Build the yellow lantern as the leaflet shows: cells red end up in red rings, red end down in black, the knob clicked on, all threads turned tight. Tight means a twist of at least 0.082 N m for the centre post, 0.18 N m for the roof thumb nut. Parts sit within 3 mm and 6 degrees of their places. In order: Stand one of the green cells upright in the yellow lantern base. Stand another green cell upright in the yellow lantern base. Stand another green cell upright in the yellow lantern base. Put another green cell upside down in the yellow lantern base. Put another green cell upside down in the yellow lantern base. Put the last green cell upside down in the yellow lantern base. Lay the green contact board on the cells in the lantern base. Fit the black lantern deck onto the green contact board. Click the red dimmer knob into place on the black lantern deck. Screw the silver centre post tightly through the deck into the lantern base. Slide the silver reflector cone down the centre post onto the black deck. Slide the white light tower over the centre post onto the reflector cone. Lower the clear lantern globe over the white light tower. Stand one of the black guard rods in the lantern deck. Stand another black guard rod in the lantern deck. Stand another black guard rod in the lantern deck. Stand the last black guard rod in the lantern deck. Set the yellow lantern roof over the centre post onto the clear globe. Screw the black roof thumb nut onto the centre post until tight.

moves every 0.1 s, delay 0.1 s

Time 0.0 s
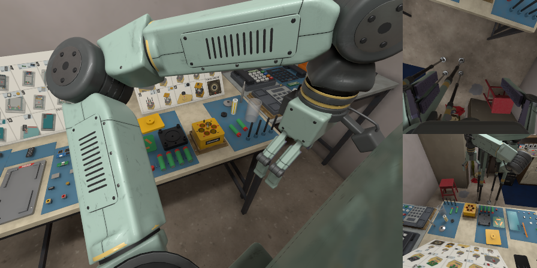C546 R543575301500600500581500559120e457538316 E463546

hold
B500498500
B499494500
B497487500
B496480500
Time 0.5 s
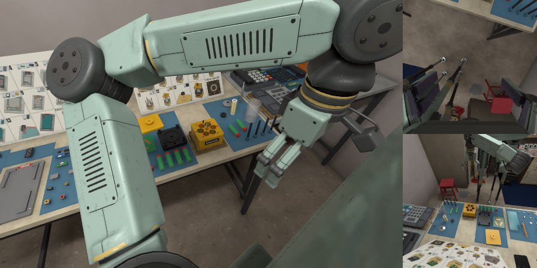C546 R543575301500600500581500559120e457538316 E463546

B495475500
B494471500
B493466500
B492463500
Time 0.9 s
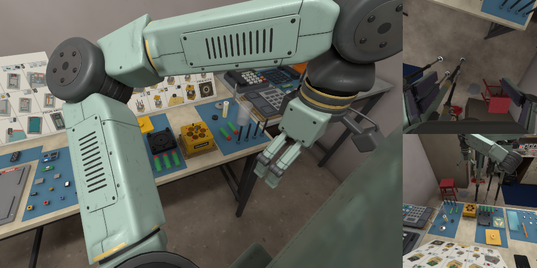C546 R543575301500600500581500559120e456538315 E463546

B492461500
B491459500
B491459500
B492460500
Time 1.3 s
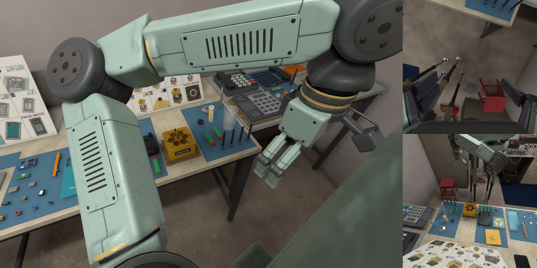C546 R543575301500600500581500559120e455538315 E463546

B493463500
B493465500
B493468500
B494473500
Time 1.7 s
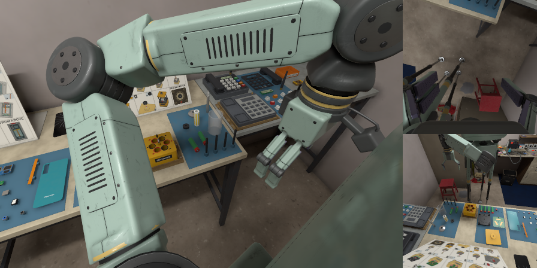C546 R543575301500600500581500559120e455538315 E463546

B496479500
B497485500
B498492500
hold
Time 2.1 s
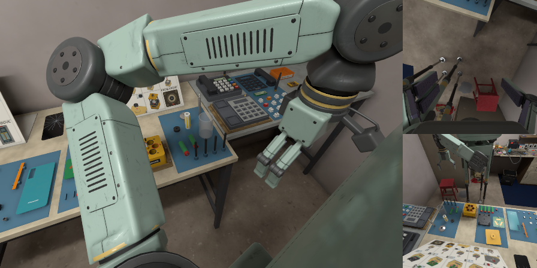C546 R543575301500600500581500559120e457538315 E463546

hold
hold
hold
hold
hold
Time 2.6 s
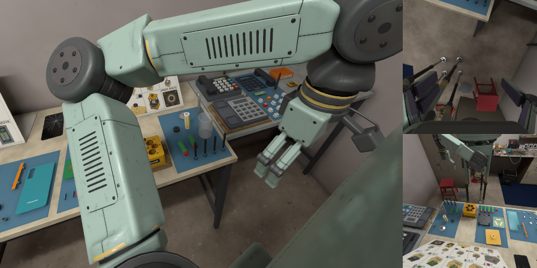C546 R543575301500600500581500559120e457538316 E463546

E506500
E527499
E557498
E583498
E593498
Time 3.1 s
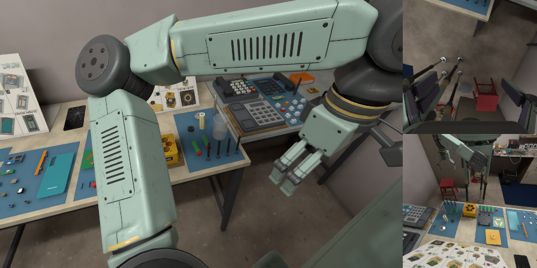C546 R553575294500600500588500547120e470538321 E471545

E581498
E552498
hold
hold
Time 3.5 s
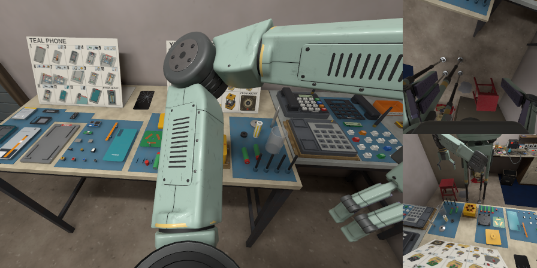C545 R571575274500600500599500517120e501539326 E490545

hold
hold
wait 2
R499501502
R498503507500501500460
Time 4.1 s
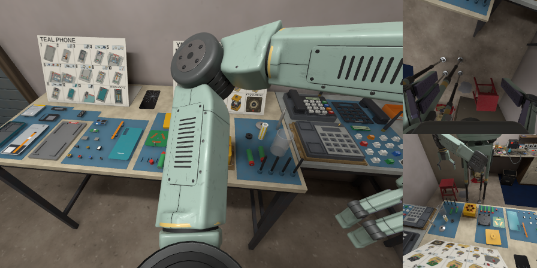C545 R572575273500600500599500515120e503539326 E491545

R496507519500502500460
R494512532500503500460
R491517544500504500460
R488520552500505500460e463518505
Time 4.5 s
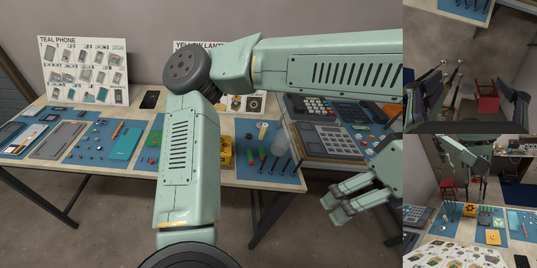C545 R570579283500600500599500511102e498544328 E491545

R487521556500505500460e457509499
R487521557501505500460e460504495
R488521558501505500460e466505495
R488521559501506500461e470503494
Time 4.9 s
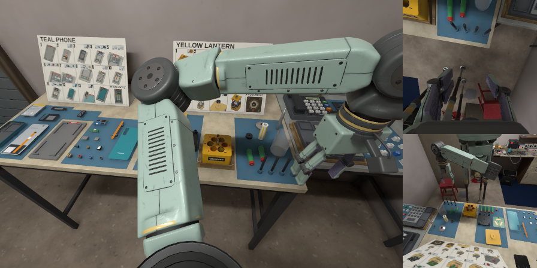C545 R564588307500600499600500504066e482550329 E491545

R487521559501506500500e477509497
R487522557501505500500
R489523553501505500500
R490525549501504500500e490505498
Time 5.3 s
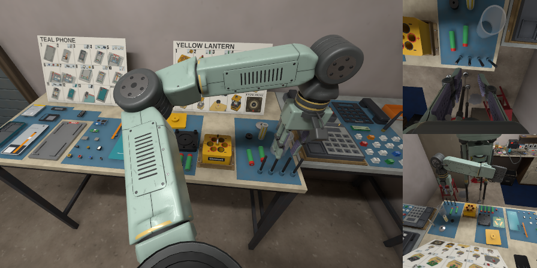C545 R559598332500600499600500496032e472555328 E491545

R493529535501503500500e491500497
R495533523
R498535511501501499500
R500534504
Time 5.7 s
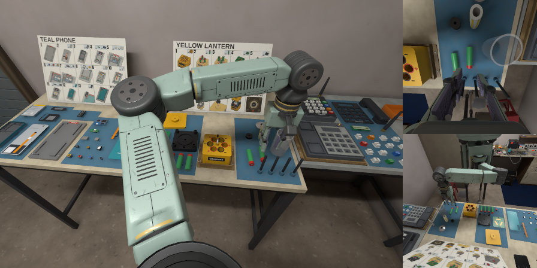C545 R556611345500600499600500492032e468559328 E491545

R501525500
R501516499
R500509499
R500503500
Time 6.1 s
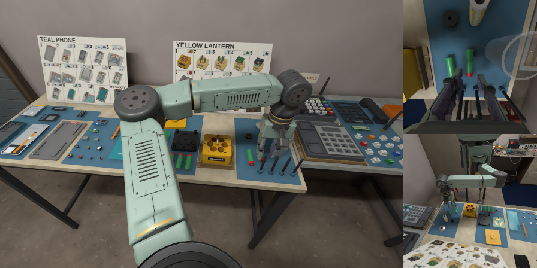C545 R556621346500600500600500491032e467565329 E491545

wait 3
R500500500
hold
hold
R500505501
R500510501
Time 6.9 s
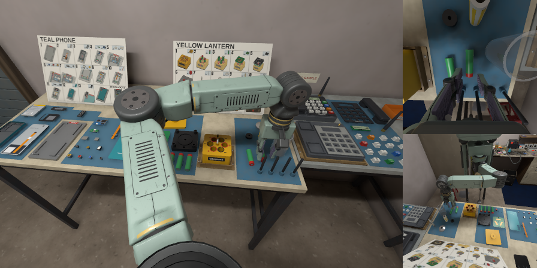C545 R556622346500600500600500491032e467565329 E491545

R500514501
R499515500
R500511500
R500506500
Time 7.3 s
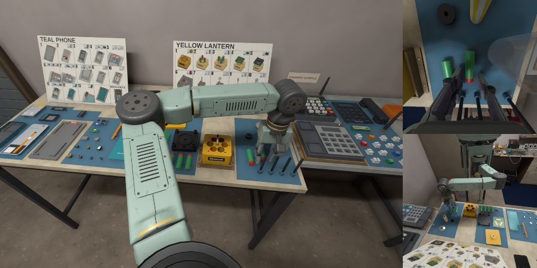C545 R556628346500600500600500491032e467568330 E491545

hold
hold
R500500500500501500479
hold
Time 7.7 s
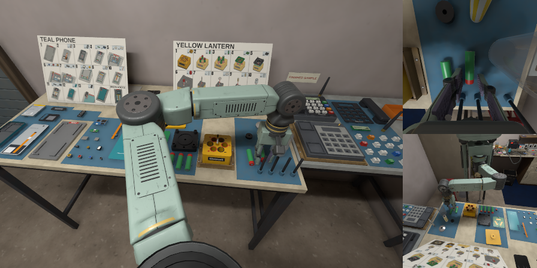C545 R556629346500600500600500491032e467569330 E491545

hold
hold
hold
hold
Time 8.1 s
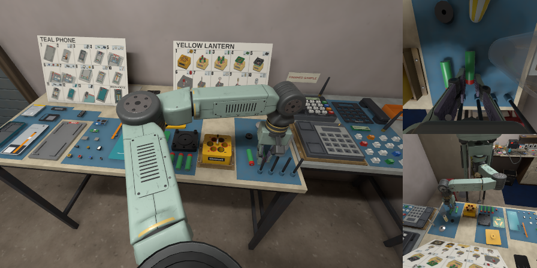C545 R556629346500600500600500490017e467569330 E491545

hold
R500500500500500500490
hold
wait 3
R500497500
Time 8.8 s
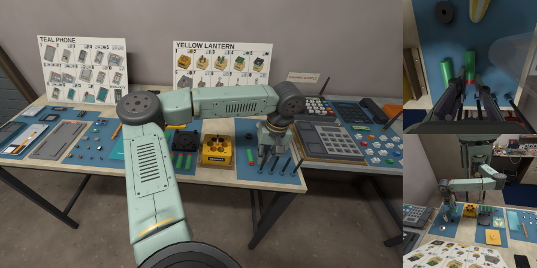C545 R556629346500600500600500490017e467569330 E491545

R500492500501499500500
R497483500502495498500
R494474501504490495500
R488467503507482490500
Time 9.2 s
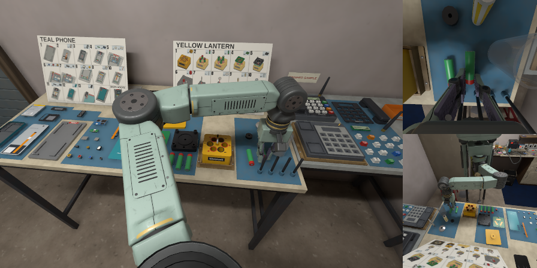C545 R555623346502600502600498496017e466567329 E491545

R483465504509474486500
R479465505509469481500
R478466505508467478500
R477466505506467475500
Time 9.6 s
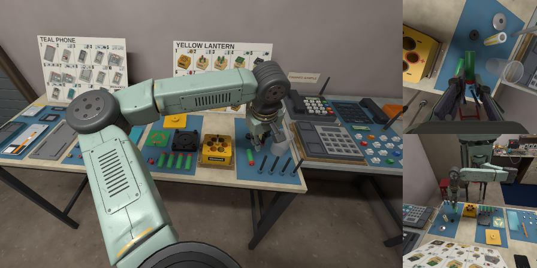C545 R548608348521596520590473533017e450562320 E491545

R477466506505468473500e453519462
R477467506503469471500e459526462
R477470505501471469500e462533460
R478479505499473468500
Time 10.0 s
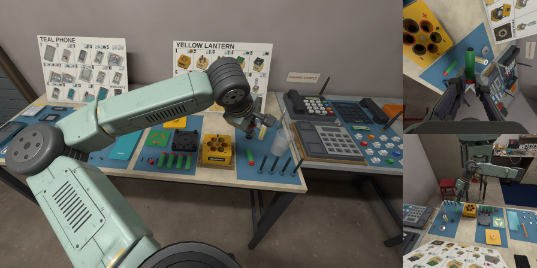C545 R538593350544580541547440565017e429569303 E491545

R477489505497475466500
R477500505496478464500
R477507505495480463500
R477510505494482462500
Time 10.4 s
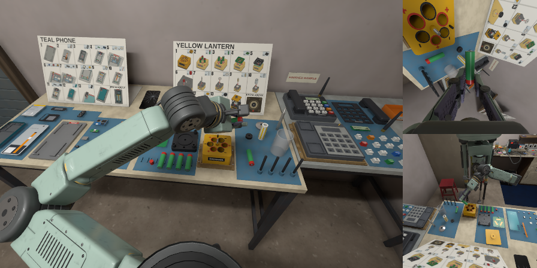C545 R528590352562554558487435575017e417592285 E491545

R476511505492485461500
R477510504491489461500
R478511503491491462500
R480512504492494465500
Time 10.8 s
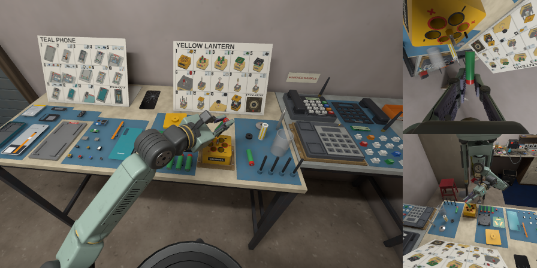C545 R517595354571522567441468574017e424630260 E491545

R483513503493497471500
R489513502495499482500
R495510501498500491500
R498506501499500497500
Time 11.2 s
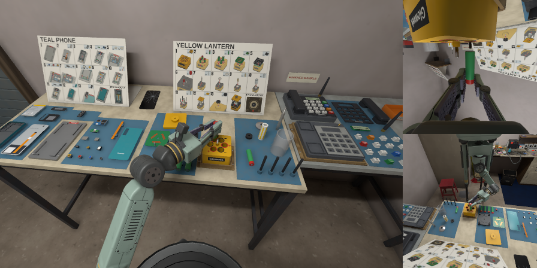C545 R511600355572501569431499572017e441651244 E491545

R500503500
hold
hold
hold
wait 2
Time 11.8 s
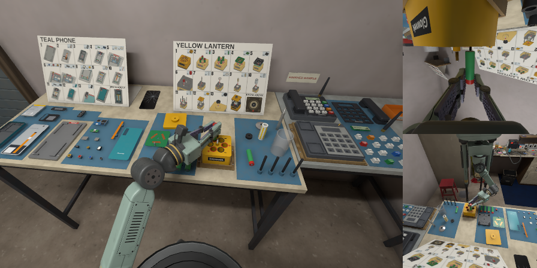C545 R511601356572500569431500572017e443652242 E491545

hold
R500501501
R500503502
R500505501
R500505500
R500505500e503504499
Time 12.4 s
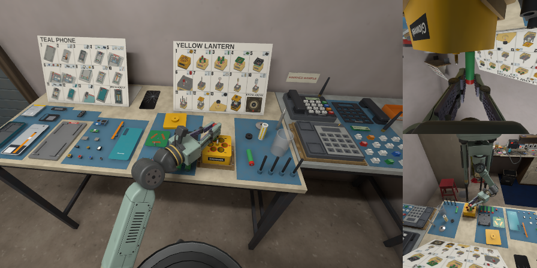C545 R511603356572500569431500572017e444653242 E491545

R500506500499500501500e503504499
R499505500e503502498
R500503500500500500500e502500498
hold
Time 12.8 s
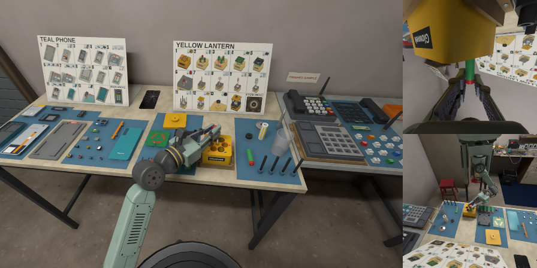C545 R511604356572501569431500572017e445654241 E491545

hold
hold
R500500500500500500510
R500500500500500500507
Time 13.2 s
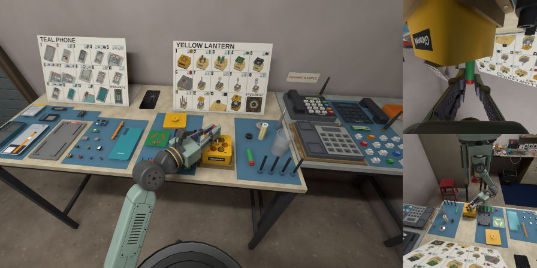C545 R511605356572501569431500572017e445654241 E491545

hold
hold
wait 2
R501499500500500502500
R503498499501500506508
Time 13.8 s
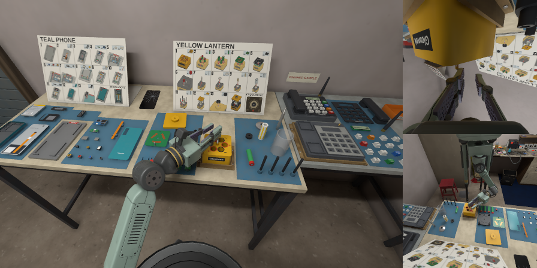C545 R511605356572501569431500572024e445654241 E491545

R507494497503501514500
R511491496505502524500
R515487495507505533500
R517485494509508539500
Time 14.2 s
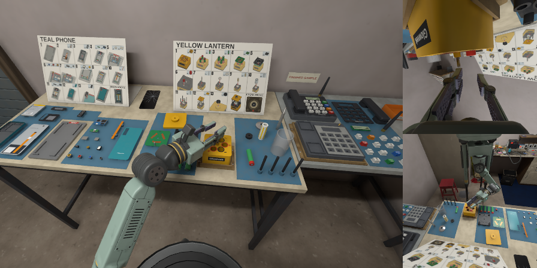C545 R514602355572513568434483573032e436646247 E491545

R519483494509511540500
R519483494508514539500
R519483493507517539500
R519486493505520538500
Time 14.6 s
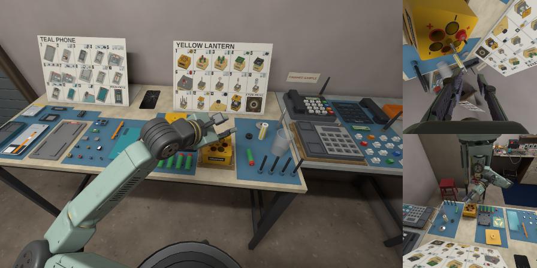C545 R521596352565546561469443576032e418614271 E491545

R519494493504523537500
R519503493503526536500
R518515493501527533500
R518524493498529531500
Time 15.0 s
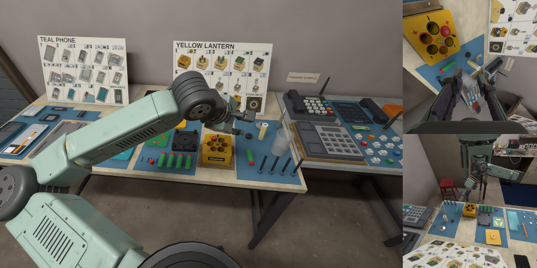C545 R529593349549574546530437571032e420579292 E491545

R518529493496531530500
R518530493495532528500e539480540
R518530492493534525500
R517530492491534523500
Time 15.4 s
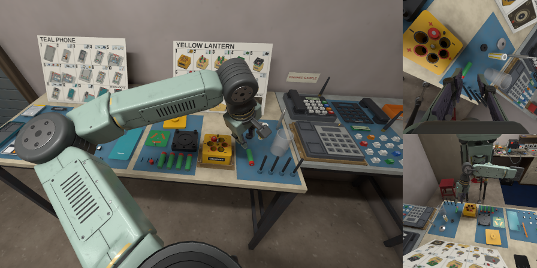C545 R537604346526593524581465547032e435565309 E491545

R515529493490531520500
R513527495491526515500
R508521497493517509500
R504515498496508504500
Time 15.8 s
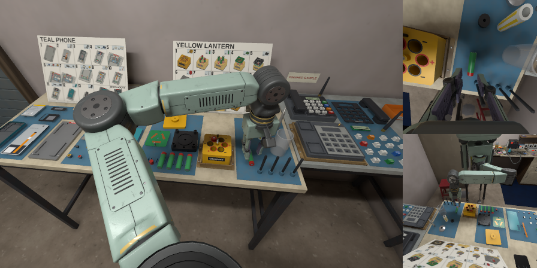C545 R544617343504600504600496506032e453564322 E491545

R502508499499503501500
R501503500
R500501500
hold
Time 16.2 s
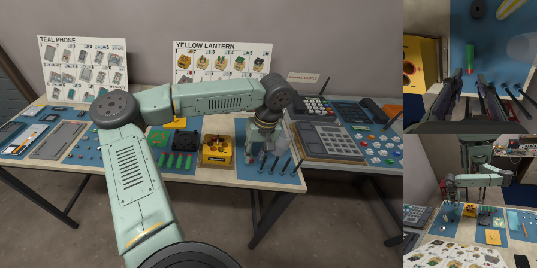C545 R545621343500600500600500498032e457565325 E491545

hold
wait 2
R500499502
R500499505
R501497514
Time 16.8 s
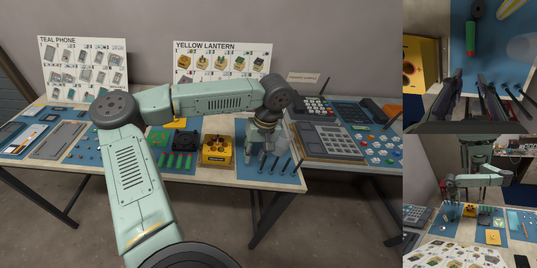C545 R545621343500600500600500499032e456565325 E491545

R501495522
R501497526
R500500525500499500500
R500503516
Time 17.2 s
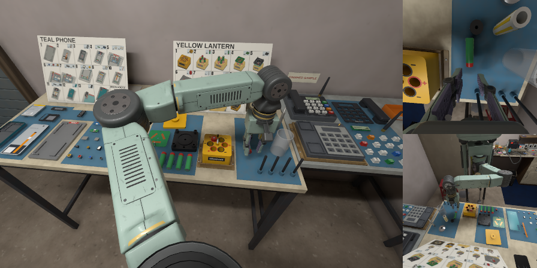C545 R546620351500600500600500499032e459565326 E491545

R500504507
R500503503
R500502501
hold
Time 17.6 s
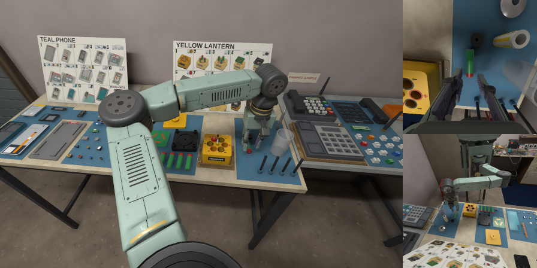C545 R545621356500600500600500499032e460566326 E491545

hold
hold
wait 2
R500504500
R500510500
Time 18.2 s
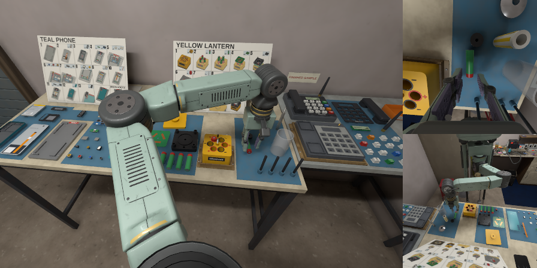C545 R546622356500600500600500499032e460566326 E491545

R500514500
R500516500
R500512499
R500506500
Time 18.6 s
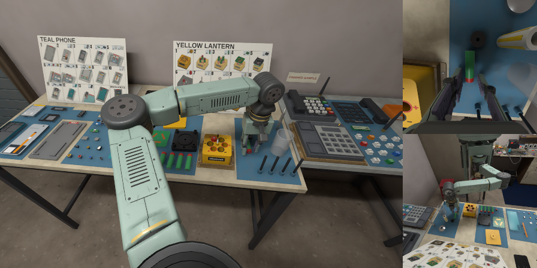C545 R546628356500600500600500499032e460569327 E491545

hold
R500500500
R500500500500501500479
hold
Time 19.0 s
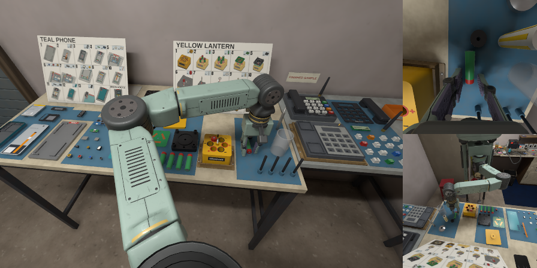C545 R546628356500600500600500499032e460570327 E491545

hold
hold
hold
hold
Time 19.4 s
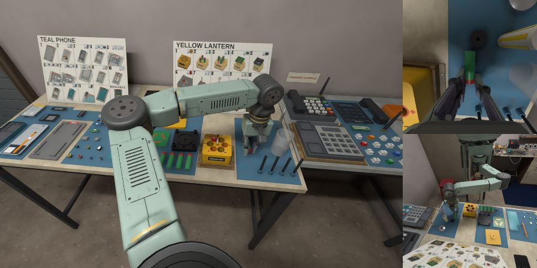C545 R545629356500600500600500498017e460570327 E491545

hold
R500500500500500500490
hold
hold
hold
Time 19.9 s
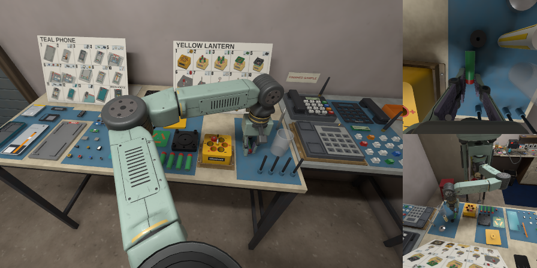C545 R545629356500600500600500499017e460570327 E491545

hold
R500497500
R500493500501499500500
R499483500502496498500
R497474499503491495500
R493468498506483490500
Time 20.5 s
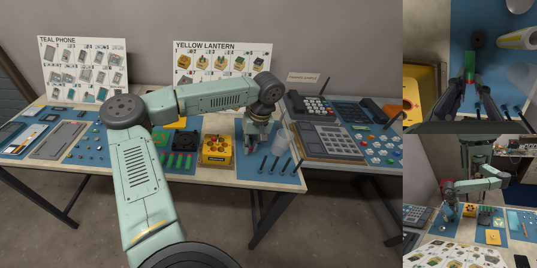C545 R545625356501600501600499501017e459568326 E491545

R490464497508476485500
R488463497508471480500
R487465497507469477500e457510469
R487466498505469475500e458516467
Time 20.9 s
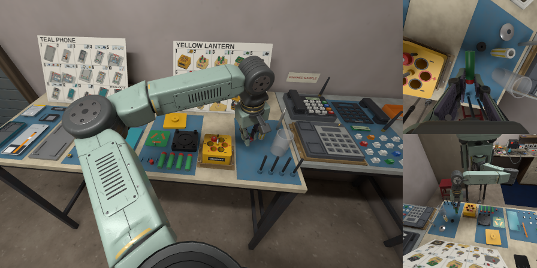C545 R542610355520597516592476532017e445565317 E491545

R487466498503469473500
R486466497501471471500
R487470497499473469500
R486479498497474467500
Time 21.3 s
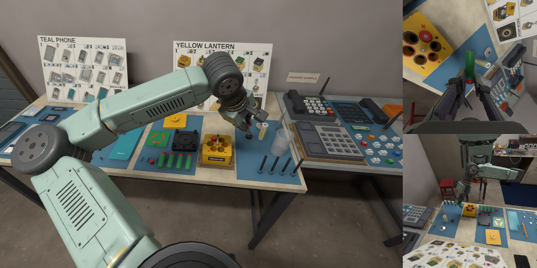C545 R536595354544583535553445565017e428572302 E491545

R487489497496476466500
R487499497495479466500
R486507496493481464500
R486510496492484464500
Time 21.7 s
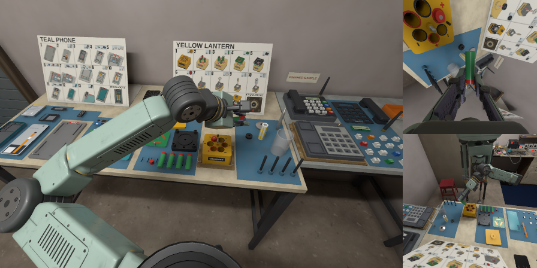C545 R530589352564557551495437578017e417593285 E491545

R486511497491486463500
R487511497490490463500
R487511496489492463500
R488512496490495467500
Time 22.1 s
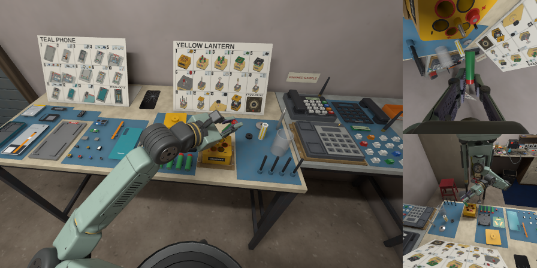C545 R524594351576526560450464579017e424629262 E491545

R490513497492498474500
R494512499494499483500
R497510499497500491500e520517485
R499507500
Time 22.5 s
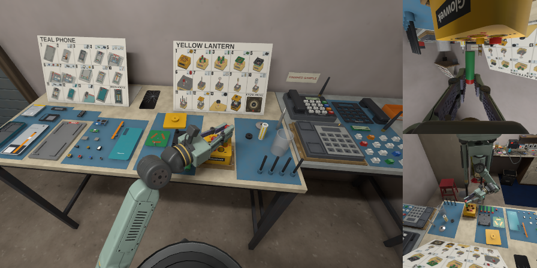C545 R519599350578501562438498578017e441650244 E491545

hold
hold
hold
hold
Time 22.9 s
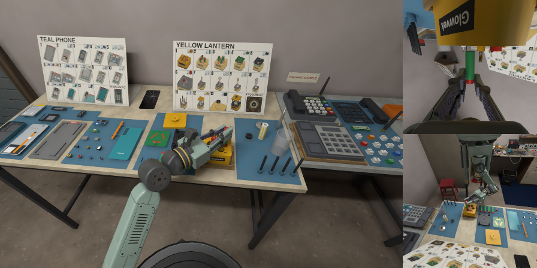C545 R519600350578500562438500578017e443652243 E491545

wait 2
R500501499
hold
R500502500
R500504500
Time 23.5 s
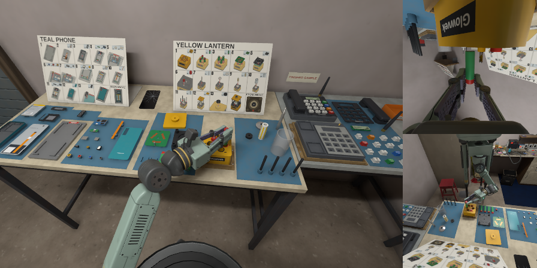C545 R519601350578500562438500578017e443652242 E491545

R500506500
R500506500
R500505500
R500505500
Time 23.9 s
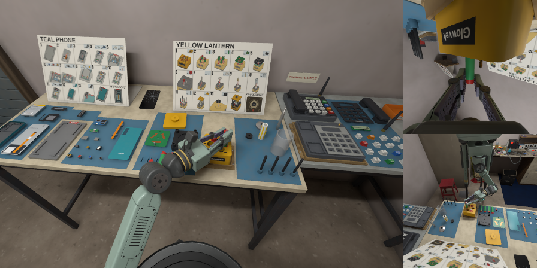C545 R519603350578500562438500578017e444653241 E491545

R500505500
R500503500
R500501500
hold
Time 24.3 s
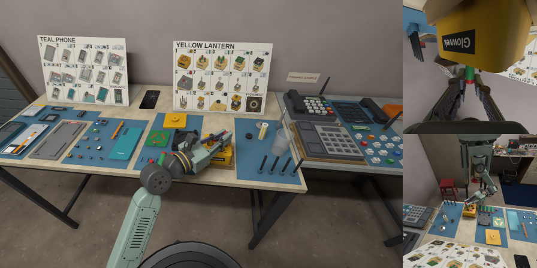C545 R519605350578500562438500578017e445653240 E491545

hold
R500504500
R500507500
R500507500
R500505500
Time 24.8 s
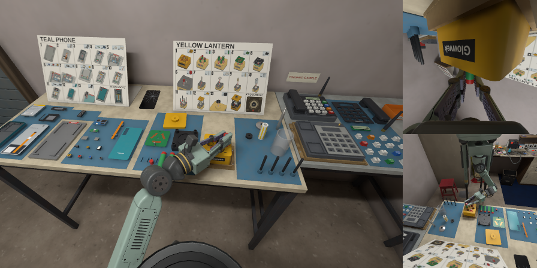C545 R519607349578500562438500578017e445654238 E491545

R500502500499500500500
hold
R500500500
hold
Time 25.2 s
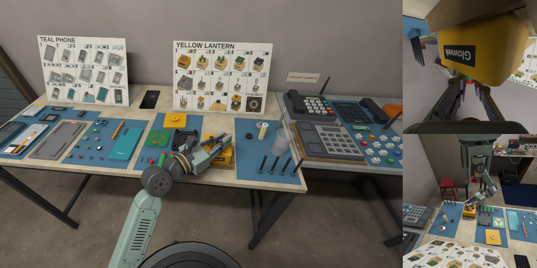C545 R519608350578501562438500578017e446654238 E491545

hold
hold
R500500500500500500510
R500500500500500500507
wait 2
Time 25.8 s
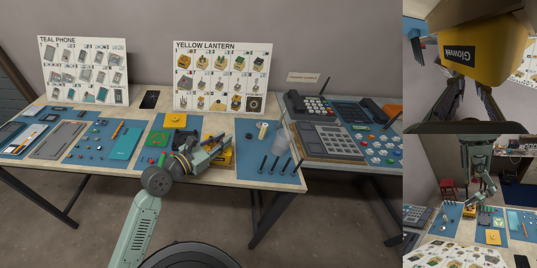C545 R519608350578501562438500578023e446654238 E491545

hold
hold
R498499500499500501500
R495496500496500502496
R487491501488500505500
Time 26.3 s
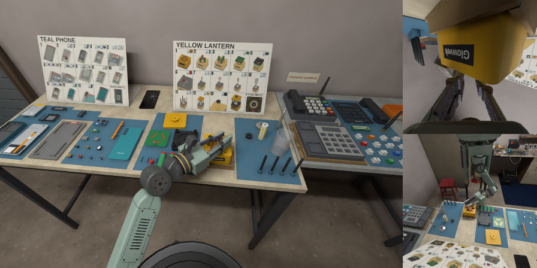C545 R519607350578502562438501578024e445653238 E491545

R478485501480499509500
R471479502474497512500e445442537
R467476502471495514500e445426541
R465475502470493515500
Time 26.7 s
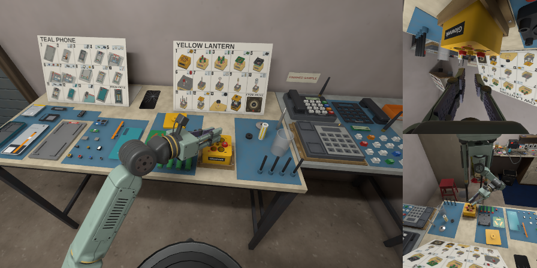C545 R508600350574533559434516574020e428637249 E491545

R465477502470492515500
R463487502469490517500
R462502501470488518500
R461518501471487519500
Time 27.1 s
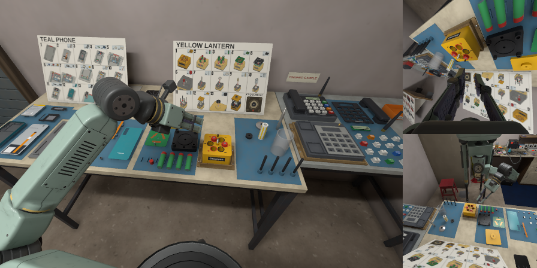C545 R493593351554572543420527554020e411599263 E491545

R461530501472486520500
R461537501474485521500
R461538501476485522500
R467537500480487520500
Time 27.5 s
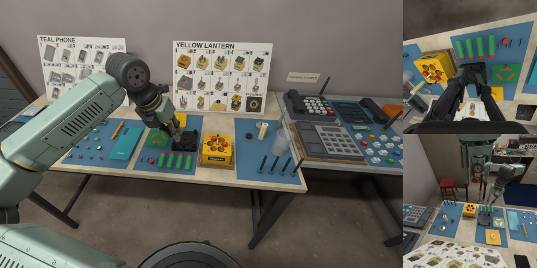C545 R476605352522596517405517526020e411575271 E491545

R475536500486490516500
R484531499492493510500
R492523499497497505500
R498514499499499502500
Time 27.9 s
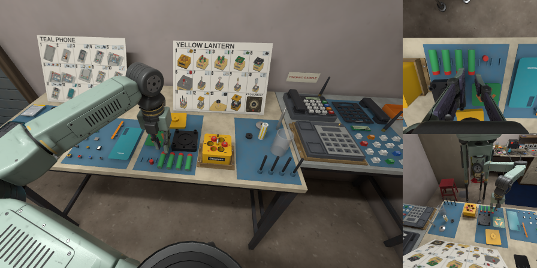C545 R467619352501600501401501511020e414568278 E491545

R500506500
hold
hold
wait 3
R500501500
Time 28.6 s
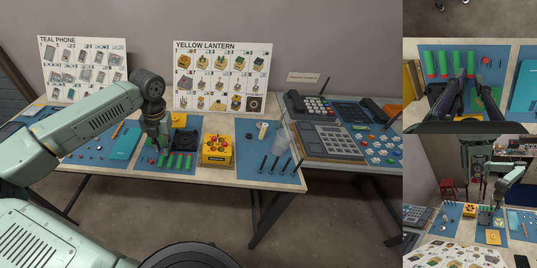C545 R467621352500600500401500511020e414569279 E491545

R499503501
R499504501
R500505501
R500505500
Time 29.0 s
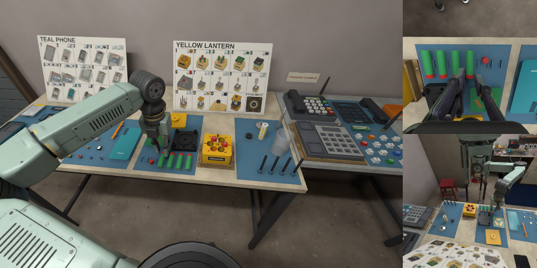C545 R467623352500600500401500511020e414569279 E491545

R500506500
R500506500
R500506500
R500506500
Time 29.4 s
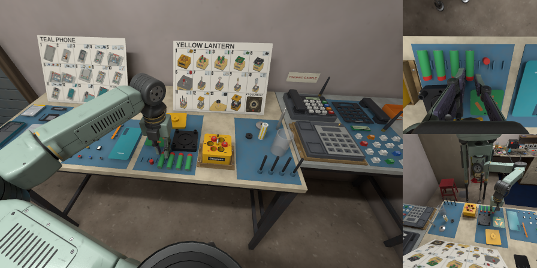C545 R467625352500600500401500511020e414570279 E491545

R500505500
R500504500
hold
hold
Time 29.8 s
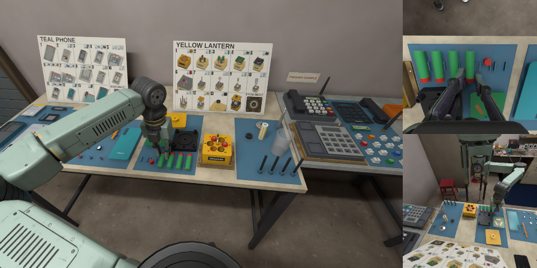C545 R467627352500600500401500511020e414571279 E491545

hold
R500500500500500500491
hold
hold
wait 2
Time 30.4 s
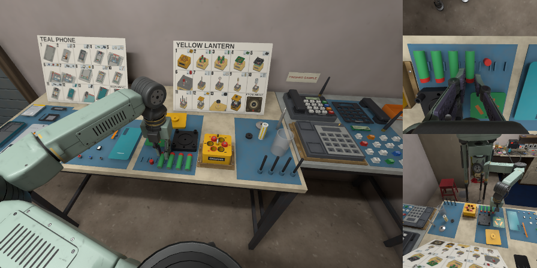C545 R467627352500600500401500511018e414572279 E491545

hold
R500500500500500500490
hold
hold
hold
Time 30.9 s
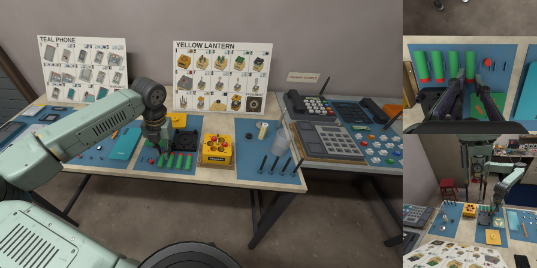C545 R467627352500600500401500511017e414572279 E491545

hold
R500497500
R501493500
R503485500502501498500
R507478499505504494500
R514474497510508488500
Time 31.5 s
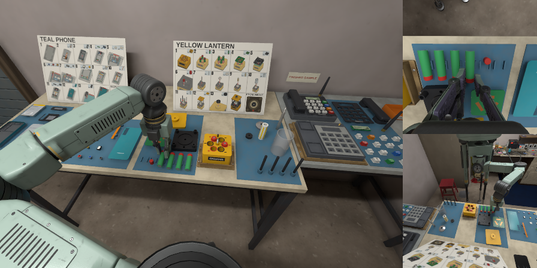C545 R467624352501600501401501512017e414570278 E491545

R521474497515511484500e490523474
R525476496519513481500
R527477496522514480500
R529477496524514480500
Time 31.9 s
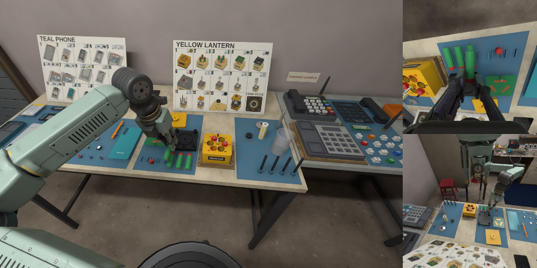C545 R475612351524595520406518528017e410578268 E491545

R529478496525513480500
R528482496527512481500
R528486495528511483500
R529489495529510483500
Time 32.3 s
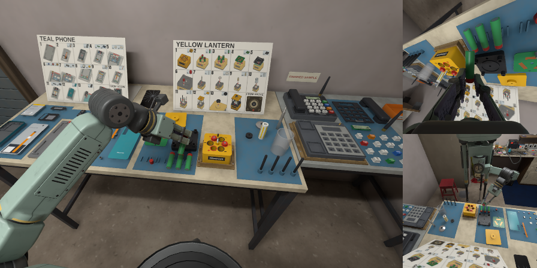C545 R488603349554572544420527554017e410601255 E491545

R528491495529508484500
R527492495530506485500e549578478
R527493494530505486500e561576479
R524496495526504488500
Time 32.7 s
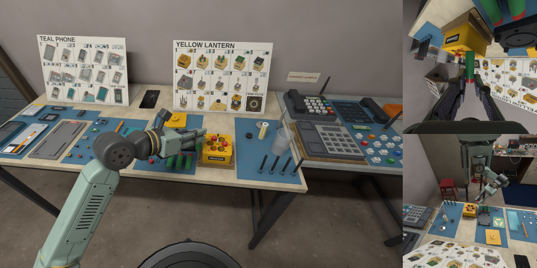C545 R500599346573533559434516573017e425633244 E491545

R519501496520502490500
R512504498513501494500
R506505499507500497500
R502505499
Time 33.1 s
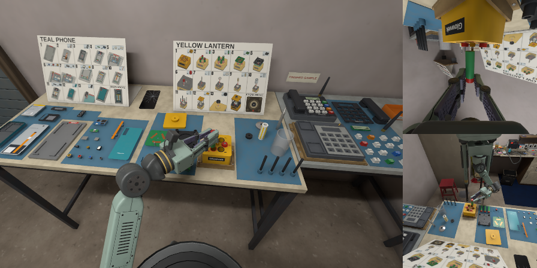C545 R508599345578502563437501578017e449656237 E491545

R500503500
hold
hold
hold
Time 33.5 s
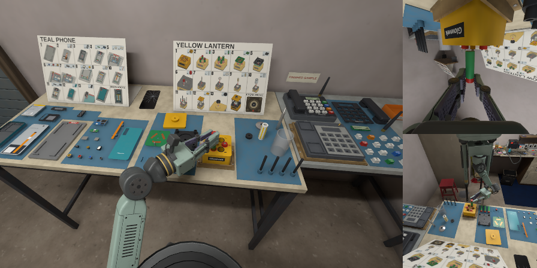C545 R508601345578500563437500578017e452658236 E491545

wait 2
R501500500
R501501500500500501500
R501502500
R500504500499500501500
R500506500
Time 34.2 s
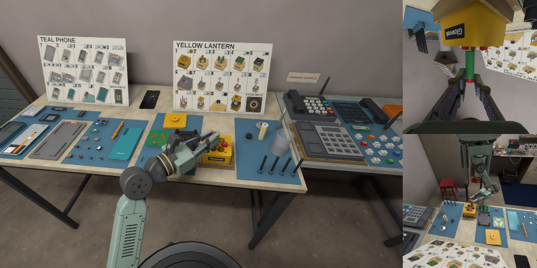C545 R509601345578501563437500578017e452657236 E491545

R500506500
R500505500
R500506500
R500506500
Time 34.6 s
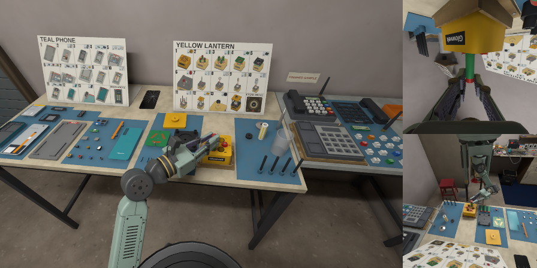C545 R509603345578501563437500578017e453658235 E491545

hold
hold
hold
R500508500
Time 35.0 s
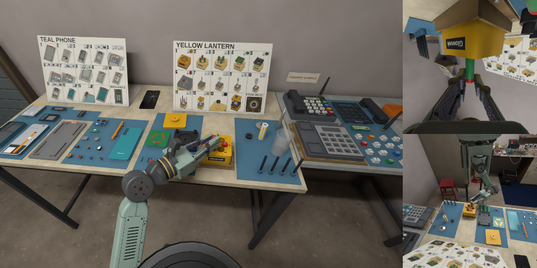C545 R509605345578502563437500578017e453658234 E491545

R500515500
R500514500e510504492
R500510500
R500505500
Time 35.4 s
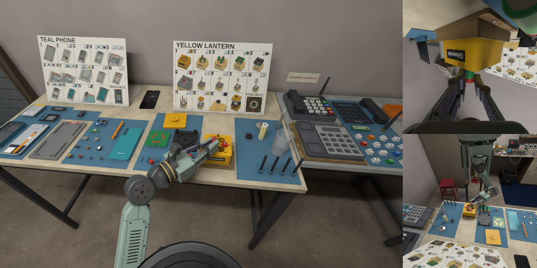C545 R509610345578501563437500578017e456659231 E491545

hold
hold
R500500500500500500510
R500500500501500500506
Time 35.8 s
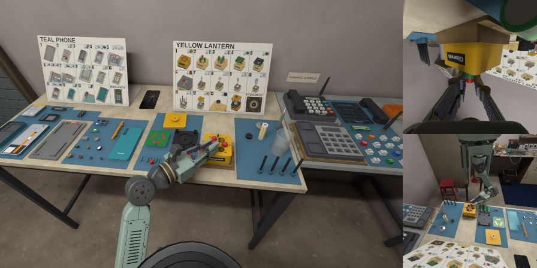C545 R509611345578502563437500578017e457659230 E491545

hold
R500500500500500500500
hold
hold
R500497500
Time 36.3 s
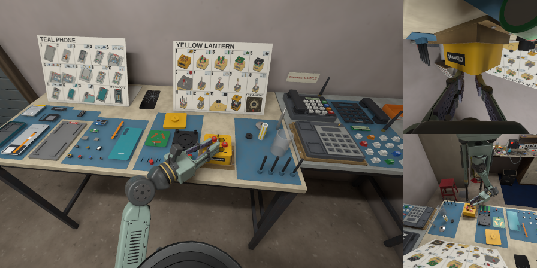C545 R509611345578501563437500578023e457659230 E491545

R500494500500500501500
R499488499501500504500
R497484499503500510496
R495486498506502520500
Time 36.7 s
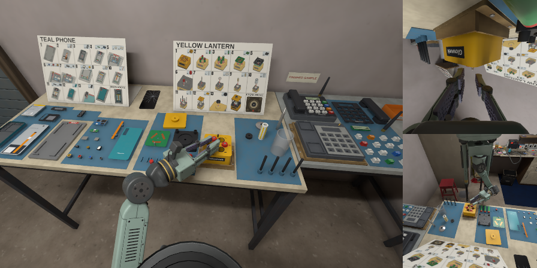C545 R508607344578504563437496578023e455659232 E491545

R494492497509504529500
R492497497511506534500
R491499497512509537500
R491501497511513537500
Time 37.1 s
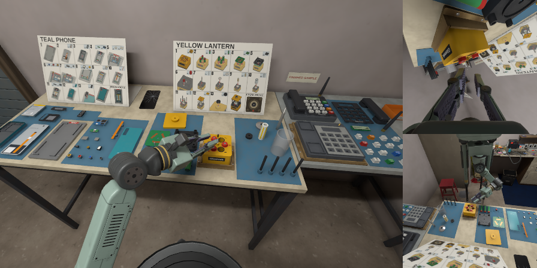C545 R505604343574531559454459579019e435645241 E491545

R491501497511515537500
R490502496510518537500
R490503496508521536500
R490505496506523535500
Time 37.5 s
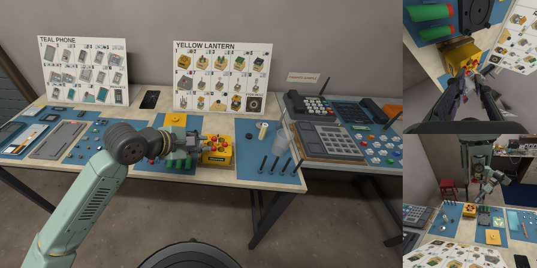C545 R501605342562561549505434575019e418622251 E491545

R490508496504524533500
R490511496502527531500
R490513496500529530500
R490513496498531528500
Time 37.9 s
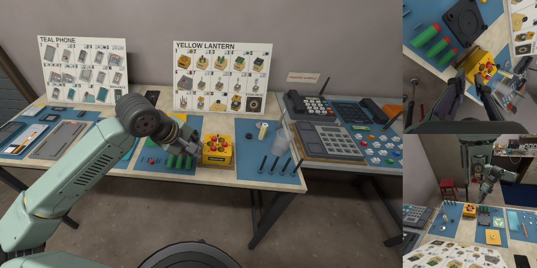C545 R497609340542584533562447558019e411600264 E491545

R490513495497532527500
R490513495495533525500
R490513496493533523500
R491514497492530519500e509465523
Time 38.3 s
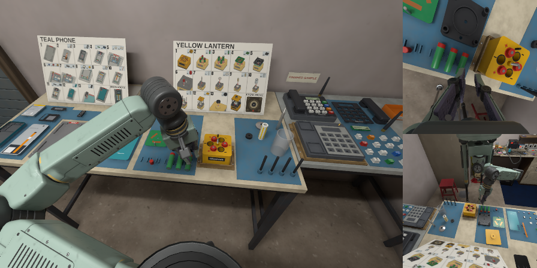C545 R492614338517598513596480520019e413585276 E491545

R493515497492524514500e509470518
R495513497494515509500e506482511
R498511499497508505500e504488506
R499506500e501489500
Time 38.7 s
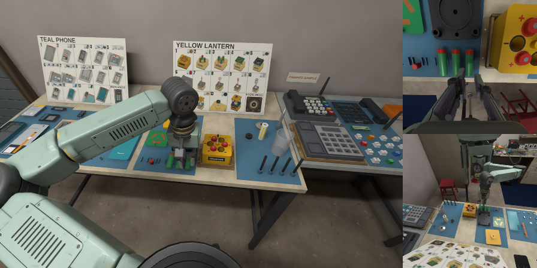C545 R490620337501600500600499490019e416574284 E491545

R500502500e500490498
Re500493498
hold
hold
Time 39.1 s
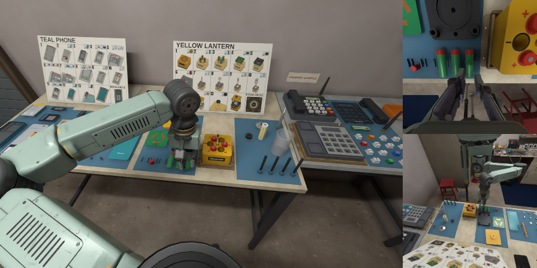C545 R490622337500600500599500489019e417570284 E491545

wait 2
R500501500
R500503501
R499505501
R500506501
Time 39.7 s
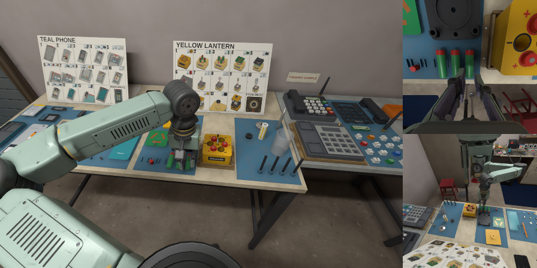C545 R489622337500600500599500489019e417570284 E491545

R500506500
R500505500
R500505500
R500505500
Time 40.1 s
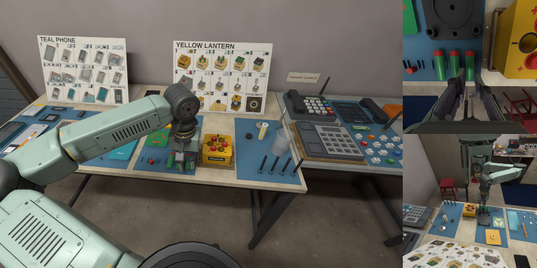C545 R489625337500600500599500489019e416571284 E491545

R500506500
R500506500
hold
R500501500
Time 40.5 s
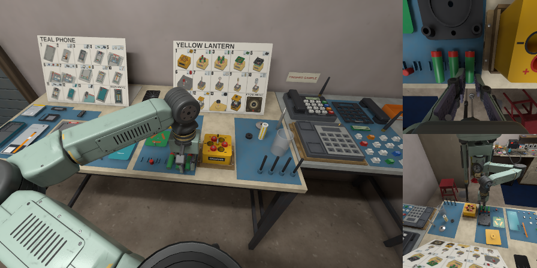C545 R489627337500600500599500489019e416572284 E491545

hold
hold
R500500500500500500492
hold
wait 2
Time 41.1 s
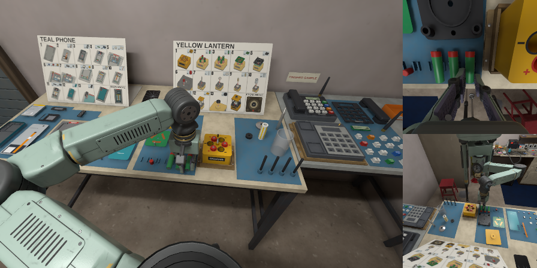C545 R489627337500600500599500489018e416572284 E491545

hold
hold
R500500500500500500490
hold
hold
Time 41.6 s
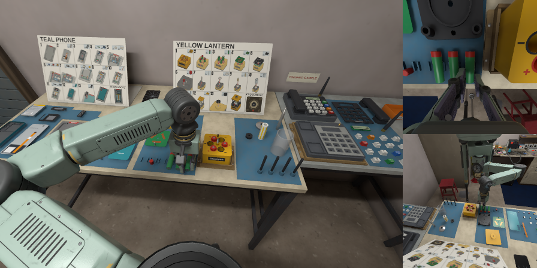C545 R489627337500600500599500489017e416572284 E491545

R500497500
R500493500500499500500
R501484501501496498500
R502477502504491495500
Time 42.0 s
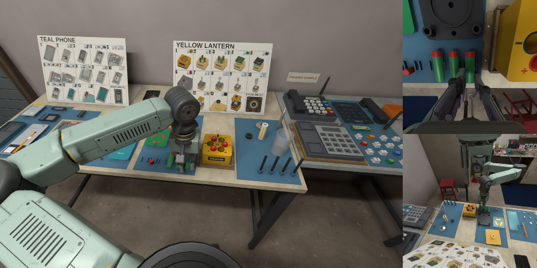C545 R489626337500600500599500490017e416572284 E491545

R504473503507482490500
R507473505509473485500
R509474507510468480500
R509476507509466477500
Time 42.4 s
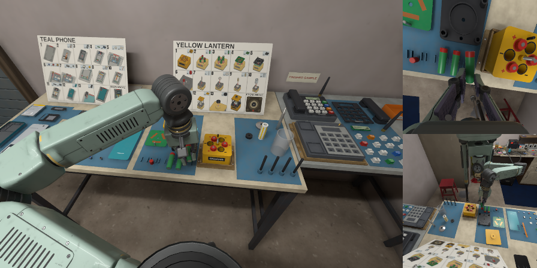C545 R491615339512599511598486515017e413571277 E491545

R509477507507466475500
R509477507505468473500
R509476507503469470500
R508478507501471469500
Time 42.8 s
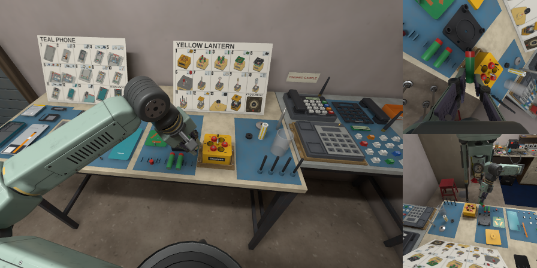C545 R495604342536587534567451555017e409579264 E491545

R508484507499473467500
R508490507498475466500
R508495507496477464500
R509498506495479462500
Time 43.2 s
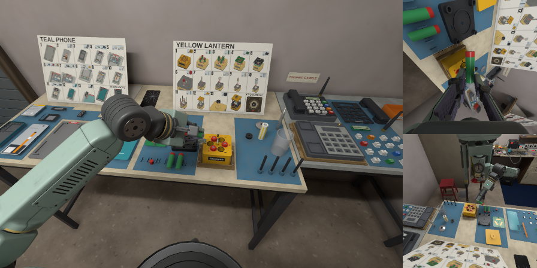C545 R499597345555565552511433573017e409595253 E491545

R509500506494482462500
R508500506493485461500
R508501506491488460500
R508501506491491460500
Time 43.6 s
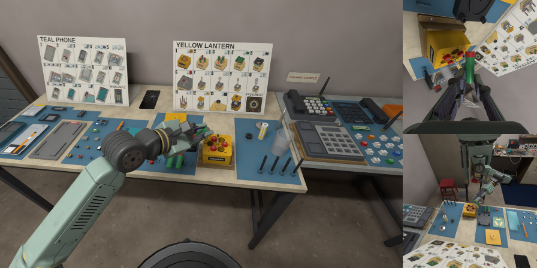C545 R503597348568534565454451574017e417620243 E491545

R507503505492495465500
R505506504493497471500
R503508503495499481500
R502508501498500491500
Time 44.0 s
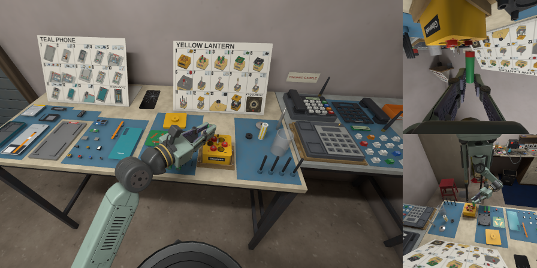C545 R506598350572504569431493572017e434643236 E491545

R501506500499500497500
R500503500
hold
hold
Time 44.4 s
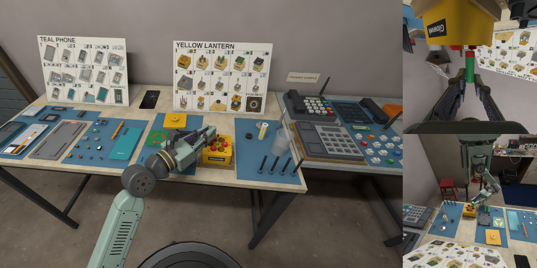C545 R506600350572500569431500572017e438647234 E491545

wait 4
R500501500
R500503500
R499504500
R500505500
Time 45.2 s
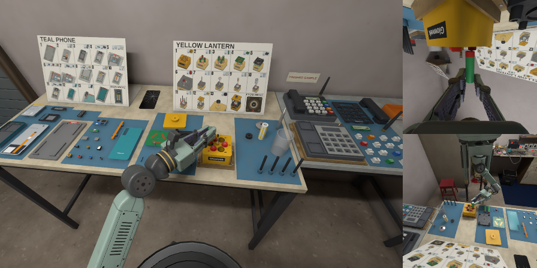C545 R506601350572500569431500572017e438647233 E491545

R500506499
R500506500
R500506500
R500505500
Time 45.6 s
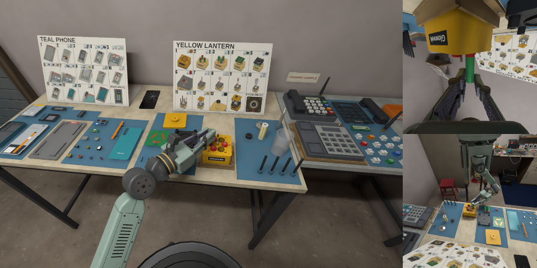C545 R506603350572500569431500572017e439648232 E491545

R500503500
hold
hold
R500504500e505504498
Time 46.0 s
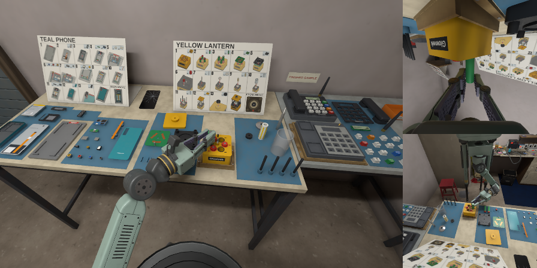C545 R506605350572500569431500572017e440648231 E491545

R500509500
R500509500
R500506500
R500503500
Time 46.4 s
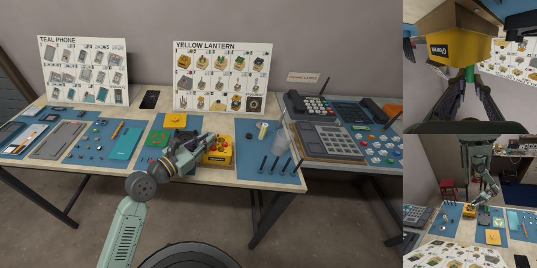C545 R506608350572500569431500572017e442650230 E491545

hold
hold
hold
R500500500500500500510
R500500500500500500506
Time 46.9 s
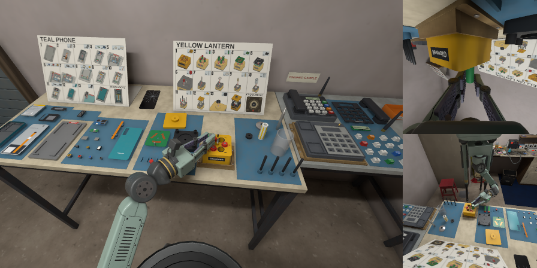C545 R506609350572500569431500572017e442650230 E491545

hold
hold
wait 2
R500498500500500501500
R499495499501500503496
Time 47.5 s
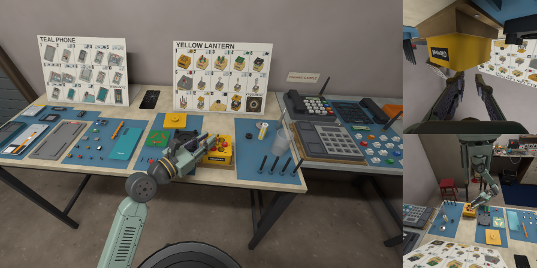C545 R506609350572500569431500572023e442650230 E491545

R496493498503501511500
R493492497504501520500
R489494496507503530500
R485498495509507538500
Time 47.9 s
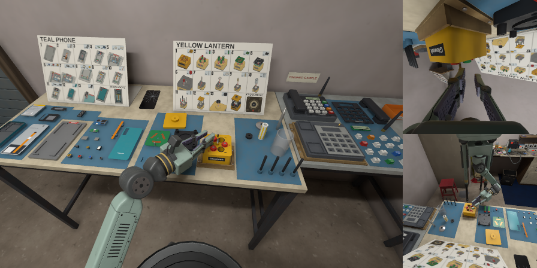C545 R504606349572510569433486573019e435644232 E491545

R483500495509510541500
R483500495509513541500
R484500494508517540500
R483501494507520540500
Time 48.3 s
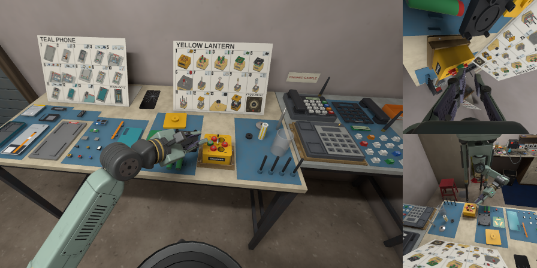C545 R497605347566542562465444575019e417621239 E491545

R483503494506523538500
R483505494504525537500
R483508494502528536500
R482511494500530534500
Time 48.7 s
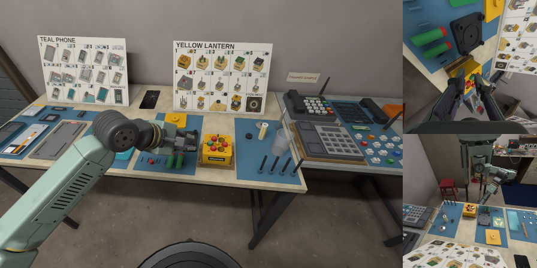C545 R490607344551572548528434570019e409597248 E491545

R482513494497532531500
R482514493495534530500
R483514493493535527500
R482514493491537526500
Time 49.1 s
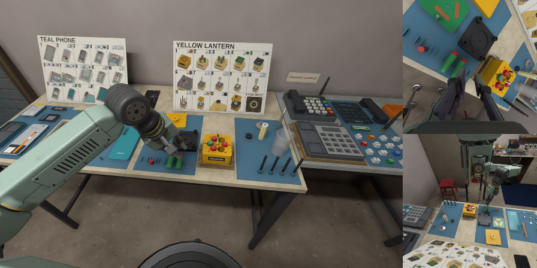C545 R482612342529592526582462543019e408581259 E491545

R483514494490534521500
R486515495490530517500
R491514497492520511500
R496512498496510506500
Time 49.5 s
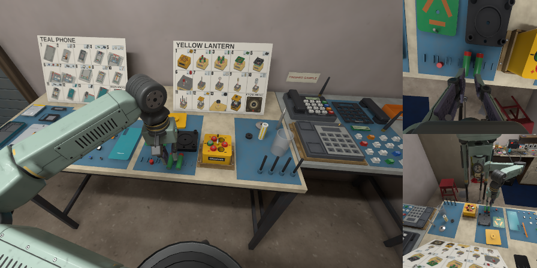C545 R475618339505600504600495498019e411572271 E491545

R498508499498504503500
hold
R500501500
hold
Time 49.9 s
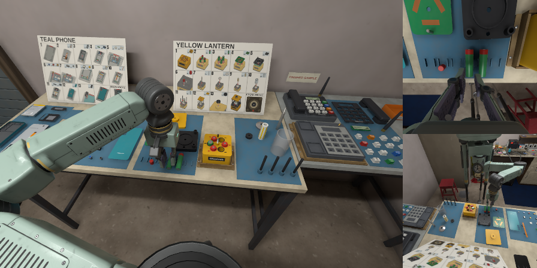C545 R474621339500600500599500489019e412571274 E491545

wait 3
R500501501
R499503501
R499504501
R500505501
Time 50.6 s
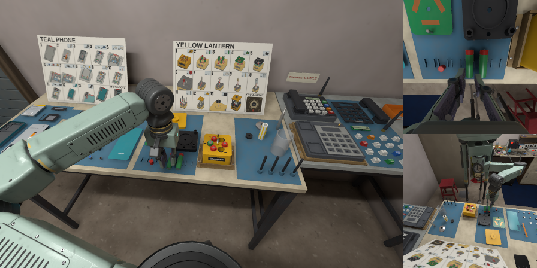C545 R474622339500600500599500489019e412572274 E491545

R500506500
R500506500
R500506500
R500505500
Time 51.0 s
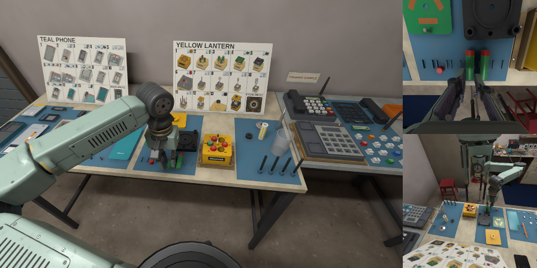C545 R473625339500600500599500489019e412573273 E491545

R500506500
R500506500
R500504500
hold
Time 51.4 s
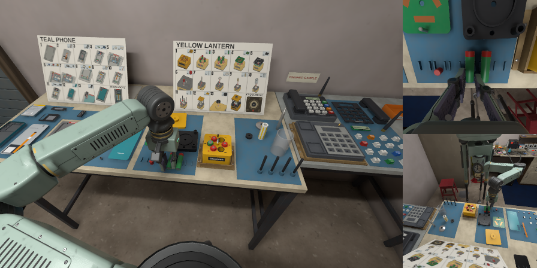C545 R473627339500600500599500489019e412574273 E491545

hold
R500500500500500500492
hold
hold
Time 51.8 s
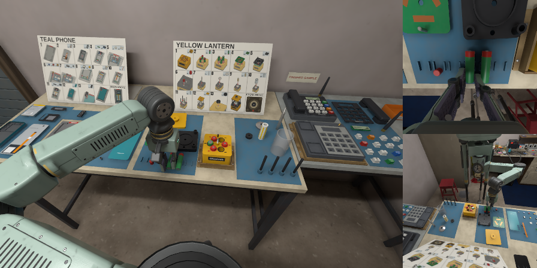C545 R473627339500600500599500489018e412574273 E491545

R500500500500500500490
hold
hold
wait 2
R500497500
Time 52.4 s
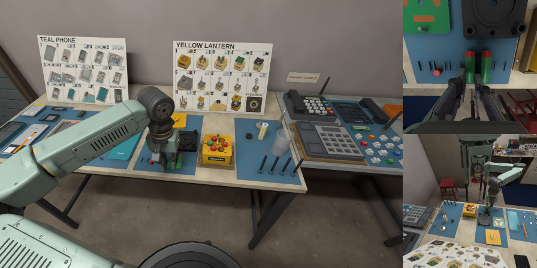C545 R473627339500600500599500489017e412574273 E491545

R501493500501499499500
R503483500502495497500
R506475501503490494500
R512471502505482488500
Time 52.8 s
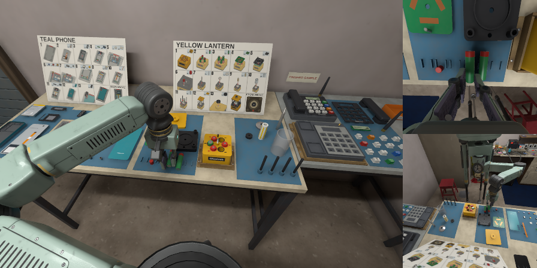C545 R474622339503600502600497494017e412573272 E491545

R517471503507474483500
R520472503507470478500
R522473503505467475500
R522474503502468473500
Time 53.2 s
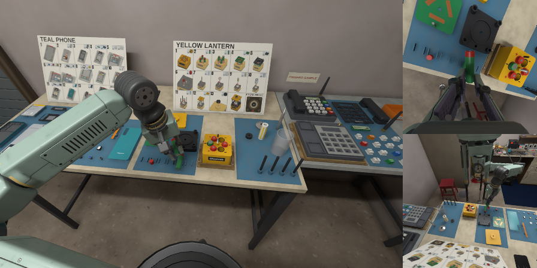C545 R482610340526595517590470531017e410575265 E491545

R522473503501469471500
R522474503499471469500
R522477503496473468500
R522483504494474466500
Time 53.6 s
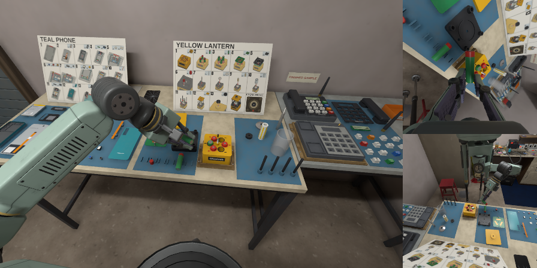C545 R492598341552578534547440565017e408584256 E491545

R522489504492476465500
R522494503491479464500
R522497503489481462500
R521499502488484462500
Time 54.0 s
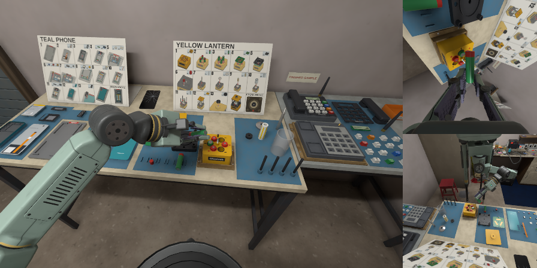C545 R501594343572550548489441580017e409600248 E491545

R521500502486487462500
R521500502486491463500
R520502502486493464500
R516507502489496470500
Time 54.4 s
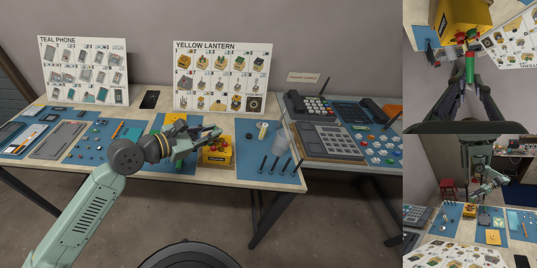C545 R510594344582517554450477583017e417621242 E491545

R511513501492498479500
R506515500495500489500
R502514500498500497500
R500510500
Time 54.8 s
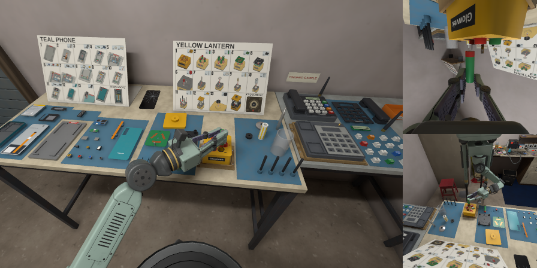C545 R514599344583500555445500583017e428637237 E491545

R500504500500500500500
hold
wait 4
R500501500
hold
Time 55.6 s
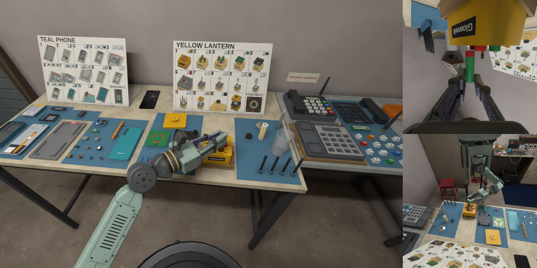C545 R514600344583500555445500583017e429638235 E491545

R500502500
R500504500
R500505500
R500506500
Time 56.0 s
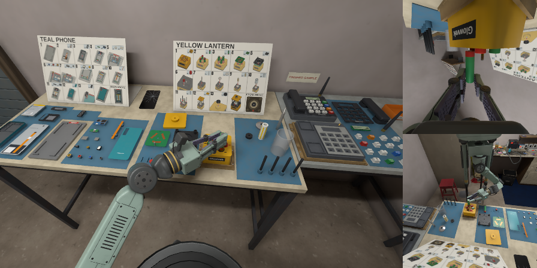C545 R514602344583500556444500583017e430639235 E491545

R500506500
R500505500
R500505500
hold
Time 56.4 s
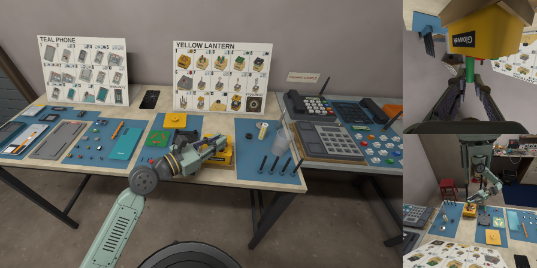C545 R514604344583500555445500583017e431640234 E491545

hold
hold
R500504500
R500507500
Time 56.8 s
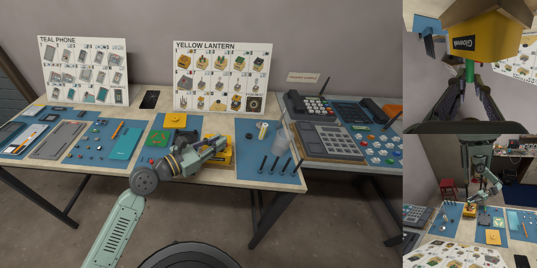C545 R514605344583500555445500583017e432641233 E491545

R500507500
R500505500
hold
hold
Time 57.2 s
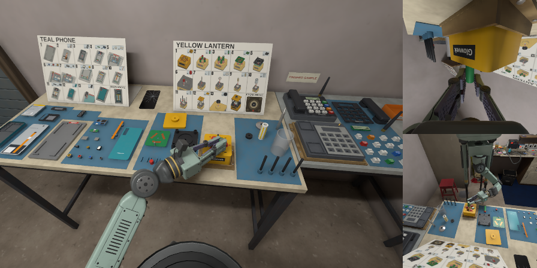C545 R514608344583500555445500583017e433642232 E491545

R500500500
hold
R500500500500500500510
R500500500500500500506
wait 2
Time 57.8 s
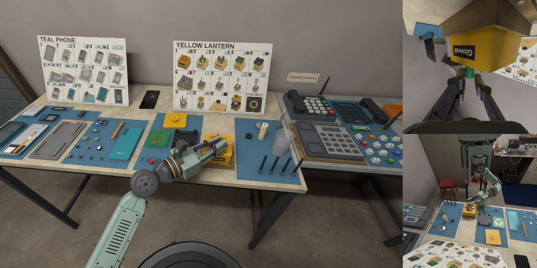C545 R514608344583500555445500583022e433642232 E491545

hold
hold
R499499500501500502500
R498498500502500505509
R494494499505501513500
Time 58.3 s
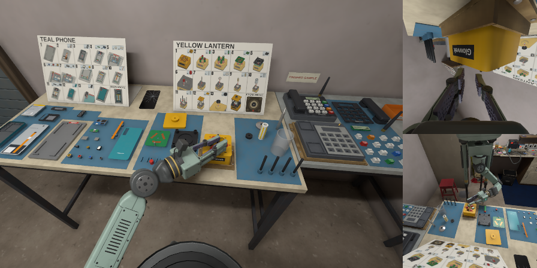C545 R514607344583501556444498583023e433641232 E491545

R490490498509502523500
R487486497512504531500
R485483497514507535500
R484481497514511538500
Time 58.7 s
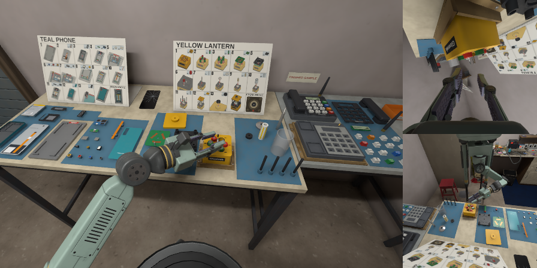C545 R509603343581524554455467583032e421628237 E491545

R483482497513513538500
R483483497513516537500
R484485497511519535500
R483492497509522535500
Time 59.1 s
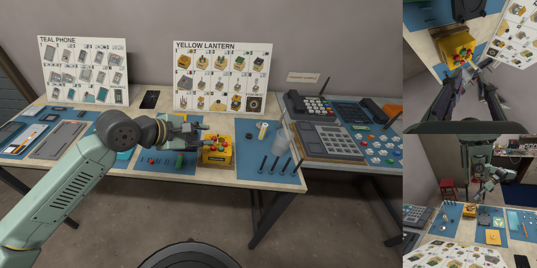C545 R502595342568557546502437577032e410601248 E491545

R483502497507524533500
R483514497505526532500
R482523497503528531500
R482529496501530530500
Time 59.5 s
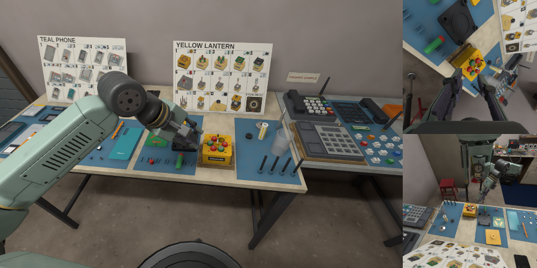C545 R495597340547583531559444559032e408582259 E491545

R482530496499531528500
R482530496496532526500
R482529496494533525500
R484528496493530522500
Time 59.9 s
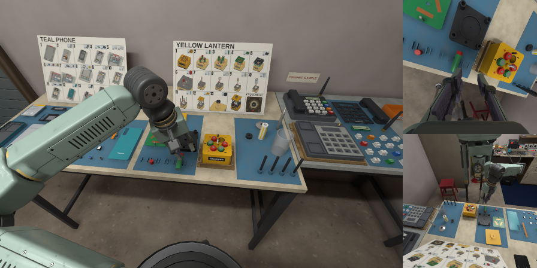C545 R487610339520597512595477521032e411574269 E491545

R487526497493525517500
R491521498495516510500
R495515499497509505500
R499508499499503502500
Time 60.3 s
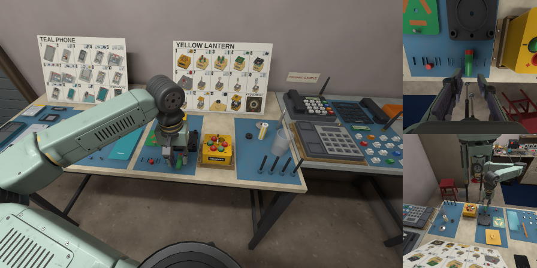C545 R482620338501600501600499490032e414571278 E491545

R500504500
hold
hold
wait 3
R500504501
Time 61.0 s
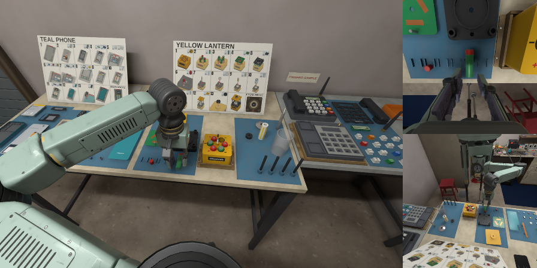C545 R482621338500600500599500489032e414571278 E491545

R500508501
R500511501
R500513500
R500510500
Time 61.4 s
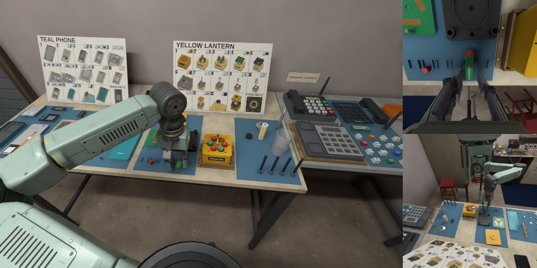C545 R482624338500600500599500489032e414573279 E491545

R500505500
hold
hold
R500500500500500500479
hold
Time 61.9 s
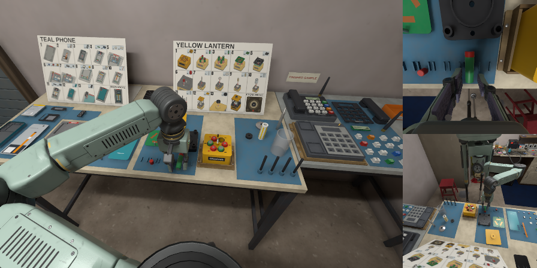C545 R482627338500600500599500489032e414574279 E491545

hold
hold
hold
hold
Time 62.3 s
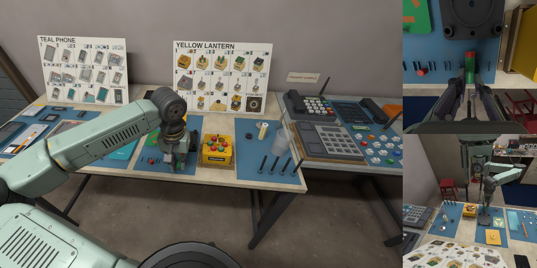C545 R482627338500600500599500489018e414574279 E491545

hold
hold
R500500500500500500490
hold
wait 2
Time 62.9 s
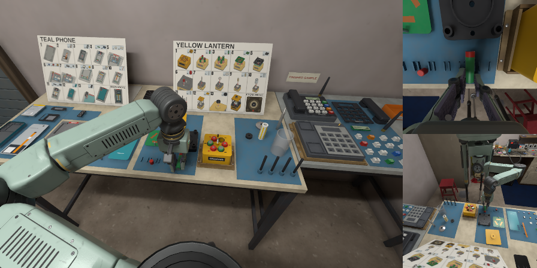C545 R482627338500600500599500489017e414574279 E491545

hold
R500497500
R500493500500499500500
R502484501502495498500
R505477502504489495500
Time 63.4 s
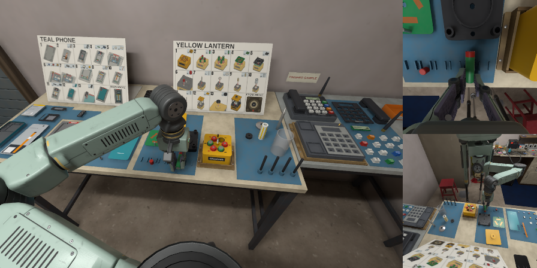C545 R482625338501600500600499490017e414573279 E491545

R510474505507480489500
R515476507510472484500
R517479508510467480500
R518480509509465476500
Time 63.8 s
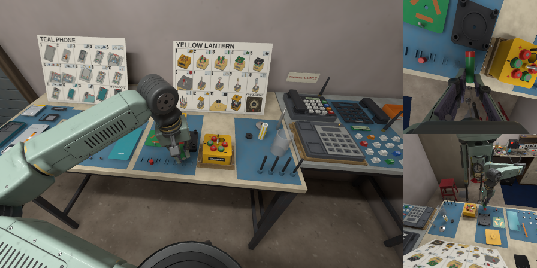C545 R487614340516598515595481523017e412573273 E491545

R518480510507466473500
R518480510505467471500
R519480509503468468500
R519481509501470466500
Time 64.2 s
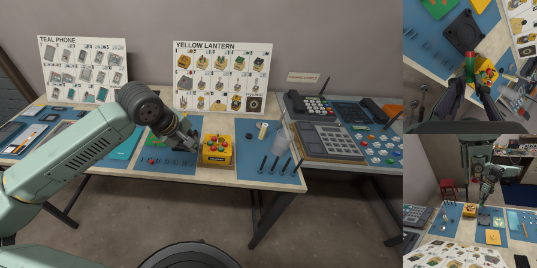C545 R495606345540584538557445561017e409583263 E491545

R518485509498472465500
R518488509497474463500
R519490509496477461500
R518491508494480461500
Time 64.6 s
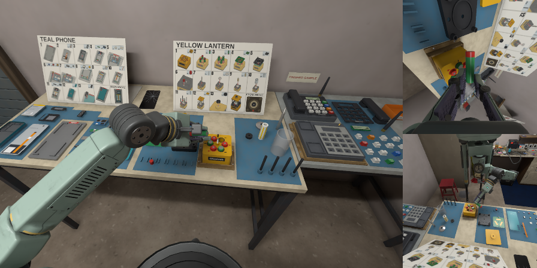C545 R503599348559558556495433574017e410599255 E491545

R518492508492484460500
R518493508492486459500
R517493508491489458500
R516495507491492460500
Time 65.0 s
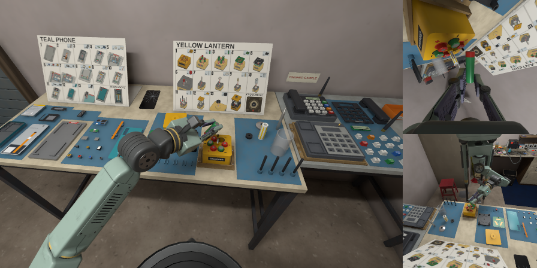C545 R511596352570525566444463574017e418623250 E491545

R513502506493496468500
R510509504495498477500
R505513502497499487500
R502513501498500496500
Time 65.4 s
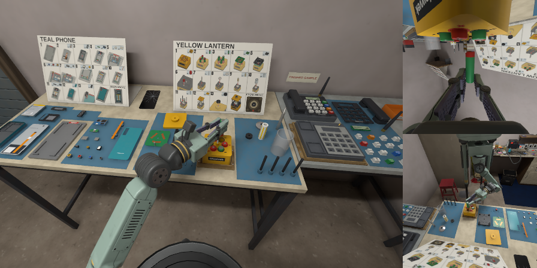C545 R516597354572500569431498572017e435645245 E491545

R500509500
R500505500
hold
hold
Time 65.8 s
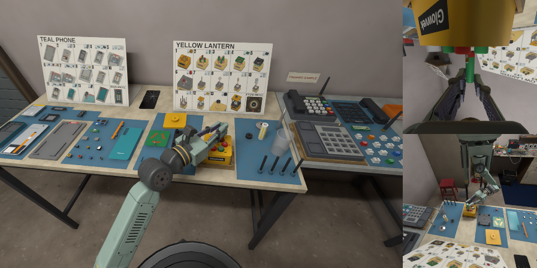C545 R516601354572500569431500572017e438648243 E491545

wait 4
R500501499500500499500
R500503499
R500504500
R500506500
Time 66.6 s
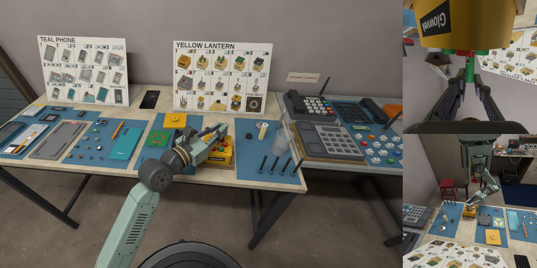C545 R516601354572500569431501572017e438648242 E491545

R500506500
R500505500
R500506500
R500505500
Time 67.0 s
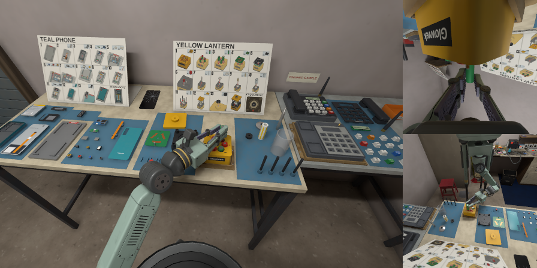C545 R516604354572500569431501572017e439649240 E491545

hold
hold
R500504500
R500507500e505503496
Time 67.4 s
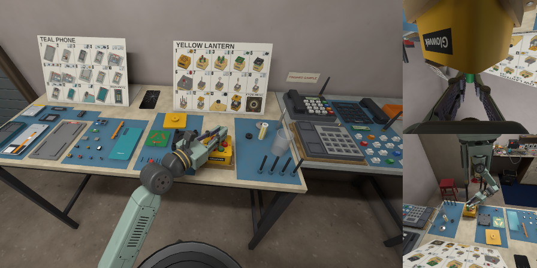C545 R516605354572500569431501572017e439649240 E491545

R500506500
R500505500
hold
hold
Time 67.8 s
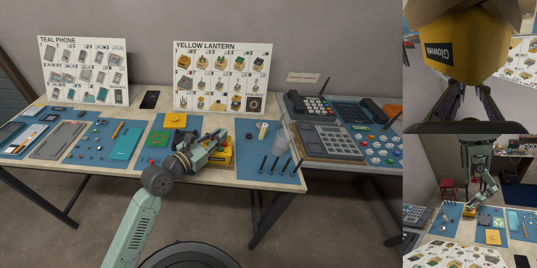C545 R516608354572500569431501572017e441650238 E491545

hold
R500500500500500500510
R500500500500500500506
hold
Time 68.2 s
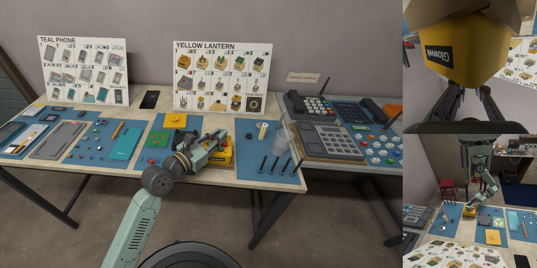C545 R516608354572500569431501572019e441650238 E491545

hold
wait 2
R500497500
R500493500
R498485501499500501500
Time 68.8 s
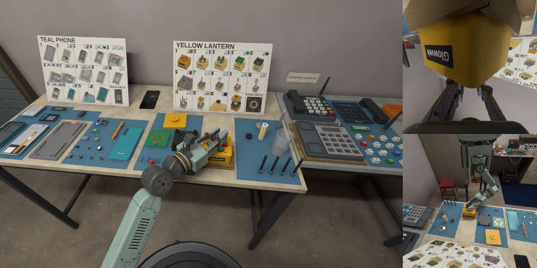C545 R516607354572500569431501572023e441650238 E491545

R495479502497500502540
R488483504490500504540
R479492508482499507540
R469503511475498510540
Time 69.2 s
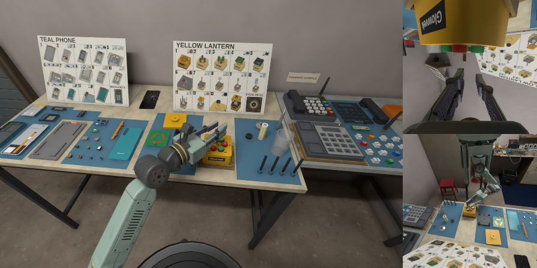C545 R513600355572508569431504572027e434644245 E491545

R463511513471496512540
R461514513470494513540
R460515513469493514540
R459515513469492515500
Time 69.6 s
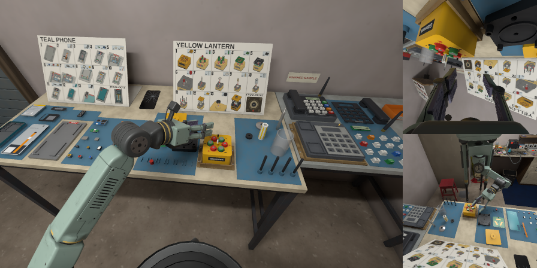C545 R499604360564546561425519564060e417619256 E491545

R460515513471490516500
R460514513472489517500
R459515513472488518500
R459515513474488519500
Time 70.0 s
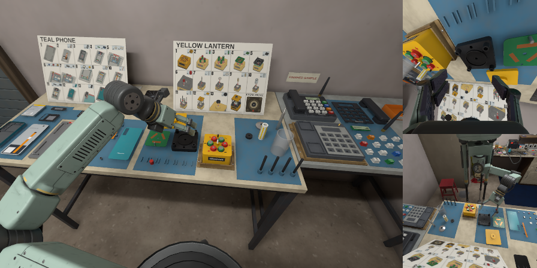C545 R481610366542582539413524542091e411591270 E491545

R460515512475487520500
R464516510478488519500
R470516509483490517500
R480515506489493512500
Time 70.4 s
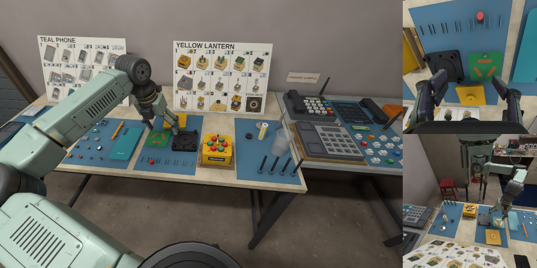C545 R464616371512599510402510518091e417572286 E491545

R490512502495497506500
R496508500498499503500
R499505500
hold
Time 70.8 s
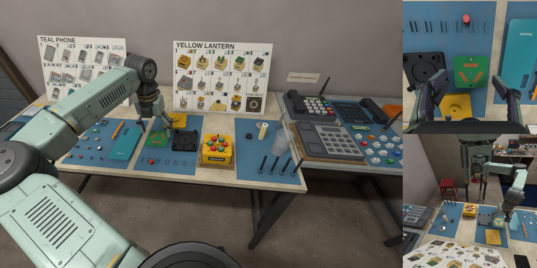C545 R458621373500600500401500511091e421569291 E491545

hold
hold
hold
hold
R499505500
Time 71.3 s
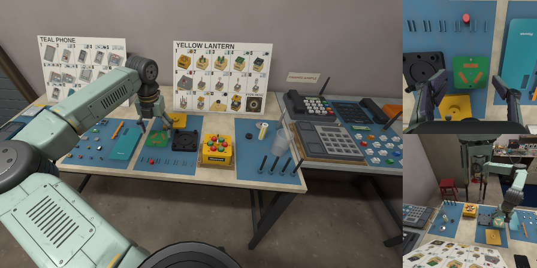C545 R459622373500600500401500511091e421569292 E491545

R498511500
R499517500
R500519501
R500514501
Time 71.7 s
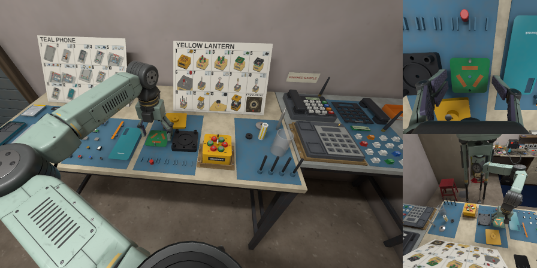C545 R458627373500600499401500511091e420571291 E491545

R500506500
R500502499
hold
hold
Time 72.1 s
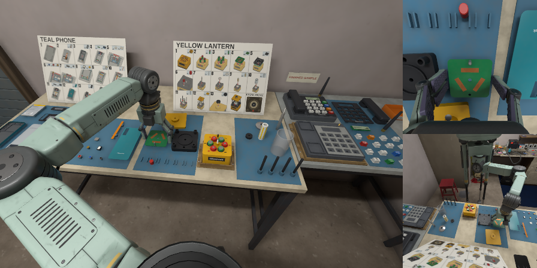C545 R458630373500600500401500511091e420573291 E491545

R500500500501500499487
hold
R500500500500500500500
hold
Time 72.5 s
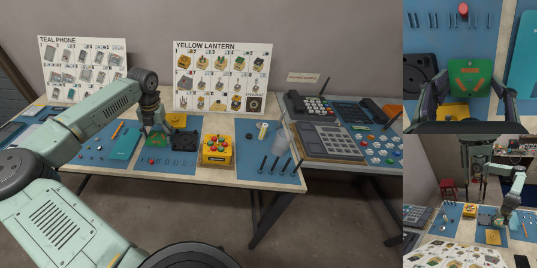C545 R458630373501600500401501511084e420573291 E491545

hold
R500500500500500500492
hold
hold
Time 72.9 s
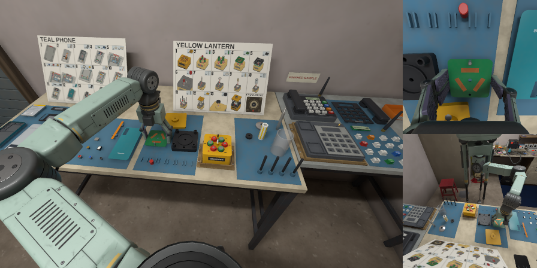C545 R458630373500600500401500511083e420573291 E491545

R500497500500500500504
R501493500
R503482499
R507472498e502489501
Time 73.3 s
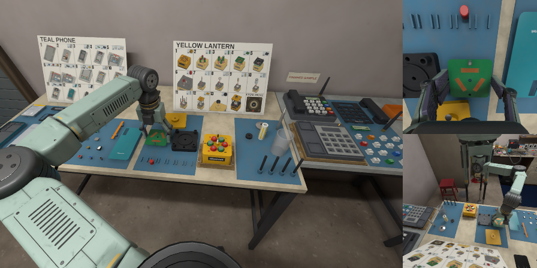C545 R458628373500600500401500511083e420572291 E491545

R518467494e504487504
R532469489
R544470484
R550474481
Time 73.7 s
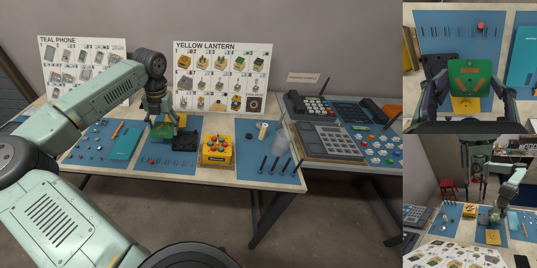C545 R468614370500600501401500511083e421567292 E491545

R555478480
R555483480
R558488479
R557494479
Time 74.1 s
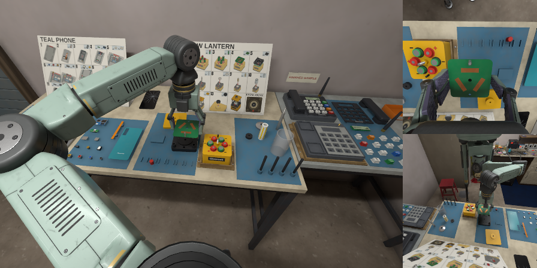C545 R492605361500600501401500511083e427559298 E491545

R552499481
R545503484
R529506490
R514508495
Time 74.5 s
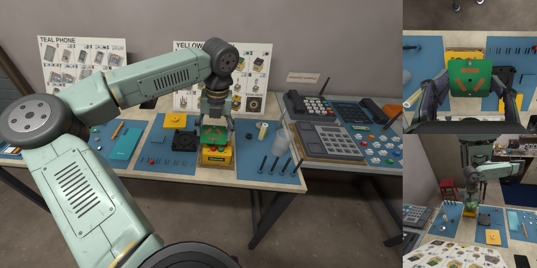C545 R513605353500600500401500511083e435555306 E491545

R505506498
R501503500
hold
hold
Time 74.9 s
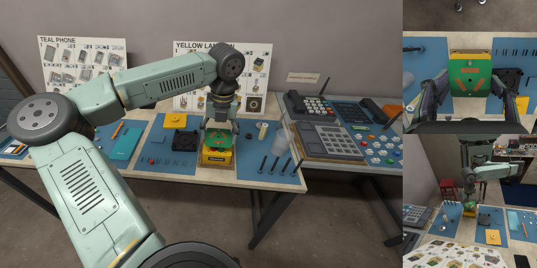C545 R515607352500600500401500511083e437556308 E491545

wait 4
R499501500
R499503500500501499500
R500504500
R500505500
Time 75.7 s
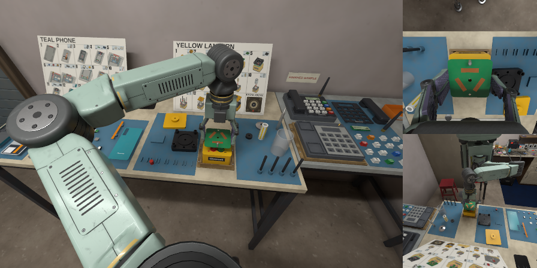C545 R515608352501600500401501512083e436557307 E491545

R500506500
R500506499
R500505500
R500505500
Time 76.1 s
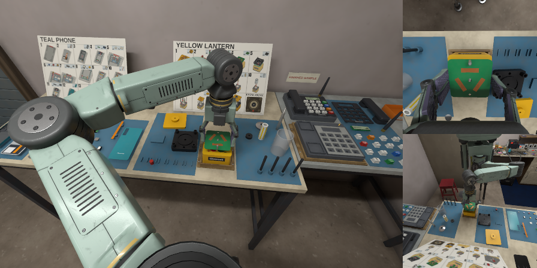C545 R515610352501600500401501512083e436558307 E491545

R500506500
R500506500
R500505500
hold
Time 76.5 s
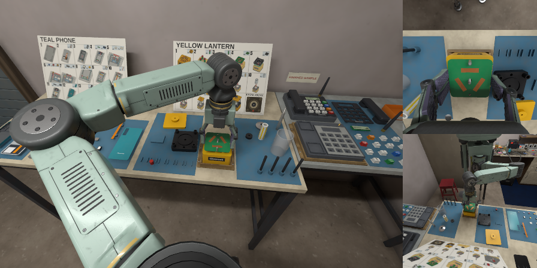C545 R515613352501600500401501512083e436559308 E491545

hold
R500500500500500500510
R500500500500500500509
hold
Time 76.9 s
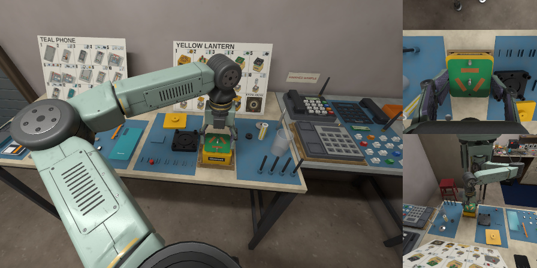C545 R515613352501600500401501512084e435559308 E491545

hold
hold
hold
R500497500
R499493501500501500518
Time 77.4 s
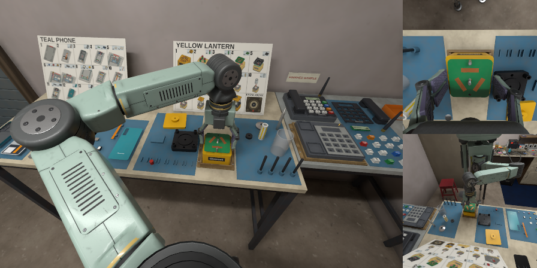C545 R515613352501600500401501512092e435559308 E491545

R496486502500506500500e500499499
R491479505500513500500
R483478511500526500500
R475482515500538501500
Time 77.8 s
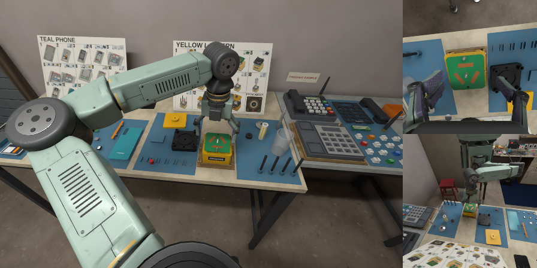C545 R512606354501600500404501526108e435558307 E491545

R469491518500545501500e492498491
R466500519501549500500e490500489
R467516519501550500500e490503490
R467530520501551501500e490512492
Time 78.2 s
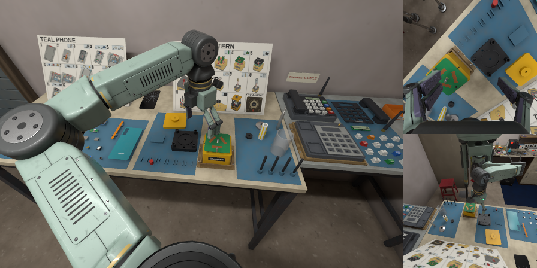C545 R499603362501600500442501582110e432559304 E491545

R471535518501544501500e491519495
R475536514500537501500e492524497
R484528509500524501500
R493519505501513500500
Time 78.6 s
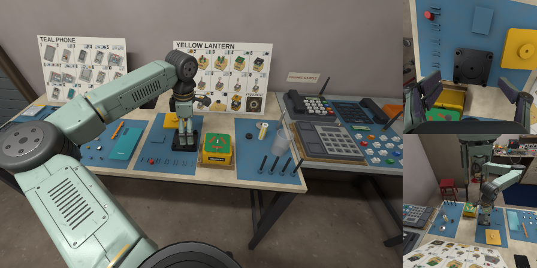C545 R487618368500600499500501600110e428566301 E491545

R498508502
R499503500
hold
hold
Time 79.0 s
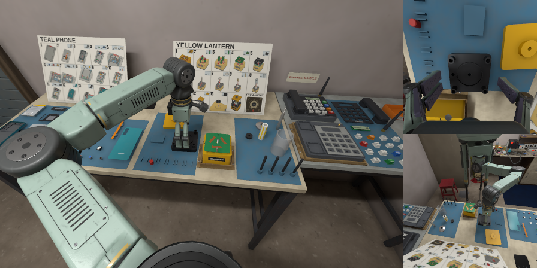C545 R486622369501600500507500600110e427570301 E491545

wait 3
R500506500
R499512499
R499518499
R500520500
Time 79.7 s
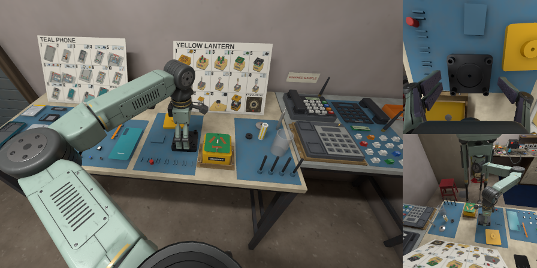C545 R486624369500600500506500600110e427571301 E491545

R500514500
R500507500
hold
hold
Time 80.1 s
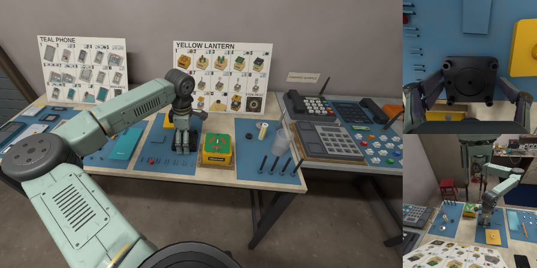C545 R485630369500600500506500600110e426574301 E491545

R500500501500500500479
hold
R500500500
hold
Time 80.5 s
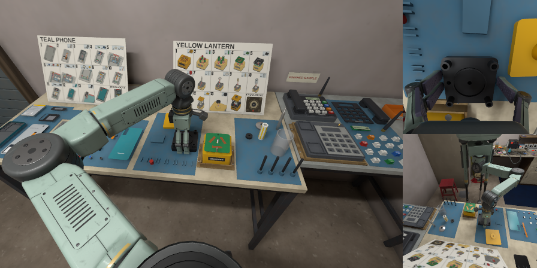C545 R486630369500600500506500600104e426574301 E491545

hold
hold
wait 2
R500498500499500500490
R500493500
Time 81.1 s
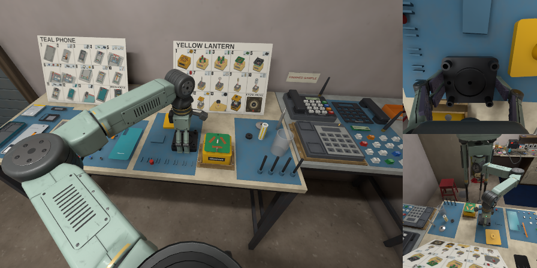C545 R485630369500600500506500600095e426574301 E491545

R501481500
R501470500
R503461498
R507459496
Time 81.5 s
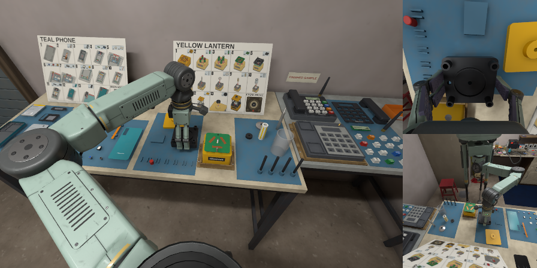C545 R486623369500600500506500600095e427570301 E491545

R518461489500501501500
R530465483500502500500
R541473477500502500500
R546483474500502500500
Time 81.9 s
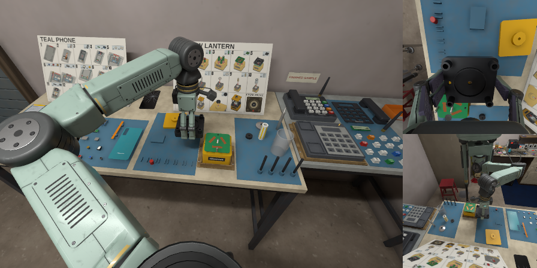C545 R493606365500600500508500600095e430560302 E491545

R544495475
R538505478499502499500
R525510485
R512510493
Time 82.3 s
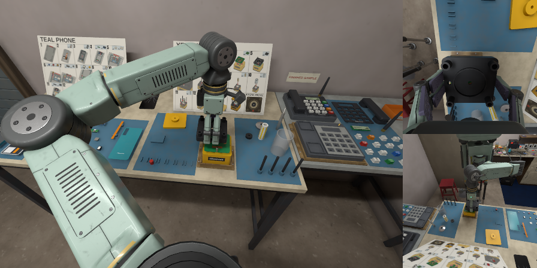C545 R512603354500600500510500599095e436556307 E491545

R505507497
hold
hold
hold
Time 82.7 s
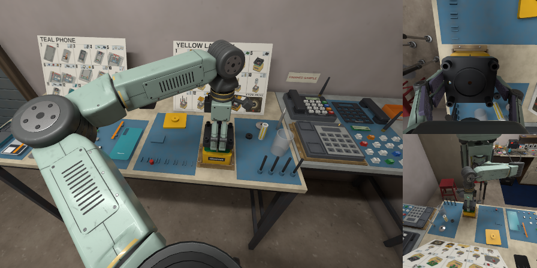C545 R515606352501600500511500599095e437557308 E491545

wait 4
R499501500
R499503500
R500504500
R500505500
R500506500
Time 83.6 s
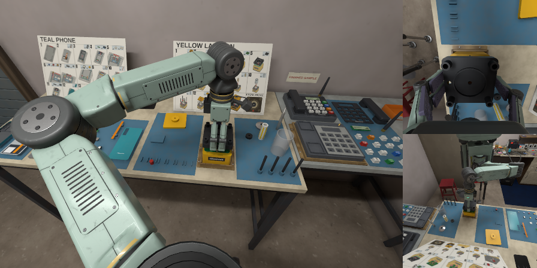C545 R515607352501600500511500599095e436558308 E491545

R500506500
R500505500
R500505500
R500506500
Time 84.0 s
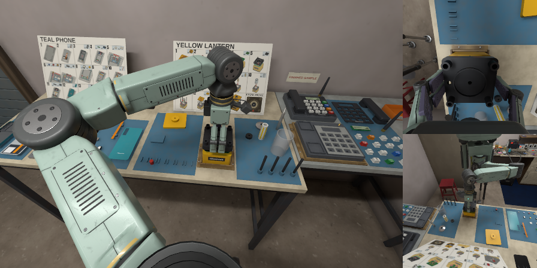C545 R515609352501600500511500599095e436559308 E491545

R500506500
R500505500
R500505500
R500506500
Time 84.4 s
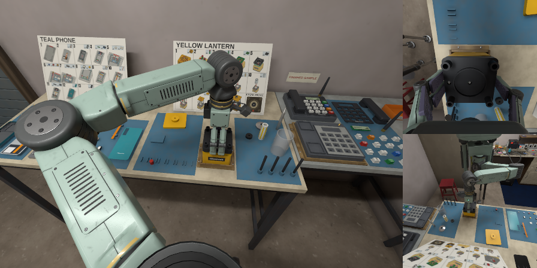C545 R515612352501600500511500599095e436560308 E491545

R500506500
R500505500
hold
hold
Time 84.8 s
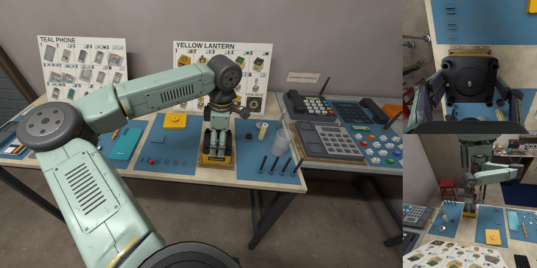C545 R515614352501600500511500599095e436562309 E491545

R500500500500500500510
R500500500500500500509
hold
hold
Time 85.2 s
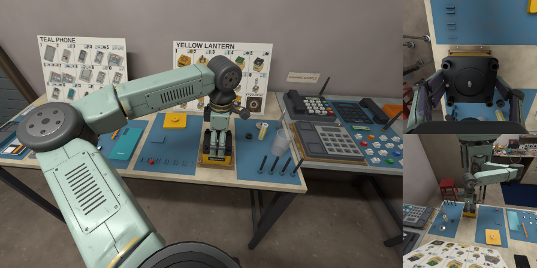C545 R515614352501600500511500599100e436562309 E491545

hold
hold
R500497500
R500493500
R500483500
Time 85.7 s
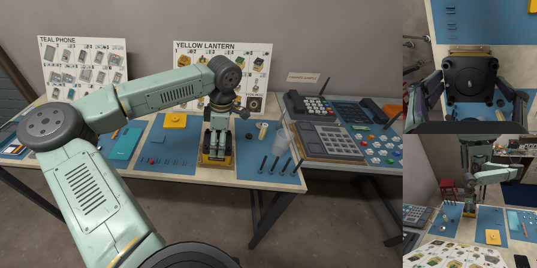C545 R515614352501600500511500599104e436561309 E491545

R500473500
R497466499
R491467499500501500460
R478481497500503500460
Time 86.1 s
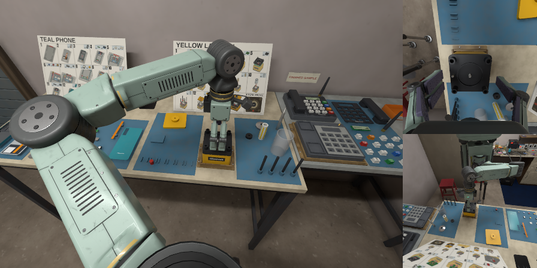C545 R514603352501600500511500599104e436556308 E491545

R465497495500505500460
R453512493500506501460e471501465
R446520493500507501460e469505460
R444523492500508500460
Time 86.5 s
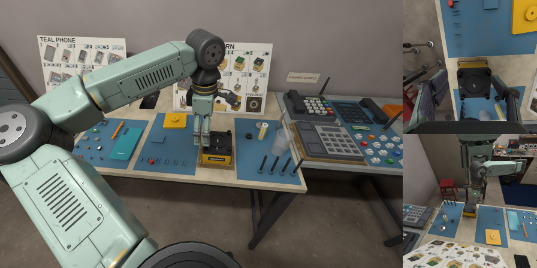C545 R501601350500600500517500598085e428556298 E491545

R445524492499508500460
R443525492499507501461
R445524492500507501500
R452523493500506500500
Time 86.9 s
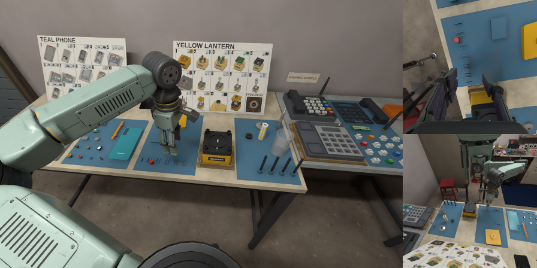C545 R476611347500600500529500596048e416564280 E491545

R460522495500505500500
R475518497500503501500
R487514498
R496507499500501501500
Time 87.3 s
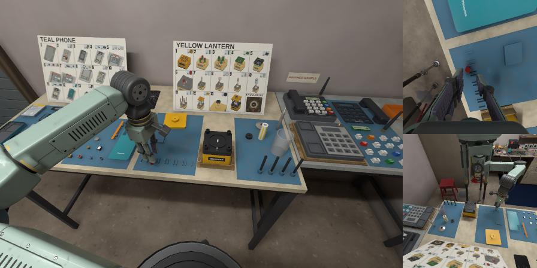C545 R459620345501600500536500593028e411572269 E491545

R499503500
hold
R501500500
hold
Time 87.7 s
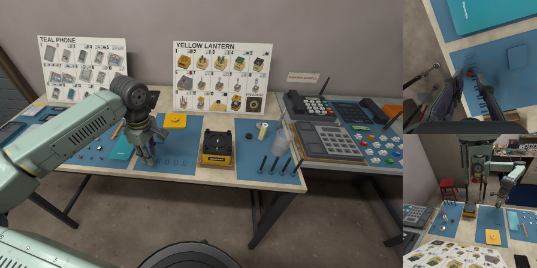C545 R458622344500600500537500593028e410573268 E491545

hold
hold
R499507500
R499513500
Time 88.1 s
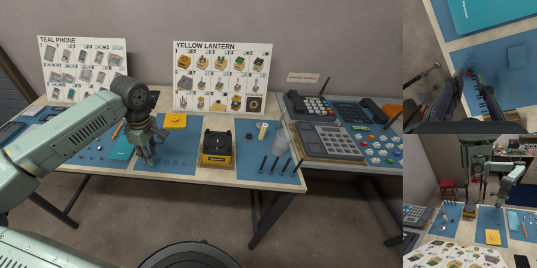C545 R458623344500600500537500593028e410572268 E491545

R499513500
R500509500
hold
hold
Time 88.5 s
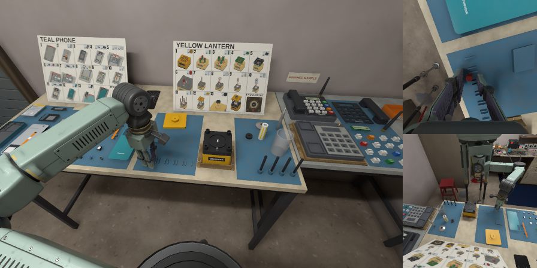C545 R458627344500600500537500593028e410575268 E491545

R499500500500500500480
hold
R500500500
hold
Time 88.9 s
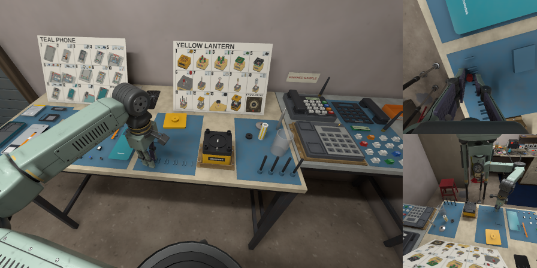C545 R457627344500600500537500593016e410575268 E491545

hold
hold
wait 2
R502498500
R506494500
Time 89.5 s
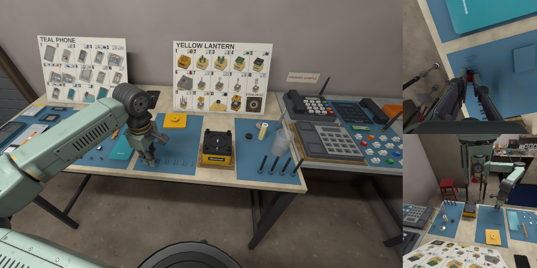C545 R458627344500600500537500593012e410575268 E491545

R517483500
R529472499
R539463499
R546458499
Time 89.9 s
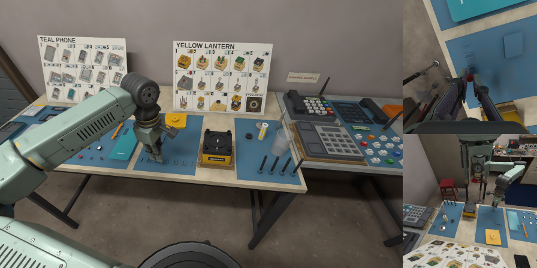C545 R467618344500600500537500593012e412571272 E491545

R549461499
R553465499
R556476499
R559487499
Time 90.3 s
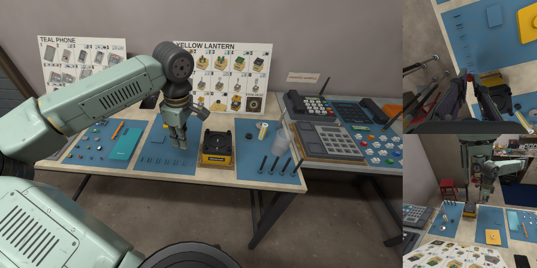C545 R489602343499600500537500593012e419559285 E491545

R557496498
R549501498
R532505499
R516508500
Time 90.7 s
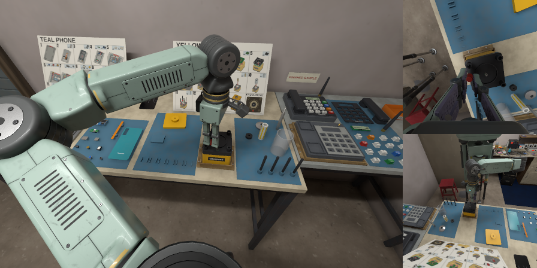C545 R511600342499600500537500593012e431552300 E491545

R506507500
hold
hold
hold
R500500501
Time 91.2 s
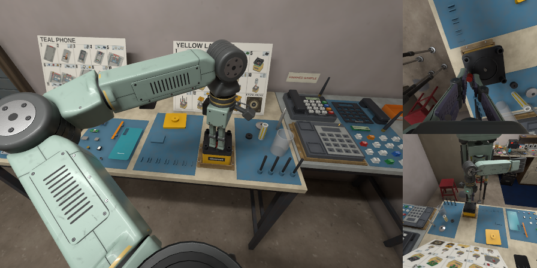C545 R514603342500600500537500593012e433553303 E491545

hold
hold
hold
R500501500500500499500
R500501500499500498500
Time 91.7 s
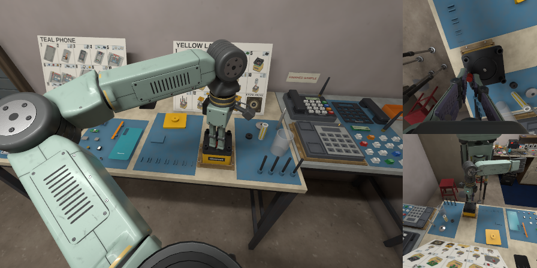C545 R514603343500600500537500593012e433553303 E491545

R500502500499500498500
R500504500
R500506500
R500506500
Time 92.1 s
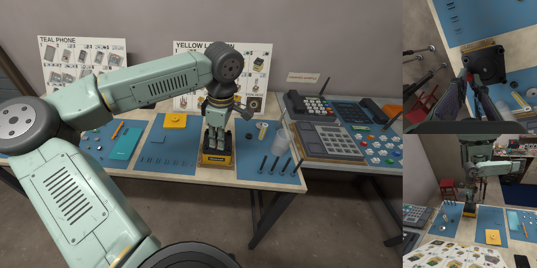C545 R514604343502600499537500593012e432554303 E491545

R500505500
R500503500
hold
hold
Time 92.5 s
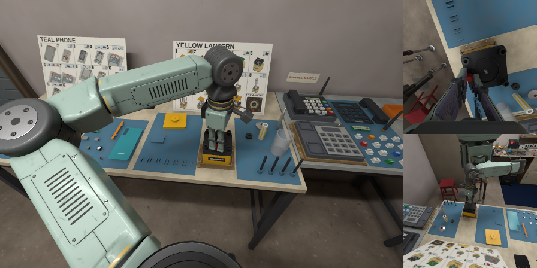C545 R514606343502600499537500593012e432555303 E491545

R500500500
R500502500
R500505500
R500506500
R500506500
R500507500
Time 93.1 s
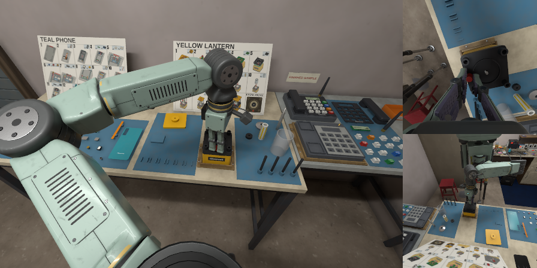C545 R514607343502600499537500593012e432556303 E491545

hold
hold
R500505501
hold
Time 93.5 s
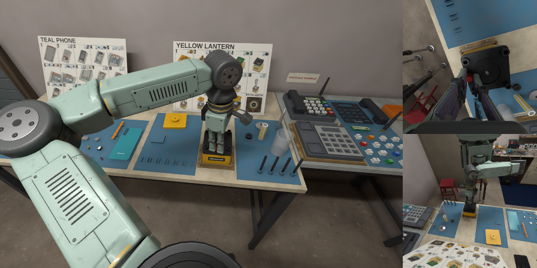C545 R514608343503600499537500593012e432556303 E491545

R500504501
R500500501
R500498501500500500510
hold
hold
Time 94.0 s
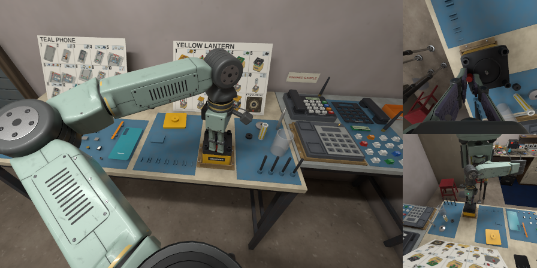C545 R514607343503600499537500593014e432556303 E491545

hold
hold
hold
R500497500
R500492500
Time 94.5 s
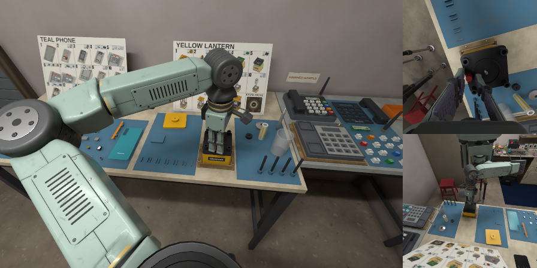C545 R514607343502600499537500593022e432556303 E491545

R502483502500498500500
R507475505500493500504
R520477513500482500500
R533483522499471501500
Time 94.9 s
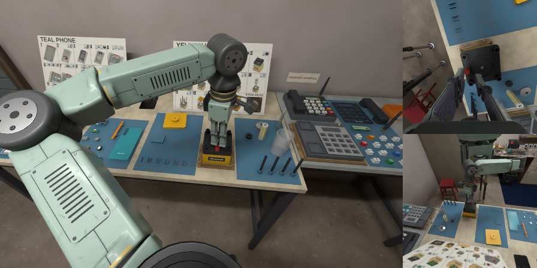C545 R516599344503600499529500596024e434552303 E491545

R544490530499461501500e544485531
R550496534500455501500e549495534
R553499536500452501500e554497533
R556499537500451501500e558502532
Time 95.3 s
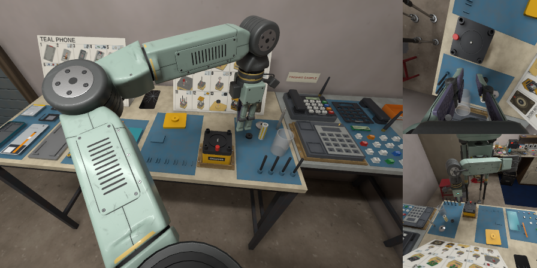C545 R536594357501600499470502595026e452545315 E491545

R556499537500450500500e561502527
R554501536501451500500e562499519
R554500537502452501500
R553499536502453501500
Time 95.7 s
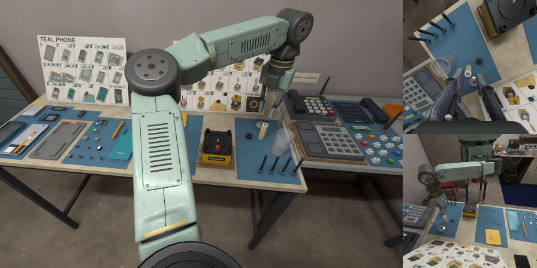C545 R560594373501600498414501550026e479545327 E491545

R549502533501456500500
R542505529501462500500
R528508519502474501500
R515509510502486500500
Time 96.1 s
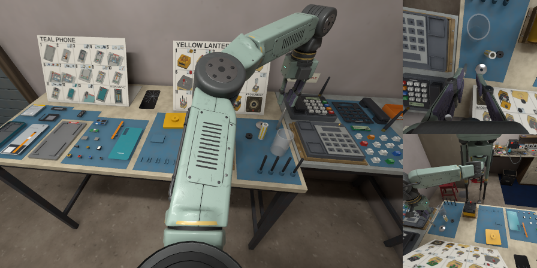C545 R579595386500600498400500493026e509548329 E491545

R504507505
R500504503
R500502501
hold
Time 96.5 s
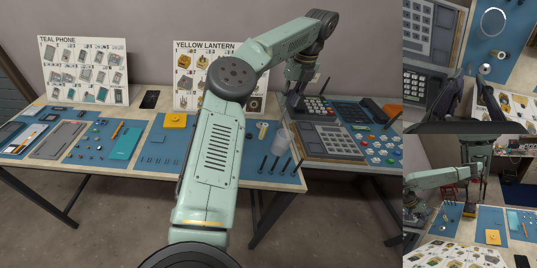C545 R581597388500600500401500485026e514550329 E491545

hold
hold
hold
R500507499
R500516498
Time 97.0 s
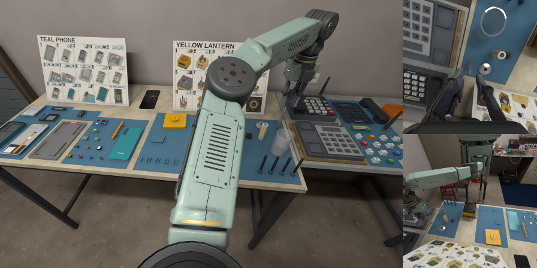C545 R581597388500600500401500485026e514550329 E491545

R500526499
R500532500
R500532500500499500500
R499528500
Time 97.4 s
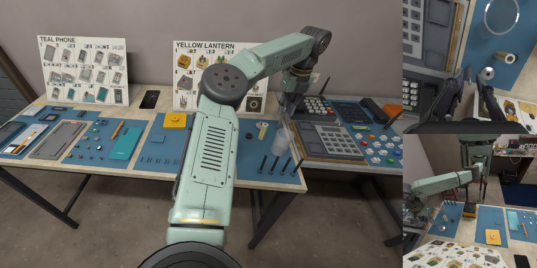C545 R581609387500600500401500485026e511554331 E491545

R500518500500500500500
R500508500
R500503500
hold
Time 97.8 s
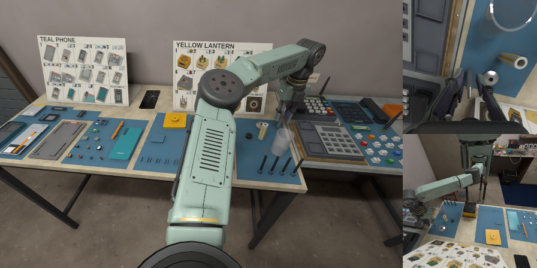C545 R581616387500600500401500485026e510557332 E491545

hold
R500500500500500500480
hold
hold
hold
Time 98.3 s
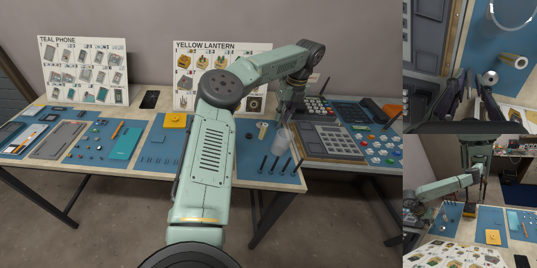C545 R581616387500600500401500485019e510557332 E491545

hold
hold
hold
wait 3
R500496500
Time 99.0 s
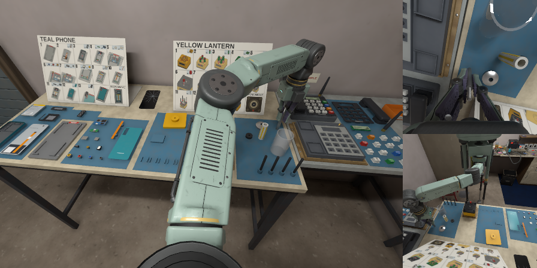C545 R581616387500600500401500485009e510557332 E491545

R500492500
R498481498500499500500
R493471496500496500500
R481465490500489500500
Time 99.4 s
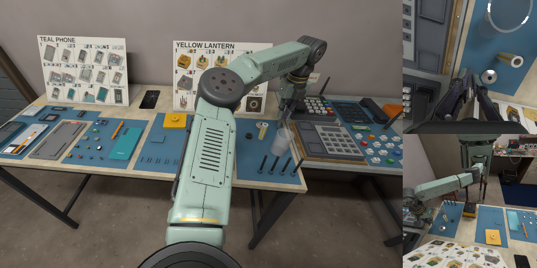C545 R581612387500600500401500484009e510556331 E491545

R469464484500483500500
R459465478499477500500e452474491
R453467474498473500500e447481490
R449470473499471501500e445490489
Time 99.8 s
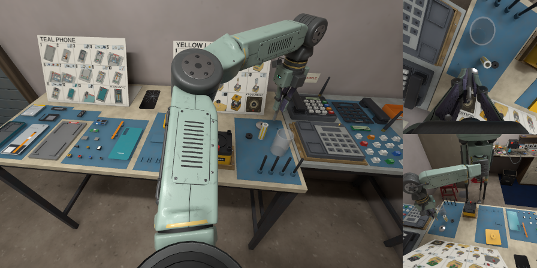C545 R569597381501600501408501461009e495545329 E491545

R447473472499471501500e446491485
R446482471498470500500e445498483
R445491471498468500500e444500479
R443500471499467500500e444498472
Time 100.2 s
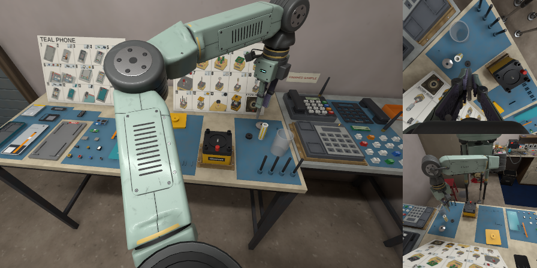C545 R547586369500600501433501426009e470541322 E491545

R445505470499469501500e447503471
R449509471499471501500e451511473
R456511476498475500500e460510474
R471512485498483500500
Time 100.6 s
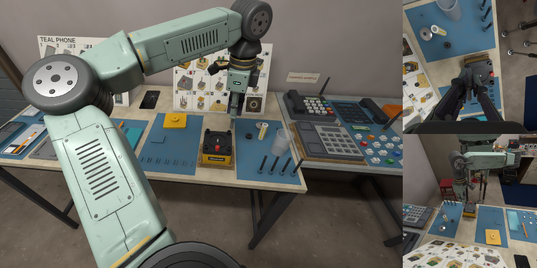C545 R524587356500600501472501404009e447543310 E491545

R485510493499491500500
R495507497
R498504499
hold
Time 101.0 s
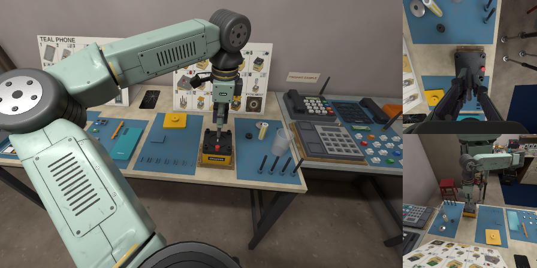C545 R515591352500600500489500401009e439544304 E491545

hold
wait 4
R499501499499500500500
R499503499
R500504499
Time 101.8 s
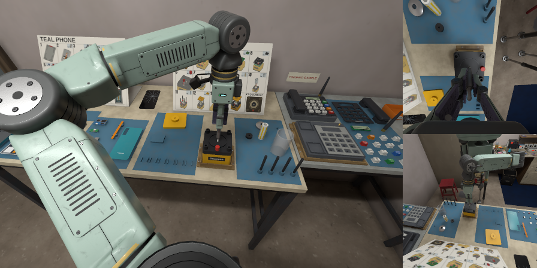C545 R515592352500600499489499401009e439544305 E491545

R500505500
R500506500
R500506500
R500505500
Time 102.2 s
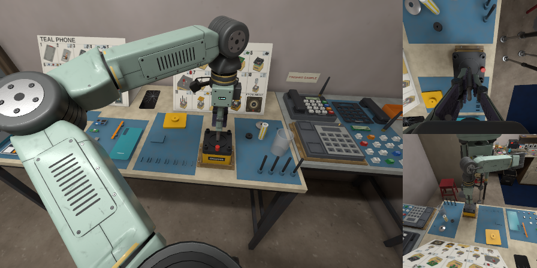C545 R515594352500600499489499401009e439545305 E491545

hold
hold
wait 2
R500501500500523500500
R500501500500546500500
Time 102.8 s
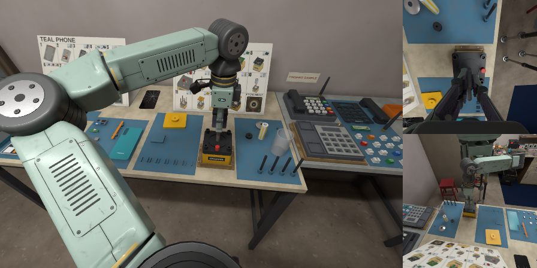C545 R515595352500600499489499401009e439546305 E491545

R500501500500554500500e499522510
R500501500500553500500
R500501500500541500500e500507503
R500501500500528500500e500495498
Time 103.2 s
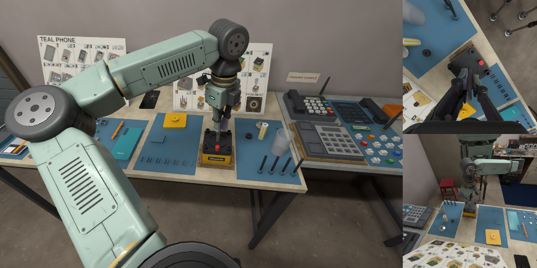C545 R515595352499600500426499433009e438553308 E491545

R500501500500520500500
R500501500500518500500
R500501500500519500500
R500501500500522500500
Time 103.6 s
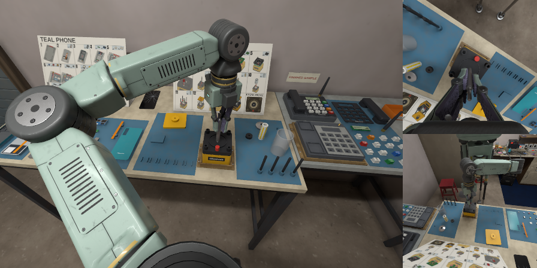C545 R515595352499600500407499463009e438553308 E491545

R500501500499534500500e500497499
R500501500499547500500e500498499
R500501500500555500500e500495498
R500501500500553500500
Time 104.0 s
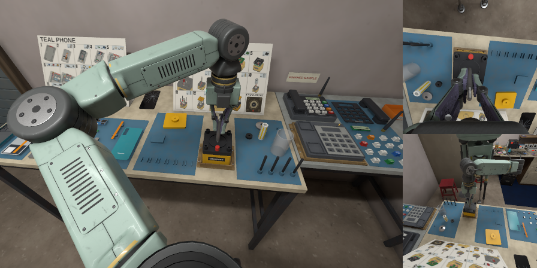C545 R515595352499600500401499513009e438554308 E491545

R500501500500539500500
R500501500500526500500e500504501
R500501500500520500500e500496498
R500501500500519500500e500491496
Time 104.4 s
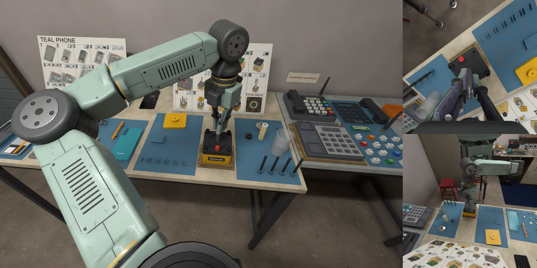C545 R515595352499600500426499567009e438555309 E491545

R500501500500518500500
R500501500500521500500
R500501500500534500500e500505502
R500501500500544500500e500498499
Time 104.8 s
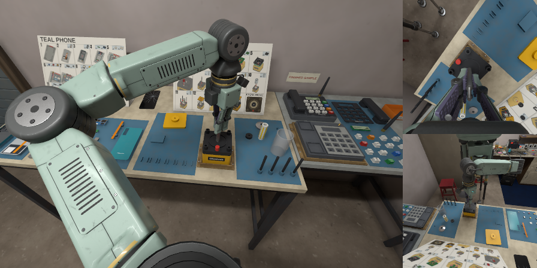C545 R515595352500600501449499586009e438553308 E491545

R500501500500539500500
R500501500500527500500
R500501500500520500500
R500501500500519500500
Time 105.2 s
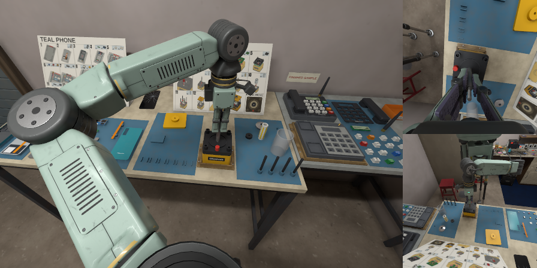C545 R515595352500600501500499600009e438554308 E491545

R500501500500518500500e501496499
R500501500500521500500e500490496
R500501500500533500500
R500501500500547500500e500498499
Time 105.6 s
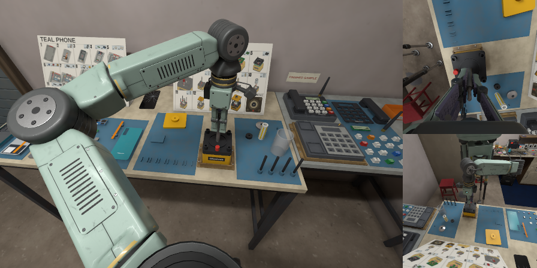C545 R515595352500600501529499596009e438554308 E491545

R500501500500554500500
R500501500500553500500e500502501
R500501500500541500500e500493497
R500501500500527500500
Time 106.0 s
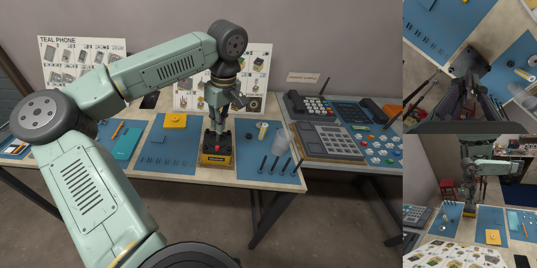C545 R515595352501600500586499550009e438555308 E491545

R500501500501520500500
R500501500500518500500
R500501500500518500500
R500501500500521500500e500503501
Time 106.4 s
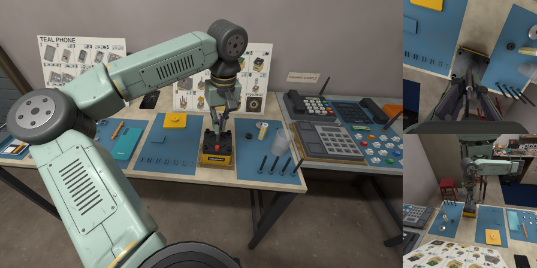C545 R515595352501600500598499518009e438554308 E491545

R500501500500534500500e500496498
R500501500500545500500
R500501500500539500500
R500501500500526500500
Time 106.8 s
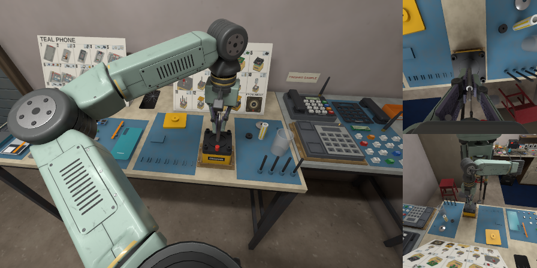C545 R515595352501600500595499470009e438555309 E491545

R500501500500520500500
R500501500500518500500e500502501
R500501500500518500500e500494498
R500501500500517500500e499491496
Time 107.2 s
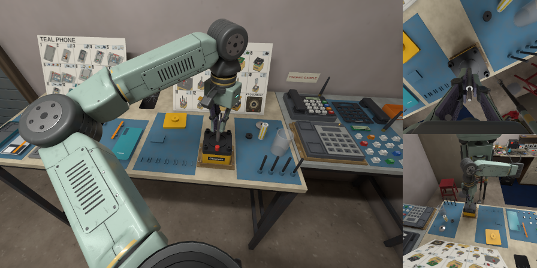C545 R515595352501600500579499439009e438558310 E491545

R500501500500510500500
hold
hold
R500500500500500500500
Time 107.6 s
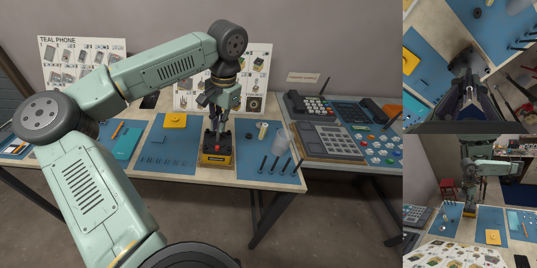C545 R515595352501600500568499427009e438556309 E491545

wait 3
R500500500500500500510
R500500500500500500509
hold
hold
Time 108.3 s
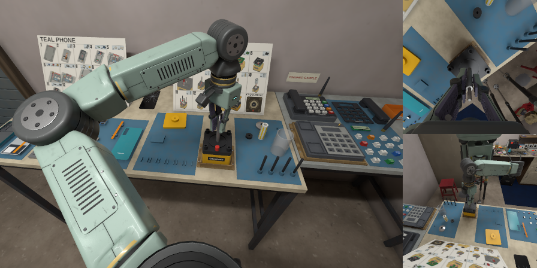C545 R515595352501600500568499427016e438556309 E491545

R500500500500498500500
R500500500500480500500
R500501501500457501500
R500501501500445501500
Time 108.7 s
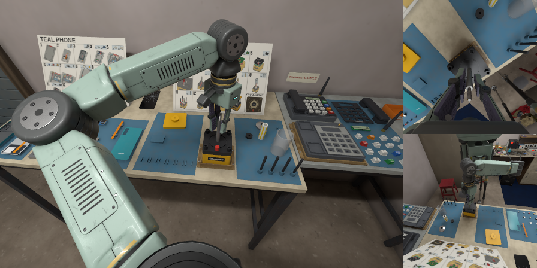C545 R515595352501600500576499435018e438555308 E491545

R500500500500442500500
R500499500500443500500e501477489
R500500500500441500500e501488494
R500500500500442500500e499498498
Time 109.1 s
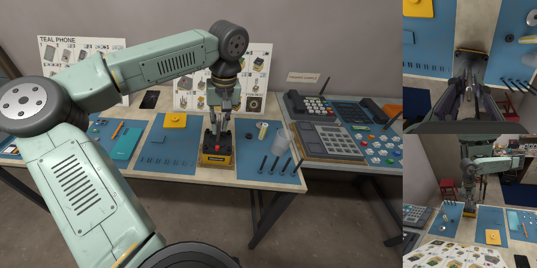C545 R515596352500600500599500514018e439546305 E491545

R500501501500441500500e499503501
R499500501500441500500e500498499
R500500500500442500500e500500500
R500500500500442500500e499503501
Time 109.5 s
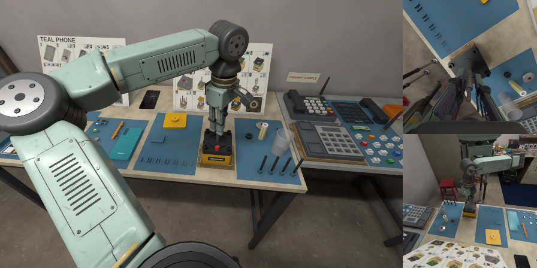C545 R515596352500600500553500585018e439545304 E491545

R500500500500442500500e499502500
R499500500500441500500e500499499
R499500500500441500500e500498499
R500500500500442500500e499503501
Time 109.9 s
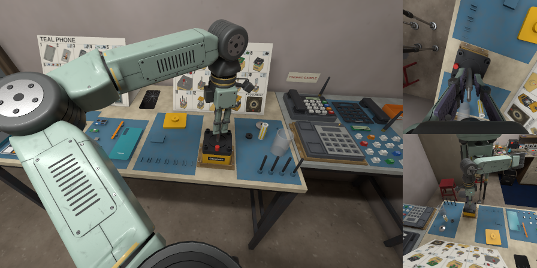C545 R515596352500600500469500595018e439545304 E491545

R500500500500442500500e500499499
R500500499500442500500e500501500
R500500499500441501500e500498499
R500500500500442500500e500503502
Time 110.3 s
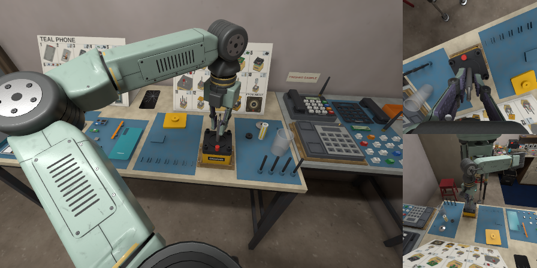C545 R515596352500600500407500537018e438545304 E491545

R500500500500441500500e500498499
R500500500500441500500e500500500
R500500499500441500500e500500500
R500500500500442500500e500501501
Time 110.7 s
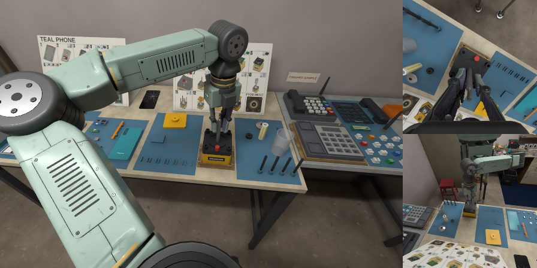C545 R515596352500600500412500453018e438545304 E491545

R500500500500443500500e501499500
R501500500500443500500e501499500
R501500500500443500482
R500500500500461500500
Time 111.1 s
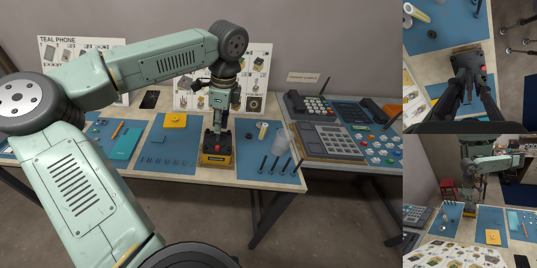C545 R515596352500600500479500402018e439545304 E491545

R500499500500483500500
R500500500
hold
hold
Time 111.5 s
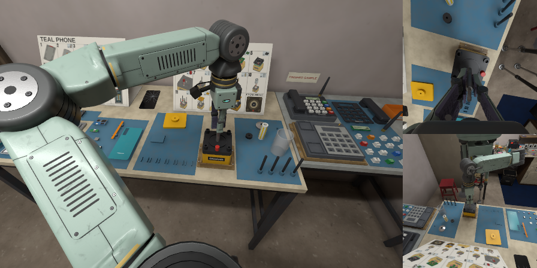C545 R515596352500600500514500401010e439541303 E491545

hold
hold
R500500500500524500500e497513506
R499500500500548500500
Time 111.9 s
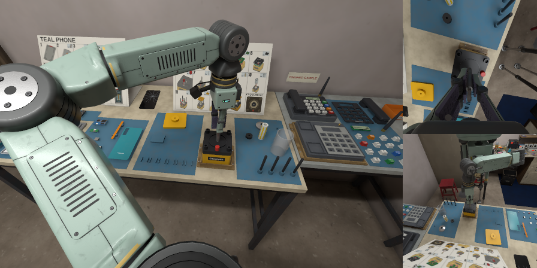C545 R515596352500600500514500401009e439542303 E491545

R500500500500557500500
R500500500500558500500
R500500501500558500500e499522509
R500500501500558500500e500510504
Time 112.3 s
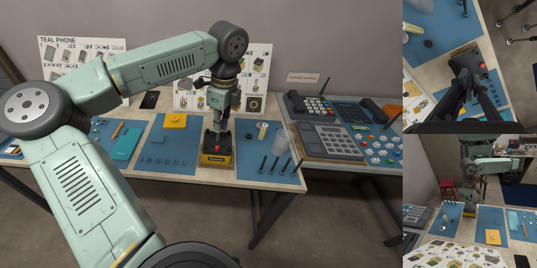C545 R515596352500600500440500420009e438551307 E491545

R500500501500558500500
R500500500500556500500e499497498
R500500500500542500500e500493497
R500500500500528500500
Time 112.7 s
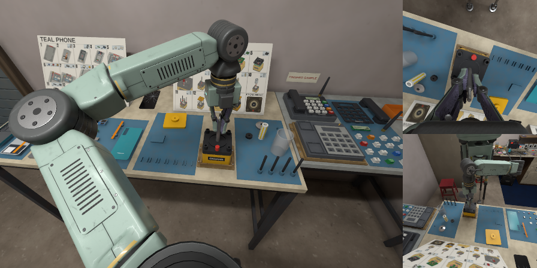C545 R515596352500600500400500493009e438554308 E491545

R500500500500521500500
R500500500500519500500
R500500500500518500500
R500500500500522500500e500497499
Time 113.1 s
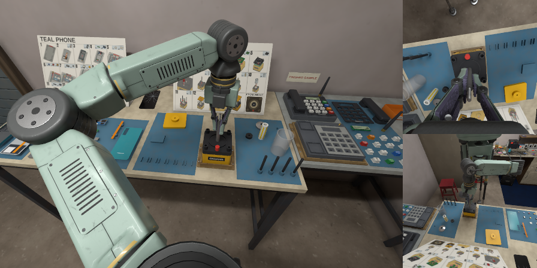C545 R515596352500600500404500529009e438554308 E491545

R500500500500536500500e501495499
R500500500500549500500e501495499
R500500500500557500500e501499500
R500500500500559500500e501503502
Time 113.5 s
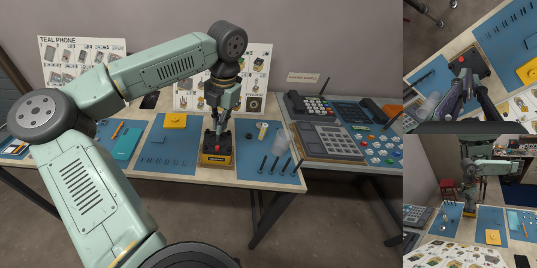C545 R515596352500600500431500572009e438554308 E491545

R500500500500558500500e501500501
R500500500500558500500e501499500
R500500500500558500500e500498499
R500500500500558500500
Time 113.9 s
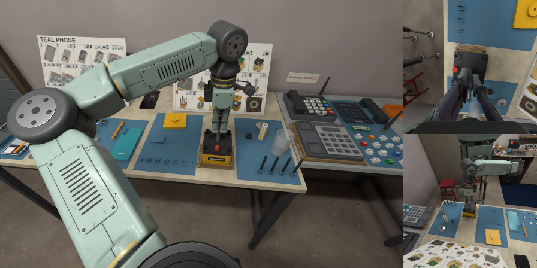C545 R515596352500600500511500599009e438554308 E491545

R500500500500557500500e500499500
R501500500500558500500e501498500
R500500500500558500500e500496498
R500500500500555500500
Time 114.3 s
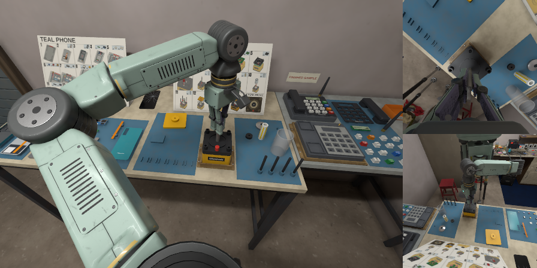C545 R515596352500600500583500555009e438554309 E491545

R500500500500541500500e499506502
R500500500500528500500
R500500500500521500500e499494497
R500500500500519500500e499490495
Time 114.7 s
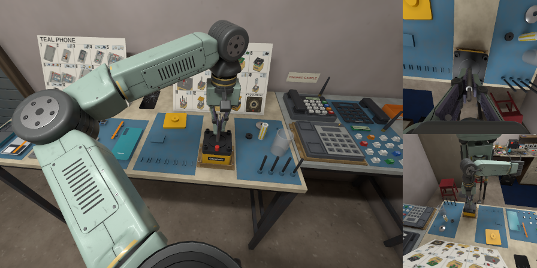C545 R515596352500600500600500495009e438556309 E491545

R500500500500519500500
R500500500500522500500
R500500500500535500500
R500500500500545500500
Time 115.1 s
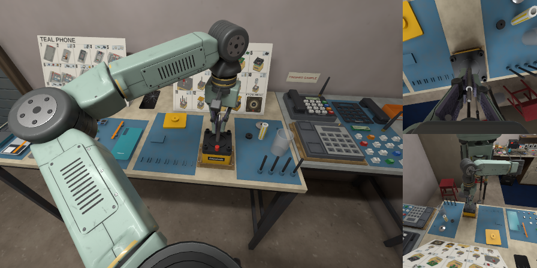C545 R515596352500600500594500465009e438554309 E491545

R500500500500532500500
hold
R500500500500502500500
hold
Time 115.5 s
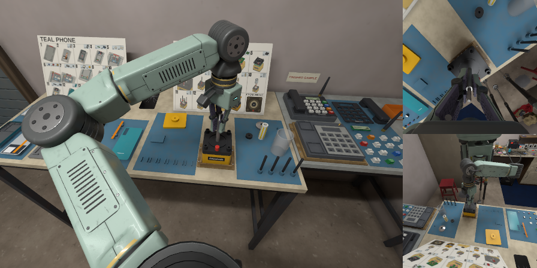C545 R515596352500600500570500428009e439559310 E491545

hold
R500500500500500500510
hold
hold
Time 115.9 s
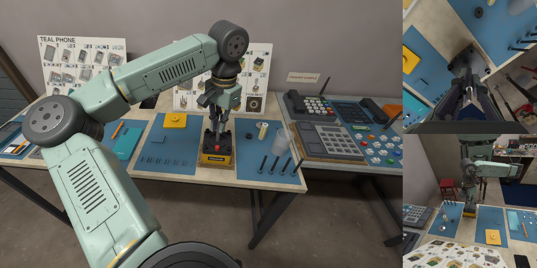C545 R515596352500600500569500428010e439559310 E491545

hold
R500500500500496500500
R500500500500476500500
R500500500500454500500
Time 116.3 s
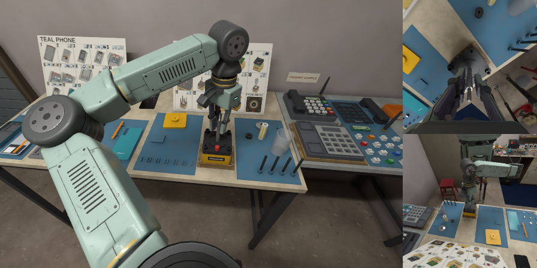C545 R515596352500600500571500429019e439559310 E491545

R500500500500444500500e499479491
R500500501500442500500
R500500501500442500500
R500500500501442500500
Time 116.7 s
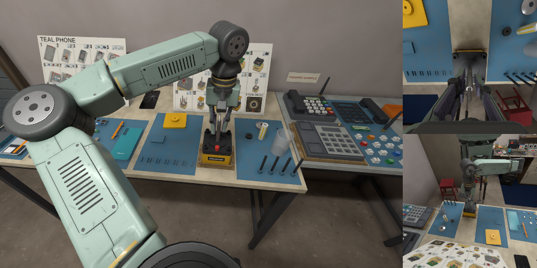C545 R515596352500600500600500498019e438551307 E491545

R500499500501443500500e500489494
R500499500500442499500e500495497
R500500501500442499500e498503500
R499500500500442500500e500499499
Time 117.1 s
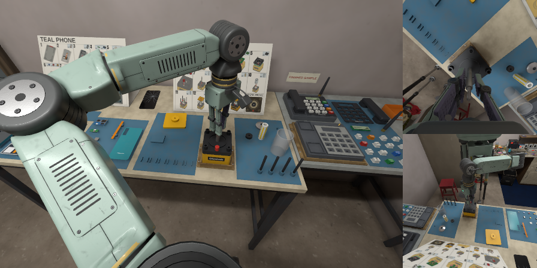C545 R515596352500600500566500575019e439545305 E491545

R500500500500443500500e500501500
R499500500500443500500e500497498
R500501500500443500500e499501500
R500500500500441500500e499501500
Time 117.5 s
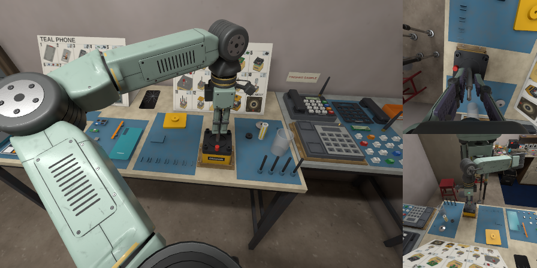C545 R515596352500600500486500599019e439545304 E491545

R500500500500442500500e499502501
R499500500500442500500e500498499
R500500499500441500500e499500499
R500500499500442500500e499504501
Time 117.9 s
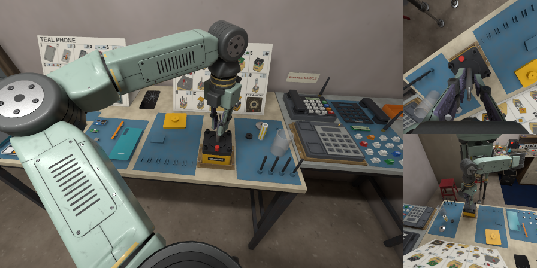C545 R515596352500600500415500553019e439545304 E491545

R500500500500442500500e500500500
R500500500500443500500e500499500
R500500499500441500500e501497499
R500500499500441500500e501499500
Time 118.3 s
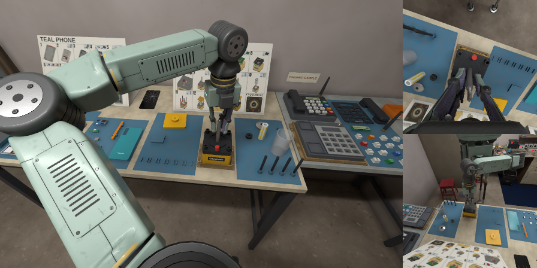C545 R515596352500600500404500470019e438546304 E491545

R500500500500441500500e501498499
R501500500500442500500e500503502
R500500500500442500500e500498499
R500500500500447500481
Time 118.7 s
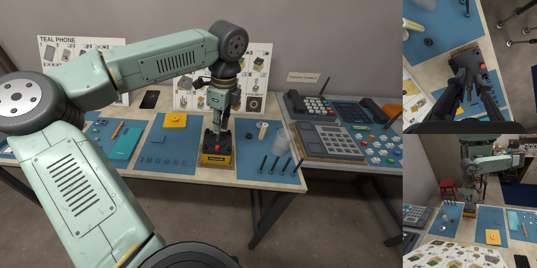C545 R515596352500600500462500407019e438545304 E491545

R500500500500465500500
hold
hold
hold
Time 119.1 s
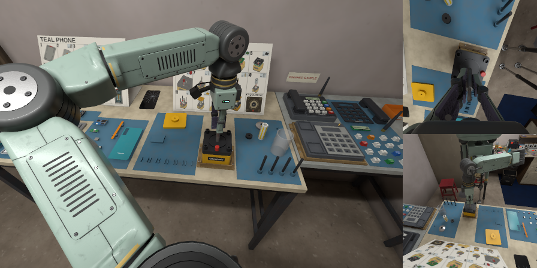C545 R515596352500600500512500401010e439541303 E491545

R500500500500500500500
hold
hold
R500500500500524500500
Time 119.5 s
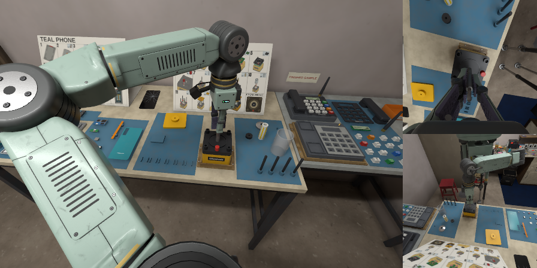C545 R515596352500600500513500401009e439541303 E491545

R500500501500548500500e496522510
R500500501500557500500
R500500500500558500500
R500500500500558500500
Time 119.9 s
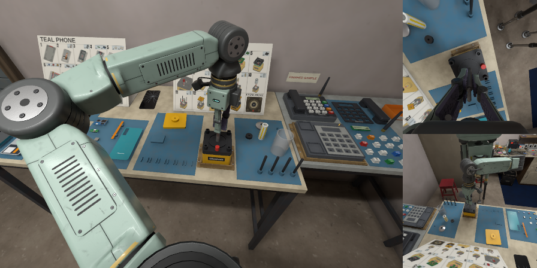C545 R515596352500600500448500415009e438548306 E491545

R500500500500558500500e500512505
R500500501500557500500e500506502
R500500500500557500500e500500500
R500500500499559500500e500499500
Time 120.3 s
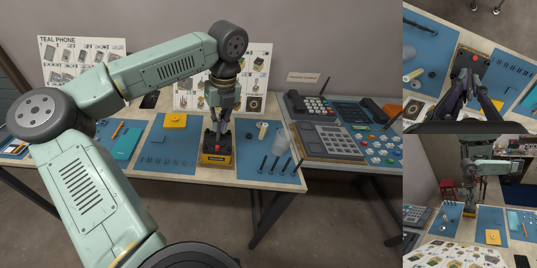C545 R515596352500600500401500485009e438554308 E491545

R500500500499558500500e500502501
R500500500500557500500e500500500
R500500500500558500500e500500500
R500500500500558500500e500498499
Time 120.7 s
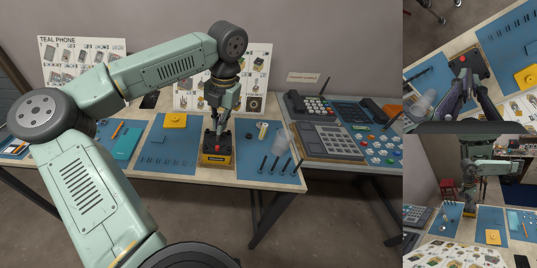C545 R515596352500600500425500566009e438554308 E491545

R500500500500557500500
R500500500500558500500e500499500
R501500500500556500500
R500500500500543500500e499502500
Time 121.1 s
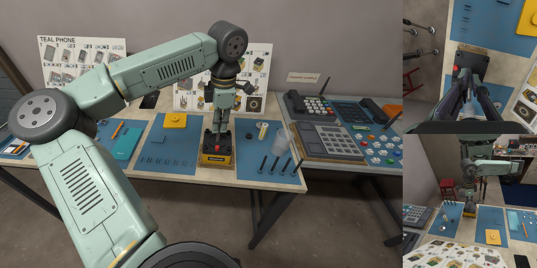C545 R515596352500600500501500600009e438554308 E491545

R500500500500526500500e500494497
R500500500500520500500e500490496
R500500500500519500500
R500500500500519500500
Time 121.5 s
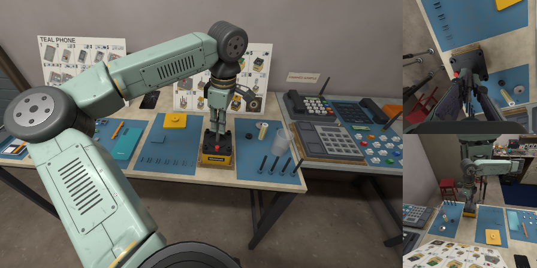C545 R515596352500600500542500591009e438553308 E491545

R500500500500522500500
R500500500500535500500e501499500
R500500500500549500500e501499500
R500500500500556500500e500498499
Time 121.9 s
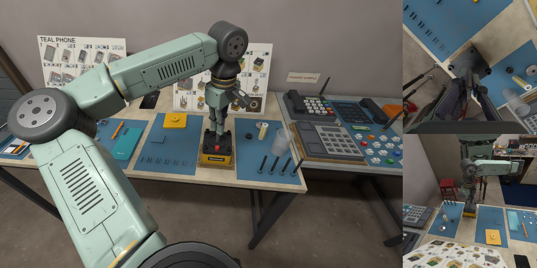C545 R515596352500600500578500563009e438554308 E491545

R500500500500557500500e500500500
R500500500500558500500e500500500
R500500500500557500500e500500500
R500500500500558500500
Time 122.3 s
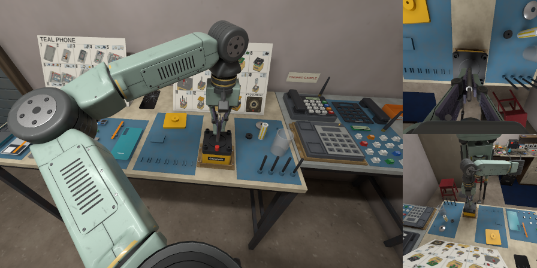C545 R515596352500600500598500482009e438554308 E491545

R500500500500554500500
R500500500500534500500
hold
hold
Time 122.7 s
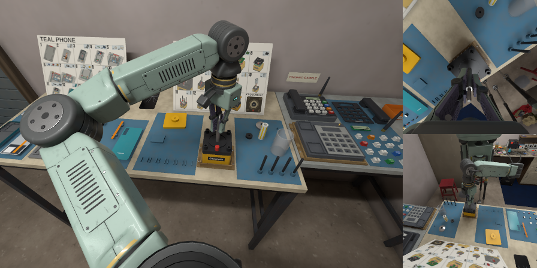C545 R515596352500600500569500428009e438558310 E491545

R500500500500500500500
R500500500500500500510
hold
hold
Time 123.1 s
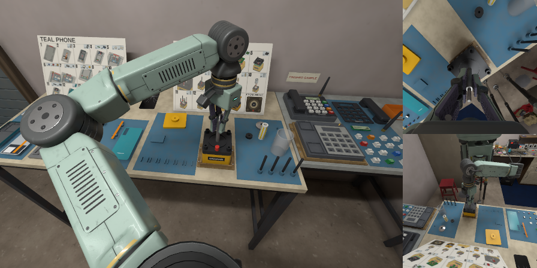C545 R515596352500600500569500428013e438558310 E491545

hold
R500500500500496500500
R500500500500476500500
R500500500500455500500e499481492
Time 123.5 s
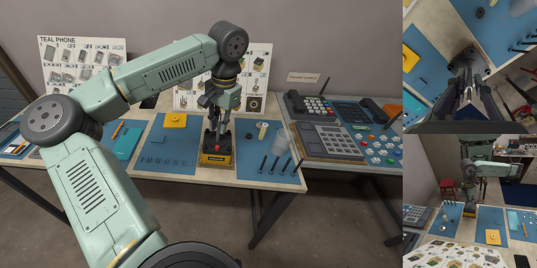C545 R515596352500600500574500433019e438558310 E491545

R500500500500444500500
R500499501500442500500
R500500501500443500500
R500500500500443500500
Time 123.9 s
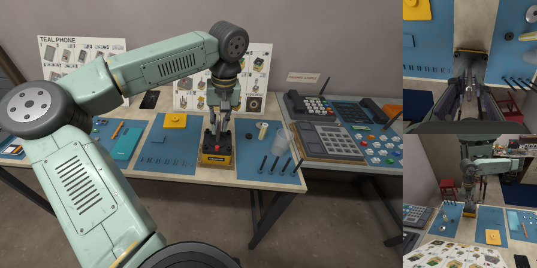C545 R515596352500600500600500508019e438550307 E491545

R500499500501442500500e500491495
R500499500501442500500e499500499
R500500501500441499500e499504501
R500501500500442500500e499499499
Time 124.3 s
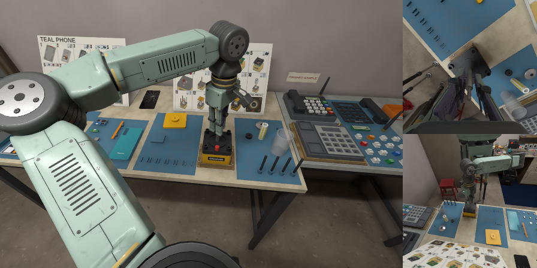C545 R515596352500600500558500582019e439545305 E491545

R499500500500443500500e500500500
R500500500500441500500e500498499
R500500500500442500500e499500499
R500500500500441500500e499503501
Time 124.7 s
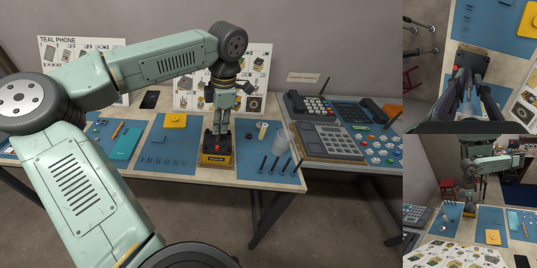C545 R515596352500600500475500597019e439545304 E491545

R500500500500442500500e499501500
R499500500500443500500e499500499
R499500499500443500500e500498498
R500500499500442500500e499503501
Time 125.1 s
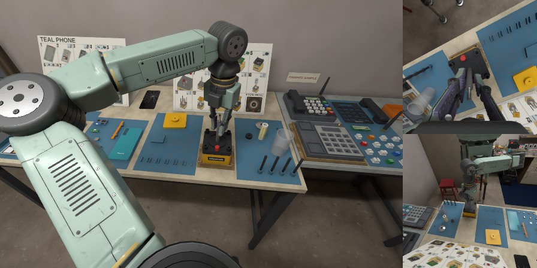C545 R515596352500600500410500544019e438546305 E491545

R500500500500442500500e500498499
R500500500500441500500e500501501
R500500499500441500500e501499500
R501500499500442500500e500502501
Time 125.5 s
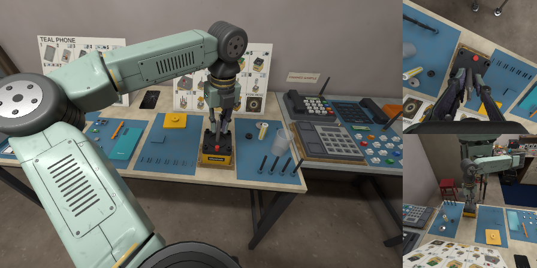C545 R515596352500600500408500460019e438546304 E491545

R500500500500442500500e501498499
R500500500500442500500e500501501
R500500500500443500500
R501500500500446500481e503486494
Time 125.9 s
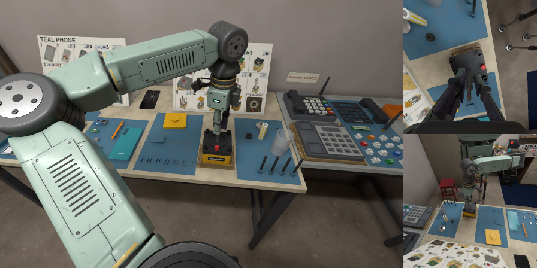C545 R515596352500600500471500404019e438546304 E491545

R500500500500466500500
R500500500500487500500
hold
hold
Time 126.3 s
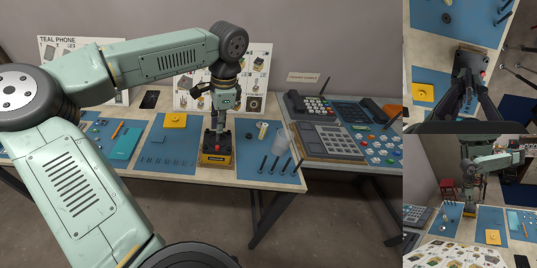C545 R515596352500600500512500401010e439541303 E491545

hold
hold
hold
R500500500500524500500
R500500500500548500500
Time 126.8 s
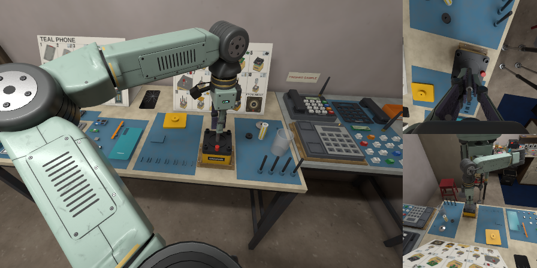C545 R515596352500600500512500401009e439541303 E491545

R500500500500558500500
R500500501500554500500
R500500501500542500500e498519508
R500500500500527499500
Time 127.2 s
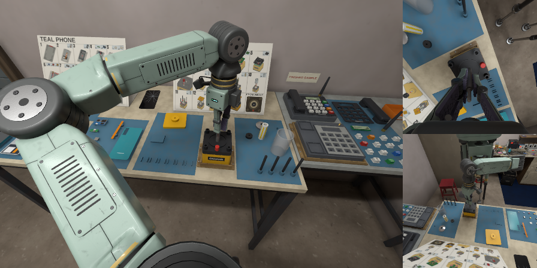C545 R515596352500600500440500420009e438549306 E491545

R500500500500520499500
R500500500500519500500
R500500500500519500500
R500500500500522500500e501503502
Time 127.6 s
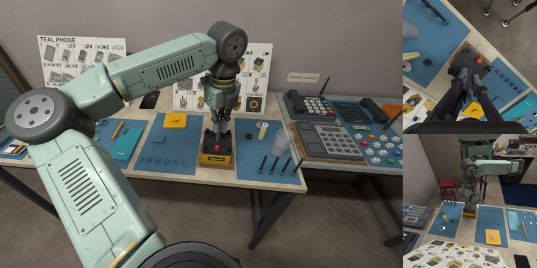C545 R515596352500600500415500447009e438554308 E491545

R500500500500535500500e501496499
R500500501500546500500
R500500500500541500500e500497499
R500500500500527500500e501491497
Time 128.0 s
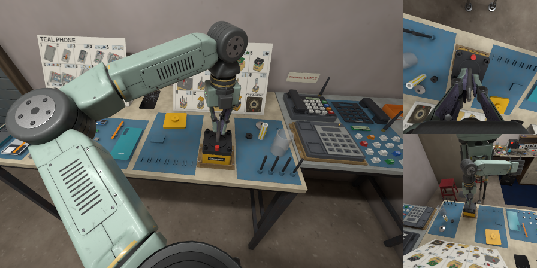C545 R515596352500600500400500495009e438555308 E491545

R500500500500521500500
R500500500500519500500
R500500500500519500500
R500500500500521500500
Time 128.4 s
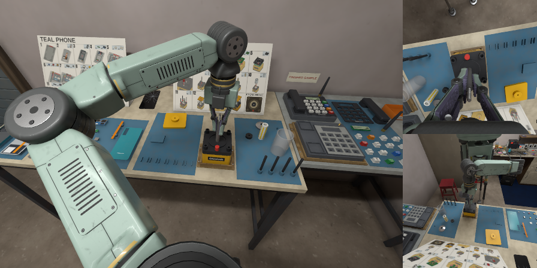C545 R515596352500600500405500530009e438554308 E491545

R500500500500535500500e501496499
R501500500500550500500
R501500500500556500500e501496499
R500500500500555500500
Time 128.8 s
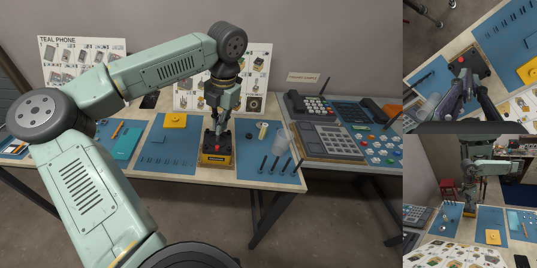C545 R515596352500600500432500573009e438555308 E491545

R500500500500542500500
R500500500500527500500e501502502
R500500500500520500500e501490497
R500500500500519500500e500490496
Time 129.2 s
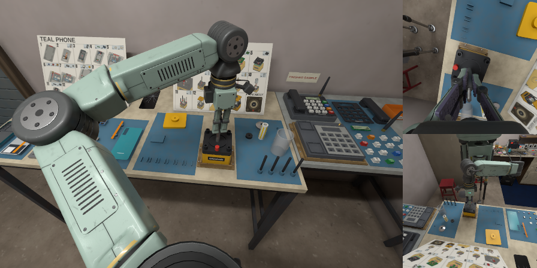C545 R515596352500600500489500599009e438555309 E491545

R500500500500519500500
R500500500500522500500
R500500500500535500500e501504502
R500500500500549500500e501499500
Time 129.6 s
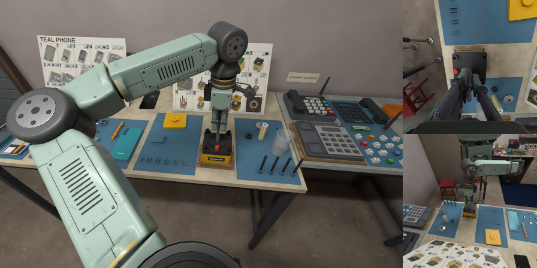C545 R515596352500600500520500598009e438554308 E491545

R500500500500556500500e501498500
R500500500500558500500e500499500
R500500500500559500500e500504502
R500500500500557500500e500499500
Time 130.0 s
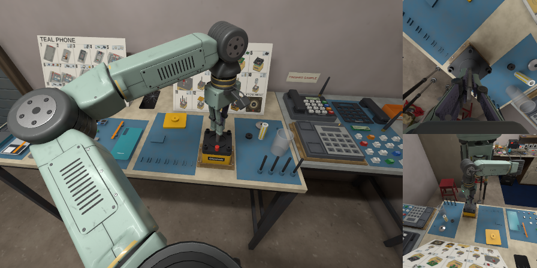C545 R515596352500600500584500555009e438554308 E491545

R500500500500559500500e500500500
R500500500500558500500e500498499
R500500500500559500500e500502501
R500500500500554500500
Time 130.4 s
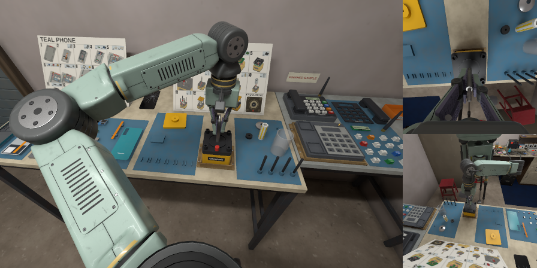C545 R515596352500600500596500472009e438554308 E491545

R500500500501534500500
hold
R500500500500502500500
hold
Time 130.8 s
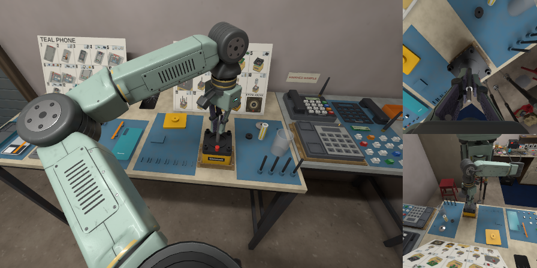C545 R515597352500600500569500428009e438557310 E491545

hold
R500500500500500500510
hold
hold
hold
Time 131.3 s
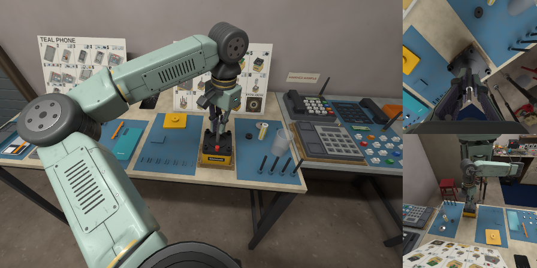C545 R515597352500600500569500428013e438557310 E491545

R500500500500496500500
R500500501500475500500
R500500501500453500500
R500499500500444500500
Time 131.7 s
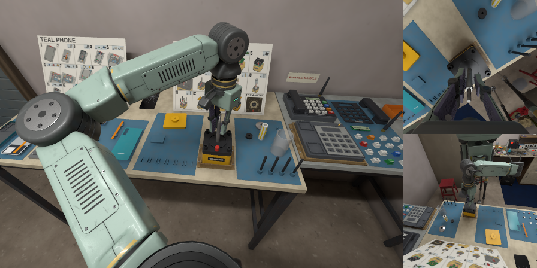C545 R515597352500600500579500439019e438556309 E491545

R500500500500443500500
R500500500500441500500e501477489
R500500501500440500500e500485492
R500499501500442500500e500493496
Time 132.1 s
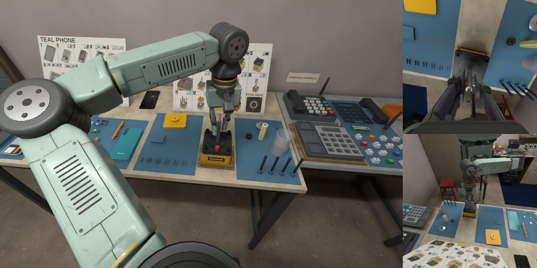C545 R515597352500600500598500521019e439547305 E491545

R500500500500442500500e499500499
R499500500500441500500e499499499
R500500500500442500500e498504501
R500500500500442500500e500499499
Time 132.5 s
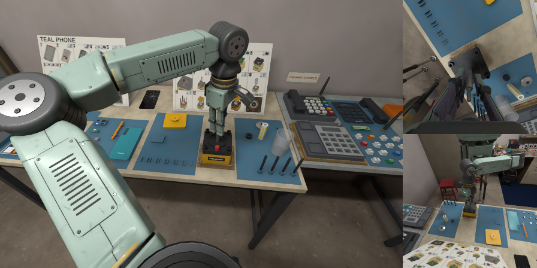C545 R515596352500600500546500589019e439545305 E491545

R500500500500441500500e500501500
R499499500500441500500e499500499
R500500500500441500500e499503501
R500501500500440501500e500497499
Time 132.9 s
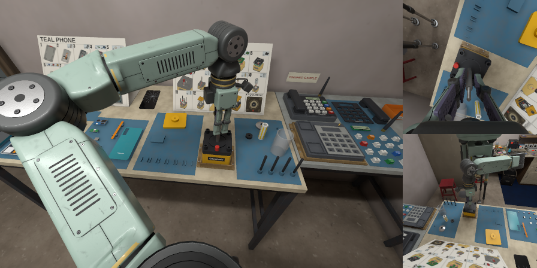C545 R515596352500600500463501593019e438546305 E491545

R500500500500441500500e500500500
R500500499500442500500e499502500
R500500499500441500500e499502500
R500500500500443500500e500499499
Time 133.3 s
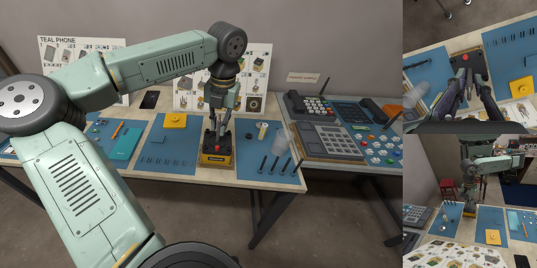C545 R515596352500600500404500529019e438546305 E491545

R500500500500446500481e500500500
R500500500500465500500
R500500500500487500500
hold
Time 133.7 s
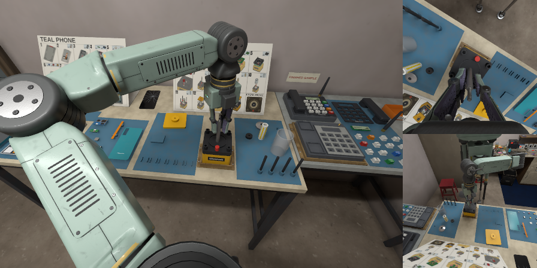C545 R515596352500600500409500459016e438546304 E491545

hold
hold
hold
hold
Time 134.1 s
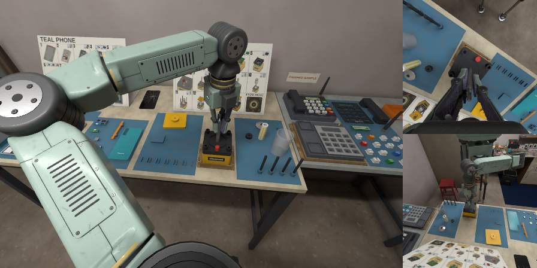C545 R515596352500600500410500457009e438545304 E491545

R500500500500522500500
R500500500500544500500
R500500500500552500500e499520509
R500500500500553500500
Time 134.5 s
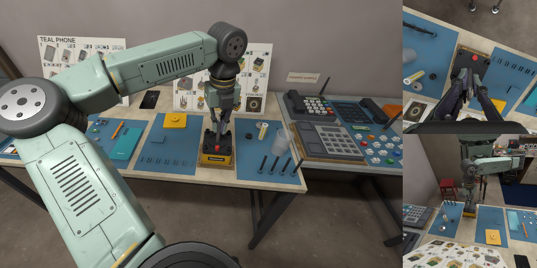C545 R515597352500600500401500487009e438549306 E491545

R500500500500553500500e500511505
R500500500500553500500e501503502
R500500500500553500500e501503502
R500500500500552500500e501498500
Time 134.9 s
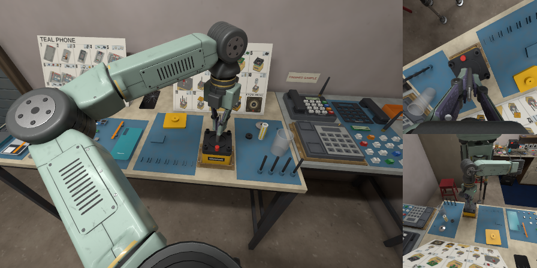C545 R515596352500600500422500562009e438554308 E491545

R500500500500553500500
R500500500500553500500e500497499
R500500500500552500500
R500500500500550500500e500505502
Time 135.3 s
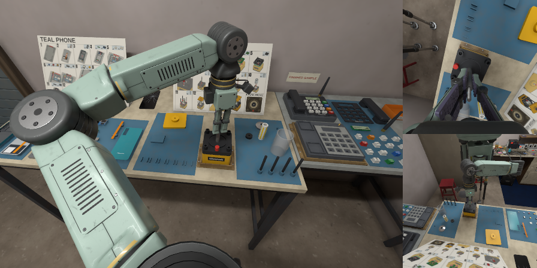C545 R515597352500600500489500599009e438554308 E491545

R500500500500541500500e500498499
R500500500500532500500e500493497
R500500500500526500500
R500500500500525500500
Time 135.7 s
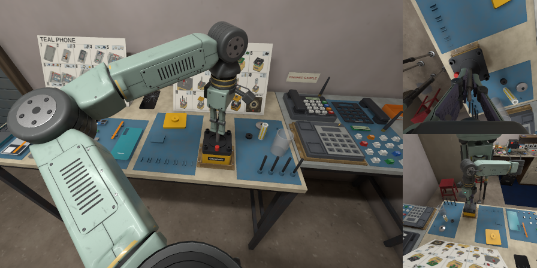C545 R515597352500600500549500587009e438554308 E491545

R500500500500524500500e500502501
R500500500500524500500e500492497
R500500500500525500500
R500500500500524500500
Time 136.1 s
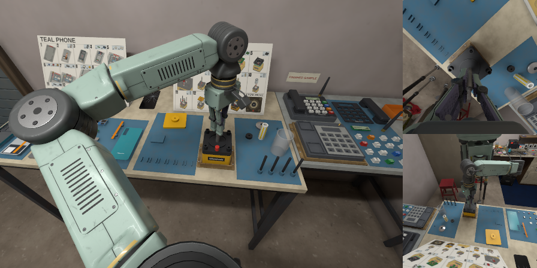C545 R515597352500600500577500563009e438554308 E491545

R500500500500518500500
R500500500500512500500
R500500500500509500500
R500500500500508500500
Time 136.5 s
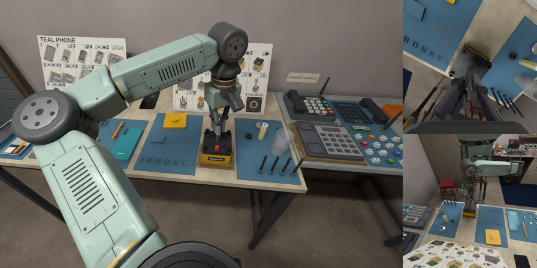C545 R515597352500600500592500540009e438556309 E491545

R500500500500508500500
R500500500500509500500
R500500500500508500500e500496498
R500500500500498500500e500500500
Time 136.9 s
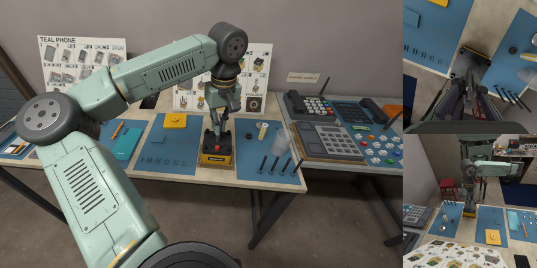C545 R515597352500600500596500528009e438557309 E491545

Re500502501
hold
hold
hold
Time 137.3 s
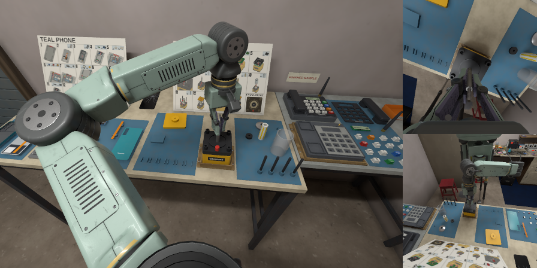C545 R515597352500600500595500530009e438557309 E491545

R500500500500511500500e500490496
R500500500500523500500
R500500500500528500500e500500500
R500500500500529500500
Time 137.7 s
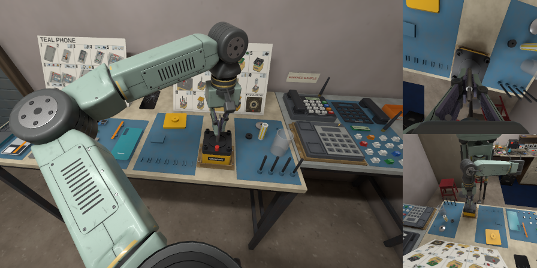C545 R515597352500600500600500509009e438555309 E491545

R500500500500528500500e500495498
R500500500500526500500e500493497
R500500500500516500500
hold
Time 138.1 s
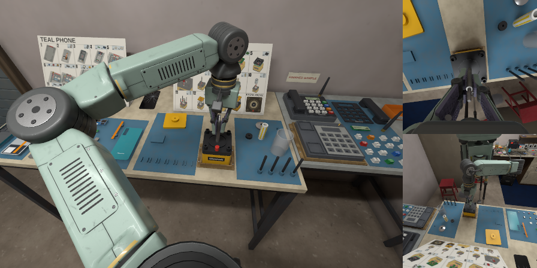C545 R515597352500600500595500470009e438554308 E491545

hold
R500500500500520500500
R500500500500538500500
R500500500500542500500
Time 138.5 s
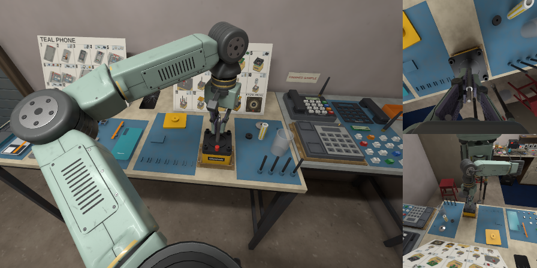C545 R515597352500600500587500450009e438555309 E491545

R500500500500535500500
R500500500500521500500
R500500500500507500500
hold
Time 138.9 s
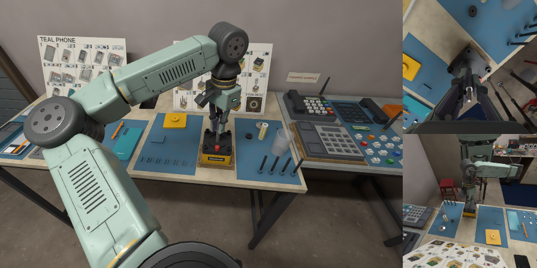C545 R515597352500600500560500420009e438560311 E491545

hold
R500500500500500500511
hold
hold
hold
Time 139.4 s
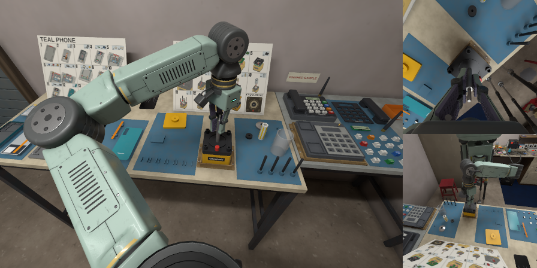C545 R515597352500600500560500420013e438560311 E491545

hold
hold
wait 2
R500498500
R500493500
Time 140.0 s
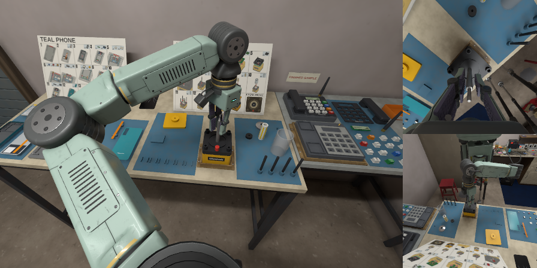C545 R515597352500600500560500420020e438560311 E491545

R500482500
R500472500
R501463500
R503460501500500500540
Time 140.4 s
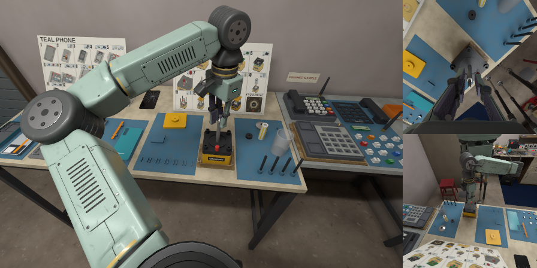C545 R515588352500600500560500420020e440556311 E491545

R508467506500498500540e515478503
R515481513500495500540
R526501521500492500537
R535517527500489500500
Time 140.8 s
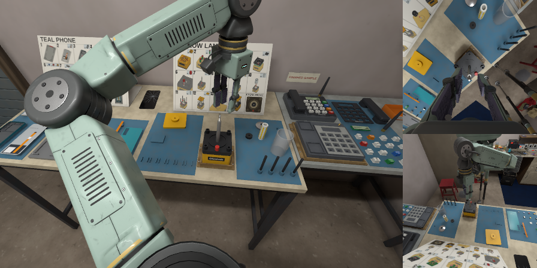C545 R520576356500600500564500423037e446548312 E491545

R540526532500487500500
R540529532501487500500
R540533532501487500500
R539536531501487500500
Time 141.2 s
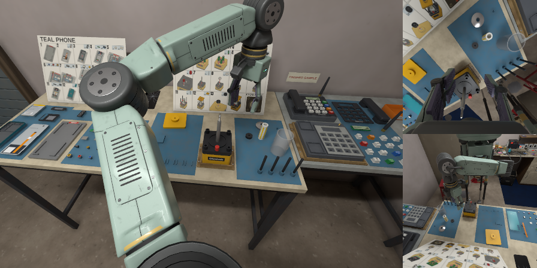C545 R537587369499600499577500436062e461549322 E491545

R538540530501488500500
R536541529502488499500
R535542528502488499500
R534542527501489500500
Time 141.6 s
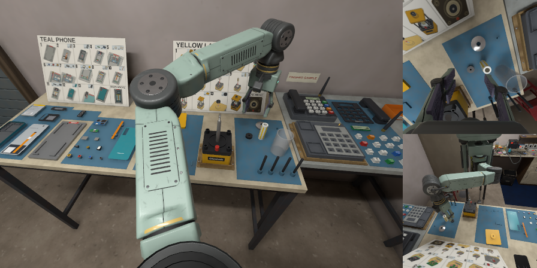C545 R553603381500600499587500451062e478556330 E491545

R530540523501491500500
R524536519501492499500
R515526513
R507517506502498500500
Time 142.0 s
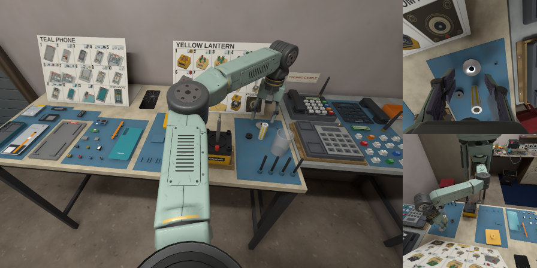C545 R565619390500600498593500463062e493565334 E491545

R503509502
hold
R499501500
R499501500
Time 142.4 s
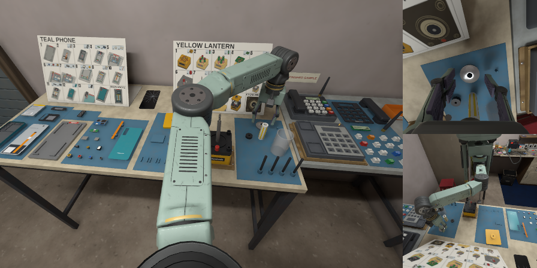C545 R566623391500600500593500464062e496567335 E491545

hold
hold
hold
R500507500
R500513499
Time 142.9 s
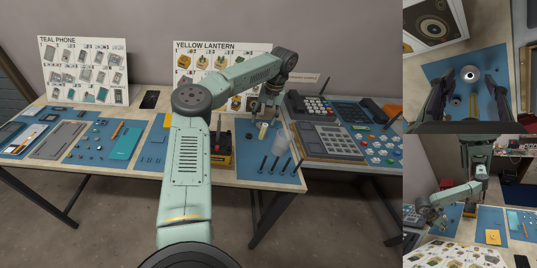C545 R566623391500600500593500464062e495567335 E491545

R499513499
R500508500
R500504500
hold
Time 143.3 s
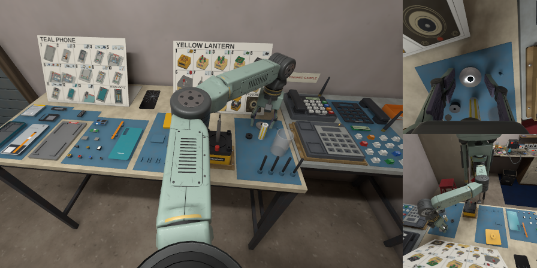C545 R566628391500600500593500464062e495570335 E491545

hold
R500500500499499500480
hold
R501500500500500500500
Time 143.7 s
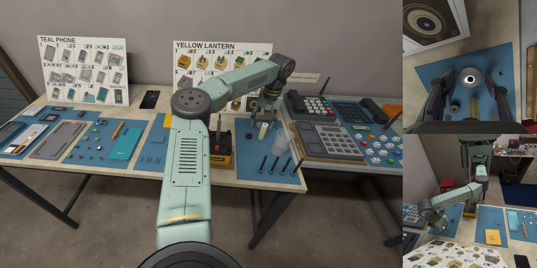C545 R565628391500600499593500464060e495570335 E491545

hold
hold
hold
hold
R499500500500500500493
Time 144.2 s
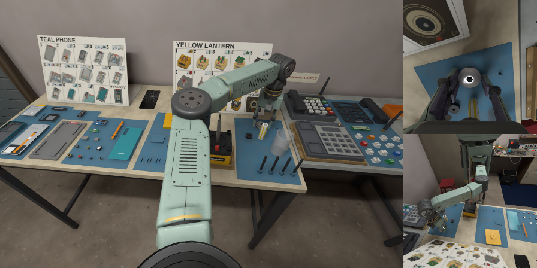C545 R566628391500600500593500464046e495570335 E491545

R499500500500500500504
R500500500
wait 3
R500497500
R499492499
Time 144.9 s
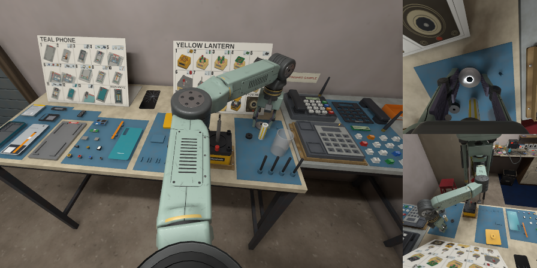C545 R566628391500600500593500464046e495570335 E491545

R496481497
R491470493500499500500
R483461487500497500500
R475455481500496500500
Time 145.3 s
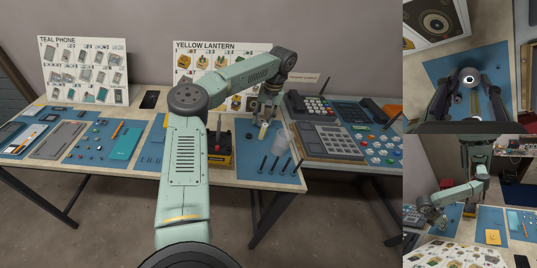C545 R564620390500600500594500465046e492566334 E491545

R470454477499496500500
R467453474499495500500
R467454473498495500500
R466456473498495500500
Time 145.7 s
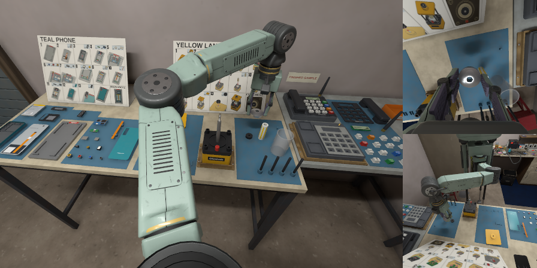C545 R551600380500600501596500471046e477555330 E491545

R463462471499495500500
R459467468499494501500
R456473466499494501500
R455478465498494500500
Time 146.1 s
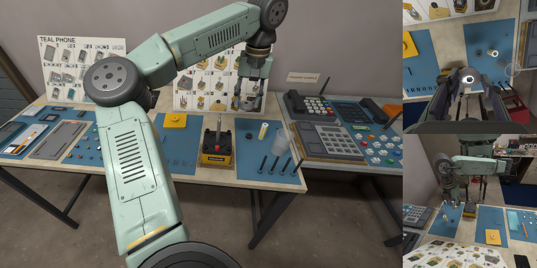C545 R535583368500600501598500479046e461546321 E491545

R458485467498494500500
R465491473498495500500
R478498482499496501500e480497482
R489504491e490499491
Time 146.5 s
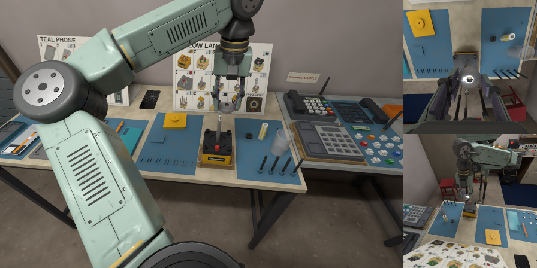C545 R518576354500600500599500487046e445544309 E491545

R496505497e496501497
hold
hold
hold
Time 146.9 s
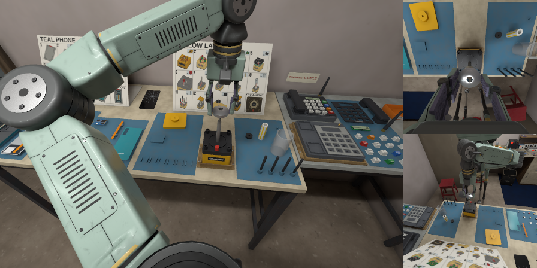C545 R515578352500600500599500489046e442543307 E491545

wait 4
R500501500
R500503500
R500504500
R500505500
R500506500
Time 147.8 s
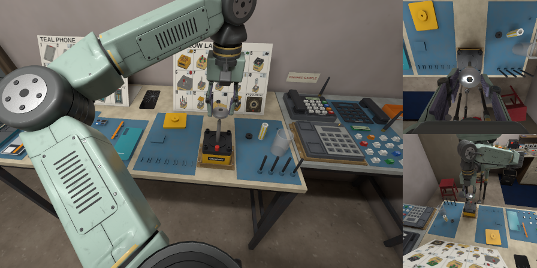C545 R515579352500600500599500489046e442544307 E491545

R500506500
R500505500
R500505499
R500506499
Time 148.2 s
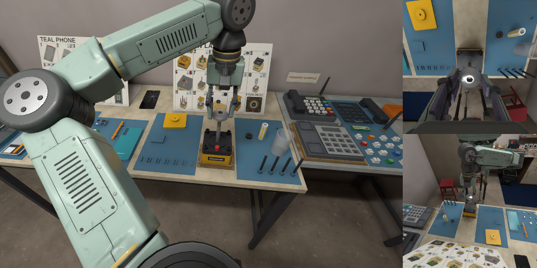C545 R515581352500600500599500489046e441545307 E491545

R500506500
R500506501
R500506500
R500505500
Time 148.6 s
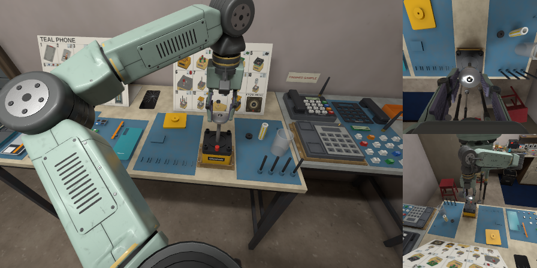C545 R515584352500600500599500489046e441546307 E491545

R500505500
R500506500
R500505500
R500503500
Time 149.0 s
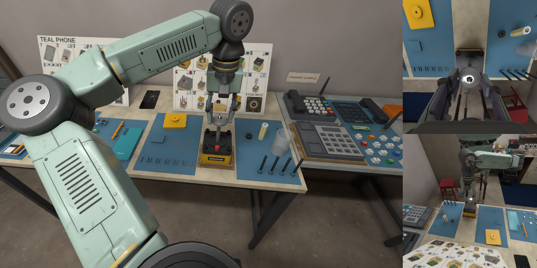C545 R515586352500600500599500489046e440548307 E491545

hold
hold
R500501500
R500507500
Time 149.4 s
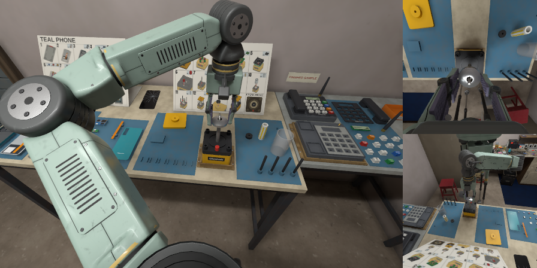C545 R515587352500600500599500489046e440548307 E491545

R500515500
R500525500
R500532500
R500534500
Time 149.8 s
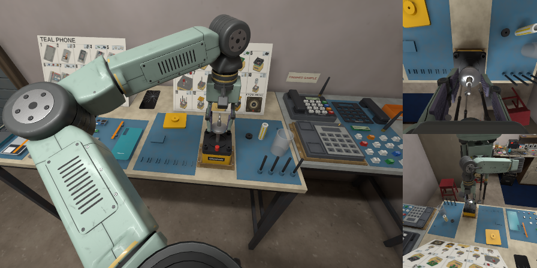C545 R515595352499600499599500489046e439551308 E491545

R500531500
R500520500
R500510500
hold
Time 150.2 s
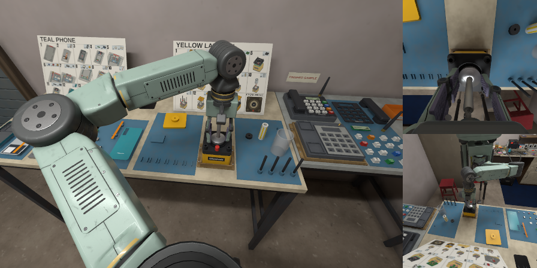C545 R515606352500600499599500489046e437557308 E491545

hold
hold
R500500499500500500510
hold
R500500500
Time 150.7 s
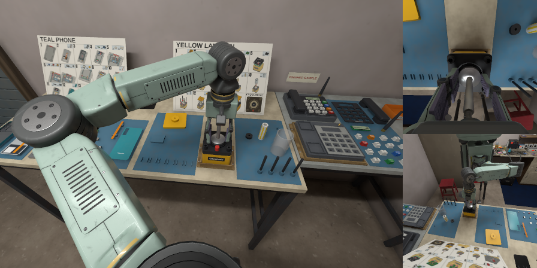C545 R515607352500600500599500489049e437558308 E491545

hold
hold
hold
R500497500
R500493500
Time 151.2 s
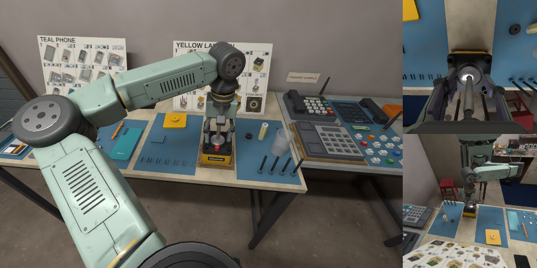C545 R515606352500600500599500489056e437558308 E491545

R500482500
R500470500
R500461500
R500457501
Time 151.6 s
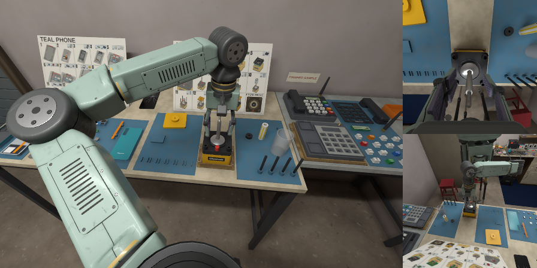C545 R515597352500600500599500489056e438554308 E491545

R503457502e511477499
R508460504500500500480e515477502
R521471510
R534485517
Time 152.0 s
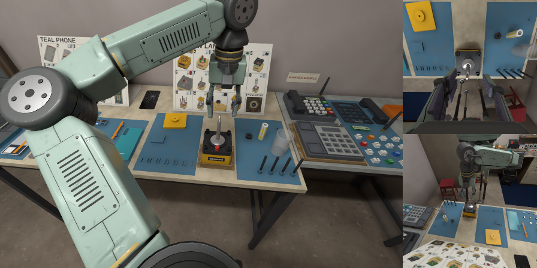C545 R517579353500600500599500489052e442545308 E491545

R545499523
R550509525
R549522524
R546533523
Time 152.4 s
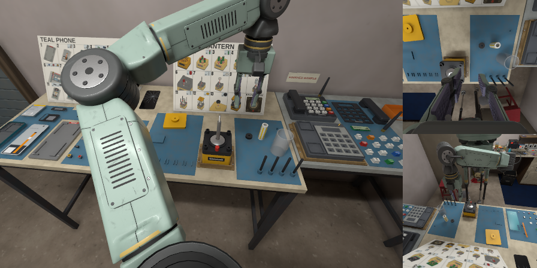C545 R537579362499600499599500489036e459542318 E491545

R543541522
R539544520
R534543517
R527539514
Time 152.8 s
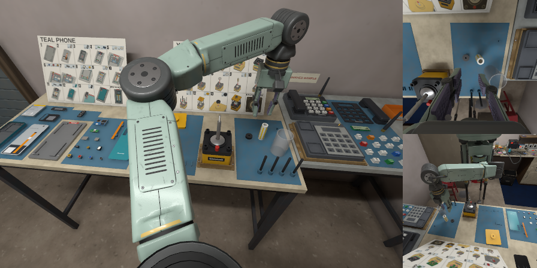C545 R554596371499600499599501489036e476549328 E491545

R518531509
R509520505
R503510502
hold
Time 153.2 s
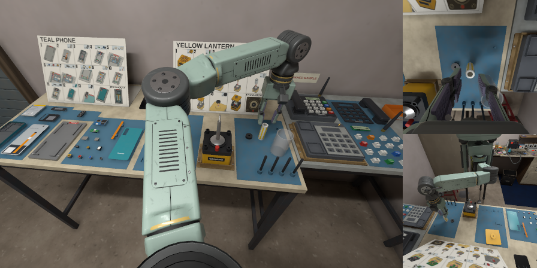C545 R561607375499600499599501489036e483556331 E491545

hold
hold
hold
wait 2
R500509499
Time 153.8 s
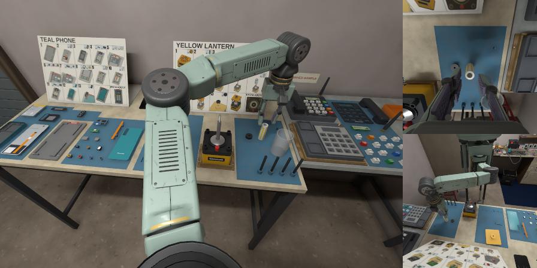C545 R561608375500600500599500489036e483556331 E491545

R500518499
R499527499
R500529500
R500521500
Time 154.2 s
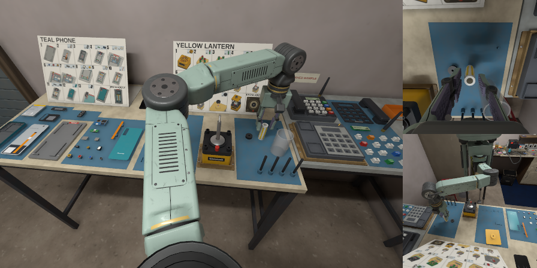C545 R561616374500600500599500489036e482560332 E491545

R500510500
R500503500
R500501500
R500501500500499499480
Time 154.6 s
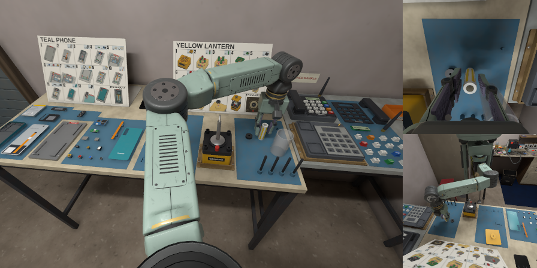C545 R561621374500600500599500489036e481563333 E491545

hold
R500500500500500500500
hold
hold
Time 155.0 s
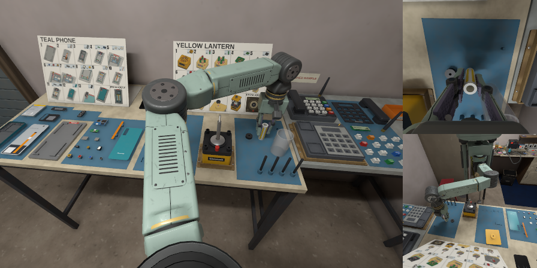C545 R561621374500600500599500489020e481563332 E491545

R500500500500500500494
hold
hold
R500496500
R499491500
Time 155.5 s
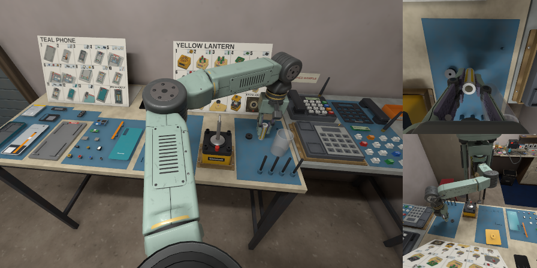C545 R561621374500600500599500489020e481563333 E491545

R495479498
R490467495
R481456490
R473450487
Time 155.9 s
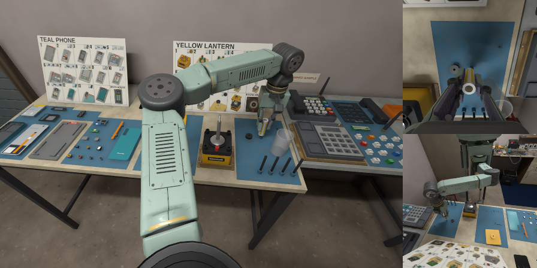C545 R559612373500600500599500489020e479558331 E491545

R468447485
R466447483
R464451482e474474479
R461454481
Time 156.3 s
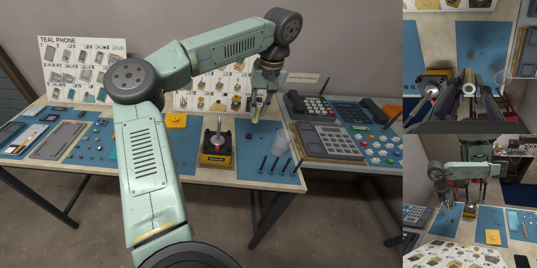C545 R546590367501600500599499489020e468548325 E491545

R456461478
R453470477
R454479478499501501500
R460486480
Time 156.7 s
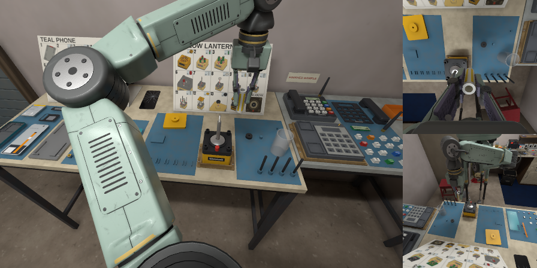C545 R528573358501600501599499489020e454540314 E491545

R473495486
R486502493
R494504498
R498503500
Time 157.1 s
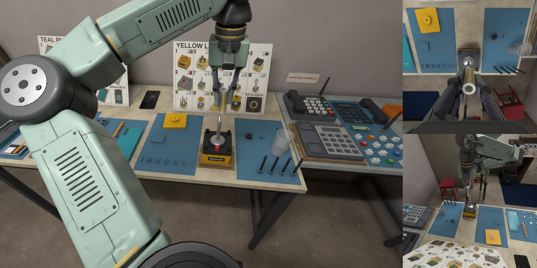C545 R516570352500600500599500489020e444540307 E491545

hold
hold
hold
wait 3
R500501499500500501500
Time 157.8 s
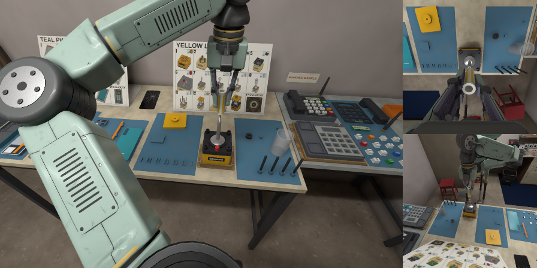C545 R515571352500600500599500489020e444541306 E491545

R500503499500500502500
R501505500
R501505500
R500505500
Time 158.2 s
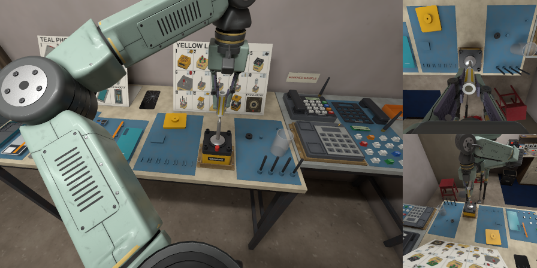C545 R515572352498600500599502489020e444541307 E491545

R499506500
R500506500
R500506500
R500505500
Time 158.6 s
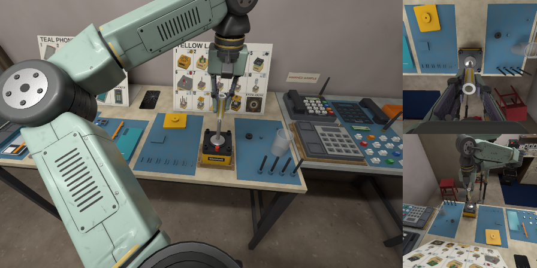C545 R515575352498600500599502488020e444542307 E491545

R500505500
R500506500
R500506500
R500506500
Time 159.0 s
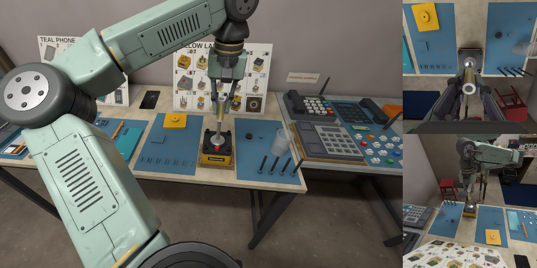C545 R515577352498600500599502489020e443543307 E491545

R500505500
R500505500
R500505500
R500503500
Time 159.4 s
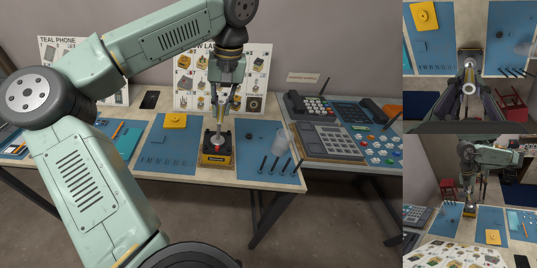C545 R515579352498600500599502488020e442544307 E491545

hold
hold
R500506500
R500514500
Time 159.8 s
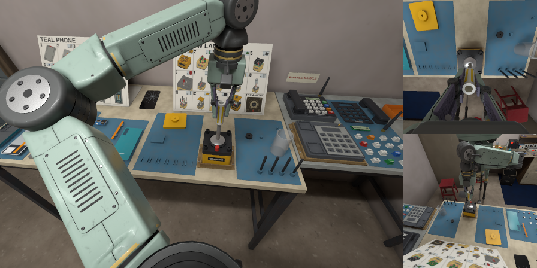C545 R515580352498600500599502489020e442545307 E491545

R500524500e495507499
R500531500
R500531500
R500526500
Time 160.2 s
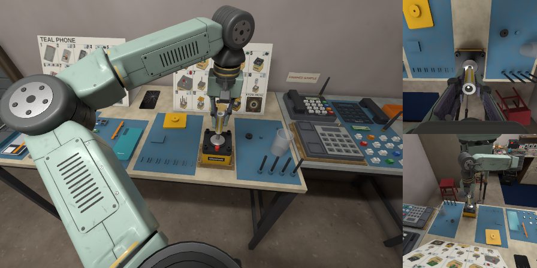C545 R515591352498600500599502489020e440548308 E491545

R500516500
R500507500
hold
hold
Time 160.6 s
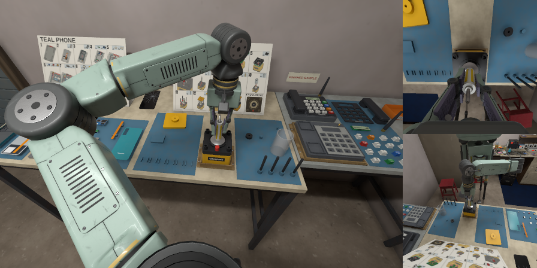C545 R515597352498600500599502488020e439552308 E491545

hold
R500500500500500500510
hold
hold
hold
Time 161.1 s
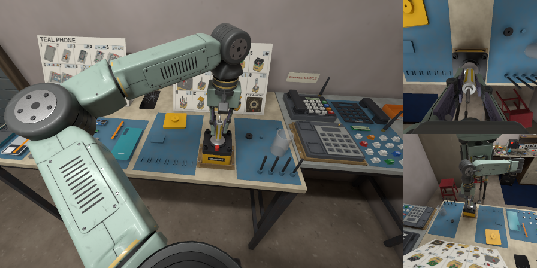C545 R515597352498600500599502489026e439552308 E491545

hold
hold
R500497500
R500492500
R500479500
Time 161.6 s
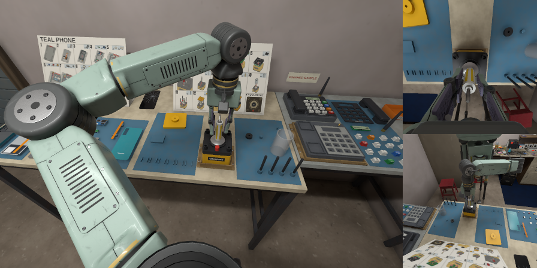C545 R515596352498600500599502489030e439551308 E491545

R500467500
R501460500
R505459501500500500540
R517472502
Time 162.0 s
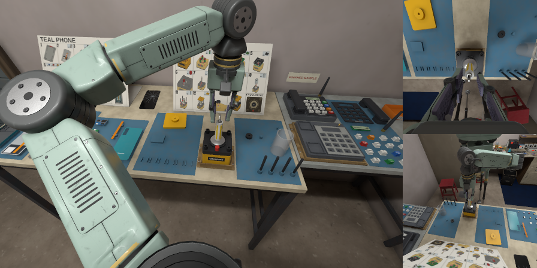C545 R516582352498600500599502489030e441546307 E491545

R530489503
R543509505500500500500
R554522506
R558528507500500499500
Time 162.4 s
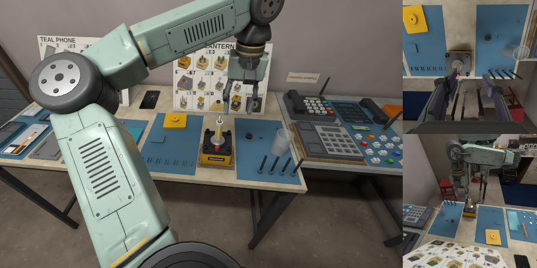C545 R530580353498600500599502489058e451542313 E491545

R559529507
R561530507e546507523
R559529506501499499500
R554529506
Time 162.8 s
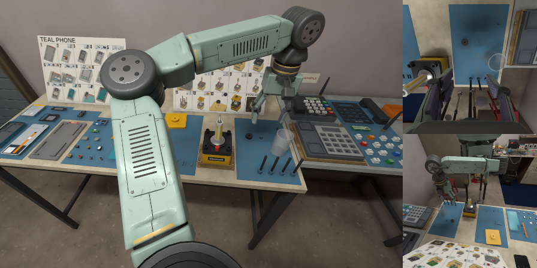C545 R556592356498600499599501489070e471545324 E491545

R546528505501500498500
R531523504
R515517502
R505510501
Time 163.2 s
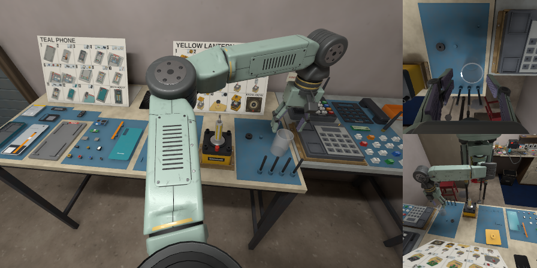C545 R572603358499600499599501489070e487550330 E491545

hold
R500501500
hold
hold
hold
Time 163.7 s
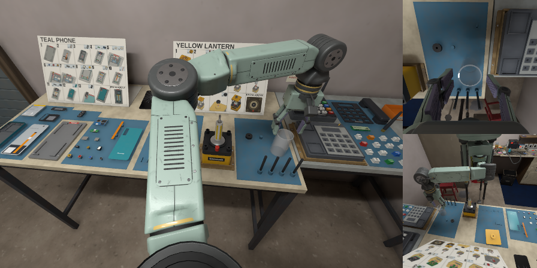C545 R573604358500600500599500489070e487551330 E491545

hold
R500505499
R500512498
R500521499
R500528500
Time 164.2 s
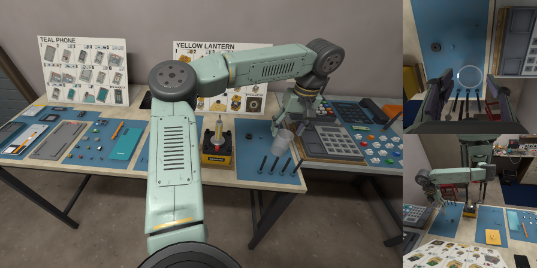C545 R573608358500600500599500489070e487552331 E491545

R500527500
R500522500
R500513500
R500506500
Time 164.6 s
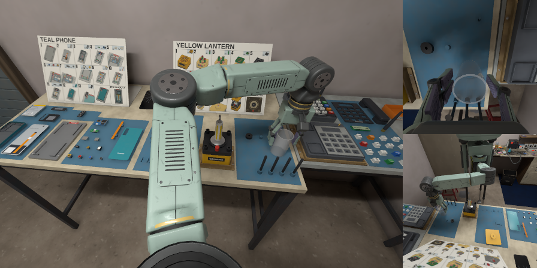C545 R573618358500600500599500489070e486557332 E491545

R500502500
hold
R500500500500500500481
hold
hold
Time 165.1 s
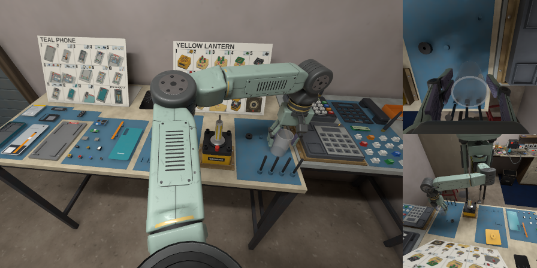C545 R573619358500600500599500489070e486558332 E491545

hold
hold
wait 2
R500500500500500500494
hold
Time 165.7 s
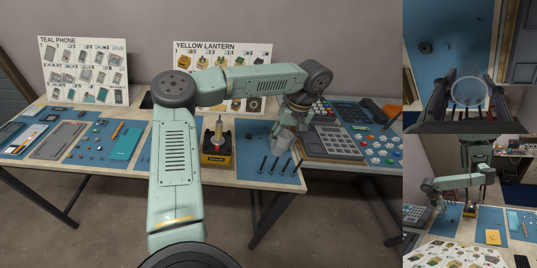C545 R573619358500600500599500489055e486558332 E491545

hold
hold
hold
R500497500
R499491500
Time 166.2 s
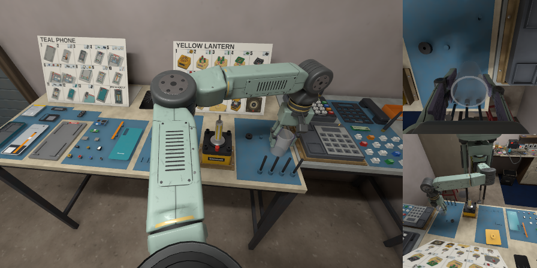C545 R573619358500600500599500489054e486558332 E491545

R494479499
R487467499
R477455498
R468450497
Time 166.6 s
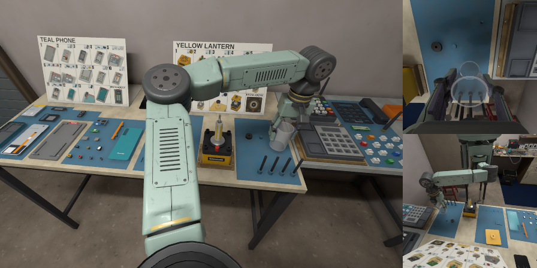C545 R569608357500600500599500489054e484554331 E491545

R461448496
R458449495
R457451495
R455454496
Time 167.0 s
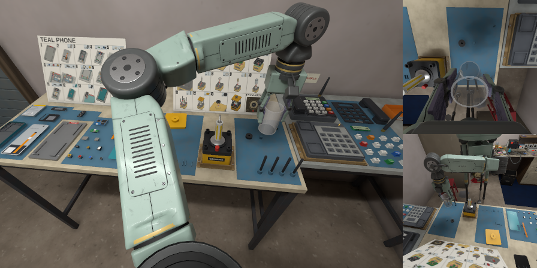C545 R553586356501600501599499489054e471544324 E491545

R449461495
R444468494e464489474
R443476494
R447485495
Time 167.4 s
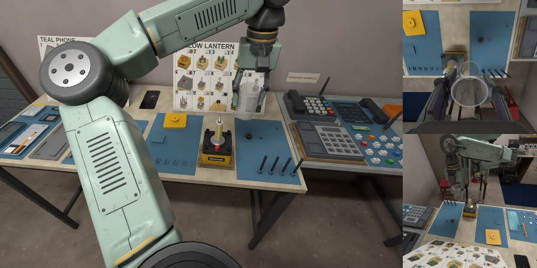C545 R530570353501600501599499489054e456538314 E491545

R459501496
R476519498
R488534499
R496542500
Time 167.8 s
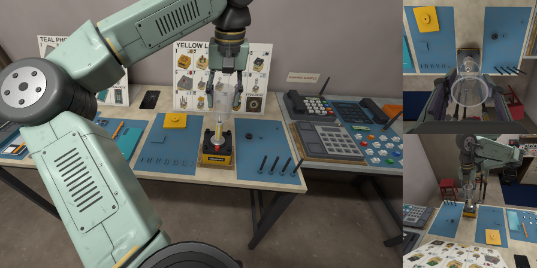C545 R515573352500600500599500489054e444541307 E491545

R499542500
R500540500e492516501
R500531500
R500521500
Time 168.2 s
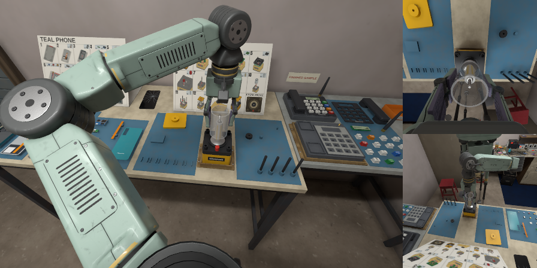C545 R515591352500600500599500489054e439549307 E491545

R500511500
R500504500
hold
hold
R500500500
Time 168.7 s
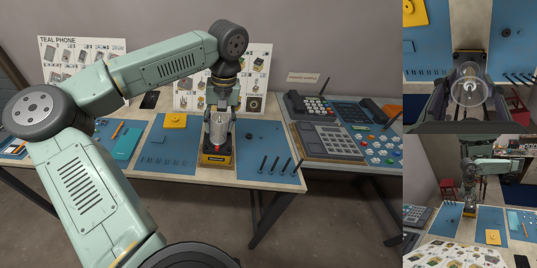C545 R515595352500600500599500489054e438552307 E491545

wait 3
R500501500
R500503500
R500504500
R500505500
R500506500
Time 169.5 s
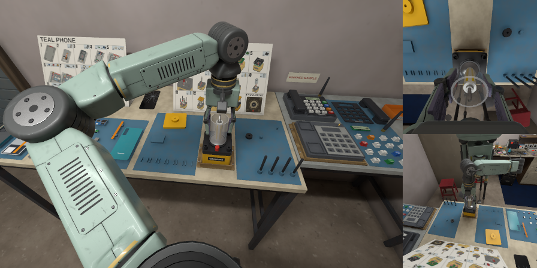C545 R515597352500600500599500489054e438553308 E491545

R500505500
R500504500
R500503500
hold
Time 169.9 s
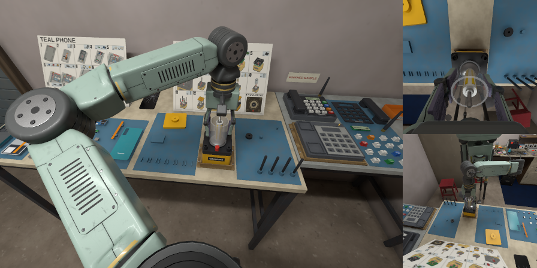C545 R515599352500600500599500489054e438554308 E491545

hold
R500500500500500500510
hold
hold
hold
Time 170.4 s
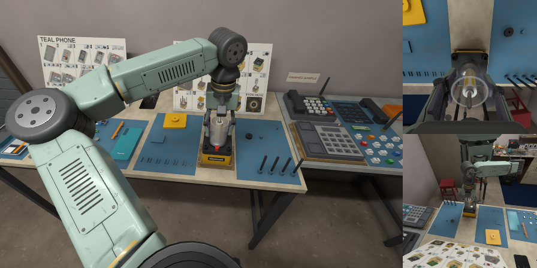C545 R515599352500600500599500489059e438554308 E491545

hold
hold
R500497500
R500492500
R500480500
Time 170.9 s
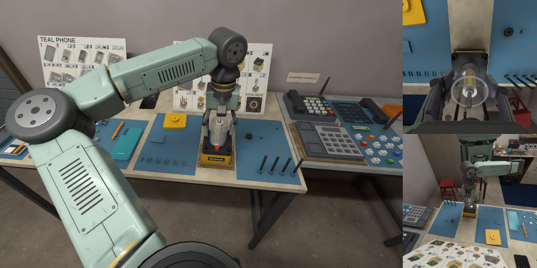C545 R515599352500600500599500489065e438554308 E491545

R500469500
R500460500
R501455499
R504457498
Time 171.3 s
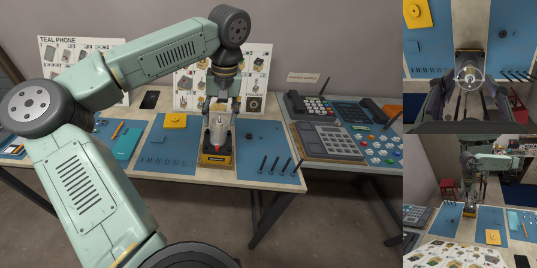C545 R515586352500600500599500489065e440548307 E491545

R509465496500500500460
R520484491500500500460
R533503486500500500460
R542520482500500501462e518496512
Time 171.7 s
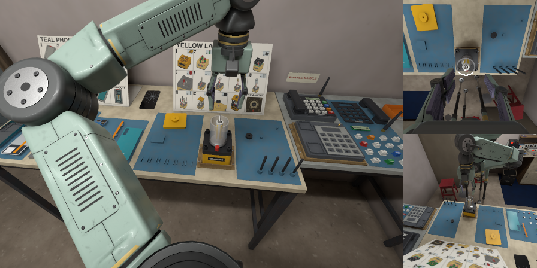C545 R519572350500600500599500489060e445541308 E491545

R545531480e521499515
R542539480e520505517
R540544482e519509518
R536545484e519514519
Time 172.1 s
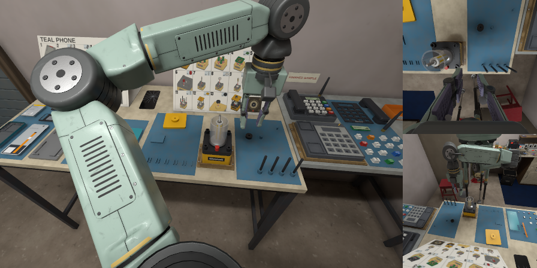C545 R538584342499600500599501489026e454541314 E491545

R529540487e516526521
R518530492e511527517
R509520496
R503510498
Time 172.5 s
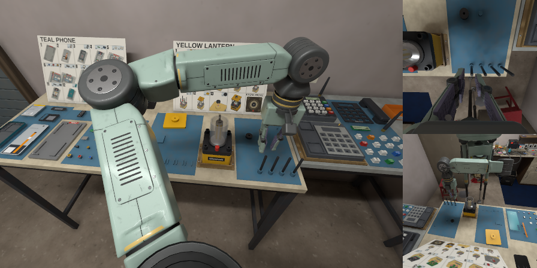C545 R550601336499600500599501489022e462549322 E491545

R501504499500500499500
hold
hold
hold
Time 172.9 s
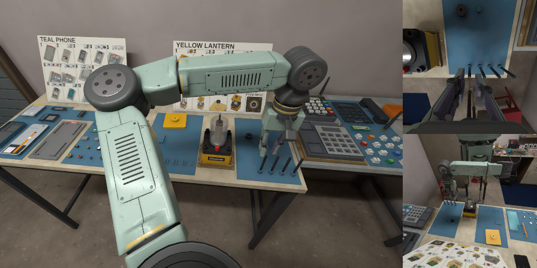C545 R551604335500600500599500489022e462551323 E491545

hold
hold
R500506501
R500513501
R500519500
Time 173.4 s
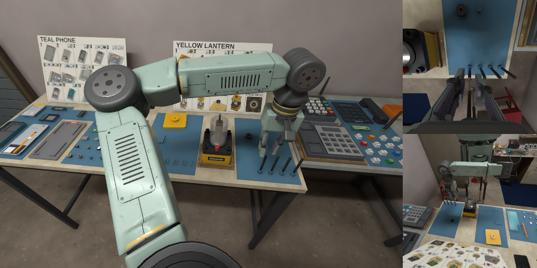C545 R551605336500600500599500489022e462551323 E491545

R500520500
R500515500
R499508500
hold
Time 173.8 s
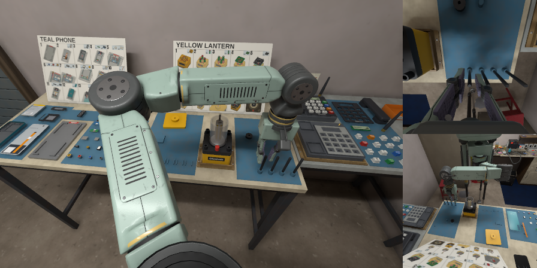C545 R551612336500600500599500489022e461555324 E491545

R500500500
R501500500500500500478
hold
hold
hold
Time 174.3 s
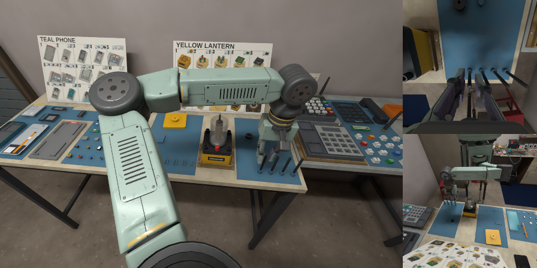C545 R551613336500600500599500489018e461555324 E491545

hold
hold
hold
hold
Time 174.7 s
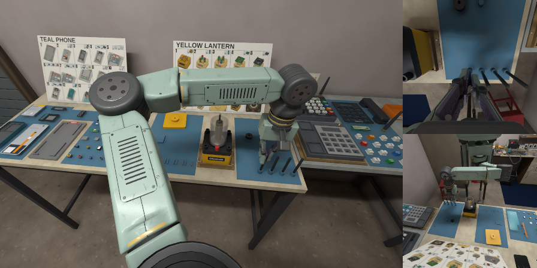C545 R551613336500600500599500489007e461555324 E491545

R500497500
R499492500
R499481500
R497471501500502500500
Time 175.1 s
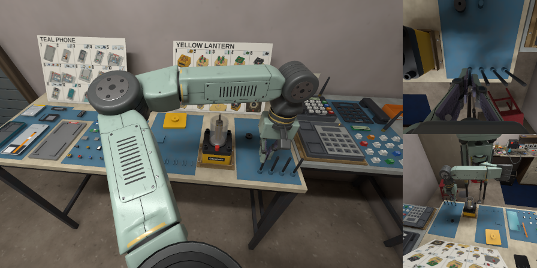C545 R551610336500600500599500489007e461554324 E491545

R489465503499507500500
R478462506499512500500
R464466510500519500500
R455470512500525500500
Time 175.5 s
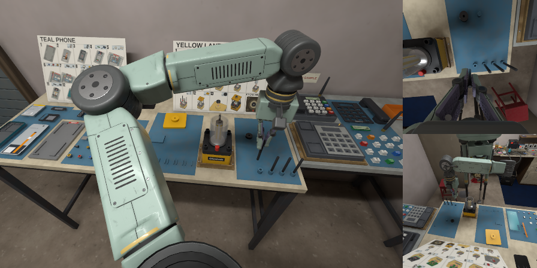C545 R544595338501600500597499476007e458550321 E491545

R454478512500526501500e471503482
R460485511500523501500e475493479
R475495507500515501500e484493485
R486501504500508501500
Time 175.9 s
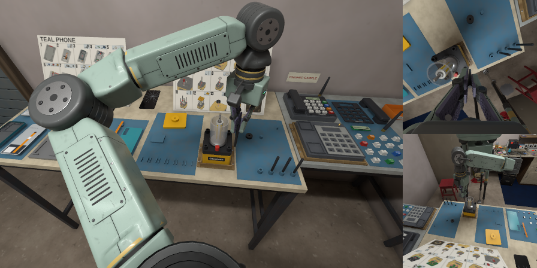C545 R526586343501600500583499444007e445550313 E491545

R495504502
hold
R500501500
hold
hold
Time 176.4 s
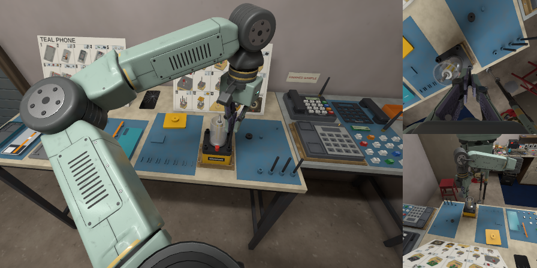C545 R524587343500600500580500441007e443550311 E491545

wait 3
R500501500
R500503500
R500505500
R500505500
R500505500
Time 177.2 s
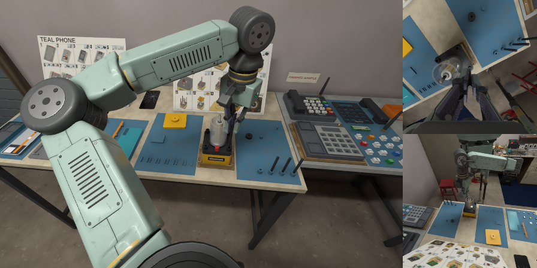C545 R524589343500600500580500441007e443551311 E491545

R500506500
R500506500
R500506500
R500505500
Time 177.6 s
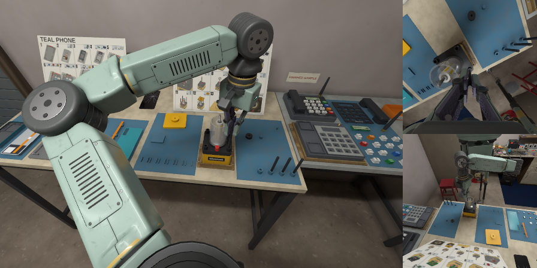C545 R524591343500600500581500441007e442552311 E491545

R500505500
R500504500
hold
R500500500
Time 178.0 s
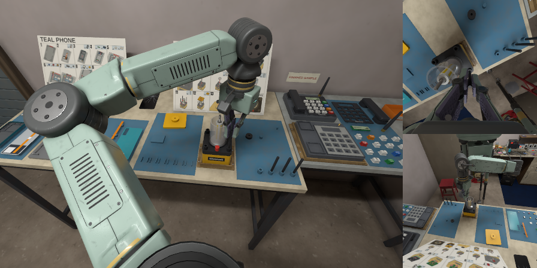C545 R524593343500600500581500441007e442553312 E491545

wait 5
R500500500500500500510
R500500500500500500507
hold
hold
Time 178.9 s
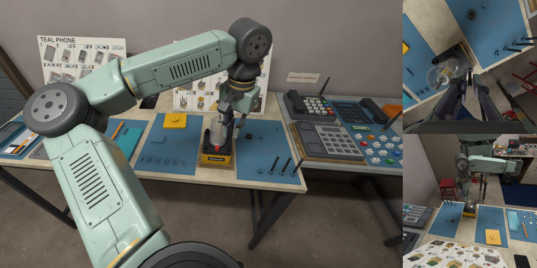C545 R524593343500600500581500441014e442553312 E491545

hold
hold
hold
hold
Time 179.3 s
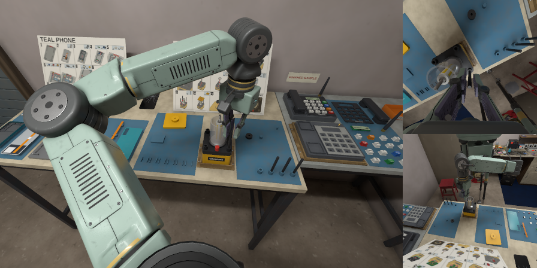C545 R524593343500600500581500441014e442553312 E491545

hold
hold
hold
R500498500
R500493500
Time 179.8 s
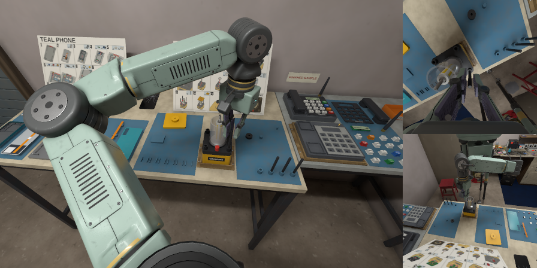C545 R524593343500600500581500441014e442553312 E491545

R500483500
R500474500
R502469499500498500500
R506469498500495500508
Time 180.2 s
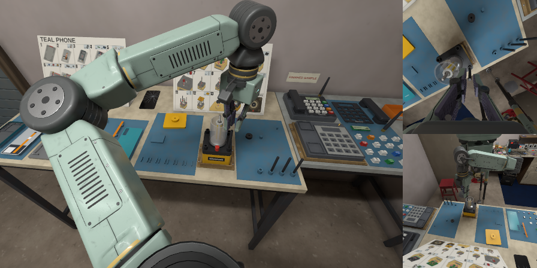C545 R524584343500600500581500441014e443550311 E491545

R516483496500487500500
R527501494500477500500
R537519492500468500500
R543530490500463500500e526498516
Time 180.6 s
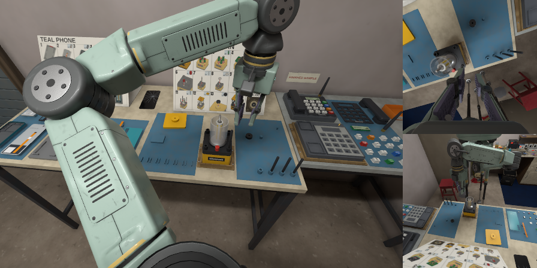C545 R533580341500600500593500464022e449543312 E491545

R545534489500462500500e530509523
R545536489500462500500e533514525
R539534491500466499500e528509518
R531530492500472499500e523511515
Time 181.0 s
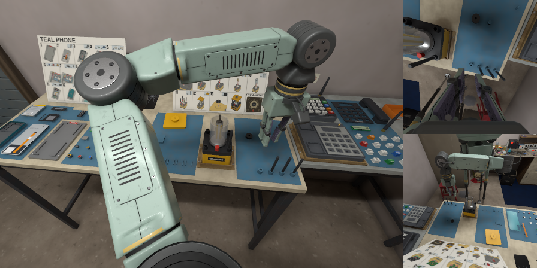C545 R552595336499600500598501518022e462544320 E491545

R519523495500483499500e514515512
R509515498500492499500e506515508
R503508500e501510504
R501503500e500503501
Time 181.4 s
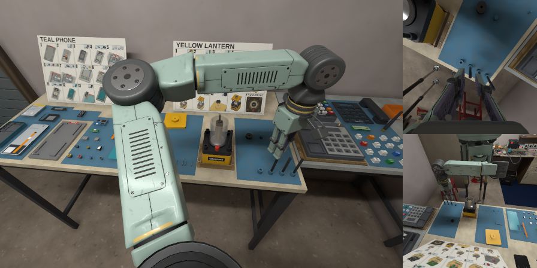C545 R559603335500600499591501540022e469549326 E491545

Re499501500
hold
hold
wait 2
R500506500
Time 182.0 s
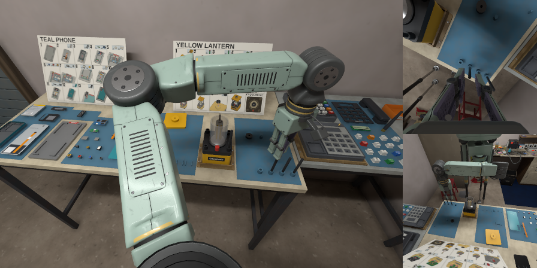C545 R559604335500600499592500540022e469550326 E491545

R500513500501500500500
R500518500
R500520500
R500515500
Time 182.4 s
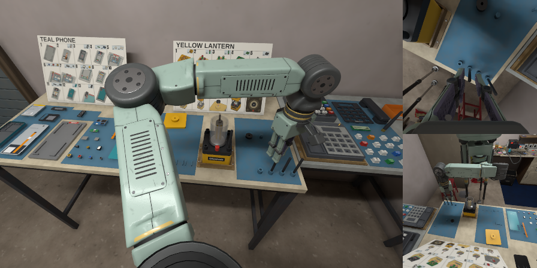C545 R559608335500600500592500540022e469552326 E491545

R500508500
hold
hold
R500500500500500500478
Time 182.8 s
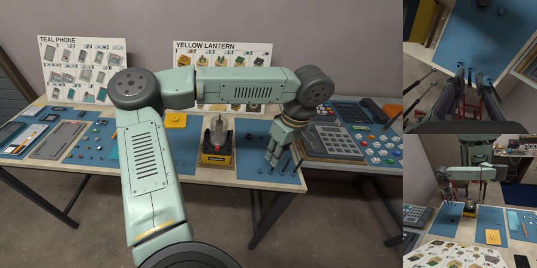C545 R559613335500600500592500540022e469554327 E491545

hold
hold
hold
hold
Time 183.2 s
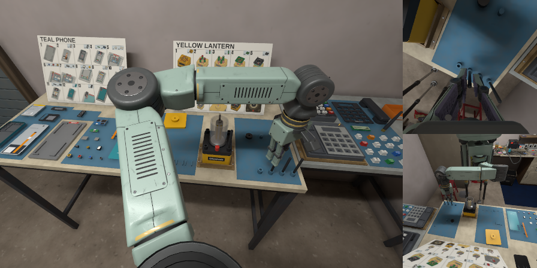C545 R559613335500600500592500540008e469554327 E491545

hold
hold
hold
R500497500
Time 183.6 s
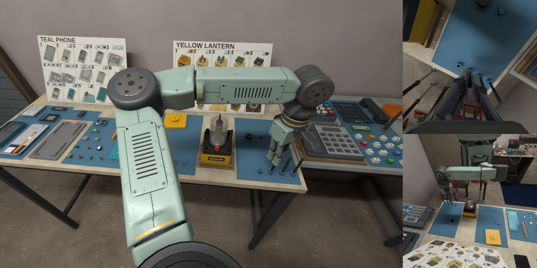C545 R559613335500600500592500540007e469554327 E491545

R500492500
R499481500
R497471502
R490466508499498500500
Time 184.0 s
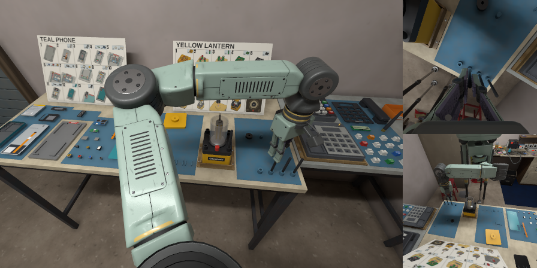C545 R559607335500600500592500540007e469552326 E491545

R480467515499495500500
R467471525500493500500
R458476532500491501500
R453480536500490501500
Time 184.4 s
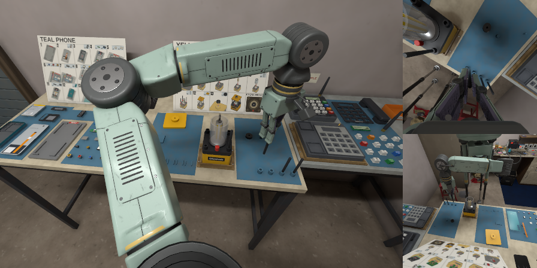C545 R548593343501600500588499547007e463547322 E491545

R452482537500490501500
R456486533500491501500
R465492526501492501500
R476499518501494501500
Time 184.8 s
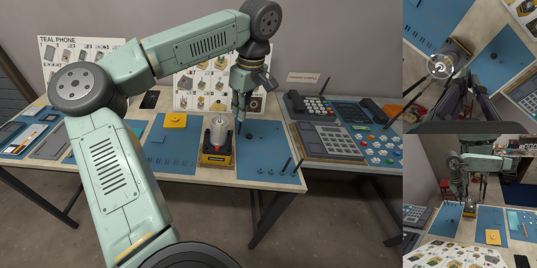C545 R529586358500600499580500559007e453547316 E491545

R488504509
R496504504
R499502501
hold
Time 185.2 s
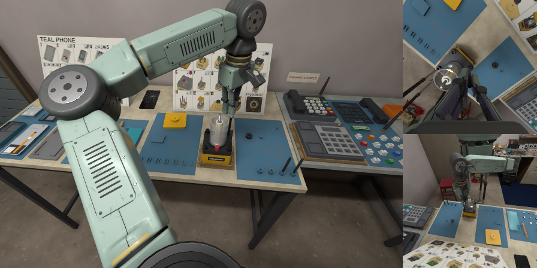C545 R524587361499600500578501562007e450547315 E491545

hold
R501501500
hold
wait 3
R500501500501500499500
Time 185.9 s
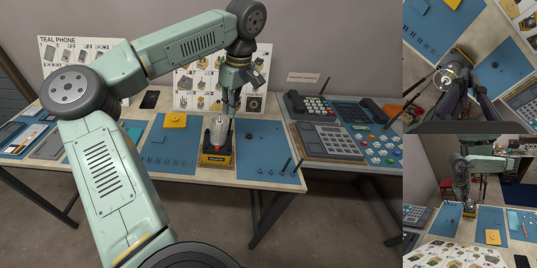C545 R524587361499600500578501562007e450547315 E491545

R500503500
R500504501
R500505501
R500506500
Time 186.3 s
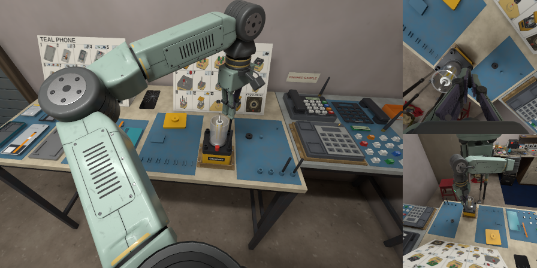C545 R524589362500600501578499562007e449548315 E491545

R500506499
R500506500
R500506500
R500506500
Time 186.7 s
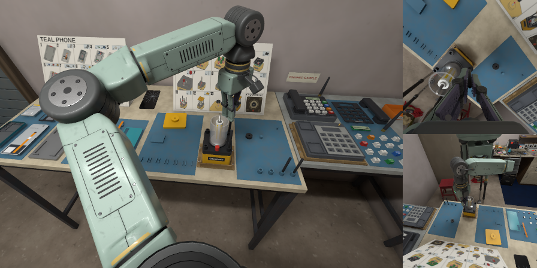C545 R524591362500600501578499562007e449549315 E491545

R500505500
hold
hold
hold
R500501500500500500510
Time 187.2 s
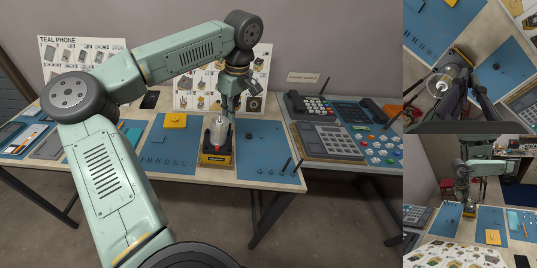C545 R524593362500600501578499562007e448550315 E491545

R500501500500500500507
hold
hold
hold
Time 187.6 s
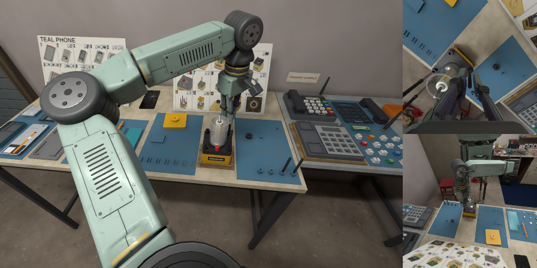C545 R524593361500600501578499562014e448550315 E491545

hold
R501497500
R501491500
R500479500
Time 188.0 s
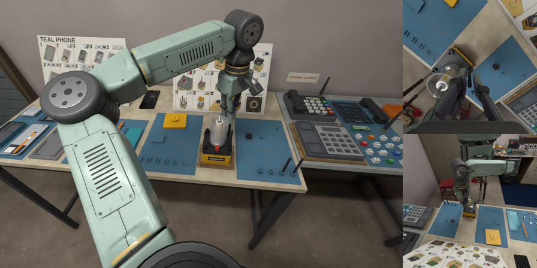C545 R524592361500600501578499562014e448550315 E491545

R500468500
R505466497
R512471492500500500508
R524489485
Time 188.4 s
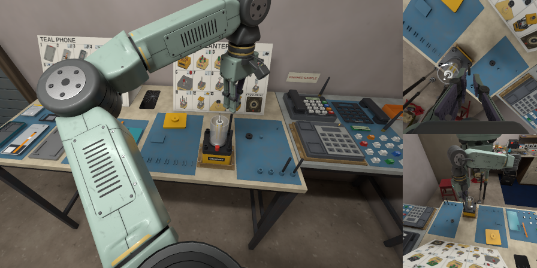C545 R526580361500600501578499562014e451545314 E491545

R536508477
R545523471
R549529469499500500500
R551531467
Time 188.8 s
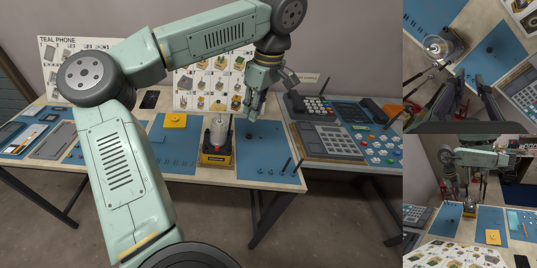C545 R542584350500600501578499562022e458542317 E491545

R549530469
R545530471
R539529475e530519518
R526524483e521521515
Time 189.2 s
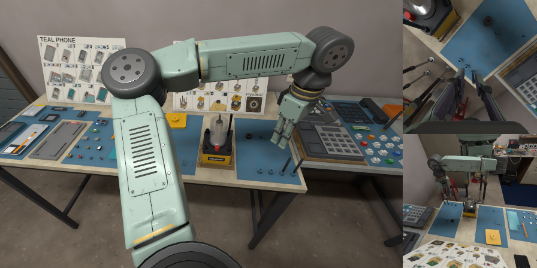C545 R562597337499600500578500562022e471544324 E491545

R515518491e512515509
R505509497
R501504499
hold
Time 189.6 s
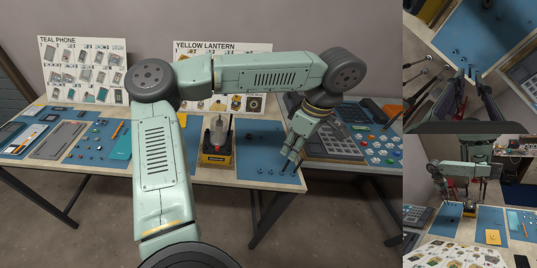C545 R568603333500600500578500562022e478550328 E491545

hold
hold
R500500500
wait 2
R500506500
R500513500
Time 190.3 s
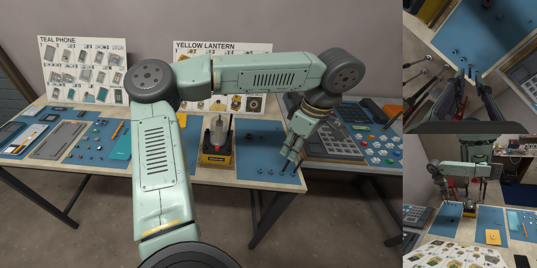C545 R568604333500600500578500562022e477551328 E491545

R500519500
R500520500
R500515500
R500508501500499500500
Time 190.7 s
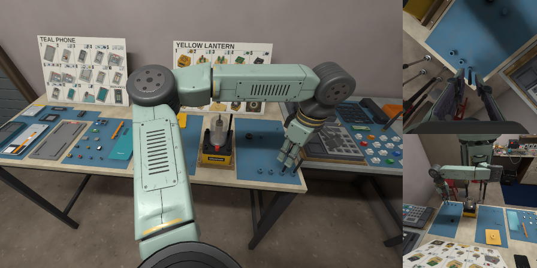C545 R567612333500600500578500562022e477554329 E491545

hold
R500500500500500500500
R500500500500500500478
hold
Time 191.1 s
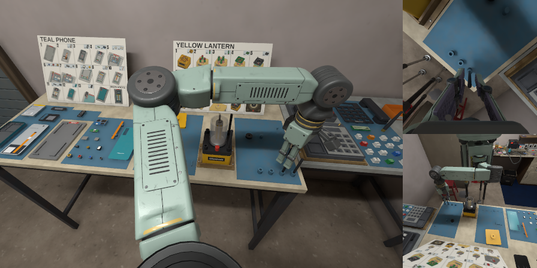C545 R568613333500600500578500563022e477555330 E491545

hold
hold
hold
hold
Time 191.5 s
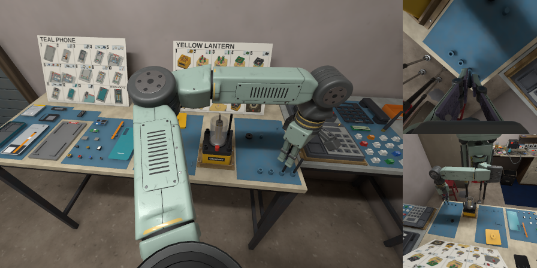C545 R568613333500600500578500563007e477555330 E491545

hold
hold
R500497500
R500492500
R498481500
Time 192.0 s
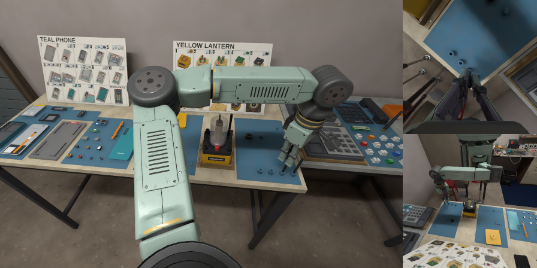C545 R568612333500600500578500563007e477554330 E491545

R494470501
R484461503
R474457505
R464455507
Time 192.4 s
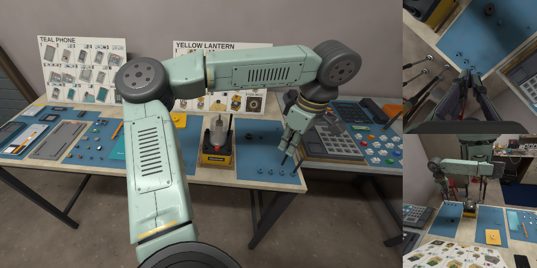C545 R563598334500600500578499563007e474549327 E491545

R458456508
R454455508
R452457508
R449462509499501501500
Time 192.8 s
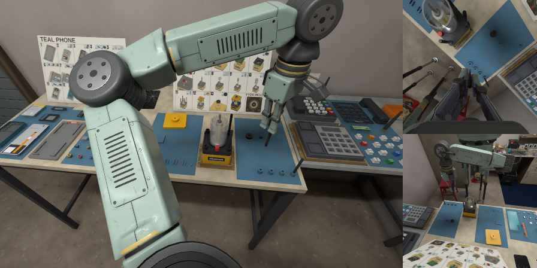C545 R544578338501600500578499563007e461543320 E491545

R446470510
R441477511
R440485511e465495469
R446495510e469495469
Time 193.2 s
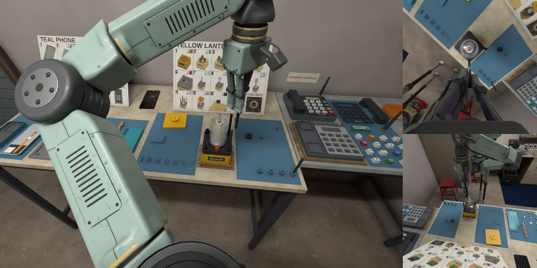C545 R521566342501600500578499562007e447543310 E491545

R456504508e475503477
R473520505e481504482
R487533503e485504486
R495540501e488511493
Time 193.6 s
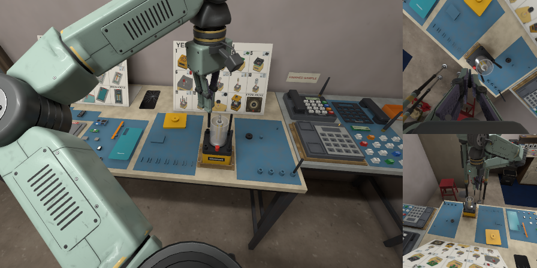C545 R505571345500600499578500562007e435543299 E491545

R499539500
R500531500
R500521500
R500510500
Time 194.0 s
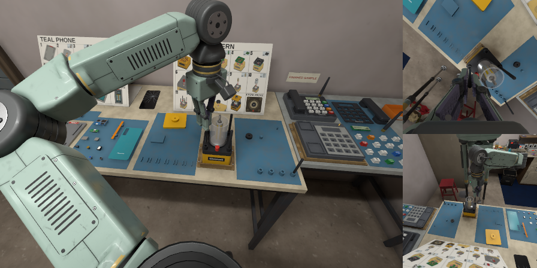C545 R504586345500600499578500562007e431548298 E491545

R500504500
hold
hold
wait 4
R499501500501500500500
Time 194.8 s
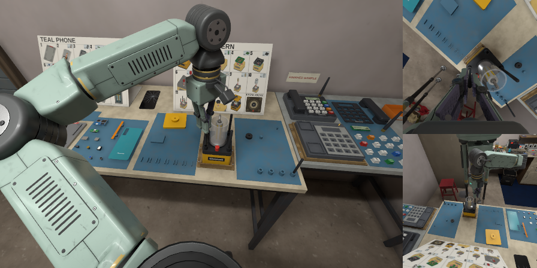C545 R504588345500600500578500562007e431550298 E491545

R499503500
R499504500
R500506500
R500506500
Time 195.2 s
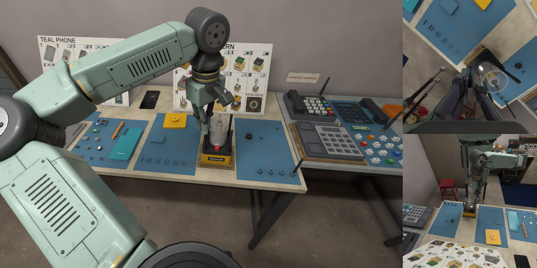C545 R504589345500600500578500562007e430551298 E491545

R500506500
R500505500
R500505500
R500506500
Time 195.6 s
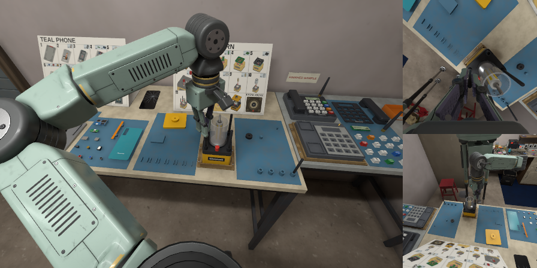C545 R504592345500600500578500562007e430552298 E491545

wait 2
R500500500
hold
R500500500500500500510
R500500500500500500507
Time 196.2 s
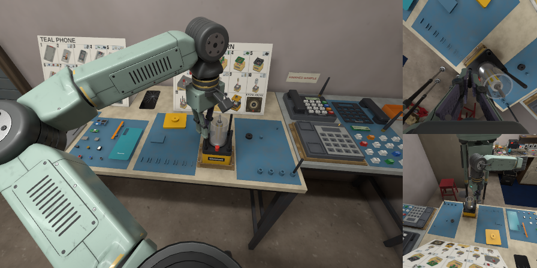C545 R504593345500600500578500562007e429553298 E491545

hold
hold
hold
hold
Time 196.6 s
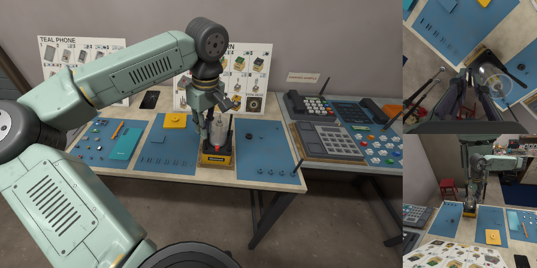C545 R504593345500600500578500562014e429553298 E491545

hold
hold
hold
R500497500
R500493500
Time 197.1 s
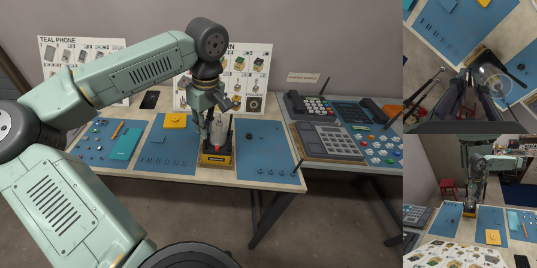C545 R503593345500600500578500562014e429553298 E491545

R500482500
R501471500
R504465499500499500500
R510468498500498500508
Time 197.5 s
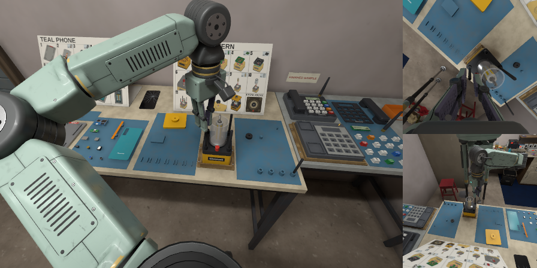C545 R504583345500600501578500562014e431549298 E491545

R523482496500495500500
R538498494500492500500
R549511492499490500500
R555518490499489500500
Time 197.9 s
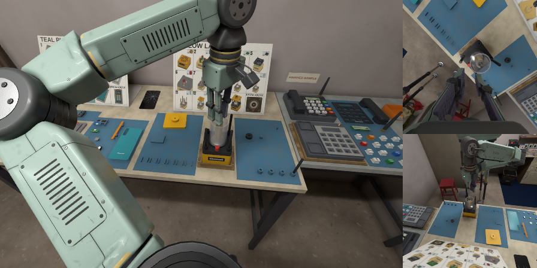C545 R516578343500600500572500569022e438542301 E491545

R557522489500488500500e534501530
R559522489500487500500e538507533
R559522490500487499500e542514535
R560522489500488499500e546511531
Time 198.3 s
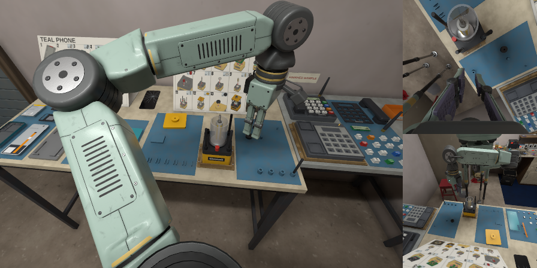C545 R541587338499600499558501581022e453541313 E491545

R559523489501488499500e548504524
R557522490501488499500e548512523
R550521492500490499500e544517520
R543522493500491499500e539512514
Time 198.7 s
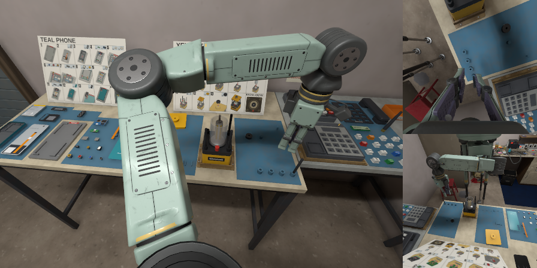C545 R566596334500600500543501590022e474545325 E491545

R527518495501494499500
R513513497501497499500
R505508500
R501504501
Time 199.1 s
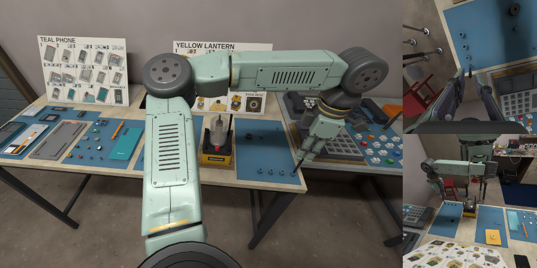C545 R576603332500600500536500593022e486548329 E491545

hold
hold
R500500500
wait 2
R500506500
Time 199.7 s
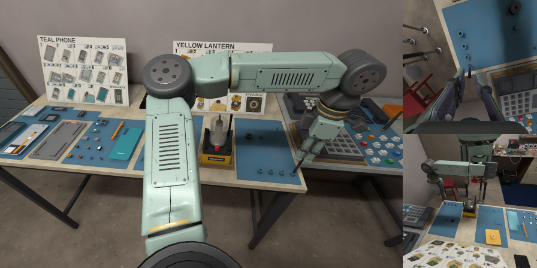C545 R576604332500600500536500593022e486549329 E491545

R500513500
R500519500
R500520500
R500515500
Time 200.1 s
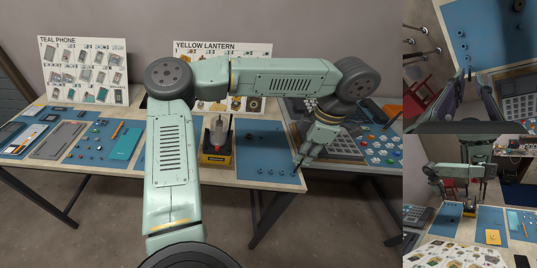C545 R576609332500600500536500593022e486551330 E491545

R500507500
R499502500
hold
hold
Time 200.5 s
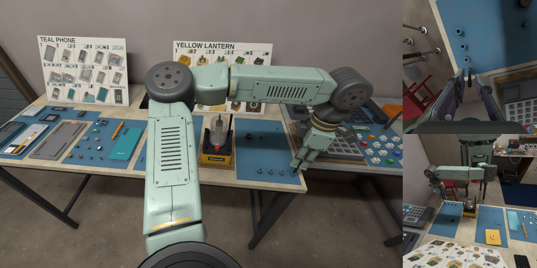C545 R576613332500600500536500593022e485553331 E491545

R500500500500500500478
hold
hold
hold
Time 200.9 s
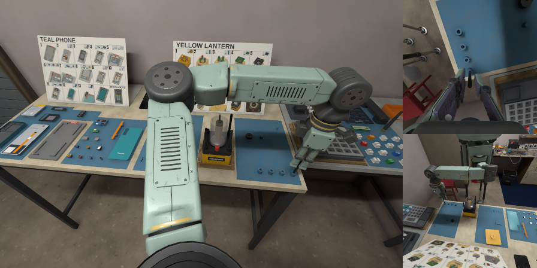C545 R576613332500600500536500593016e485553331 E491545

hold
hold
hold
hold
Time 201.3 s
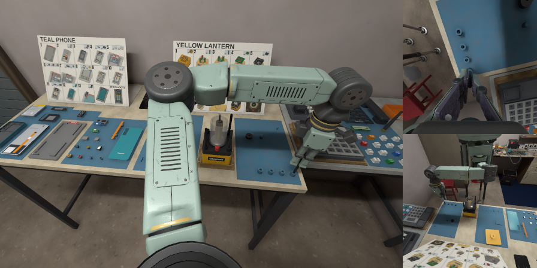C545 R576613332500600500536500593007e485553331 E491545

R500497500
R500492501
R500482501
R498471501500499500500
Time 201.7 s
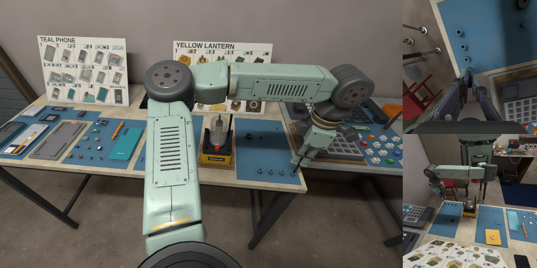C545 R576610332500600500536500593007e485552330 E491545

R490463504500494500500
R479460508500489500500
R467461514499483500500
R457464518499477501500
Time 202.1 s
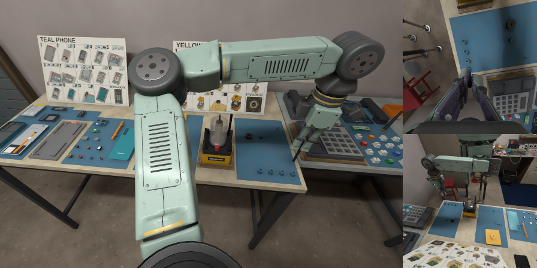C545 R569594334501600500525499597007e481545327 E491545

R452466520500474501500
R450467520500473501500e465498486
R448468521500473501500e467502487
R448472522500473501500
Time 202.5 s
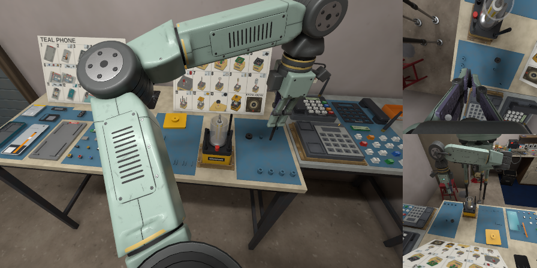C545 R549579343501600500486500599007e466540320 E491545

R446475522500471501500
R445478522500470501500
R446482523500471500500
R448485523500472500500
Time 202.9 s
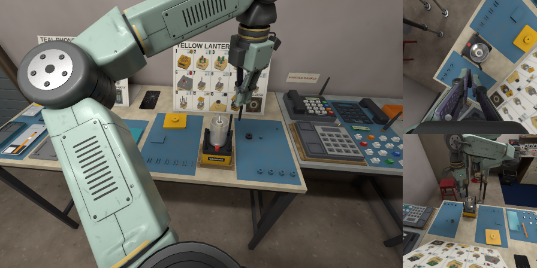C545 R525569353500600500446500584007e452537311 E491545

R454493519500475501500
R463504515500480501500
R478520510500488501500
R490533504500495501500
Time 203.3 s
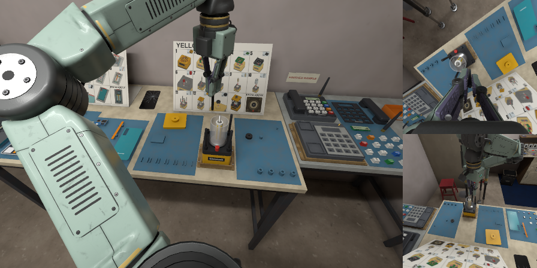C545 R507568361501600500421501561007e444535303 E491545

R497539501
R500537500
R501529500
R501520500
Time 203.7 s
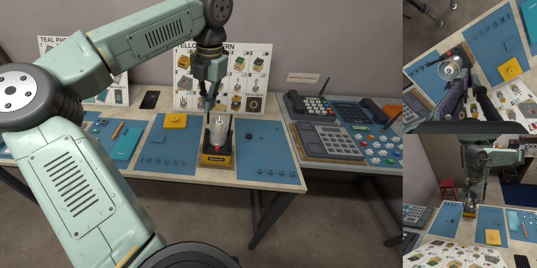C545 R506584361500600500420500559007e440541303 E491545

R500510500
R500503500
hold
R500500500
hold
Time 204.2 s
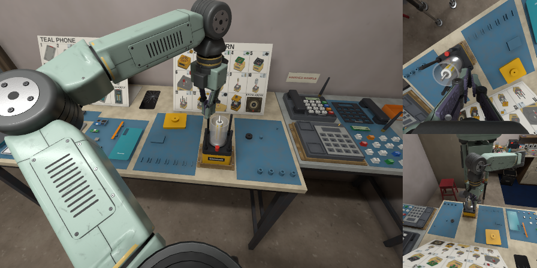C545 R506588361500600500420500560007e439544304 E491545

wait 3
R499501500
R499503500500500501500
R500505500
R500506500
R500506500
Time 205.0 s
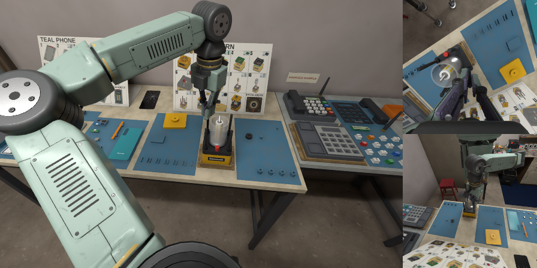C545 R506589361499600500420499560007e439544304 E491545

R500506500
R500506500
R500505500
R500505500
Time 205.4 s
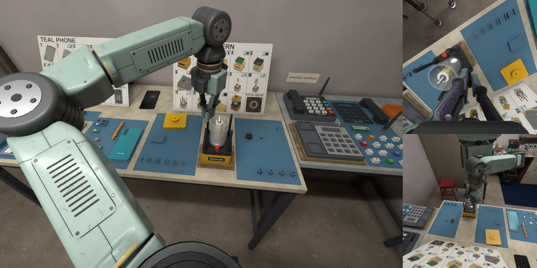C545 R506592361499600500420499560007e438545304 E491545

R500505500
hold
hold
R500501500501500500510
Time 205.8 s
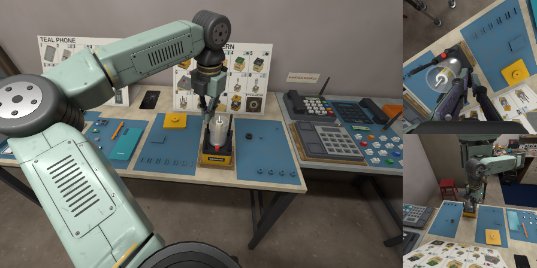C545 R506593361499600500420499560007e438546304 E491545

R500501500500500500507
R500500500500500500500
hold
hold
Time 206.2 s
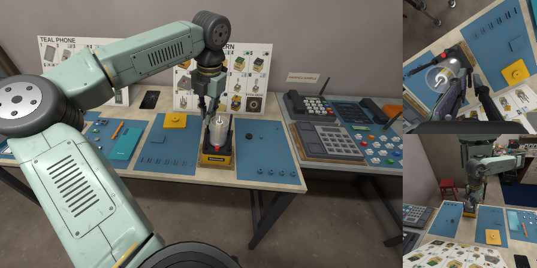C545 R506593361499600500420499560014e438546304 E491545

hold
R500497500
R500492500
R500481500
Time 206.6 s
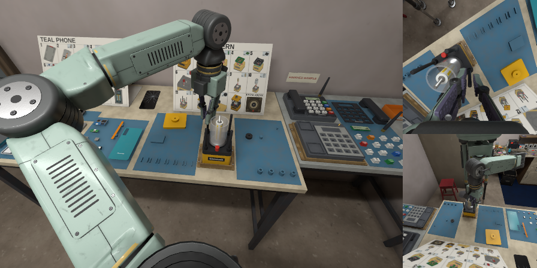C545 R506592361499600500420499560014e438546304 E491545

R500471500
R498467502500499500500
R494471507500497500534
R486491516500492500500
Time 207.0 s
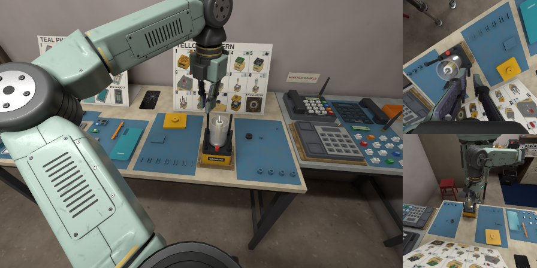C545 R505580362499600500419499559014e440541303 E491545

R479513525500488500500
R473531533500485500500
R470540537500483500500
R468544537500483500500
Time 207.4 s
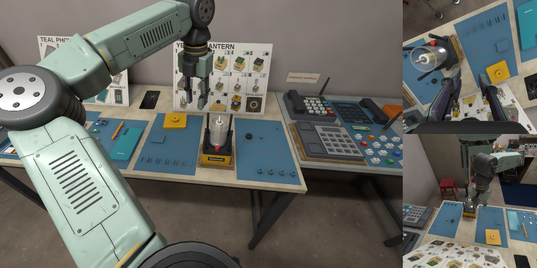C545 R496587374499600500409500542041e440543304 E491545

R468543537501483500500
R468543538501483500500
R469544537501483500500
R471542534501484500500
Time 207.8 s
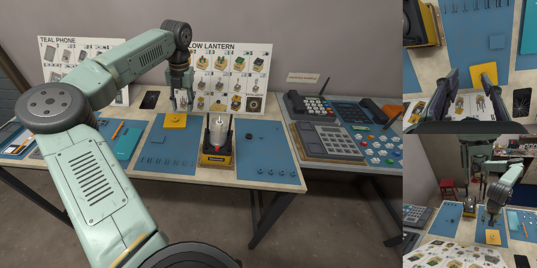C545 R482606390500600499402500518048e440552310 E491545

R476538528501487500500
R485529518501491501500
R493519509501495501500
R497510504
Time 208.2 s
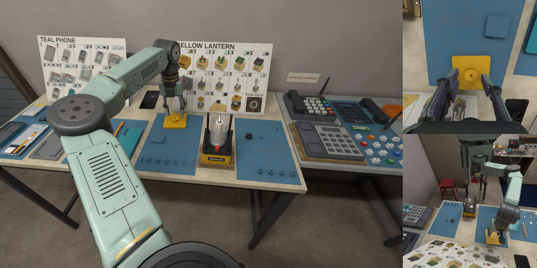C545 R473620400500600499400500501048e443561315 E491545

hold
hold
hold
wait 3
R500507501
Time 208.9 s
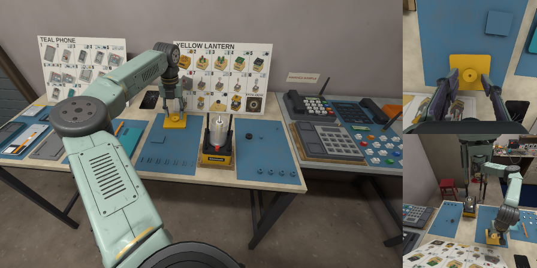C545 R473621400500600499400500500048e443563315 E491545

R500513501501501500500
R500513500
R499509499
R499504500
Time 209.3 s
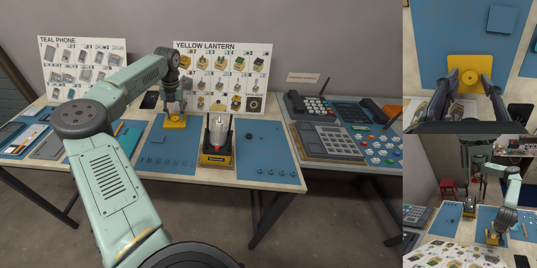C545 R473626400500600500400500501048e442564315 E491545

hold
hold
R500500500500500500479
hold
hold
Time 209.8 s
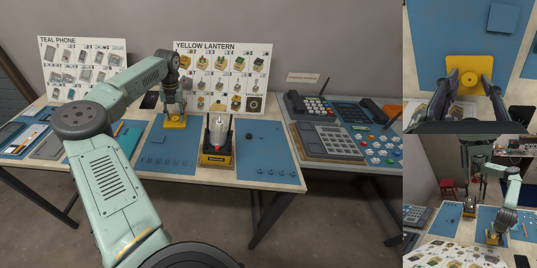C545 R473627401500600500400500501048e442565315 E491545

hold
hold
hold
hold
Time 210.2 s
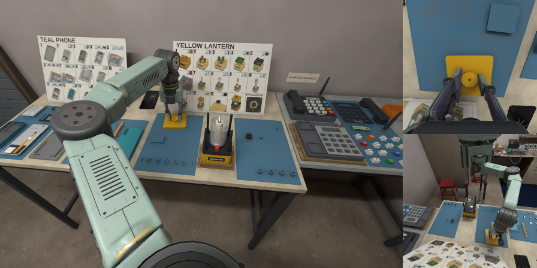C545 R473627401500600500400500501032e442565315 E491545

R500499500500500500492
hold
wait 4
R501498499
R503493497
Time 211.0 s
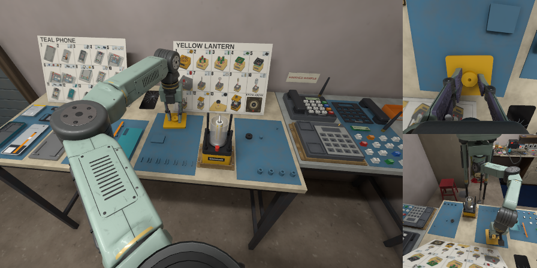C545 R473626401500600500400500501032e442565315 E491545

R508481491
R514469485
R518457479499501500504
R522450476
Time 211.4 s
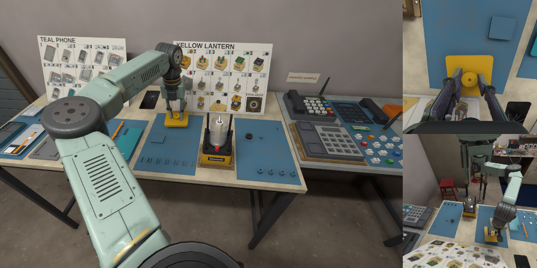C545 R476619397500600501400500501032e441560313 E491545

R523447474499501499500
R524446473
R524446472499501500500
R525449471
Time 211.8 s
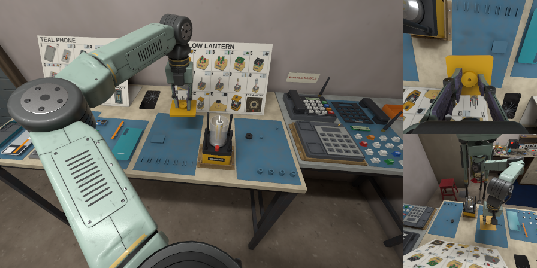C545 R486597386500600501400500503032e441548308 E491545

R528457468499501500500
R531467465499502500500
R536478460e500492494
R538487457499501499500e498504500
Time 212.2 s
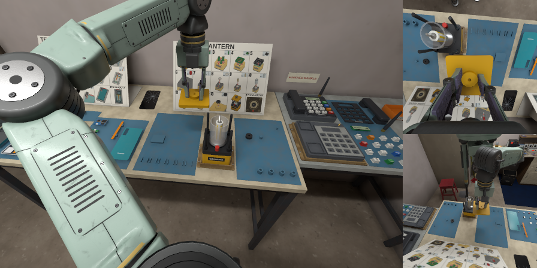C545 R497578372500600501400499505032e443537303 E491545

R536494459499502499500e499503501
R530499465e502498500
R520503477
R510506489
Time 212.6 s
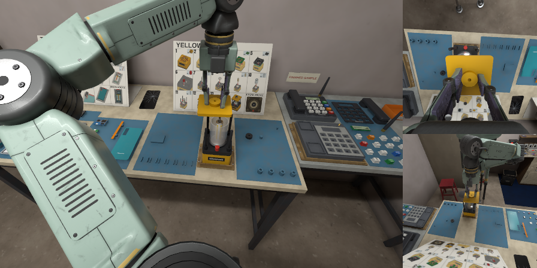C545 R512574355500600501400500507032e442536302 E491545

R504505496
R502503499
hold
hold
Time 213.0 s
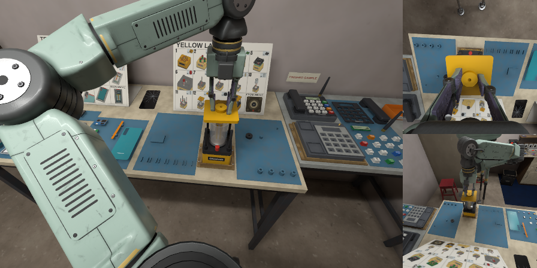C545 R515576352500600500400500507032e442537302 E491545

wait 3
R500501500500501500500
hold
R499502500
R499504500
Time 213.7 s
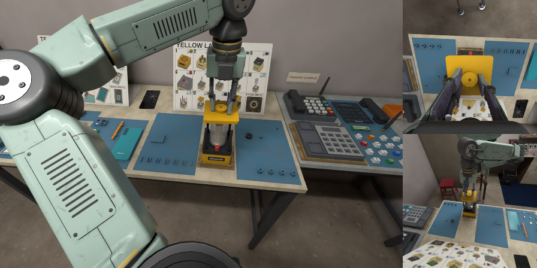C545 R515576352500600500400500508032e442537302 E491545

R500506500
R500506500
R500505500
R500505500
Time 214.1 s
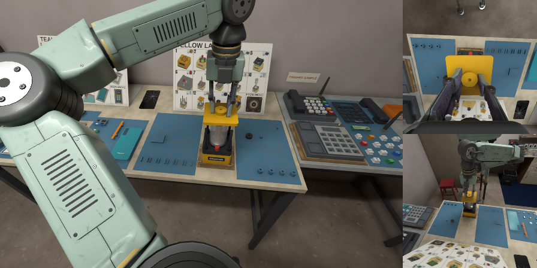C545 R515578352500600500400500508032e442538303 E491545

R500506500
R500506500
R500505500
R500505500
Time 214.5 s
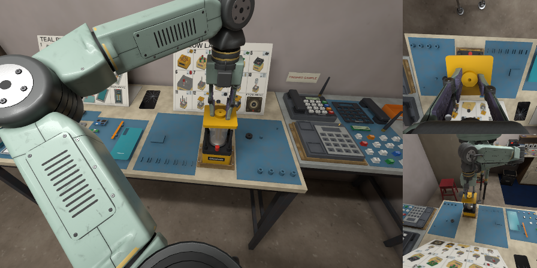C545 R515581352500600500400500508032e441539303 E491545

R500506500
R500506500
R500506500
R500505500
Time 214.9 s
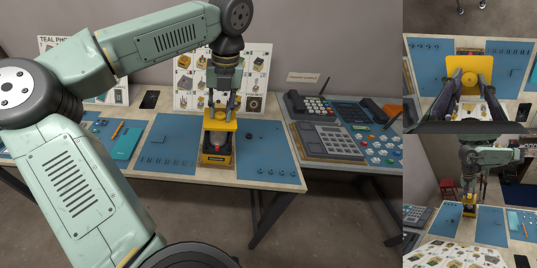C545 R515583352500600500400500508032e441540303 E491545

R500505500
R500504500
hold
hold
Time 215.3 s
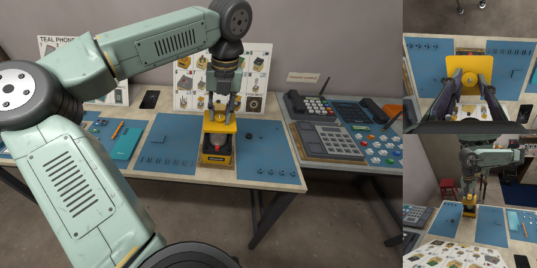C545 R515585352500600500400500508032e440541303 E491545

R500500501500499500500
R500500501500497500500
hold
R500500500501499500510
hold
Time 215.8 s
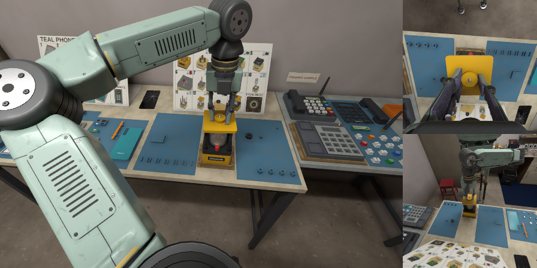C545 R515585352500600500400500505032e440540303 E491545

hold
hold
hold
hold
R500498500
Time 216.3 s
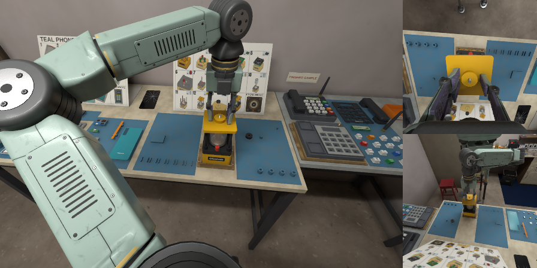C545 R515585352500600501400500505042e440540303 E491545

R501494501
R506485504500497500500
R512478508500493500500e515496512
R523477516500486500500e526498522
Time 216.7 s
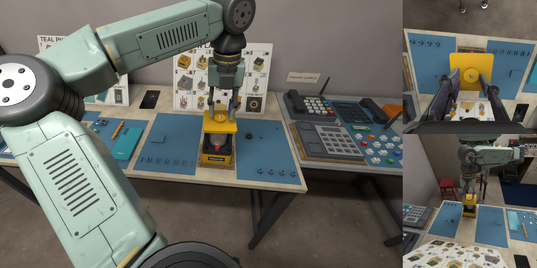C545 R516581353500600501400500501042e442539303 E491545

R533483523499480500500e536494525
R537496526500478500500e539494524
R537510525500478500500e535508527
R532529522500480500500e526519525
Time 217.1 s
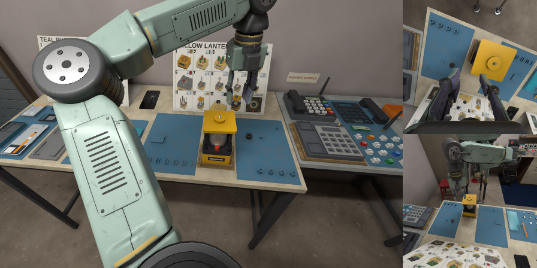C545 R530576363500600500404500473042e455537313 E491545

R528545520501482500500e520521521
R525553518501484500500
R524555516501486500500
R521554514501487500500
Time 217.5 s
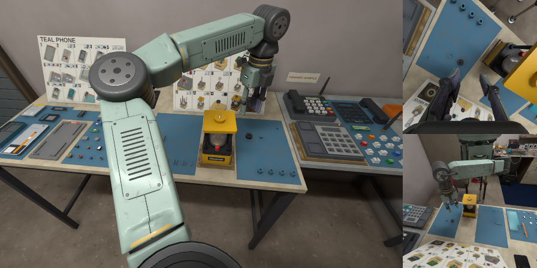C545 R542595371500600499414499449042e466545323 E491545

R517551512501489499500
R511546508501493499500
R506540503
R502528500500499499500
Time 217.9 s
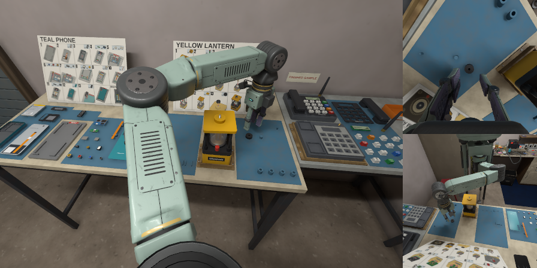C545 R549616375499600500422499438042e472554328 E491545

R500518500
R499509500
R500505500
hold
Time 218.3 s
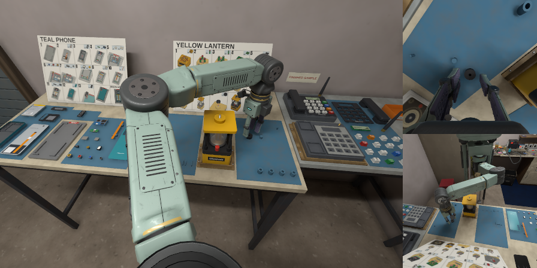C545 R549623375500600500422500437042e471558329 E491545

R500500500
hold
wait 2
R500507500
R500514499
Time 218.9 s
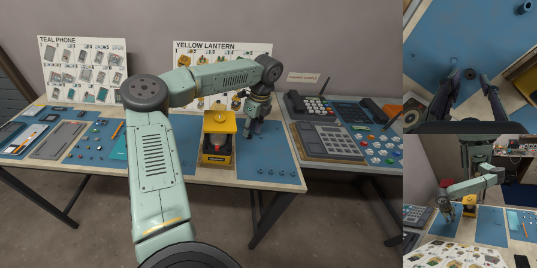C545 R549623375500600500422500437042e471558329 E491545

R499514499
R499509500
R500504500
hold
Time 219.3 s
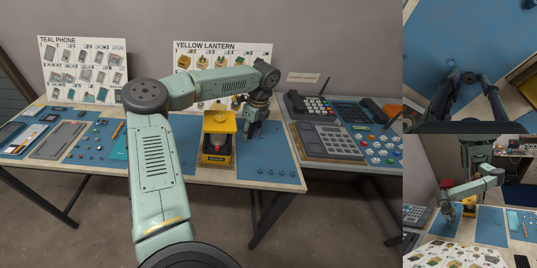C545 R549628375500600500422500437042e471561330 E491545

hold
R500500500500500500477
hold
hold
hold
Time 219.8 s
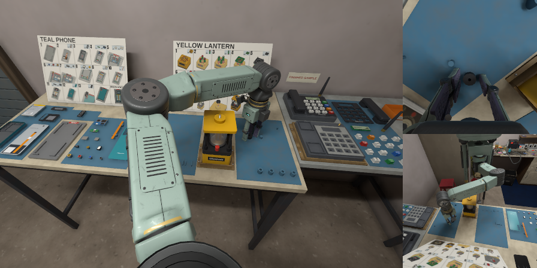C545 R549628375500600500422500437037e471561330 E491545

hold
hold
hold
hold
R500497500500500500490
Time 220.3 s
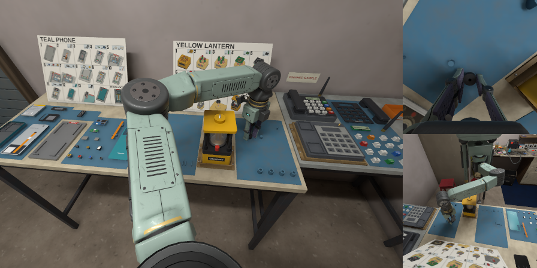C545 R549628375500600500422500437025e471561330 E491545

R500492500
R497479498500498500500
R494465496500496500500
R488453492500492500500
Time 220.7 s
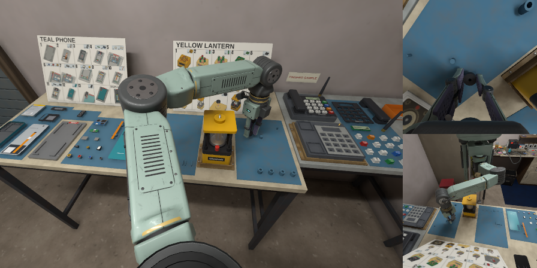C545 R548622374500600500423500436025e470559329 E491545

R483446488500489500500
R480443486500487501500
R479442485499486501500e485480485
R477442484499485500500e484487487
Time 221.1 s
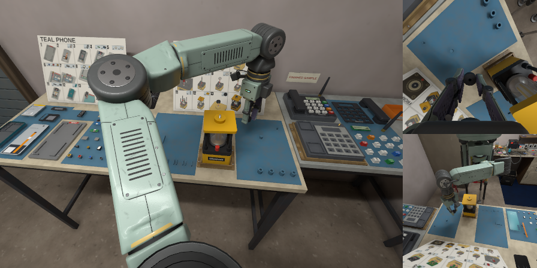C545 R541598370500600501435501424025e465546322 E491545

R474447483499484500500e484483483
R469458479499480501500e479479476
R464471475499476501500e472483472
R461486474499474500500e466499476
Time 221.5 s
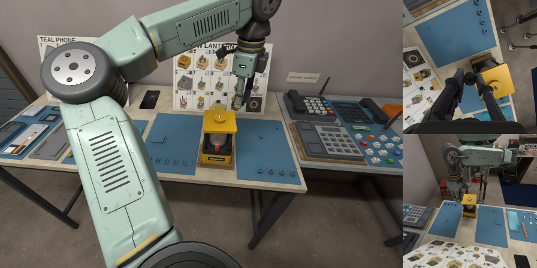C545 R529577361500600501458501409025e456539314 E491545

R463498475498476500500e466507478
R475507483498483500500e477506484
R486509490499490500500
R495506496
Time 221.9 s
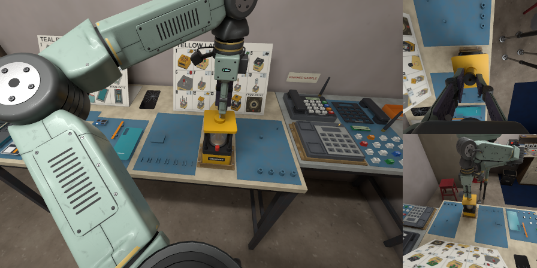C545 R516577352501600500487500401025e443539305 E491545

R499503499
hold
R500501501
hold
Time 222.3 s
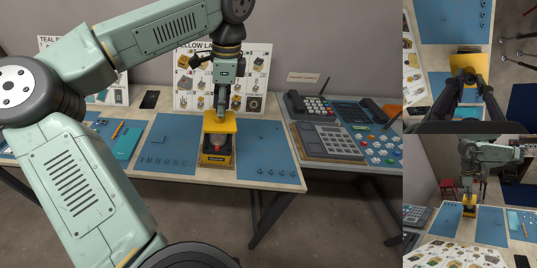C545 R515578352501600500489500401025e442539303 E491545

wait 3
R500501500
R499503501
R499505501
R500505500
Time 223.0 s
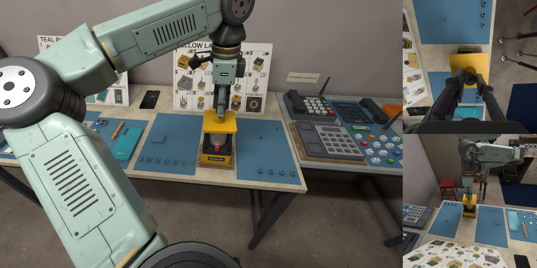C545 R515579352501600500489500401025e441540304 E491545

R500505500
R500506500
R500507500
hold
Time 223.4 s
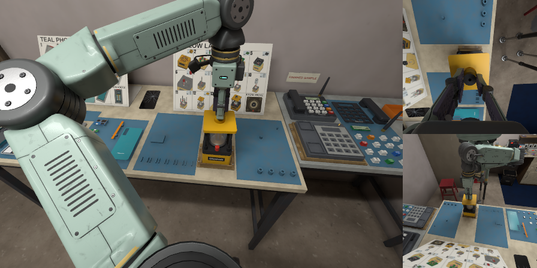C545 R515581352501600500489500401025e441540304 E491545

R500500500
hold
hold
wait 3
R500500501500523500500
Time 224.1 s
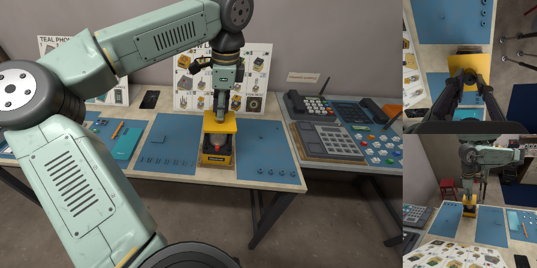C545 R515581352501600500489500401025e441541304 E491545

R500500501500546500500
R500500501500555500500
R500500500501552500500e500515508
R500500500501541500500e499503501
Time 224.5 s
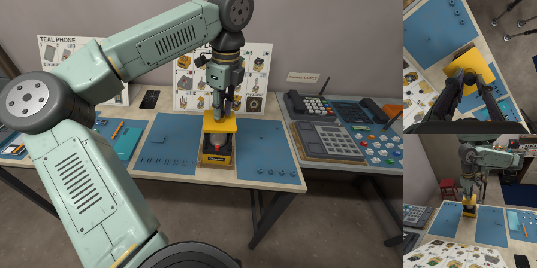C545 R515581352500600499432500427025e441546307 E491545

R500500500500527500500
R500500501500519500500
R500500501500518500500
R500500500500518500500
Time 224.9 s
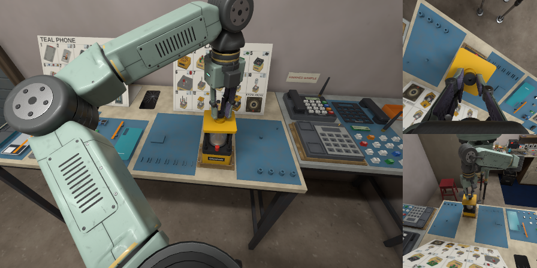C545 R515582352500600499408500460025e441548308 E491545

R500500500501521500500e499497497
R500500500500534500500e499496497
R500500500500547500500e500494497
R500500501500554500500e500501501
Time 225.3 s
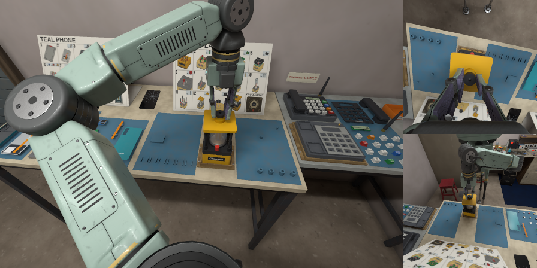C545 R515581352500600499400500502025e441548308 E491545

R500500501500554499500e500499499
R500500501500541500500
R500500500500527500500
R500500500500520500500e499503501
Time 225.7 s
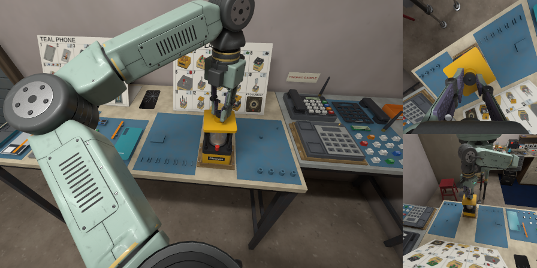C545 R515581352500600499423500564025e441548308 E491545

R500500500500518500500e499495497
R500500500500518500500e499492495
R500500500500521500500
R500500501500533500500e500505503
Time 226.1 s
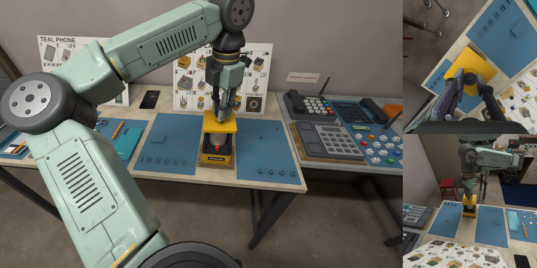C545 R515581352500600499444500583025e441547308 E491545

R500500501500545500500e500501501
R500500500500539500500
R500500500500527500500e500503501
R500500500500520500500e500497498
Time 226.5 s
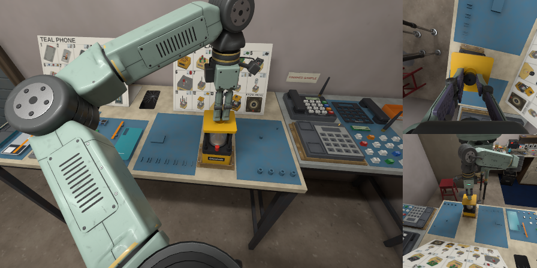C545 R515582352499600500496500600025e441548309 E491545

R500500500500518500500e500492496
R500500500500518500500
R500500501500520500500
R500500501500533500500e500501501
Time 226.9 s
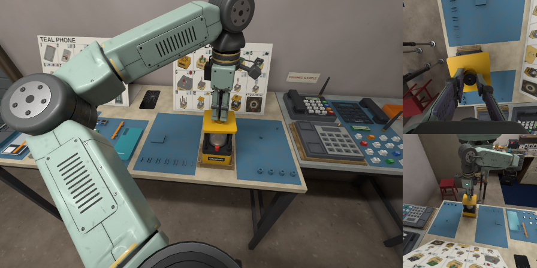C545 R515582352500600500524500597025e441547308 E491545

R500500501500548500500e500500500
R500500500500554500500e499500499
R500500500500556500500e500502501
R500500500500556500500e500497498
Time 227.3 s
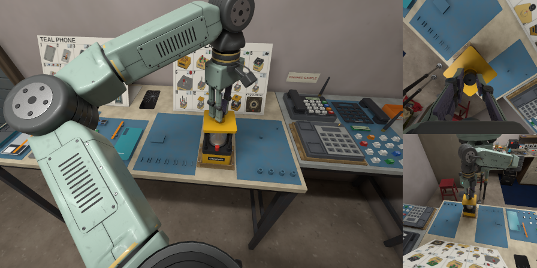C545 R515582352500600500581500559025e441548308 E491545

R500500501500552500500e500501500
R500500501500540500500
R500500501500526500500e500499500
R500500500500520500500e499491495
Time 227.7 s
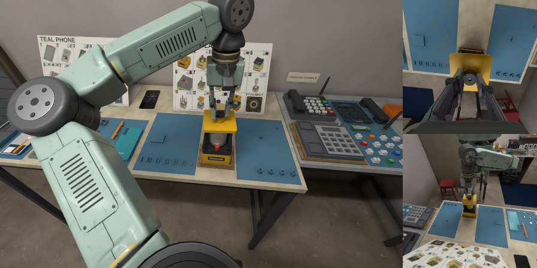C545 R515581352500600500600500496025e441549309 E491545

R500500500500518500500
R500500500500518500500
R500500501500521500500
R500500500500534500500e500507503
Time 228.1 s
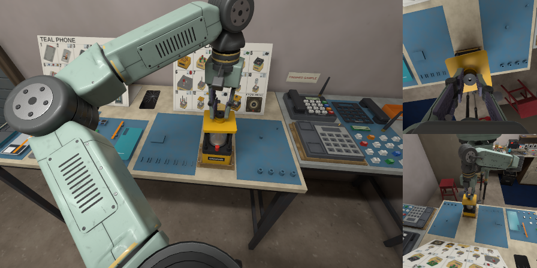C545 R515582352500600500595500468025e441549308 E491545

R500500500500543500500e499500499
R500500500500531500500
R500500500500512500500
hold
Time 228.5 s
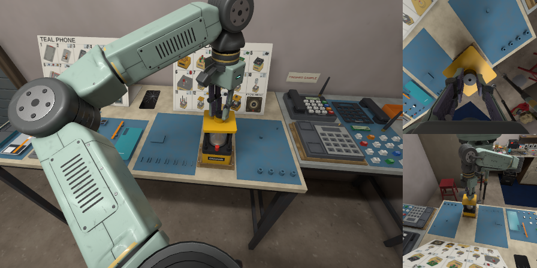C545 R515582352500600500570500429025e441550309 E491545

hold
R500500501500500500510
R500500501500500500509
hold
hold
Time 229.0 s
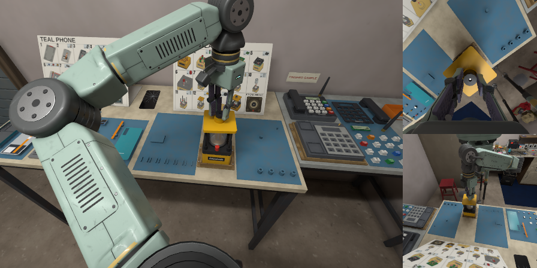C545 R515582352500600500570500428030e441550309 E491545

R500500499500496500500
R500500499500476500500e499488493
R500500500500454500500
R500500500499444500500
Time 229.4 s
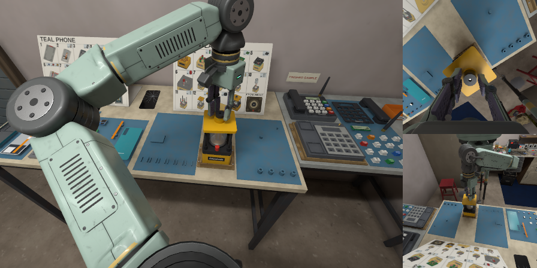C545 R515582352500600500579500439034e441548308 E491545

R500500500500442500500
R500500500500441500500e501487493
R500499500500441500500e500494496
R499500501500441500500e500499499
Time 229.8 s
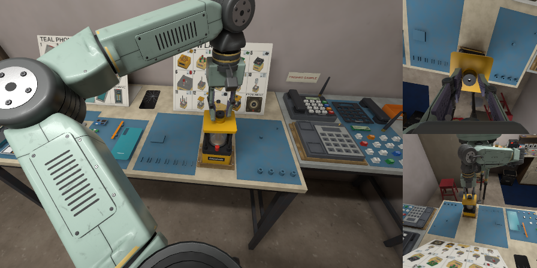C545 R515582352500600500598500520034e441540304 E491545

R499500500500441500500e499504502
R500500500500441500500e499500500
R500500500500442500500e500499499
R500500500500442500500e500500499
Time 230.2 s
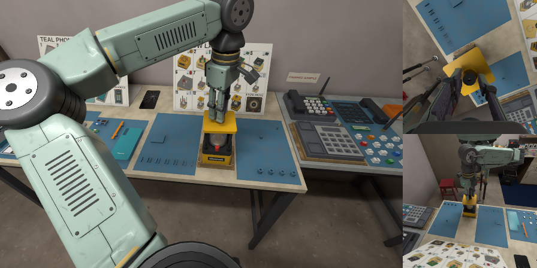C545 R515582352500600500547500588034e441540304 E491545

R500500500500441500500e500499499
R500500500500442500500e499502501
R500500500500442500500e499500500
R500500500500442500500e500499500
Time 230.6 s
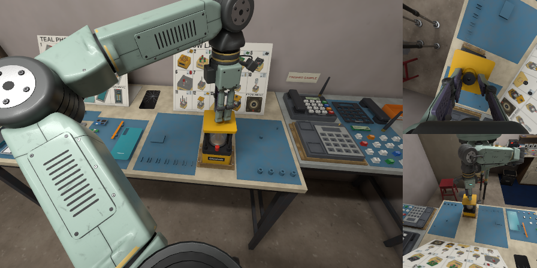C545 R515582352500600500463500593034e441540303 E491545

R500500500500442501500e500503502
R500500499500442500500e500501500
R500500500500443500500e500499499
R500500500500442500500e500499499
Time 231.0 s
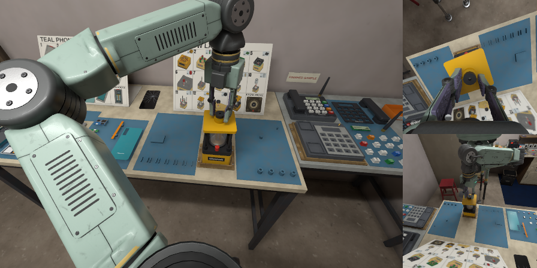C545 R515582352500600500405500531034e441540303 E491545

R500500500500441500500e500499499
R500500500500442500500e500502501
R500500500500442500500e500500500
R500500500500441500500e500499500
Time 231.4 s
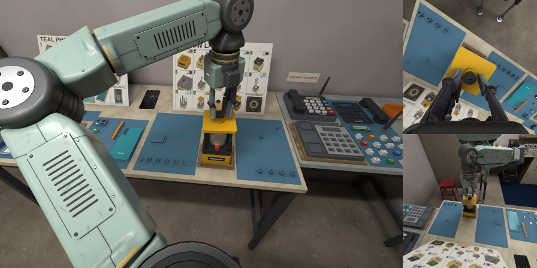C545 R515581352500600500414500449034e441540303 E491545

R500500500500441500500e500499500
R500500500500442500500e501496498
R500500500499446500481
R500500500499466500500
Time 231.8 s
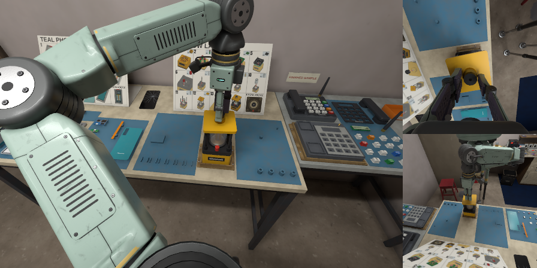C545 R515582352500600500485500401034e441539303 E491545

R500500500500487500500
R500500500
hold
hold
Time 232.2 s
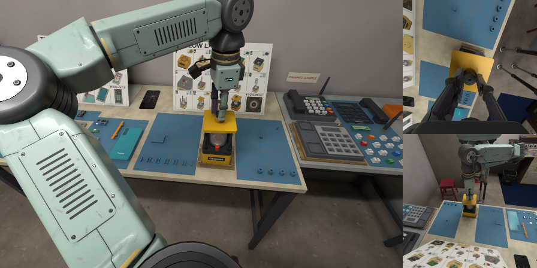C545 R515582352500600500516500401026e442535301 E491545

hold
hold
R500500500500524500500e498513508
R500500500500548500500
R500500501500558500500
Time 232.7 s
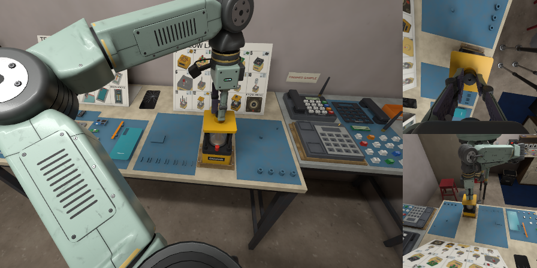C545 R515582352500600499503499400025e441537302 E491545

R500500501500559500500
R500500500500557500500
R500500500501558500500e500511506
R500500500500558499500e500506503
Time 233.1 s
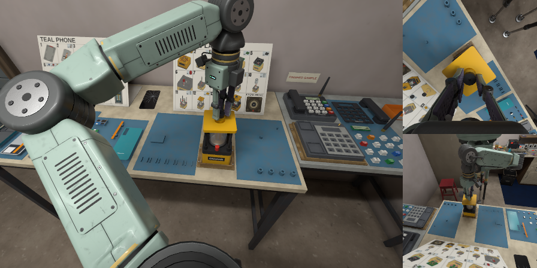C545 R515582352500600499426499433025e441547308 E491545

R500500501500558500500e500500500
R500500501500558500500e500498499
R500500500500558500500e500500500
R500500500500558499500e499499499
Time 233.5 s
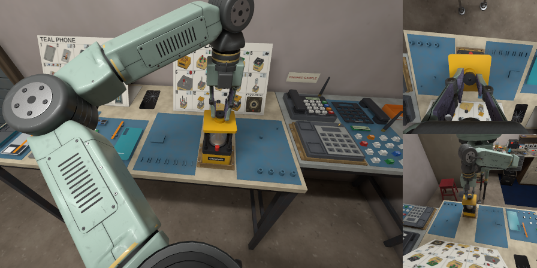C545 R515582352500600500401500514025e441548308 E491545

R500500500500559500500e500500500
R500500500500558500500e500498499
R500500501500558500500e500504502
R500500501500559500500e500500500
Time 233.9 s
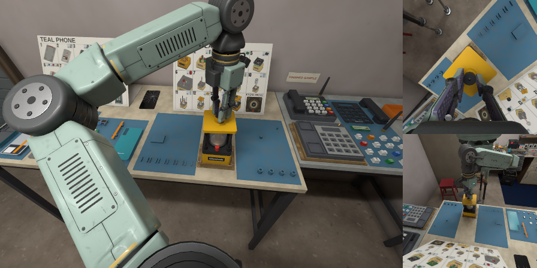C545 R515582352500600500446500584025e441548308 E491545

R500500501500558500500e500500500
R500500500500558500500e499500499
R500500500500555500500e500499499
R500500500500542500500e500495497
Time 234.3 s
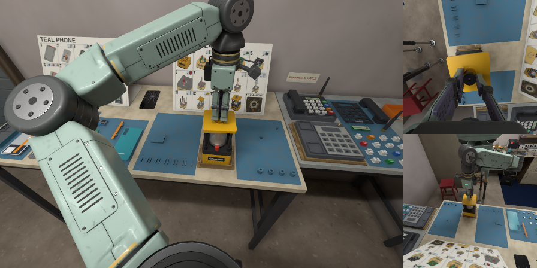C545 R515582352500600500529500596025e441548308 E491545

R500500501500527500500
R500500501500521500500
R500500501500519500500
R500500500500519500500e499498499
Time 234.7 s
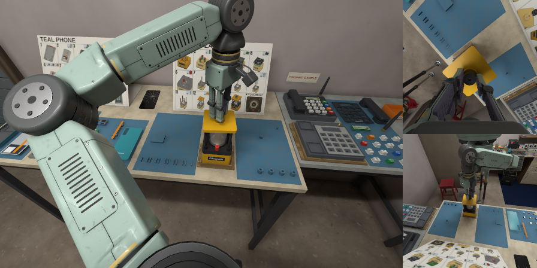C545 R515582352500600500571500570025e441548308 E491545

R500500500500521500500e499491495
R500500500500535500500
R500500500500550500500e500501500
R500500500500556500500e500500500
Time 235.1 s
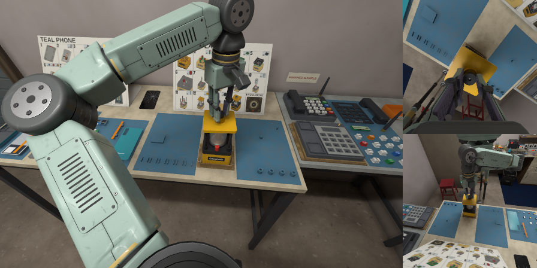C545 R515582352500600500592500538025e441549309 E491545

R500500500500557500500e499499499
R500500501500558500500
R500500500500554500500e501513507
R500500500500534500500
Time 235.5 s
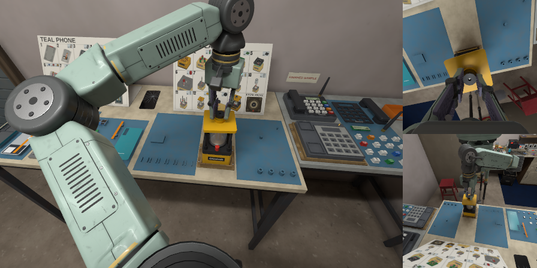C545 R515582352500600500590500456025e441550309 E491545

R500500500500512500500
hold
hold
R500500501500499500510
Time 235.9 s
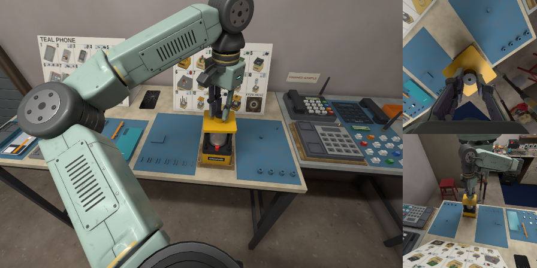C545 R515582352500600500572500430025e441552310 E491545

R500500501500500500509
R500500500500500500500
hold
R500500500500496500500
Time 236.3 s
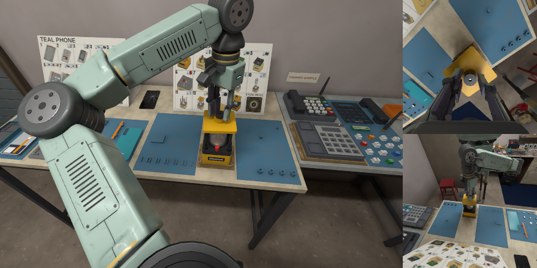C545 R515582352500600500572500431034e441552310 E491545

R500500500500476500500
R500500500500454500500
R500500500500445500500
R500500500500442500500e500475486
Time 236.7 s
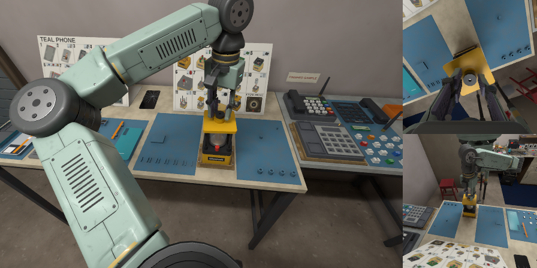C545 R515582352500600500591500459034e441549309 E491545

R500500500500442500500
R500499500500443500500e501488493
R500500500500442500500e501495497
R500500501500443500500e500499500
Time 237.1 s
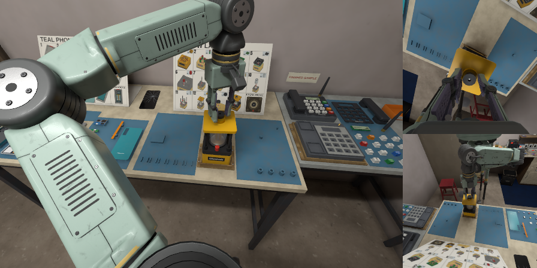C545 R515582352500600500590500544034e441540304 E491545

R499500500500442500500e500500500
R500500500500443500500e499500499
R500500500500441500500e500502501
R500499500500443500500e500500500
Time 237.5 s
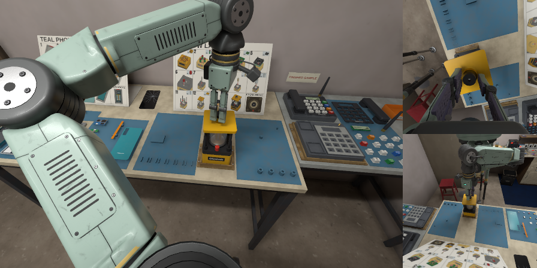C545 R515582352500600500525500597034e441540303 E491545

R500500500500443500500e500500500
R499500500500443501500e500500500
R500500500500443500500e500497498
R500500500500442500500e500500500
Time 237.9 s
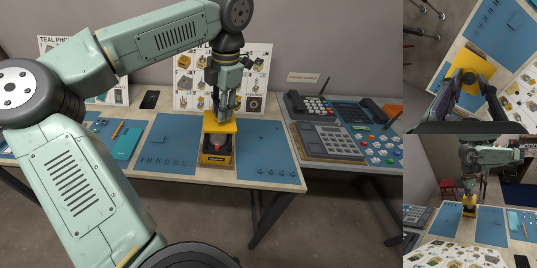C545 R515582352500600500443500582034e441540304 E491545

R500500500500442500500e500502501
R500500500500442500500e500500500
R500500500500441500500e500501501
R500500499500443500500e500501501
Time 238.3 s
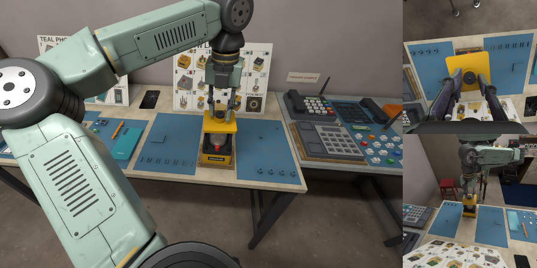C545 R515582352500600500400500509034e441540303 E491545

R500500500500443500500e500501501
R500500500500441501500e501501501
R500500500500441500500e501497499
R500500500500441500500e500500500
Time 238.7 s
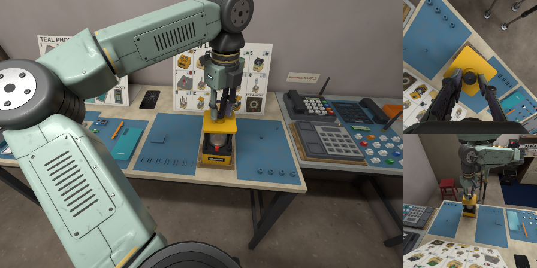C545 R515582352500600500427500431034e441540304 E491545

R500500500500443500500e501495497
R500501500500447500482
R500499500500467500500
R500499500500488500500
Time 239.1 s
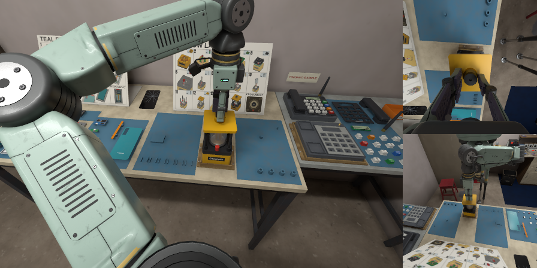C545 R515582352500600500504500400034e442536301 E491545

R500500500
hold
hold
hold
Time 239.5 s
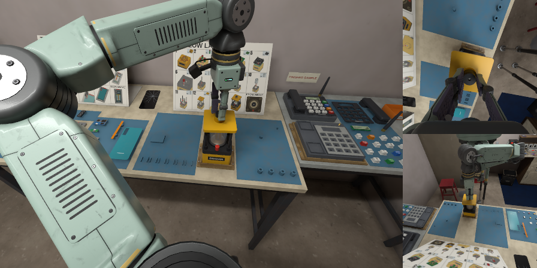C545 R515582352500600500515500401026e442535301 E491545

hold
R500501500500524500500
R500501500500548500500e496523514
R500501501500558500500
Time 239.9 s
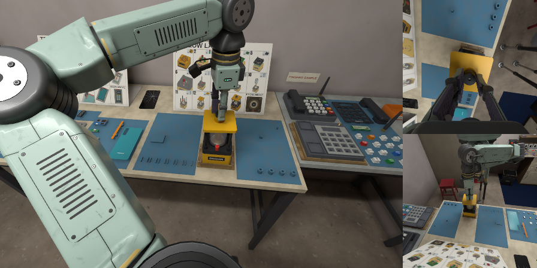C545 R515582352500600500501500400025e442537302 E491545

R500501501499557500500
R500501501500558500500
R500501501500558500500e500512506
R500501500500559500500e500507503
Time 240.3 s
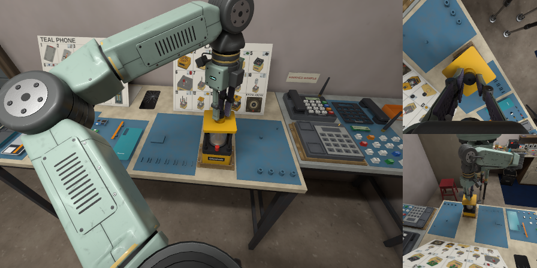C545 R515582352500600500426500433025e441547307 E491545

R500501500500556500500e500499499
R500501501500542500500
R500501501500527500500
R500501501500521500500e501501502
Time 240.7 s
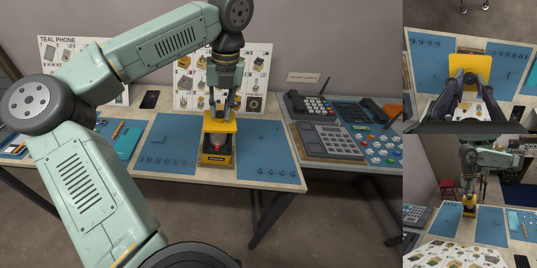C545 R515582352500600500400500504025e441548308 E491545

R500501501500519500500e501492497
R500501500500518500500
R500501500500522500500
R500500501500535500500e501502502
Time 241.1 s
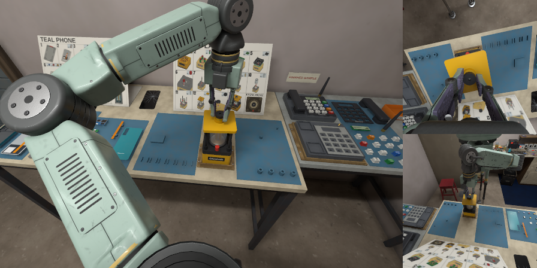C545 R515582352500600500406500534025e441548308 E491545

R500500501500549500500e501500501
R500501500500556500500e500498499
R500501500500555500500e500502501
R500501501500542500500e501503502
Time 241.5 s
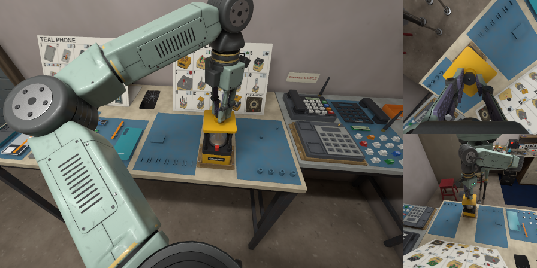C545 R515582352500600500446500584025e441548308 E491545

R500500501500527500500e500496498
R500501500500521500500e500492496
R500501500500520500500
R500501501500519500500
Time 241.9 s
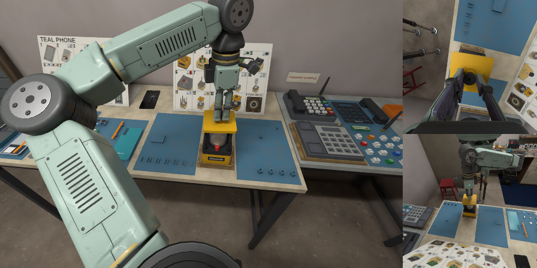C545 R515582352500600500493500600025e441547308 E491545

R500500501500519500500
R500501500500518500500
R500501500500519500500e499497498
R500500501500519500500e499491495
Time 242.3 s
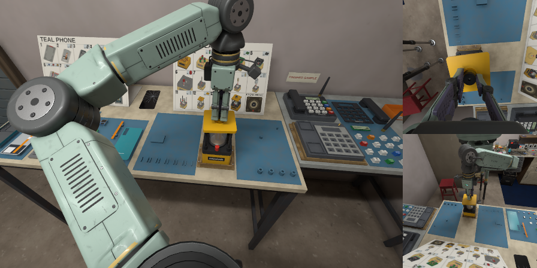C545 R515582352500600500522500598025e441550309 E491545

R500500501500519500500
R500500501500519500500
R500500500500522500500e500503501
R500501500500535500500e499499498
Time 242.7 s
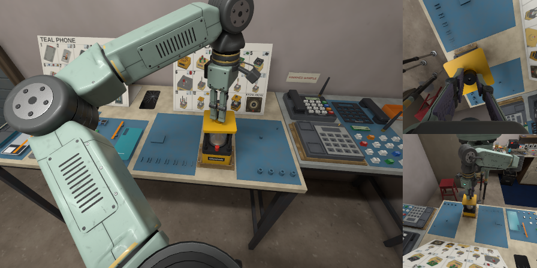C545 R515582352500600499548500588025e441549309 E491545

R500501500500549500500e499496497
R500501500500556500500e499500500
R500501501500557500500e499502501
R500501501500557500500e501503502
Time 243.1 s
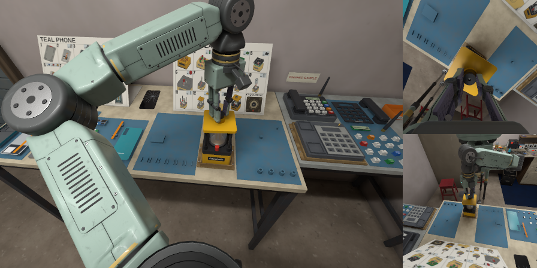C545 R515582352500600500592500539025e441548308 E491545

R500501501500557500500e500499499
R500501500500557500500e499504501
R499501500500554500500
R499501501500534500500
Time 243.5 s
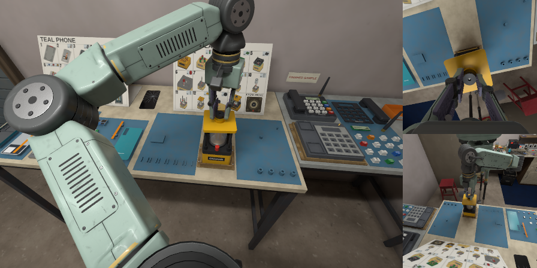C545 R515582352500600500590500456025e441549309 E491545

R500500501500512500500
hold
hold
R500501501500499500510
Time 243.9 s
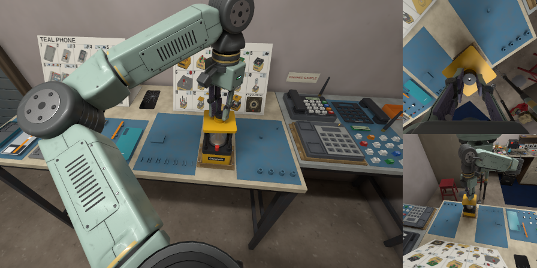C545 R515582352500600500572500431025e441552310 E491545

R500501501500499500509
hold
hold
R500499499500496500500
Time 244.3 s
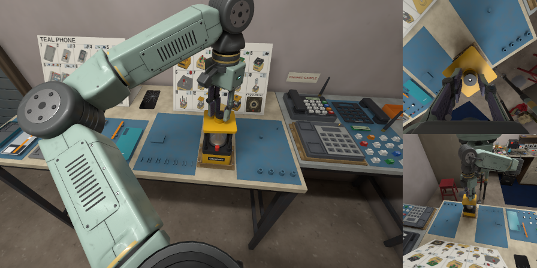C545 R515582352500600500573500431035e441552310 E491545

R500499500500476500500
R500500500500455500500e498481489
R500500500500445500500
R500500500500442500500
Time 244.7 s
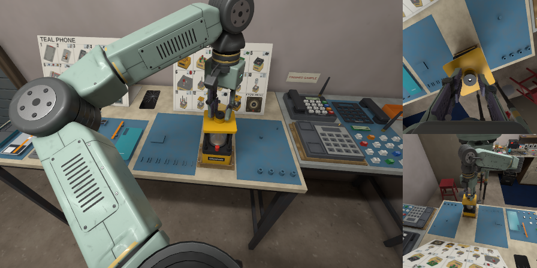C545 R515582352500600500591500459034e441548308 E491545

R499500500500443500500
R499500500500442500500e500489493
R500500500500441500500e500497498
R500500501500442500500e500499499
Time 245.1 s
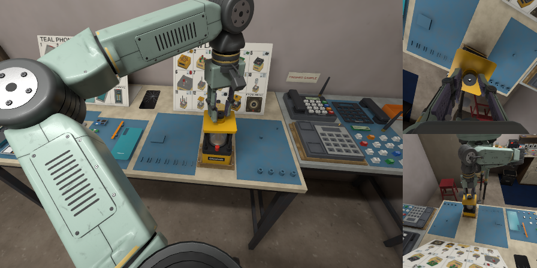C545 R515582352500600499590500544035e441540304 E491545

R500500500500442500500e500500500
R500499500501443500500e500497498
R500500500500442500500e500500500
R500500500500443500500e500503502
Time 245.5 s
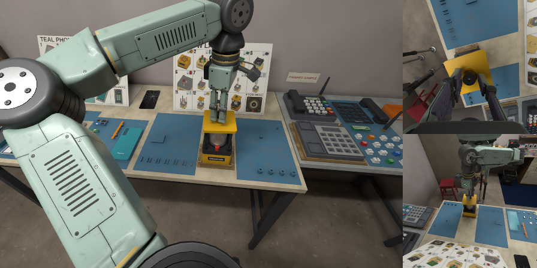C545 R515582352500600500525500597035e441539303 E491545

R500500500500442500500e500500500
R500500500500442500500e500501501
R500500500500442500500e500498499
R500500500500442500500e500500500
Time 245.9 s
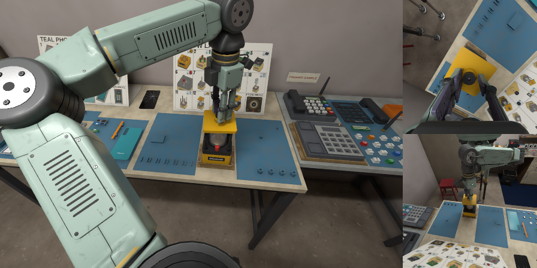C545 R515582352500600500443500582034e441540304 E491545

R500500499500442501500e500503502
R500500499500442500500e500499499
R500500500500443500500e499500499
R499500500500442500500e500499499
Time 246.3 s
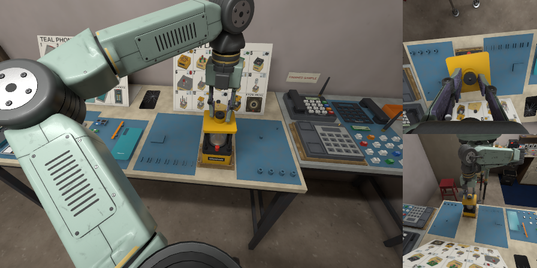C545 R515582352500600500400500510035e441540303 E491545

R500500500500443500500e500500500
R500500500500442500500e500503502
R501500500500442500500e501499500
R500500500500443500500e501499500
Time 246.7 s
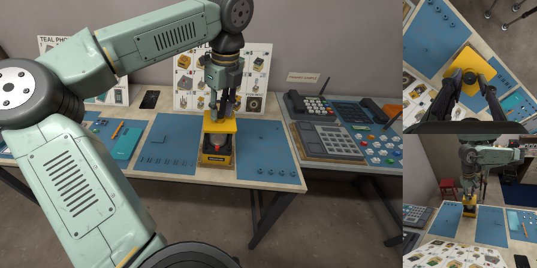C545 R515582352500600500428500430034e441540303 E491545

R500500500500442500500
R500500500500447500481e503484491
R500500500500467500500
R500500500500489500500
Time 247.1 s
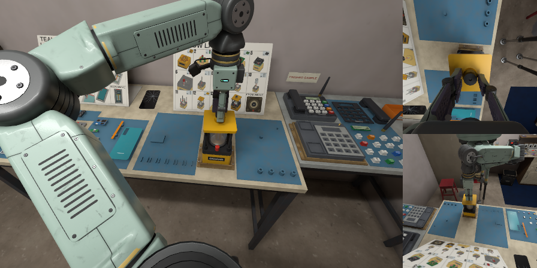C545 R515582352500600500505500400033e442536301 E491545

hold
R500500500500500500500
hold
hold
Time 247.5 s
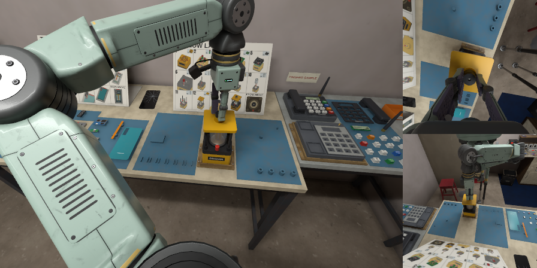C545 R515582352500600500514500401025e442535301 E491545

R500500501
hold
hold
hold
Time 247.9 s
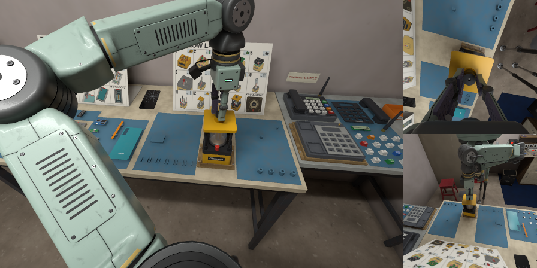C545 R515582352500600500514500401025e442535301 E491545

R500500500500524500500
R500500500500548500500
R500500500500557500500
R500500501500555500500e498525514
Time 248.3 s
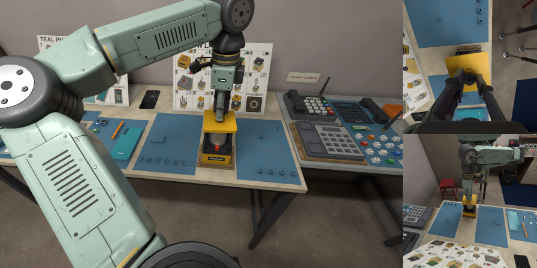C545 R515582352500600500469500405025e441539303 E491545

R500500501500541500500
R500500500500528500500
R500500500500520500500
R500500500500519500500
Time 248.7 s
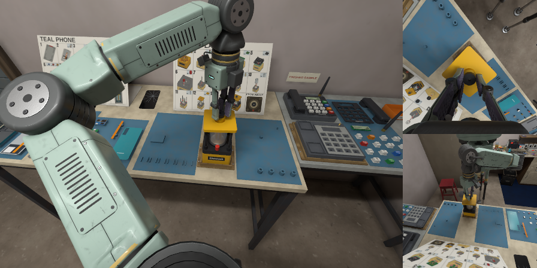C545 R515582352500600500423500436025e441547307 E491545

R500500500500518500500
R500500500500521500500e500499500
R500500500500535500500e500499500
R500500500500550500500e501496499
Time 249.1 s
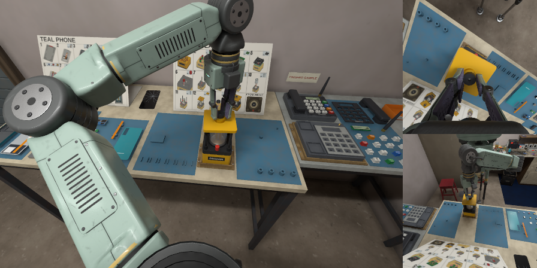C545 R515582352500600500407500464025e441549308 E491545

R500500501500557500500e501499500
R500500501500556500500e501497499
R500500501500541500500
R500500500500527500500
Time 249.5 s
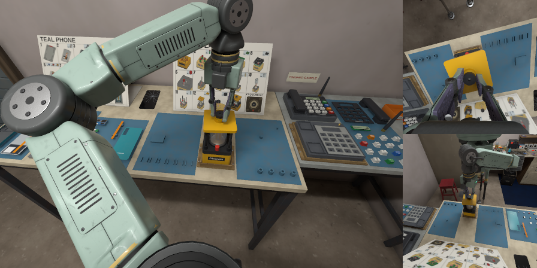C545 R515582352500600500409501541025e441548308 E491545

R500500500500520501500
R500500500500519501500e500499500
R500500500500519500500e500491496
R500500500500522500500
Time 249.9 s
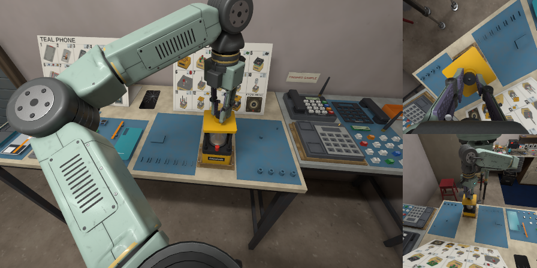C545 R515582352500600500426500567025e441550309 E491545

R500500500500535500500e501499500
R500500501500549500500e501499500
R500500500500555500500e500498499
R500500501500558500500e500503502
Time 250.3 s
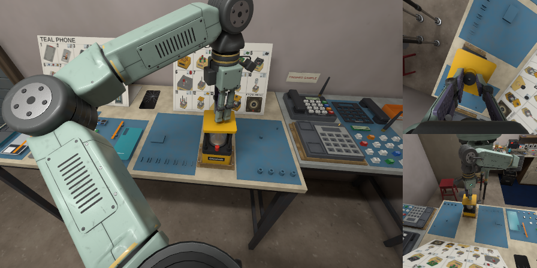C545 R515582352500600500476500597025e441548308 E491545

R500500500500558500500e500500500
R500500500500558500500e500502501
R500500500500558500500e500499499
R500500501500558500500e500499499
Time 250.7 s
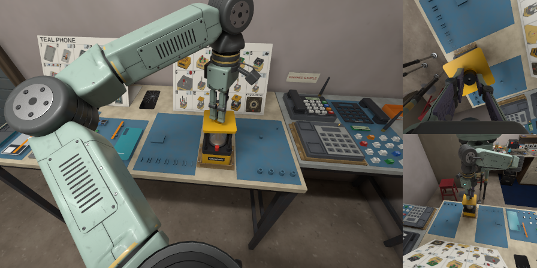C545 R515582352500600500558500581025e441549308 E491545

R500500500500558500500e500498499
R500500500500556500500e500504502
R500500500500542500500e499501500
R500500501500527500500e499495497
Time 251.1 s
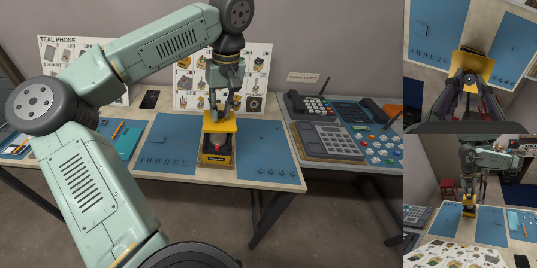C545 R515582352500600500599500513025e441549308 E491545

R499500501500521500500
R499500501500519500500
R500500501500519500500
R500500500500522500500e500497498
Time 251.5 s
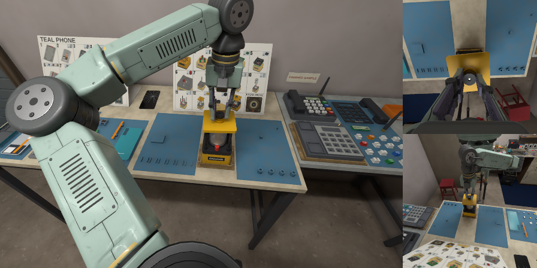C545 R515582352500600500598500481025e441549309 E491545

R500500500500535500500e499496497
R499500500500545500500
R500500500500533500500
hold
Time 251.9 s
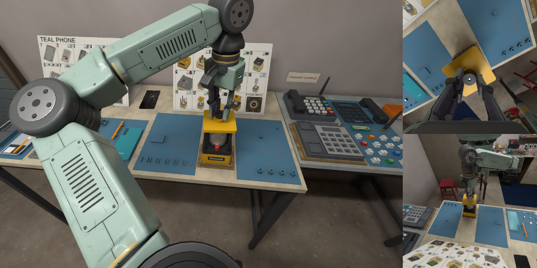C545 R515582352500600500575500434025e441550309 E491545

hold
hold
R499500501500500500510
R499500501500500500509
hold
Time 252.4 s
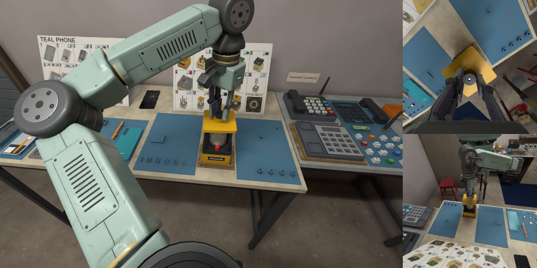C545 R515582352500600500572500431026e441551310 E491545

hold
R501500500500488500500
R501500499500466500500
R500500500500451500500e499480489
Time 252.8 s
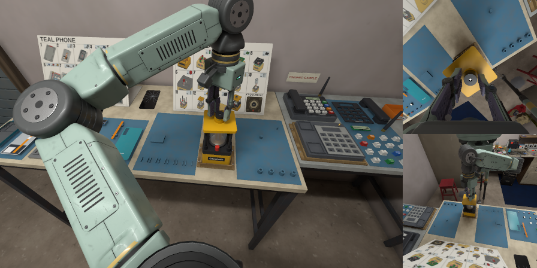C545 R515582352500600500577500437034e441551310 E491545

R500500500500447500500
R500500500500446500500
R500500500500446500500e500484490
R500500500500445500500e500491494
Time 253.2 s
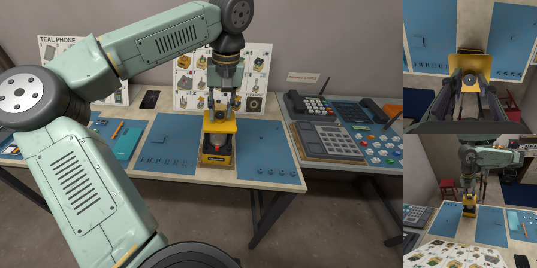C545 R515582352500600499600500507034e441542305 E491545

R500499500501446500500e499500499
R500500500500447500500e500500500
R500500500500445500500e500502501
R500500501500445500500e499502501
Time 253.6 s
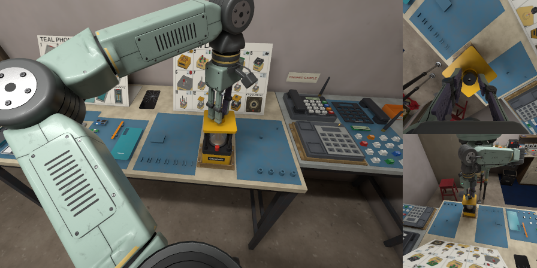C545 R515582352500600500563500578034e441540303 E491545

R500500501500446500500e499501500
R500500500500446500500e500498498
R500500500500446500500e500497498
R499500500500446500500e500501501
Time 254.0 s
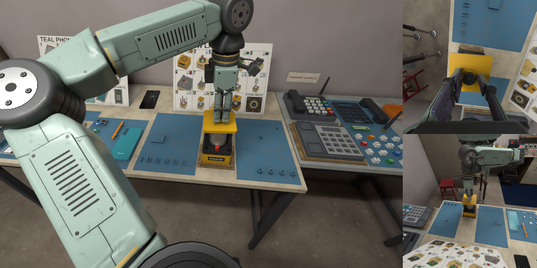C545 R515582352500600500486500599034e441540303 E491545

R499500500500445500500e500500500
R500500500500445500500e500502501
R500499499500446501500e500501501
R500500499500445500500e500500500
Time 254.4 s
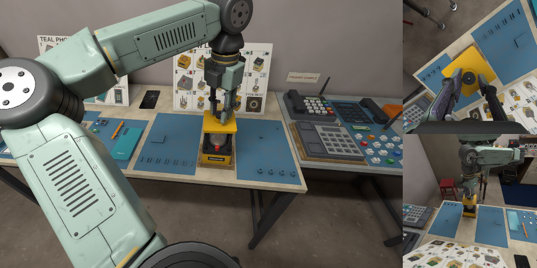C545 R515582352500600500419500559034e441540303 E491545

R500500500500445500500e500502501
R500500500500446500500e501498499
R500500500500446500500e501498500
R500500500500445500500e501497499
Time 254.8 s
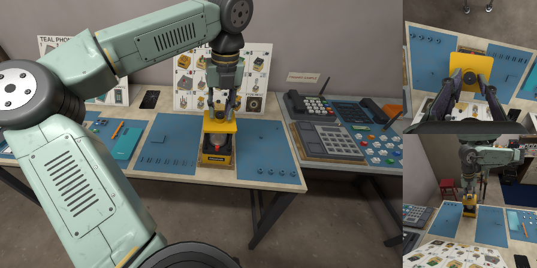C545 R515582352500600500402500481034e441540303 E491545

R500500500500446500500e500501501
R500500500500458500481
R501500500500479500500
R500500500
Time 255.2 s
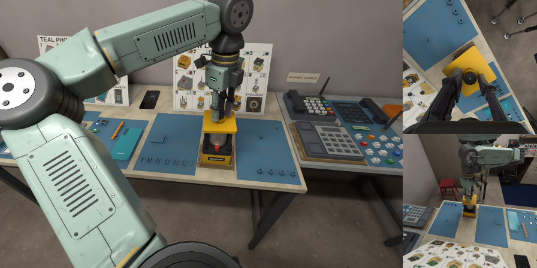C545 R515582352500600500441500419034e441539303 E491545

hold
hold
hold
hold
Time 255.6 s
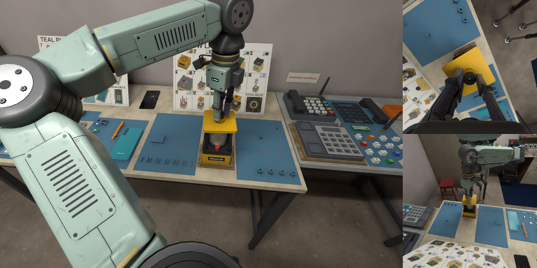C545 R515582352500600500445500417026e441539303 E491545

hold
hold
R500500500500524500500e499514508
R500501500500548500500
R500500501500556500500
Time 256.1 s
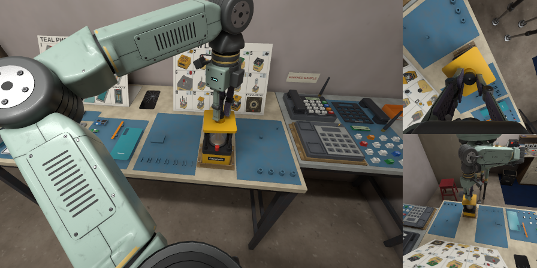C545 R515582352500600500434500425026e441541304 E491545

R500500501500558500500
R500500500500558500500e500509505
R500501500500558500500e500502501
R500501500500558500500e500499500
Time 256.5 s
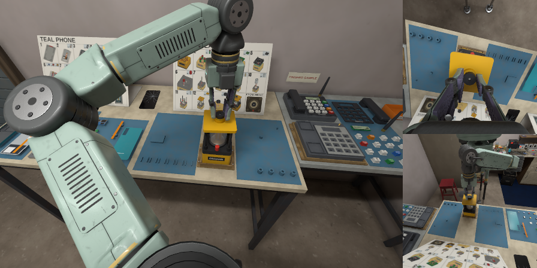C545 R515582352500600500400500500026e441548308 E491545

R500500501500558500500e500498499
R500500501500558500500e500500500
R500500501500558500500e500498499
R500500500500558500500e500502501
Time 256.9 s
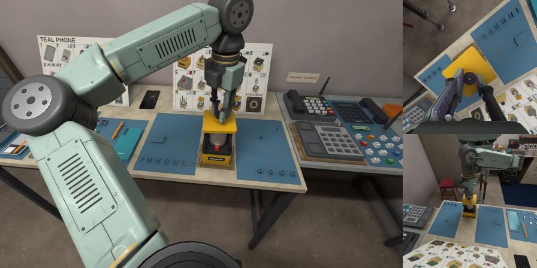C545 R515582352500600500435500576026e441548308 E491545

R500500500500555500500e500499499
R500500501500539500500e500497498
R500500501500524500500
R500500500500517500500
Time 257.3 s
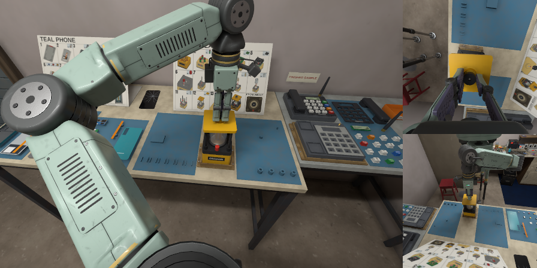C545 R515582352500600500505500600026e441548308 E491545

R500500500500516500500
R500500500500516500500e499497498
R500500500500515500500e499491495
R500500500500515500500
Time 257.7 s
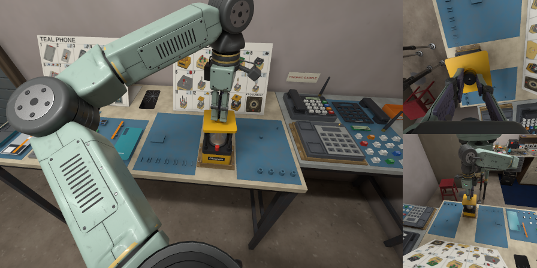C545 R515582352500600500530500595025e441548308 E491545

R500500501500515500500
R500500501500511500500
R500500500500507500500
R500500500500506500500
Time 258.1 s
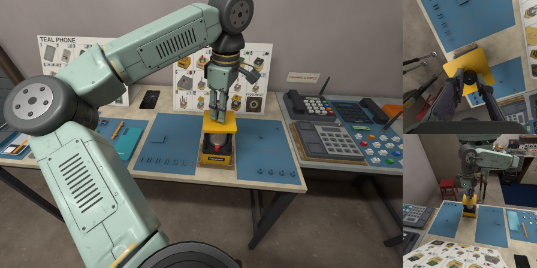C545 R515582352500600500548500588025e441549308 E491545

R500500500500506500500
R500500500500505500500
R500500500500505500500
R500500501500506500500
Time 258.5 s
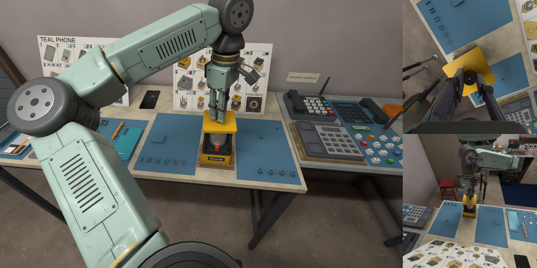C545 R515582352500600500555500584025e441550309 E491545

R500500501500506500500
R500500500500505500500
R500500500500506500500e499497498
R500500500500500500500e500500500
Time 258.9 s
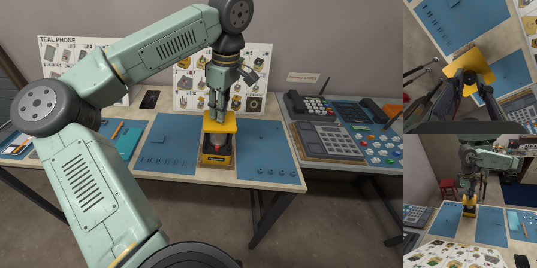C545 R515582352500600500561500579025e441550309 E491545

hold
R500500500500498500500
hold
hold
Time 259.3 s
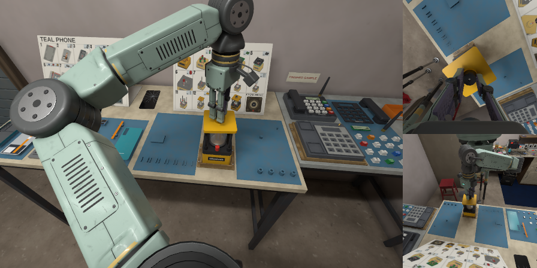C545 R515582352500600500561500579025e441550309 E491545

R500500500500511500500e500492496
R500500500500521500500e500491496
R500500500500516500500
hold
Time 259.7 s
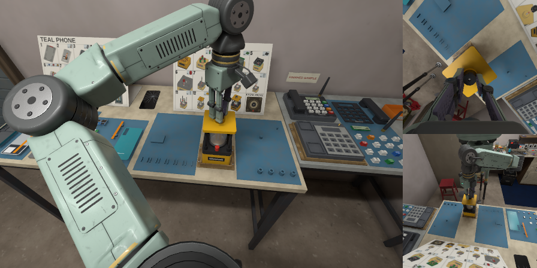C545 R515583352500600500574500567025e441548308 E491545

hold
R500500501500501500510
hold
hold
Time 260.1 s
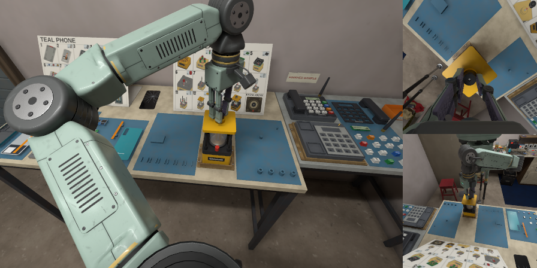C545 R515583352500600500575500566028e441549308 E491545

hold
hold
hold
R500498499
R499494499
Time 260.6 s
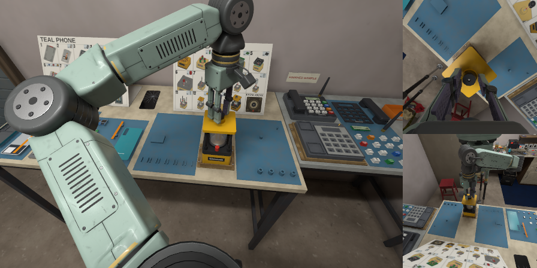C545 R515583352500600500576500565035e441549308 E491545

R498486498500498500500
R497479495500494500540
R494476487500486500540
R489477479500479500540
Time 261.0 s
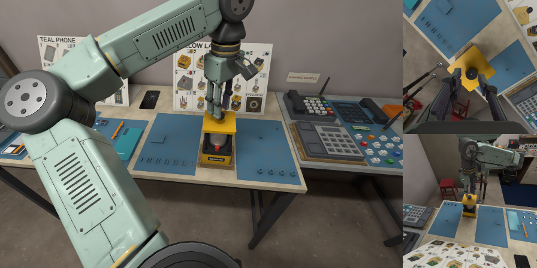C545 R514576350500600500571500570038e441546307 E491545

R485480472500472500540
R484484468500468500540
R485487470499471500540
R487489475499475500540
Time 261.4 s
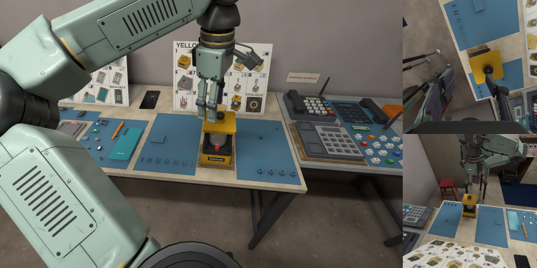C545 R508568338500600501536499593071e436538296 E491545

R492493484499483500540
R496497492499492500536
R498499498499497500500
R499500500
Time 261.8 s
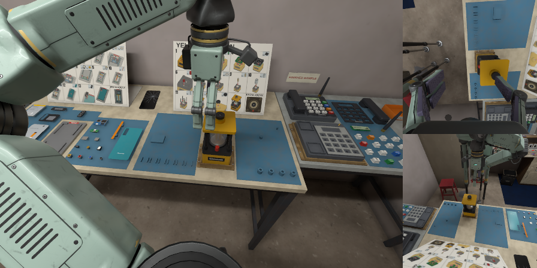C545 R504565332500600500516500599106e432534287 E491545

hold
hold
hold
hold
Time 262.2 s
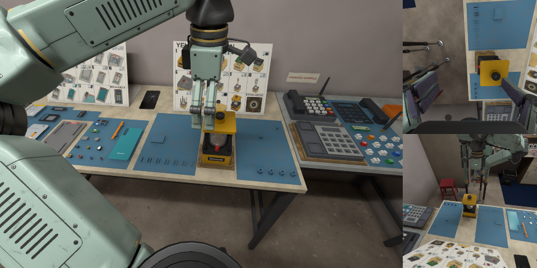C545 R504565332500600499516501599120e432533287 E491545

hold
hold
hold
hold
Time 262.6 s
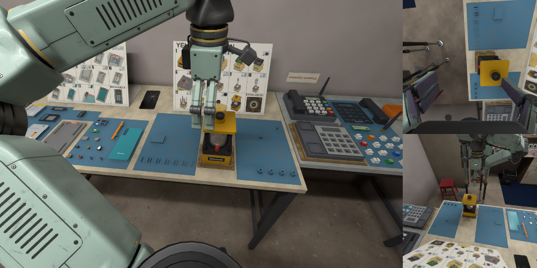C545 R504565332500600499516501599120e432533287 E491545

hold
hold
hold
hold
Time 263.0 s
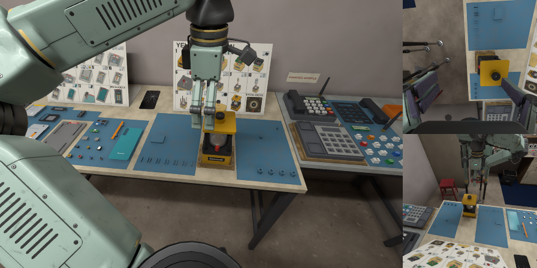C545 R504565332500600499516501599120e432533287 E491545

done
